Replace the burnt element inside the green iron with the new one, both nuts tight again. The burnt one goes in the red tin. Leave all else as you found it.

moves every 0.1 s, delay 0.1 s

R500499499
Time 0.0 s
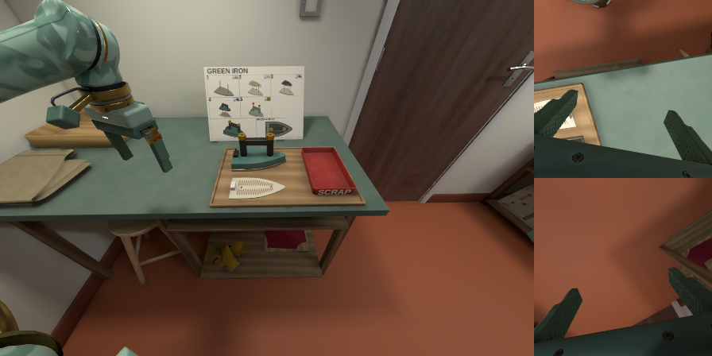C542 R633575284500600500407500538110e630534213 L431564331500600499407500537110e377528287 E522542

R500496499 L500496499
R500488499e498491499 L499488498e499496500
R499479498501500500500e496482498 L499479498501500500500e500491500
R498474498e495478499 L499475498e501485500
R499475499e495478501 L500476499e502483500
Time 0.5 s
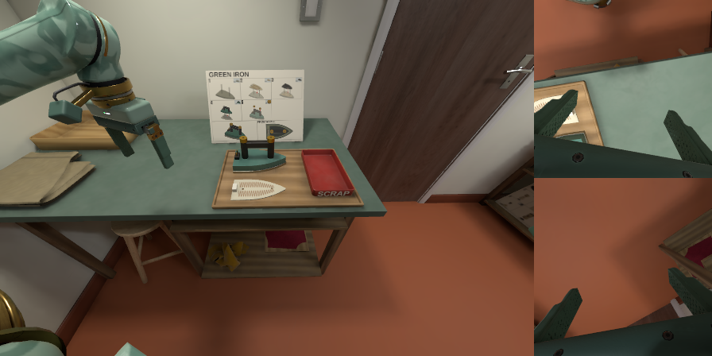C542 R634573287500600501407500538110e630534216 L432563334500600500407500537110e378530291 E522542

R501482500e496482501 L500482500e501485500
R501486501e496484501 L501485501e501487500
R500491501e496486502 L501490501e501489500
R500498500499500500500 L500497500499500500500
hold
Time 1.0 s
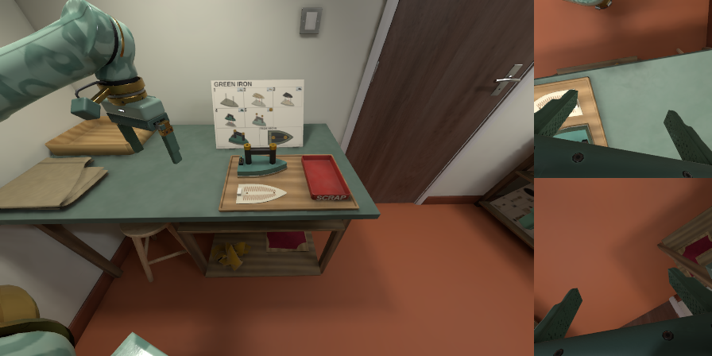C542 R636576291500600500407500538110e630535221 L434565338499600499407500537110e381532296 E522542

R500501501
L500499500
hold
B500500501
B502502506
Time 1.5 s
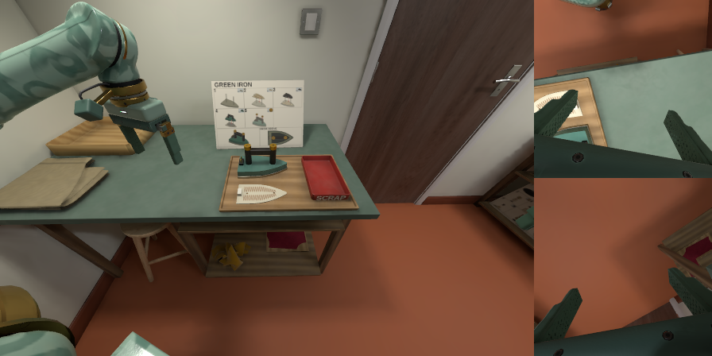C542 R636576291500600499407500538110e630535221 L434565338499600499407500537110e381532295 E522542

B506505512
B509507519
B511509526
B513511532
B515514537
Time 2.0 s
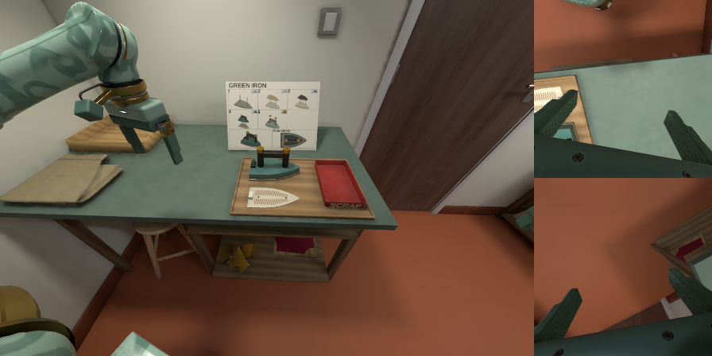C542 R636576291500600500407500538110e630535221 L434565338499600499407500537110e381532295 E522542

B517516542
B519517546
B521518550
B522519552
B523521555
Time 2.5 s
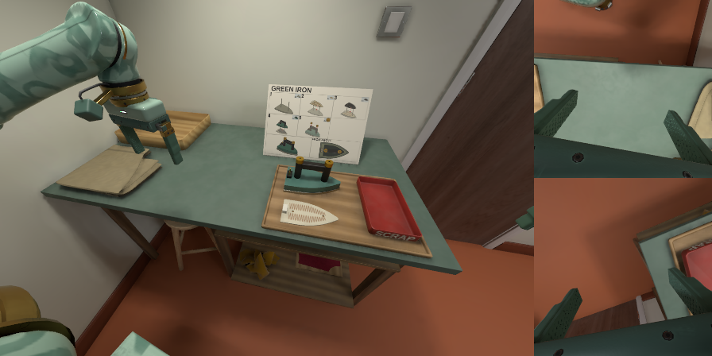C542 R636576291500600499407500538110e630535221 L434565338499600499407500537110e381532295 E522542

B523521556
B523521556
B522520554
B522519552
B521518550
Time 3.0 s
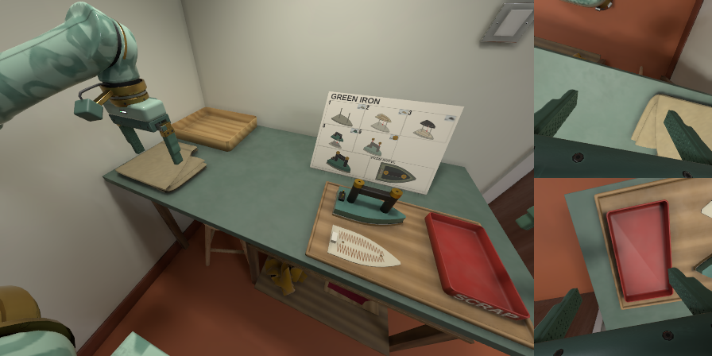C542 R636576291500600499407500538110e630535221 L434565338500600499407500537110e381532295 E522542

B520518548
B518516543
B516514538
B513512532
B511510527
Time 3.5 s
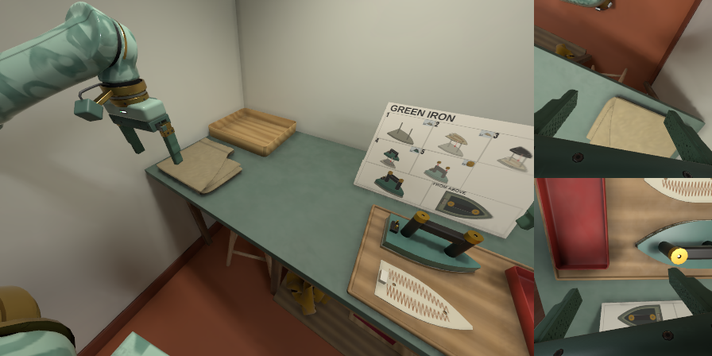C542 R636576291500600499407500538110e630535221 L434565338500600499407500537110e381532295 E522542

B509507521
B506505514
B503503507
hold
hold
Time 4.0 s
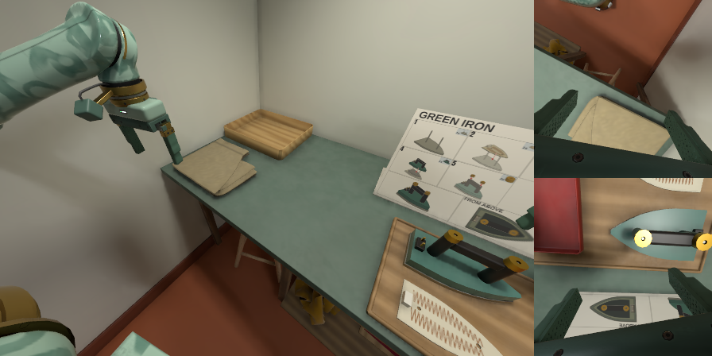C542 R636576291500600499407500538110e630535221 L434565338500600499407500537110e381532295 E522542

hold
hold
hold
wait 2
E492500
E470500
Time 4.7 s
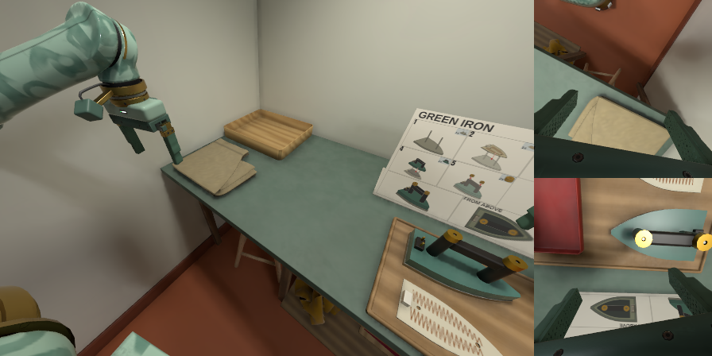C542 R635576292500600499407500537110e630535222 L433565338499600499407500536110e380532294 E521542

E439501
E406501
E379501
E361501
E353501
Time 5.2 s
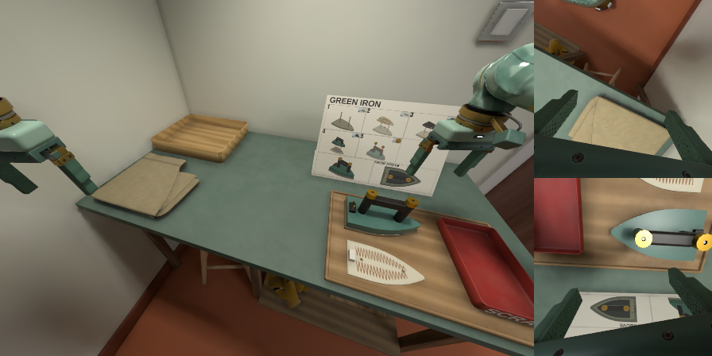C542 R588576350500600500401500488110e617535285 L389565292500600499401500487110e363532229 E493542

E358501
E374501
E401501
E435501
hold
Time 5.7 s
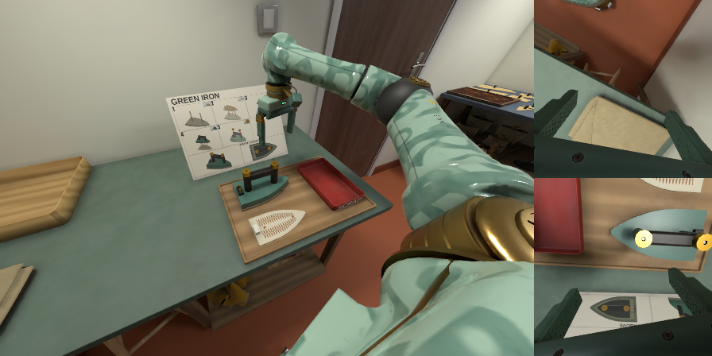C543 R498575379501600500428500431110e560535344 L373565214501600499429500430110e390532148 E456542

hold
hold
hold
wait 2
R500500499500501500494
R496502493500507500500
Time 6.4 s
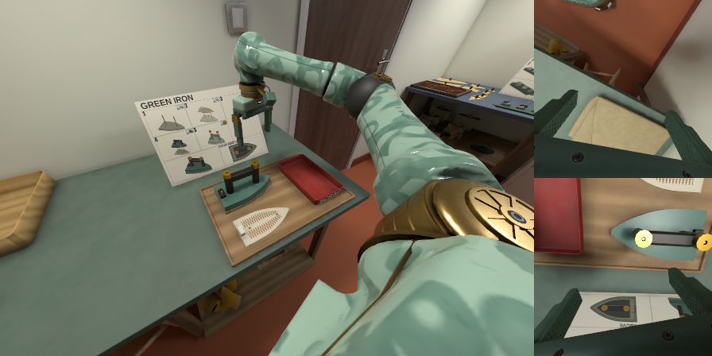C543 R491575378501600500431500428106e554535347 L374565208501600499432500427110e394532143 E453542

R491503487500515500486
R486505481500525500500
R483507477500534500486
R482507476500538500500
R482507475500539500486
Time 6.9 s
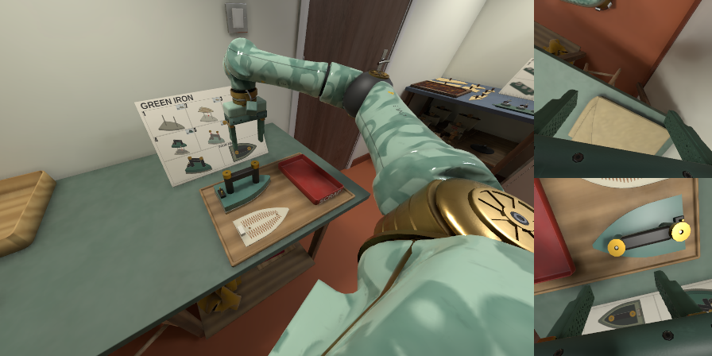C543 R484578369501600500407501465076e551532347 L374565208501600499432500427110e394532143 E453542

R482507474500539501500
R482507474499539501487
R482507476499538500500
R483507478500535500495
R487506481500527500500
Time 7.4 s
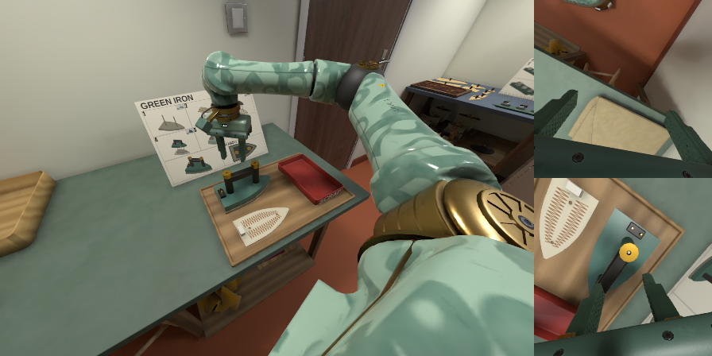C543 R473583356500600500407500536044e544528347 L374565208501600499432500427110e394532143 E453542

R491503486500516500500
R495501493500508501500
R498500498500503501500
hold
hold
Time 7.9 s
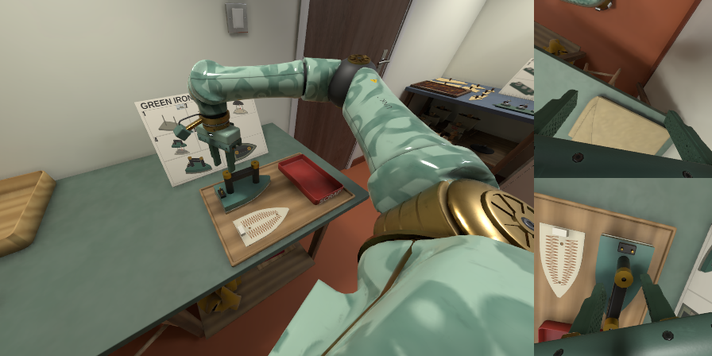C543 R469584351500600500417500556044e542527347 L374565208501600499432500427110e394532143 E453542

R501503500500503500500
R501506501500506500500
R501509501500509500500
R501511501500510500500
R501514501500507500500
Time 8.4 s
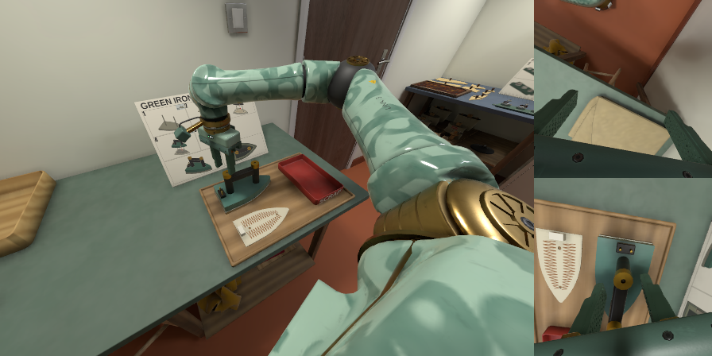C543 R470588352500600500424500565044e542528347 L374565208501600499432500427110e394532143 E453542

R501515500
R501510500
hold
R500499499
R500499499500500500460
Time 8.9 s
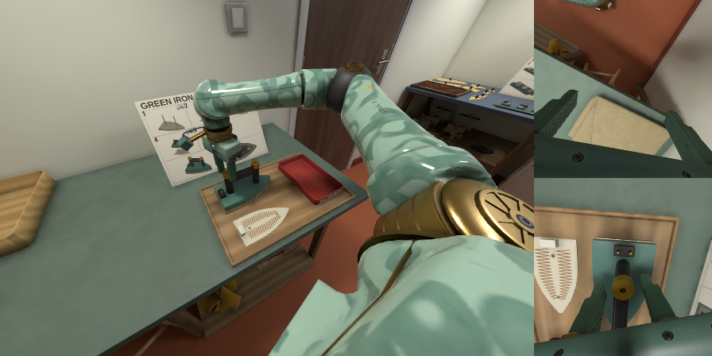C543 R470593352500600500426500568044e542530347 L374565208501600499432500427110e394532143 E453542

R500499500500500500460
R501499500500500500468
hold
R501499500500498500500
R500499500500486500500
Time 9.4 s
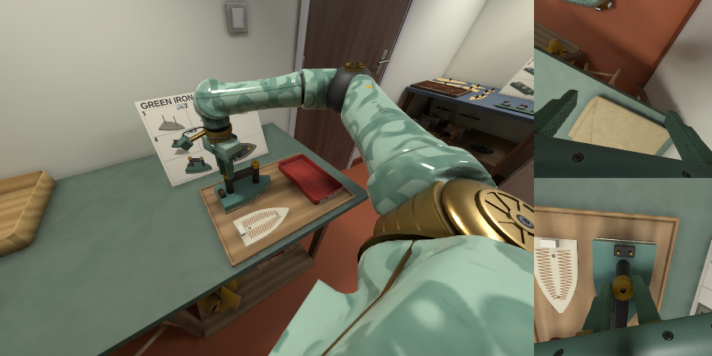C543 R470593352500600500426500567025e542530347 L374565208501600499432500427110e394532143 E453542

R500499500500474500500
R500499499500468500500
R500499499500469500500
R500499499500481500500
hold
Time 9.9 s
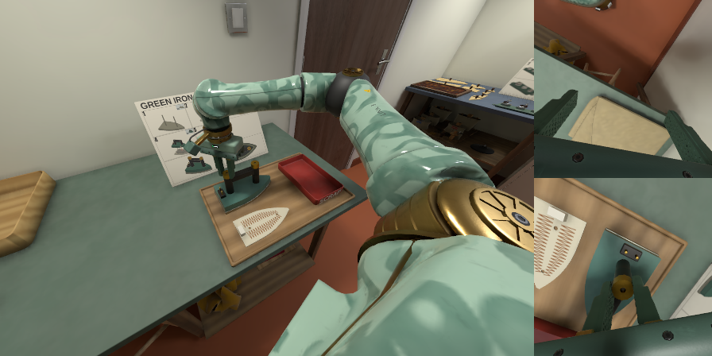C543 R470593352500600500403500526024e542533347 L374565208501600499432500427110e394532142 E453542

R500499500500499501500
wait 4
R500499499
hold
hold
R500498499500477500500
R500498499500454500500
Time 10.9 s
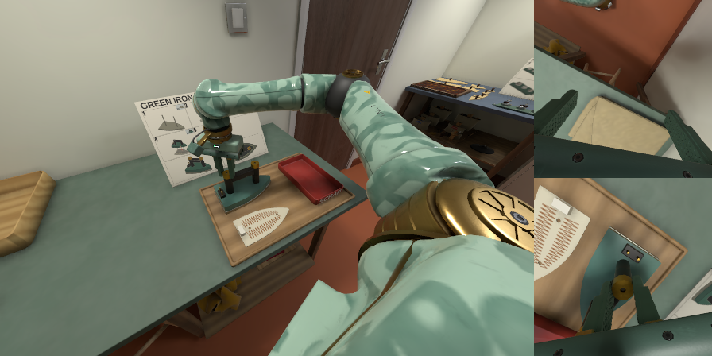C543 R470593352500600500400500510024e542534348 L374565208501600499432500427110e394532142 E453542

R500498499501447501500
R500498499500447501500
R500498499500447500500
R500498499500447501500
R500498499500446501500
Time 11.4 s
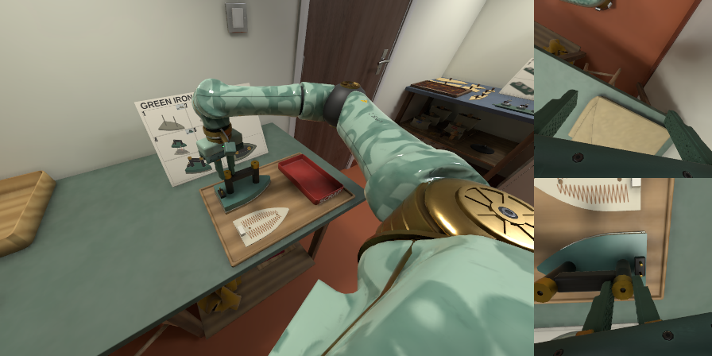C543 R470593352500600500439500421024e542540348 L374565208501600499432500427110e394532142 E453542

R500498499500445501500
R500498499500446501500
R500498499500446501500
R500498499500446501500
R500498499500446501500
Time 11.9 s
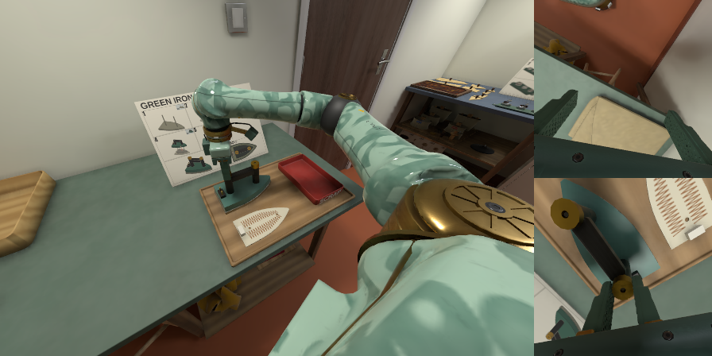C543 R470593352500600500536500407024e542546348 L374565208501600499432500427110e394532142 E453542

R500498499500446500500
R500498499501446500500
R500498499501445501500
R500498499500446501500
R500498499500447501500
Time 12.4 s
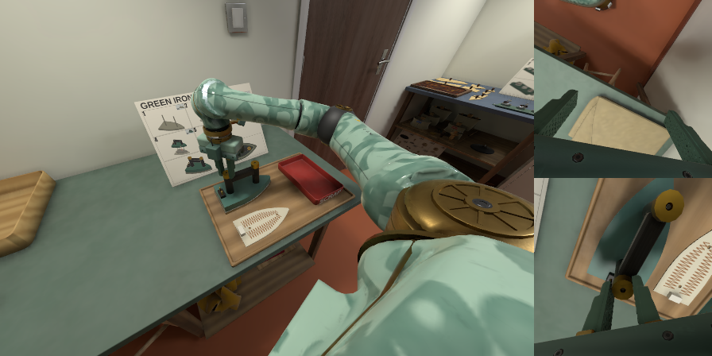C543 R470592352500600500599500484024e540552347 L374565208501600499432500427110e394532142 E453542

R500498499500447501500
R500498499500446501500e497515497
R501498499500446501500
R501498500501446501500
R500498500500447501500
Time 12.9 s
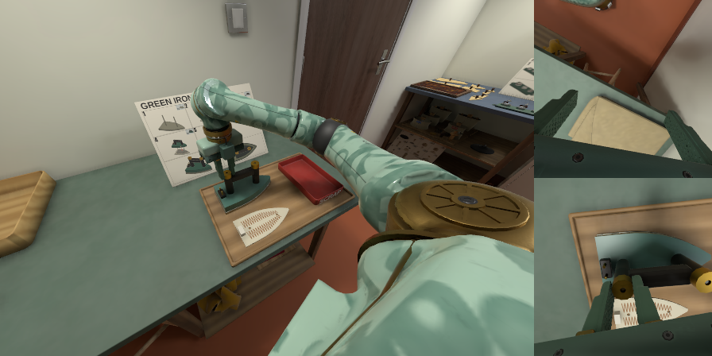C543 R470593352500600500565500576024e539559346 L373565208501600499432500427110e394532143 E453542

R500498500500447501500e499504500
R500498500500446501500e501500501
R501498500500445501500e501500500
R501498500500449501510
R501498500500469501500
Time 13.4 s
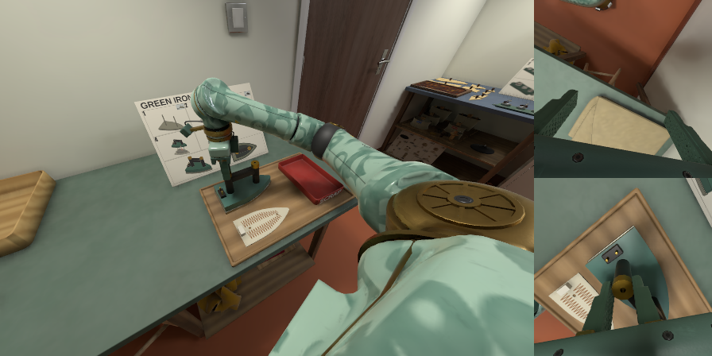C543 R470592352500600500471500596024e538561346 L374565208501600499432500427110e394532143 E453542

R500498500500489500500
R500500499500498500500
R500500499500504500500
R501499499500523500500
R500499500500543500500
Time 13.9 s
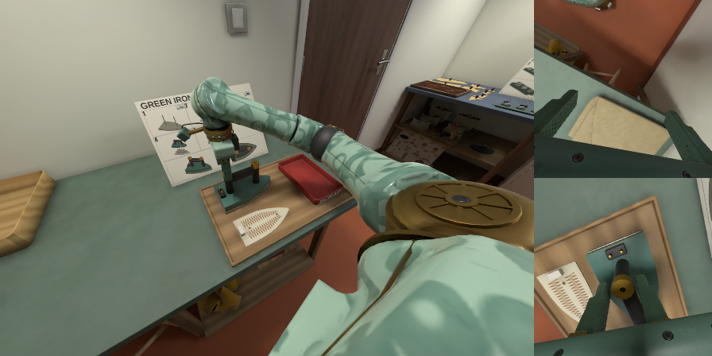C543 R470592352500600500476500597034e538560346 L374565208501600499432500427110e394532143 E453542

R500500500500551500500
R501500500500552500500
R501499499500553500500
R501499499500553500500
R500499499499552501500
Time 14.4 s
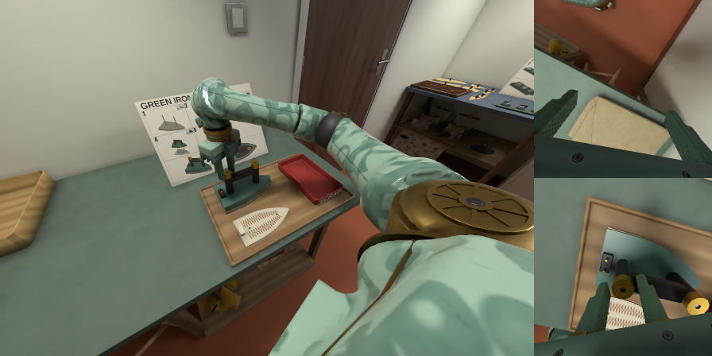C543 R470592352500600501568499573034e540552347 L374565208501600499432500427110e394532143 E453542

R500499500499553501500
R501499500500553500500e501492501
R501499500500552500500
R500499500500552500500
R500500500499552500500
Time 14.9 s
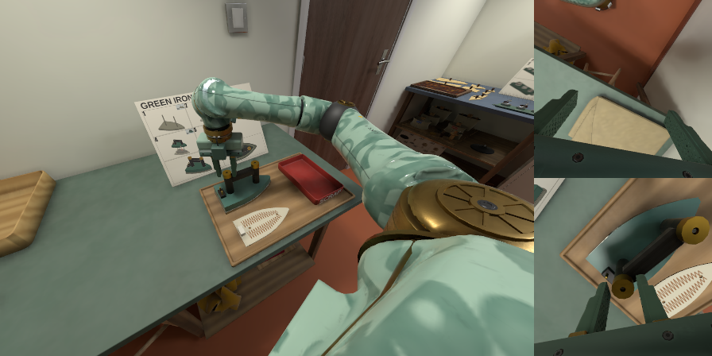C543 R470592352500600501598500482034e542547348 L374565208501600499432500427110e394532143 E453542

R500500499499553500500
R501499499500552500500
R501499500500552500500
R500499500500553500500
R500499500499553500500
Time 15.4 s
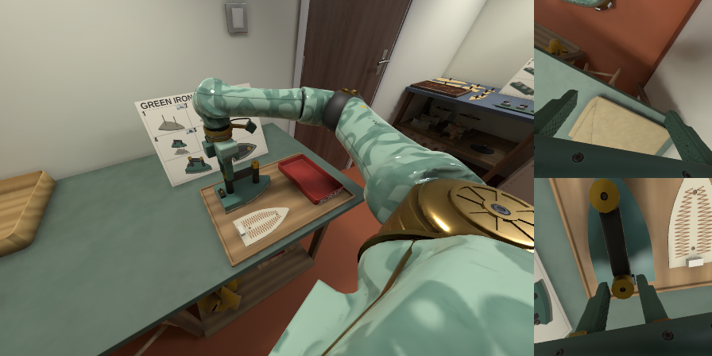C543 R470592352500600501537501407034e542541348 L374565208501600499432500427110e394532143 E453542

R500499499499553500500
R501500499500553500500
R501499499500552500500
R500499500499552500500
R500499500499552500500
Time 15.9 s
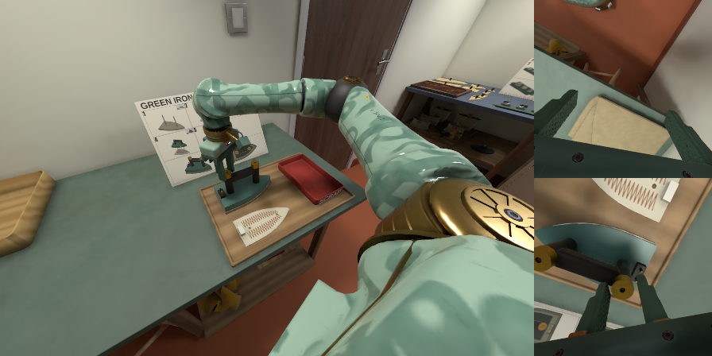C543 R470592352500600500441500419034e542535348 L374565208501600499432500427110e394532143 E453542

R501500500500553500500
R501499499500553500500
R500499499500552500500
R500499499500549500500
R501500500500531500500
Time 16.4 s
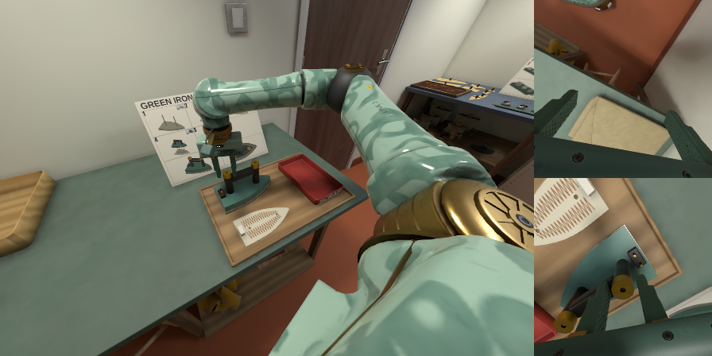C543 R470592352500600501400500504034e542530347 L374565208501600499432500427110e394532143 E453542

R501500500
hold
R500499500500500500481
hold
hold
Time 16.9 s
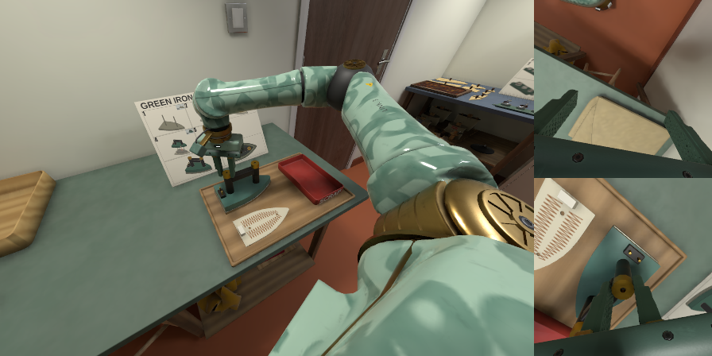C543 R470592352500600501401500514026e541529347 L374565208501600499432500427110e394532143 E453542

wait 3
R500499499500477500500
R500499499500455500500
R500499499500448500500
R500499500500448500500
R500499500500447500500
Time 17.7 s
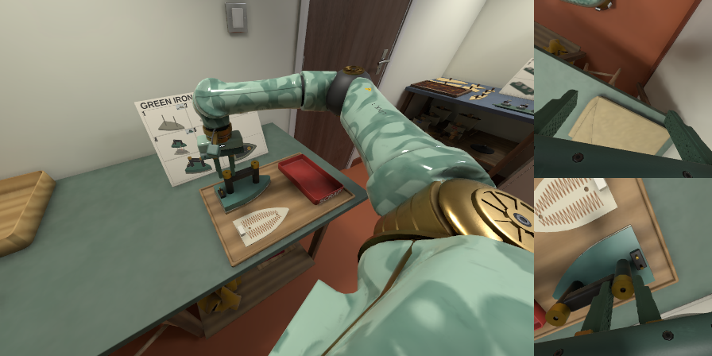C543 R470592352500600500412500452026e542534348 L374565207501600499432500427110e394532142 E453542

R500499500500447500500
R500499499500447500500
R500499499500447500500
R500499499500447500500
R500499499500447500500
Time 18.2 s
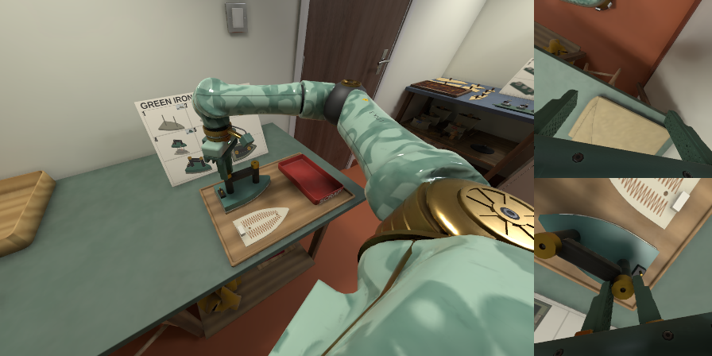C543 R470592352500600500483500401026e542538348 L374565207501600499432500427110e394532142 E453542

R500499499500447501500
R500499499500448501500
R500499499500448500500
R500499499501447500500
R500499499501447501500
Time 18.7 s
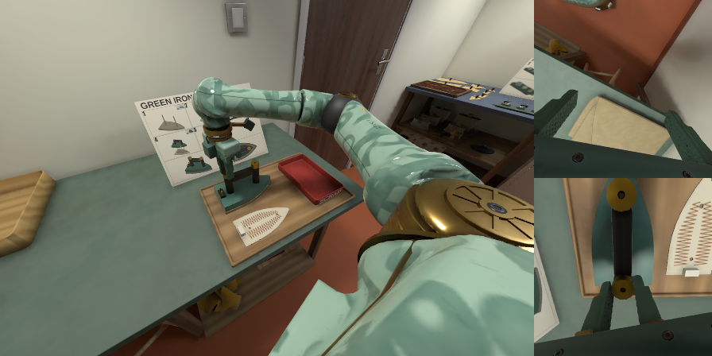C543 R470592352500600500581500441026e541546348 L374565207501600499432500427110e394532142 E453542

R500499499500447500500
R500499499500447500500
R500499499500448501500
R500499499500447501500
R500499499500448501500
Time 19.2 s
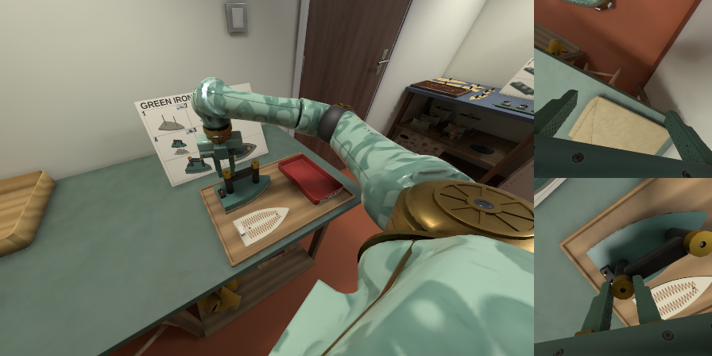C543 R470592352500600500593500537026e540552347 L374565208501600499432500427110e394532142 E453542

R500499500500447501500
R500499500500447501500
R500499500500447501500
R500498500500447501500
R500498500501448501500
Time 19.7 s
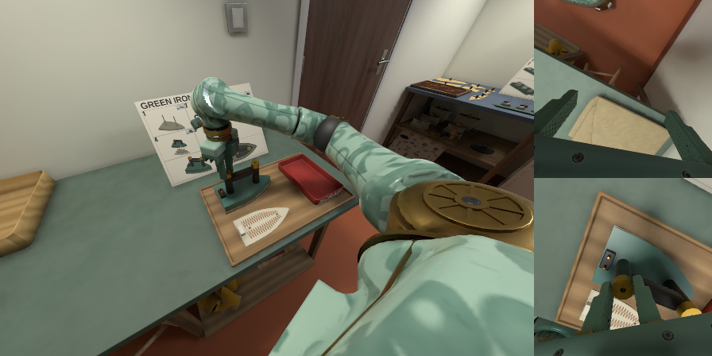C543 R470592352500600500518500598026e539558346 L374565208501600499432500427110e394532143 E453542

R500499500501451501510
R501499500500469500508
R501499499500489500500
hold
R500500500500504500500
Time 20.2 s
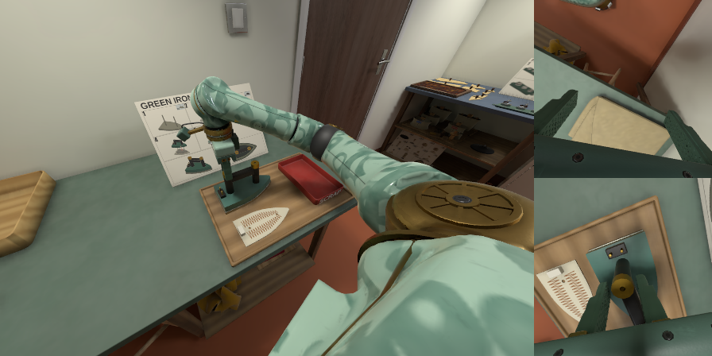C543 R470592352500600500461500592034e538561346 L374565208501600499432500427110e394532143 E453542

R500500500500523500500
R500499499500543500500
R501499500500551500500
R501499500500553500500
R500499499500553501500
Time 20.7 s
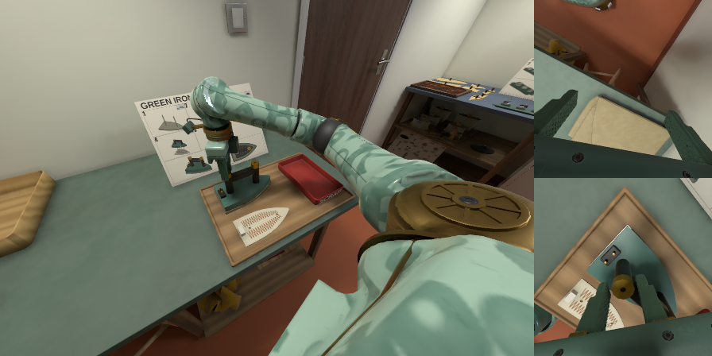C543 R470592352500600500524500597034e540555347 L374565208501600499432500427110e394532143 E453542

R500499500500552501500
R501500500499553500500
R501500500499553500500
R500499499500553500500e501492501
R500499499500552500500
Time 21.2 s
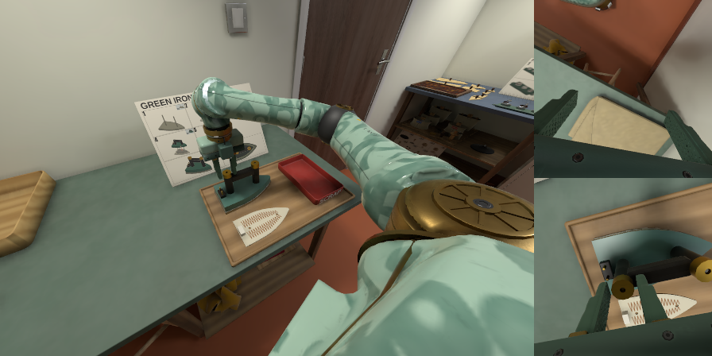C543 R470592352500600500595500531034e541549348 L374565208501600499432500427110e394532143 E453542

R500499500500553500500
R501499500499553500500
R501499499499552500500
R500500499500553500500
R500500500500553500500
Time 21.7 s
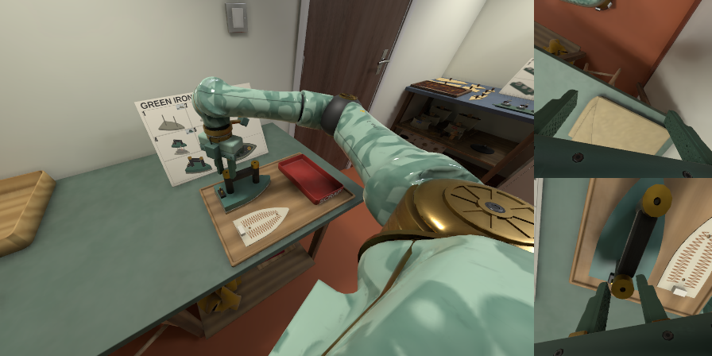C543 R470592352500600500577500436034e542543348 L374564207501600499432500427110e394532143 E453542

R501499500500552500500
R501499500499553500500
R500499499499552500500
R500499500500552500500
R501499500500552500500
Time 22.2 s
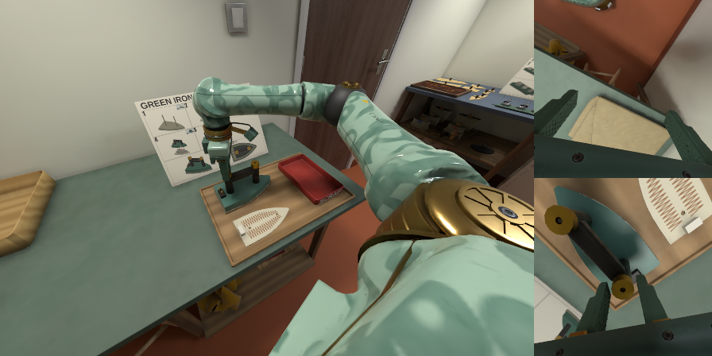C543 R470592352500600500488500401034e542537348 L374564207501600499432500427110e394532143 E453542

R501499499500553500500
R500500499499553500500
R500500499499553500500
R501499500500552500500
R501499500500552500500
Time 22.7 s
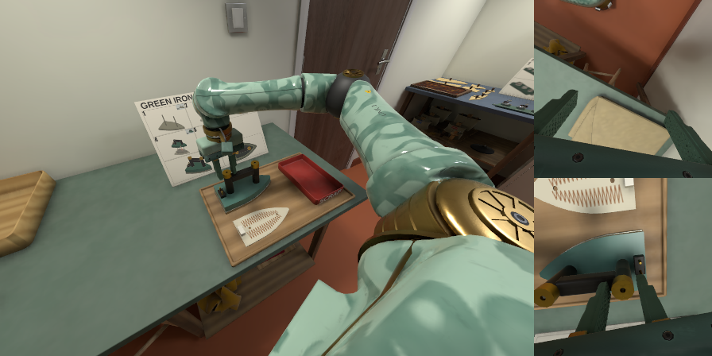C543 R470592352500600500409500458034e542531347 L374565207501600499432500427110e394532143 E453542

R500499499500549500500
R500499499500530500500
R500499500500510500500
hold
R501500500500500500481
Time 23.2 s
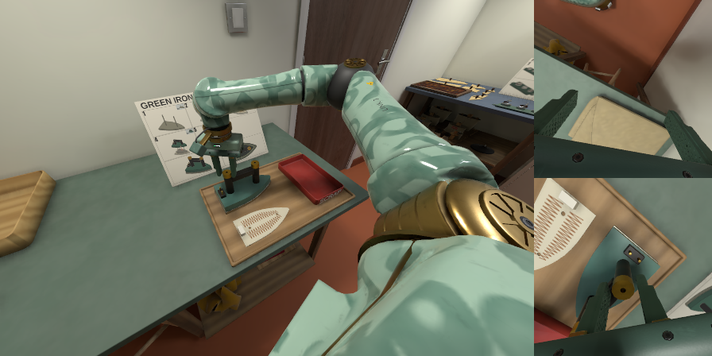C543 R470592352500600500401500514034e541529347 L374564207501600499432500427110e394532143 E453542

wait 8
R501500499
hold
hold
R501500499500477500500
R501500499500455500500
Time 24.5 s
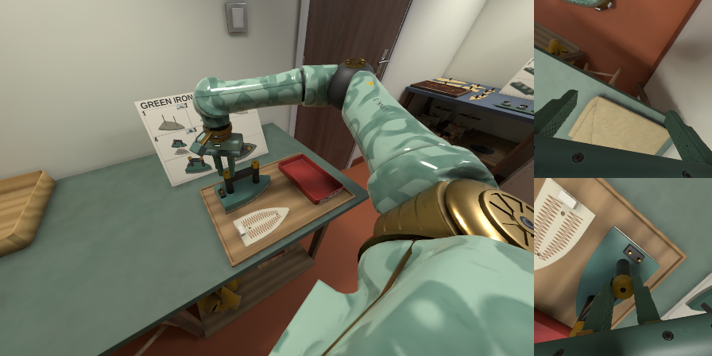C543 R470592352500600500400500509024e542530347 L374565207501600499432500427110e394532143 E453542

R501500499500448500500
R501500499500447500500
R501500499500447500500
R501500499500447500500
R501500499500447500500
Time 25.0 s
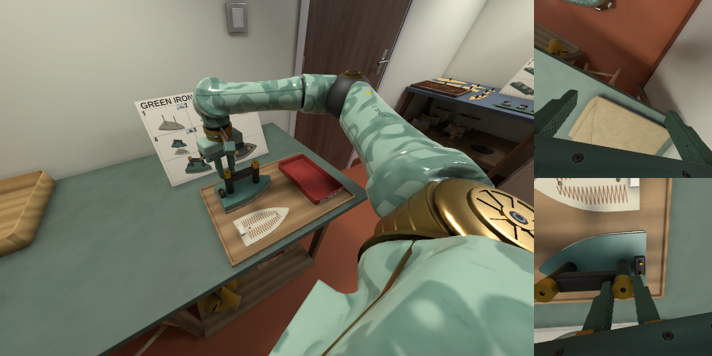C543 R470592352500600501438501422024e542536348 L374565207501600499432500427110e394532142 E453542

R501500499500447500500
R501500499500447500500
R501500499500447500500
R501500499500447500500
R501500499500447500500
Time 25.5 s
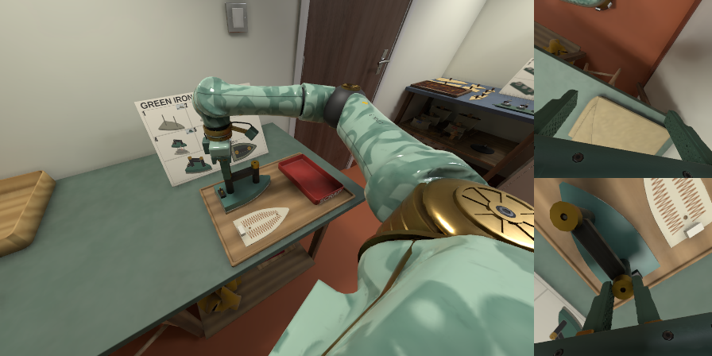C543 R470592352500600500533500406024e542542348 L374565207501600499432500427110e394532142 E453542

R501500499500447500500
R500500499500446500500
R500500499500447500500
R501500499500448500500
R501500499500447500500
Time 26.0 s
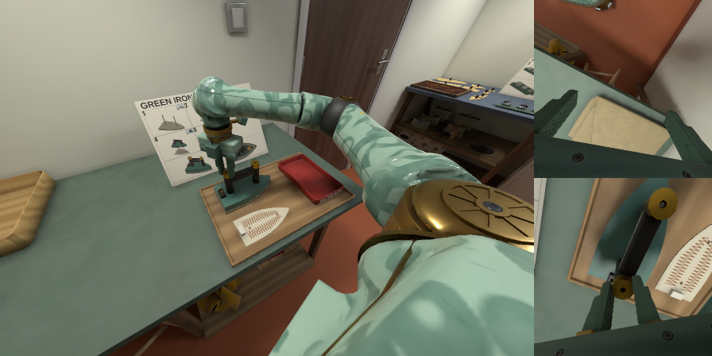C543 R470592352500600500597500478024e541547348 L374564207501600499432500427110e394532142 E453542

R501500499501447500500
R501500499501448501500
R501500499500448501500
R501500499500447500500
R501500500500447500500
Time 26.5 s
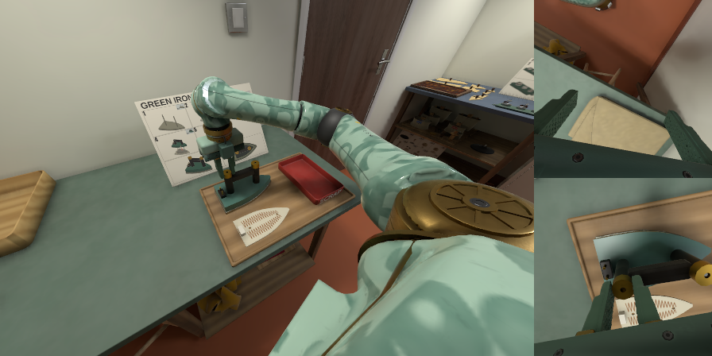C543 R470592352500600501571500570024e540554347 L374565207501600499432500427110e394532142 E453542

R501500500500447500500
R501500500500447500500
R501500500500448500500
R501500500500451500510
R501500500500469500500
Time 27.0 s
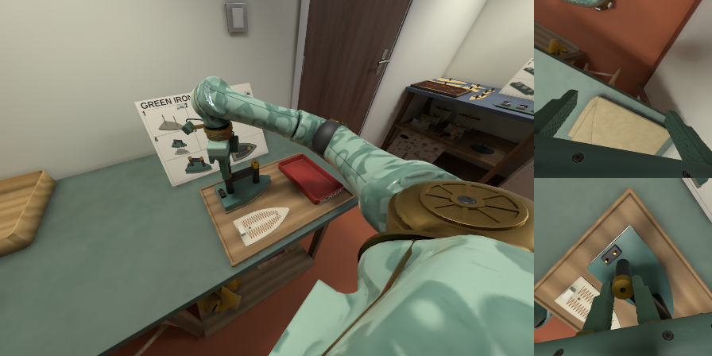C543 R470592352500600500479500598024e538560346 L374565208501600499432500427110e394532143 E453542

hold
hold
R500499499500504500500
R500499500500523500500
R501499500500542500500
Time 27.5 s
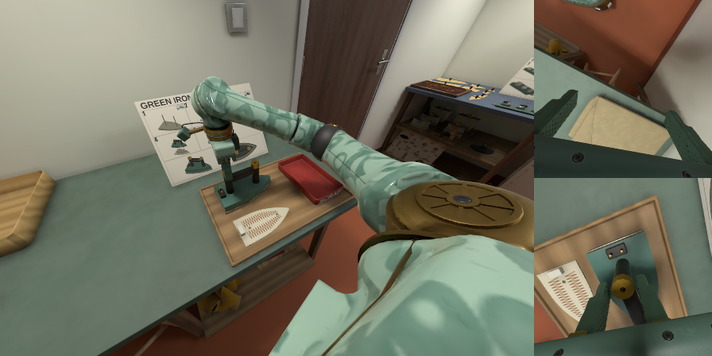C543 R470592352500600500468500595034e538560346 L374565207501600499432500427110e394532143 E453542

R501499500500551500500
R500499499500553500500
R500499499500553500500
R500499500500553500500
R500499500500553500500
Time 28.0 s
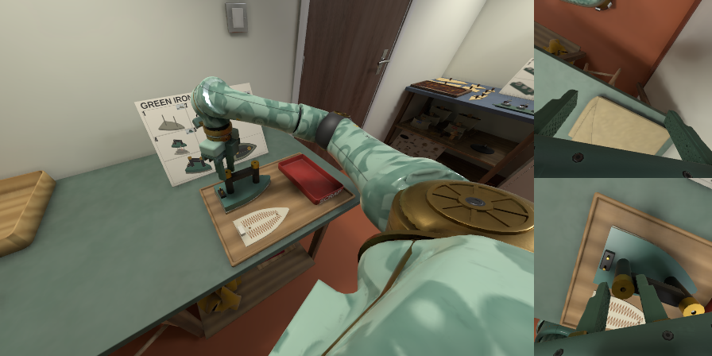C543 R470592352500600500560500580034e541552347 L374565207501600499432500427110e394532143 E453542

R501499500500553500500
R501500500500552500500
R501500499500552501500
R500499499500552501500
R500499500499553500500
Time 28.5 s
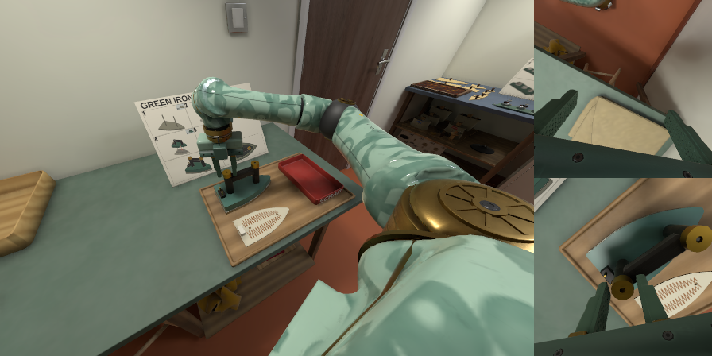C543 R470592352500600501600501492034e542545348 L374565207501600499432500427110e394532143 E453542

R500499500499553500500
R501499500500553500500
R501499500500552500500
R500500500499553500500
R500500499499553500500
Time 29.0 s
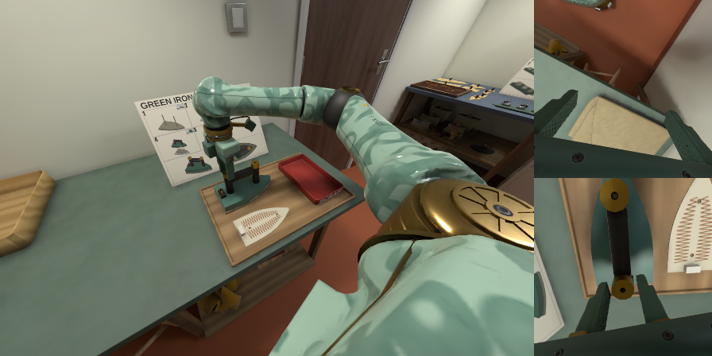C543 R470592352499600501546501411034e542539348 L374564207501600499432500427110e394532143 E453542

R501499499500552500500
R501499499500553500500
R500499500499553500500
R500499500499553500500
R500500500500552500500
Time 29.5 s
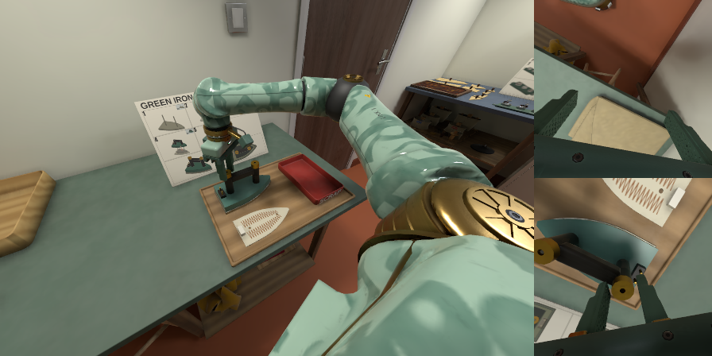C543 R470592352500600500449500414034e542534348 L374564207501600499432500427110e394532143 E453542

R501500499500552500500
R501499499500552500500
R500499499499553500500
R500499500499549500500
R501499500500530500500
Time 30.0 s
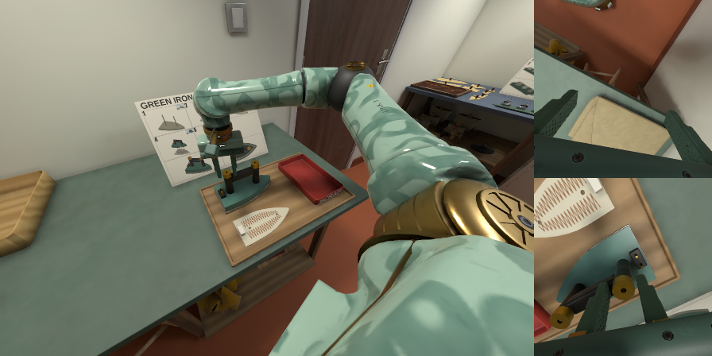C543 R470592352500600500400500496034e542528347 L374565207501600499432500427110e394532143 E453542

hold
hold
R500500500500500500481
hold
hold
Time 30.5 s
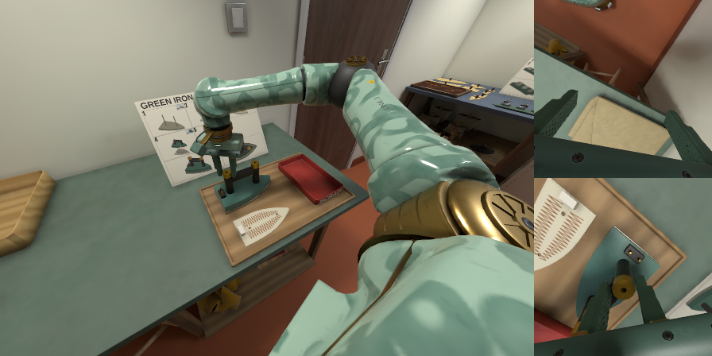C543 R470592352500600500401500514026e542528347 L374565208501600499432500427110e394532143 E453542

hold
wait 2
R501500500500477500500
R501500500500455500500
R501500500500448500500
R500500500501447500500
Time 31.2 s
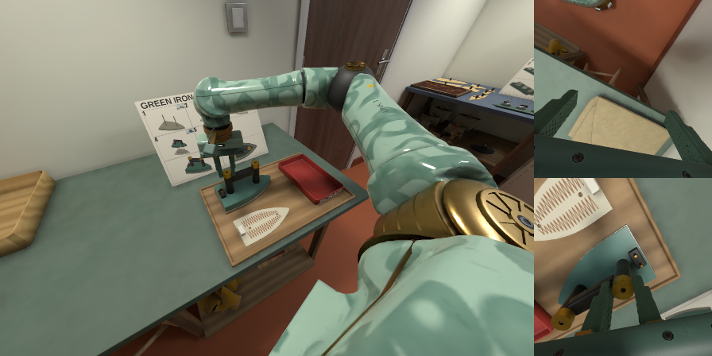C543 R470592352500600500408500462026e542531347 L374565207501600499432500427110e394532143 E453542

R500500500501447500500
R500499500500448500500
R500499500500447500500
R500499500500447501500
R500499500500447501500
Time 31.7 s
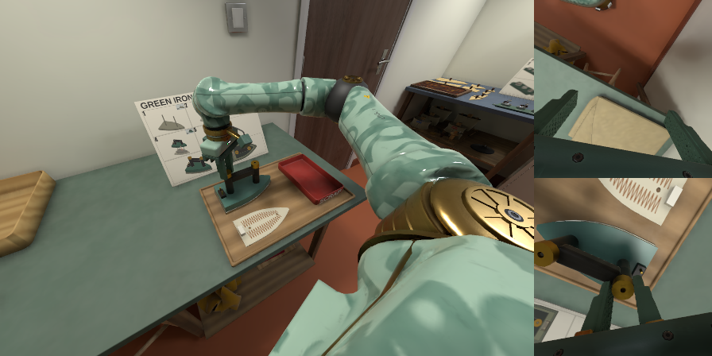C543 R470592352500600500484500401026e542537348 L374564207501600499432500427110e394532143 E453542

R500499500501447500500
R500499500501448500500
R500499500500448501500
R500499500500447501500
R500499500501448501500
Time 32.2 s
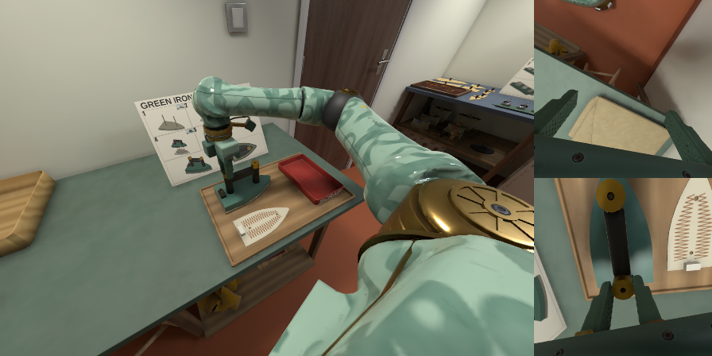C543 R470592352500600500575500434026e542543348 L374564207501600499432500427110e394532143 E453542

R500499500501448501500
R500499500501447501500
R500499500501447501500
R500499500501447501500
R500499500500448501500
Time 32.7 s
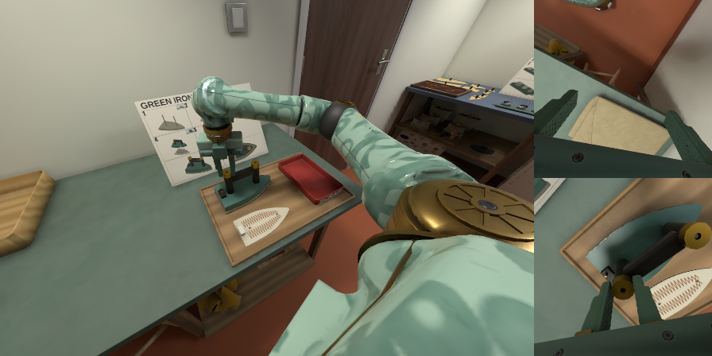C543 R470592352500600500596500527026e541549348 L374564207501600499432500427110e394532143 E453542

R501499500500447501500
R501499500500447501500
R501499500500447500500
R501499500501447500500
R501499500501447501500
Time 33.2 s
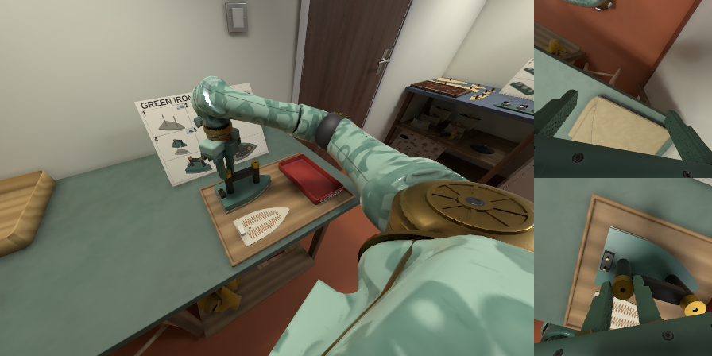C543 R470592352500600500527500596026e540555347 L374565207501600499432500427110e394532142 E453542

R501499500500448500500
R501499500500452500510
R501499500500470500508
R500500500500493500500
R500500499500521500500
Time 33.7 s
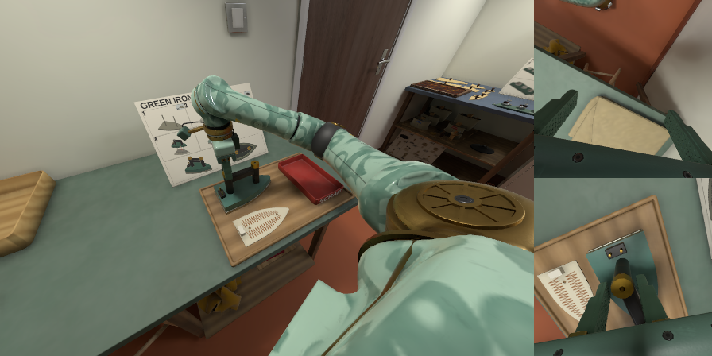C543 R470591352500600500464500593034e538560346 L374564207501600499432500427110e394532143 E453542

R500500499500543500500
R501499500500551500500
R501499499500552500500e503490502
R500499499500552500500
R500500500499554500500
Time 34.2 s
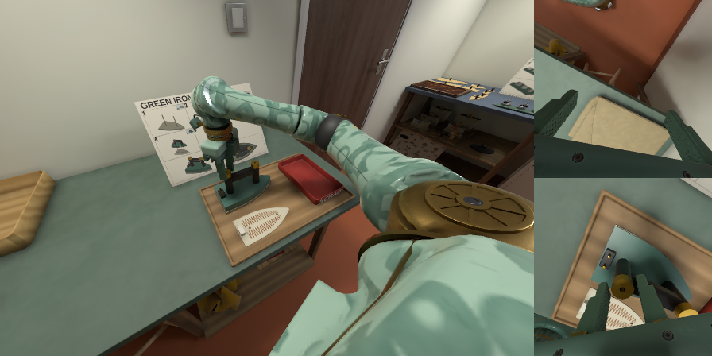C543 R470591351500600501551499586034e540554347 L374565207501600499432500427110e394532143 E453542

R501500500499554500500
R501499499500553500500
R500499499500552500500
R500499500500552500500
R501499500500552500500
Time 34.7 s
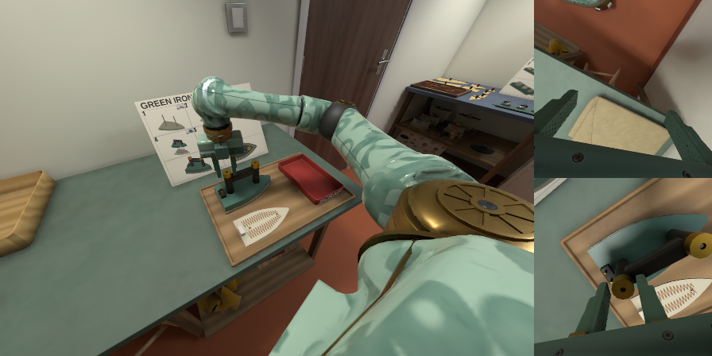C543 R470591352500600501600500502034e542547348 L374565207501600499432500427110e394532143 E453542

R501499500500553500500
R500500499499552500500
R500500499499553500500
R500499500500553500500
R501499500500553500500
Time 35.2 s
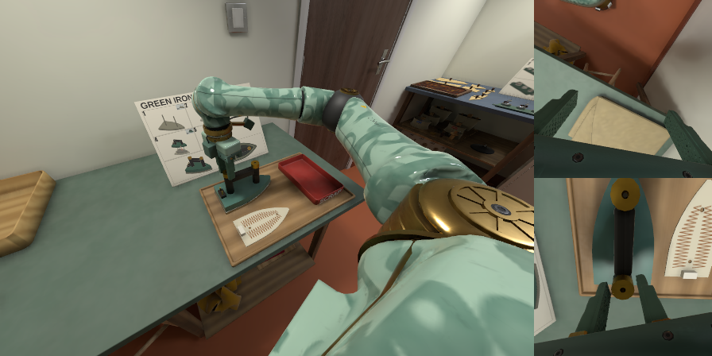C543 R470592352500600500555500417034e542541348 L374565207501600499432500427110e394532143 E453542

R501499500500553500500
R500499500500552500500
R500499499500553500500
R500499499499552500500
R500499499499552500500
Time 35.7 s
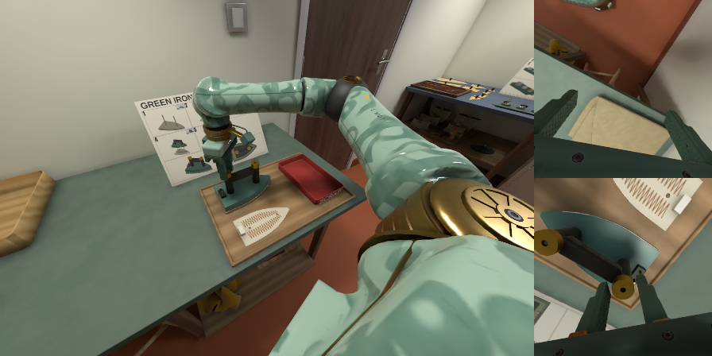C543 R470591352500600500459500409034e542535348 L374565207501600499432500427110e394532143 E453542

R501500500500553500500
R501500500500553500500
R500499499500552500500
R500499499500553500500
R501499500500549500500
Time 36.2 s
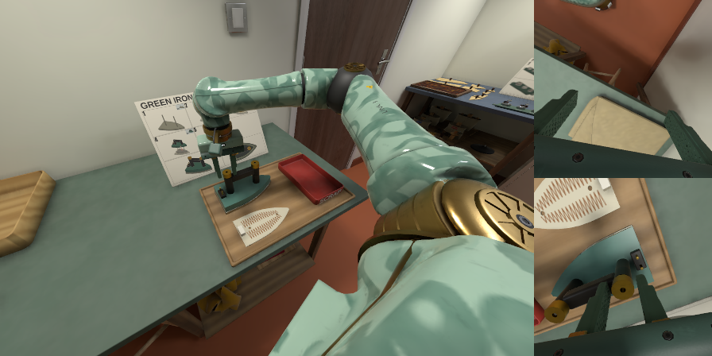C543 R470591352500600500401500486034e542529347 L374565207501600499432500427110e394532143 E453542

R501500500500530500500
R500500500500511500500
hold
R501499500500500500481
R501499499
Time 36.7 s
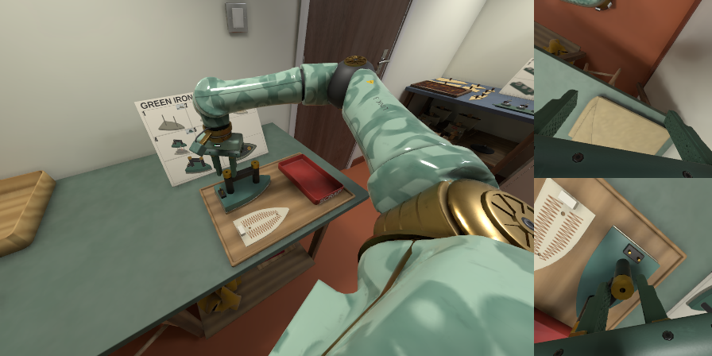C543 R470592352500600500401500514034e542528347 L374565207501600499432500427110e394532143 E453542

hold
hold
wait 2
R500499499500477501500
R500499499500455501500
R501499499500449500500
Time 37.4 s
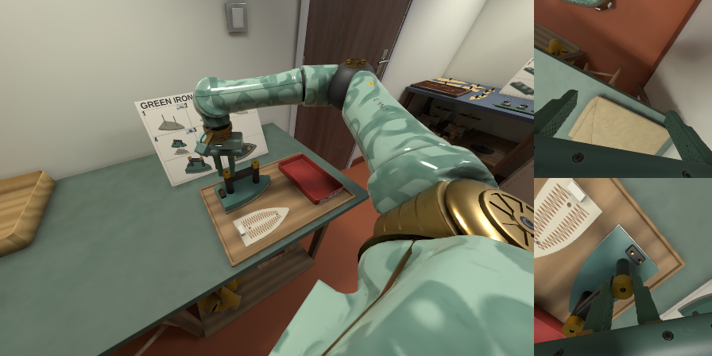C543 R470591352500600500402500480024e542530347 L374564207501600499432500427110e394532142 E453542

R501499499500449500500
R500499499500448500500
R500499499500448500500
R500499500500448501500
R501499500500448500500
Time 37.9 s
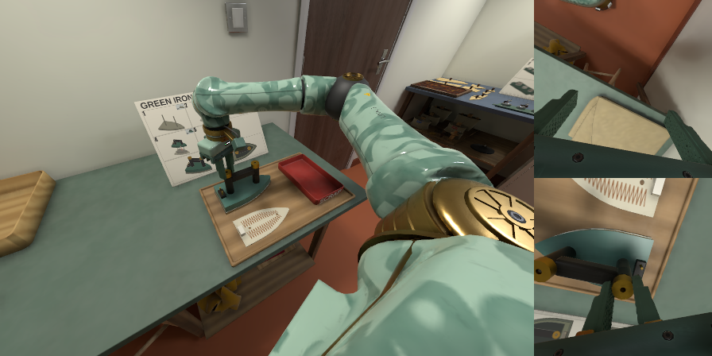C543 R470591352500600500463500407024e542536348 L374564207501600499432500427110e394532142 E453542

R501499500500449500500
R501499500500448500500
R500499500500448500500
R500499500500448500500
R501499500500448501500
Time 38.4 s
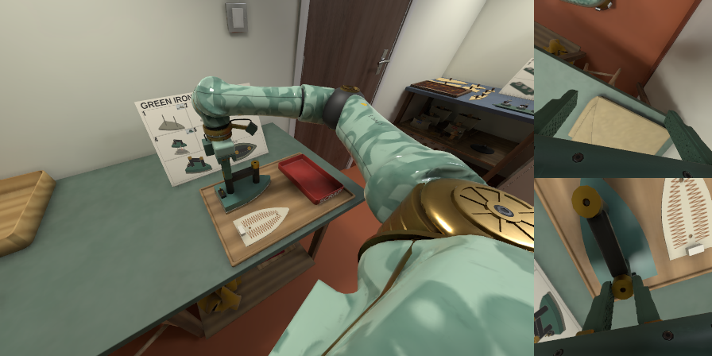C543 R470591352500600500556500417024e542542348 L374564207501600499432500427110e394532143 E453542

R501499500500448501500
R500499500501448500500
R500499500501448500500
R500499500500449501500
R500499500500448501500
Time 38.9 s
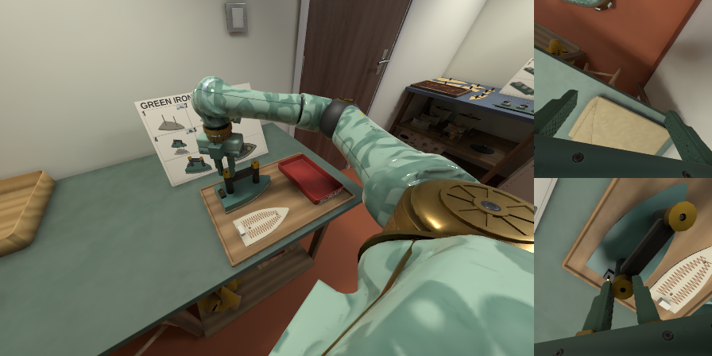C543 R470591352500600500600500492024e541547348 L374564207501600499432500427110e394532142 E453542

R500499500501448501500
R500499500501449501500
R500499500500449501500
R500499500500448501500
R500498500501448501500
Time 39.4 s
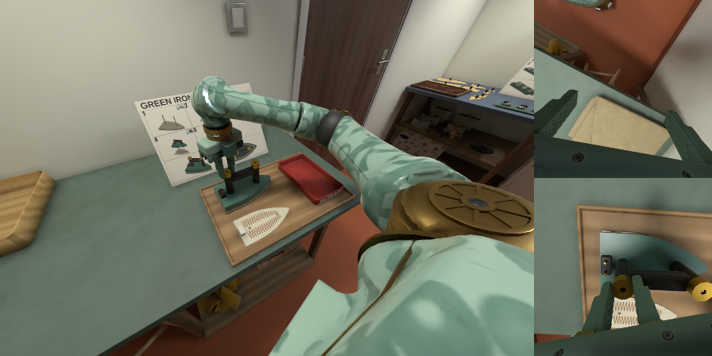C543 R470591352500600500553500585024e540554347 L374565207501600499432500427110e394532143 E453542

R500498500501448501500
R501499500500449500500
R500499500500452499500
R500497500500470500500
R500496500500490500500
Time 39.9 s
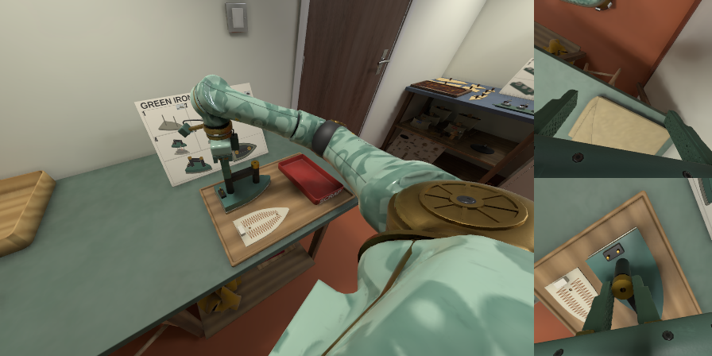C543 R470591352500600500471500596024e538559346 L374565207501600499432500427110e394532143 E453542

hold
hold
hold
R501493500
R502486500500502500500
R508480499500515500500
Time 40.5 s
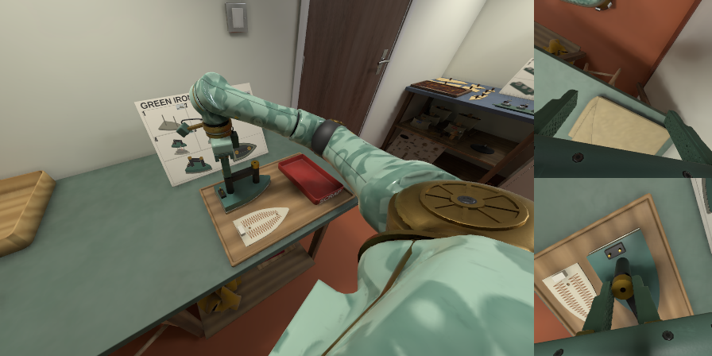C543 R470588352500600500471500596024e538556347 L374565207501600499432500427110e394532142 E453542

R516479499500529500500
R525489499500539500500
R531501500499546500500
R532509500499547500500
R532513500499548500500
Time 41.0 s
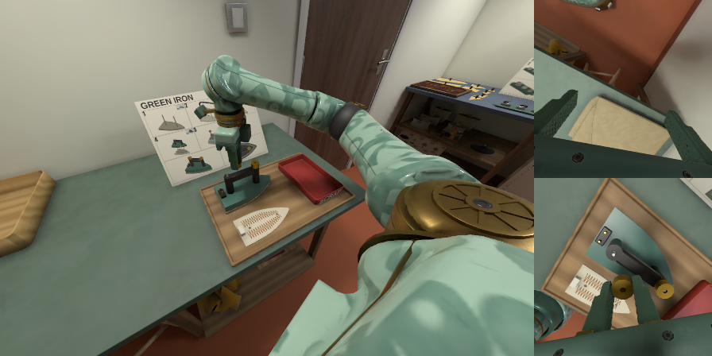C543 R482583352500600500536500593024e554548347 L374565207501600499432500427110e394532142 E453542

R530516500500548500500
R529518500500548499500
R528519500499547499500
R528519500499547500500
R527520500500548500500
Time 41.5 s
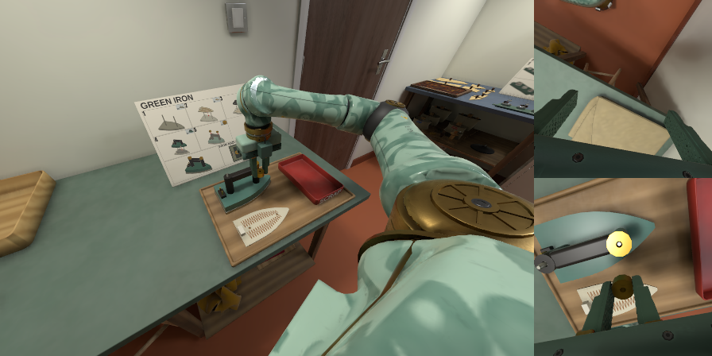C543 R498593352500600500596500529024e571547343 L374565207501600499432500427110e394532142 E453542

R526521500500547500500
R525523500500547500500
R524523500500547500500
R521525500500543500500
R517526500500535500500
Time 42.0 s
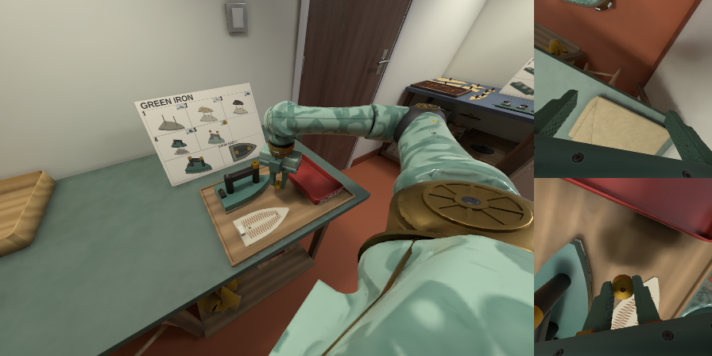C543 R512606352499600501582501443024e583547337 L374564207501600499432500427110e394532143 E453542

R511526500500521500500
R504522500500507500500
R500514500
R499507500500500500520
R500502499
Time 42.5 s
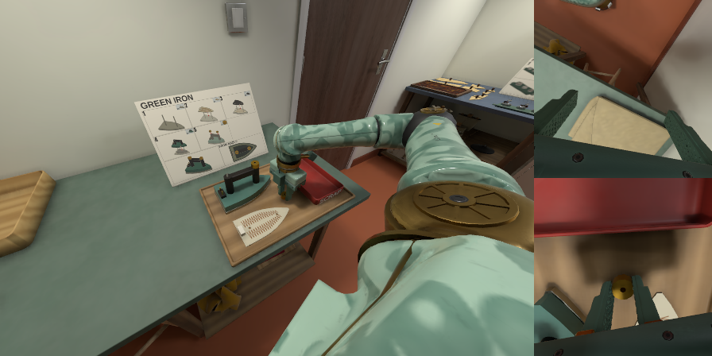C543 R515618352500600500564501423024e585548336 L374564207501600499432500427110e394532142 E453542

hold
hold
hold
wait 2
R500491500
R500482500500503500500
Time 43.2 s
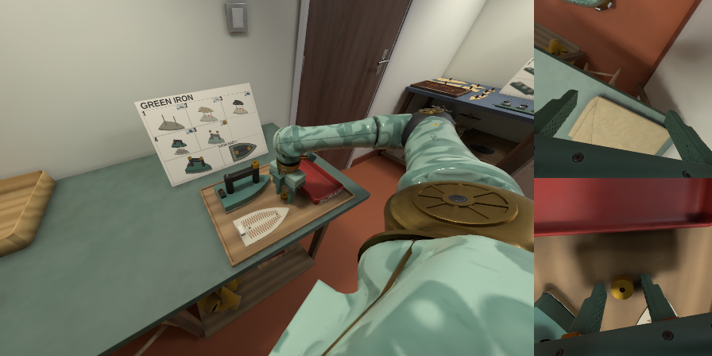C543 R515617352500600501564501423044e585548336 L374564207501600499432500427110e394532142 E453542

R498475501500520500500
R495471503499540500500
R491472504499549500500
R489475505500551499500
R488476505500552499500
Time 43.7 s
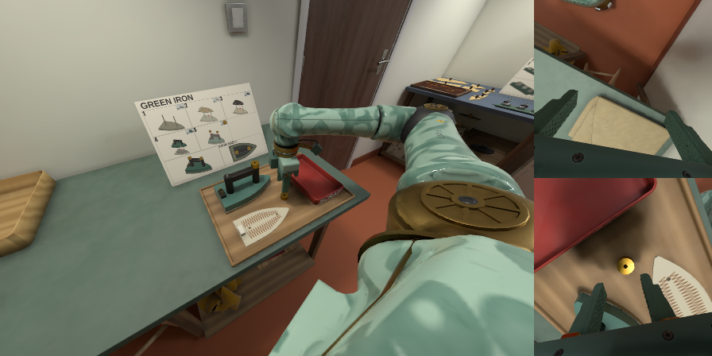C543 R512602354500600500500500400044e582546338 L374564207501600499432500427110e394532143 E453542

R487477506499553500500
R486477507499553500500e487493507
R486478507500552500500
R485479507500553500500
R484480507500552500500
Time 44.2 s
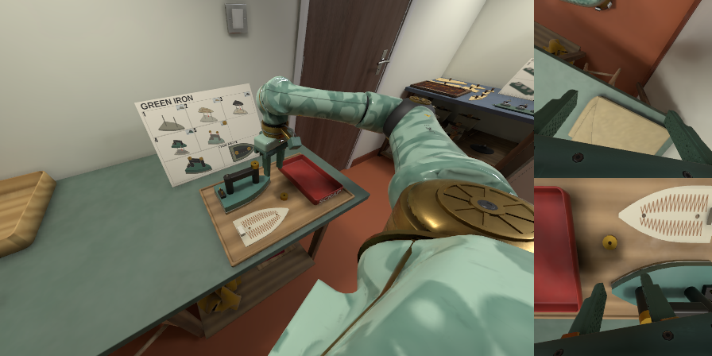C543 R504592357500600500422500438044e576544341 L373565208501600499432500427110e394532143 E453542

R483480508500553500500
R482481508500553500500
R481484508500551500500
R481489509500549500500
R485499507500538500500
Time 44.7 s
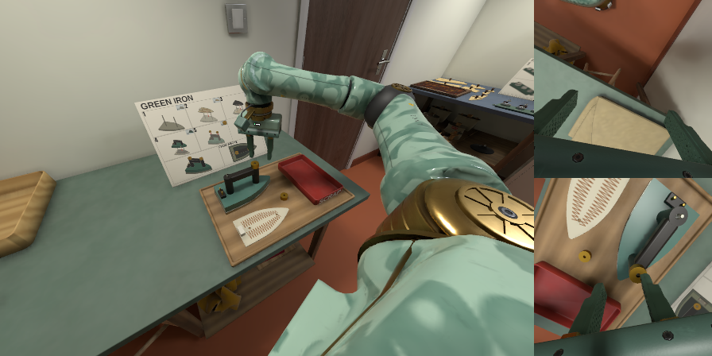C543 R493582363500600500409500540044e563538346 L373565208501600499432500427110e394532143 E453542

R490507504500525501500
R496507502501513501500
R499502500501505500500
hold
hold
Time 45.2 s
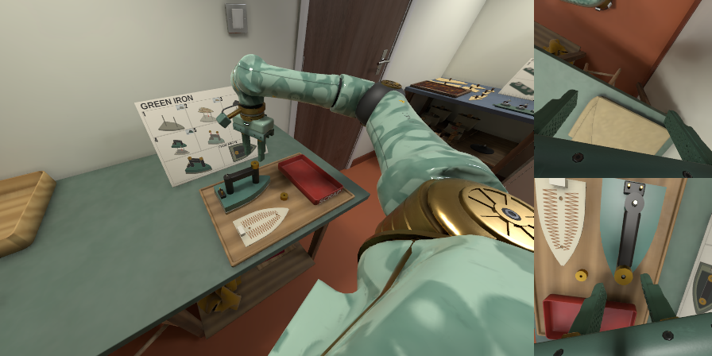C543 R490584364500600500422500562044e560538346 L373565208501600499432500427110e394532143 E453542

R501500500
hold
hold
R500503500500503500500
R501507500500507500500
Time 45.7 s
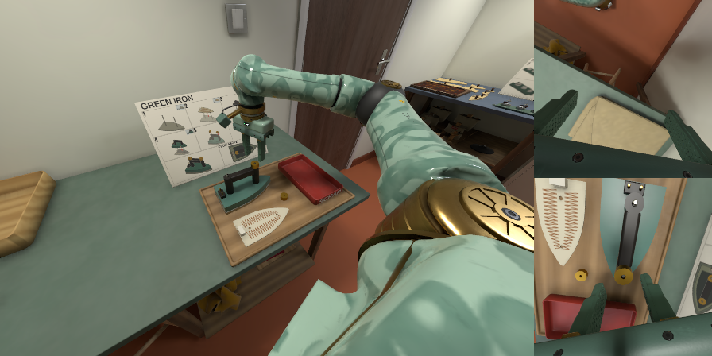C543 R491584364500600501422500563044e560538346 L373565208501600499432500427110e394532143 E453542

R501511500500510500500
R501514500500511500500
R500516500500507500500
R500516500
R500510500
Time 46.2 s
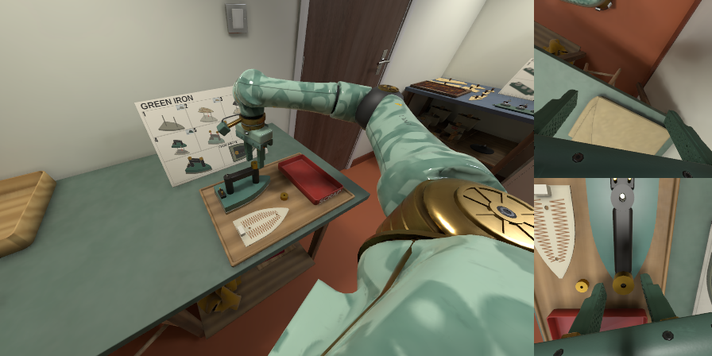C543 R491592364500600500432500573044e561540346 L373565208501600499432500427110e394532143 E453542

hold
hold
R501499499500500501460
R501499500500500500460
R500499500500500500460
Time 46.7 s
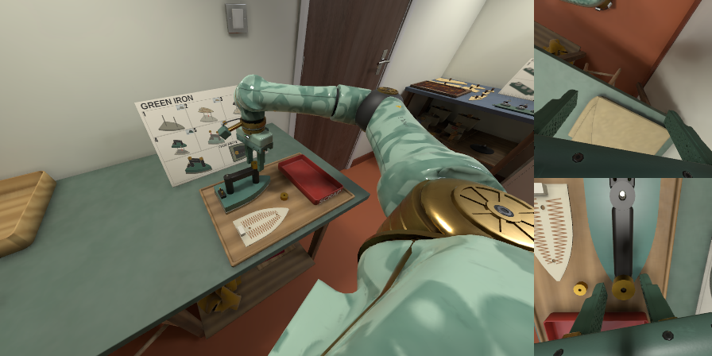C543 R491593364500600500432500573025e561541346 L373565208501600499432500427110e394532143 E453542

R500499500500500500490
R500499500500498500490
R500499500500487500490
R500499500500474500500
R500499500500468500500
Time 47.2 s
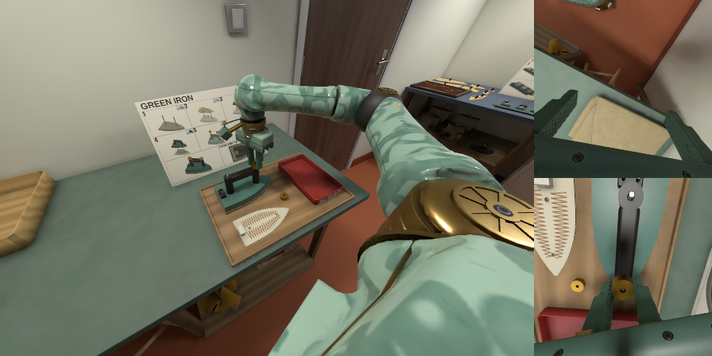C543 R491593364500600500418500558025e561542346 L373565208501600499432500427110e394532143 E453542

R500499500500470500500
R500499500500481500500
hold
hold
R500499500500477501500
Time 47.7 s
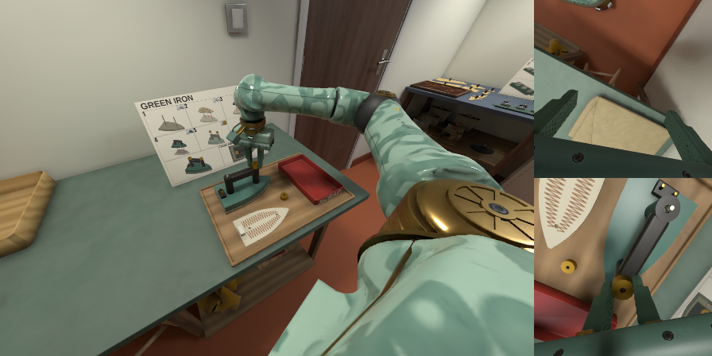C543 R491593364500600500405500532024e561543346 L373565208501600499432500427110e394532143 E453542

R501499500500454501500
R501499500500447500500
R501499500501447500500
R501499500501447501500
R501499500500446500500
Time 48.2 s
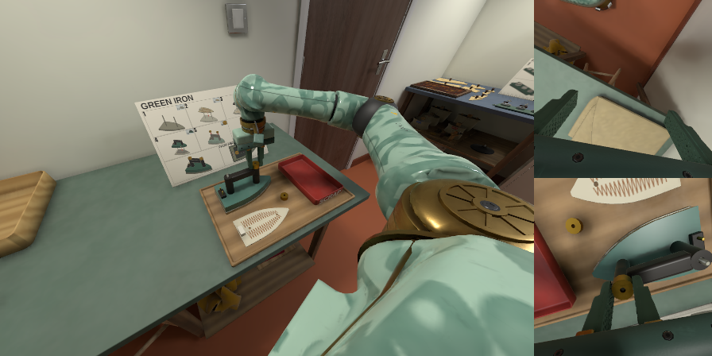C543 R491593364500600500419500441024e561546346 L373565208501600499432500427110e394532143 E453542

R501499499500446500500
R501499499500447500500
R501499499500446500500
R501499500500446500500
R501499500500446500500
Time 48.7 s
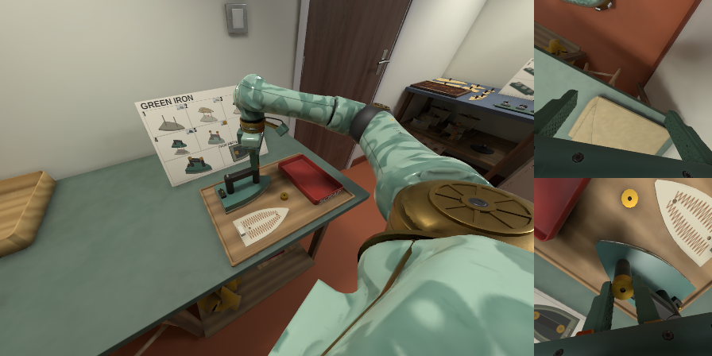C543 R491593364500600500508500400024e560550346 L373565208501600499432500427110e394532143 E453542

R502499500500446501500
R502499500500446501500
R502499500501446500500
R501499500501447500500
R501499500501446500500
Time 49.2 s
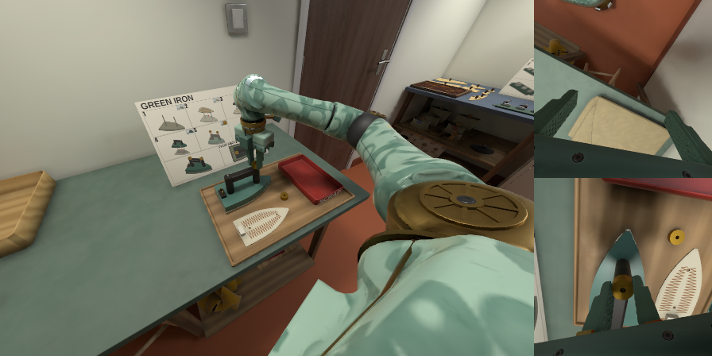C543 R491593364500600500589500455024e559554346 L373565208501600499432500427110e394532143 E453542

R501499500501446500500
R501499500501446501500
R501499501501446501500
R501499501501446501500
R501499501501447501500
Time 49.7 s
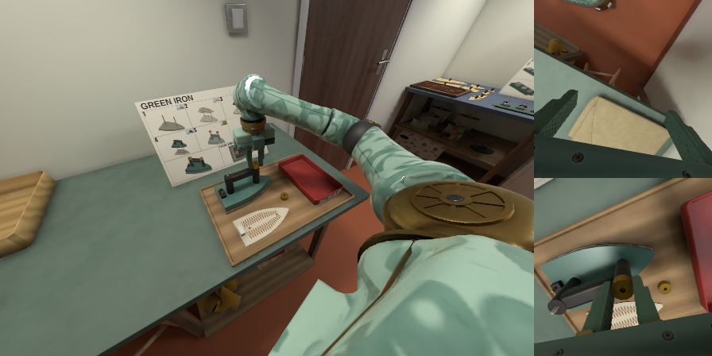C543 R491593364500600500584500554024e558559345 L373565208501600499432500427110e394532143 E453542

R501499501501447501500
R501499501501446501500e500504500
R501499501500446501500e500499501
R501499501500447500500
R501499501501450501510
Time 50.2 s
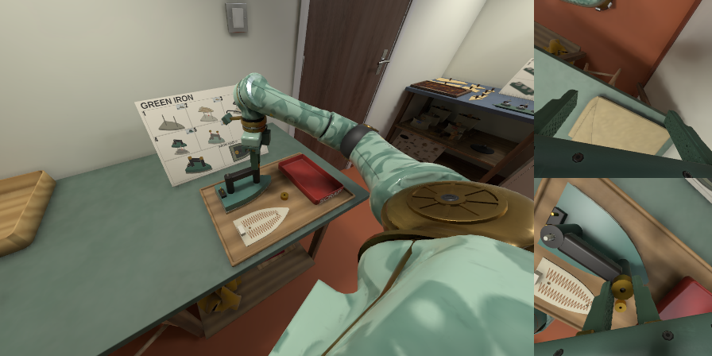C543 R491593364500600500497500600024e557561345 L374565208501600499432500427110e394532143 E453542

R500499500500469501500
R500499500500490500500
hold
R500500499500504500500
R500500499500522500500
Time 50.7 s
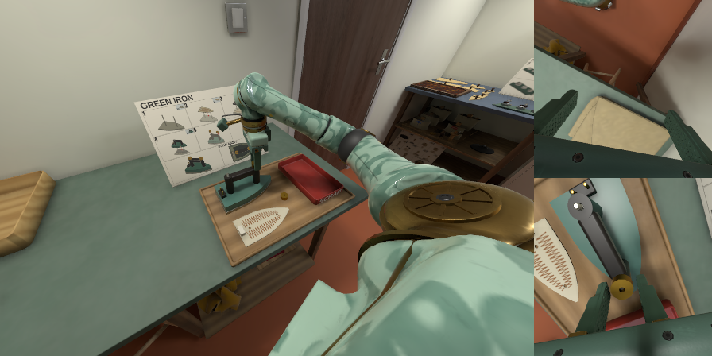C543 R491593364500600500472500596034e556563344 L374565208501600499432500427110e394532143 E453542

R500499499500542500500
R500499499500551500500
R501499499500553500500
R501499500500553500500
R500499500499552501500
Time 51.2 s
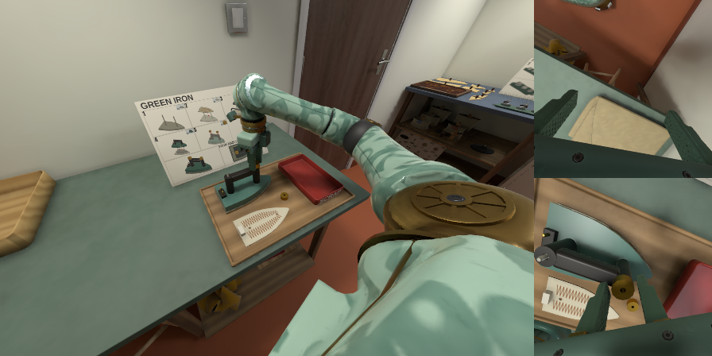C543 R491593364500600501559499580034e558556345 L374565208501600499432500427110e394532143 E453542

R500500500500553501500
R500500500500553500500
R500499499499553500500
R501499499499552500500
R501499500500552500500
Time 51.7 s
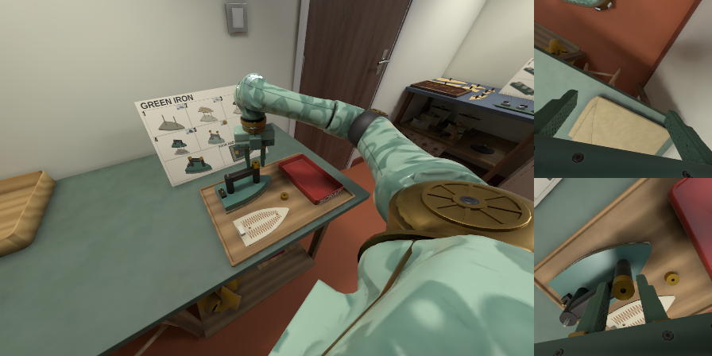C543 R491593364500600500600500493034e560551346 L374565208501600499432500427110e394532143 E453542

R500499500500552500500
R500499499500552500500
R500499500500553500500
R501500500500553500500
R501500500499553500500
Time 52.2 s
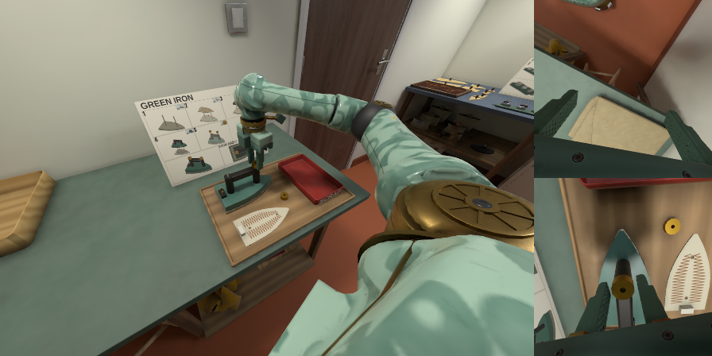C543 R491593364500600501547501412034e561547346 L374565208501600499432500427110e394532143 E453542

R500499499499552500500
R500499499500553500500
R500499500500552500500
R500499500500552500500
R500500499500553500500
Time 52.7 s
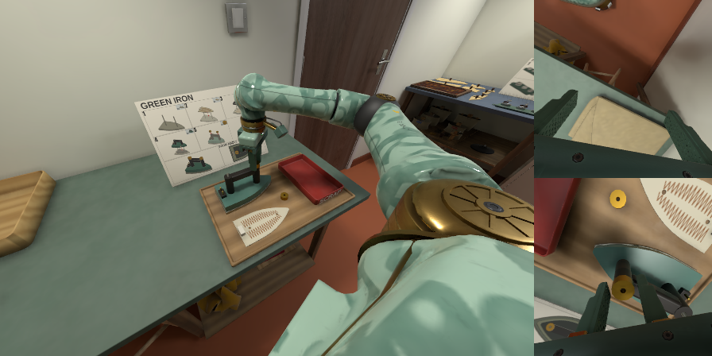C543 R491593364500600500451500413034e561544346 L374565208501600499432500427110e394532143 E453542

R501500499500553500500
R501499500500552501500
R500499500499553501500
R500499499499552500500
R500499499500549500500
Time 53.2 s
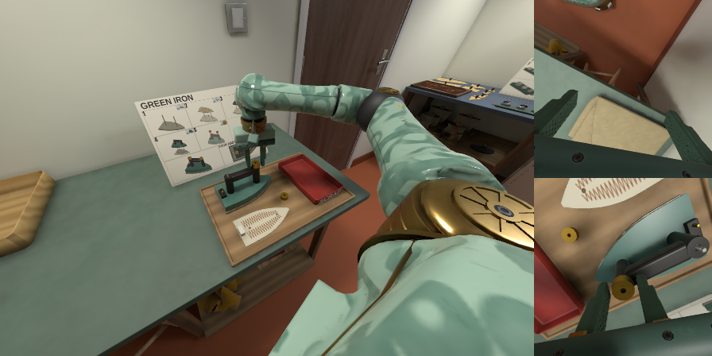C543 R491593364500600500400500494034e561540346 L374565208501600499432500427110e394532143 E453542

R500499500500531500500
R501499500500511500500
hold
R500500500500500500481
hold
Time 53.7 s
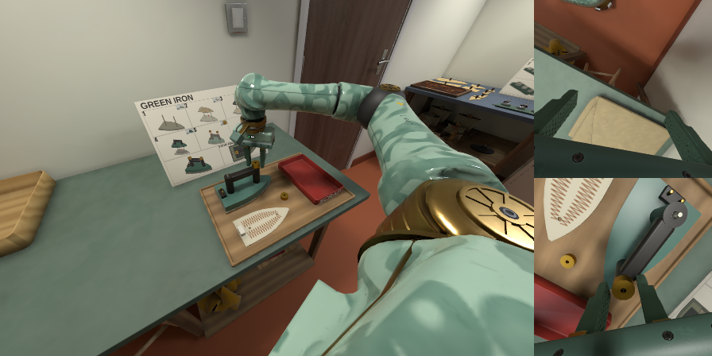C543 R491592364500600500403500523032e561539346 L374565208501600499432500427110e394532143 E453542

hold
hold
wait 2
R501500499500477500500
R501500499500455500500
R500500499500448500500
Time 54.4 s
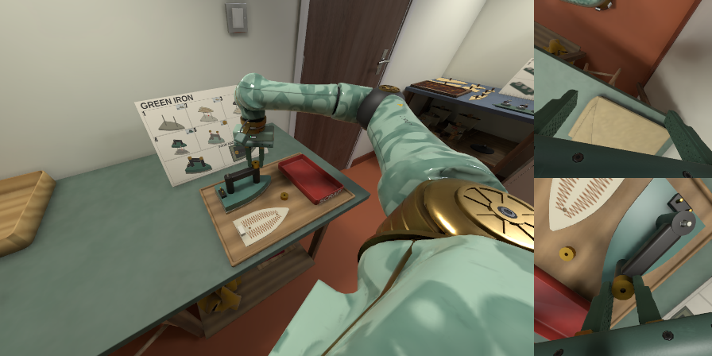C543 R491592364500600500401500489026e561541346 L374565208501600499432500427110e394532142 E453542

R500500499500447500500
R500500500500447500500
R500500500500447500500
R500500500500447500500
R500500499500447501500
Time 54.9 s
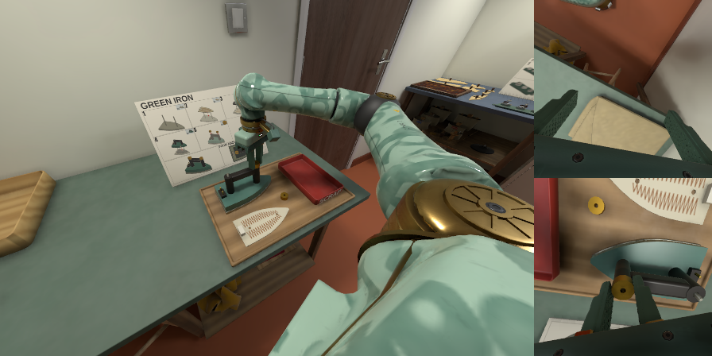C543 R491592364500600500456500410026e561544346 L374565208501600499432500427110e394532143 E453542

R500500499500448501500
R500500500500448500500
R500500500501447500500
R500500499501447501500
R500500500500447500500
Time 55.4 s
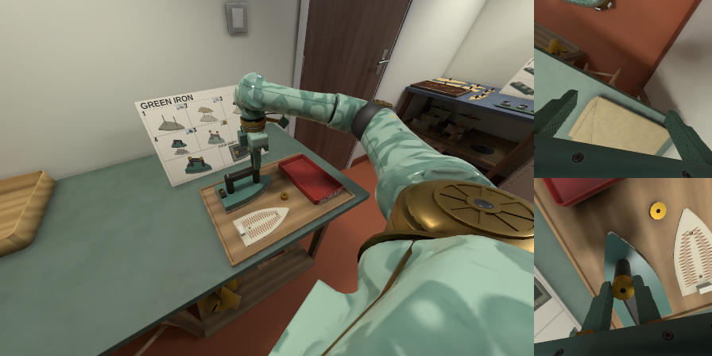C543 R491592364500600500553500415026e560548346 L374565208501600499432500427110e394532143 E453542

R500500500500447500500
R501500499501448501500
R500500499501448501500
R500500500500447500500
R500499500500448500500
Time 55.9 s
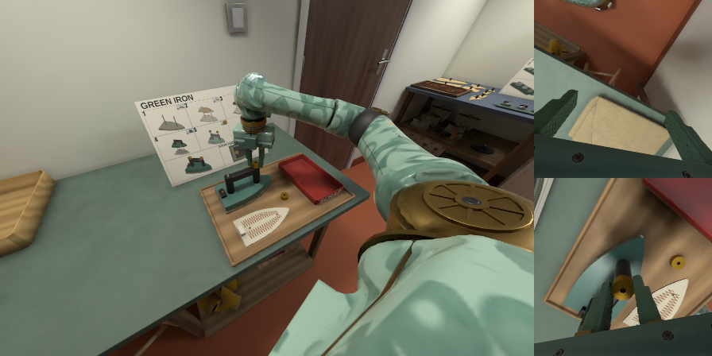C543 R491592364500600500600500499026e559552346 L374565208501600499432500427110e394532143 E453542

R500499500500448500500
R501500500500448500500
R501499500501447501500
R501499500501447501500
R500499500500448500500
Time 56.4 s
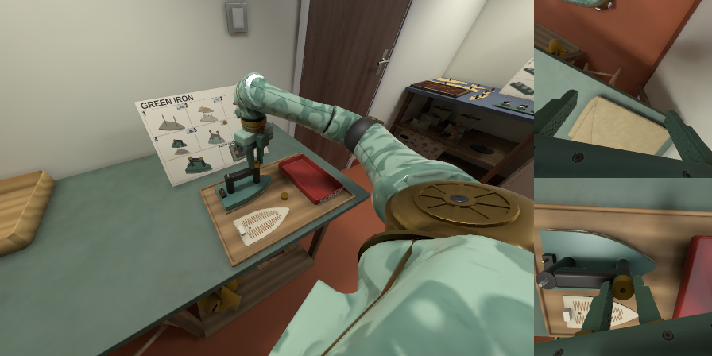C543 R491592364500600500555500584026e559557345 L374565208501600499432500427110e394532142 E453542

R500499500500447500500
R501499500501448500500
R501499500501451500510
R501500500500469500508
hold
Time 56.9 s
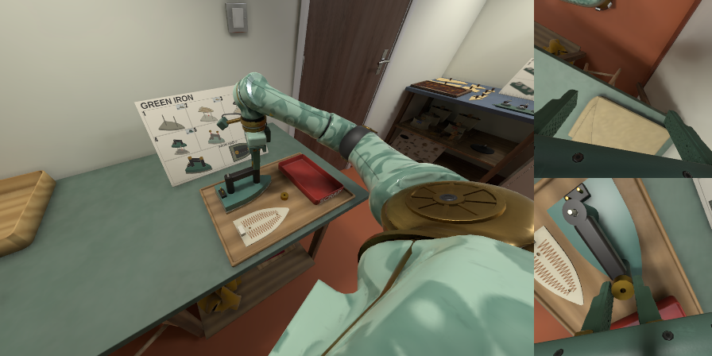C543 R491592364500600500471500596034e556562345 L374565208501600499432500427110e394532143 E453542

hold
R500499499501504500500
R500499499500522500500e501498500
R500499500500542501500
R500500500500551500500
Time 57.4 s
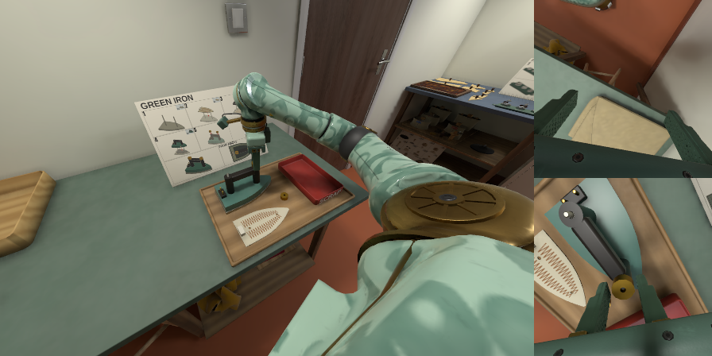C543 R491593364500600500502500600034e557561345 L373565208501600499432500427110e394532143 E453542

R500499500500554500500
R500499500500553500500
R501499499500553500500
R501499499500553500500
R500499500500552501500
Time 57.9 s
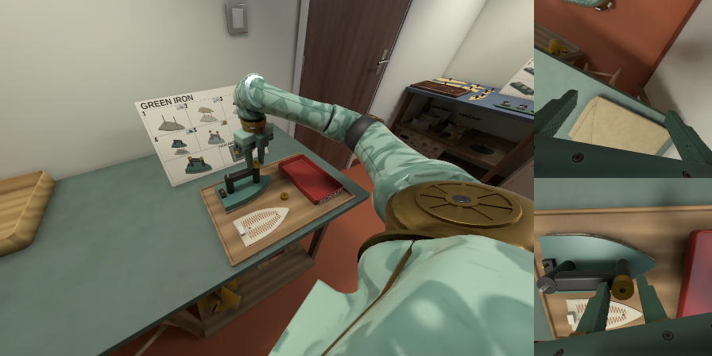C543 R491593364500600501586499551034e559554346 L373565208501600499432500427110e394532143 E453542

R500500500500553501500
R501500499499552500500
R500499499499552500500
R500499500500552500500
R501499500500552500500
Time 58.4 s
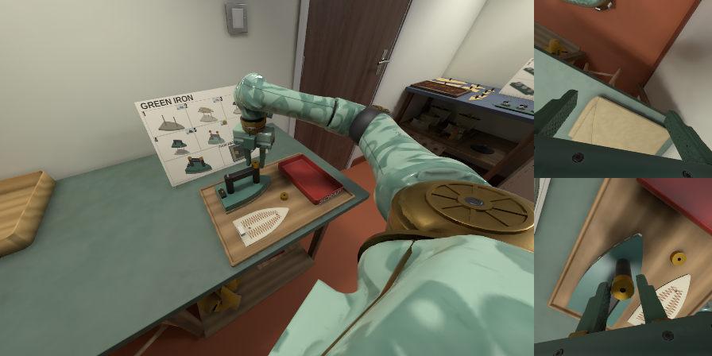C543 R491593364500600500589500454034e560549346 L373565208501600499432500427110e394532143 E453542

R500499499500552500500
R500499500500552500500
R500500500499552500500
R501500500499553500500
R501499500500553500500
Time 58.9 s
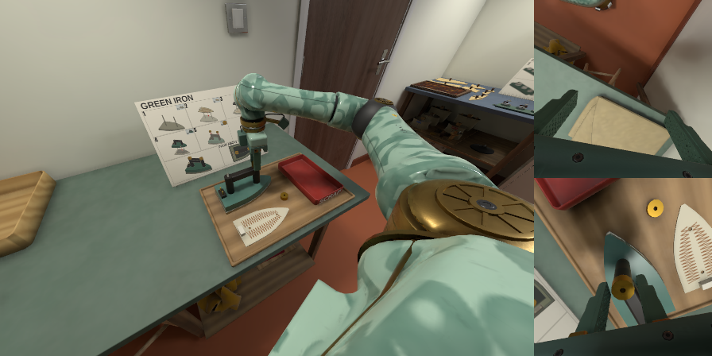C543 R491593364500600500509500400034e561546346 L373565208501600499432500427110e394532143 E453542

R500499499500553500500
R500499499500552500500
R500499500500552500500
R500499500500553500500
R500500499500553500500
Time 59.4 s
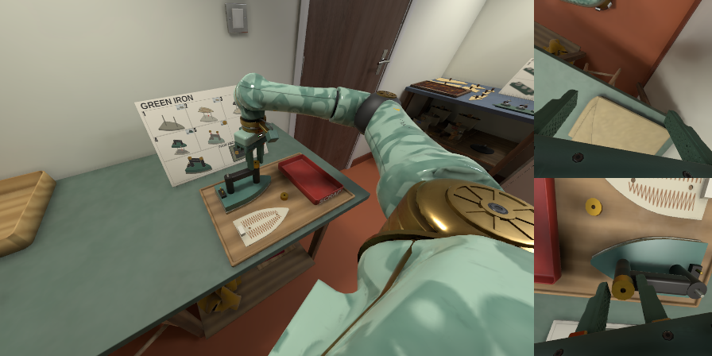C543 R491592364500600500421500439034e561542346 L373565208501600499432500427110e394532143 E453542

R501500499500553500500
R501499500500553501500
R500499500500549501500
R500500499499530500500
hold
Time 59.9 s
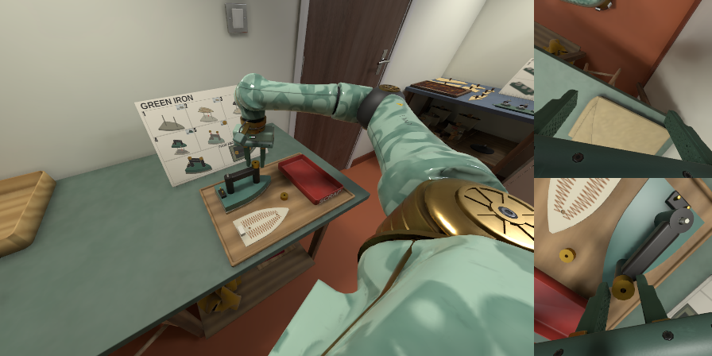C543 R491593364500600500402500521034e561540346 L373565208501600499432500427110e394532143 E453542

R501500500500501500500
R501499500500500500481
hold
hold
hold
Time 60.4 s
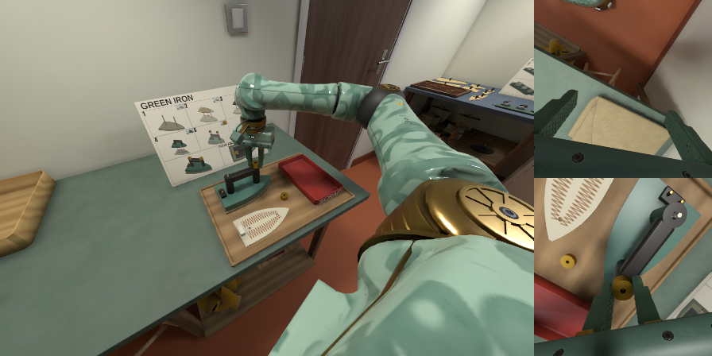C543 R491593364500600500403500522024e561540346 L373565208501600499432500427110e394532143 E453542

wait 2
R500499500501477500500
R500499500501455500500
R500499500501448500500
R500499500501447500500
R500499500501447501500
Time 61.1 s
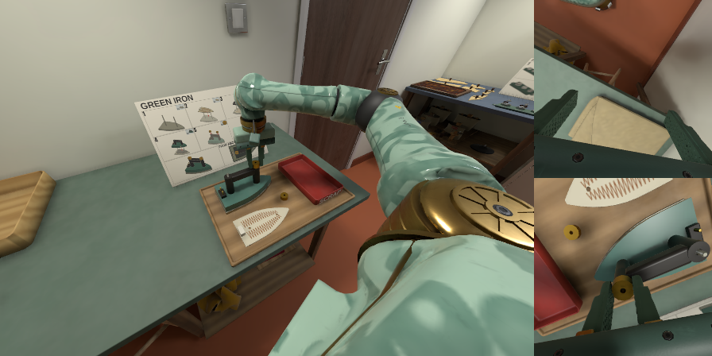C543 R491593364500600500413500451024e561542346 L373565208501600499432500427110e394532143 E453542

R500499500501447501500
R500499500500448500500
R500499500500447500500
R500499500500447501500
R500499500500447501500
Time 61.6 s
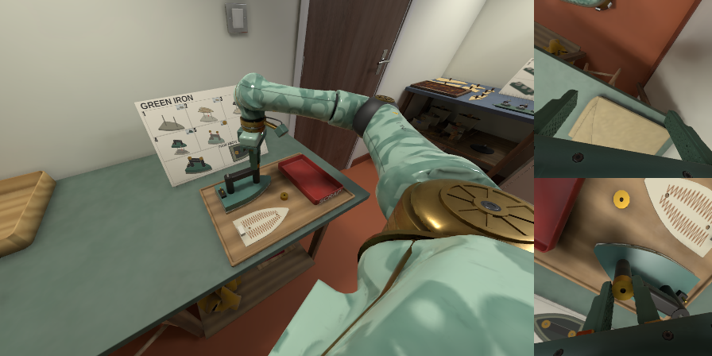C543 R491593364500600500494500400024e561546346 L373565208501600499432500427110e394532143 E453542

R500499500500447501500
R500499500500447501500
R500499499500447501500
R500499499500447501500
R500499499500447501500
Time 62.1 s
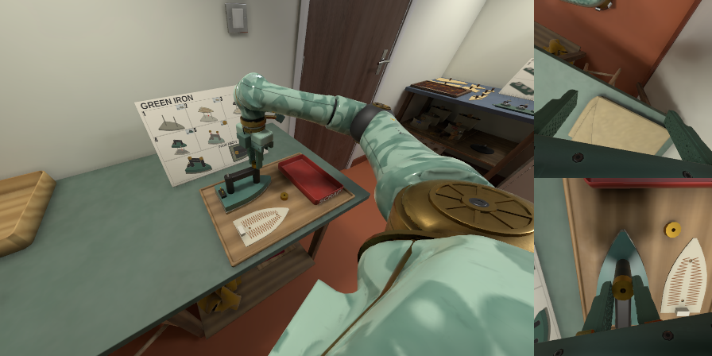C543 R491592364500600500582500443024e560550346 L373565208501600499432500427110e394532142 E453542

R500499499500448501500
R500499500500447501500
R500499500500447501500
R500499500500447501500
R500499500500448501500
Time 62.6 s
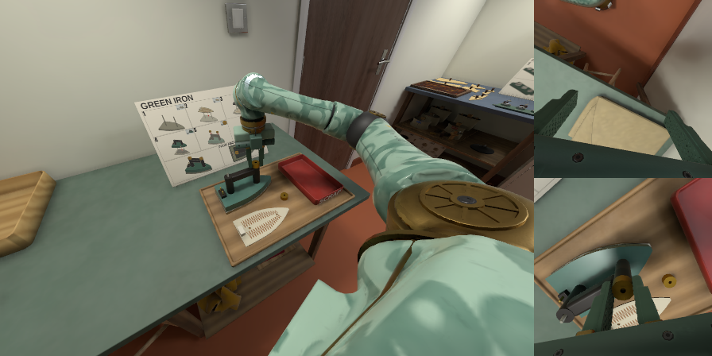C543 R491592364501600500592499538024e559554346 L373565208501600499432500427110e394532143 E453542

R500499500500448501500
R500499500500447501500
R500499500500447501500
R501499500500447501500
R501499500500447501500
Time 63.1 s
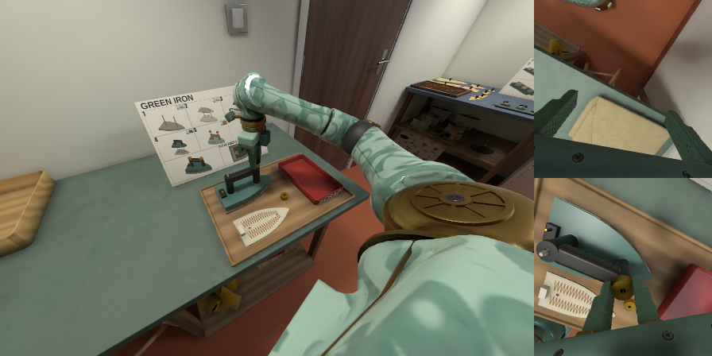C543 R491592364501600500518500598024e557559345 L373565208501600499432500427110e394532143 E453542

R501499500500450501510
R500499500500470501500
hold
R500500499500499500500
R501500499500504500500
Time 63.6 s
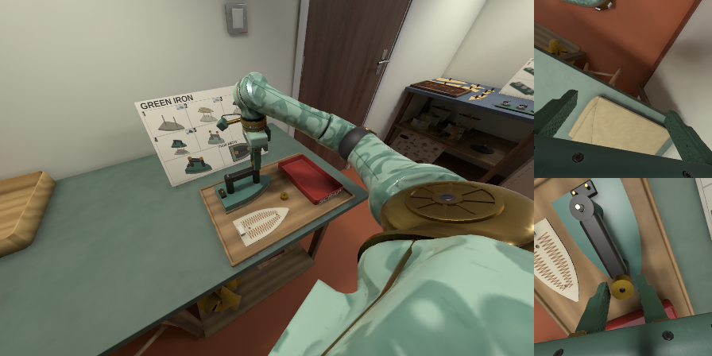C543 R491592364500600500470500595034e556562345 L373565208501600499432500427110e394532143 E453542

R501500500500523500500
R500499500500542500500
R500499499500551500500e503491502
R500499499500552500500
R500500500499552500500
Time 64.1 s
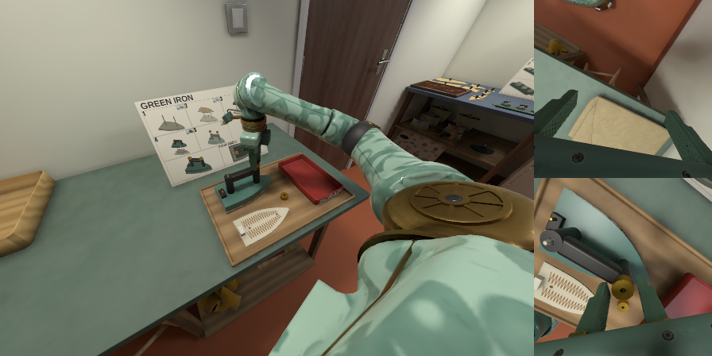C543 R491592364500600500542499591034e558558345 L374565208501600499432500427110e394532143 E453542

R501499500500552500500
R501499499500553500500
R500499499500553501500
R500500500500553500500
R500500500499552500500
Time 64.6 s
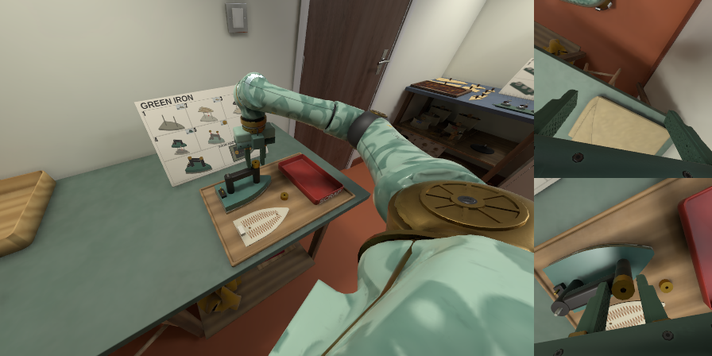C543 R491592364500600501599500512034e560552346 L374565208501600499432500427110e394532143 E453542

R500499500500552500500
R501499500500552500500
R501499499500552500500
R500499499500552500500
R500499500500553500500
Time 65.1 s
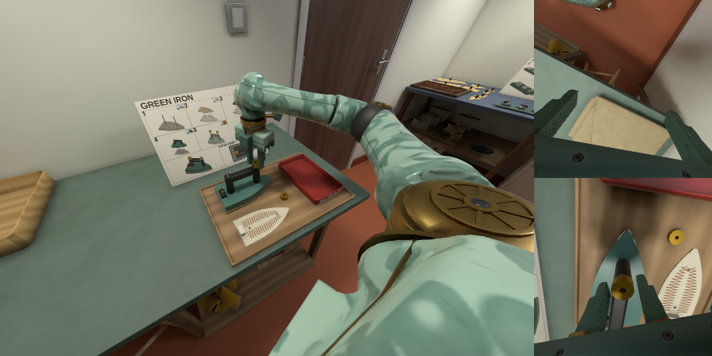C543 R491592364500600501564500423034e560547346 L374565208501600499432500427110e394532143 E453542

R501499500499553500500
R501500500499552500500
R500500500500553500500
R500499499500553500500
R500499499500552500500
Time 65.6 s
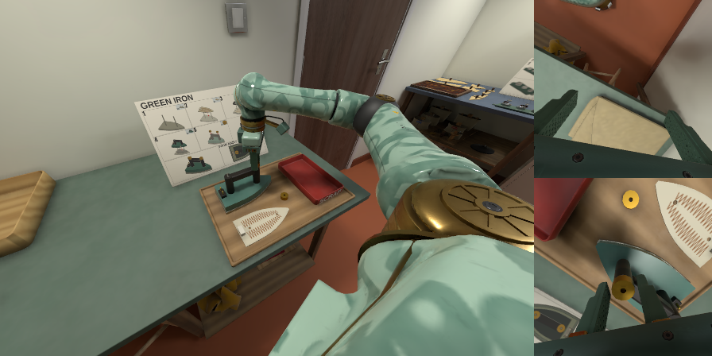C543 R491592364500600500469500405034e561544346 L374565208501600499432500427110e394532143 E453542

R500499500500553500500
R500499500500553500500
R500499499500552500500
R501500499500553501500
R501500500500553501500
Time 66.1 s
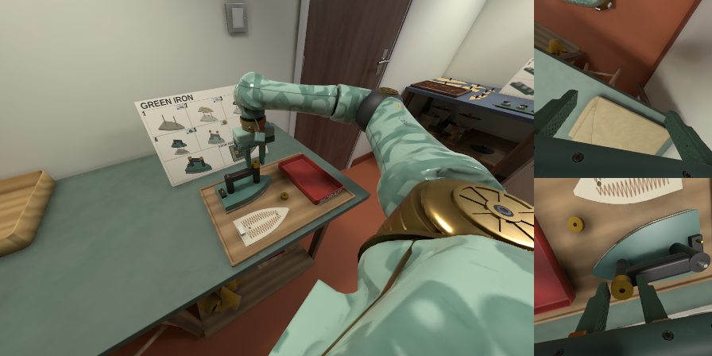C543 R491592364500600500403500476034e561541346 L374565208501600499432500427110e394532143 E453542

R501499500500549500500
R500499500499530500500
R500500499500511500500
hold
R500499500500499500481
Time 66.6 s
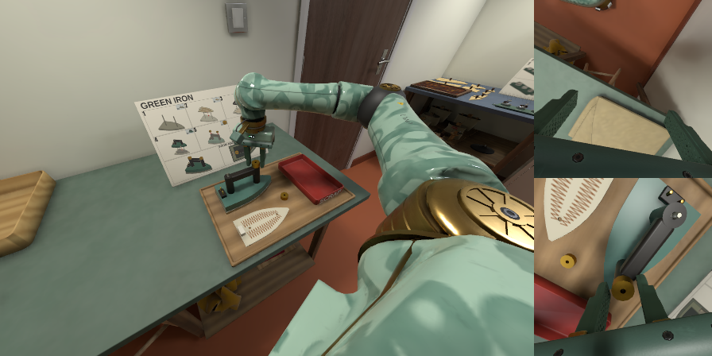C543 R491592364500600501403500523034e561539346 L374565208501600499432500427110e394532143 E453542

hold
hold
hold
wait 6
R500499500500478500500
R500499500500456500500
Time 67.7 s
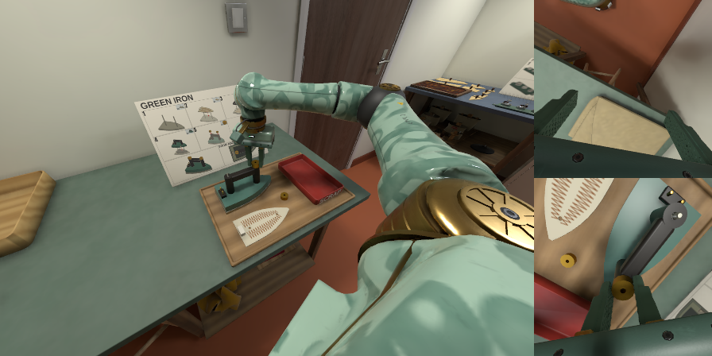C543 R491592364500600500400500508026e561540346 L374565208501600499432500427110e394532143 E453542

R500499500500448500500
R500499500500447500500
R500499500500447500500
R499499500500447500500
R499499500500447501500
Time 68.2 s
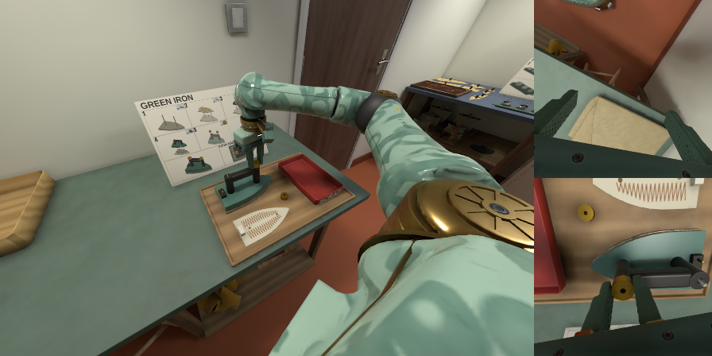C543 R491592364500600500439500421026e561543346 L374564208501600499432500427110e394532143 E453542

R500499500500448501500
R500499500501447500500
R499499499501447500500
R499499499500448501500
R499499499500447501500
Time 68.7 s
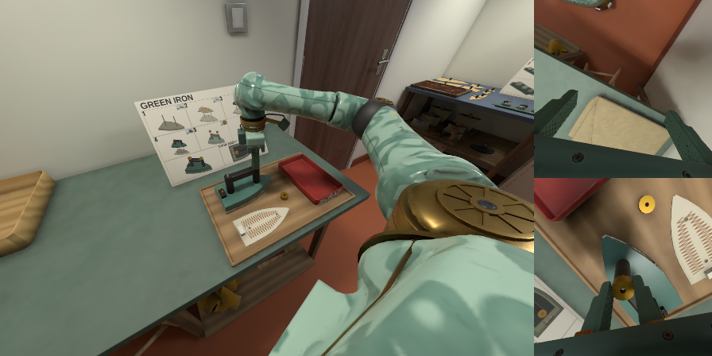C543 R491592364500600500524500403026e560546346 L374564207501600499432500427110e394532142 E453542

R500499499501446500500
R500499499500447501500
R500499499500448501500
R500499499501447500500
R499499499501446500500
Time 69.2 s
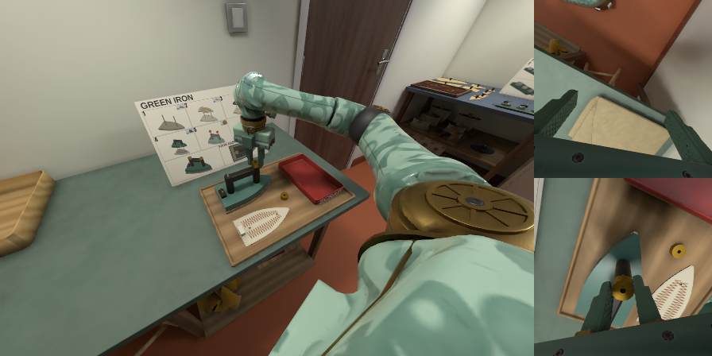C543 R491592364500600500598500479026e560551346 L374565207501600499432500427110e394532142 E453542

R499499499500447501500
R500499499500447501500
R500499499500447501500
R500499500500448501500
R500499500500448501500
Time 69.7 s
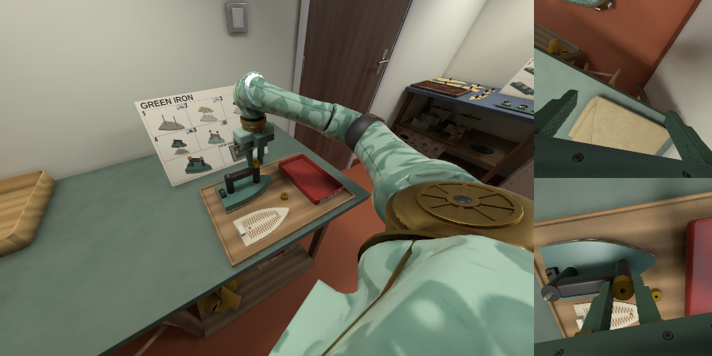C543 R491592364500600500570500571026e558556346 L374565207501600499432500427110e394532142 E453542

R500499500500447501500
R500499500500447501500
R500499500500447501500
R500499500500451500510
R500499500500470500508
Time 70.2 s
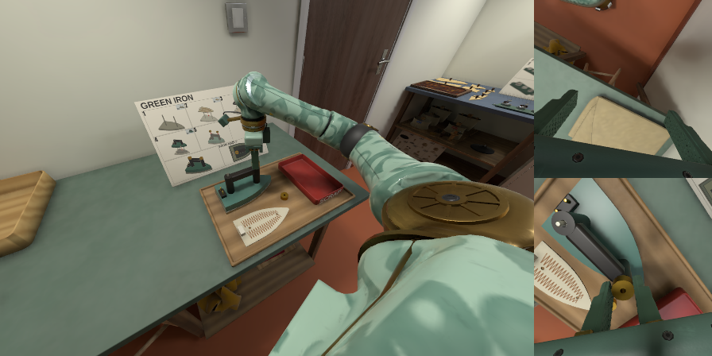C543 R491592364501600500479500598036e556561345 L374565207501600499432500427110e394532142 E453542

R500499499500490501500
hold
R501500500500504500500
R500500500500522500500
R500499500500542500500
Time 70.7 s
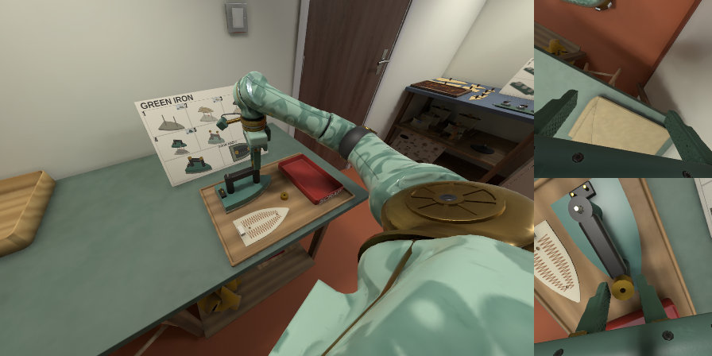C543 R491592364500600500485500599034e557561345 L374565208501600499432500427110e394532142 E453542

R501499500500551500500
R501499500500553500500
R500499499500553500500e503493501
R500499499500553500500
R500500499499553501500
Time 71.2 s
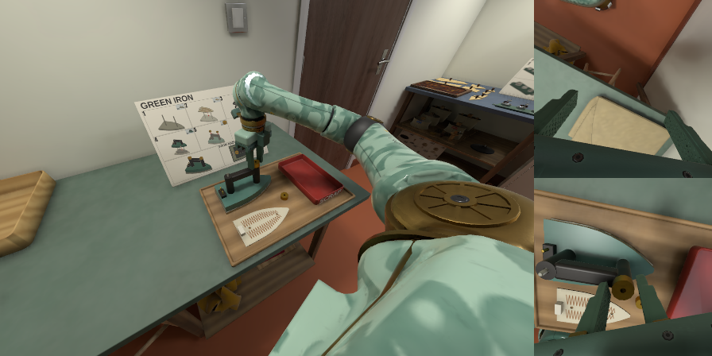C543 R491592364500600500574499567034e558555346 L374564207501600499432500427110e394532142 E453542

R500499500500553501500
R501499500500553500500
R501499500499553500500
R500500500499552500500
R500500499500552500500
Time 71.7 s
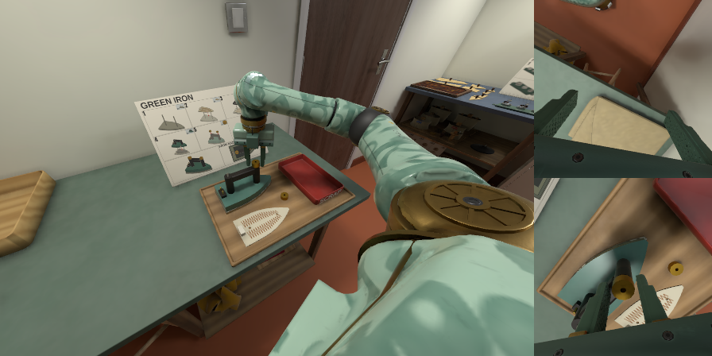C543 R491592364500600500596500473034e560550346 L374564207501600499432500427110e394532142 E453542

R500499499500553500500
R501499500500553500500
R501499500499552500500
R500499500499552500500
R500499500500553500500
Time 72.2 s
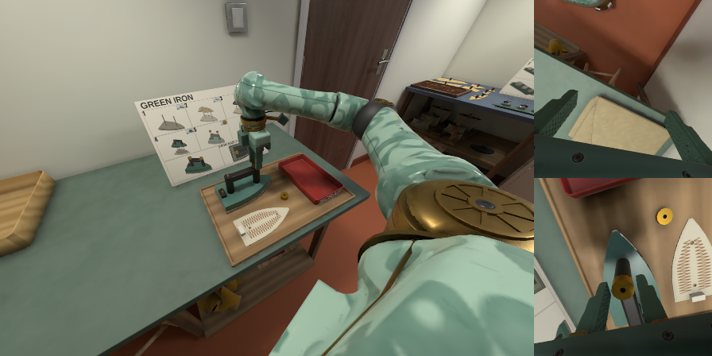C543 R491592364500600500529500404034e561546346 L374564207501600499432500427110e394532142 E453542

R500500499500553500500
R501500499500553500500
R500499500500553500500
R500499500499553500500
R500499499499552500500
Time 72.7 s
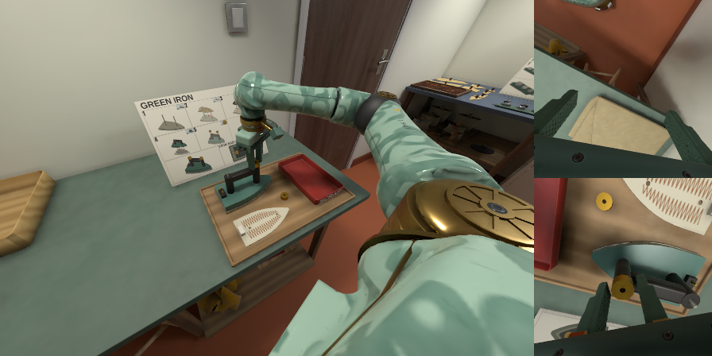C543 R491592364500600500434500424034e561542346 L374564207501600499432500427110e394532143 E453542

R501499499500553500500
R500499499500553500500
R500500500500553500500
R500500500500549500500
R501499500500530500500
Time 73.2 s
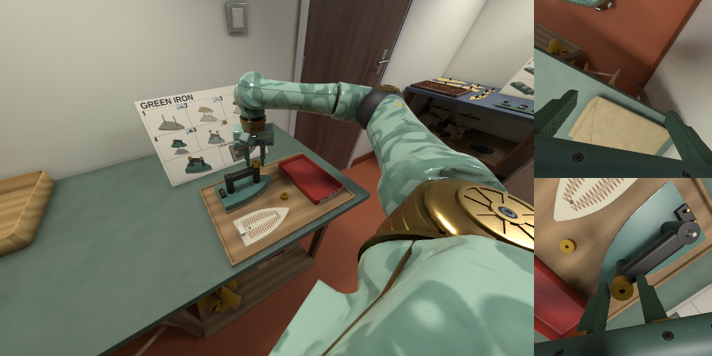C543 R491592364500600500401500513034e561539346 L374564207501600499432500427110e394532142 E453542

R501499500500510501500
hold
R500500499500500500481
hold
hold
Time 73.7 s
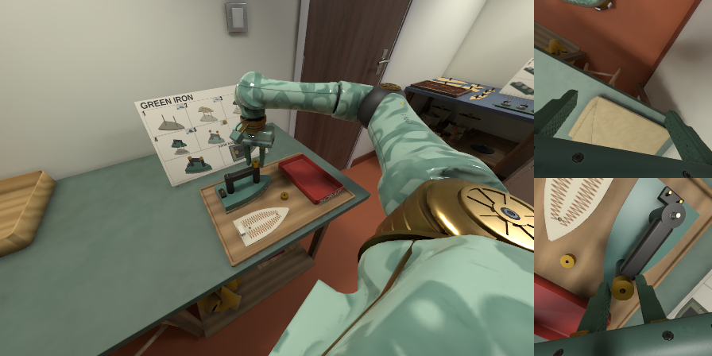C543 R491592364500600500403500522025e561539346 L374564207501600499432500427110e394532142 E453542

hold
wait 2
R500499500500478500500
R500499500500456500500
R500499500500448500500
R500499500500448500500
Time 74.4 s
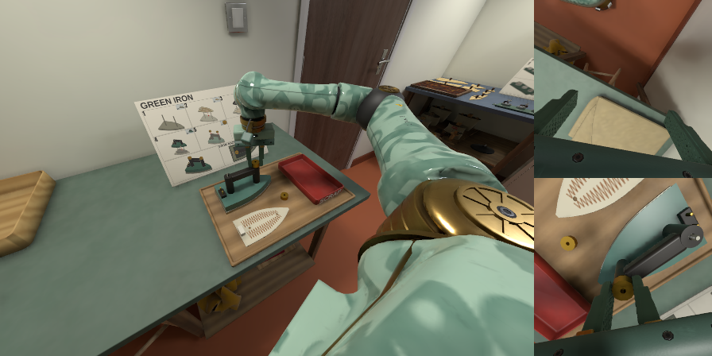C543 R491592364500600500405500470024e561541346 L374564207501600499432500427110e394532142 E453542

R500499500500448500500
R500499500500447500500
R500499500501448501500
R500499500500448501500
R499499500500448500500
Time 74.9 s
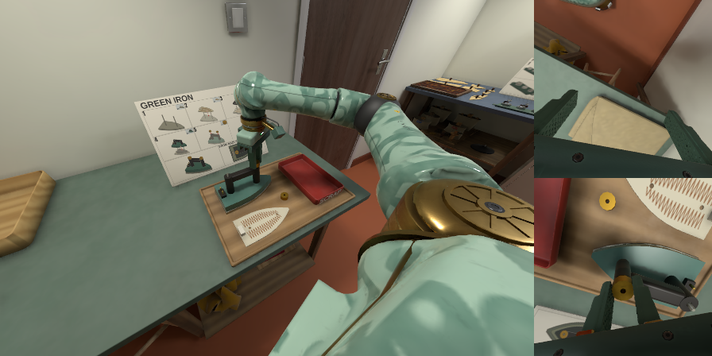C543 R491592364500600500472500404024e561545346 L374564207501600499432500427110e394532142 E453542

R499499499501448500500
R500499499501448500500
R500499499500447500500
R500499499500449501500
R500499499500449501500
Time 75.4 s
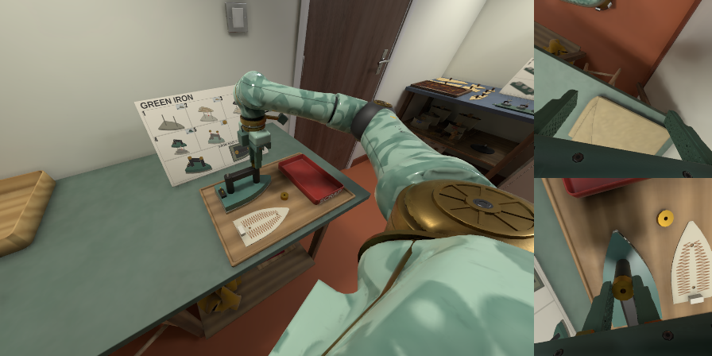C543 R491592364500600500565500424024e560548346 L374564207501600499432500427110e394532142 E453542

R500499499500447500500
R500499499501448501500
R500499499500448501500
R500499499500448500500
R500499499500448501500
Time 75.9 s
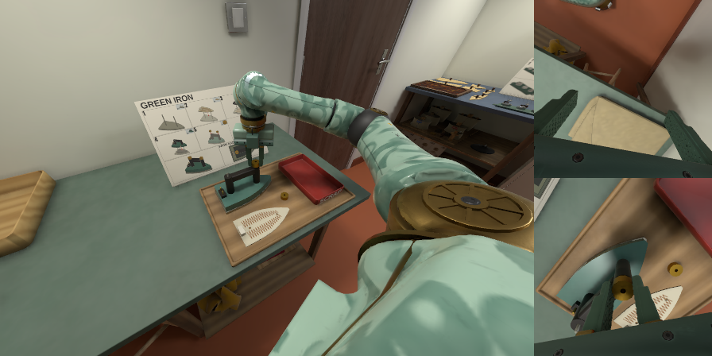C543 R491592364500600500599500513024e559553346 L374564207501600499432500427110e394532142 E453542

R500499499500448501500
R500499499500448500500
R500499499500447501500
R500499499500448501500
R501498499500448500500
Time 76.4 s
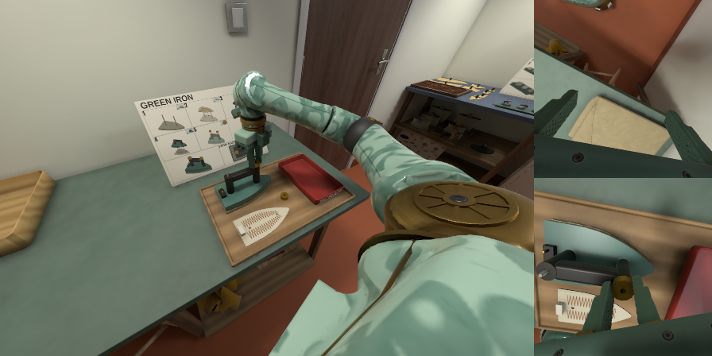C543 R491592364500600500543500590024e558558345 L374564207501600499432500427110e394532142 E453542

R501498500501449500500
R500498500501452500500
R501498500500470500500
R501497499500490500500
hold
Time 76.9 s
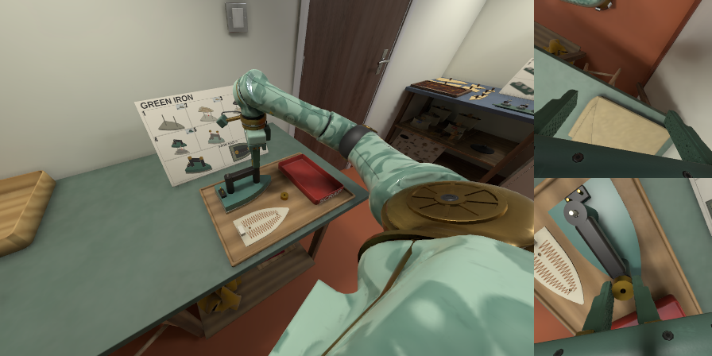C543 R491591364500600500478500598024e556561345 L374564207501600499432500427110e394532142 E453542

R500498500500500500500
hold
hold
R501493499
R502487499500501500500
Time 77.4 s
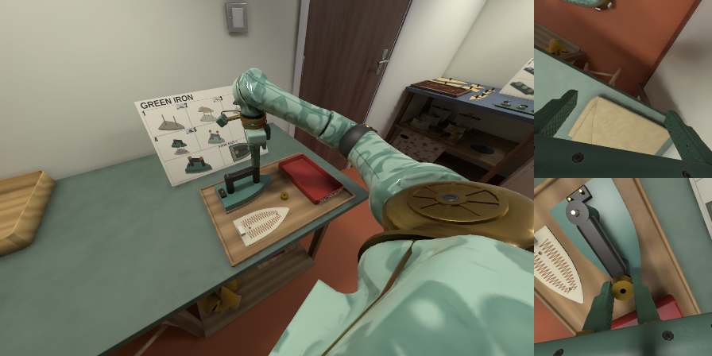C543 R491589364500600500478500598024e556560345 L374564207501600499432500427110e394532142 E453542

R508488496500508500500e510484501
R516495493500517500500e520484499
R523510490500527500500
R526525489499535500500
R523534490499539500500
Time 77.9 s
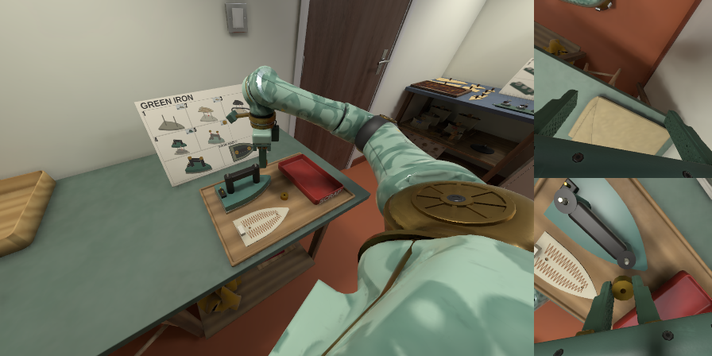C543 R500592360500600501517499599024e568555343 L374564207501600499432500427110e394532142 E453542

R519539491499540500500
R513541493500537500500
R508540496500532500500
R504534499500520500500
R502526500
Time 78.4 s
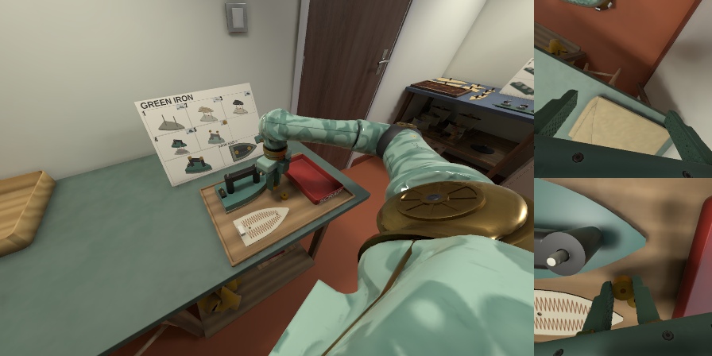C543 R506614357500600500571500570024e576558339 L374564207501600499432500427110e394532142 E453542

R500515499
R500506499500499501520
hold
hold
hold
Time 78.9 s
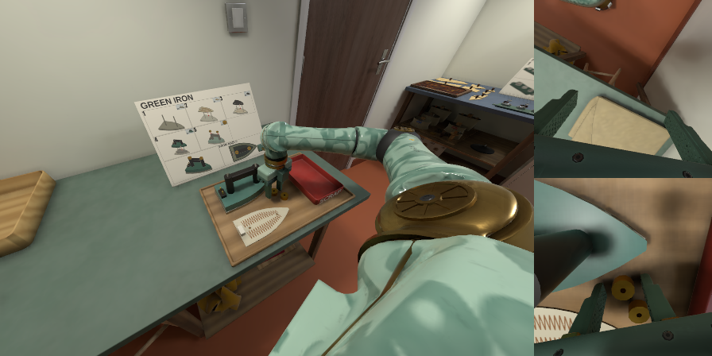C543 R506618357500600500571500570044e577560339 L374564207501600499432500427110e394532142 E453542

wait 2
R501491500
R500481500501503500500
R499469500500517500500
R498460500499532499500
R496456500499541499500
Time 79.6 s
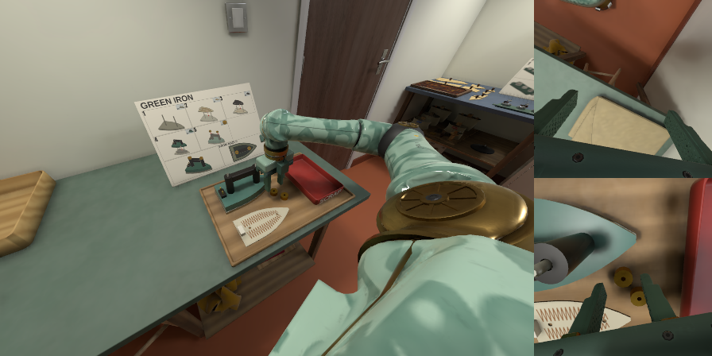C543 R506605357500600500587500550044e576555340 L374564207501600499432500427110e394532143 E453542

R492456499500545500500
R487458499500546500500
R481461500499547500500
R472468501499547500500
R465479501500547499500
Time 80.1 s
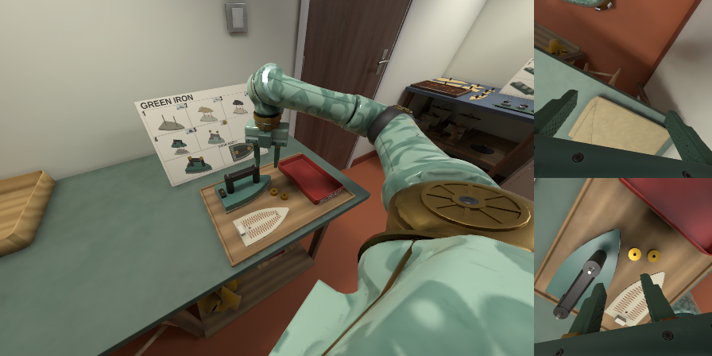C543 R498585357499600500596501474044e569549344 L374564207501600499432500427110e394532143 E453542

R462495501500546499500
R463508500500543500500
R474515500500531501500
R487515500500518501500
R495510500500509501500
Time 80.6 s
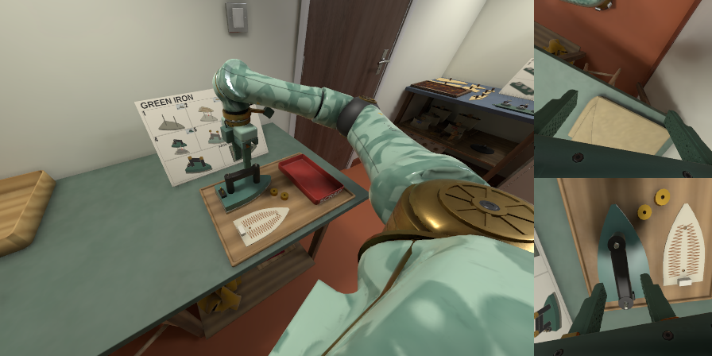C543 R481587358500600500553500415044e551546348 L374564207501600499432500427110e394532143 E453542

R499504500
hold
R501500499500500500500
hold
hold
R501505500
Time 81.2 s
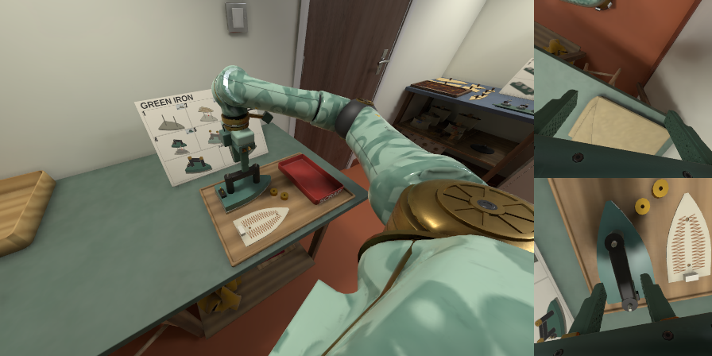C543 R480588358500600500551500414044e551547348 L374564207501600499432500427110e394532142 E453542

R501513500500501500500
R501523500
R501528500
R501521500
R500510500
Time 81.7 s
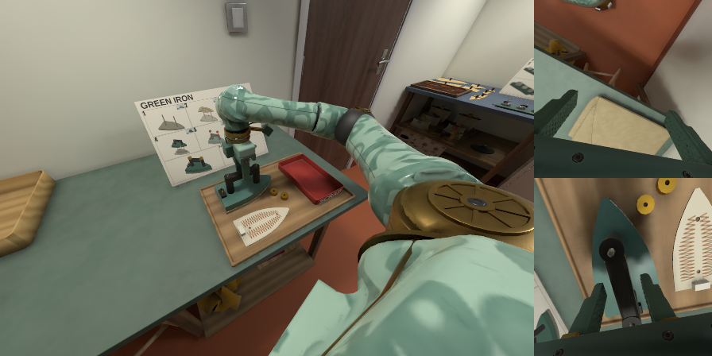C543 R481599358500600500550500414044e552552347 L374564207501600499432500427110e394532142 E453542

R500503500
hold
hold
R500499499500500500460
R500499499500500500460
R501500500500500500461
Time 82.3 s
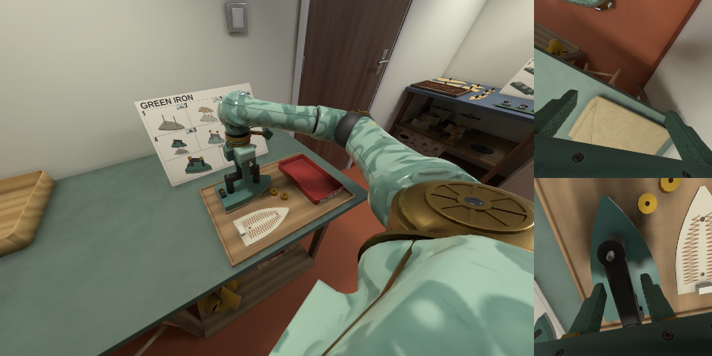C543 R481600358500600500550500413025e552553347 L374564207501600499432500427110e394532143 E453542

R501500500
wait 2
R501498500
R501493500
R500480500
R500467500
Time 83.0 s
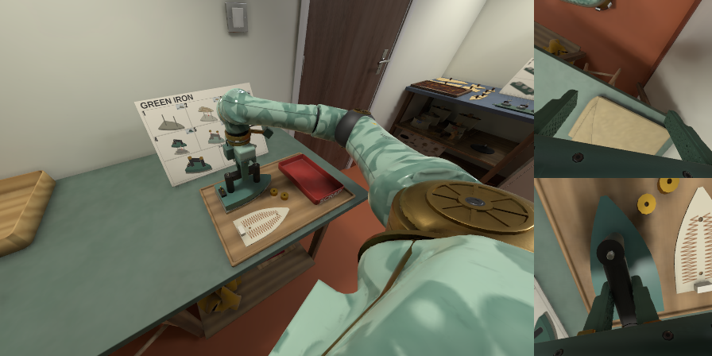C543 R481596358500600500550500413023e552551347 L374564207501600499432500427110e394532142 E453542

R500460499
R501457499
R500457499
R499458499
R491462494
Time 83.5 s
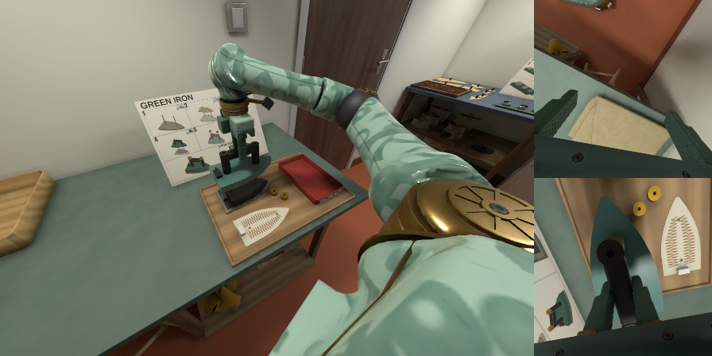C543 R481574358500600500550500413023e549539348 L374564207501600499432500427110e394532142 E453542

R480469487
R469481481
R461492477
R459500475
R460505475
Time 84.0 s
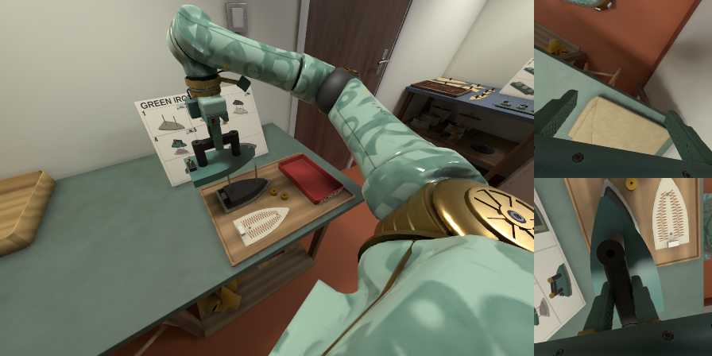C543 R463566348500600500550500413023e532531346 L374564207501600499432500427110e394532142 E453542

R460510475
R460514475e461511490
R461517476
R462520476
R463523477
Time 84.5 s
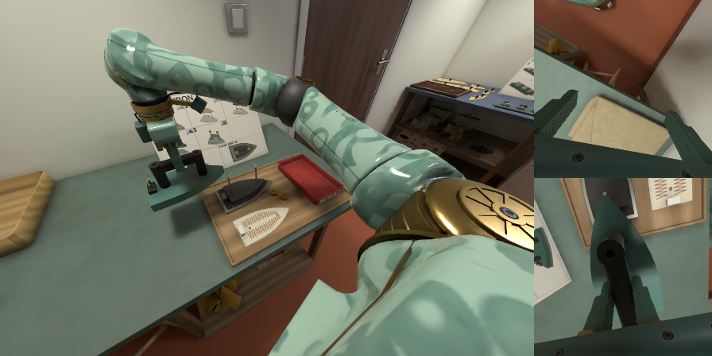C543 R441575335500600500550500413023e511536341 L373565208501600499432500427110e394532143 E453542

R465525478
R468529480
R471533482500499501500
R477538486
R485540491
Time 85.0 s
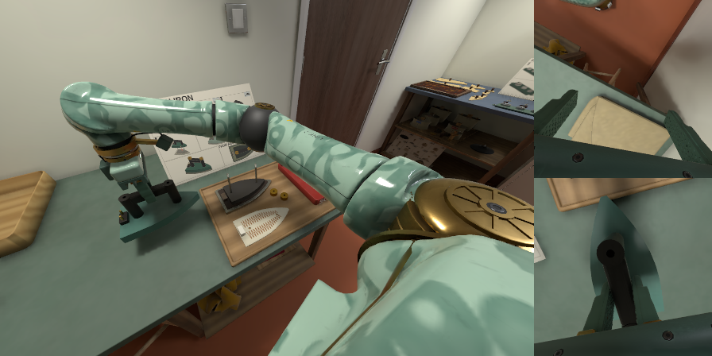C543 R424592325500600500551500414023e495547331 L373565208501600499432500427110e394532143 E453542

R494535496
R499526499
R501515500
R501508500500500500523
hold
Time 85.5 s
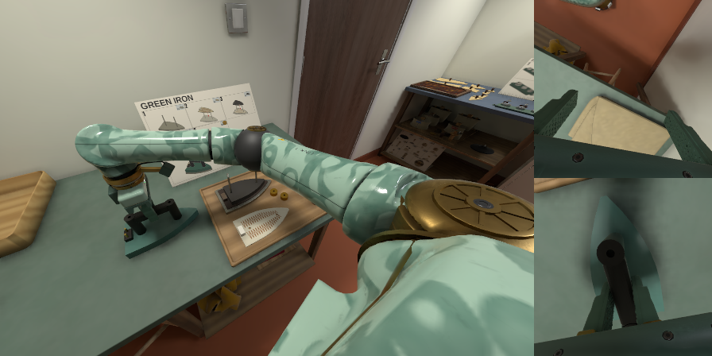C543 R422604324500600500551500414023e494554329 L373565208501600499432500427110e394532143 E453542

hold
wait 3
R500498500
R500494500
R501482499
R503473501500500500505
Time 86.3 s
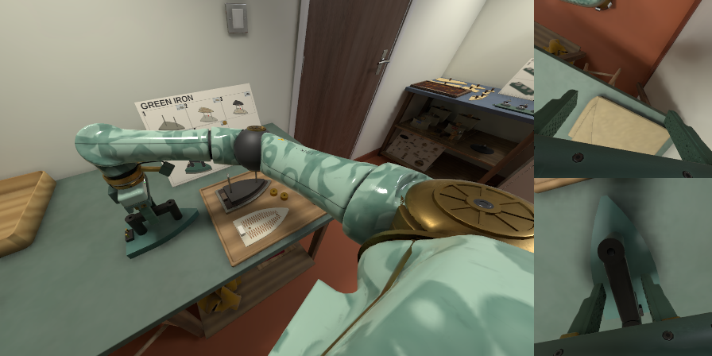C543 R422601324500600500551500414046e494553329 L373565208501600499432500427110e394532143 E453542

R512474507
R524480513500500500514
R535486521
R542490525500500500508
R545492526e543500523
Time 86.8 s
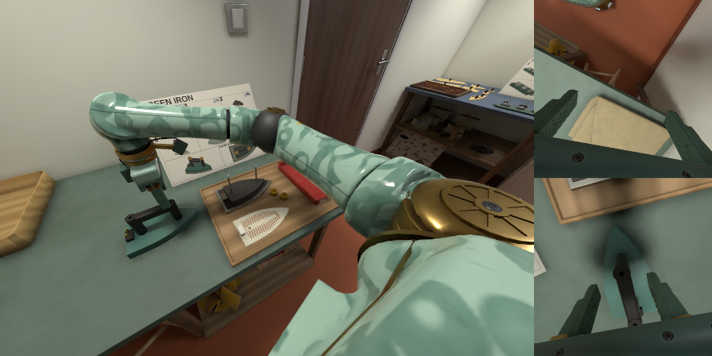C543 R436591332499600501551501414068e508547339 L373565208501600499432500427110e394532143 E453542

R545494526500500499509e543501519
R546496527e543500515
R546496527500500499509
R547496527
R545498526499500500508
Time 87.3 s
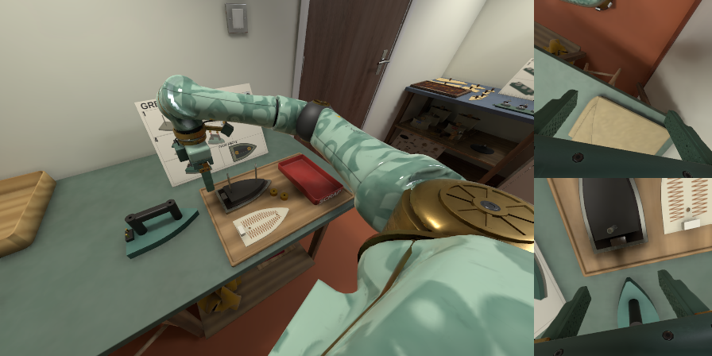C543 R461589346500600501551501414086e532547347 L373565208501600499432500427110e394532143 E453542

R544498526
R542498525
R533498520
R523499513
R512500507
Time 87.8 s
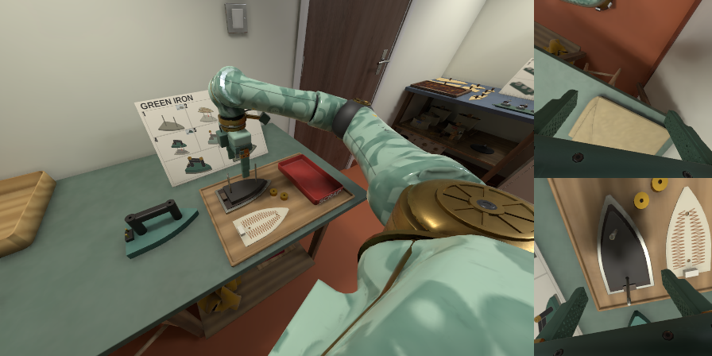C543 R480588358499600500551500414094e551547348 L373565208501600499432500427110e394532143 E453542

R504500502501501499503
hold
R500499500500500500500
hold
hold
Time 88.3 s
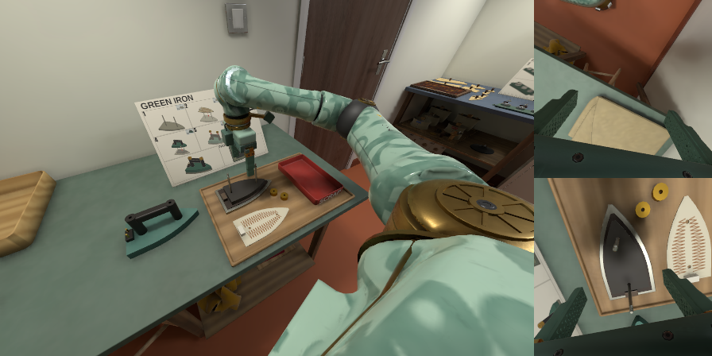C543 R481588359500600500550500413097e552547348 L373565208501600499432500427110e394532143 E453542

hold
hold
R500506499
R500513499
R501520499500499500500
R501527500
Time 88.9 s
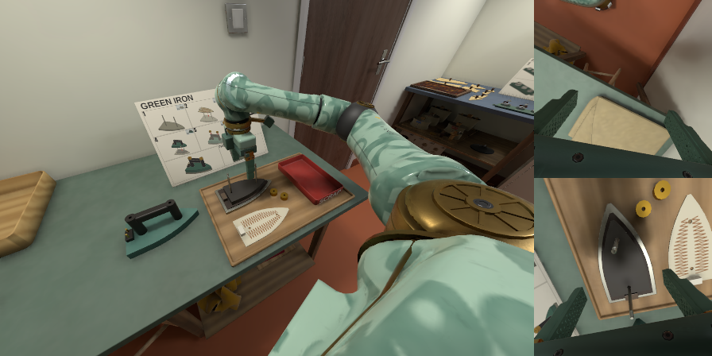C543 R482594358500600500551500414097e552550347 L373565208501600499432500427110e394532143 E453542

R500533500
R500537500
R500537500
R500531500
R501517500
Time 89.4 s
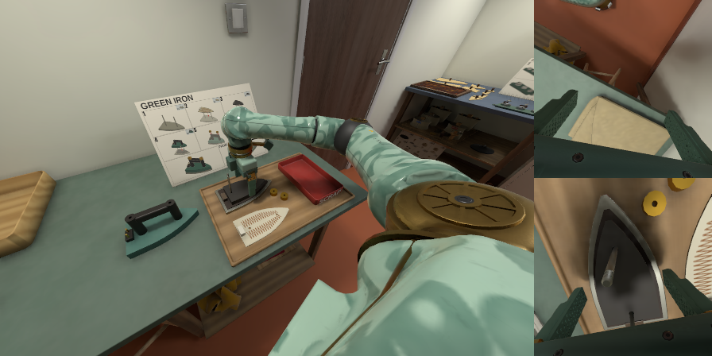C543 R481613359500600500551500414097e552559346 L373565208501600499432500427110e394532143 E453542

R501505500
hold
R500499499500500500460
R500499499500500500460
R501499500500500500460
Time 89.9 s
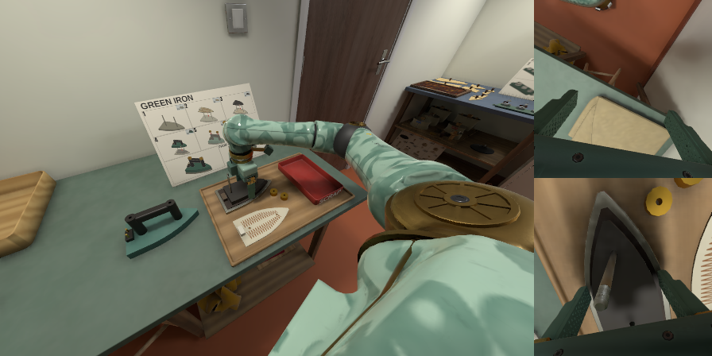C543 R481614359500600500551500414076e553560346 L373565208501600499432500427110e394532143 E453542

R501499500500500500490
R501499500500500500490
R500499500500500500490
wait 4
R501497500
R501493500
R500480500
R500465500
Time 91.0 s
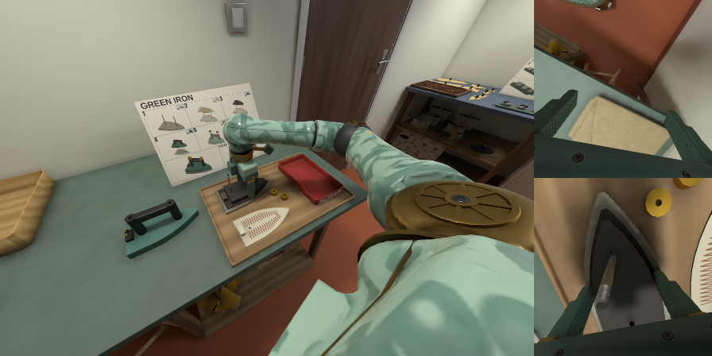C543 R482611358501600500551500414076e553558346 L374565207501600499432500427110e394532142 E453542

R500457499
R500453499
R500453499
R499457497
R493467486
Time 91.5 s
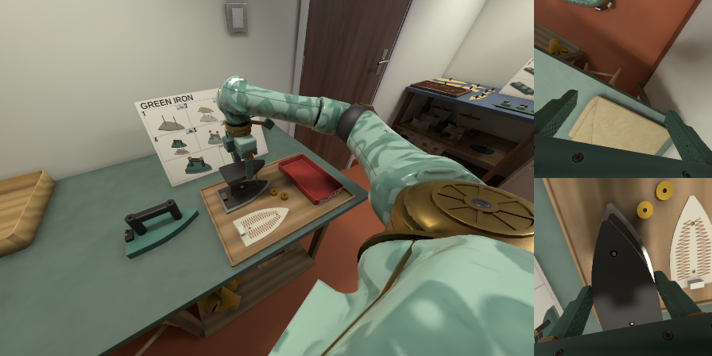C543 R482589358501600500551500414076e552547347 L373565208501600499432500427110e394532142 E453542

R486478474
R479491463
R475501454
R475508452e472507500
R475511453e469509498
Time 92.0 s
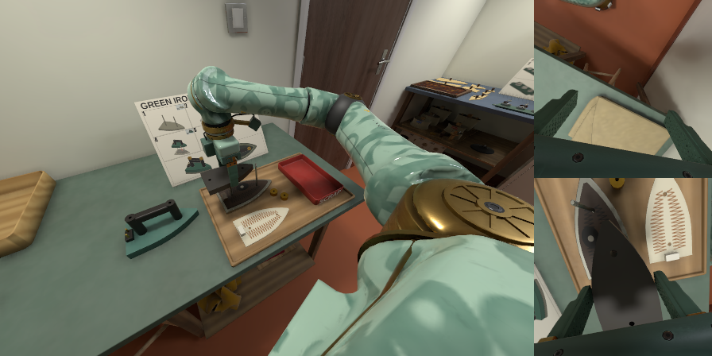C543 R470587339500600501551500414076e541545348 L374565208501600499432500427110e394532143 E453542

R475514453e469508497
R476514454
R477517454
R477519456
R477522457
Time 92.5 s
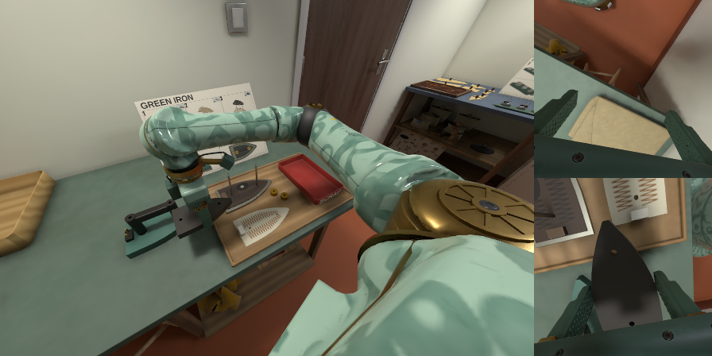C543 R457598314501600501551500414076e521550344 L374565208501600499432500427110e394532142 E453542

R478524460
R481529464
R486530472e481528485
R493528485e492527489
R498522495e501519495
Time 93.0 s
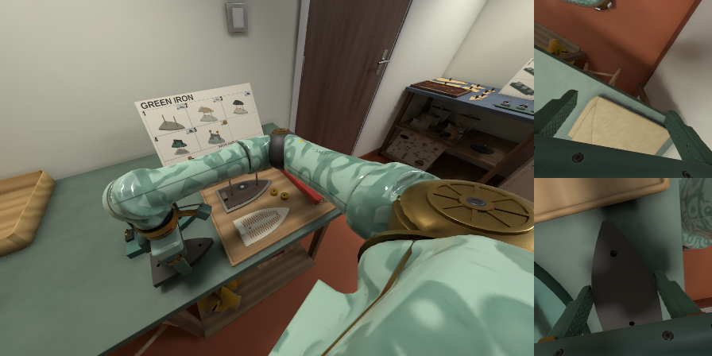C543 R448614298500600501551500414076e508563336 L374565208501600499432500427110e394532143 E453542

R500512500500500501500e503510498
R501507500500500501520e503504500
hold
hold
hold
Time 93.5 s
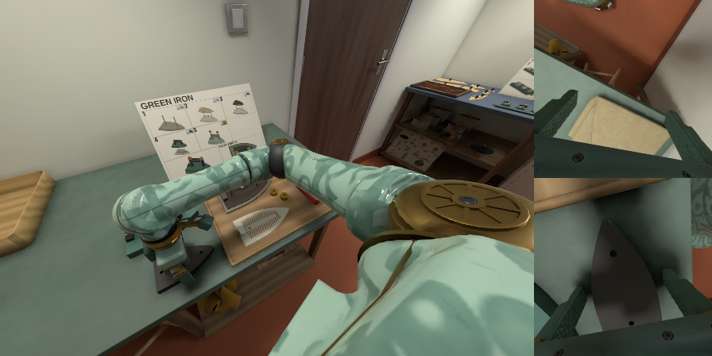C543 R447619298499600501551501414096e509566336 L373565208501600499432500427110e394532143 E453542

hold
hold
R500492500
R501484502500500500495
R505477511
R510474521500500500491
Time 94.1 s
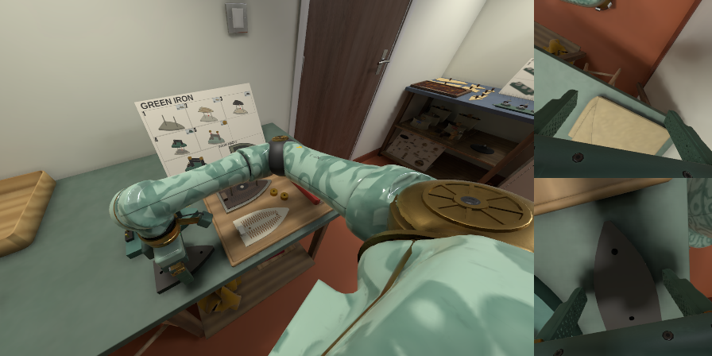C543 R448614299499600500551501414091e510561338 L374565208501600499432500427110e394532143 E453542

R514473531
R517473537500500499492
R518475540
R518477541500500500491e529488511
R518478541e528491508
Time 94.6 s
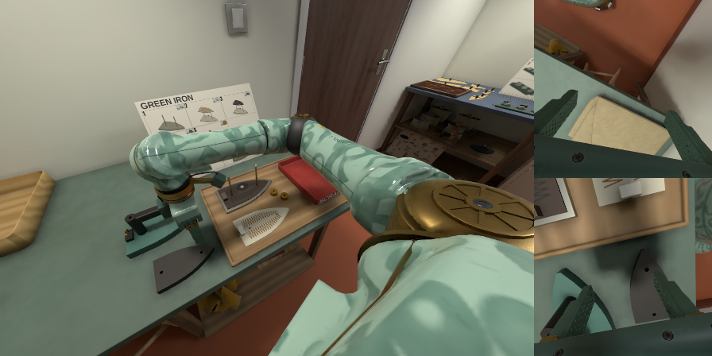C543 R456600317500600500551500414065e524552345 L374565208501600499432500427110e394532143 E453542

R519479542501500499491
R519480542501500499500
R518482543500500500492
R518484542500500500500
R518488540
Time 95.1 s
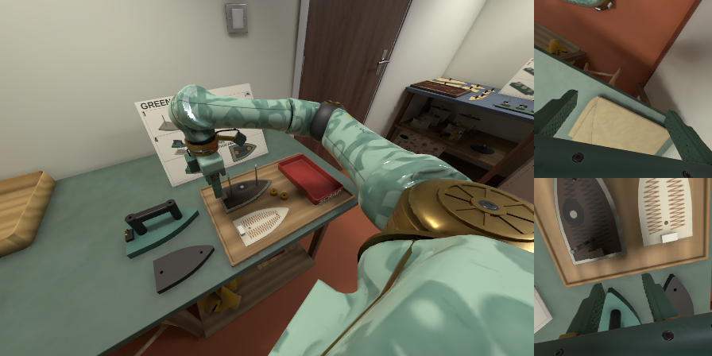C543 R466590341500600500551500414048e539547348 L373565208501600499432500427110e394532143 E453542

R514495530
R509501520
R504503510
R502501503501501500497
R501499500
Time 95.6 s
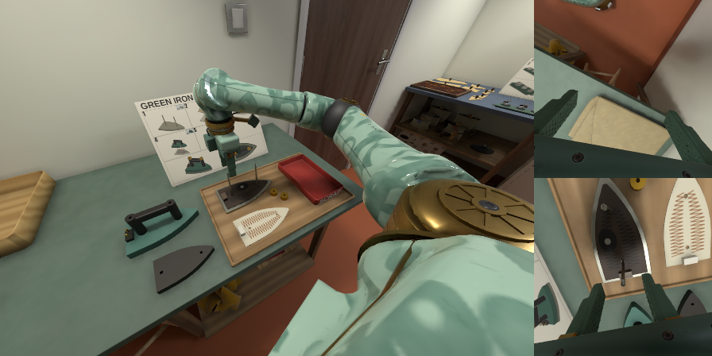C543 R472588353500600500551500414048e543547348 L373565208501600499432500427110e394532142 E453542

R500499500500500500500
hold
hold
hold
hold
R498504498502500498500
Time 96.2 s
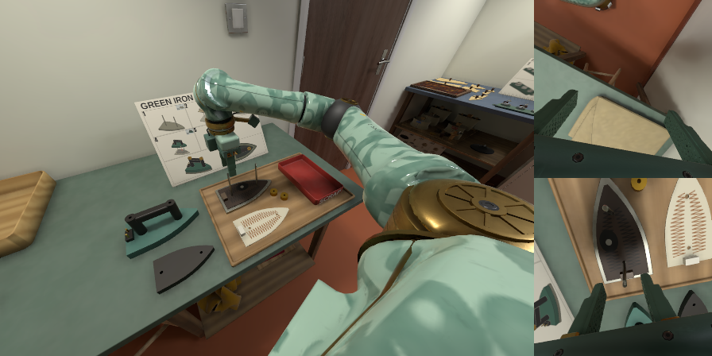C543 R472588353500600500551500414045e542547348 L373565208501600499432500427110e394532143 E453542

R495510496503500495500
R493516495505500491500
R492520495507500489500
R491522494507500488500
R492522494507500488500
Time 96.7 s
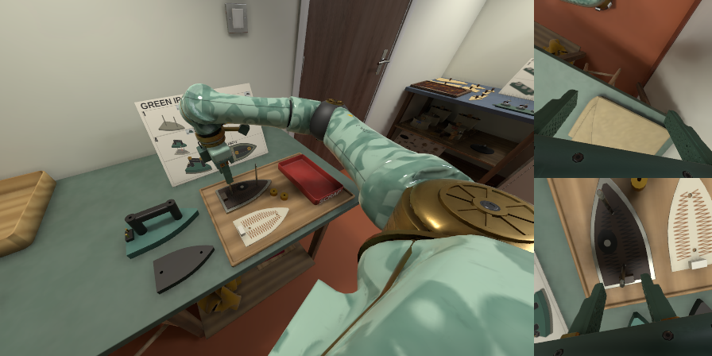C543 R468596351515599509551500414045e530548347 L373565208501600499432500427110e394532143 E453542

R493522495507499489500
R495522496506499490500
R498525498504500494500e486516494
R500527499
R500518500
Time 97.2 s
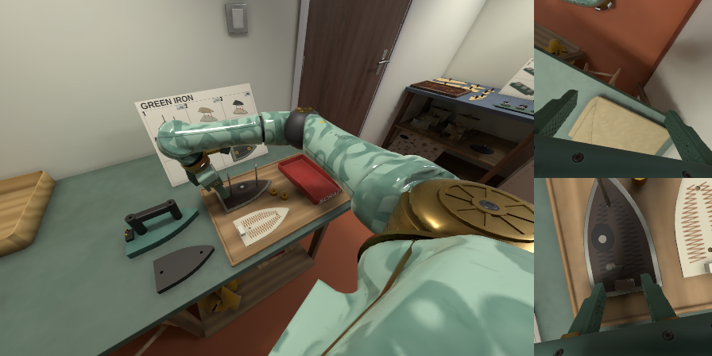C543 R465610349531593518551500414045e520554344 L373565208501600499432500427110e394532143 E453542

R500507500
hold
hold
hold
R500499500500500500460
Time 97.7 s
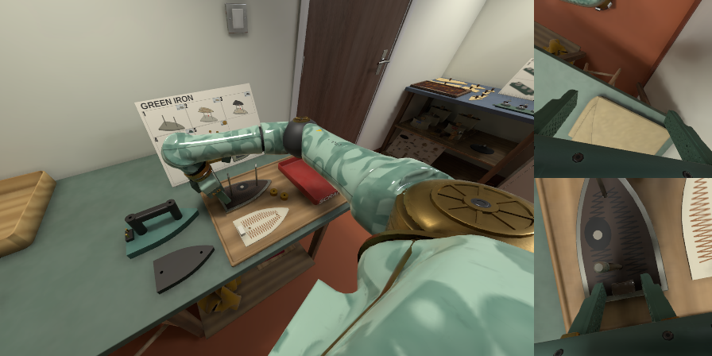C543 R465613349531593519551500414045e520556343 L373565208501600499432500427110e394532143 E453542

R500499499500500500460
R500500499500500500470
hold
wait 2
R501496500
R501490500
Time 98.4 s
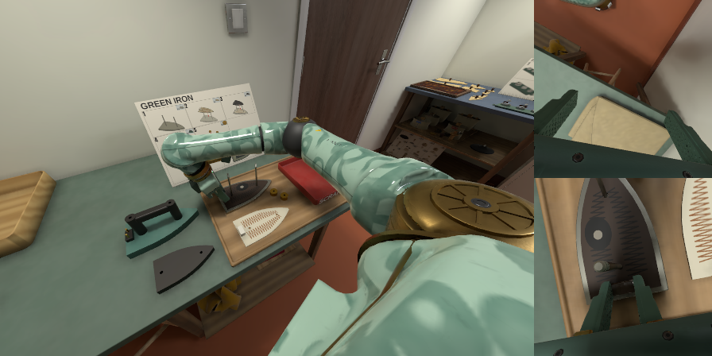C543 R465613349531593518551500414027e520555343 L373565208501600499432500427110e394532143 E453542

R500478500
R500466500
R501459500
R501459499
R500461499
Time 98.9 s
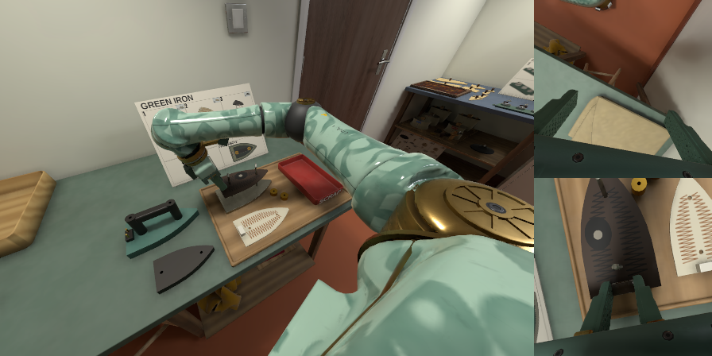C543 R465595349530593518551500414027e521542345 L373565208501600499432500427110e394532143 E453542

R502464501
R511473507500505500500
R521483513500511500500
R526492517500515500500
R528497518500517500500
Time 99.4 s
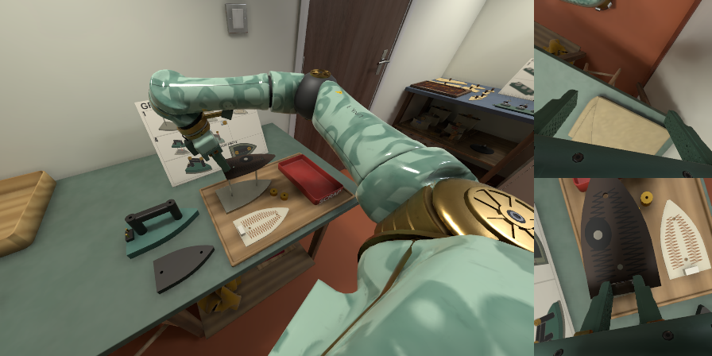C543 R473583354532594514538500408027e527532346 L373565208501600499432500427110e394532143 E453542

R528500518500518499500
R528500518500519499500
R528501518500519500500
R528502518500519500500
R527503518500518500500
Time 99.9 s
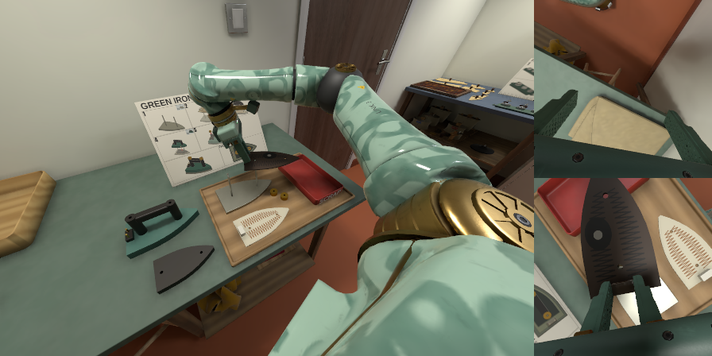C543 R488584364535594501503500400027e539531347 L373565208501600499432500427110e394532143 E453542

R527503518501518500500
R527504518501518499500
R527505517500518499500
R526506517500519500500
R526506518500519500500
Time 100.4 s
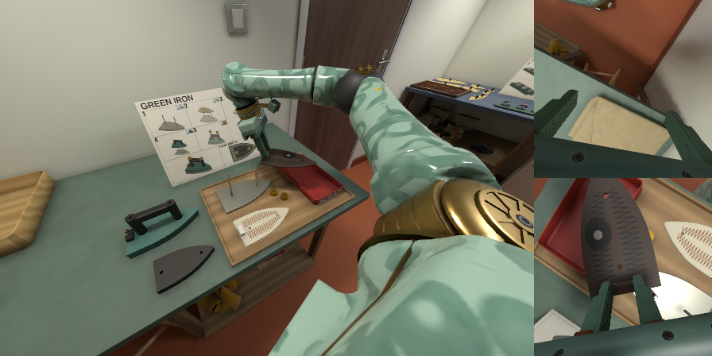C543 R503587374533594489468500405027e549532347 L373565208501600499432500427110e394532143 E453542

R527507518500518500500
R526508517501518500500
R525509517501518500500
R525510517500518500500
R525512517500518500500
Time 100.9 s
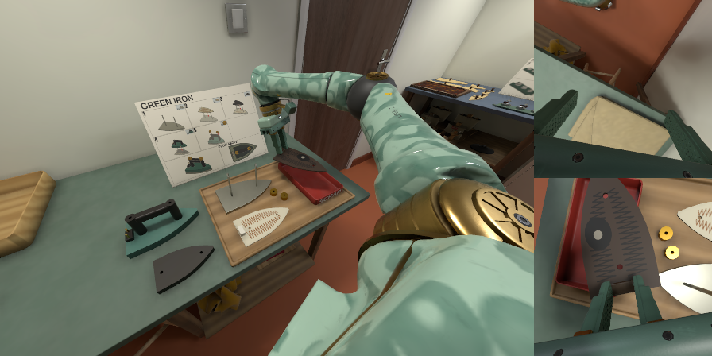C543 R516591383528594479440500420027e555534347 L373565208501600499432500427110e394532143 E453542

R524514516501518500500
R522517515501519499500
R519519514500518500500
R514520510500513500500
R508518506501508500500
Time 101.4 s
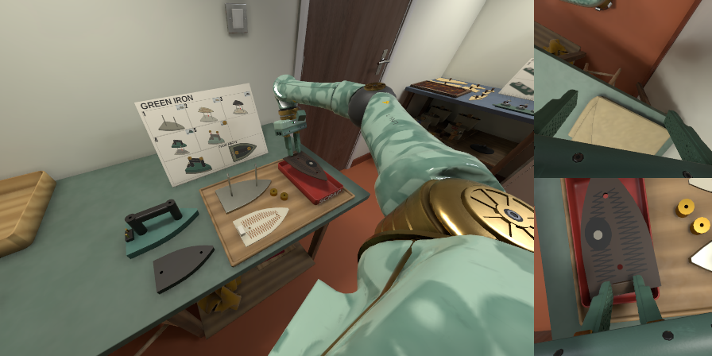C543 R528602391519594470416500446027e557540347 L373565208501600499432500427110e394532142 E453542

R504511503
R501503500
R500500499500500500500
hold
hold
R500505500
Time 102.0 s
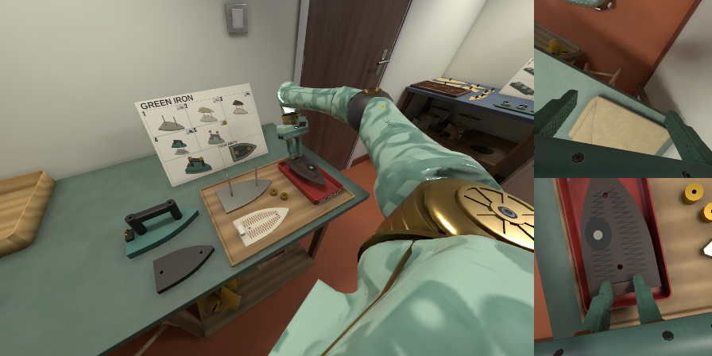C543 R529605392518594471414501449027e557542347 L373565208501600499432500427110e394532143 E453542

R500512500
R500518500
R500522499
R501517499
R501508500500500500517
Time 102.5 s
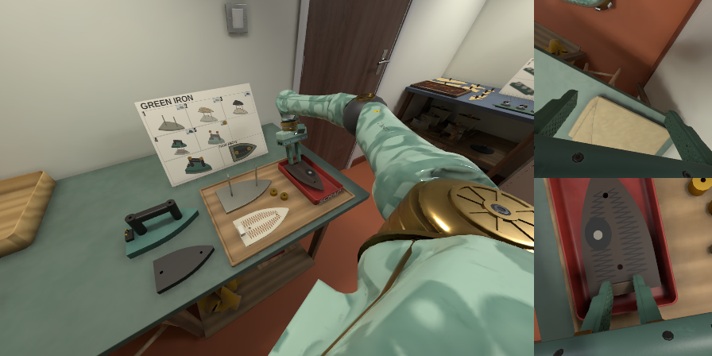C543 R529614392518594470414501449027e555546347 L373565208501600499432500427110e394532143 E453542

R500502500
hold
hold
hold
hold
R500492499
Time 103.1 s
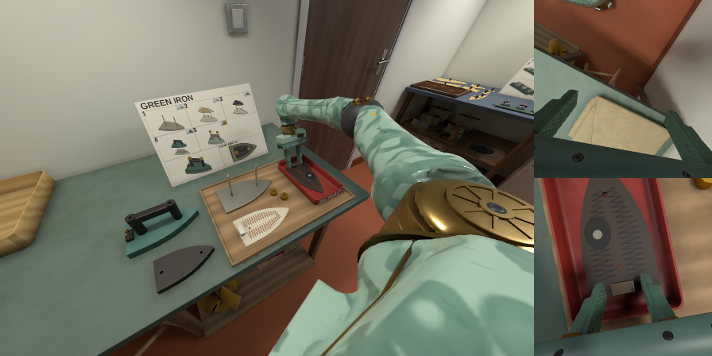C543 R529615392518594470414501449044e554546347 L373565208501600499432500427110e394532143 E453542

R500485498500499500505
R496483488501493501500
R491485477503486502512
R486487467504478504500
R483491462504472505509
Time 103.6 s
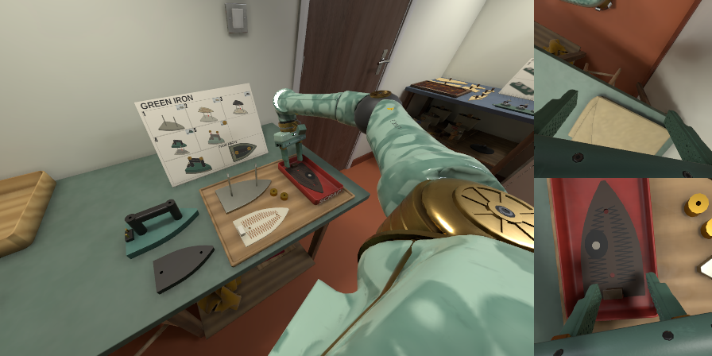C543 R525607383521595478426501433058e565542345 L373565208501600499432500427110e394532143 E453542

R482495460504470505500
R482497459503470505509
R481499458502470506500
R480500458501470507509
R481501459501470507500
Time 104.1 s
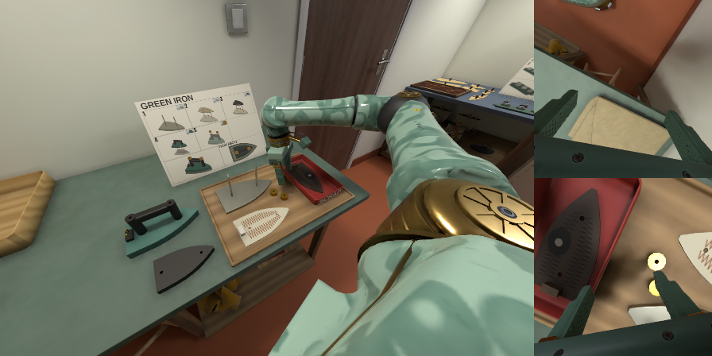C543 R514606361518598496474501403085e573542342 L373565208501600499432500427110e394532143 E453542

R480502459500470507509
R480503458499470507500
R480504457498470507509
R481505458498471506500
R481507460498472506500
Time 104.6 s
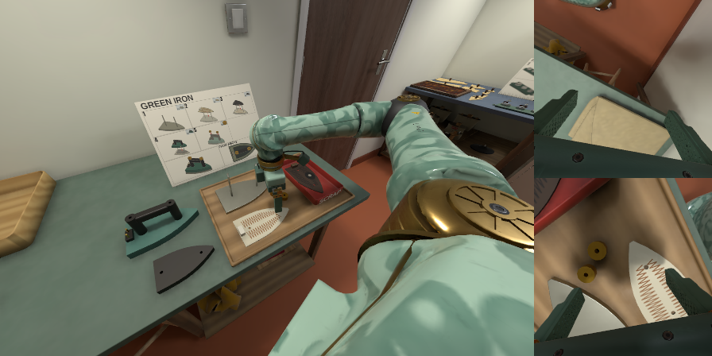C543 R503608339506600502530500405103e572544343 L373565208501600499432500427110e394532143 E453542

R485510469498479505500
R491511479498488503500
R496507489498495501500
R499502496499499500503
hold
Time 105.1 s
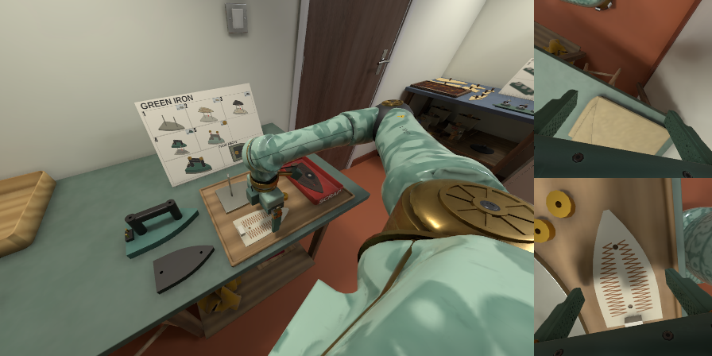C543 R498612329501600500551500414106e568547344 L373565208501600499432500427110e394532143 E453542

hold
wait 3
R500501500
R501503500
R501504500
R500504500
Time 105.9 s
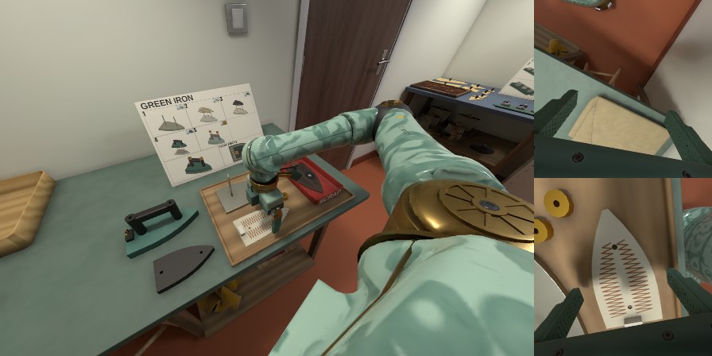C543 R499613329501600500550500414106e568547344 L373565208501600499432500427110e394532143 E453542

R500505500
R500505500
R500504501
R501504501
R501505500
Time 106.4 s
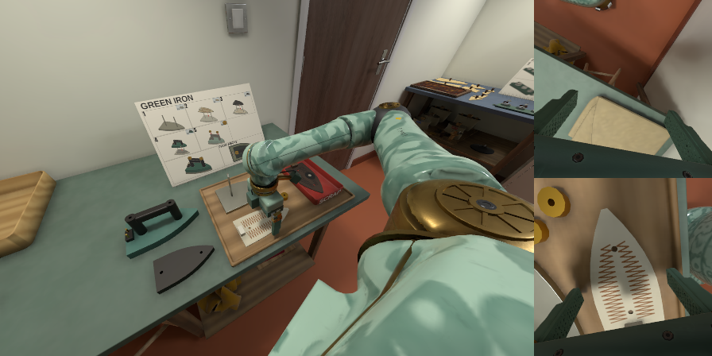C543 R498616329501600500550500414106e568548344 L373565208501600499432500427110e394532143 E453542

R500505500
R500505500
R500505499
R500504499
R501504500
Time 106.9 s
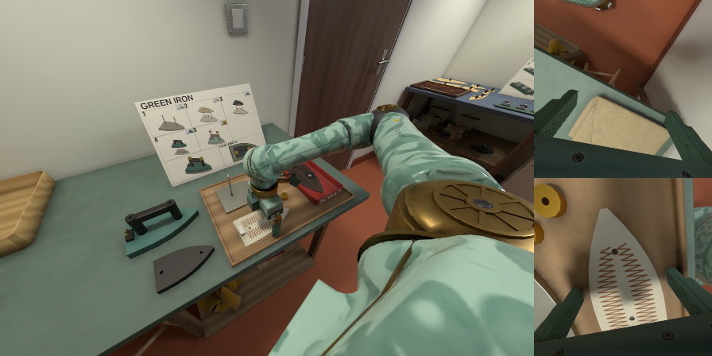C543 R498619329501600500550500414106e567550344 L373565208501600499432500427110e394532143 E453542

R500500500
hold
hold
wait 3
R501499500500500500496
hold
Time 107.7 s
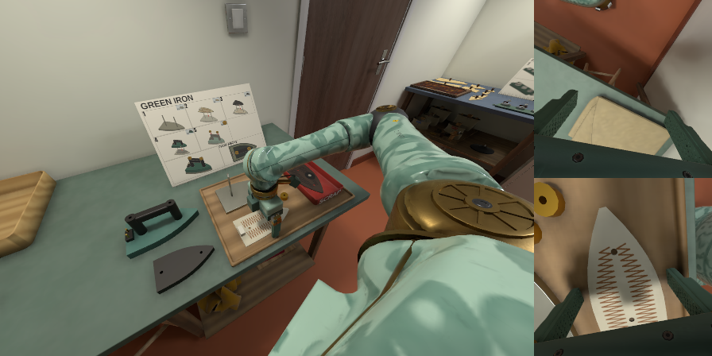C543 R498619329501600501550500414106e567550344 L373565208501600499432500427110e394532143 E453542

R500500500500500500496
hold
R500500500500500500496
hold
R501499499500500500496
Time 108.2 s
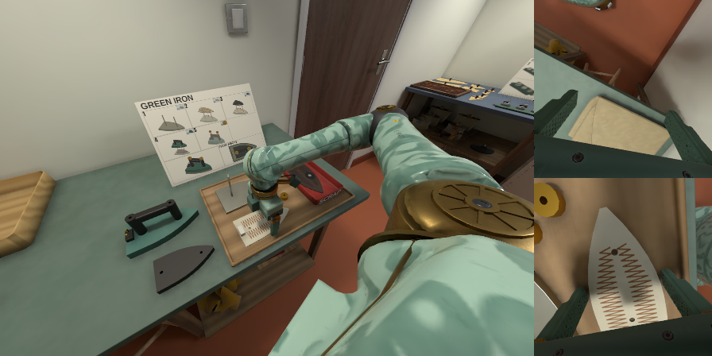C543 R498619329501600501550500414093e567550344 L373565208501600499432500427110e394532143 E453542

hold
R500500500500500501496
hold
R500499500500500500496
R500499500500500500505
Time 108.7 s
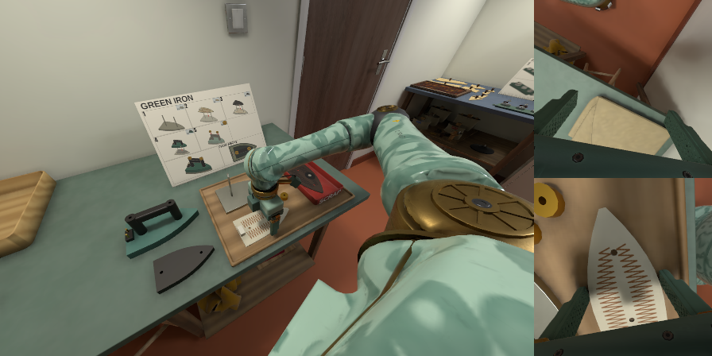C543 R498619329500600500550500414089e567550344 L373565208501600499432500427110e394532143 E453542

hold
hold
R501490500
R500479501
R496469508
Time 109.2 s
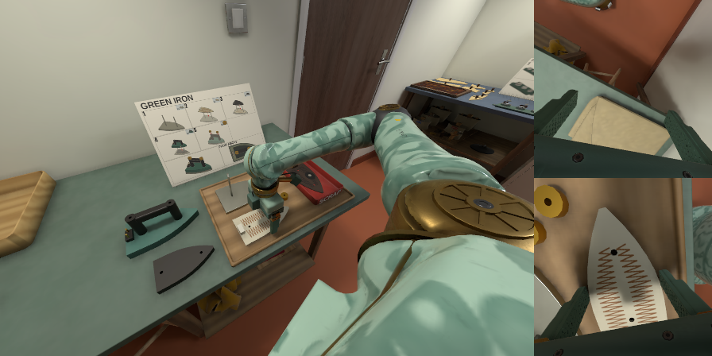C543 R499616329500600500550500414089e568549344 L373565208501600499432500427110e394532142 E453542

R491460516
R486457523
R484459528
R482461531
R481463532
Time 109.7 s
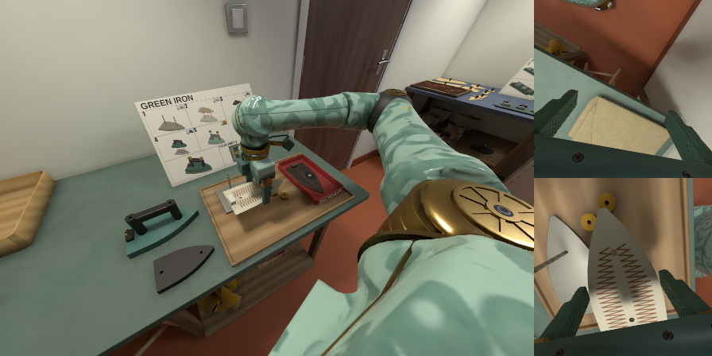C543 R491592342500600500550500414089e563540346 L373565208501600499432500427110e394532143 E453542

R480468535501499500500
R480477535
R485496528
R490513518
R496517508
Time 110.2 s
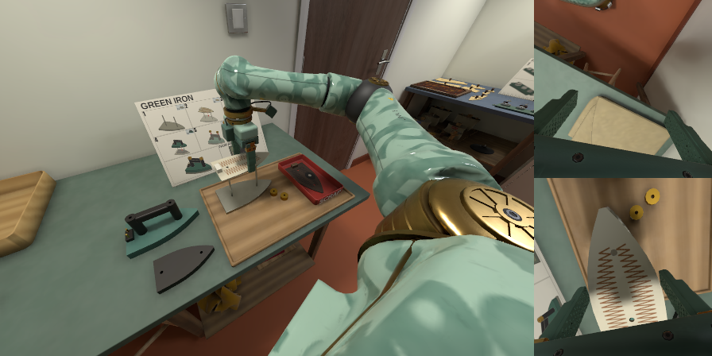C543 R482585358500600500551500414089e553538347 L373565208501600499432500427110e394532143 E453542

R499512502
R501506500
R501502499
hold
hold
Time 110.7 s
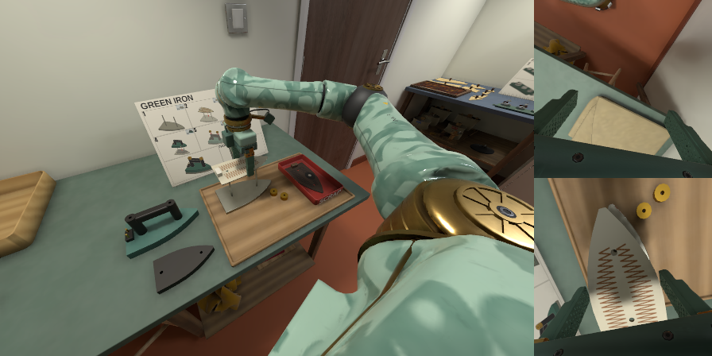C543 R482589359500600501551500414089e553540348 L373565208501600499432500427110e394532143 E453542

hold
R500502500
R500504500
R500504500
R501504499
R501504499
R500504500
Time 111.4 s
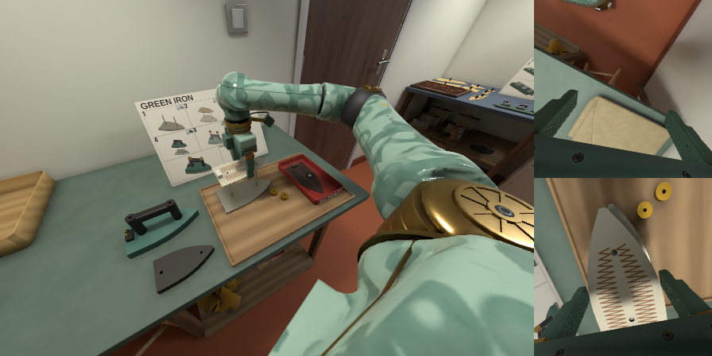C543 R482591359500600501551500414089e553541348 L373565208501600499432500427110e394532143 E453542

R500504500
R500504500
R500503501
R500502501
R499501500500500500500
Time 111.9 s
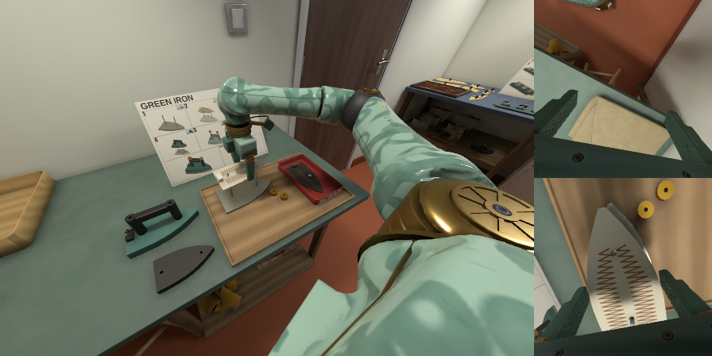C543 R482594359500600500551500414089e553542348 L373565208501600499432500427110e394532143 E453542

R499500498
R500500497
R502500497
R503500499
R503500501
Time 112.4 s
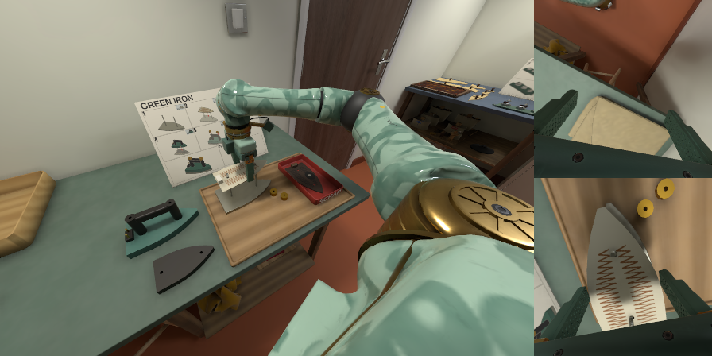C543 R482594358500600501551500414089e553542348 L373565208501600499432500427110e394532143 E453542

R501502501
R499503501
hold
hold
hold
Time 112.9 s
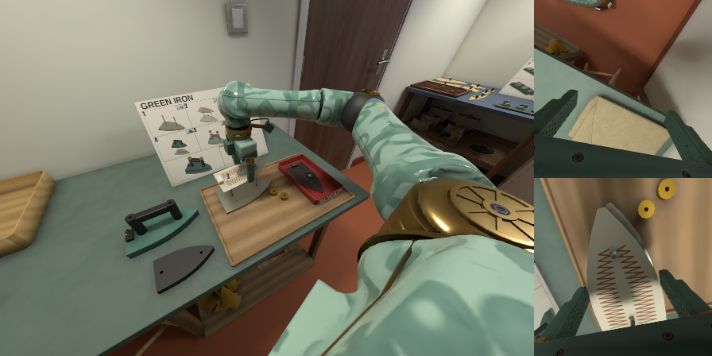C543 R482595359500600500551500414089e553542348 L373565208501600499432500427110e394532143 E453542

R500508500
R500518500
R500527500
R500531499
R501530499
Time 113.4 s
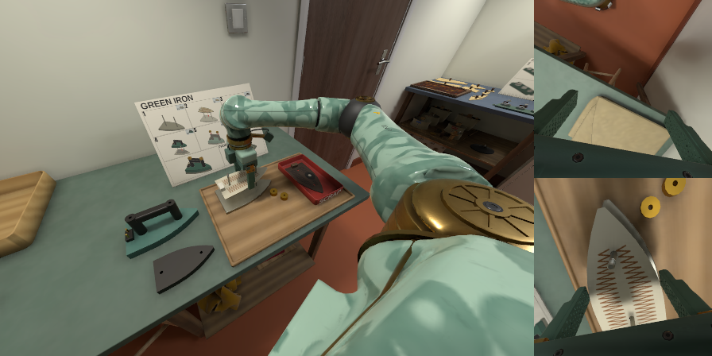C543 R482606359501600500551500414089e553547347 L373565208501600499432500427110e394532143 E453542

R501526500e500509499
R500518500e499504500
R500512500500500500511
hold
R501501499
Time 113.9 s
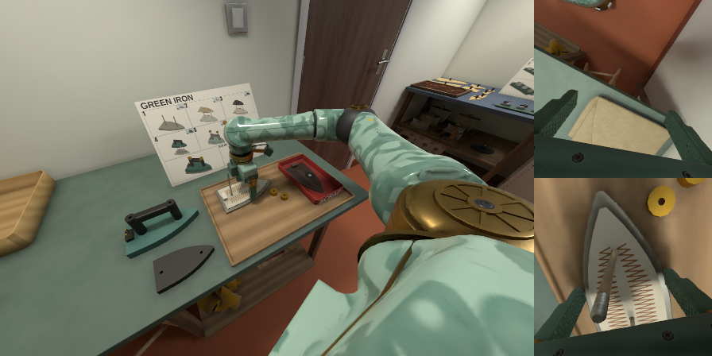C543 R482616359501600500551500414100e552550347 L374565208501600499432500427110e394532142 E453542

hold
hold
hold
R500490500
R500478500
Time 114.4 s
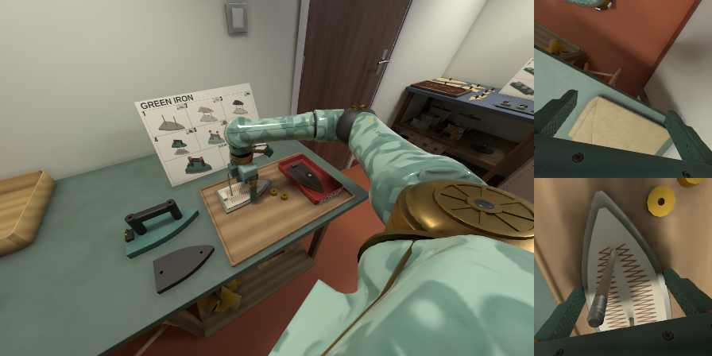C543 R482614359500600500551500414100e552550347 L374565208501600499432500427110e394532142 E453542

R500465500
R501457500
R501457499
R500462499
R500471500
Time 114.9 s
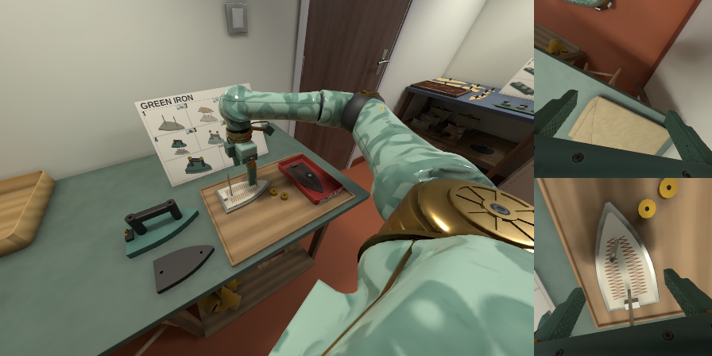C543 R482595359500600500551500414100e553543348 L374565208501600499432500427110e394532143 E453542

R500481500
R500490500
R500496500
hold
hold
R496496491
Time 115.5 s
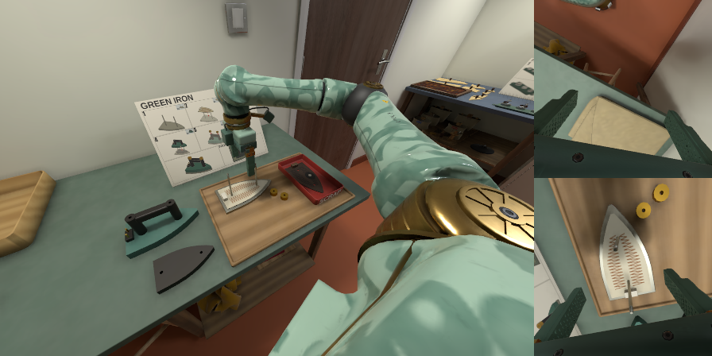C543 R482588359500600500551500414100e553539348 L374565208501600499432500427110e394532143 E453542

R491494481
R484497469
R478502460
R476507456
R477509457
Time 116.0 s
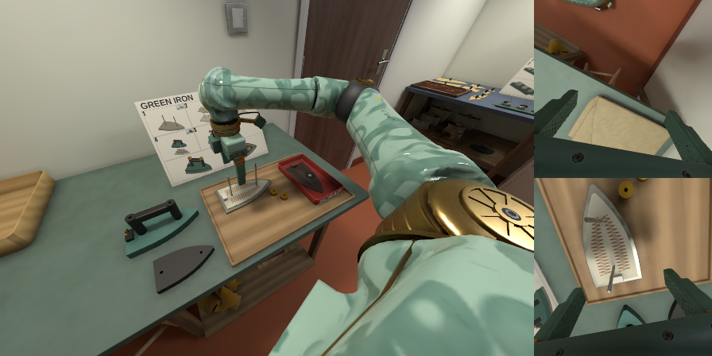C543 R473587344500600501551500414100e544537348 L374565208501600499432500427110e394532143 E453542

R477511456
R477512456500500500497
R477514457
R478515457
R478517458499501501500
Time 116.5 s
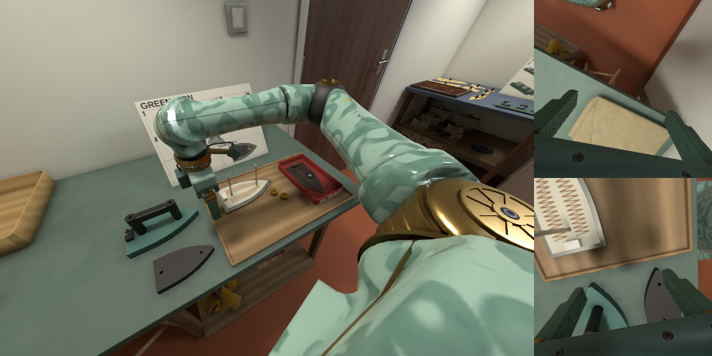C543 R460595320501600501551501414097e525538346 L374565208501600499432500427110e394532143 E453542

R478519460
R479522462
R482523466
R488521476
R493518487
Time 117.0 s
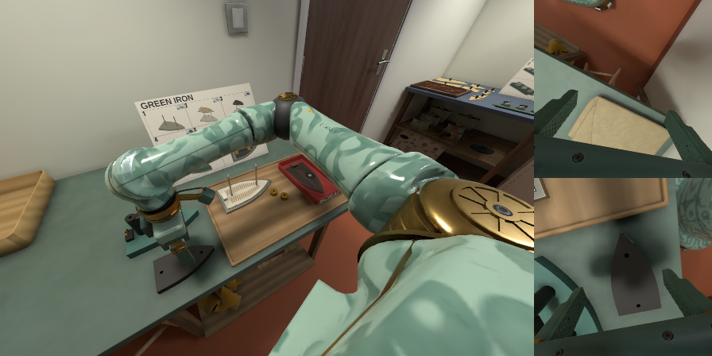C543 R449606300501600501550500413097e507544339 L374565208501600499432500427110e394532143 E453542

R497510495
R500504499
hold
hold
R500499500
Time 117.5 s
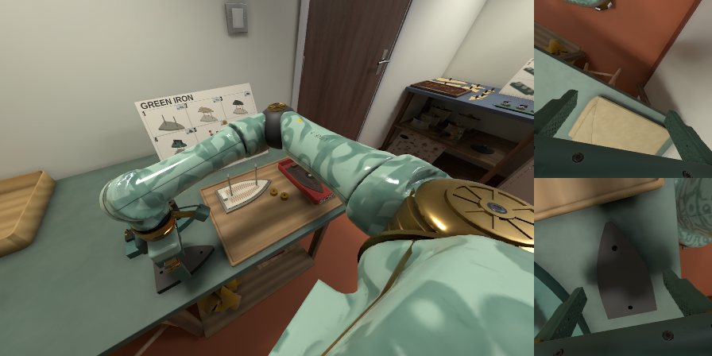C543 R448610298500600500550500413097e506546339 L374565208501600499432500427110e394532143 E453542

hold
R500500500
R500505500
R500511500
R500518500
R500521500
R500514499
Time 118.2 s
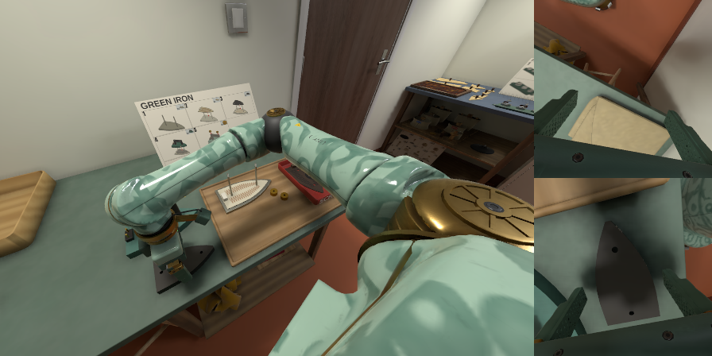C543 R447617298500600500550500413097e506551338 L374565208501600499432500427110e394532143 E453542

hold
hold
R501499500500500500460
R501499500500500500460
R501499500500500500460
hold
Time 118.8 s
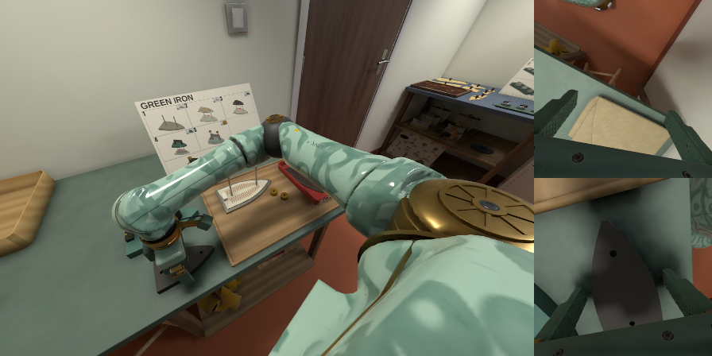C543 R447619298500600500550500413097e506552338 L374565208501600499432500427110e394532143 E453542

R500500500
R500500500500500500460
R500500500500500500490
R500500500500500500490
R500500500500500500490
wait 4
R500490500
R501480502
R505472509
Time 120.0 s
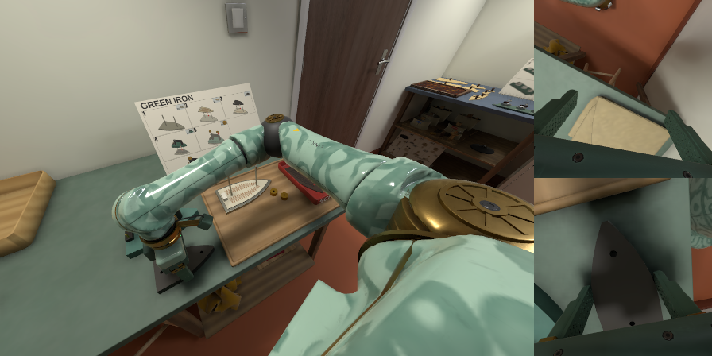C543 R448617298501600500550500413076e507549338 L374565207501600499432500427110e394532142 E453542

R511467518
R516467528
R519470533
R520472536
R521473537
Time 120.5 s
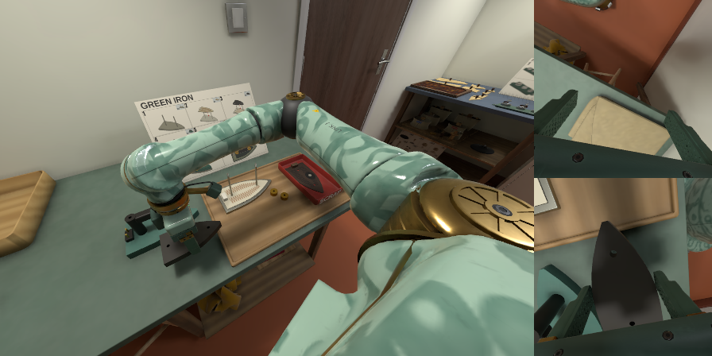C543 R455602311500600500550500413076e521540345 L374565207501600499432500427110e394532142 E453542

R521474538
R521476538
R521477539
R522477540501499500500
R523478540
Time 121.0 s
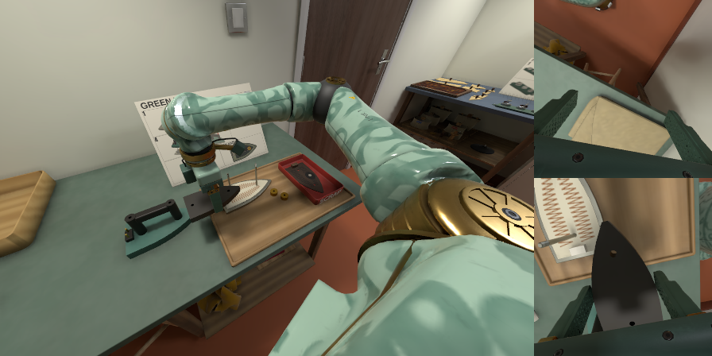C543 R467590332501600500550500414076e539535347 L374565207501600499432500427110e394532142 E453542

R522480540
R522483541
R522487540
R519496533
R514504523
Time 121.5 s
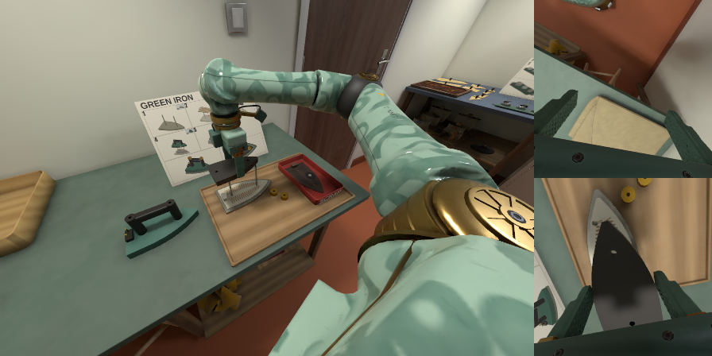C543 R479583354501600500551500414076e551535347 L374565207501600499432500427110e394532142 E453542

R507507512
R502506503
R500502499
hold
hold
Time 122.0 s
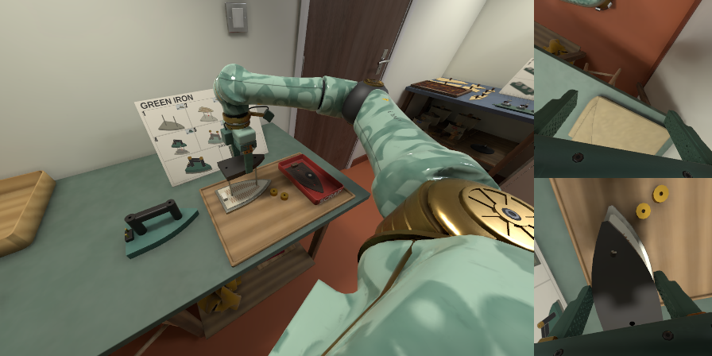C543 R482587359501600501551500414076e552538347 L374565207501600499432500427110e394532142 E453542

hold
R501496499500500501500
R501498499
R501500499
R500501499
R500501499
R501501499
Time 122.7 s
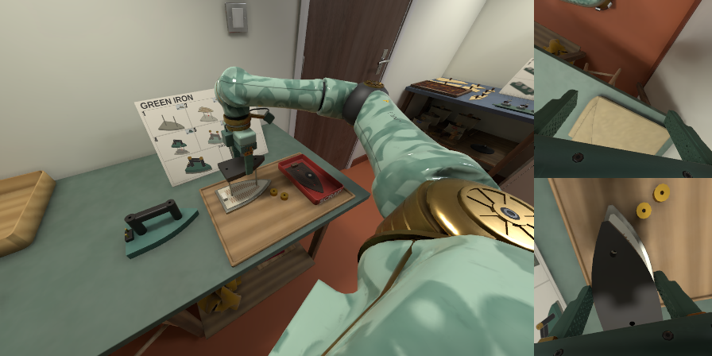C543 R482589359500600501551500414076e553538347 L374565207501600499432500427110e394532142 E453542

R501501499
R501501499
R500501498
R500501499
R500499501
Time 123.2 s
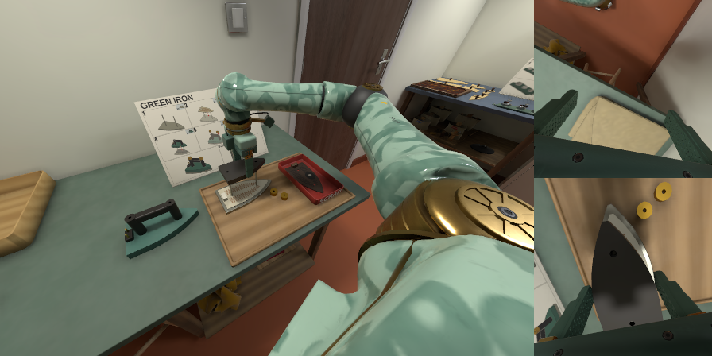C543 R482592358500600501551500414076e553540347 L374565207501600499432500427110e394532142 E453542

R500498501
R499498498
R499498497
R501497497
R503497497
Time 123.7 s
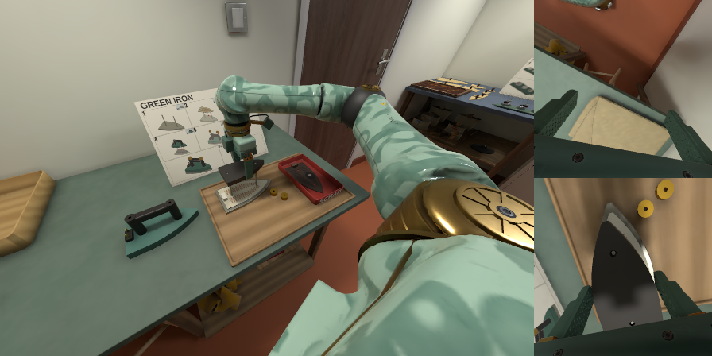C543 R481593358501600501551500414076e553540347 L374565207501600499432500427110e394532142 E453542

R503497500
R502498501
R500499500
R499500499
hold
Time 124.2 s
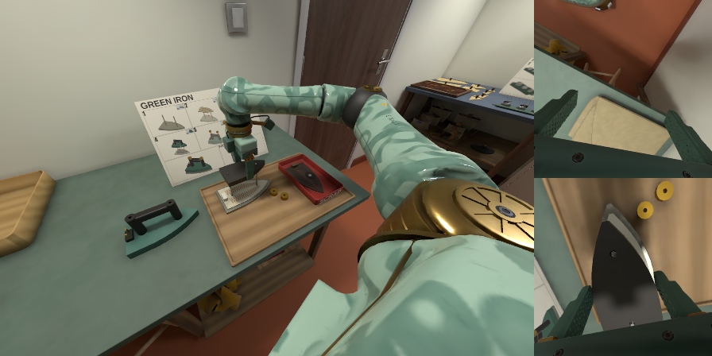C543 R482594359500600501551500414076e553541347 L374565207501600499432500427110e394532142 E453542

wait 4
R501496499
hold
hold
hold
R500504499
R501514499
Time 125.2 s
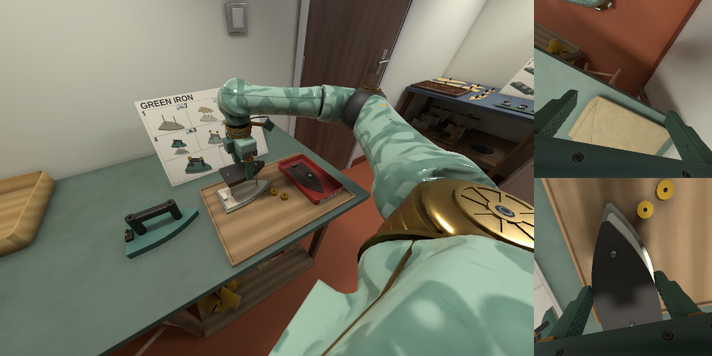C543 R482594358500600501551500414076e553541347 L374565208501600499432500427110e394532142 E453542

R501523499
R501528499
R500527499
R500523499
R501515499
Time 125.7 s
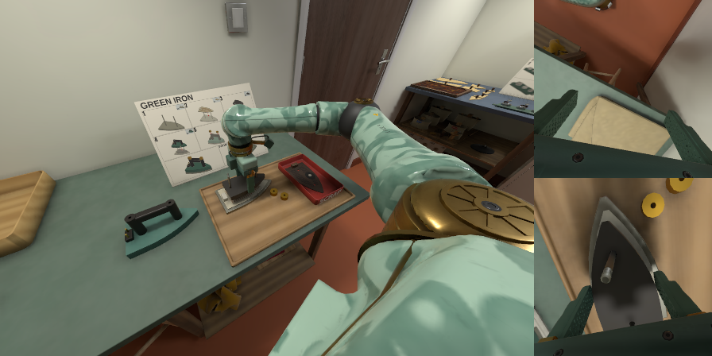C543 R482611358501600501551500414076e553548347 L374565207501600499432500427110e394532142 E453542

R501510499500500500520
R501504499
hold
hold
hold
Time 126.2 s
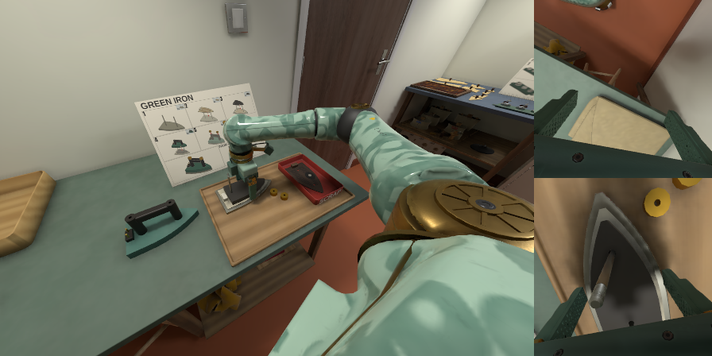C543 R482614358501600501551500414096e553550347 L374565208501600499432500427110e394532142 E453542

hold
R500491500
R500480500
R500468500
R500459499
R501459499
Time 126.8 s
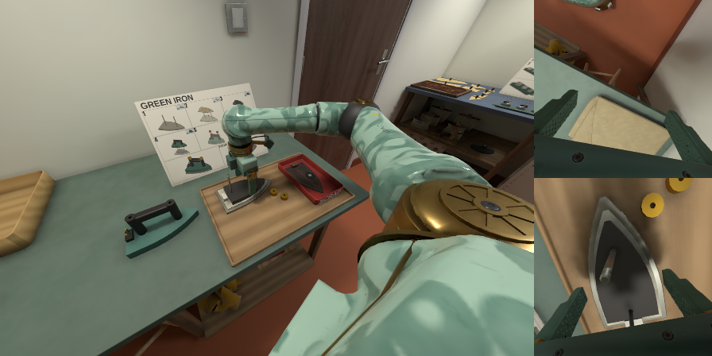C543 R482603359500600501551500414096e553544348 L374565208501600499432500427110e394532143 E453542

R501464500
R500473500
R500481500
R500491500
R500496500
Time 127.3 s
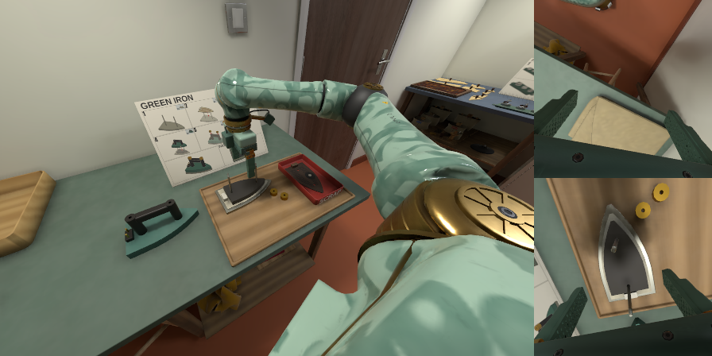C543 R482588359500600501551500414096e553539348 L374565208501600499432500427110e394532143 E453542

hold
hold
R501500499
hold
R499500499500500500497
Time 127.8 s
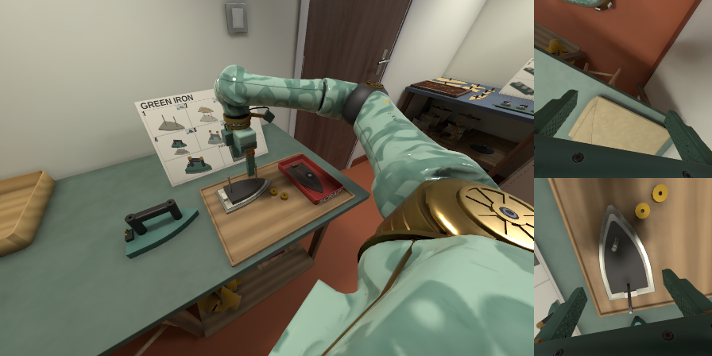C543 R482588358501600501551500414096e553538348 L374565208501600499432500427110e394532143 E453542

R490501494
R479502487500500500491
R468503480
R459504475500500500491
R456504473
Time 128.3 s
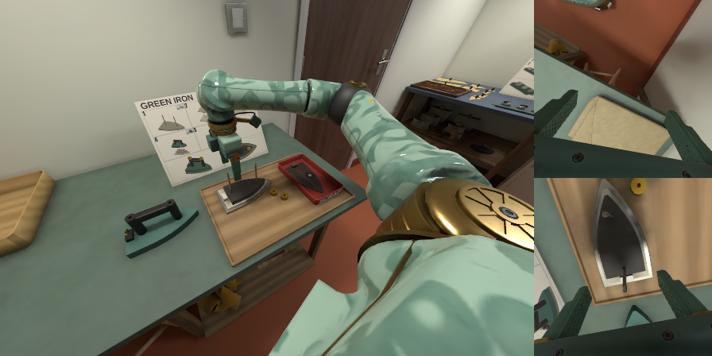C543 R468589350501600500551500414075e540538348 L374565208501600499432500427110e394532143 E453542

R456504473500500501491
R456504473
R456505473500500501491
R455505473
R455504473500500500492
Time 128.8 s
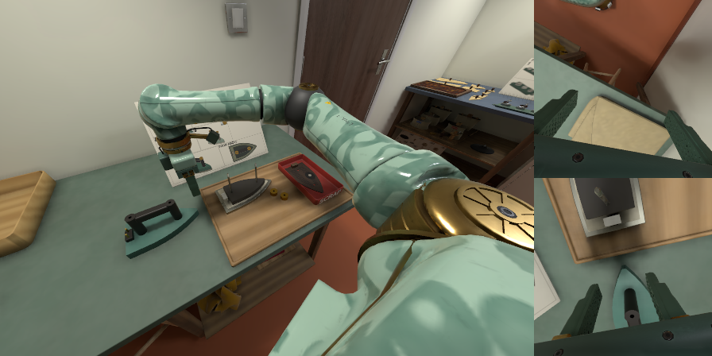C543 R443592336501600500551500414057e515539343 L374565208501600499432500427110e394532143 E453542

R456504473
R459504475500500501497
R467503480
R478502487
R489500493
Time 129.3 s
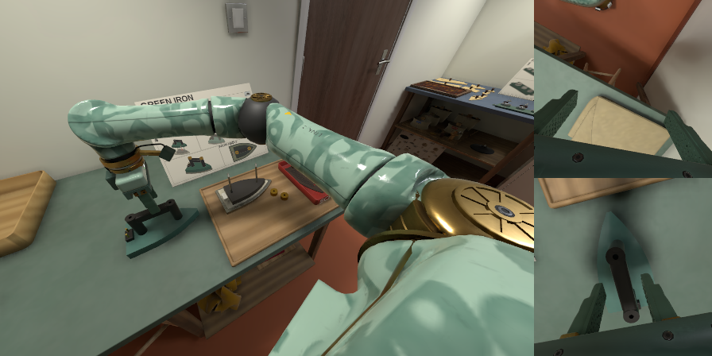C543 R424594324501600500551500414046e495540331 L374565208501600499432500427110e394532143 E453542

R496499498
hold
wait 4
R501500500
hold
hold
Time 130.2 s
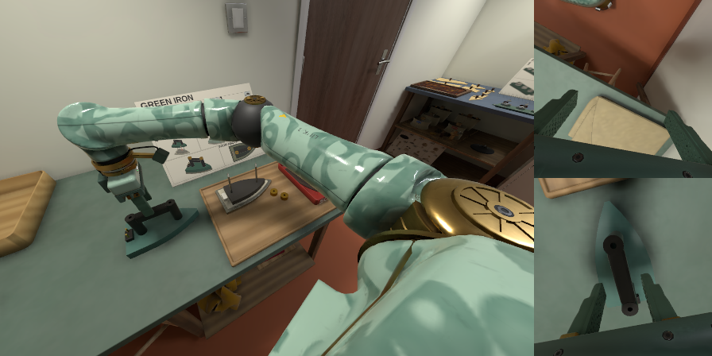C543 R423595324500600500551500414046e494540331 L374565208501600499432500427110e394532143 E453542

hold
R500508500
R500517500
R501522500
R501521500
R501513500
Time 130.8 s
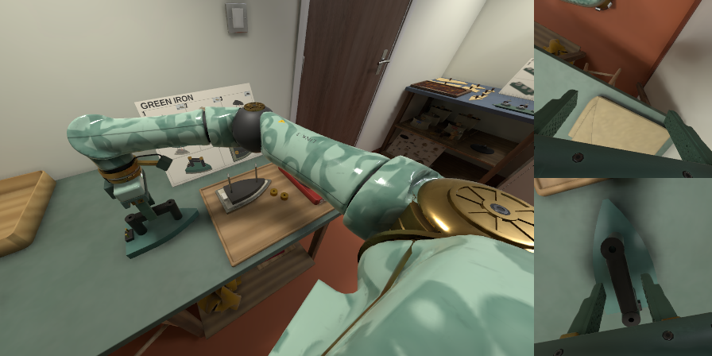C543 R423602324500600500551500414046e494545331 L374565208501600499432500427110e394532143 E453542

R500504500
hold
R500499499500500500460
R501499500500500500460
R501499500500500500460
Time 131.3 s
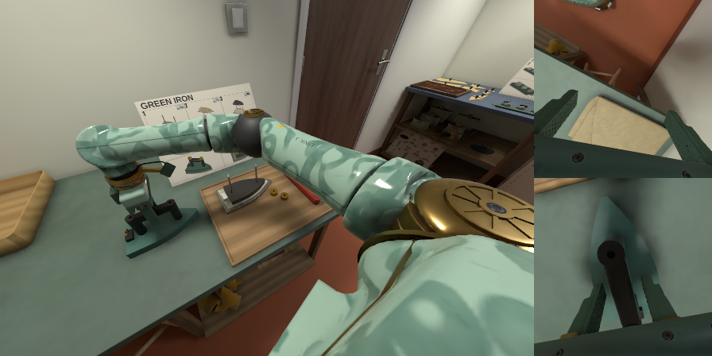C543 R423604324500600500551500414025e494546330 L374565208501600499432500427110e394532143 E453542

hold
hold
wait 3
R500490500
R501479500
R508466504
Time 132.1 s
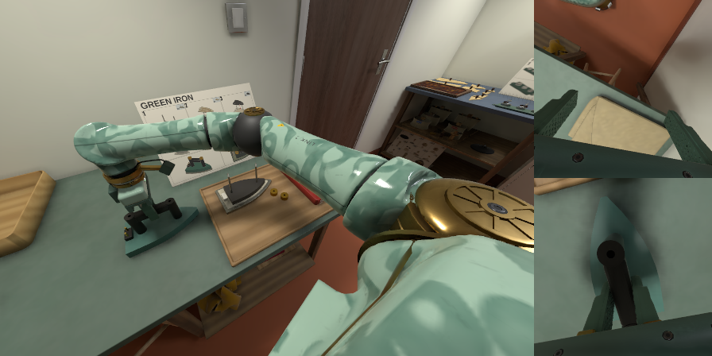C543 R423600324501600500551500414023e495544331 L374565208501600499432500427110e394532142 E453542

R516458508
R523458513
R529462517
R533466520
R535469520
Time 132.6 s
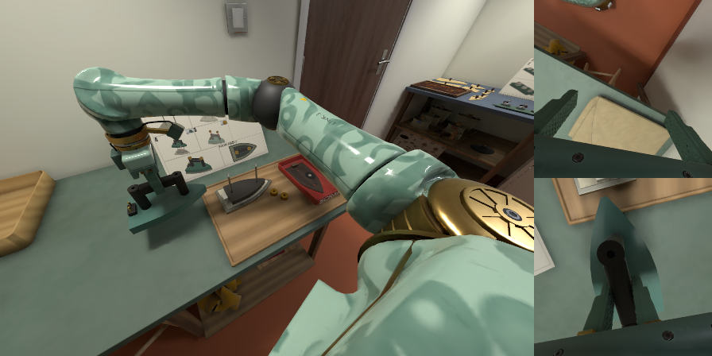C543 R436580332500600500551500414023e507532338 L374565208501600499432500427110e394532142 E453542

R537471521
R538473522
R539476523
R540479523
R542482524
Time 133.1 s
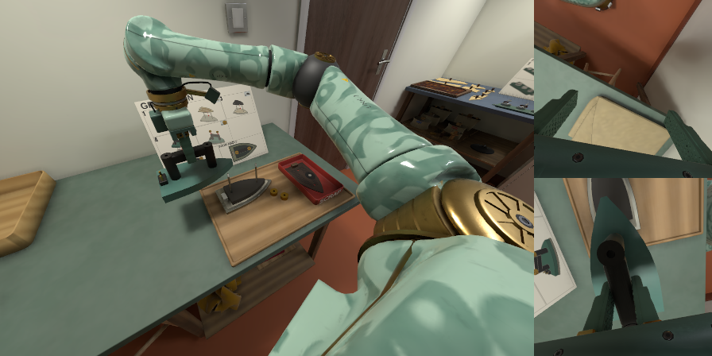C543 R456567344500600500551500414023e527525344 L374565208501600499432500427110e394532142 E453542

R543485524
R543491525
R542500524
R533515519
R523527514501500500500
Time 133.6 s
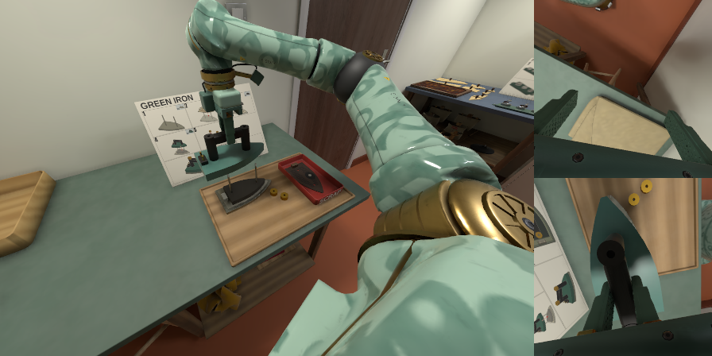C543 R478566356500600500551500414023e547527347 L373565208501600499432500427110e394532142 E453542

R512531507
R504528502
R501516499
R501505499
hold
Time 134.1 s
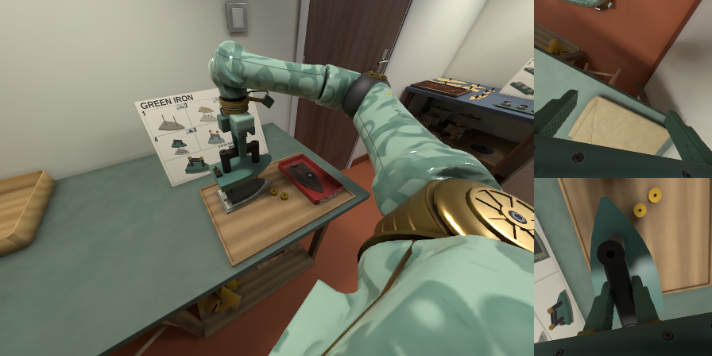C543 R481578358500600501551500414023e552534347 L374565208501600499432500427110e394532142 E453542

hold
hold
R500500499
R500501499
R500503500
R500503500500499500500
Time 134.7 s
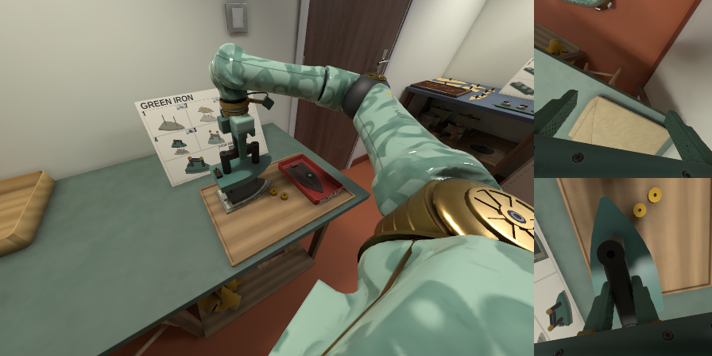C543 R481579358500600501551500414023e552535347 L374565208501600499432500427110e394532143 E453542

R500503499
R500503499
R500504499
R500504499
R501503500
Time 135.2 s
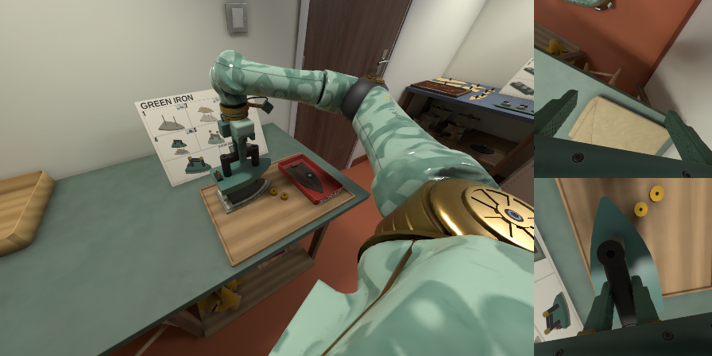C543 R481582358500600500551500414023e551536347 L374565208501600499432500427110e394532142 E453542

R501501501
R500501501
R498500499
R499500498
R501500497
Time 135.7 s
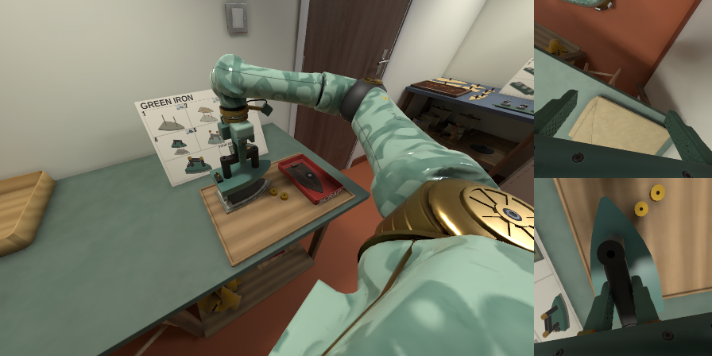C543 R480583358501600501551500414023e551537348 L374565208501600499432500427110e394532142 E453542

R502500498
R503500500
R502500501
R500500502
R498500501
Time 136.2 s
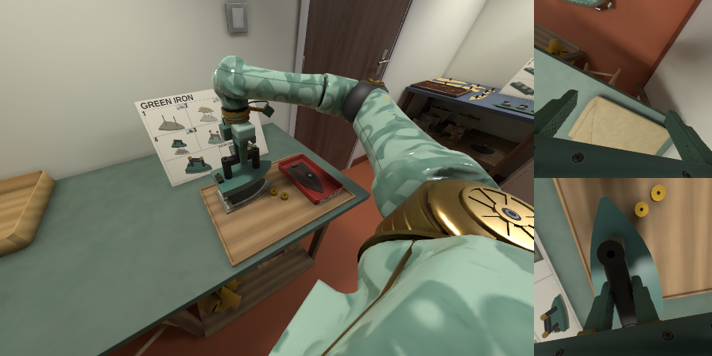C543 R481584358500600500552500414023e552537348 L374565208501600499432500427110e394532143 E453542

R498500499
R499500498
R501500497
R502501498
R501502499
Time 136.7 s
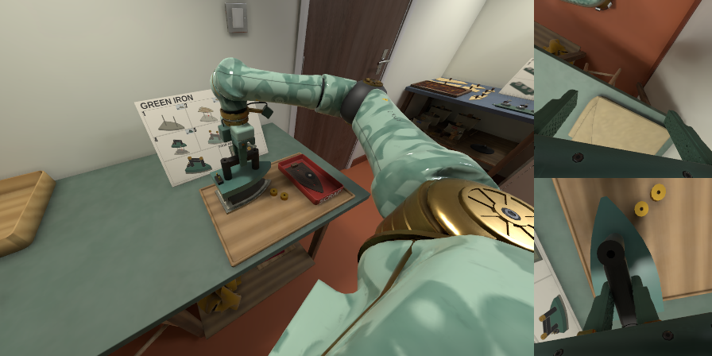C543 R481585358500600501551501414023e552538347 L374565208501600499432500427110e394532142 E453542

R500501500
hold
hold
hold
R501509500
R501520500
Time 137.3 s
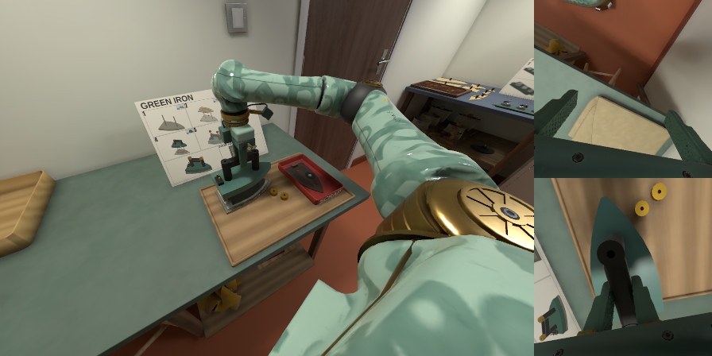C543 R481586358500600501552500414023e552539348 L374565208501600499432500427110e394532142 E453542

R501526500
R500527500
R500521499
R501514499500500500523
R501506499
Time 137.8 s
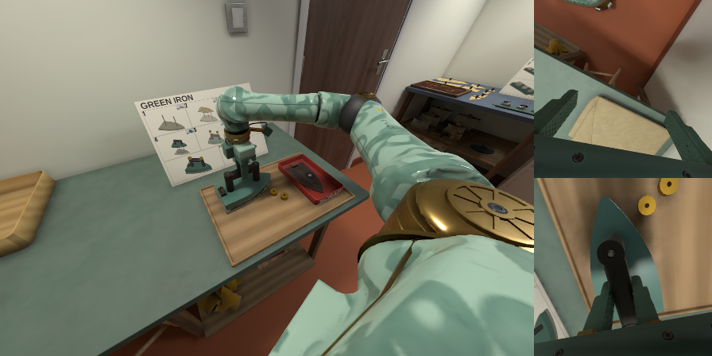C543 R481599358500600501552500414024e552545348 L374565208501600499432500427110e394532142 E453542

hold
R500500500
hold
hold
hold
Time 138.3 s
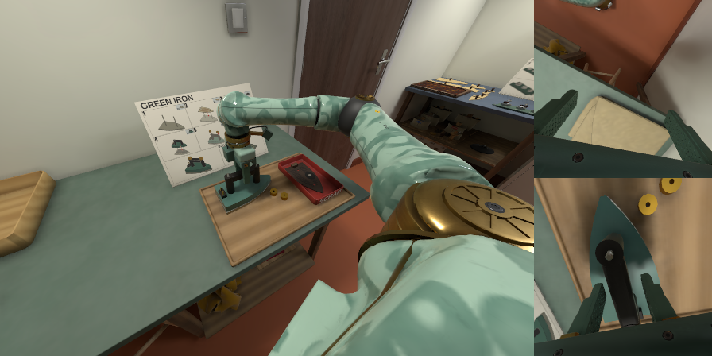C543 R481600358501600501552500414046e552545348 L374565208501600499432500427110e394532143 E453542

R501498500
R501495500
R500485500
R501473499500498500500
R506466498500486500500
R513467497500472500500
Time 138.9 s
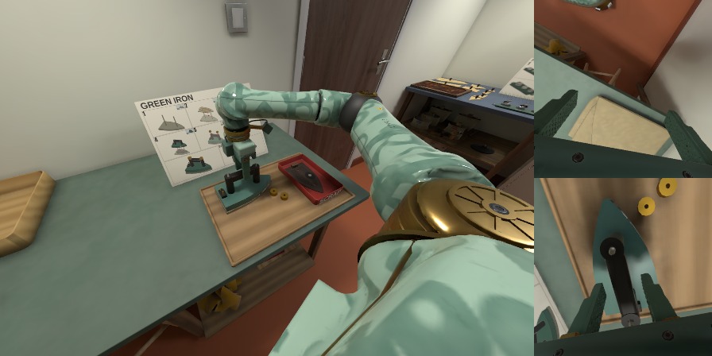C543 R481592358500600501555500417046e553541348 L374565208501600499432500427110e394532143 E453542

R525482496500462500500
R534500495500458500500
R537514494499457500500e537508491
R537522494499455500500
R535526494500454500500
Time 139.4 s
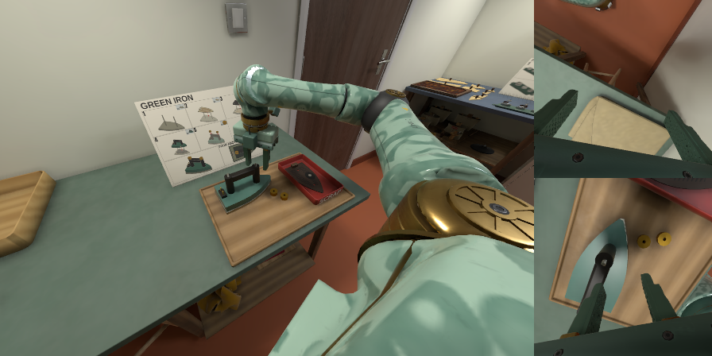C543 R497590355500600500597500476046e570544344 L373565208501600499432500427110e394532143 E453542

R533529494501454500500
R529530495500455500500
R526529496500458499500
R520523497500469500500
R513517497500482500500
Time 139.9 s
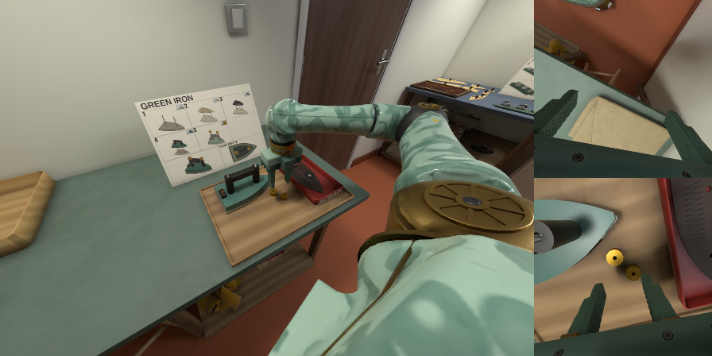C543 R513606353500600500583500555046e584546337 L373565208501600499432500427110e394532143 E453542

R506510499500492500500
R502503500500497500500
hold
hold
hold
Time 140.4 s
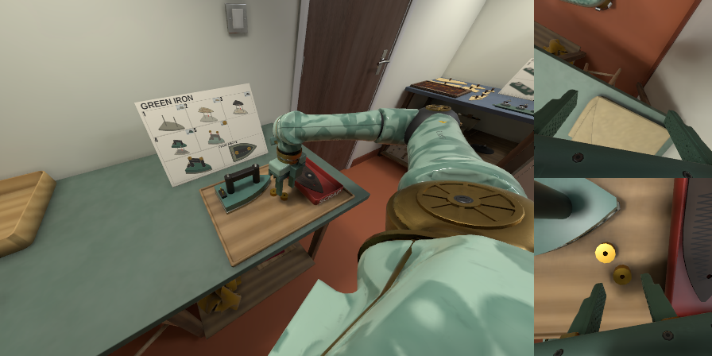C543 R515609352500600500576500565046e585546336 L373565208501600499432500427110e394532143 E453542

hold
R500507499
R499514499
R499519500
R500521500
R501513499
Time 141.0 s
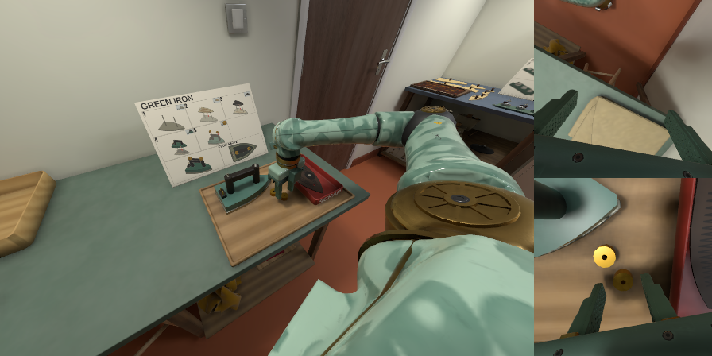C543 R515616352500600500576500565046e584548337 L373565208501600499432500427110e394532143 E453542

hold
R500500500
R500500500500500500460
R500500500500500500460
R501499500500500500466
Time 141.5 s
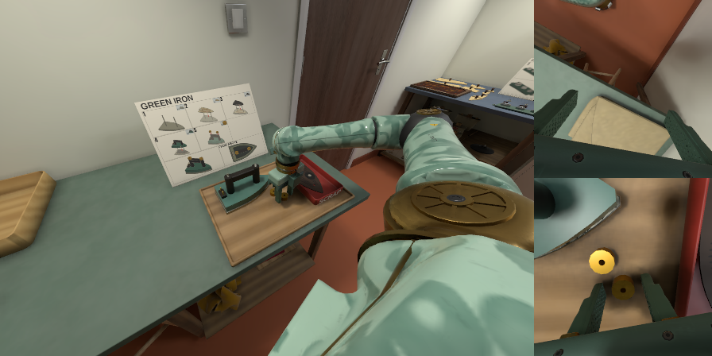C543 R515618352500600500576500565025e584549337 L373565208501600499432500427110e394532143 E453542

hold
hold
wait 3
R500490500
R498479500500498500500
R491469499500487500500
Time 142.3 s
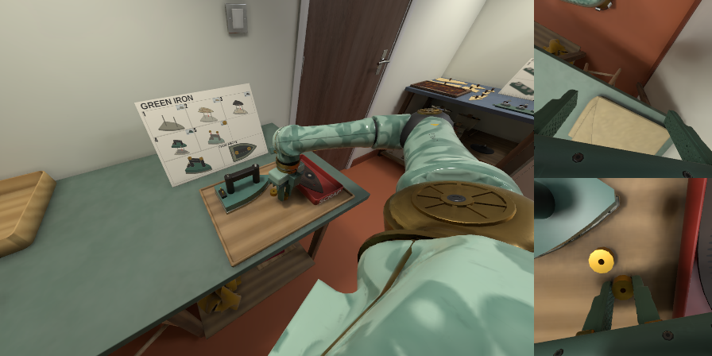C543 R515615352500600500576500565024e584548336 L373565208501600499432500427110e394532143 E453542

R483462500500475500500
R475463501500467500500
R469465501500463500500e470496515
R465469502500463500500e466496515
R463471502500463500500
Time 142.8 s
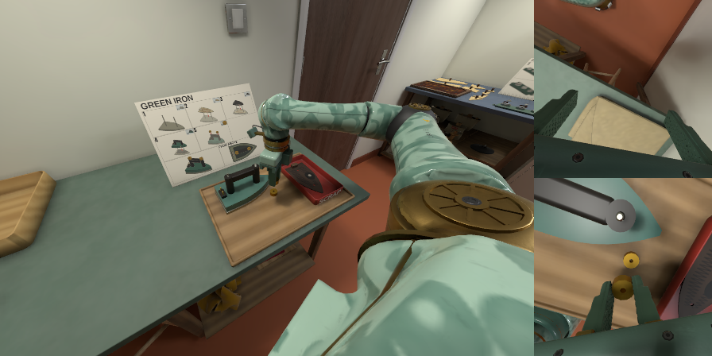C543 R503596353500600500531500595024e572546343 L373565208501600499432500427110e394532143 E453542

R461474501500463500500
R460477502501464501500
R459483502501464501500
R462490501500467500500
R473500501500477500500
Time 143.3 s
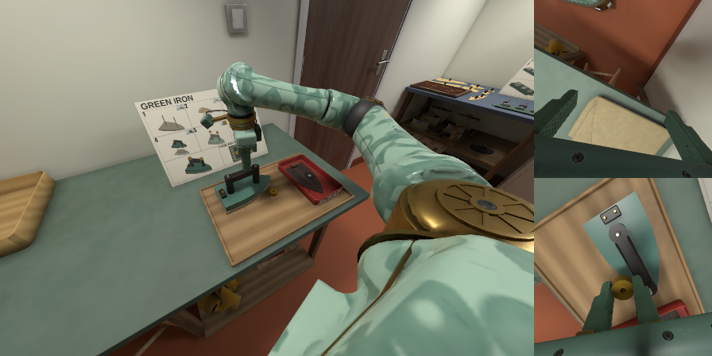C543 R480585354500600500462500593024e548547348 L373565208501600499432500427110e394532143 E453542

R485508500501487501500
R495508500501494501500
R499503500
hold
hold
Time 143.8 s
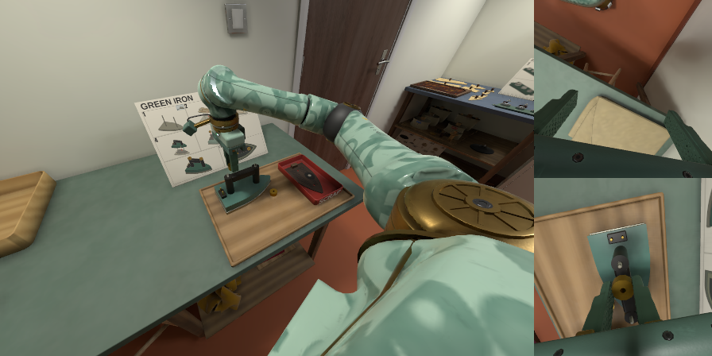C543 R474587355500600501446499584024e544549348 L373565208501600499432500427110e394532143 E453542

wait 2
R499500498
R497501497
R497502497
R497502498
R497502498
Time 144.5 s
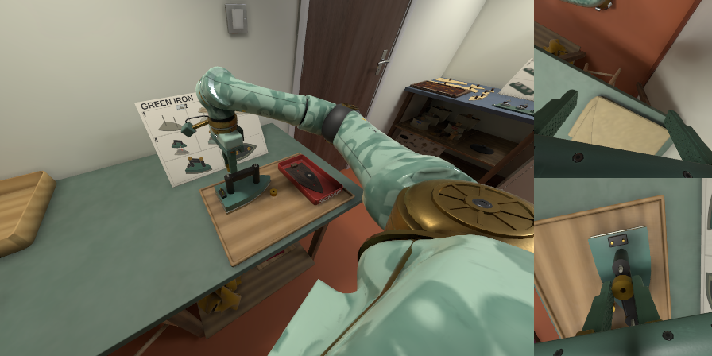C543 R473588354500600501446500584024e543550348 L373565208501600499432500427110e394532143 E453542

R497501498
R497501497
R497502497
R497502497
R497502497
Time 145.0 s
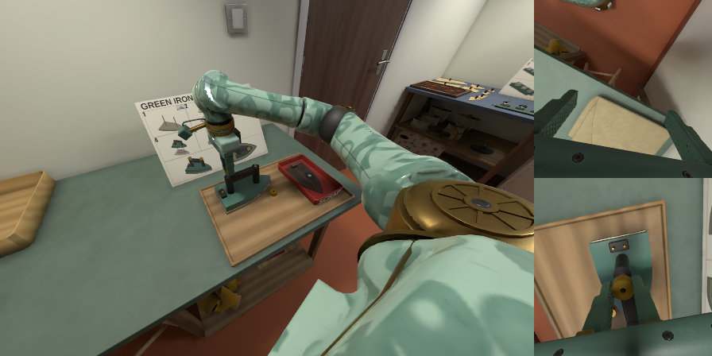C543 R471589352500600501446499584024e541551348 L373565208501600499432500427110e394532143 E453542

R498503498
R500504499
R501505500
R501505500
R500504500
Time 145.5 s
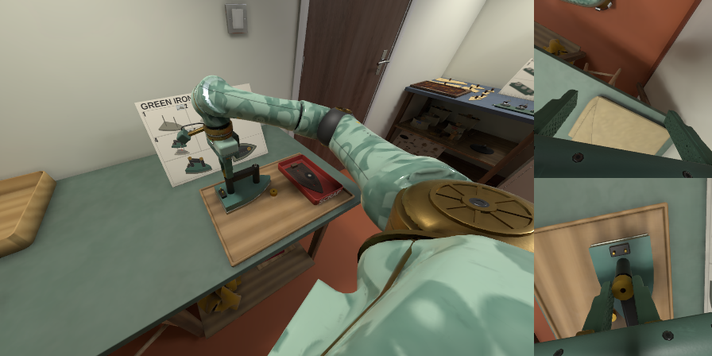C543 R470592352500600501446500584024e541552347 L373565208501600499432500427110e394532143 E453542

R500504500
R501499500
hold
hold
hold
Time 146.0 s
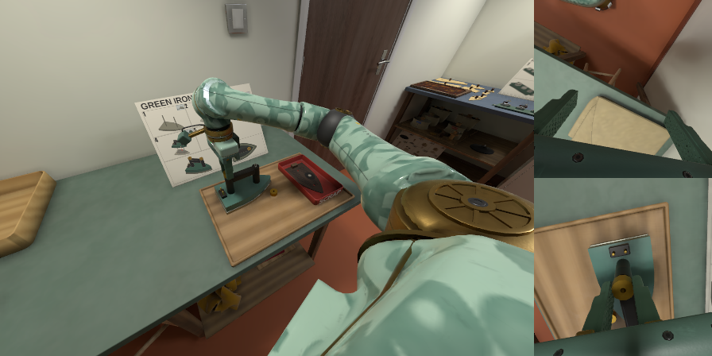C543 R470592352500600501446500584024e541552347 L373565208501600499432500427110e394532143 E453542

hold
hold
R500499500500523500500
R501499500500546500500
R501499500500554500500
R501499500500554500500
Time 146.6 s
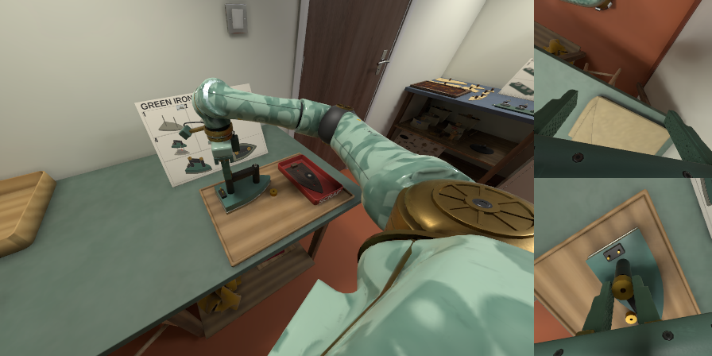C543 R470592352500600500498500600024e542549348 L373565208501600499432500427110e394532143 E453542

R501499499500554500500
R501499499500553500500
R501499499500554500500
R501500499500554500500
R501500499500554500500
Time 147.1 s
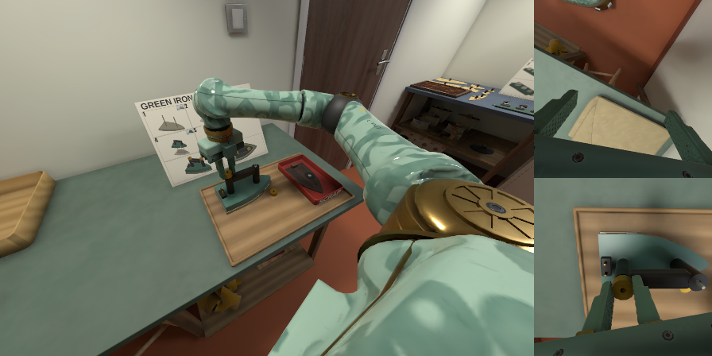C543 R470592352500600501584499554024e542543348 L373565208501600499432500427110e394532143 E453542

R501499499499554500500
R501500499500554500500
R501500499500554500500
R501500499499554500500
R500500499500553500500
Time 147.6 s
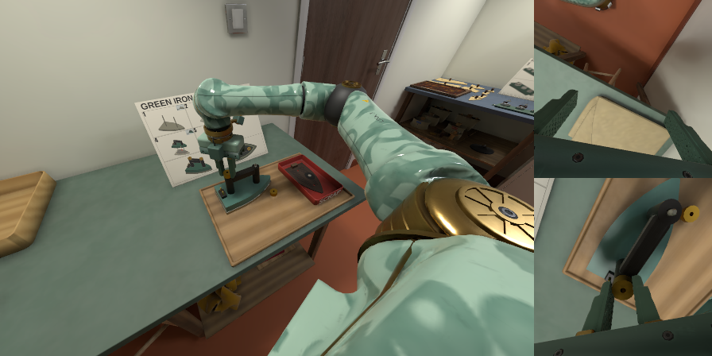C543 R470592352500600501589500455024e542537348 L373565208501600499432500427110e394532143 E453542

R500500499500553500500
R500500499500555500500e500487499
R500500499500554500500
R500500499500554500500
R500500499500554500500
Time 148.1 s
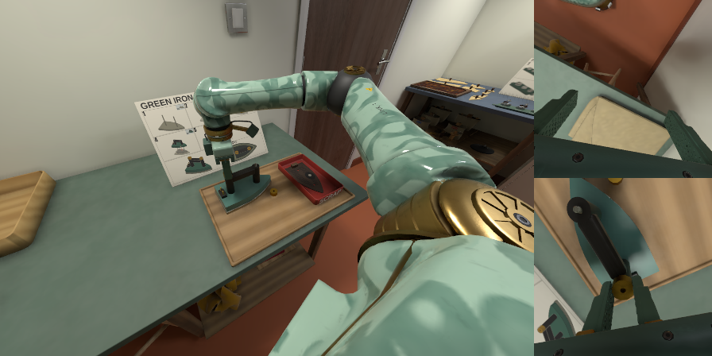C543 R470592352500600501507501400024e542531347 L374565208501600499432500427110e394532143 E453542

R500500499500554500500
R500500499500554500500
R500500499500554500500
R500500499500553500500e498487497
R500500499500555500500
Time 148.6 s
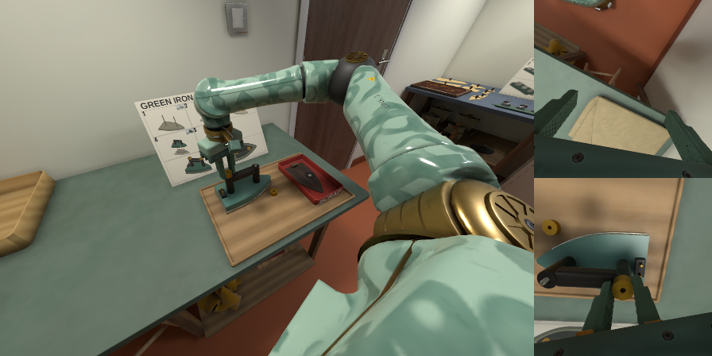C543 R470592352500600500418501442024e541525346 L373565208501600499432500427110e394532143 E453542

R500500499500554500500
R501500499500554500500
R501500499500553500500
R501500499500550500510e498494498
R501500499500532500500
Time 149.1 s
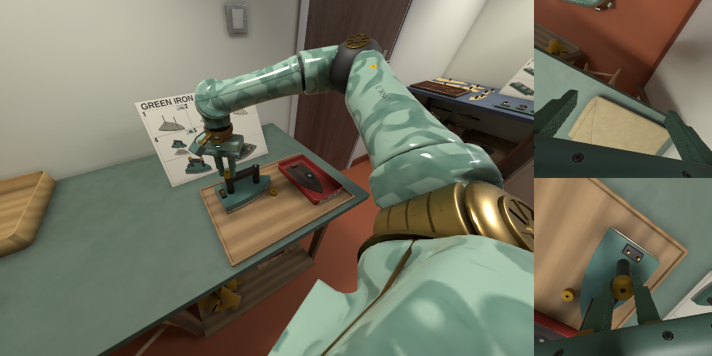C543 R470592352500600500408500538034e540519345 L373565208501600499432500427110e394532143 E453542

hold
R500499500500501500500
R500499500500496500500
R500499500500477500500
R500500500500458500500
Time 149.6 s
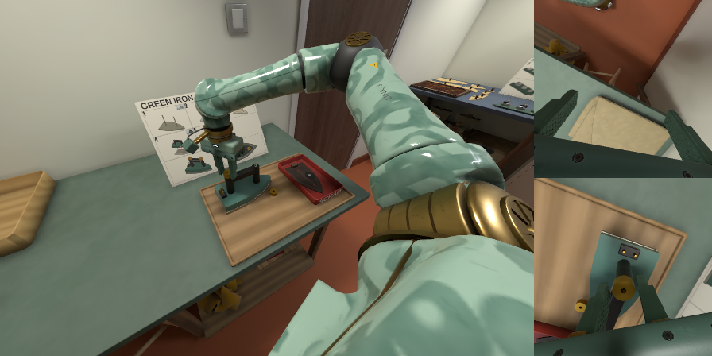C543 R470592352500600500406500534034e540520345 L373565208501600499432500427110e394532143 E453542

R501500500500449500500
R501499500500447500500
R500499500500447500500
R500500500500447500500
R500500499500447500500
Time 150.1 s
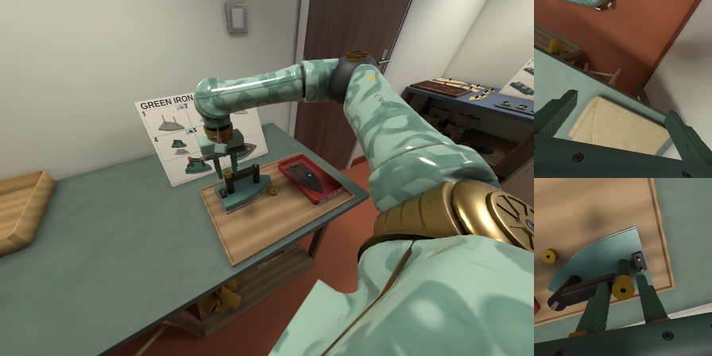C543 R470592352500600500420501440034e542527347 L373565208501600499432500427110e394532143 E453542

R500500499500447500500
R501500500500447500500
R501499500500448500500
R500499500500448500500e501508501
R500500500500447500500
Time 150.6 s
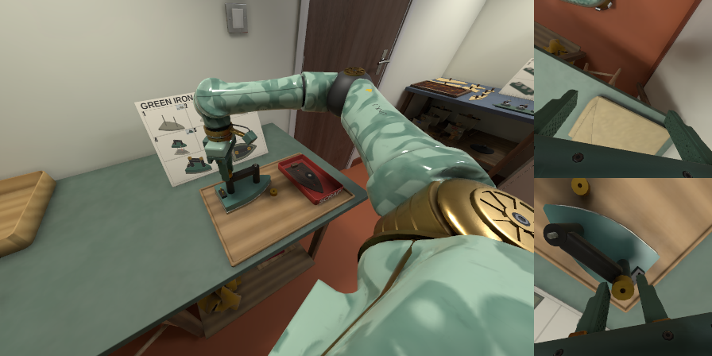C543 R470592352500600500508500400034e542533348 L373565208501600499432500427110e394532143 E453542

R500500499500447500500
R500499499500448500500
R501499500500448500500
R501500500500448500500
R500500500500447501500
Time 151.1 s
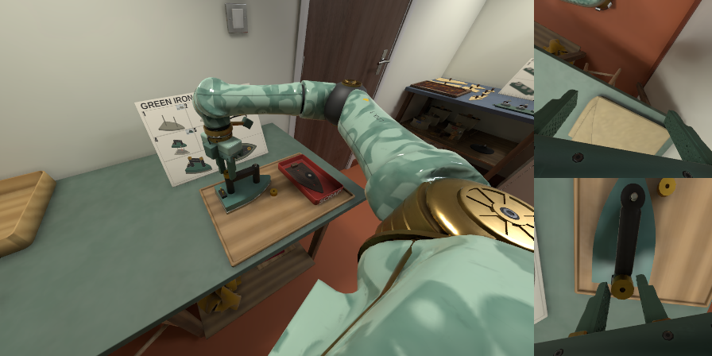C543 R470592352501600500588500453034e542539348 L373565208501600499432500427110e394532143 E453542

R500500500500447501500
R501500500500448500500e500507500
R501499500500448500500
R500499499500447500500
R500500499501448500500
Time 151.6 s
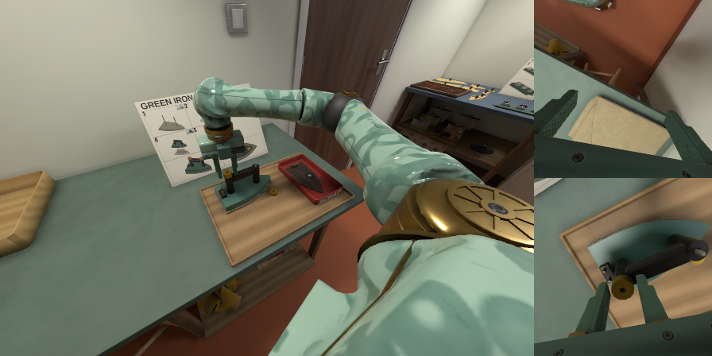C543 R470592352500600500586500550034e542544348 L373565208501600499432500427110e394532143 E453542

R500500500501448500500
R500499500500448500500
R500499500500447500500
R501500500500450500500
R501500499500469500500
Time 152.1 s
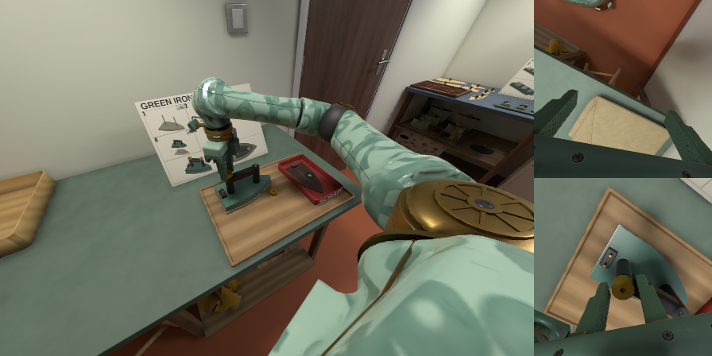C543 R470592352501600501506499600034e541551348 L373565208501600499432500427110e394532143 E453542

hold
R500499500500499500500
R500500500500500500481
hold
hold
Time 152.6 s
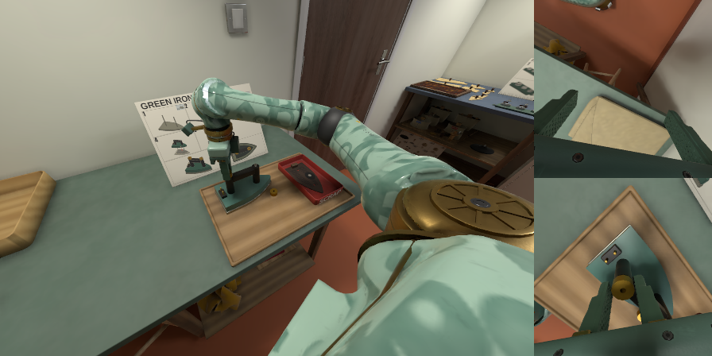C543 R470592352501600501497499600026e541551348 L373565208501600499432500427110e394532143 E453542

hold
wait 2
R501499500500523500500
R501499500500545500500
R501499499500552500500
R501499499500552500500
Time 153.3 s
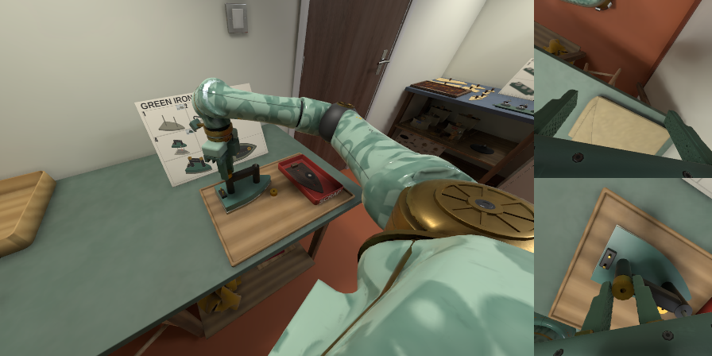C543 R470592352500600500548499588026e542548348 L373565208501600499432500427110e394532143 E453542

R500499499500552500500
R500499499500552500500
R501500499500553500500
R501500499500553500500
R501500499500553500500
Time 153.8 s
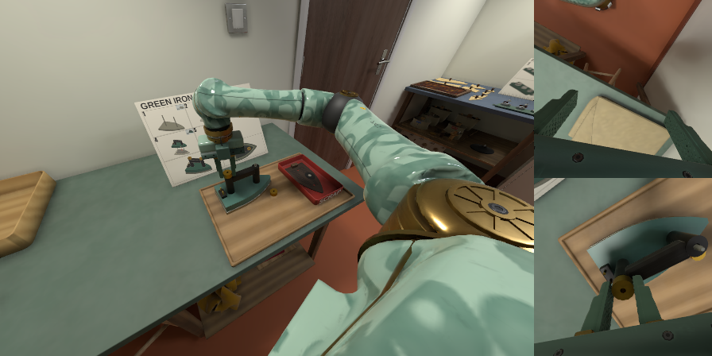C543 R470592352500600500600500506026e542542348 L373565208501600499432500427110e394532143 E453542

R500500499500552500500
R500500499500553500500
R500500499500552500500
R500500499500552500500
R500500499500552500500
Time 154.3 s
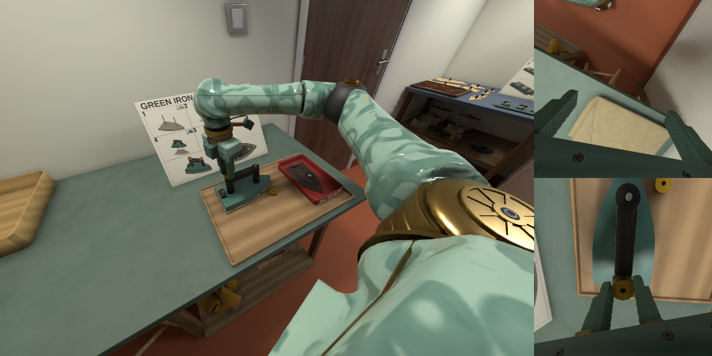C543 R470592352500600500558500419026e542537348 L373565208501600499432500427110e394532143 E453542

R500500499500553500500e500488499
R500500499500553500500
R500500499500552500500
R500500499500552500500
R500500499500553500500
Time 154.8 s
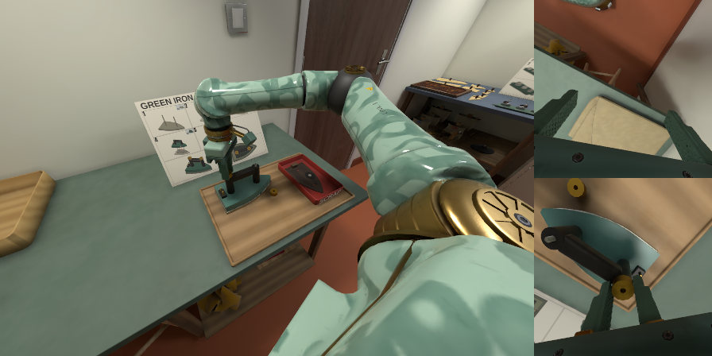C543 R470592352500600500463500407026e542530347 L373565208501600499432500427110e394532143 E453542

R500500499500553500500
R500500499500553500500e498485497
R500500499500552500500
R501500499500552500500
R501500499500553500500
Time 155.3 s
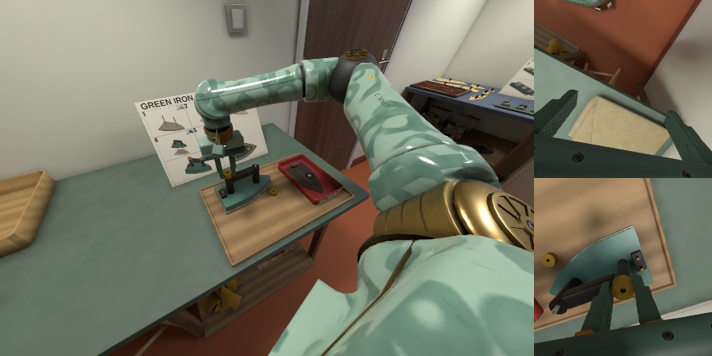C543 R470592352500600501402500481026e541524346 L373565208501600499432500427110e394532143 E453542

R501500499500554500500
R501500499500550500510
R501500499499530500508
R501500499499511500500
R500499501500502500500
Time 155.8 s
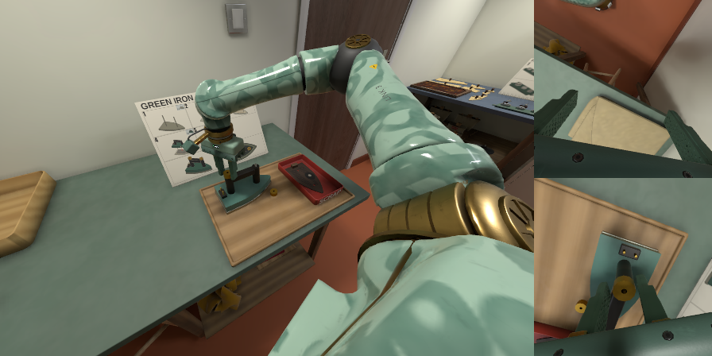C543 R470593352500600500412500548034e540520345 L373565208501600499432500427110e394532143 E453542

R500499500501496500500
R500499499500477500500
R500499500500457500500
R501500501500449500500
R501500500500447500500
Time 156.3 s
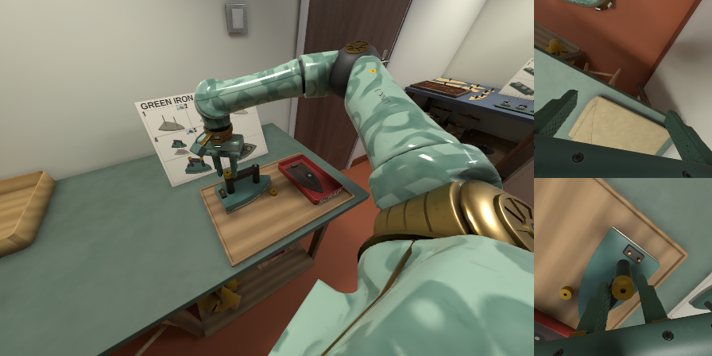C543 R470592352500600500400500496034e541524346 L373565208501600499432500427110e394532143 E453542

R500500499500447500500
R500500499500448500500
R500499500500447500500e501507501
R500499500500447500500
R501500500500447500500
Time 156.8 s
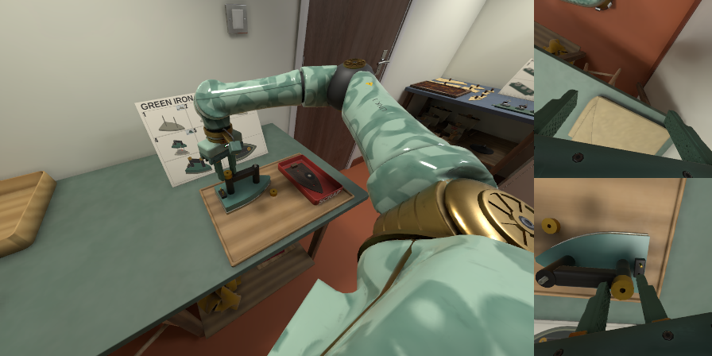C543 R470593352500600500450501413034e541530347 L373566208501600499432500427110e394532143 E453542

R501501500500448500500
R500500500500447500500
R500499499500447500500
R500499499500448500500
R501499500500448500500
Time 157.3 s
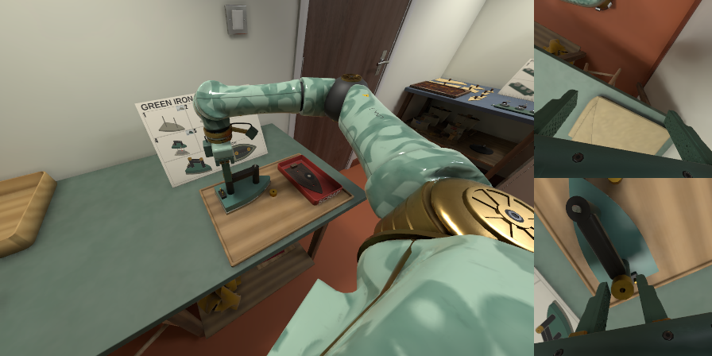C543 R470593352501600500546500411034e542536348 L373566208501600499432500427110e394532143 E453542

R501500500500447501500
R500500500500447501500
R500499500500447500500
R500499500500448500500
R501500499500447500500
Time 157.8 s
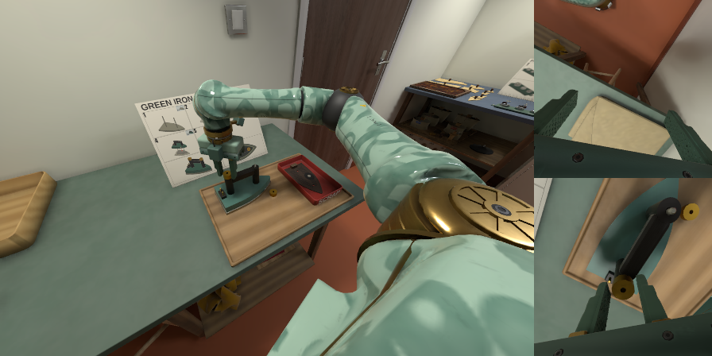C543 R470593352500600500600500492034e542543348 L373566208501600499432500427110e394532143 E453542

R501500499501447500500
R500500500501447500500
R500499500500448500500e499506501
R500499500500447500500
R500499500500446500500
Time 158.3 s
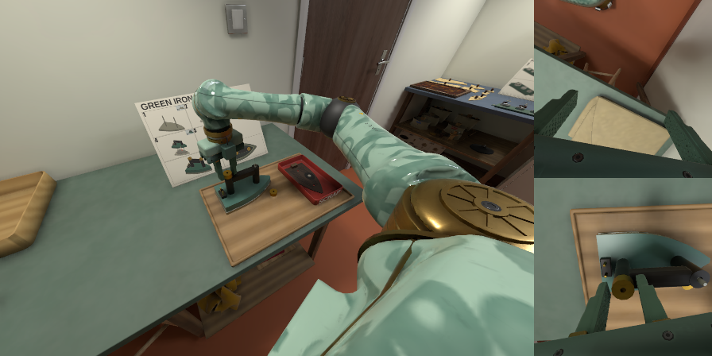C543 R470592352501600501560499580034e542547348 L373565208501600499432500427110e394532143 E453542

R500499499500447501500
R501500499500452500500
R501500500500470500500
R500500500500489500500
hold
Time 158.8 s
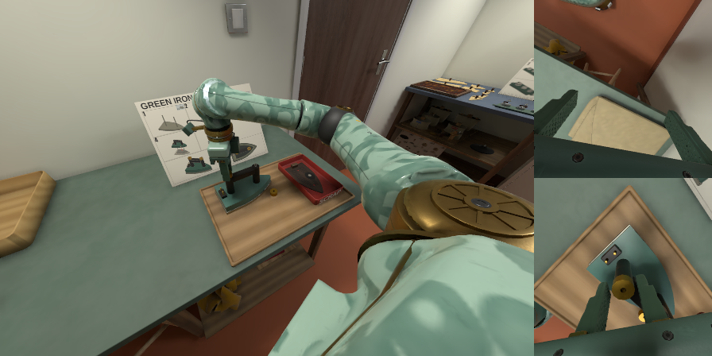C543 R470592352500600500497500600034e541551348 L373565208501600499432500427110e394532143 E453542

R501500500500500500481
hold
hold
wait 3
R500500500500523500500
R500500500500545500500
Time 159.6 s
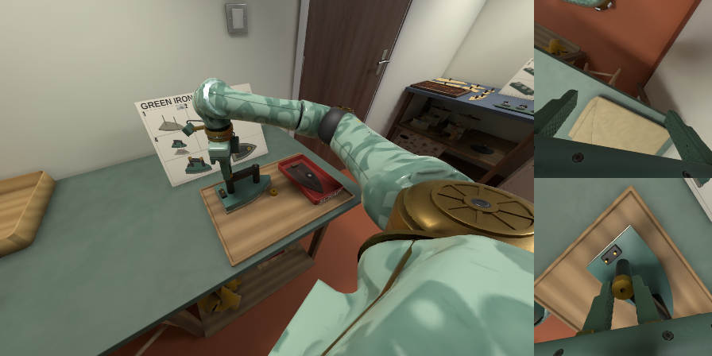C543 R470592352500600500501500600024e541550348 L373565208501600499432500427110e394532143 E453542

R501500500500552500500
R501500500500552500500
R501500499500553500500
R500500499500553500500
R500500499499553500500
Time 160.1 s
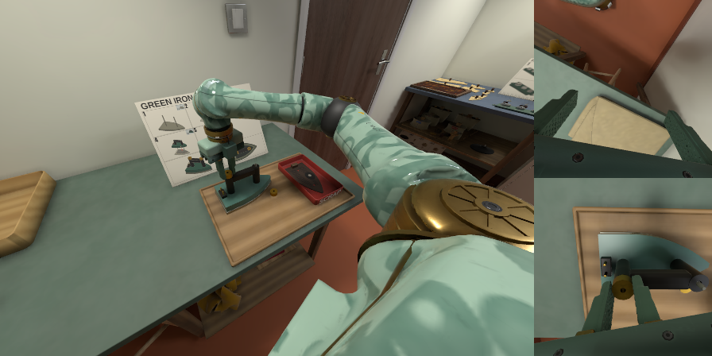C543 R470592352500600501584500554024e542544348 L373565208501600499432500427110e394532143 E453542

R501500499499553500500
R501500499500553500500
R500500499500552500500
R500500499500552500500
R500500499500553500500
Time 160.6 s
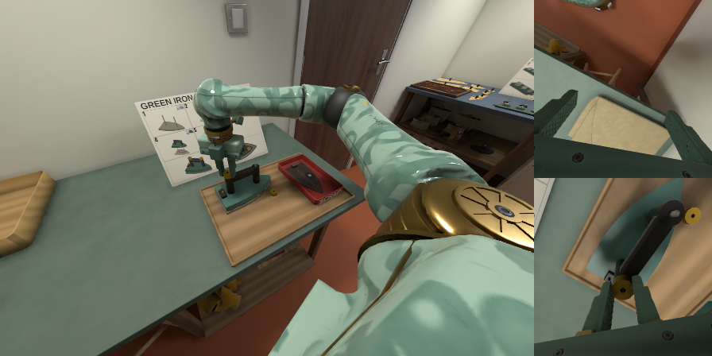C543 R470592352500600501590500457024e542539348 L373565208501600499432500427110e394532143 E453542

R500500499500552500500
R500500499500553500500
R500500499500554500500
R500500499500553500500
R500500499500553500500e500486498
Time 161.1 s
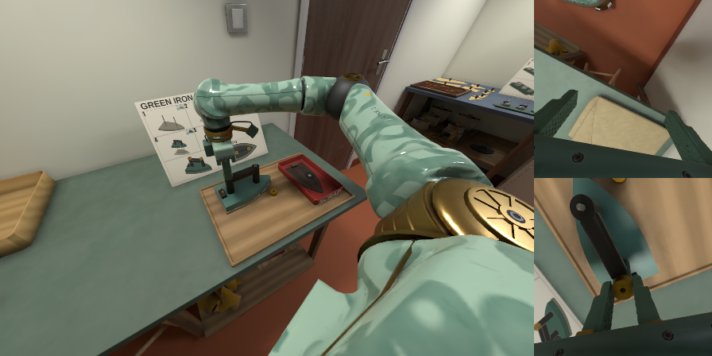C543 R470592352500600501522501402024e542534348 L373565208501600499432500427110e394532143 E453542

R500500499500552500500
R500500499500552500500
R500500499500552500500
R500500499500552500500
R501500499500552500500
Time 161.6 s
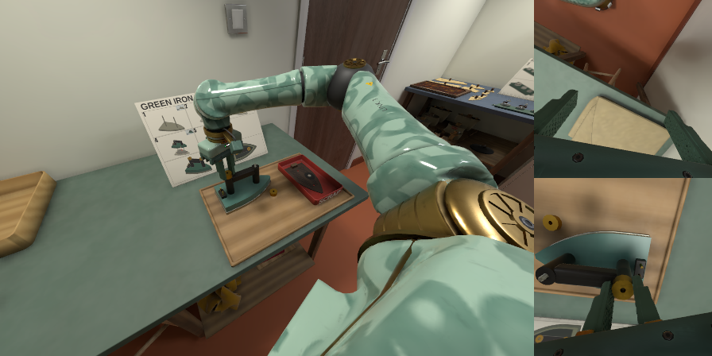C543 R470593352500600500423501437024e541527347 L373565208501600499432500427110e394532143 E453542

R501500499500552500500
R500500499500552500500
R500500499500553500500
R501500499500550500510
R501500499500531500500
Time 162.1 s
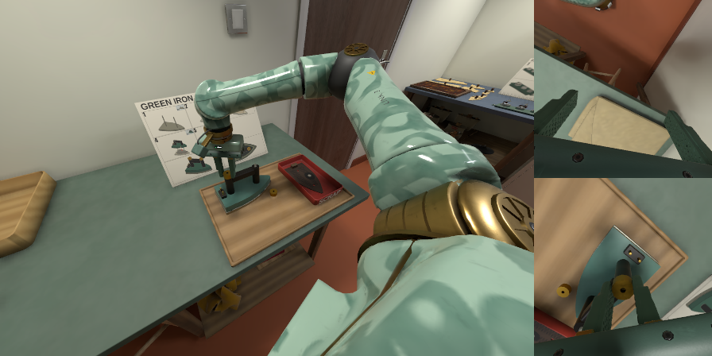C543 R470593352500600500405500531024e540521345 L373565208501600499432500427110e394532143 E453542

hold
hold
R500500500500496500500
R500500500500478500500
R500499500500458500500e501507502
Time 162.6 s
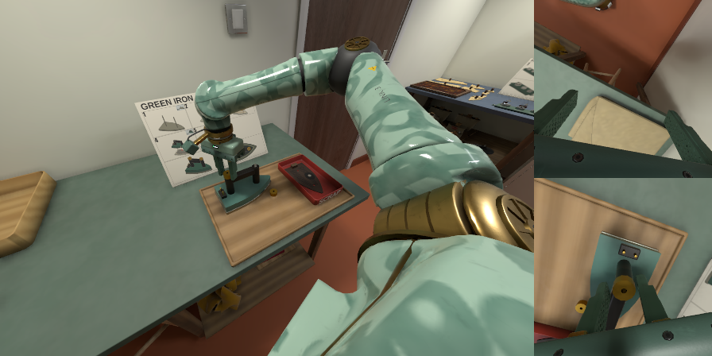C543 R470593352500600500411500545034e540521345 L373565208501600499432500427110e394532143 E453542

R500499500500449500500
R501500500500447500500
R501500500500448500500
R500499500500448500500
R500499500500447500500
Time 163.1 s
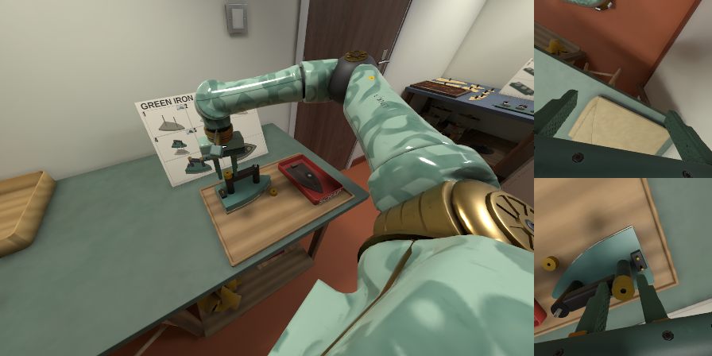C543 R470593352500600500414501449034e541528347 L373565208501600499432500427110e394532143 E453542

R500500500500446500500
R501500500500447500500
R501499500500448500500
R500499499500447500500e501508501
R500500499500447500500
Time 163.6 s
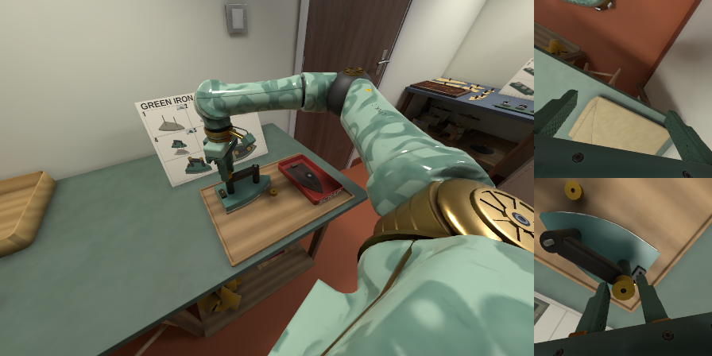C543 R470593352500600500498500400034e542534348 L373565208501600499432500427110e394532143 E453542

R500500500500448500500
R501500500500448500500
R501500500500448500500
R500499499500447500500
R500499500500448501500
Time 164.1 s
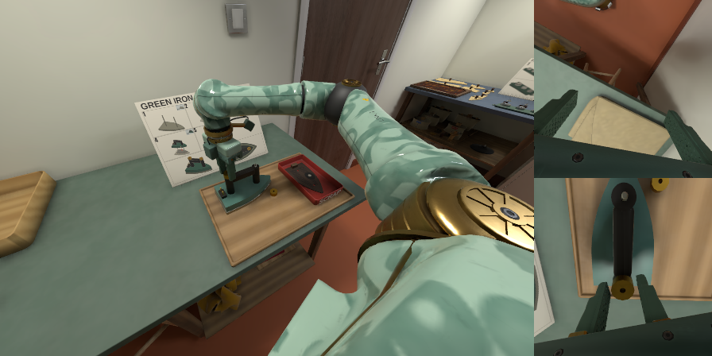C543 R470593352501600500578500437034e542538348 L373565208501600499432500427110e394532143 E453542

R500500500500448501500
R501500500500448500500e500507500
R500499499500447500500
R500499499500447500500
R501500500501448500500
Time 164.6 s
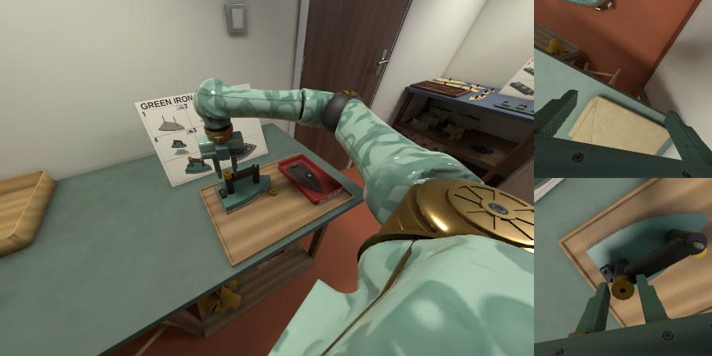C543 R470593352500600500591500541034e542545348 L373565208501600499432500427110e394532143 E453542

R501500500501448500500
R500500500500447500500
R500500500500447500500
R500500500500451500500
R500499499500469500500
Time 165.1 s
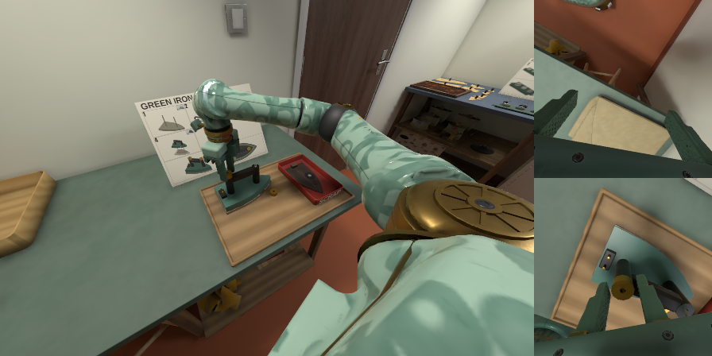C543 R470593352500600501514499599034e541551348 L373565208501600499432500427110e394532143 E453542

hold
hold
R501500500500500500481
hold
hold
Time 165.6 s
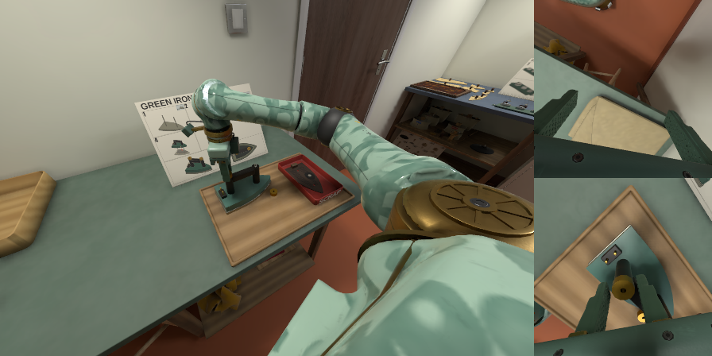C543 R470593352501600500496500600026e541552348 L373565208501600499432500427110e394532143 E453542

hold
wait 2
R500499500500523500500
R500499500500545500500
R501499500500552500500
R501499500500553500500
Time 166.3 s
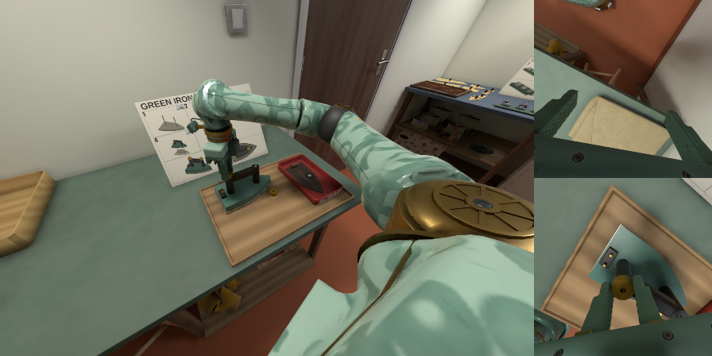C543 R470593352501600500539499592026e541548348 L373565208501600499432500427110e394532143 E453542

R500499500500553500500
R500499500500553500500
R500499500500553500500
R501499499500553500500
R501499499500552500500
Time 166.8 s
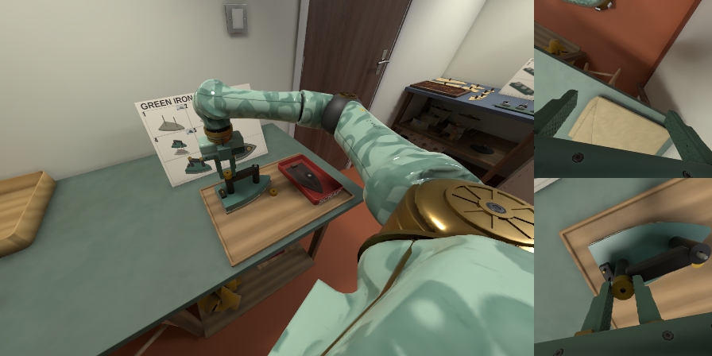C543 R470593352500600500599500515026e542542348 L373565208501600499432500427110e394532143 E453542

R500499499500552500500
R500500499500553500500
R500500499500552500500
R501500500500552500500
R501500499500553500500
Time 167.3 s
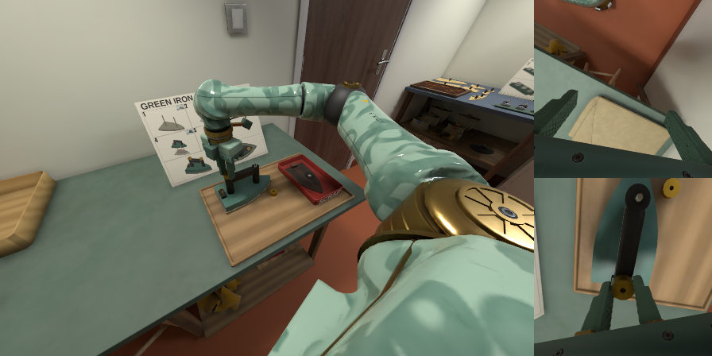C543 R470593352500600500567500425026e542537348 L373565208501600499432500427110e394532143 E453542

R500500499500553500500e499488499
R500500499500553500500
R500500499500553500500
R501500499500552500500
R501500499500552500500
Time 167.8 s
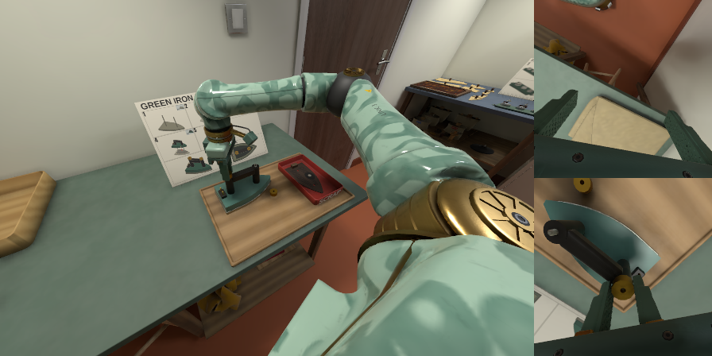C543 R470593352500600500472500404026e542531347 L373565208501600499432500427110e394532143 E453542

R500500499500553500500
R500500499500552500500e498485497
R501500499500552500500
R501500499500553500500
R501500499499553500500
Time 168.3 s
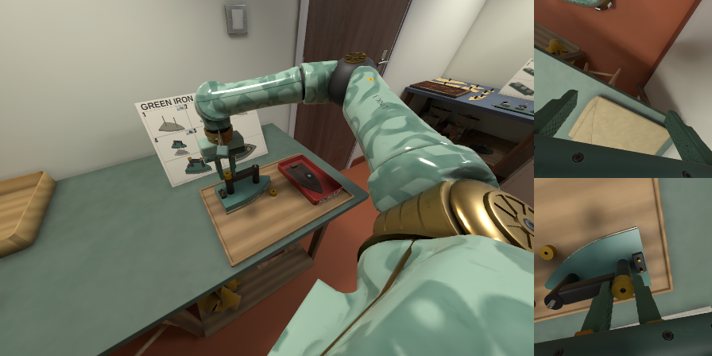C543 R470593352500600501404500472026e541525346 L373566208501600499432500427110e394532143 E453542

R501500499499553500500
R501500499500549500510
R501500499500530500508
R500499500
hold
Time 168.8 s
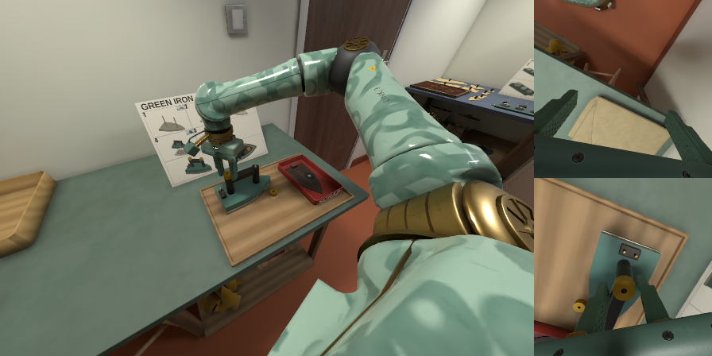C543 R470594352500600501412500547034e540521345 L373566208501600499432500427110e394532143 E453542

R500499500500496500500
R500500500500478500500
R500500500500458500500
R501499500500448500500
R501499499500447500500
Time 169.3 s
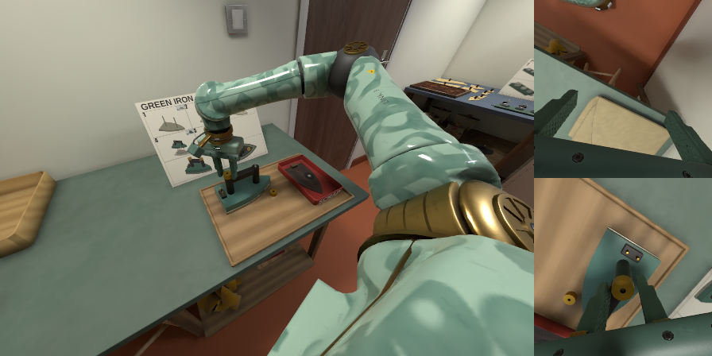C543 R470593352500600500400500506034e541524346 L373566208501600499432500427110e394532143 E453542

R501500499500447500500
R500500500500448500500
R500500500500447500500
R500499500500447500500
R501499500500447500500e502506501
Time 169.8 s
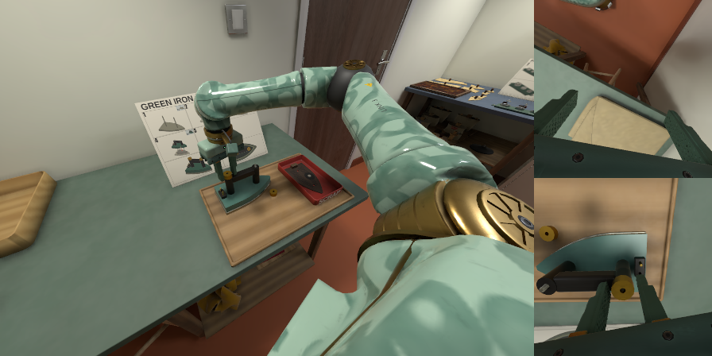C543 R470593352500600500442500419034e542531347 L373566208501600499432500427110e394532143 E453542

R501500500500447500500
R500500499500448500500
R500499500500447500500
R500499500500447500500
R500500500500447500500
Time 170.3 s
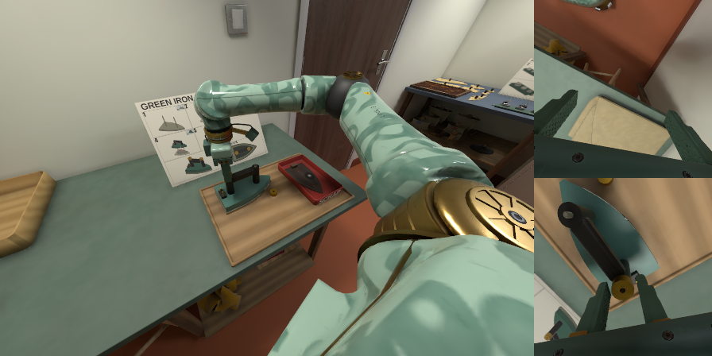C543 R470593352500600500538500408034e542536348 L373565208501600499432500427110e394532143 E453542

R500500500500448500500
R501500499500447501500
R501500499500447501500
R501499500501448500500
R500499500501448500500
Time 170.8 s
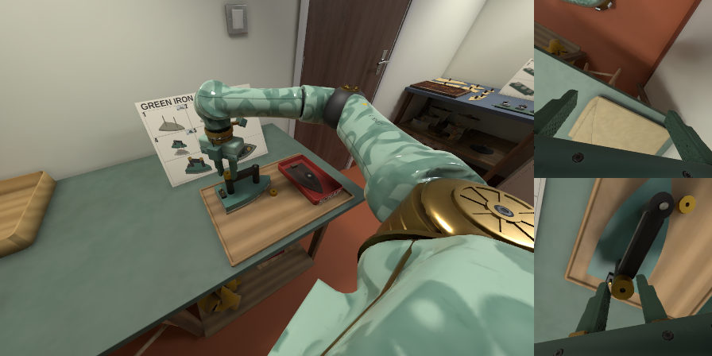C543 R470593352500600500598500482034e542542348 L373565208501600499432500427110e394532143 E453542

R500500499500447500500
R500500499500447500500
R500499500500447500500
R500499500500447500500
R500500500500447500500
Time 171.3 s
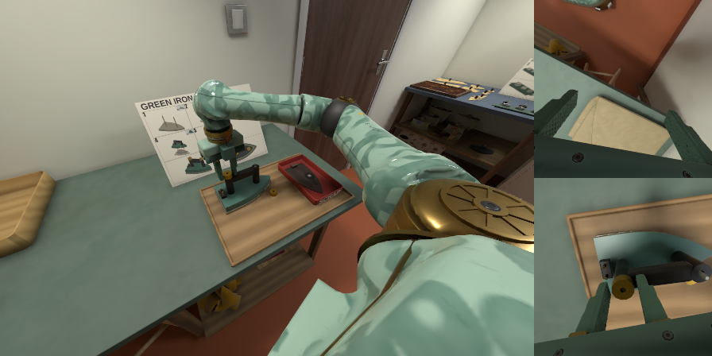C543 R470593352500600500575499566034e542547348 L373565208501600499432500427110e394532143 E453542

R501500500500448500500e500507500
R501500500500451500500
R500499500500470500500
R500499499500490500500
hold
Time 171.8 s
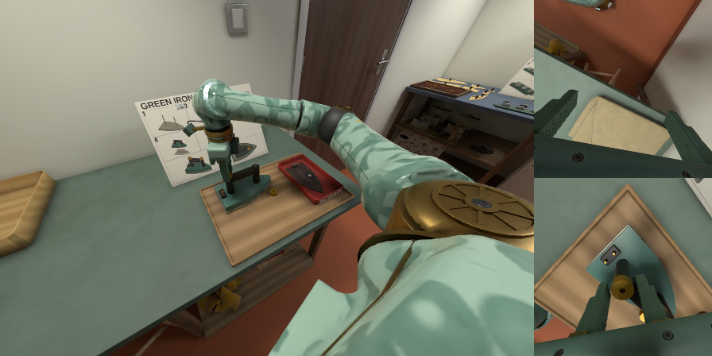C543 R470593352501600500497500600034e541551348 L373565208501600499432500427110e394532143 E453542

R501500500500500500481
hold
hold
hold
hold
hold
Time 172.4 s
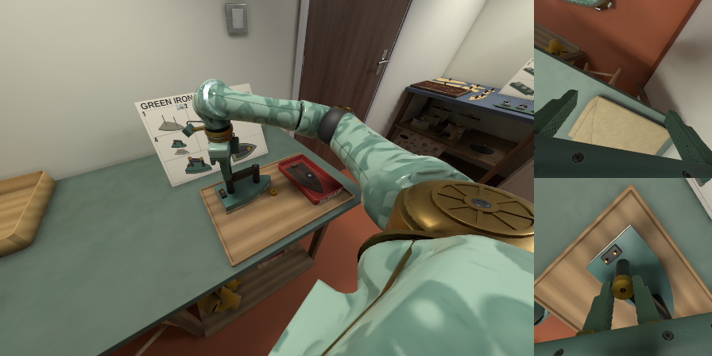C543 R470593352501600500496500600024e541551348 L373565208501600499432500427110e394532143 E453542

R500499500500504500500
R500499500500523500500
R500499500500544500500
R500499500500553500500
R500499500500553500500
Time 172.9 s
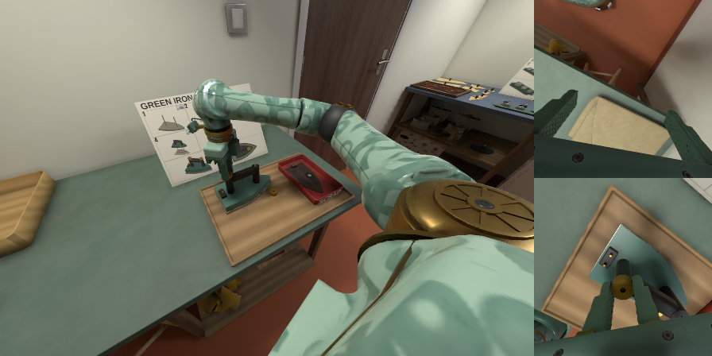C543 R470593352500600500540500592024e542548348 L373565208501600499432500427110e394532143 E453542

R500499500500554500500
R500499500500554500500
R501500500500554500500
R501500500500553500500
R500500500500554500500
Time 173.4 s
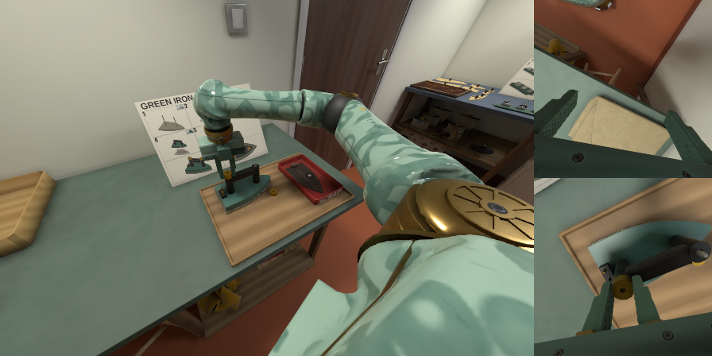C543 R470593352500600500599500513024e542542348 L373565208501600499432500427110e394532143 E453542

R500500500500555500500
R500500500500554500500
R501500500500554500500
R501500499500554500500
R501500499500553500500
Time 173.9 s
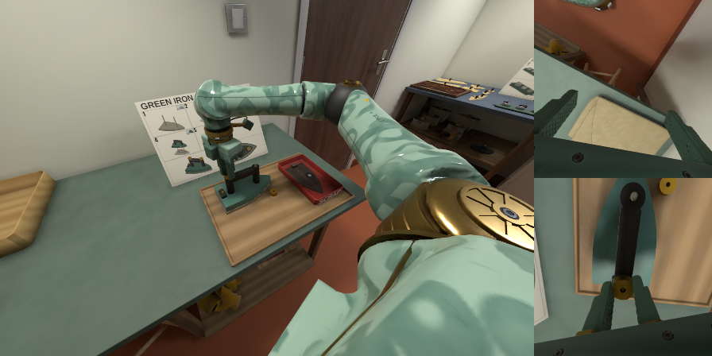C543 R470593352500600501562500421024e543536348 L373565208501600499432500427110e394532143 E453542

R501500499500554500500
R501500499500554500500
R501500499499554500500e498485498
R501500499499552500500
R501500499500542500500
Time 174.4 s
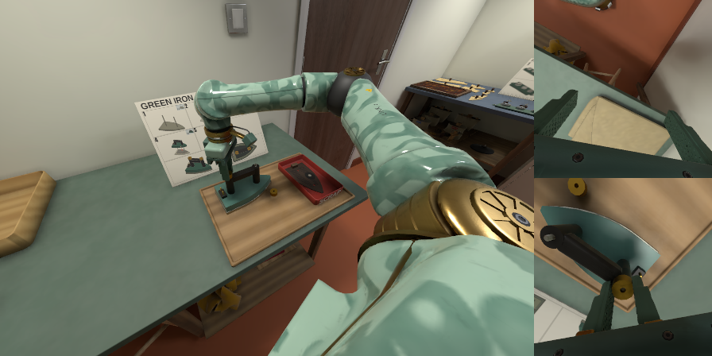C543 R470593352500600501465501406024e542530347 L373565208501600499432500427110e394532143 E453542

R501500499499531500500
R501500499499520500500
R501500499500513500500
R501500499499508500500
R501500499499504500500
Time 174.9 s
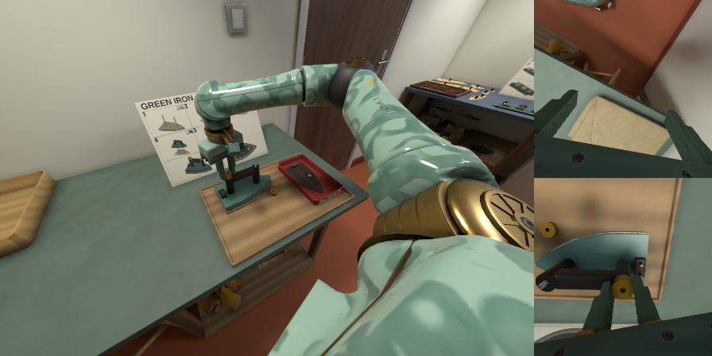C543 R470593352500600501427500431024e542528347 L373565208501600499432500427110e394532143 E453542

R501500499500502500500
hold
hold
R501500499499509500500
R501500499499517500500
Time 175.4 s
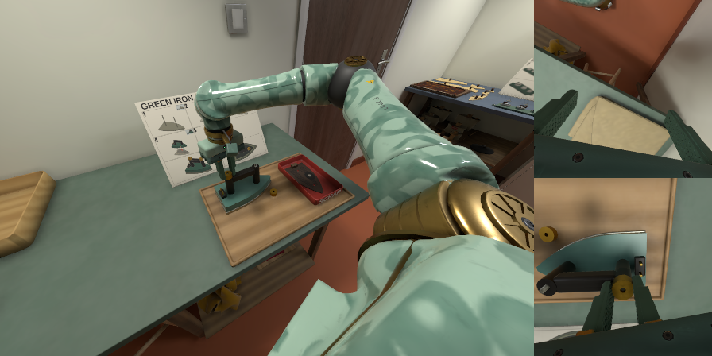C543 R470593352500600501424500435024e542527347 L373565208501600499432500427110e394532143 E453542

R501500499500516500500
R501500499500512500500
R501500499500508499500
R501500499499505499500
hold
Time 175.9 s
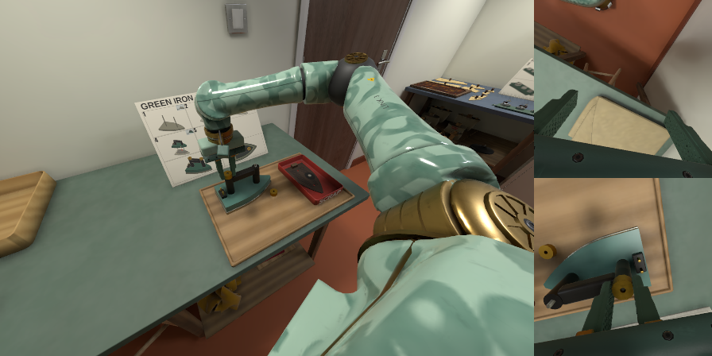C543 R470593352500600501412500453024e541526346 L373565208501600499432500427110e394532143 E453542

R501500499500501500500
hold
hold
R501500499500504500500
R501500499500506500500
hold
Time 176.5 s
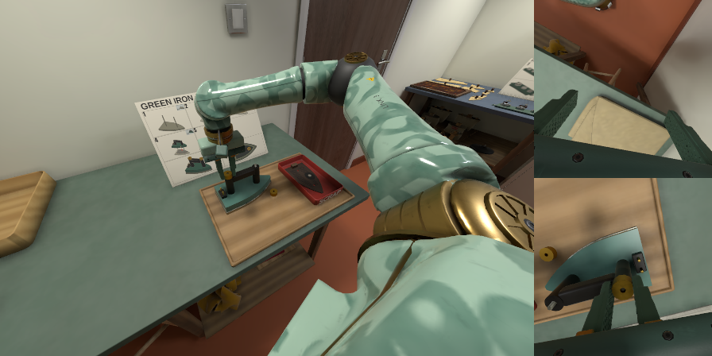C543 R470593352500600501410500457024e541526346 L373565208501600499432500427110e394532143 E453542

hold
R501499500500500500500
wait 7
R501499500500500500520
hold
hold
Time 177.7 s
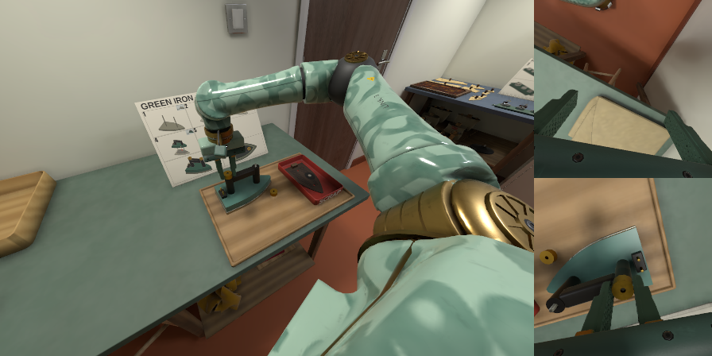C543 R470593352500600501409500458044e542526346 L373565208501600499432500427110e394532143 E453542

hold
hold
R500495499500501500500
R500487499
R502478499500489500500
R505470500500470500500
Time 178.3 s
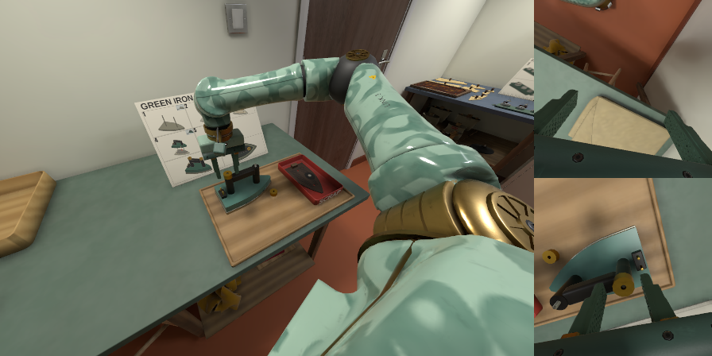C543 R470590352500600501409500459044e542525346 L373565208501600499432500427110e394532143 E453542

R511469502500457500500
R517474503500452500500
R523483503500451500500
R528490504500450500500
R529498504500451499500
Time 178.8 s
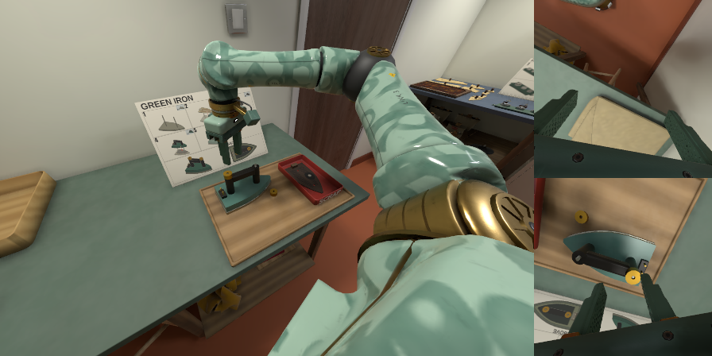C543 R479576353499600500472500404044e553526346 L373565208501600499432500427110e394532143 E453542

R529505504500451499500
R528511504500451500500
R526514504500451500500
R525518503500450500500
R522520503500451500500
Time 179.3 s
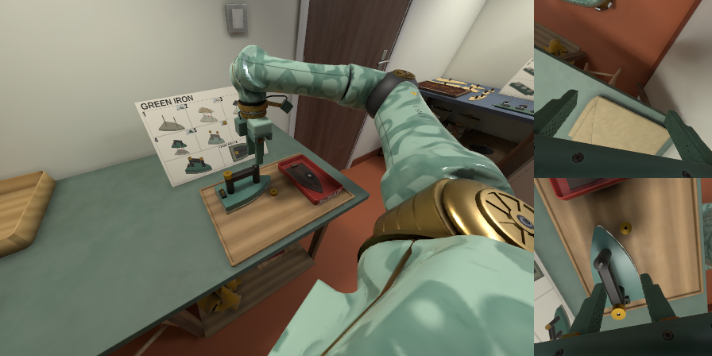C543 R494581355499600500561500421044e567536344 L373565208501600499432500427110e394532143 E453542

R519523502500451500500
R516525502501450500500e515510495
R513526502501451500500
R512528501500450500500
R509528501500451500500
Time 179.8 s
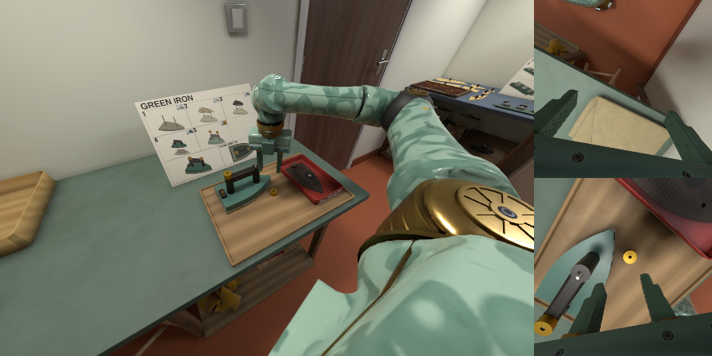C543 R503595357500600500600500503044e575542342 L373565208501600499432500427110e394532143 E453542

R506528501501452500500
R504526501501461500500
R503522500500472501500
R502514500500484501500
hold
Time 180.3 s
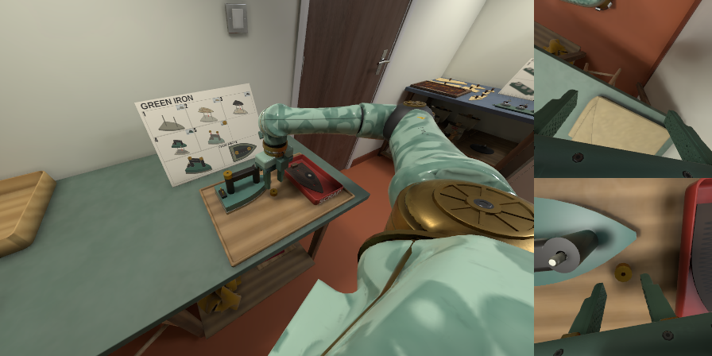C543 R506609357500600500574500568044e576547341 L373565208501600499432500427110e394532143 E453542

R500501500500499500500
hold
hold
hold
R500506499
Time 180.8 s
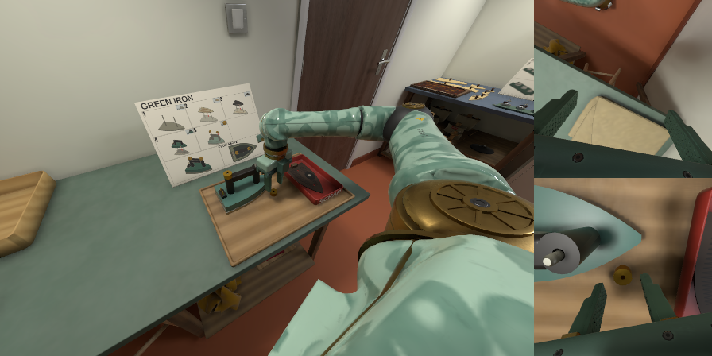C543 R506610357500600500572500570044e576547341 L373565208501600499432500427110e394532143 E453542

R500513499
R500519500
R501520500
R501513499
hold
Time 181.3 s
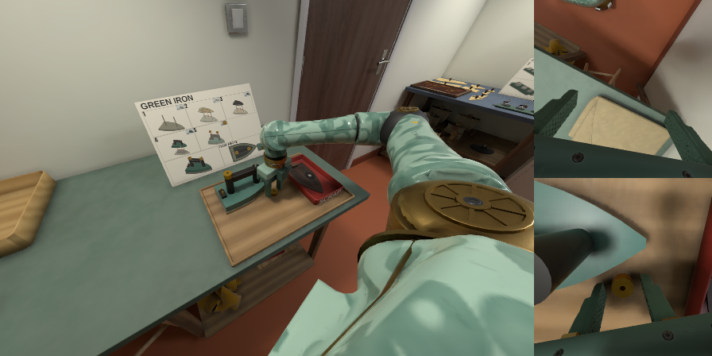C543 R506618357500600500572500570044e575549341 L373565208501600499432500427110e394532143 E453542

R500500500
R500499500500500500460
R500499500500500500460
R500499500500500500461
hold
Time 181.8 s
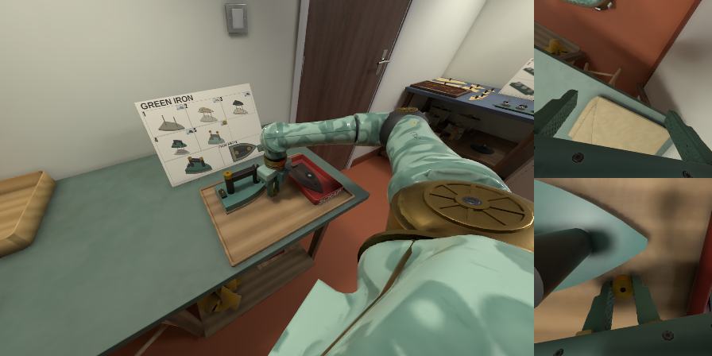C543 R506618357500600500572500570024e575550341 L373565208501600499432500427110e394532143 E453542

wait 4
R500490500
R500479500501498500500
R497468502500486500500
R493462505500474500500e495489503
R490458507500466500500
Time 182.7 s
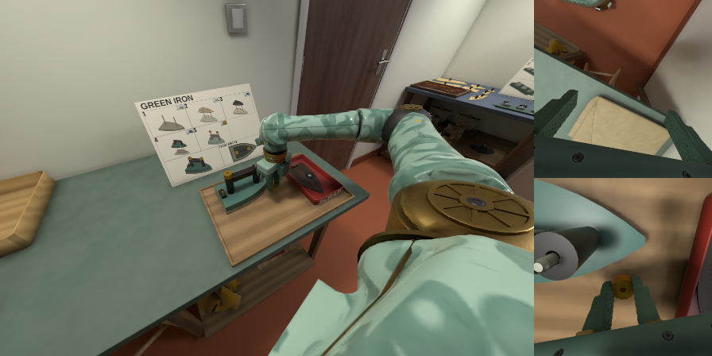C543 R505608358500600500561500579024e575546342 L373565208501600499432500427110e394532143 E453542

R489458508500462499500
R488458509500462499500
R486460510500463500500
R486470510500469500500
R488482509500475500500
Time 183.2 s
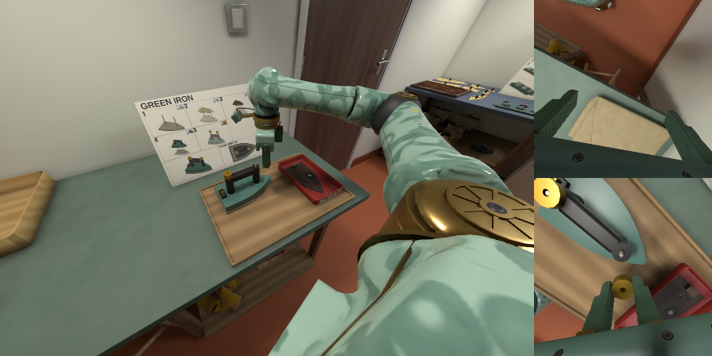C543 R498586363500600500496500600024e566542345 L373565208501600499432500427110e394532143 E453542

R492499506500481500500
R497511503501487500500
R499511501501493500500
R500504500
hold
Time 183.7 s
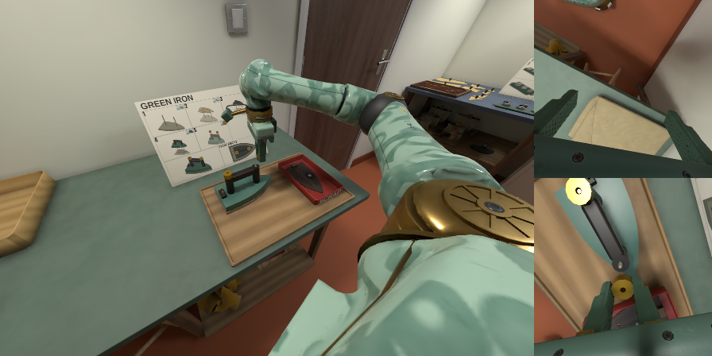C543 R495587365501600501469500595024e563543346 L373565208501600499432500427110e394532142 E453542

hold
R500500499
R498502499
R496502498
R495502498
R496502499
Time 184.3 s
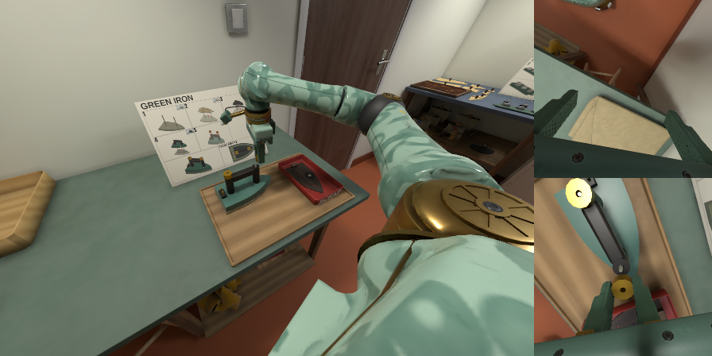C543 R494588365501600501469500595024e562544346 L373565208501600499432500427110e394532143 E453542

R496502499
R496502498
R496502498
R497503498
R498504499
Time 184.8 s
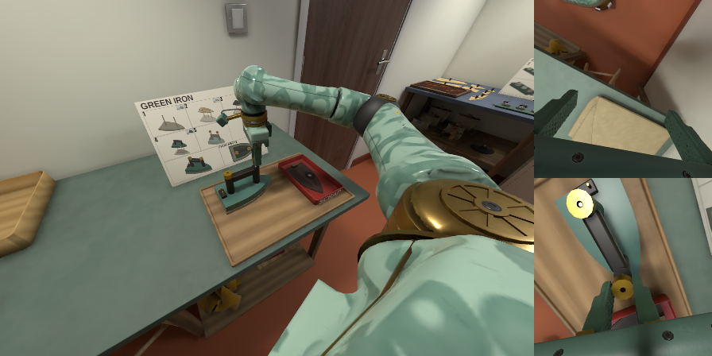C543 R491589364501600501470500595024e560545346 L373565208501600499432500427110e394532143 E453542

R500505500
R501505500
R501505499
R500505500
R500504500
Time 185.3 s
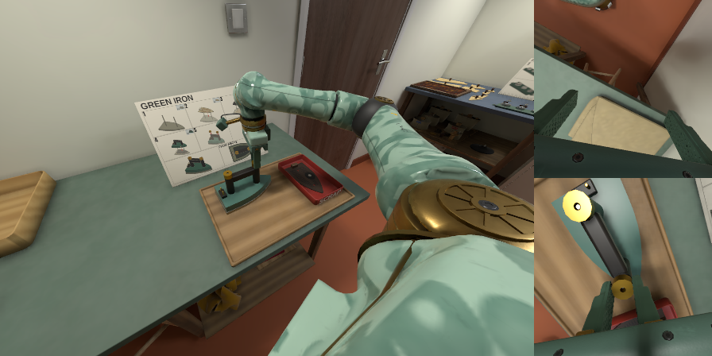C543 R491592364501600501470500595024e560546346 L373565208501600499432500427110e394532143 E453542

R501499500
hold
hold
hold
hold
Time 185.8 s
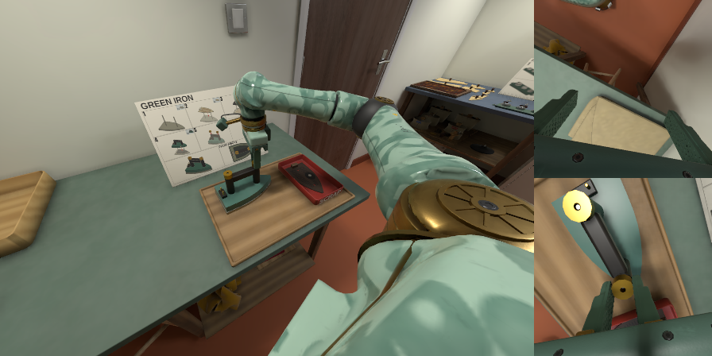C543 R491592364501600501470500595024e561546346 L373565208501600499432500427110e394532143 E453542

hold
R500499499500523501500
R501499499500546501500
R501499499500553500500
R501499499500554500500
R500499499500554500500
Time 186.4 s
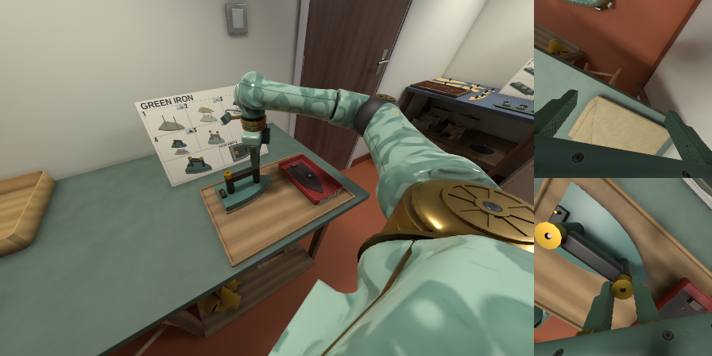C543 R491592364500600500533499594024e561544346 L373565208501600499432500427110e394532143 E453542

R500499499500554500500
R500499499500554500500
R500499499500554500500
R500499499500555500500e500491500
R500499499500555500500
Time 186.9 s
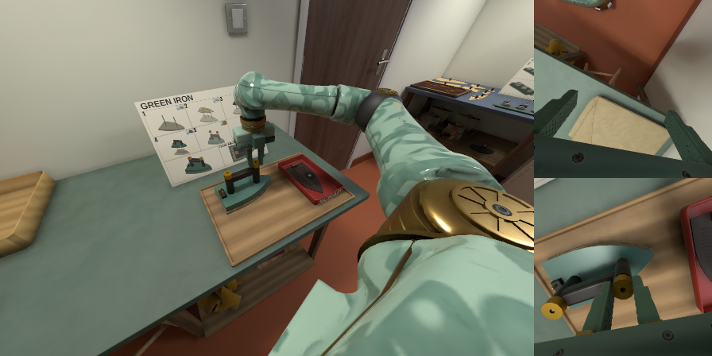C543 R491592364500600500598500520024e561540346 L373565208501600499432500427110e394532143 E453542

R500499499500554500500
R500499499500554500500
R500500499500554500500
R500500499500554500500
R500500499500555500500e500490499
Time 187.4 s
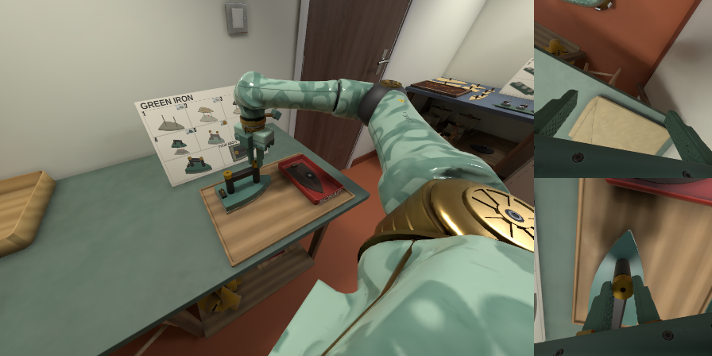C543 R491592364500600500574500433024e561537346 L373565208501600499432500427110e394532142 E453542

R500500499500554500500
R500500500500554500500
R500500500500555500500
R500500500500554500500
R500500500500554500500
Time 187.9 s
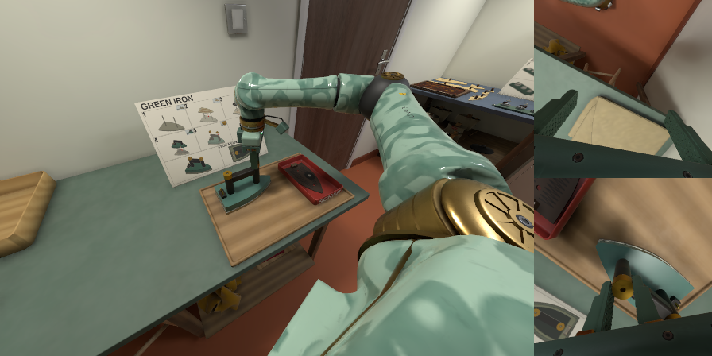C543 R491592364500600500470500405024e560533346 L373565208501600499432500427110e394532143 E453542

R500500500500554500500
R500500500500554500500
R500500500500555500500e499490499
R501500500500554500500
R501500500500554500500
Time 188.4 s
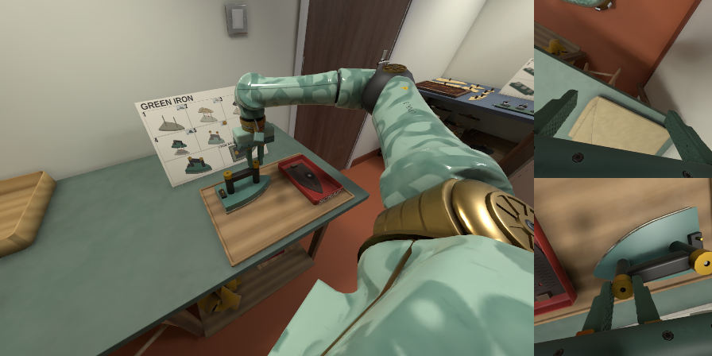C543 R491592364500600500403500477024e560529345 L373565208501600499432500427110e394532143 E453542

R501500500500555500500
R501500499500554500500
R501500499500551500510
R501500499500531500500
R501500500500511500500
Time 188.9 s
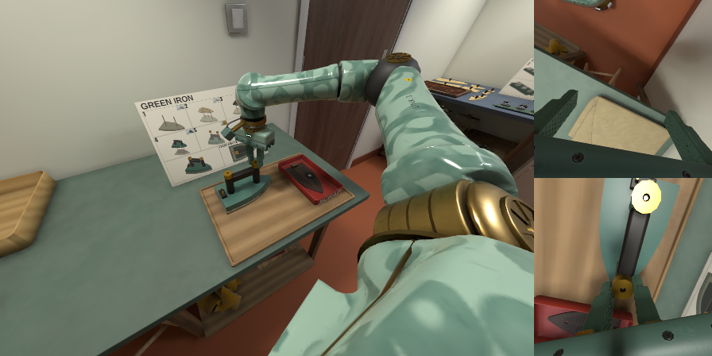C543 R491592364500600500426500567024e560526345 L373565208501600499432500427110e394532143 E453542

hold
hold
hold
R500499499500496500500
R499499499500477500500
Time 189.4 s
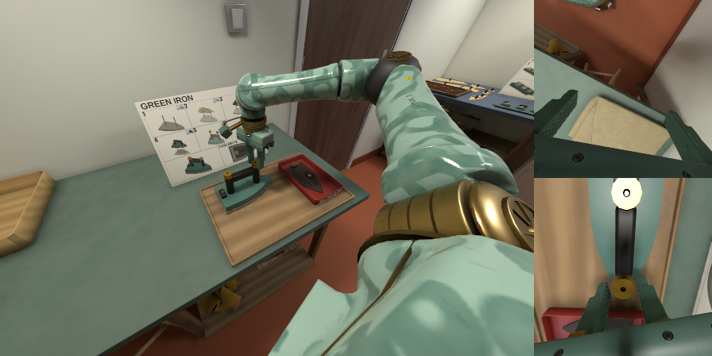C543 R491592364500600500428500569034e560526345 L373565208501600499432500427110e394532143 E453542

R499499499500458500500e500503501
R500500500500449500500
R501499500500447500500
R501500500500448500500
R500500499500447500500
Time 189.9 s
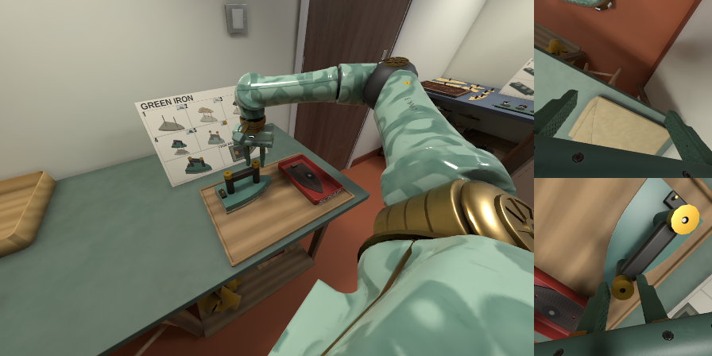C543 R491592364500600500400500494034e560529345 L373565208501600499432500427110e394532143 E453542

R500499499500447500500
R500499500500447500500
R501500500500447500500e502503500
R501500500500448500500
R500499500500447500500
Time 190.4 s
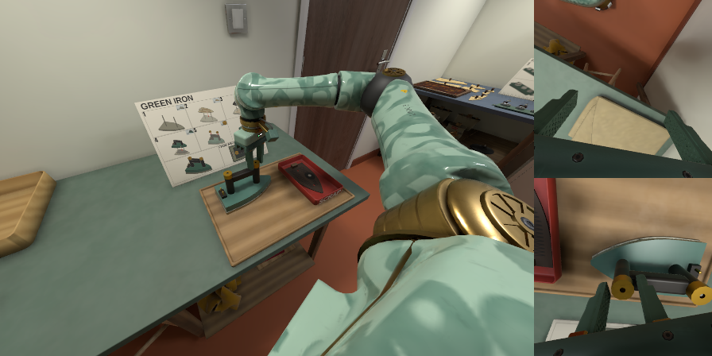C543 R491592364500600500452500412034e561533346 L373565208501600499432500427110e394532143 E453542

R500500500500447500500
R500500499500448500500
R501499499500447500500
R501499500500447500500
R500500500500447500500
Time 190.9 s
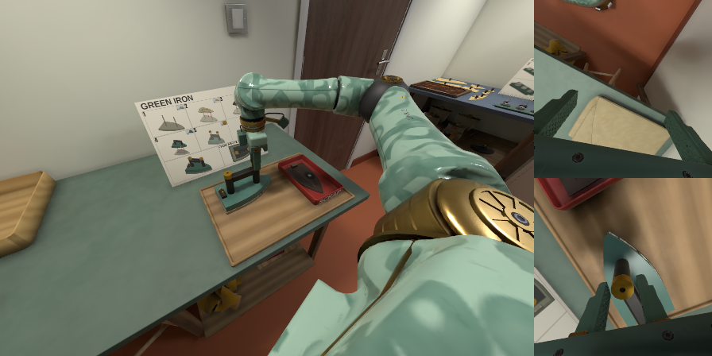C543 R491592364500600500548500412034e561537346 L373565208501600499432500427110e394532143 E453542

R500500500500447500500
R500500499500448500500e501503500
R500499499500447500500
R500499500500448501500
R501500500500447501500
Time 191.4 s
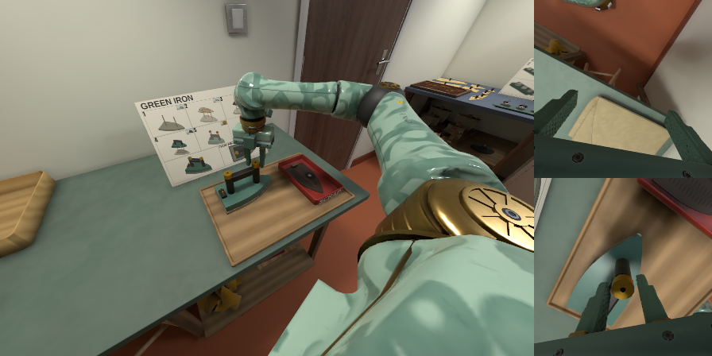C543 R491592364501600500600499494034e561540346 L373565208501600499432500427110e394532143 E453542

R501500500501447500500
R500499500501447500500
R500499500500447500500
R500500500500448500500
R500500499500451500500e500503500
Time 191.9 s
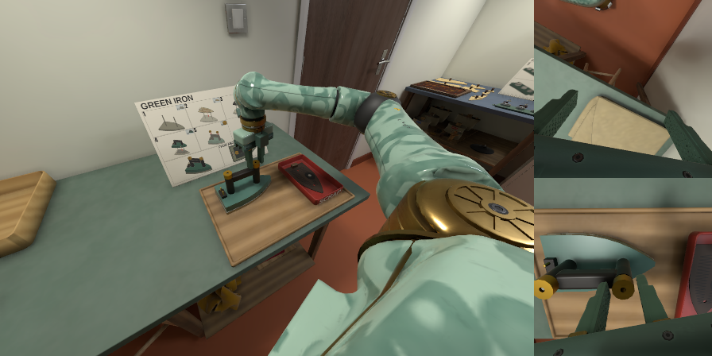C543 R491592364500600500558499581034e561544346 L373565208501600499432500427110e394532143 E453542

R500500499500469500500
R501499500
hold
R501499500500500500481
hold
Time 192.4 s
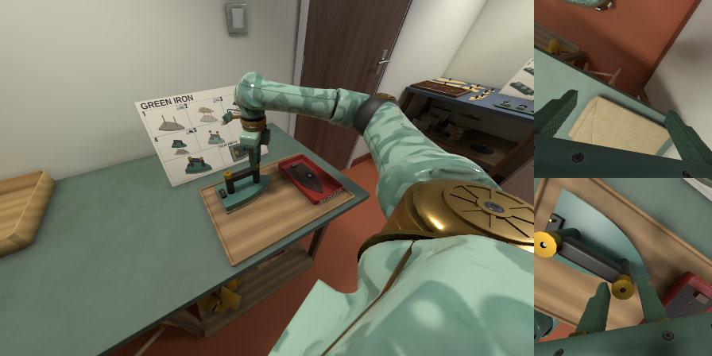C543 R491592364500600500524500597034e561544346 L373565208501600499432500427110e394532143 E453542

hold
hold
hold
hold
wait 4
R500500500500523500500
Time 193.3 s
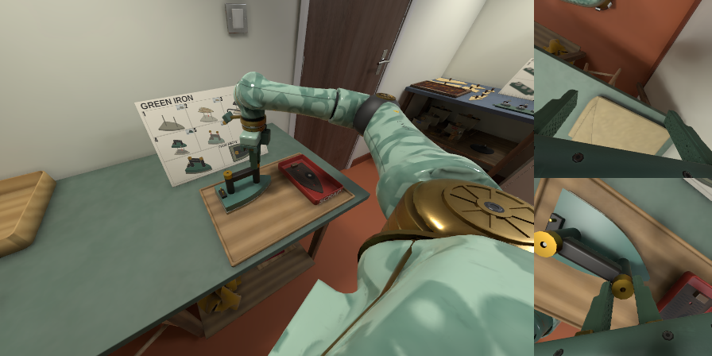C543 R491592364500600500524500597026e561544346 L373565208501600499432500427110e394532143 E453542

R500500500500545500500
R500500500500553500500
R500500500500553500500
R500500500500552500500
R500500500500552500500
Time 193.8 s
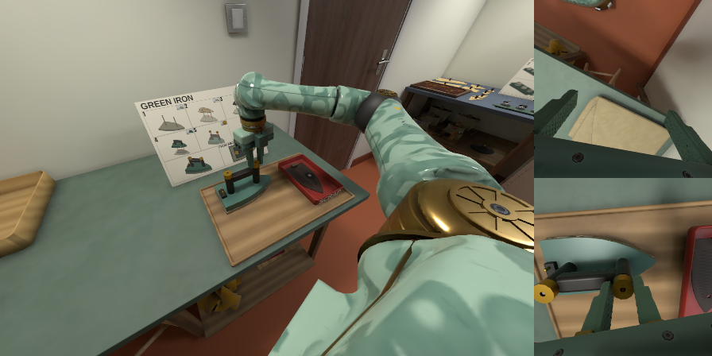C543 R491592364500600500588500547026e561541346 L373565208501600499432500427110e394532143 E453542

R500500500500553500500
R500500500500553500500e502491499
R500500500500552500500
R500500500500553500500
R500500500500553500500
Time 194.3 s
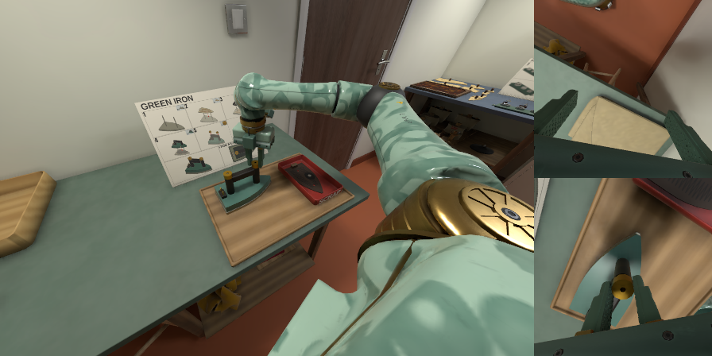C543 R491592364500600500587500450026e561538346 L373565208501600499432500427110e394532143 E453542

R500500500500552500500
R501500500500552500500
R501500499500553500500
R501500499500553500500e501490499
R501500499500553500500
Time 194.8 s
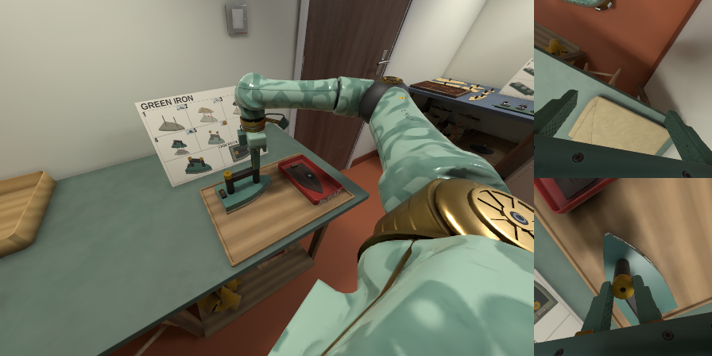C543 R491592364500600500505500400026e561534346 L373565208501600499432500427110e394532143 E453542

R500500499500553500500
R500500499500553500500
R501500499500553500500
R501500499500553500500
R501500499500553500500
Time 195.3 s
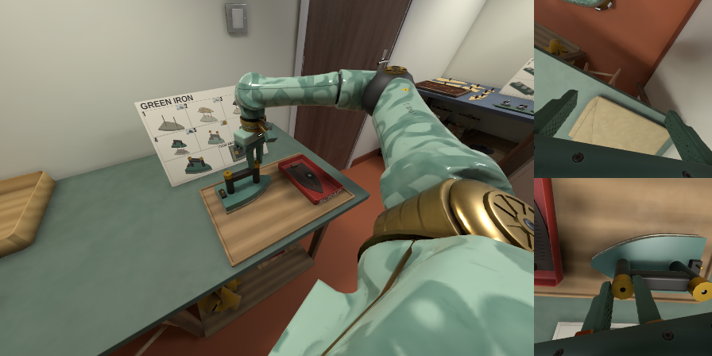C543 R491592364500600501418500443026e561531345 L373565208501600499432500427110e394532143 E453542

R500500499500553500500
R500500499499553500500e498489499
R500500499500553500500
R500500499500552500500
R500500499500549500510
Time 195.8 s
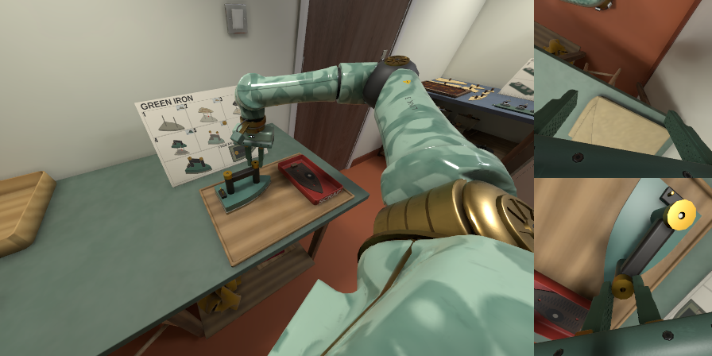C543 R491592364500600501408500539026e560526345 L373565208501600499432500427110e394532143 E453542

R500500499500531500508
R500499500500511500500
R501499500
R501499500500496500500
R500500500500477500500
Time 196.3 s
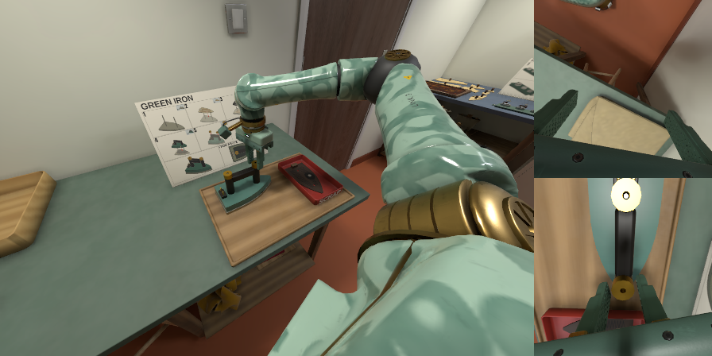C543 R491593364500600501428500569034e559525345 L373565208501600499432500427110e394532143 E453542

R500500500500457500500
R501499499500449500500
R501499499500448500500
R500500500500448500500
R500500500500447500500
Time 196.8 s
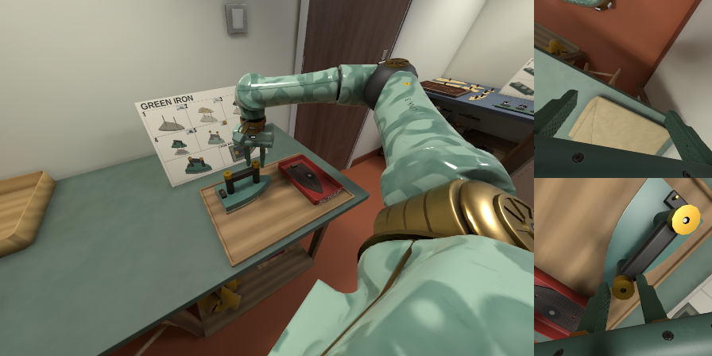C543 R491593364500600501400500494034e560530345 L373565208501600499432500427110e394532143 E453542

R500500500500447500500e499504501
R500500500500447500500
R500499500500447500500
R501499499500447500500
R501499499500447500500
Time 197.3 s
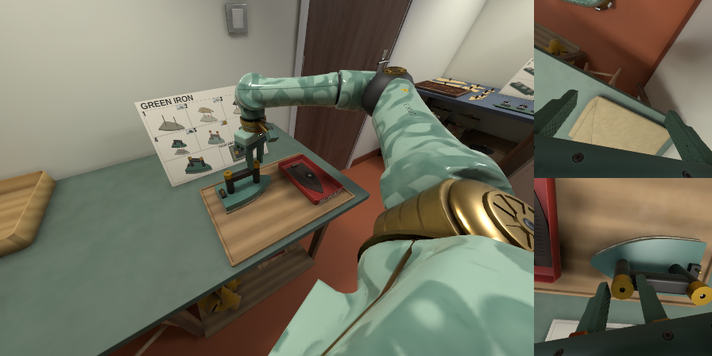C543 R491592364500600500452500412034e561533346 L373565208501600499432500427110e394532143 E453542

R501500500500448500500
R500500500500448500500
R500500500500447500500
R500499500500446500500e501503500
R500499500501447500500
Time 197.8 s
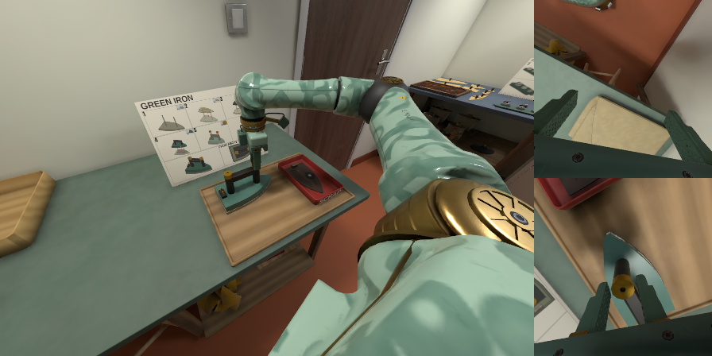C543 R491592364500600500549500413034e561537346 L373565208501600499432500427110e394532143 E453542

R500499499501448500500
R501500499500448500500
R501500500500447500500
R500500500500447500500
R500500500500448500500
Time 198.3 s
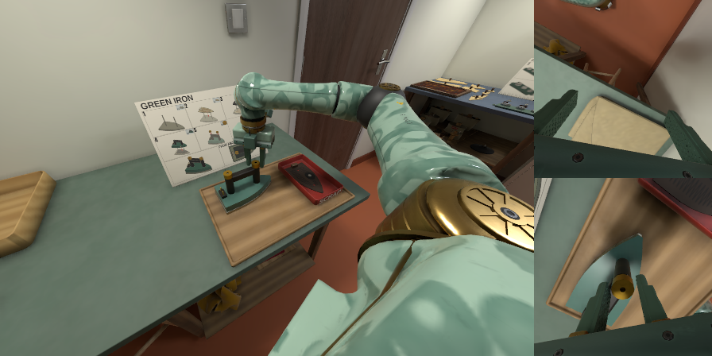C543 R491592364500600500600500495034e561540346 L373565208501600499432500427110e394532143 E453542

R500499500500448500500e500503500
R500499500500448500500
R500499499500447500500
R501500499500447500500
R501500500500452501500
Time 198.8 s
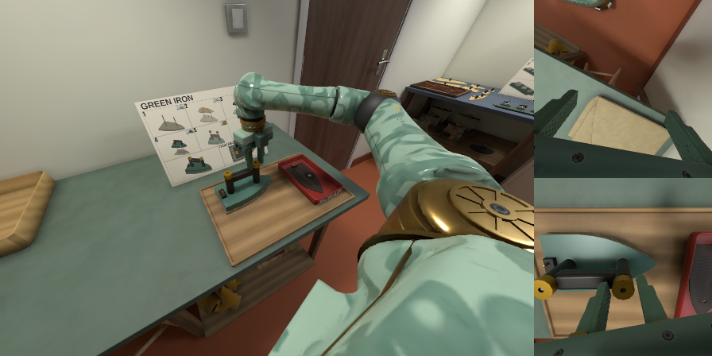C543 R491592364501600500558500582034e560543346 L373565208501600499432500427110e394532143 E453542

R501500500500470501500
R500500500500490500500
hold
R500499499500500500481
hold
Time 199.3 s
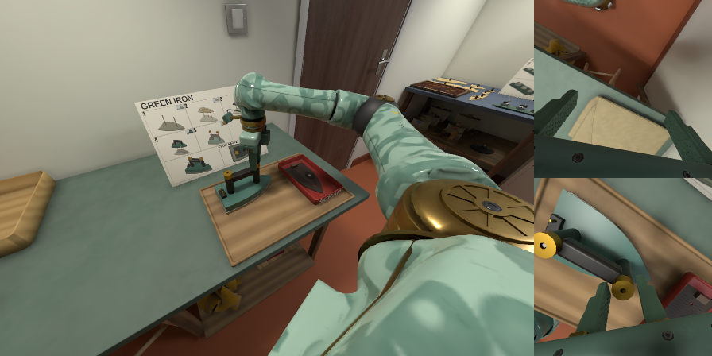C543 R491592364500600500524500597034e561545346 L373565208501600499432500427110e394532143 E453542

hold
hold
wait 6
R500499499500522500500
R500499499500545500500
R500499499500553500500
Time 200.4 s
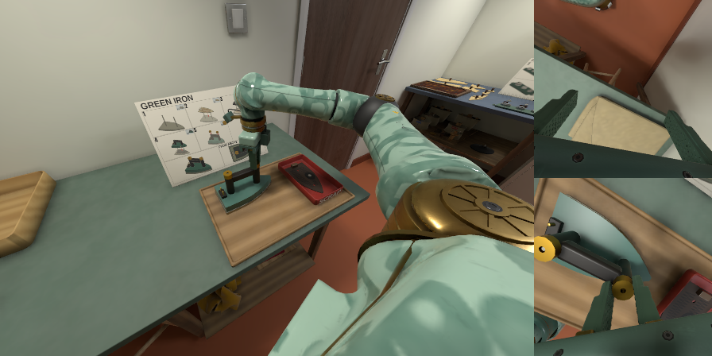C543 R491592364500600500546500589024e561544346 L373565208501600499432500427110e394532143 E453542

R500499499500552500500e501490500
R500499498500553500500
R500499498500552500500
R500499498500553500500
R500499498500552500500
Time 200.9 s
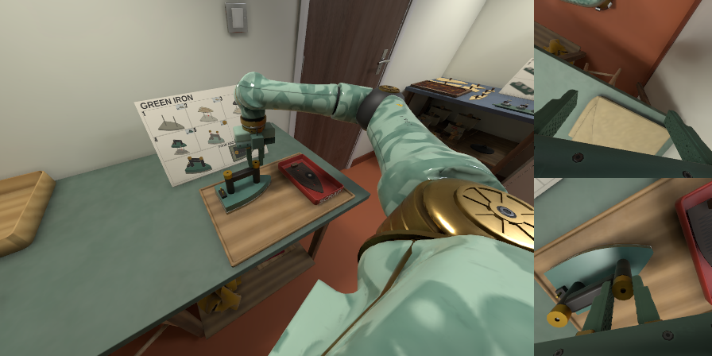C543 R491592364500600500600500508024e561539346 L374565208501600499432500427110e394532142 E453542

R500499498500552500500
R500499498500553500500
R500499498500553500500
R499499498500553500500e500491499
R499499498500553500500
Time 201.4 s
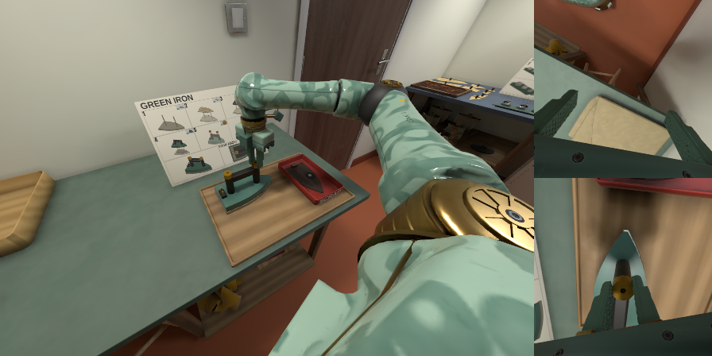C543 R491592364500600501560500420024e561536346 L373565208501600499432500427110e394532142 E453542

R499499499500553500500
R499499499500553500500
R499499499500553500500
R499499499500553500500
R499499499500553500500
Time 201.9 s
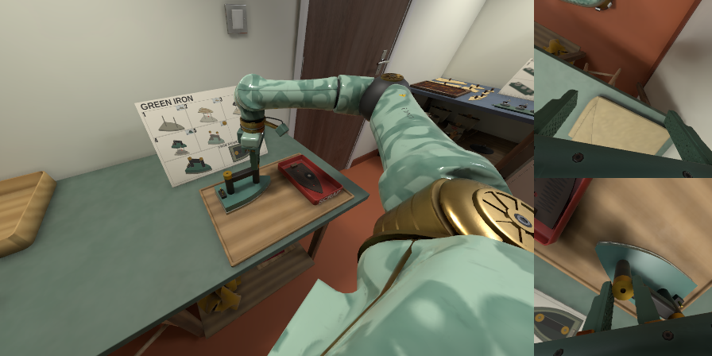C543 R491593364501600501465501406024e560534346 L373565208501600499432500427110e394532143 E453542

R499499499500553500500e500490499
R499499499500552500500
R499499499500552500500
R500499499500553501500
R500499500500553500500
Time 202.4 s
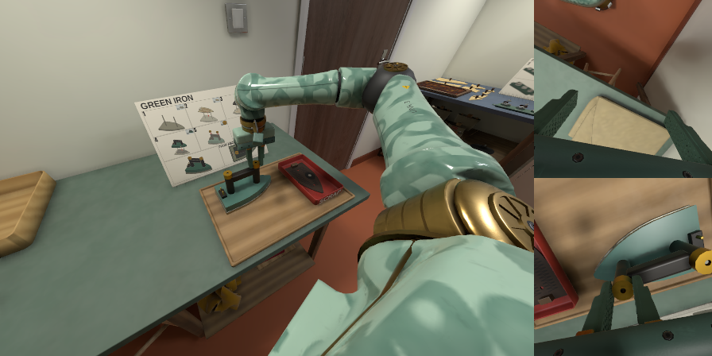C543 R491592364501600500402501479024e560529345 L373565208501600499432500427110e394532142 E453542

R500499500500553500500
R500499500500553500500e498490499
R500499500500549500510
R500499500500530500500
R500500499500507500500
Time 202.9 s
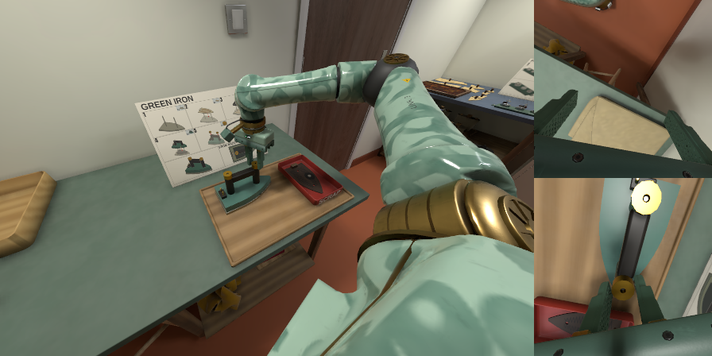C543 R491593364500600500426500567034e559526345 L373566208501600499432500427110e394532143 E453542

R500500499500479500500
R501499499500458500500
R501499500500449500500
R501500500500447500500
R500500500500447500500
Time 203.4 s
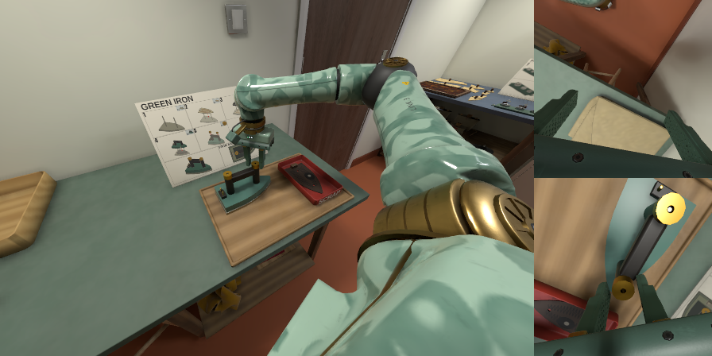C543 R491593364500600500401500514034e560530345 L373566208501600499432500427110e394532143 E453542

R500500500500447500500e501506501
R501499500500447500500
R500499499500448500500
R500499499500447500500
R501500500500447500500
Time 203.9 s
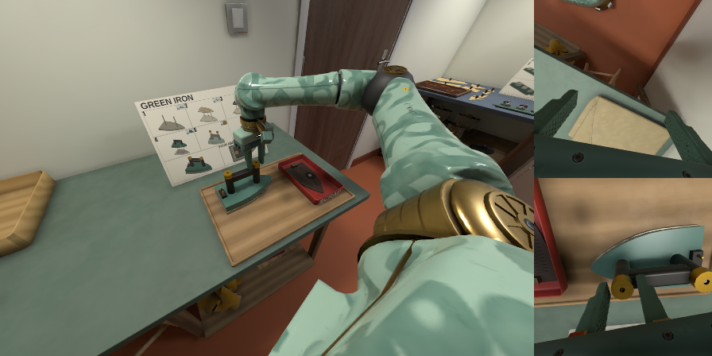C543 R491592364500600500435501424034e561533346 L373565208501600499432500427110e394532143 E453542

R501500500500448500500e502504500
R500500500500448500500
R500499500500447500500
R500500500500447500500
R500500500500447500500
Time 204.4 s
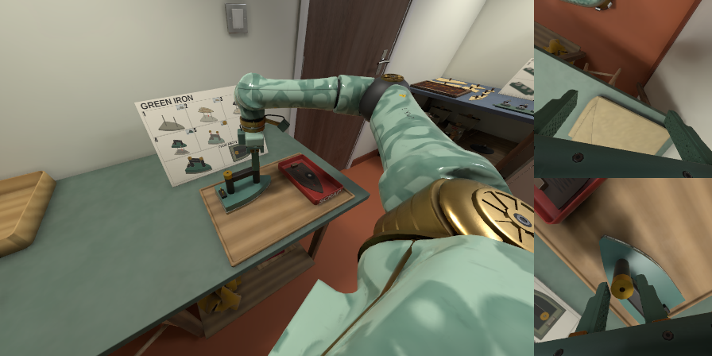C543 R491592364500600500530500405034e561536346 L373565208501600499432500427110e394532143 E453542

R501499500500447500500
R501499499500448500500e501503500
R500500499500447500500
R500500500500447500500
R500499500500448501500
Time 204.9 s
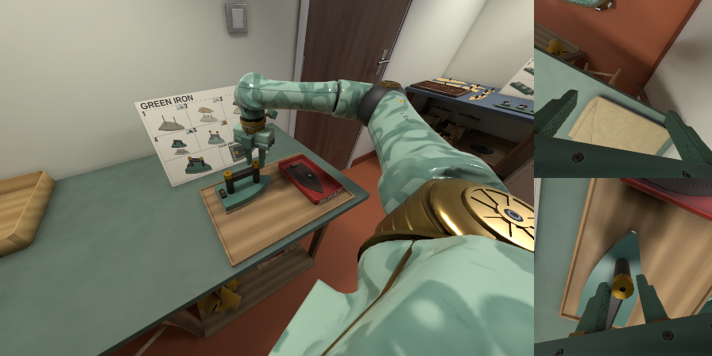C543 R491592364501600500597499475034e561539346 L373565208501600499432500427110e394532143 E453542

R500499500500447501500
R501500499501447500500
R500500499501448500500
R500499500500448500500e500503500
R500499500500447500500
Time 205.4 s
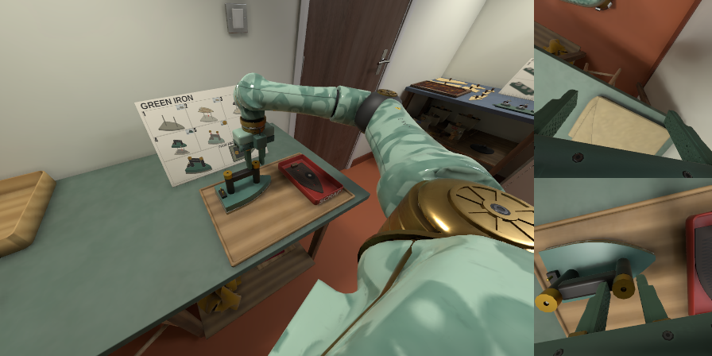C543 R491592364500600501574499568034e561543346 L373565208501600499432500427110e394532143 E453542

R501499500500450500500
R501500500500470500500
R500500500500490500500
hold
R500499499500500500481
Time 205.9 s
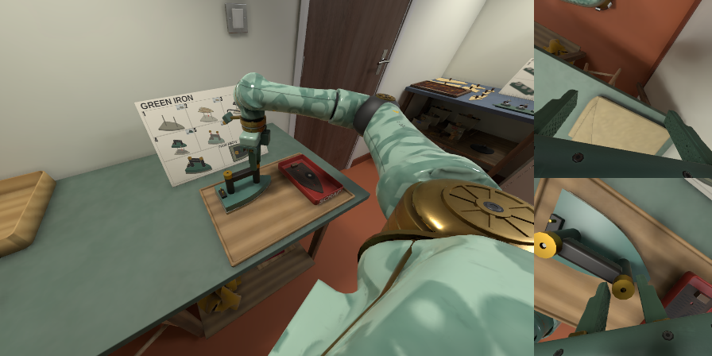C543 R491592364500600500524499597034e561544346 L373565208501600499432500427110e394532143 E453542

hold
hold
hold
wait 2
R500500499500522500500
R500500499500545500500
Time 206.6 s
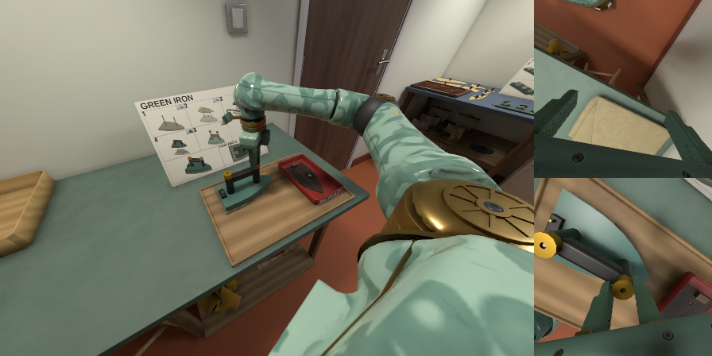C543 R491592364501600501537499593026e560544346 L373565208501600499432500427110e394532143 E453542

R500500499500553500500
R500500499500553500500
R500500499500553500500
R500500499500553500500
R500500499500553500500e502491499
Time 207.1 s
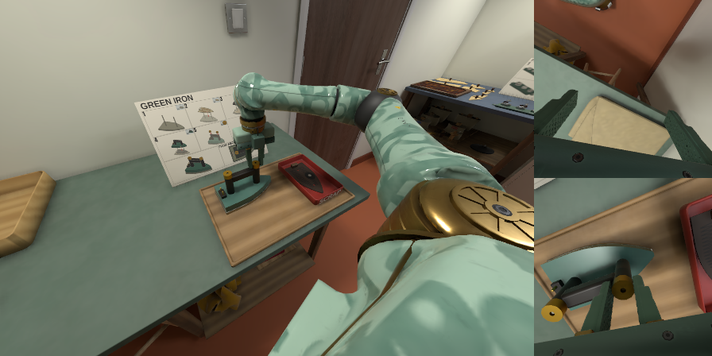C543 R491592364501600500598499519026e561541346 L373565208501600499432500427110e394532143 E453542

R500500499500553500500
R500500499500554500500
R500500499500553500500
R500500499500553500500
R500500499500553500500
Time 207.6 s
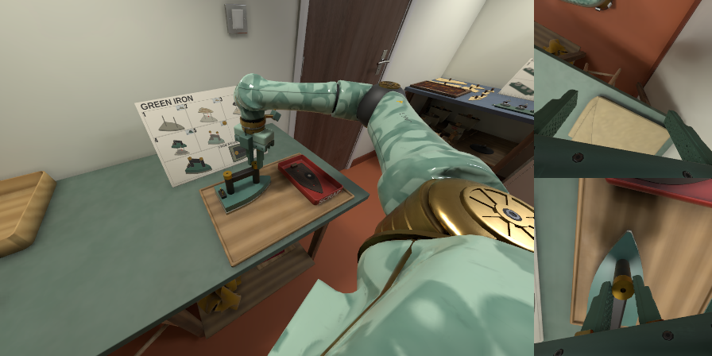C543 R491593364500600500568500427026e561538346 L373565208501600499432500427110e394532143 E453542

R499500499500553500500
R499500499500553500500e498492500
R499500499500553500500
R499500499500553500500
R500500500500552500500
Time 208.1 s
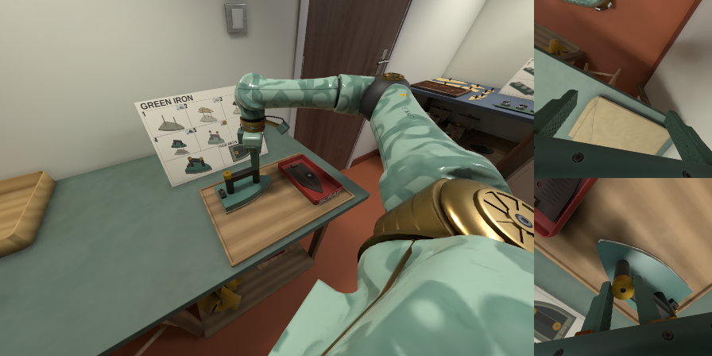C543 R491592364500600500475500403026e561534346 L373565208501600499432500427110e394532143 E453542

R500500500500553500500
R499500500500553500500e499490499
R499500500500553500500
R500500500500552500500
R500500500500552500500
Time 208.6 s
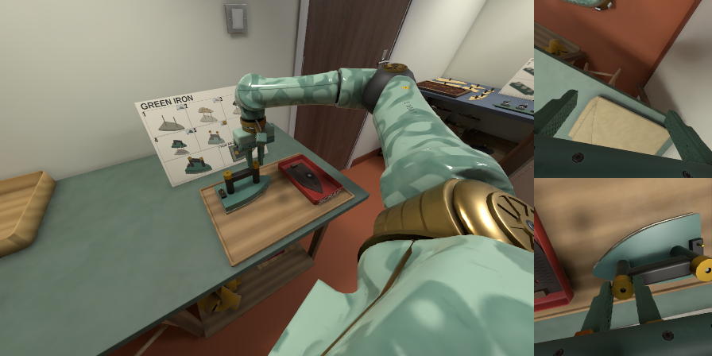C543 R491593364500600500405500470026e560530345 L373565208501600499432500427110e394532143 E453542

R500500500500553500500
R500500500500553500500
R500500500500553500500
R500500500500549500510
R500500500500530500508e497491498
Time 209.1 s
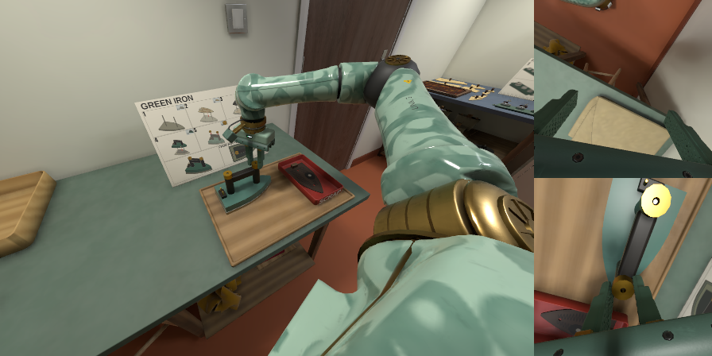C543 R491593364500600500422500562036e560526345 L373565208501600499432500427110e394532143 E453542

R500499500500511500500
hold
R501500500500496500500
R501500500500477500500
R500500499500458500500
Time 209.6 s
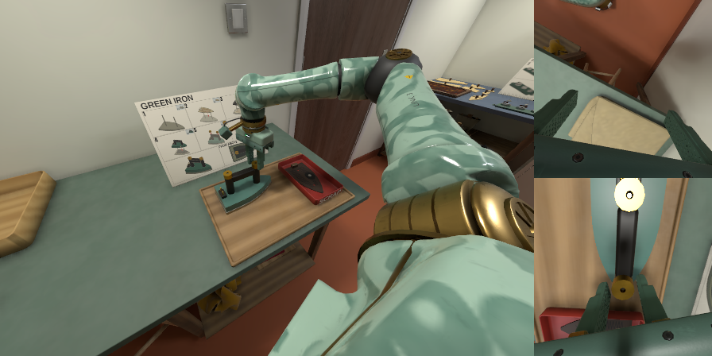C543 R491593364500600500424500564034e560525345 L373565208501600499432500427110e394532143 E453542

R500499499500449500500
R501499500500448500500
R501500500500447500500
R500500500500448500500
R500500500500447500500
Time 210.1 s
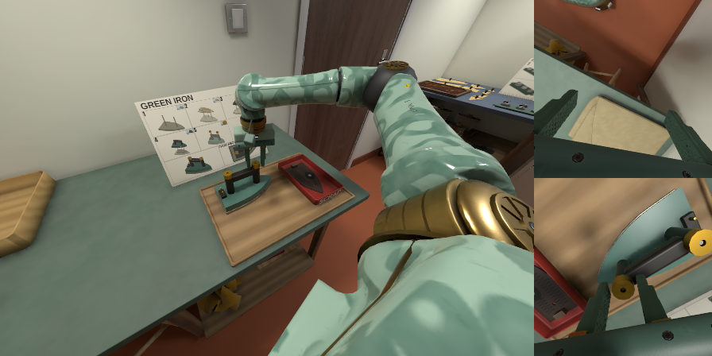C543 R491593364500600500406500465034e560530345 L373565208501600499432500427110e394532143 E453542

R500499500500447500500
R500499499500448500500
R501500499500448500500e502504500
R501500500500448500500
R500499500500447500500
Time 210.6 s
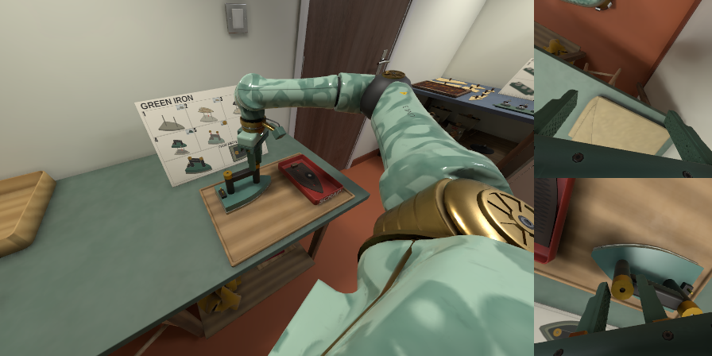C543 R491593364500600500480500402034e561534346 L373565208501600499432500427110e394532143 E453542

R500500500500447500500
R500500500501447500500
R501500500501447500500
R501499499500448500500e501503500
R500499499500448500500
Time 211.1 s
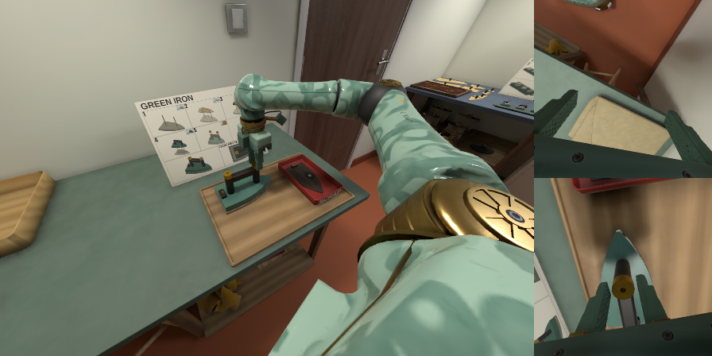C543 R491593364500600500572500431034e561537346 L373565208501600499432500427110e394532143 E453542

R500499500500447500500
R500500500500447500500
R500500500500447500500
R500500500500448500500
R500499500500448500500
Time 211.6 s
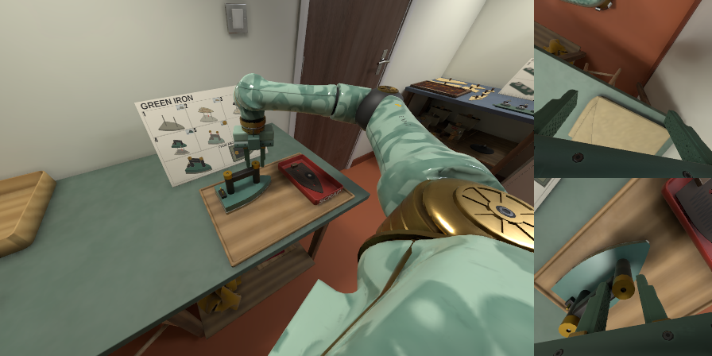C543 R491593364501600500597499524034e561541346 L373565208501600499432500427110e394532143 E453542

R500499499500447500500e501503500
R501500499500447500500
R501499500500447500500
R500499500500451500500
R500500500500470500500
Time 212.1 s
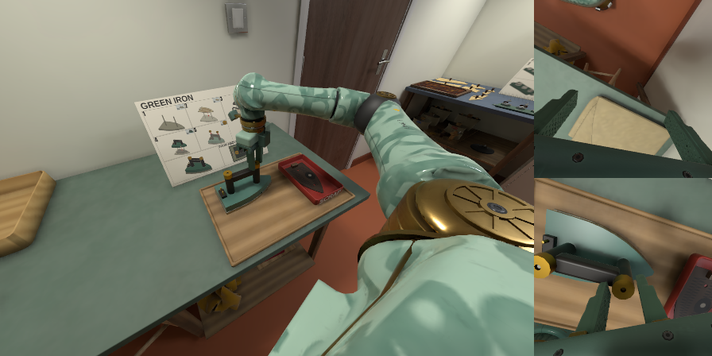C543 R491592364501600501533499594034e561544346 L374565208501600499432500427110e394532143 E453542

R500500500500490500500
hold
R501499499500500501481
hold
hold
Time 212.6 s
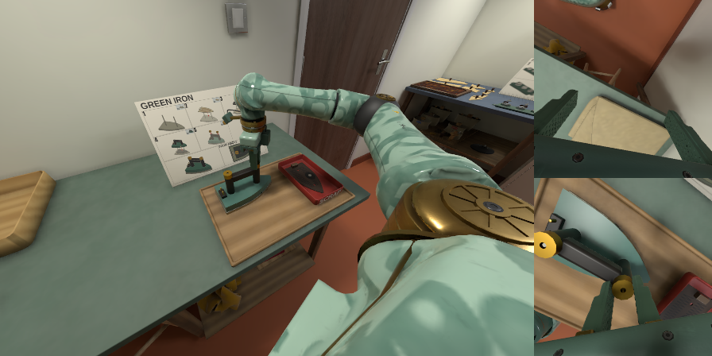C543 R491592364500600501524499597024e561544346 L374565208501600499432500427110e394532143 E453542

hold
R500500500500504500500
R500500500500523500500
R500500499500543500500
R501500499500552500500
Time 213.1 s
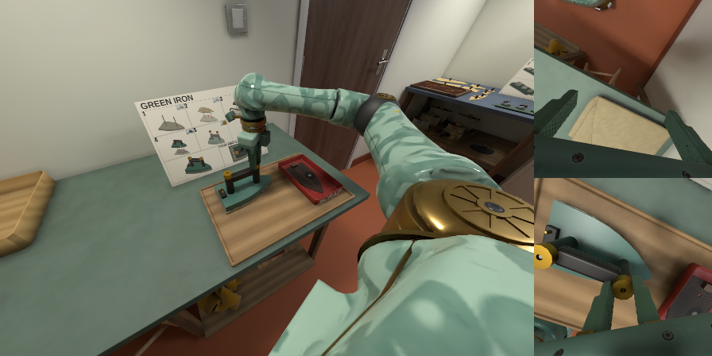C543 R491592364500600501556499583024e561543346 L373565208501600499432500427110e394532143 E453542

R501500499500553500500
R500500499499554500500e499491500
R500500499499554500500
R500500499500554500500
R500500499500554500500
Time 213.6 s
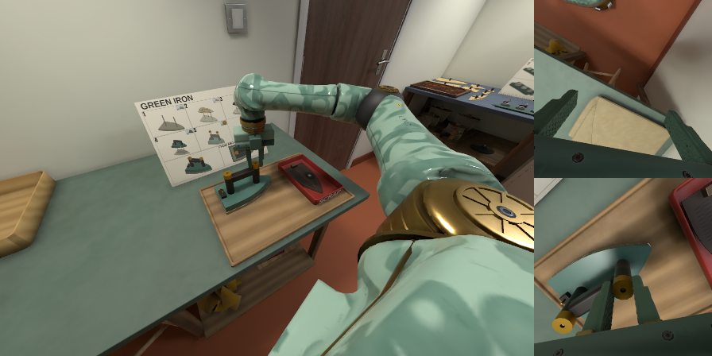C543 R491593364500600501600500496024e561540346 L373565208501600499432500427110e394532143 E453542

R500500499500553500500
R500500499500553500500
R500500499500554500500
R500500499500554501500e501490499
R500500499500553501500
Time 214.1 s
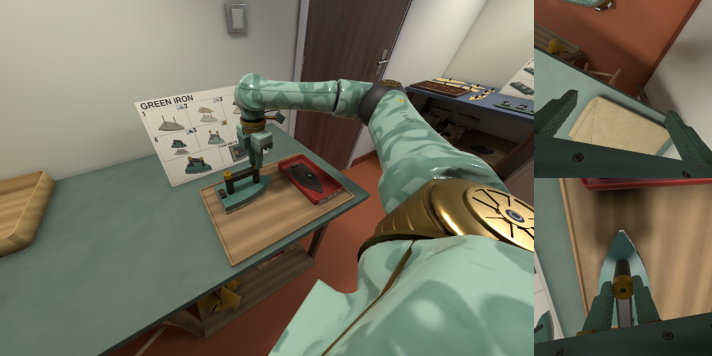C543 R491593364500600501548500412024e561536346 L373565208501600499432500427110e394532143 E453542

R499500499500554500500
R499500499500554500500
R499500500500554500500
R500500500500554500500
R500500500500552500500
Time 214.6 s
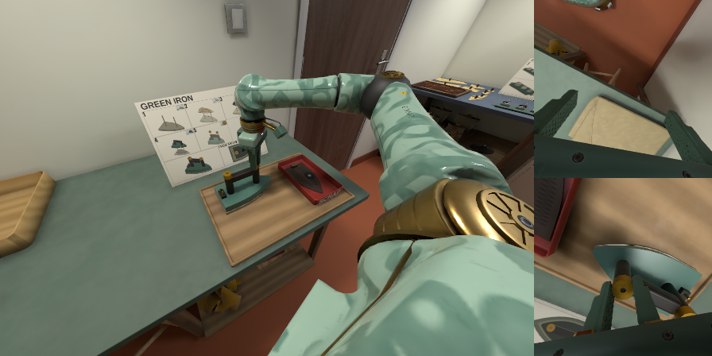C543 R491593364500600500450500413024e560533346 L373565208501600499432500427110e394532143 E453542

R500500500500542500500
R500500500500531500500
R500500500500520500500
R500500500500513500500
R500500500500508500500
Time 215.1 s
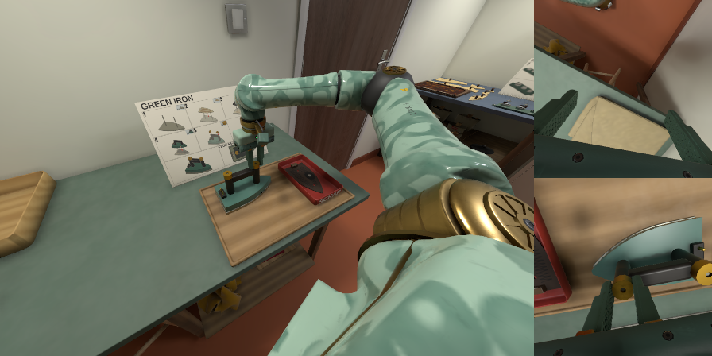C543 R491593364500600500413500451024e560531346 L373565208501600499432500427110e394532143 E453542

R500500500500505500500
hold
hold
R500500500500510500500
R500500500500519500500
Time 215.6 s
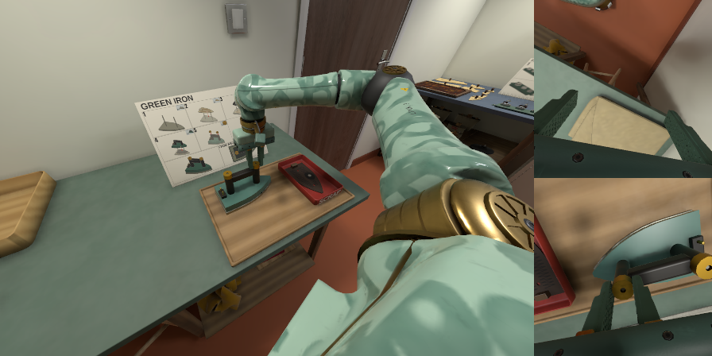C543 R491593364500600500408500460024e560531346 L373565208501600499432500427110e394532143 E453542

R500500500500519500500
R500500500500514500500
R500500500500509500500
R500500500500506500500e498496500
hold
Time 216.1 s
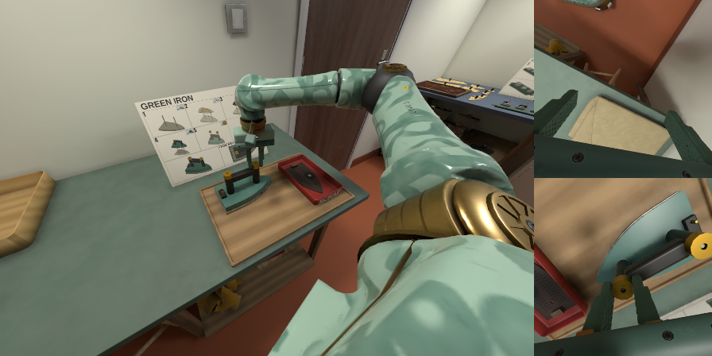C543 R491593364500600500402500482024e560530345 L373565208501600499432500427110e394532143 E453542

hold
hold
R500500500500505500500
R500500500500508500500
R500500500500507500500
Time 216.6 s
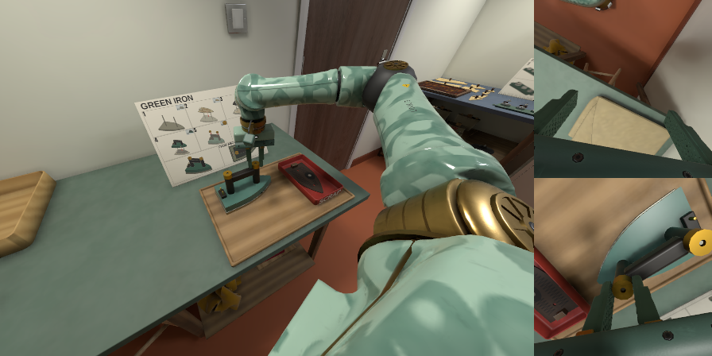C543 R491593364500600500401500487024e560529345 L373565208501600499432500427110e394532143 E453542

R500500500500505500500
hold
hold
R500500500500502500520
hold
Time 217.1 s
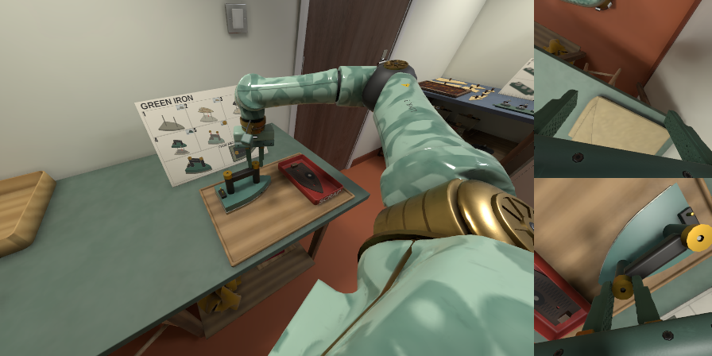C543 R491593364500600500401500490024e560529345 L373565208501600499432500427110e394532143 E453542

hold
hold
R501498500
R501491500
R500483498501499500505
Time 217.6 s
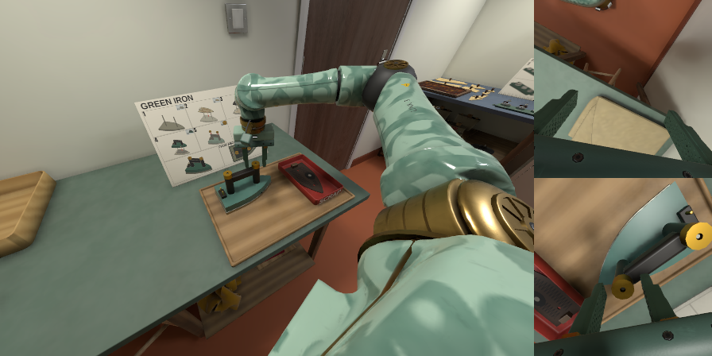C543 R491591364500600500400500492044e560529345 L373565208501600499432500427110e394532143 E453542

R501477490501493500500
R502474481500487500506
R504474475500483500500
R504477471500482500506
R504479469499482500500
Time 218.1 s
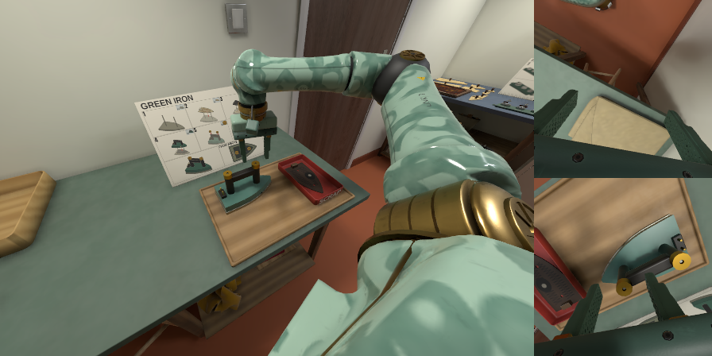C543 R492578354500600501405500468061e564524343 L373565208501600499432500427110e394532143 E453542

R504481467499481499506
R504482466500481499500
R504483468500483499503
R504487474499487500500
R503491480499491500500
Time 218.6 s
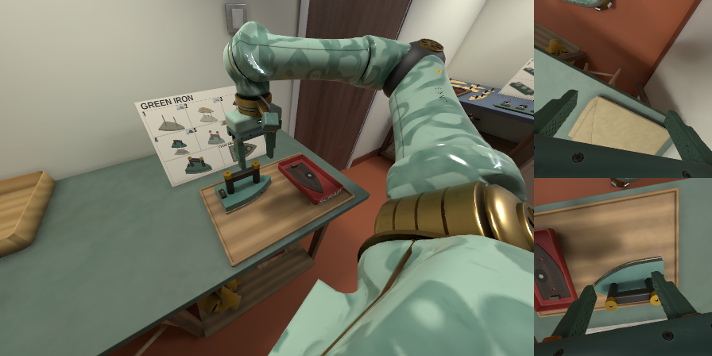C543 R494569337500600501420500440070e566521342 L373565208501600499432500427110e394532143 E453542

R502495489499495499500
hold
R500500499500500500500
hold
hold
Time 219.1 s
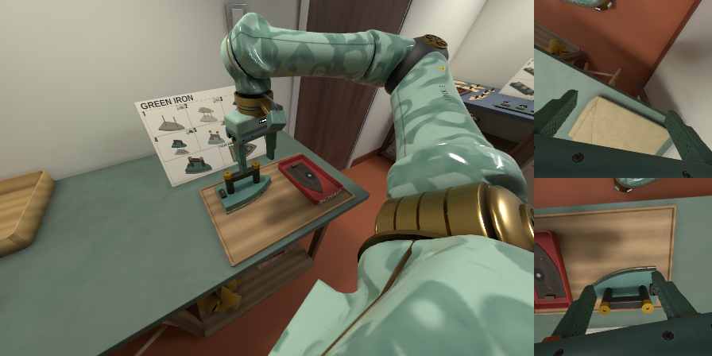C543 R494568334500600501423501436070e565520342 L373565208501600499432500427110e394532143 E453542

hold
hold
hold
hold
hold
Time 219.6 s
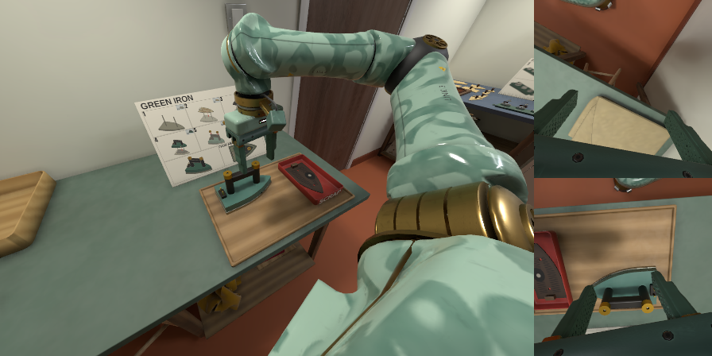C543 R494568334500600500423501437070e565520342 L373565208501600499432500427110e394532143 E453542

hold
hold
hold
hold
hold
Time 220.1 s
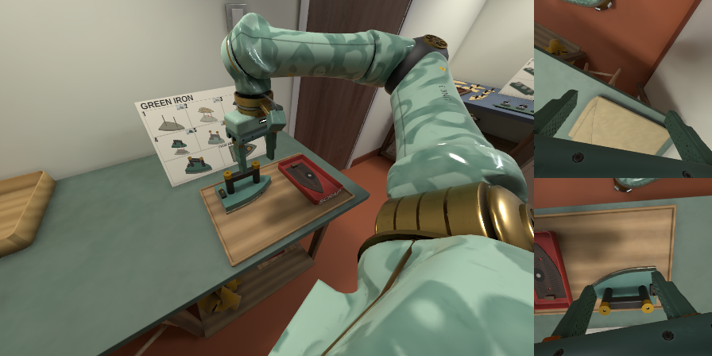C543 R494568334500600500423501437070e565520342 L373565208501600499432500427110e394532143 E453542

done
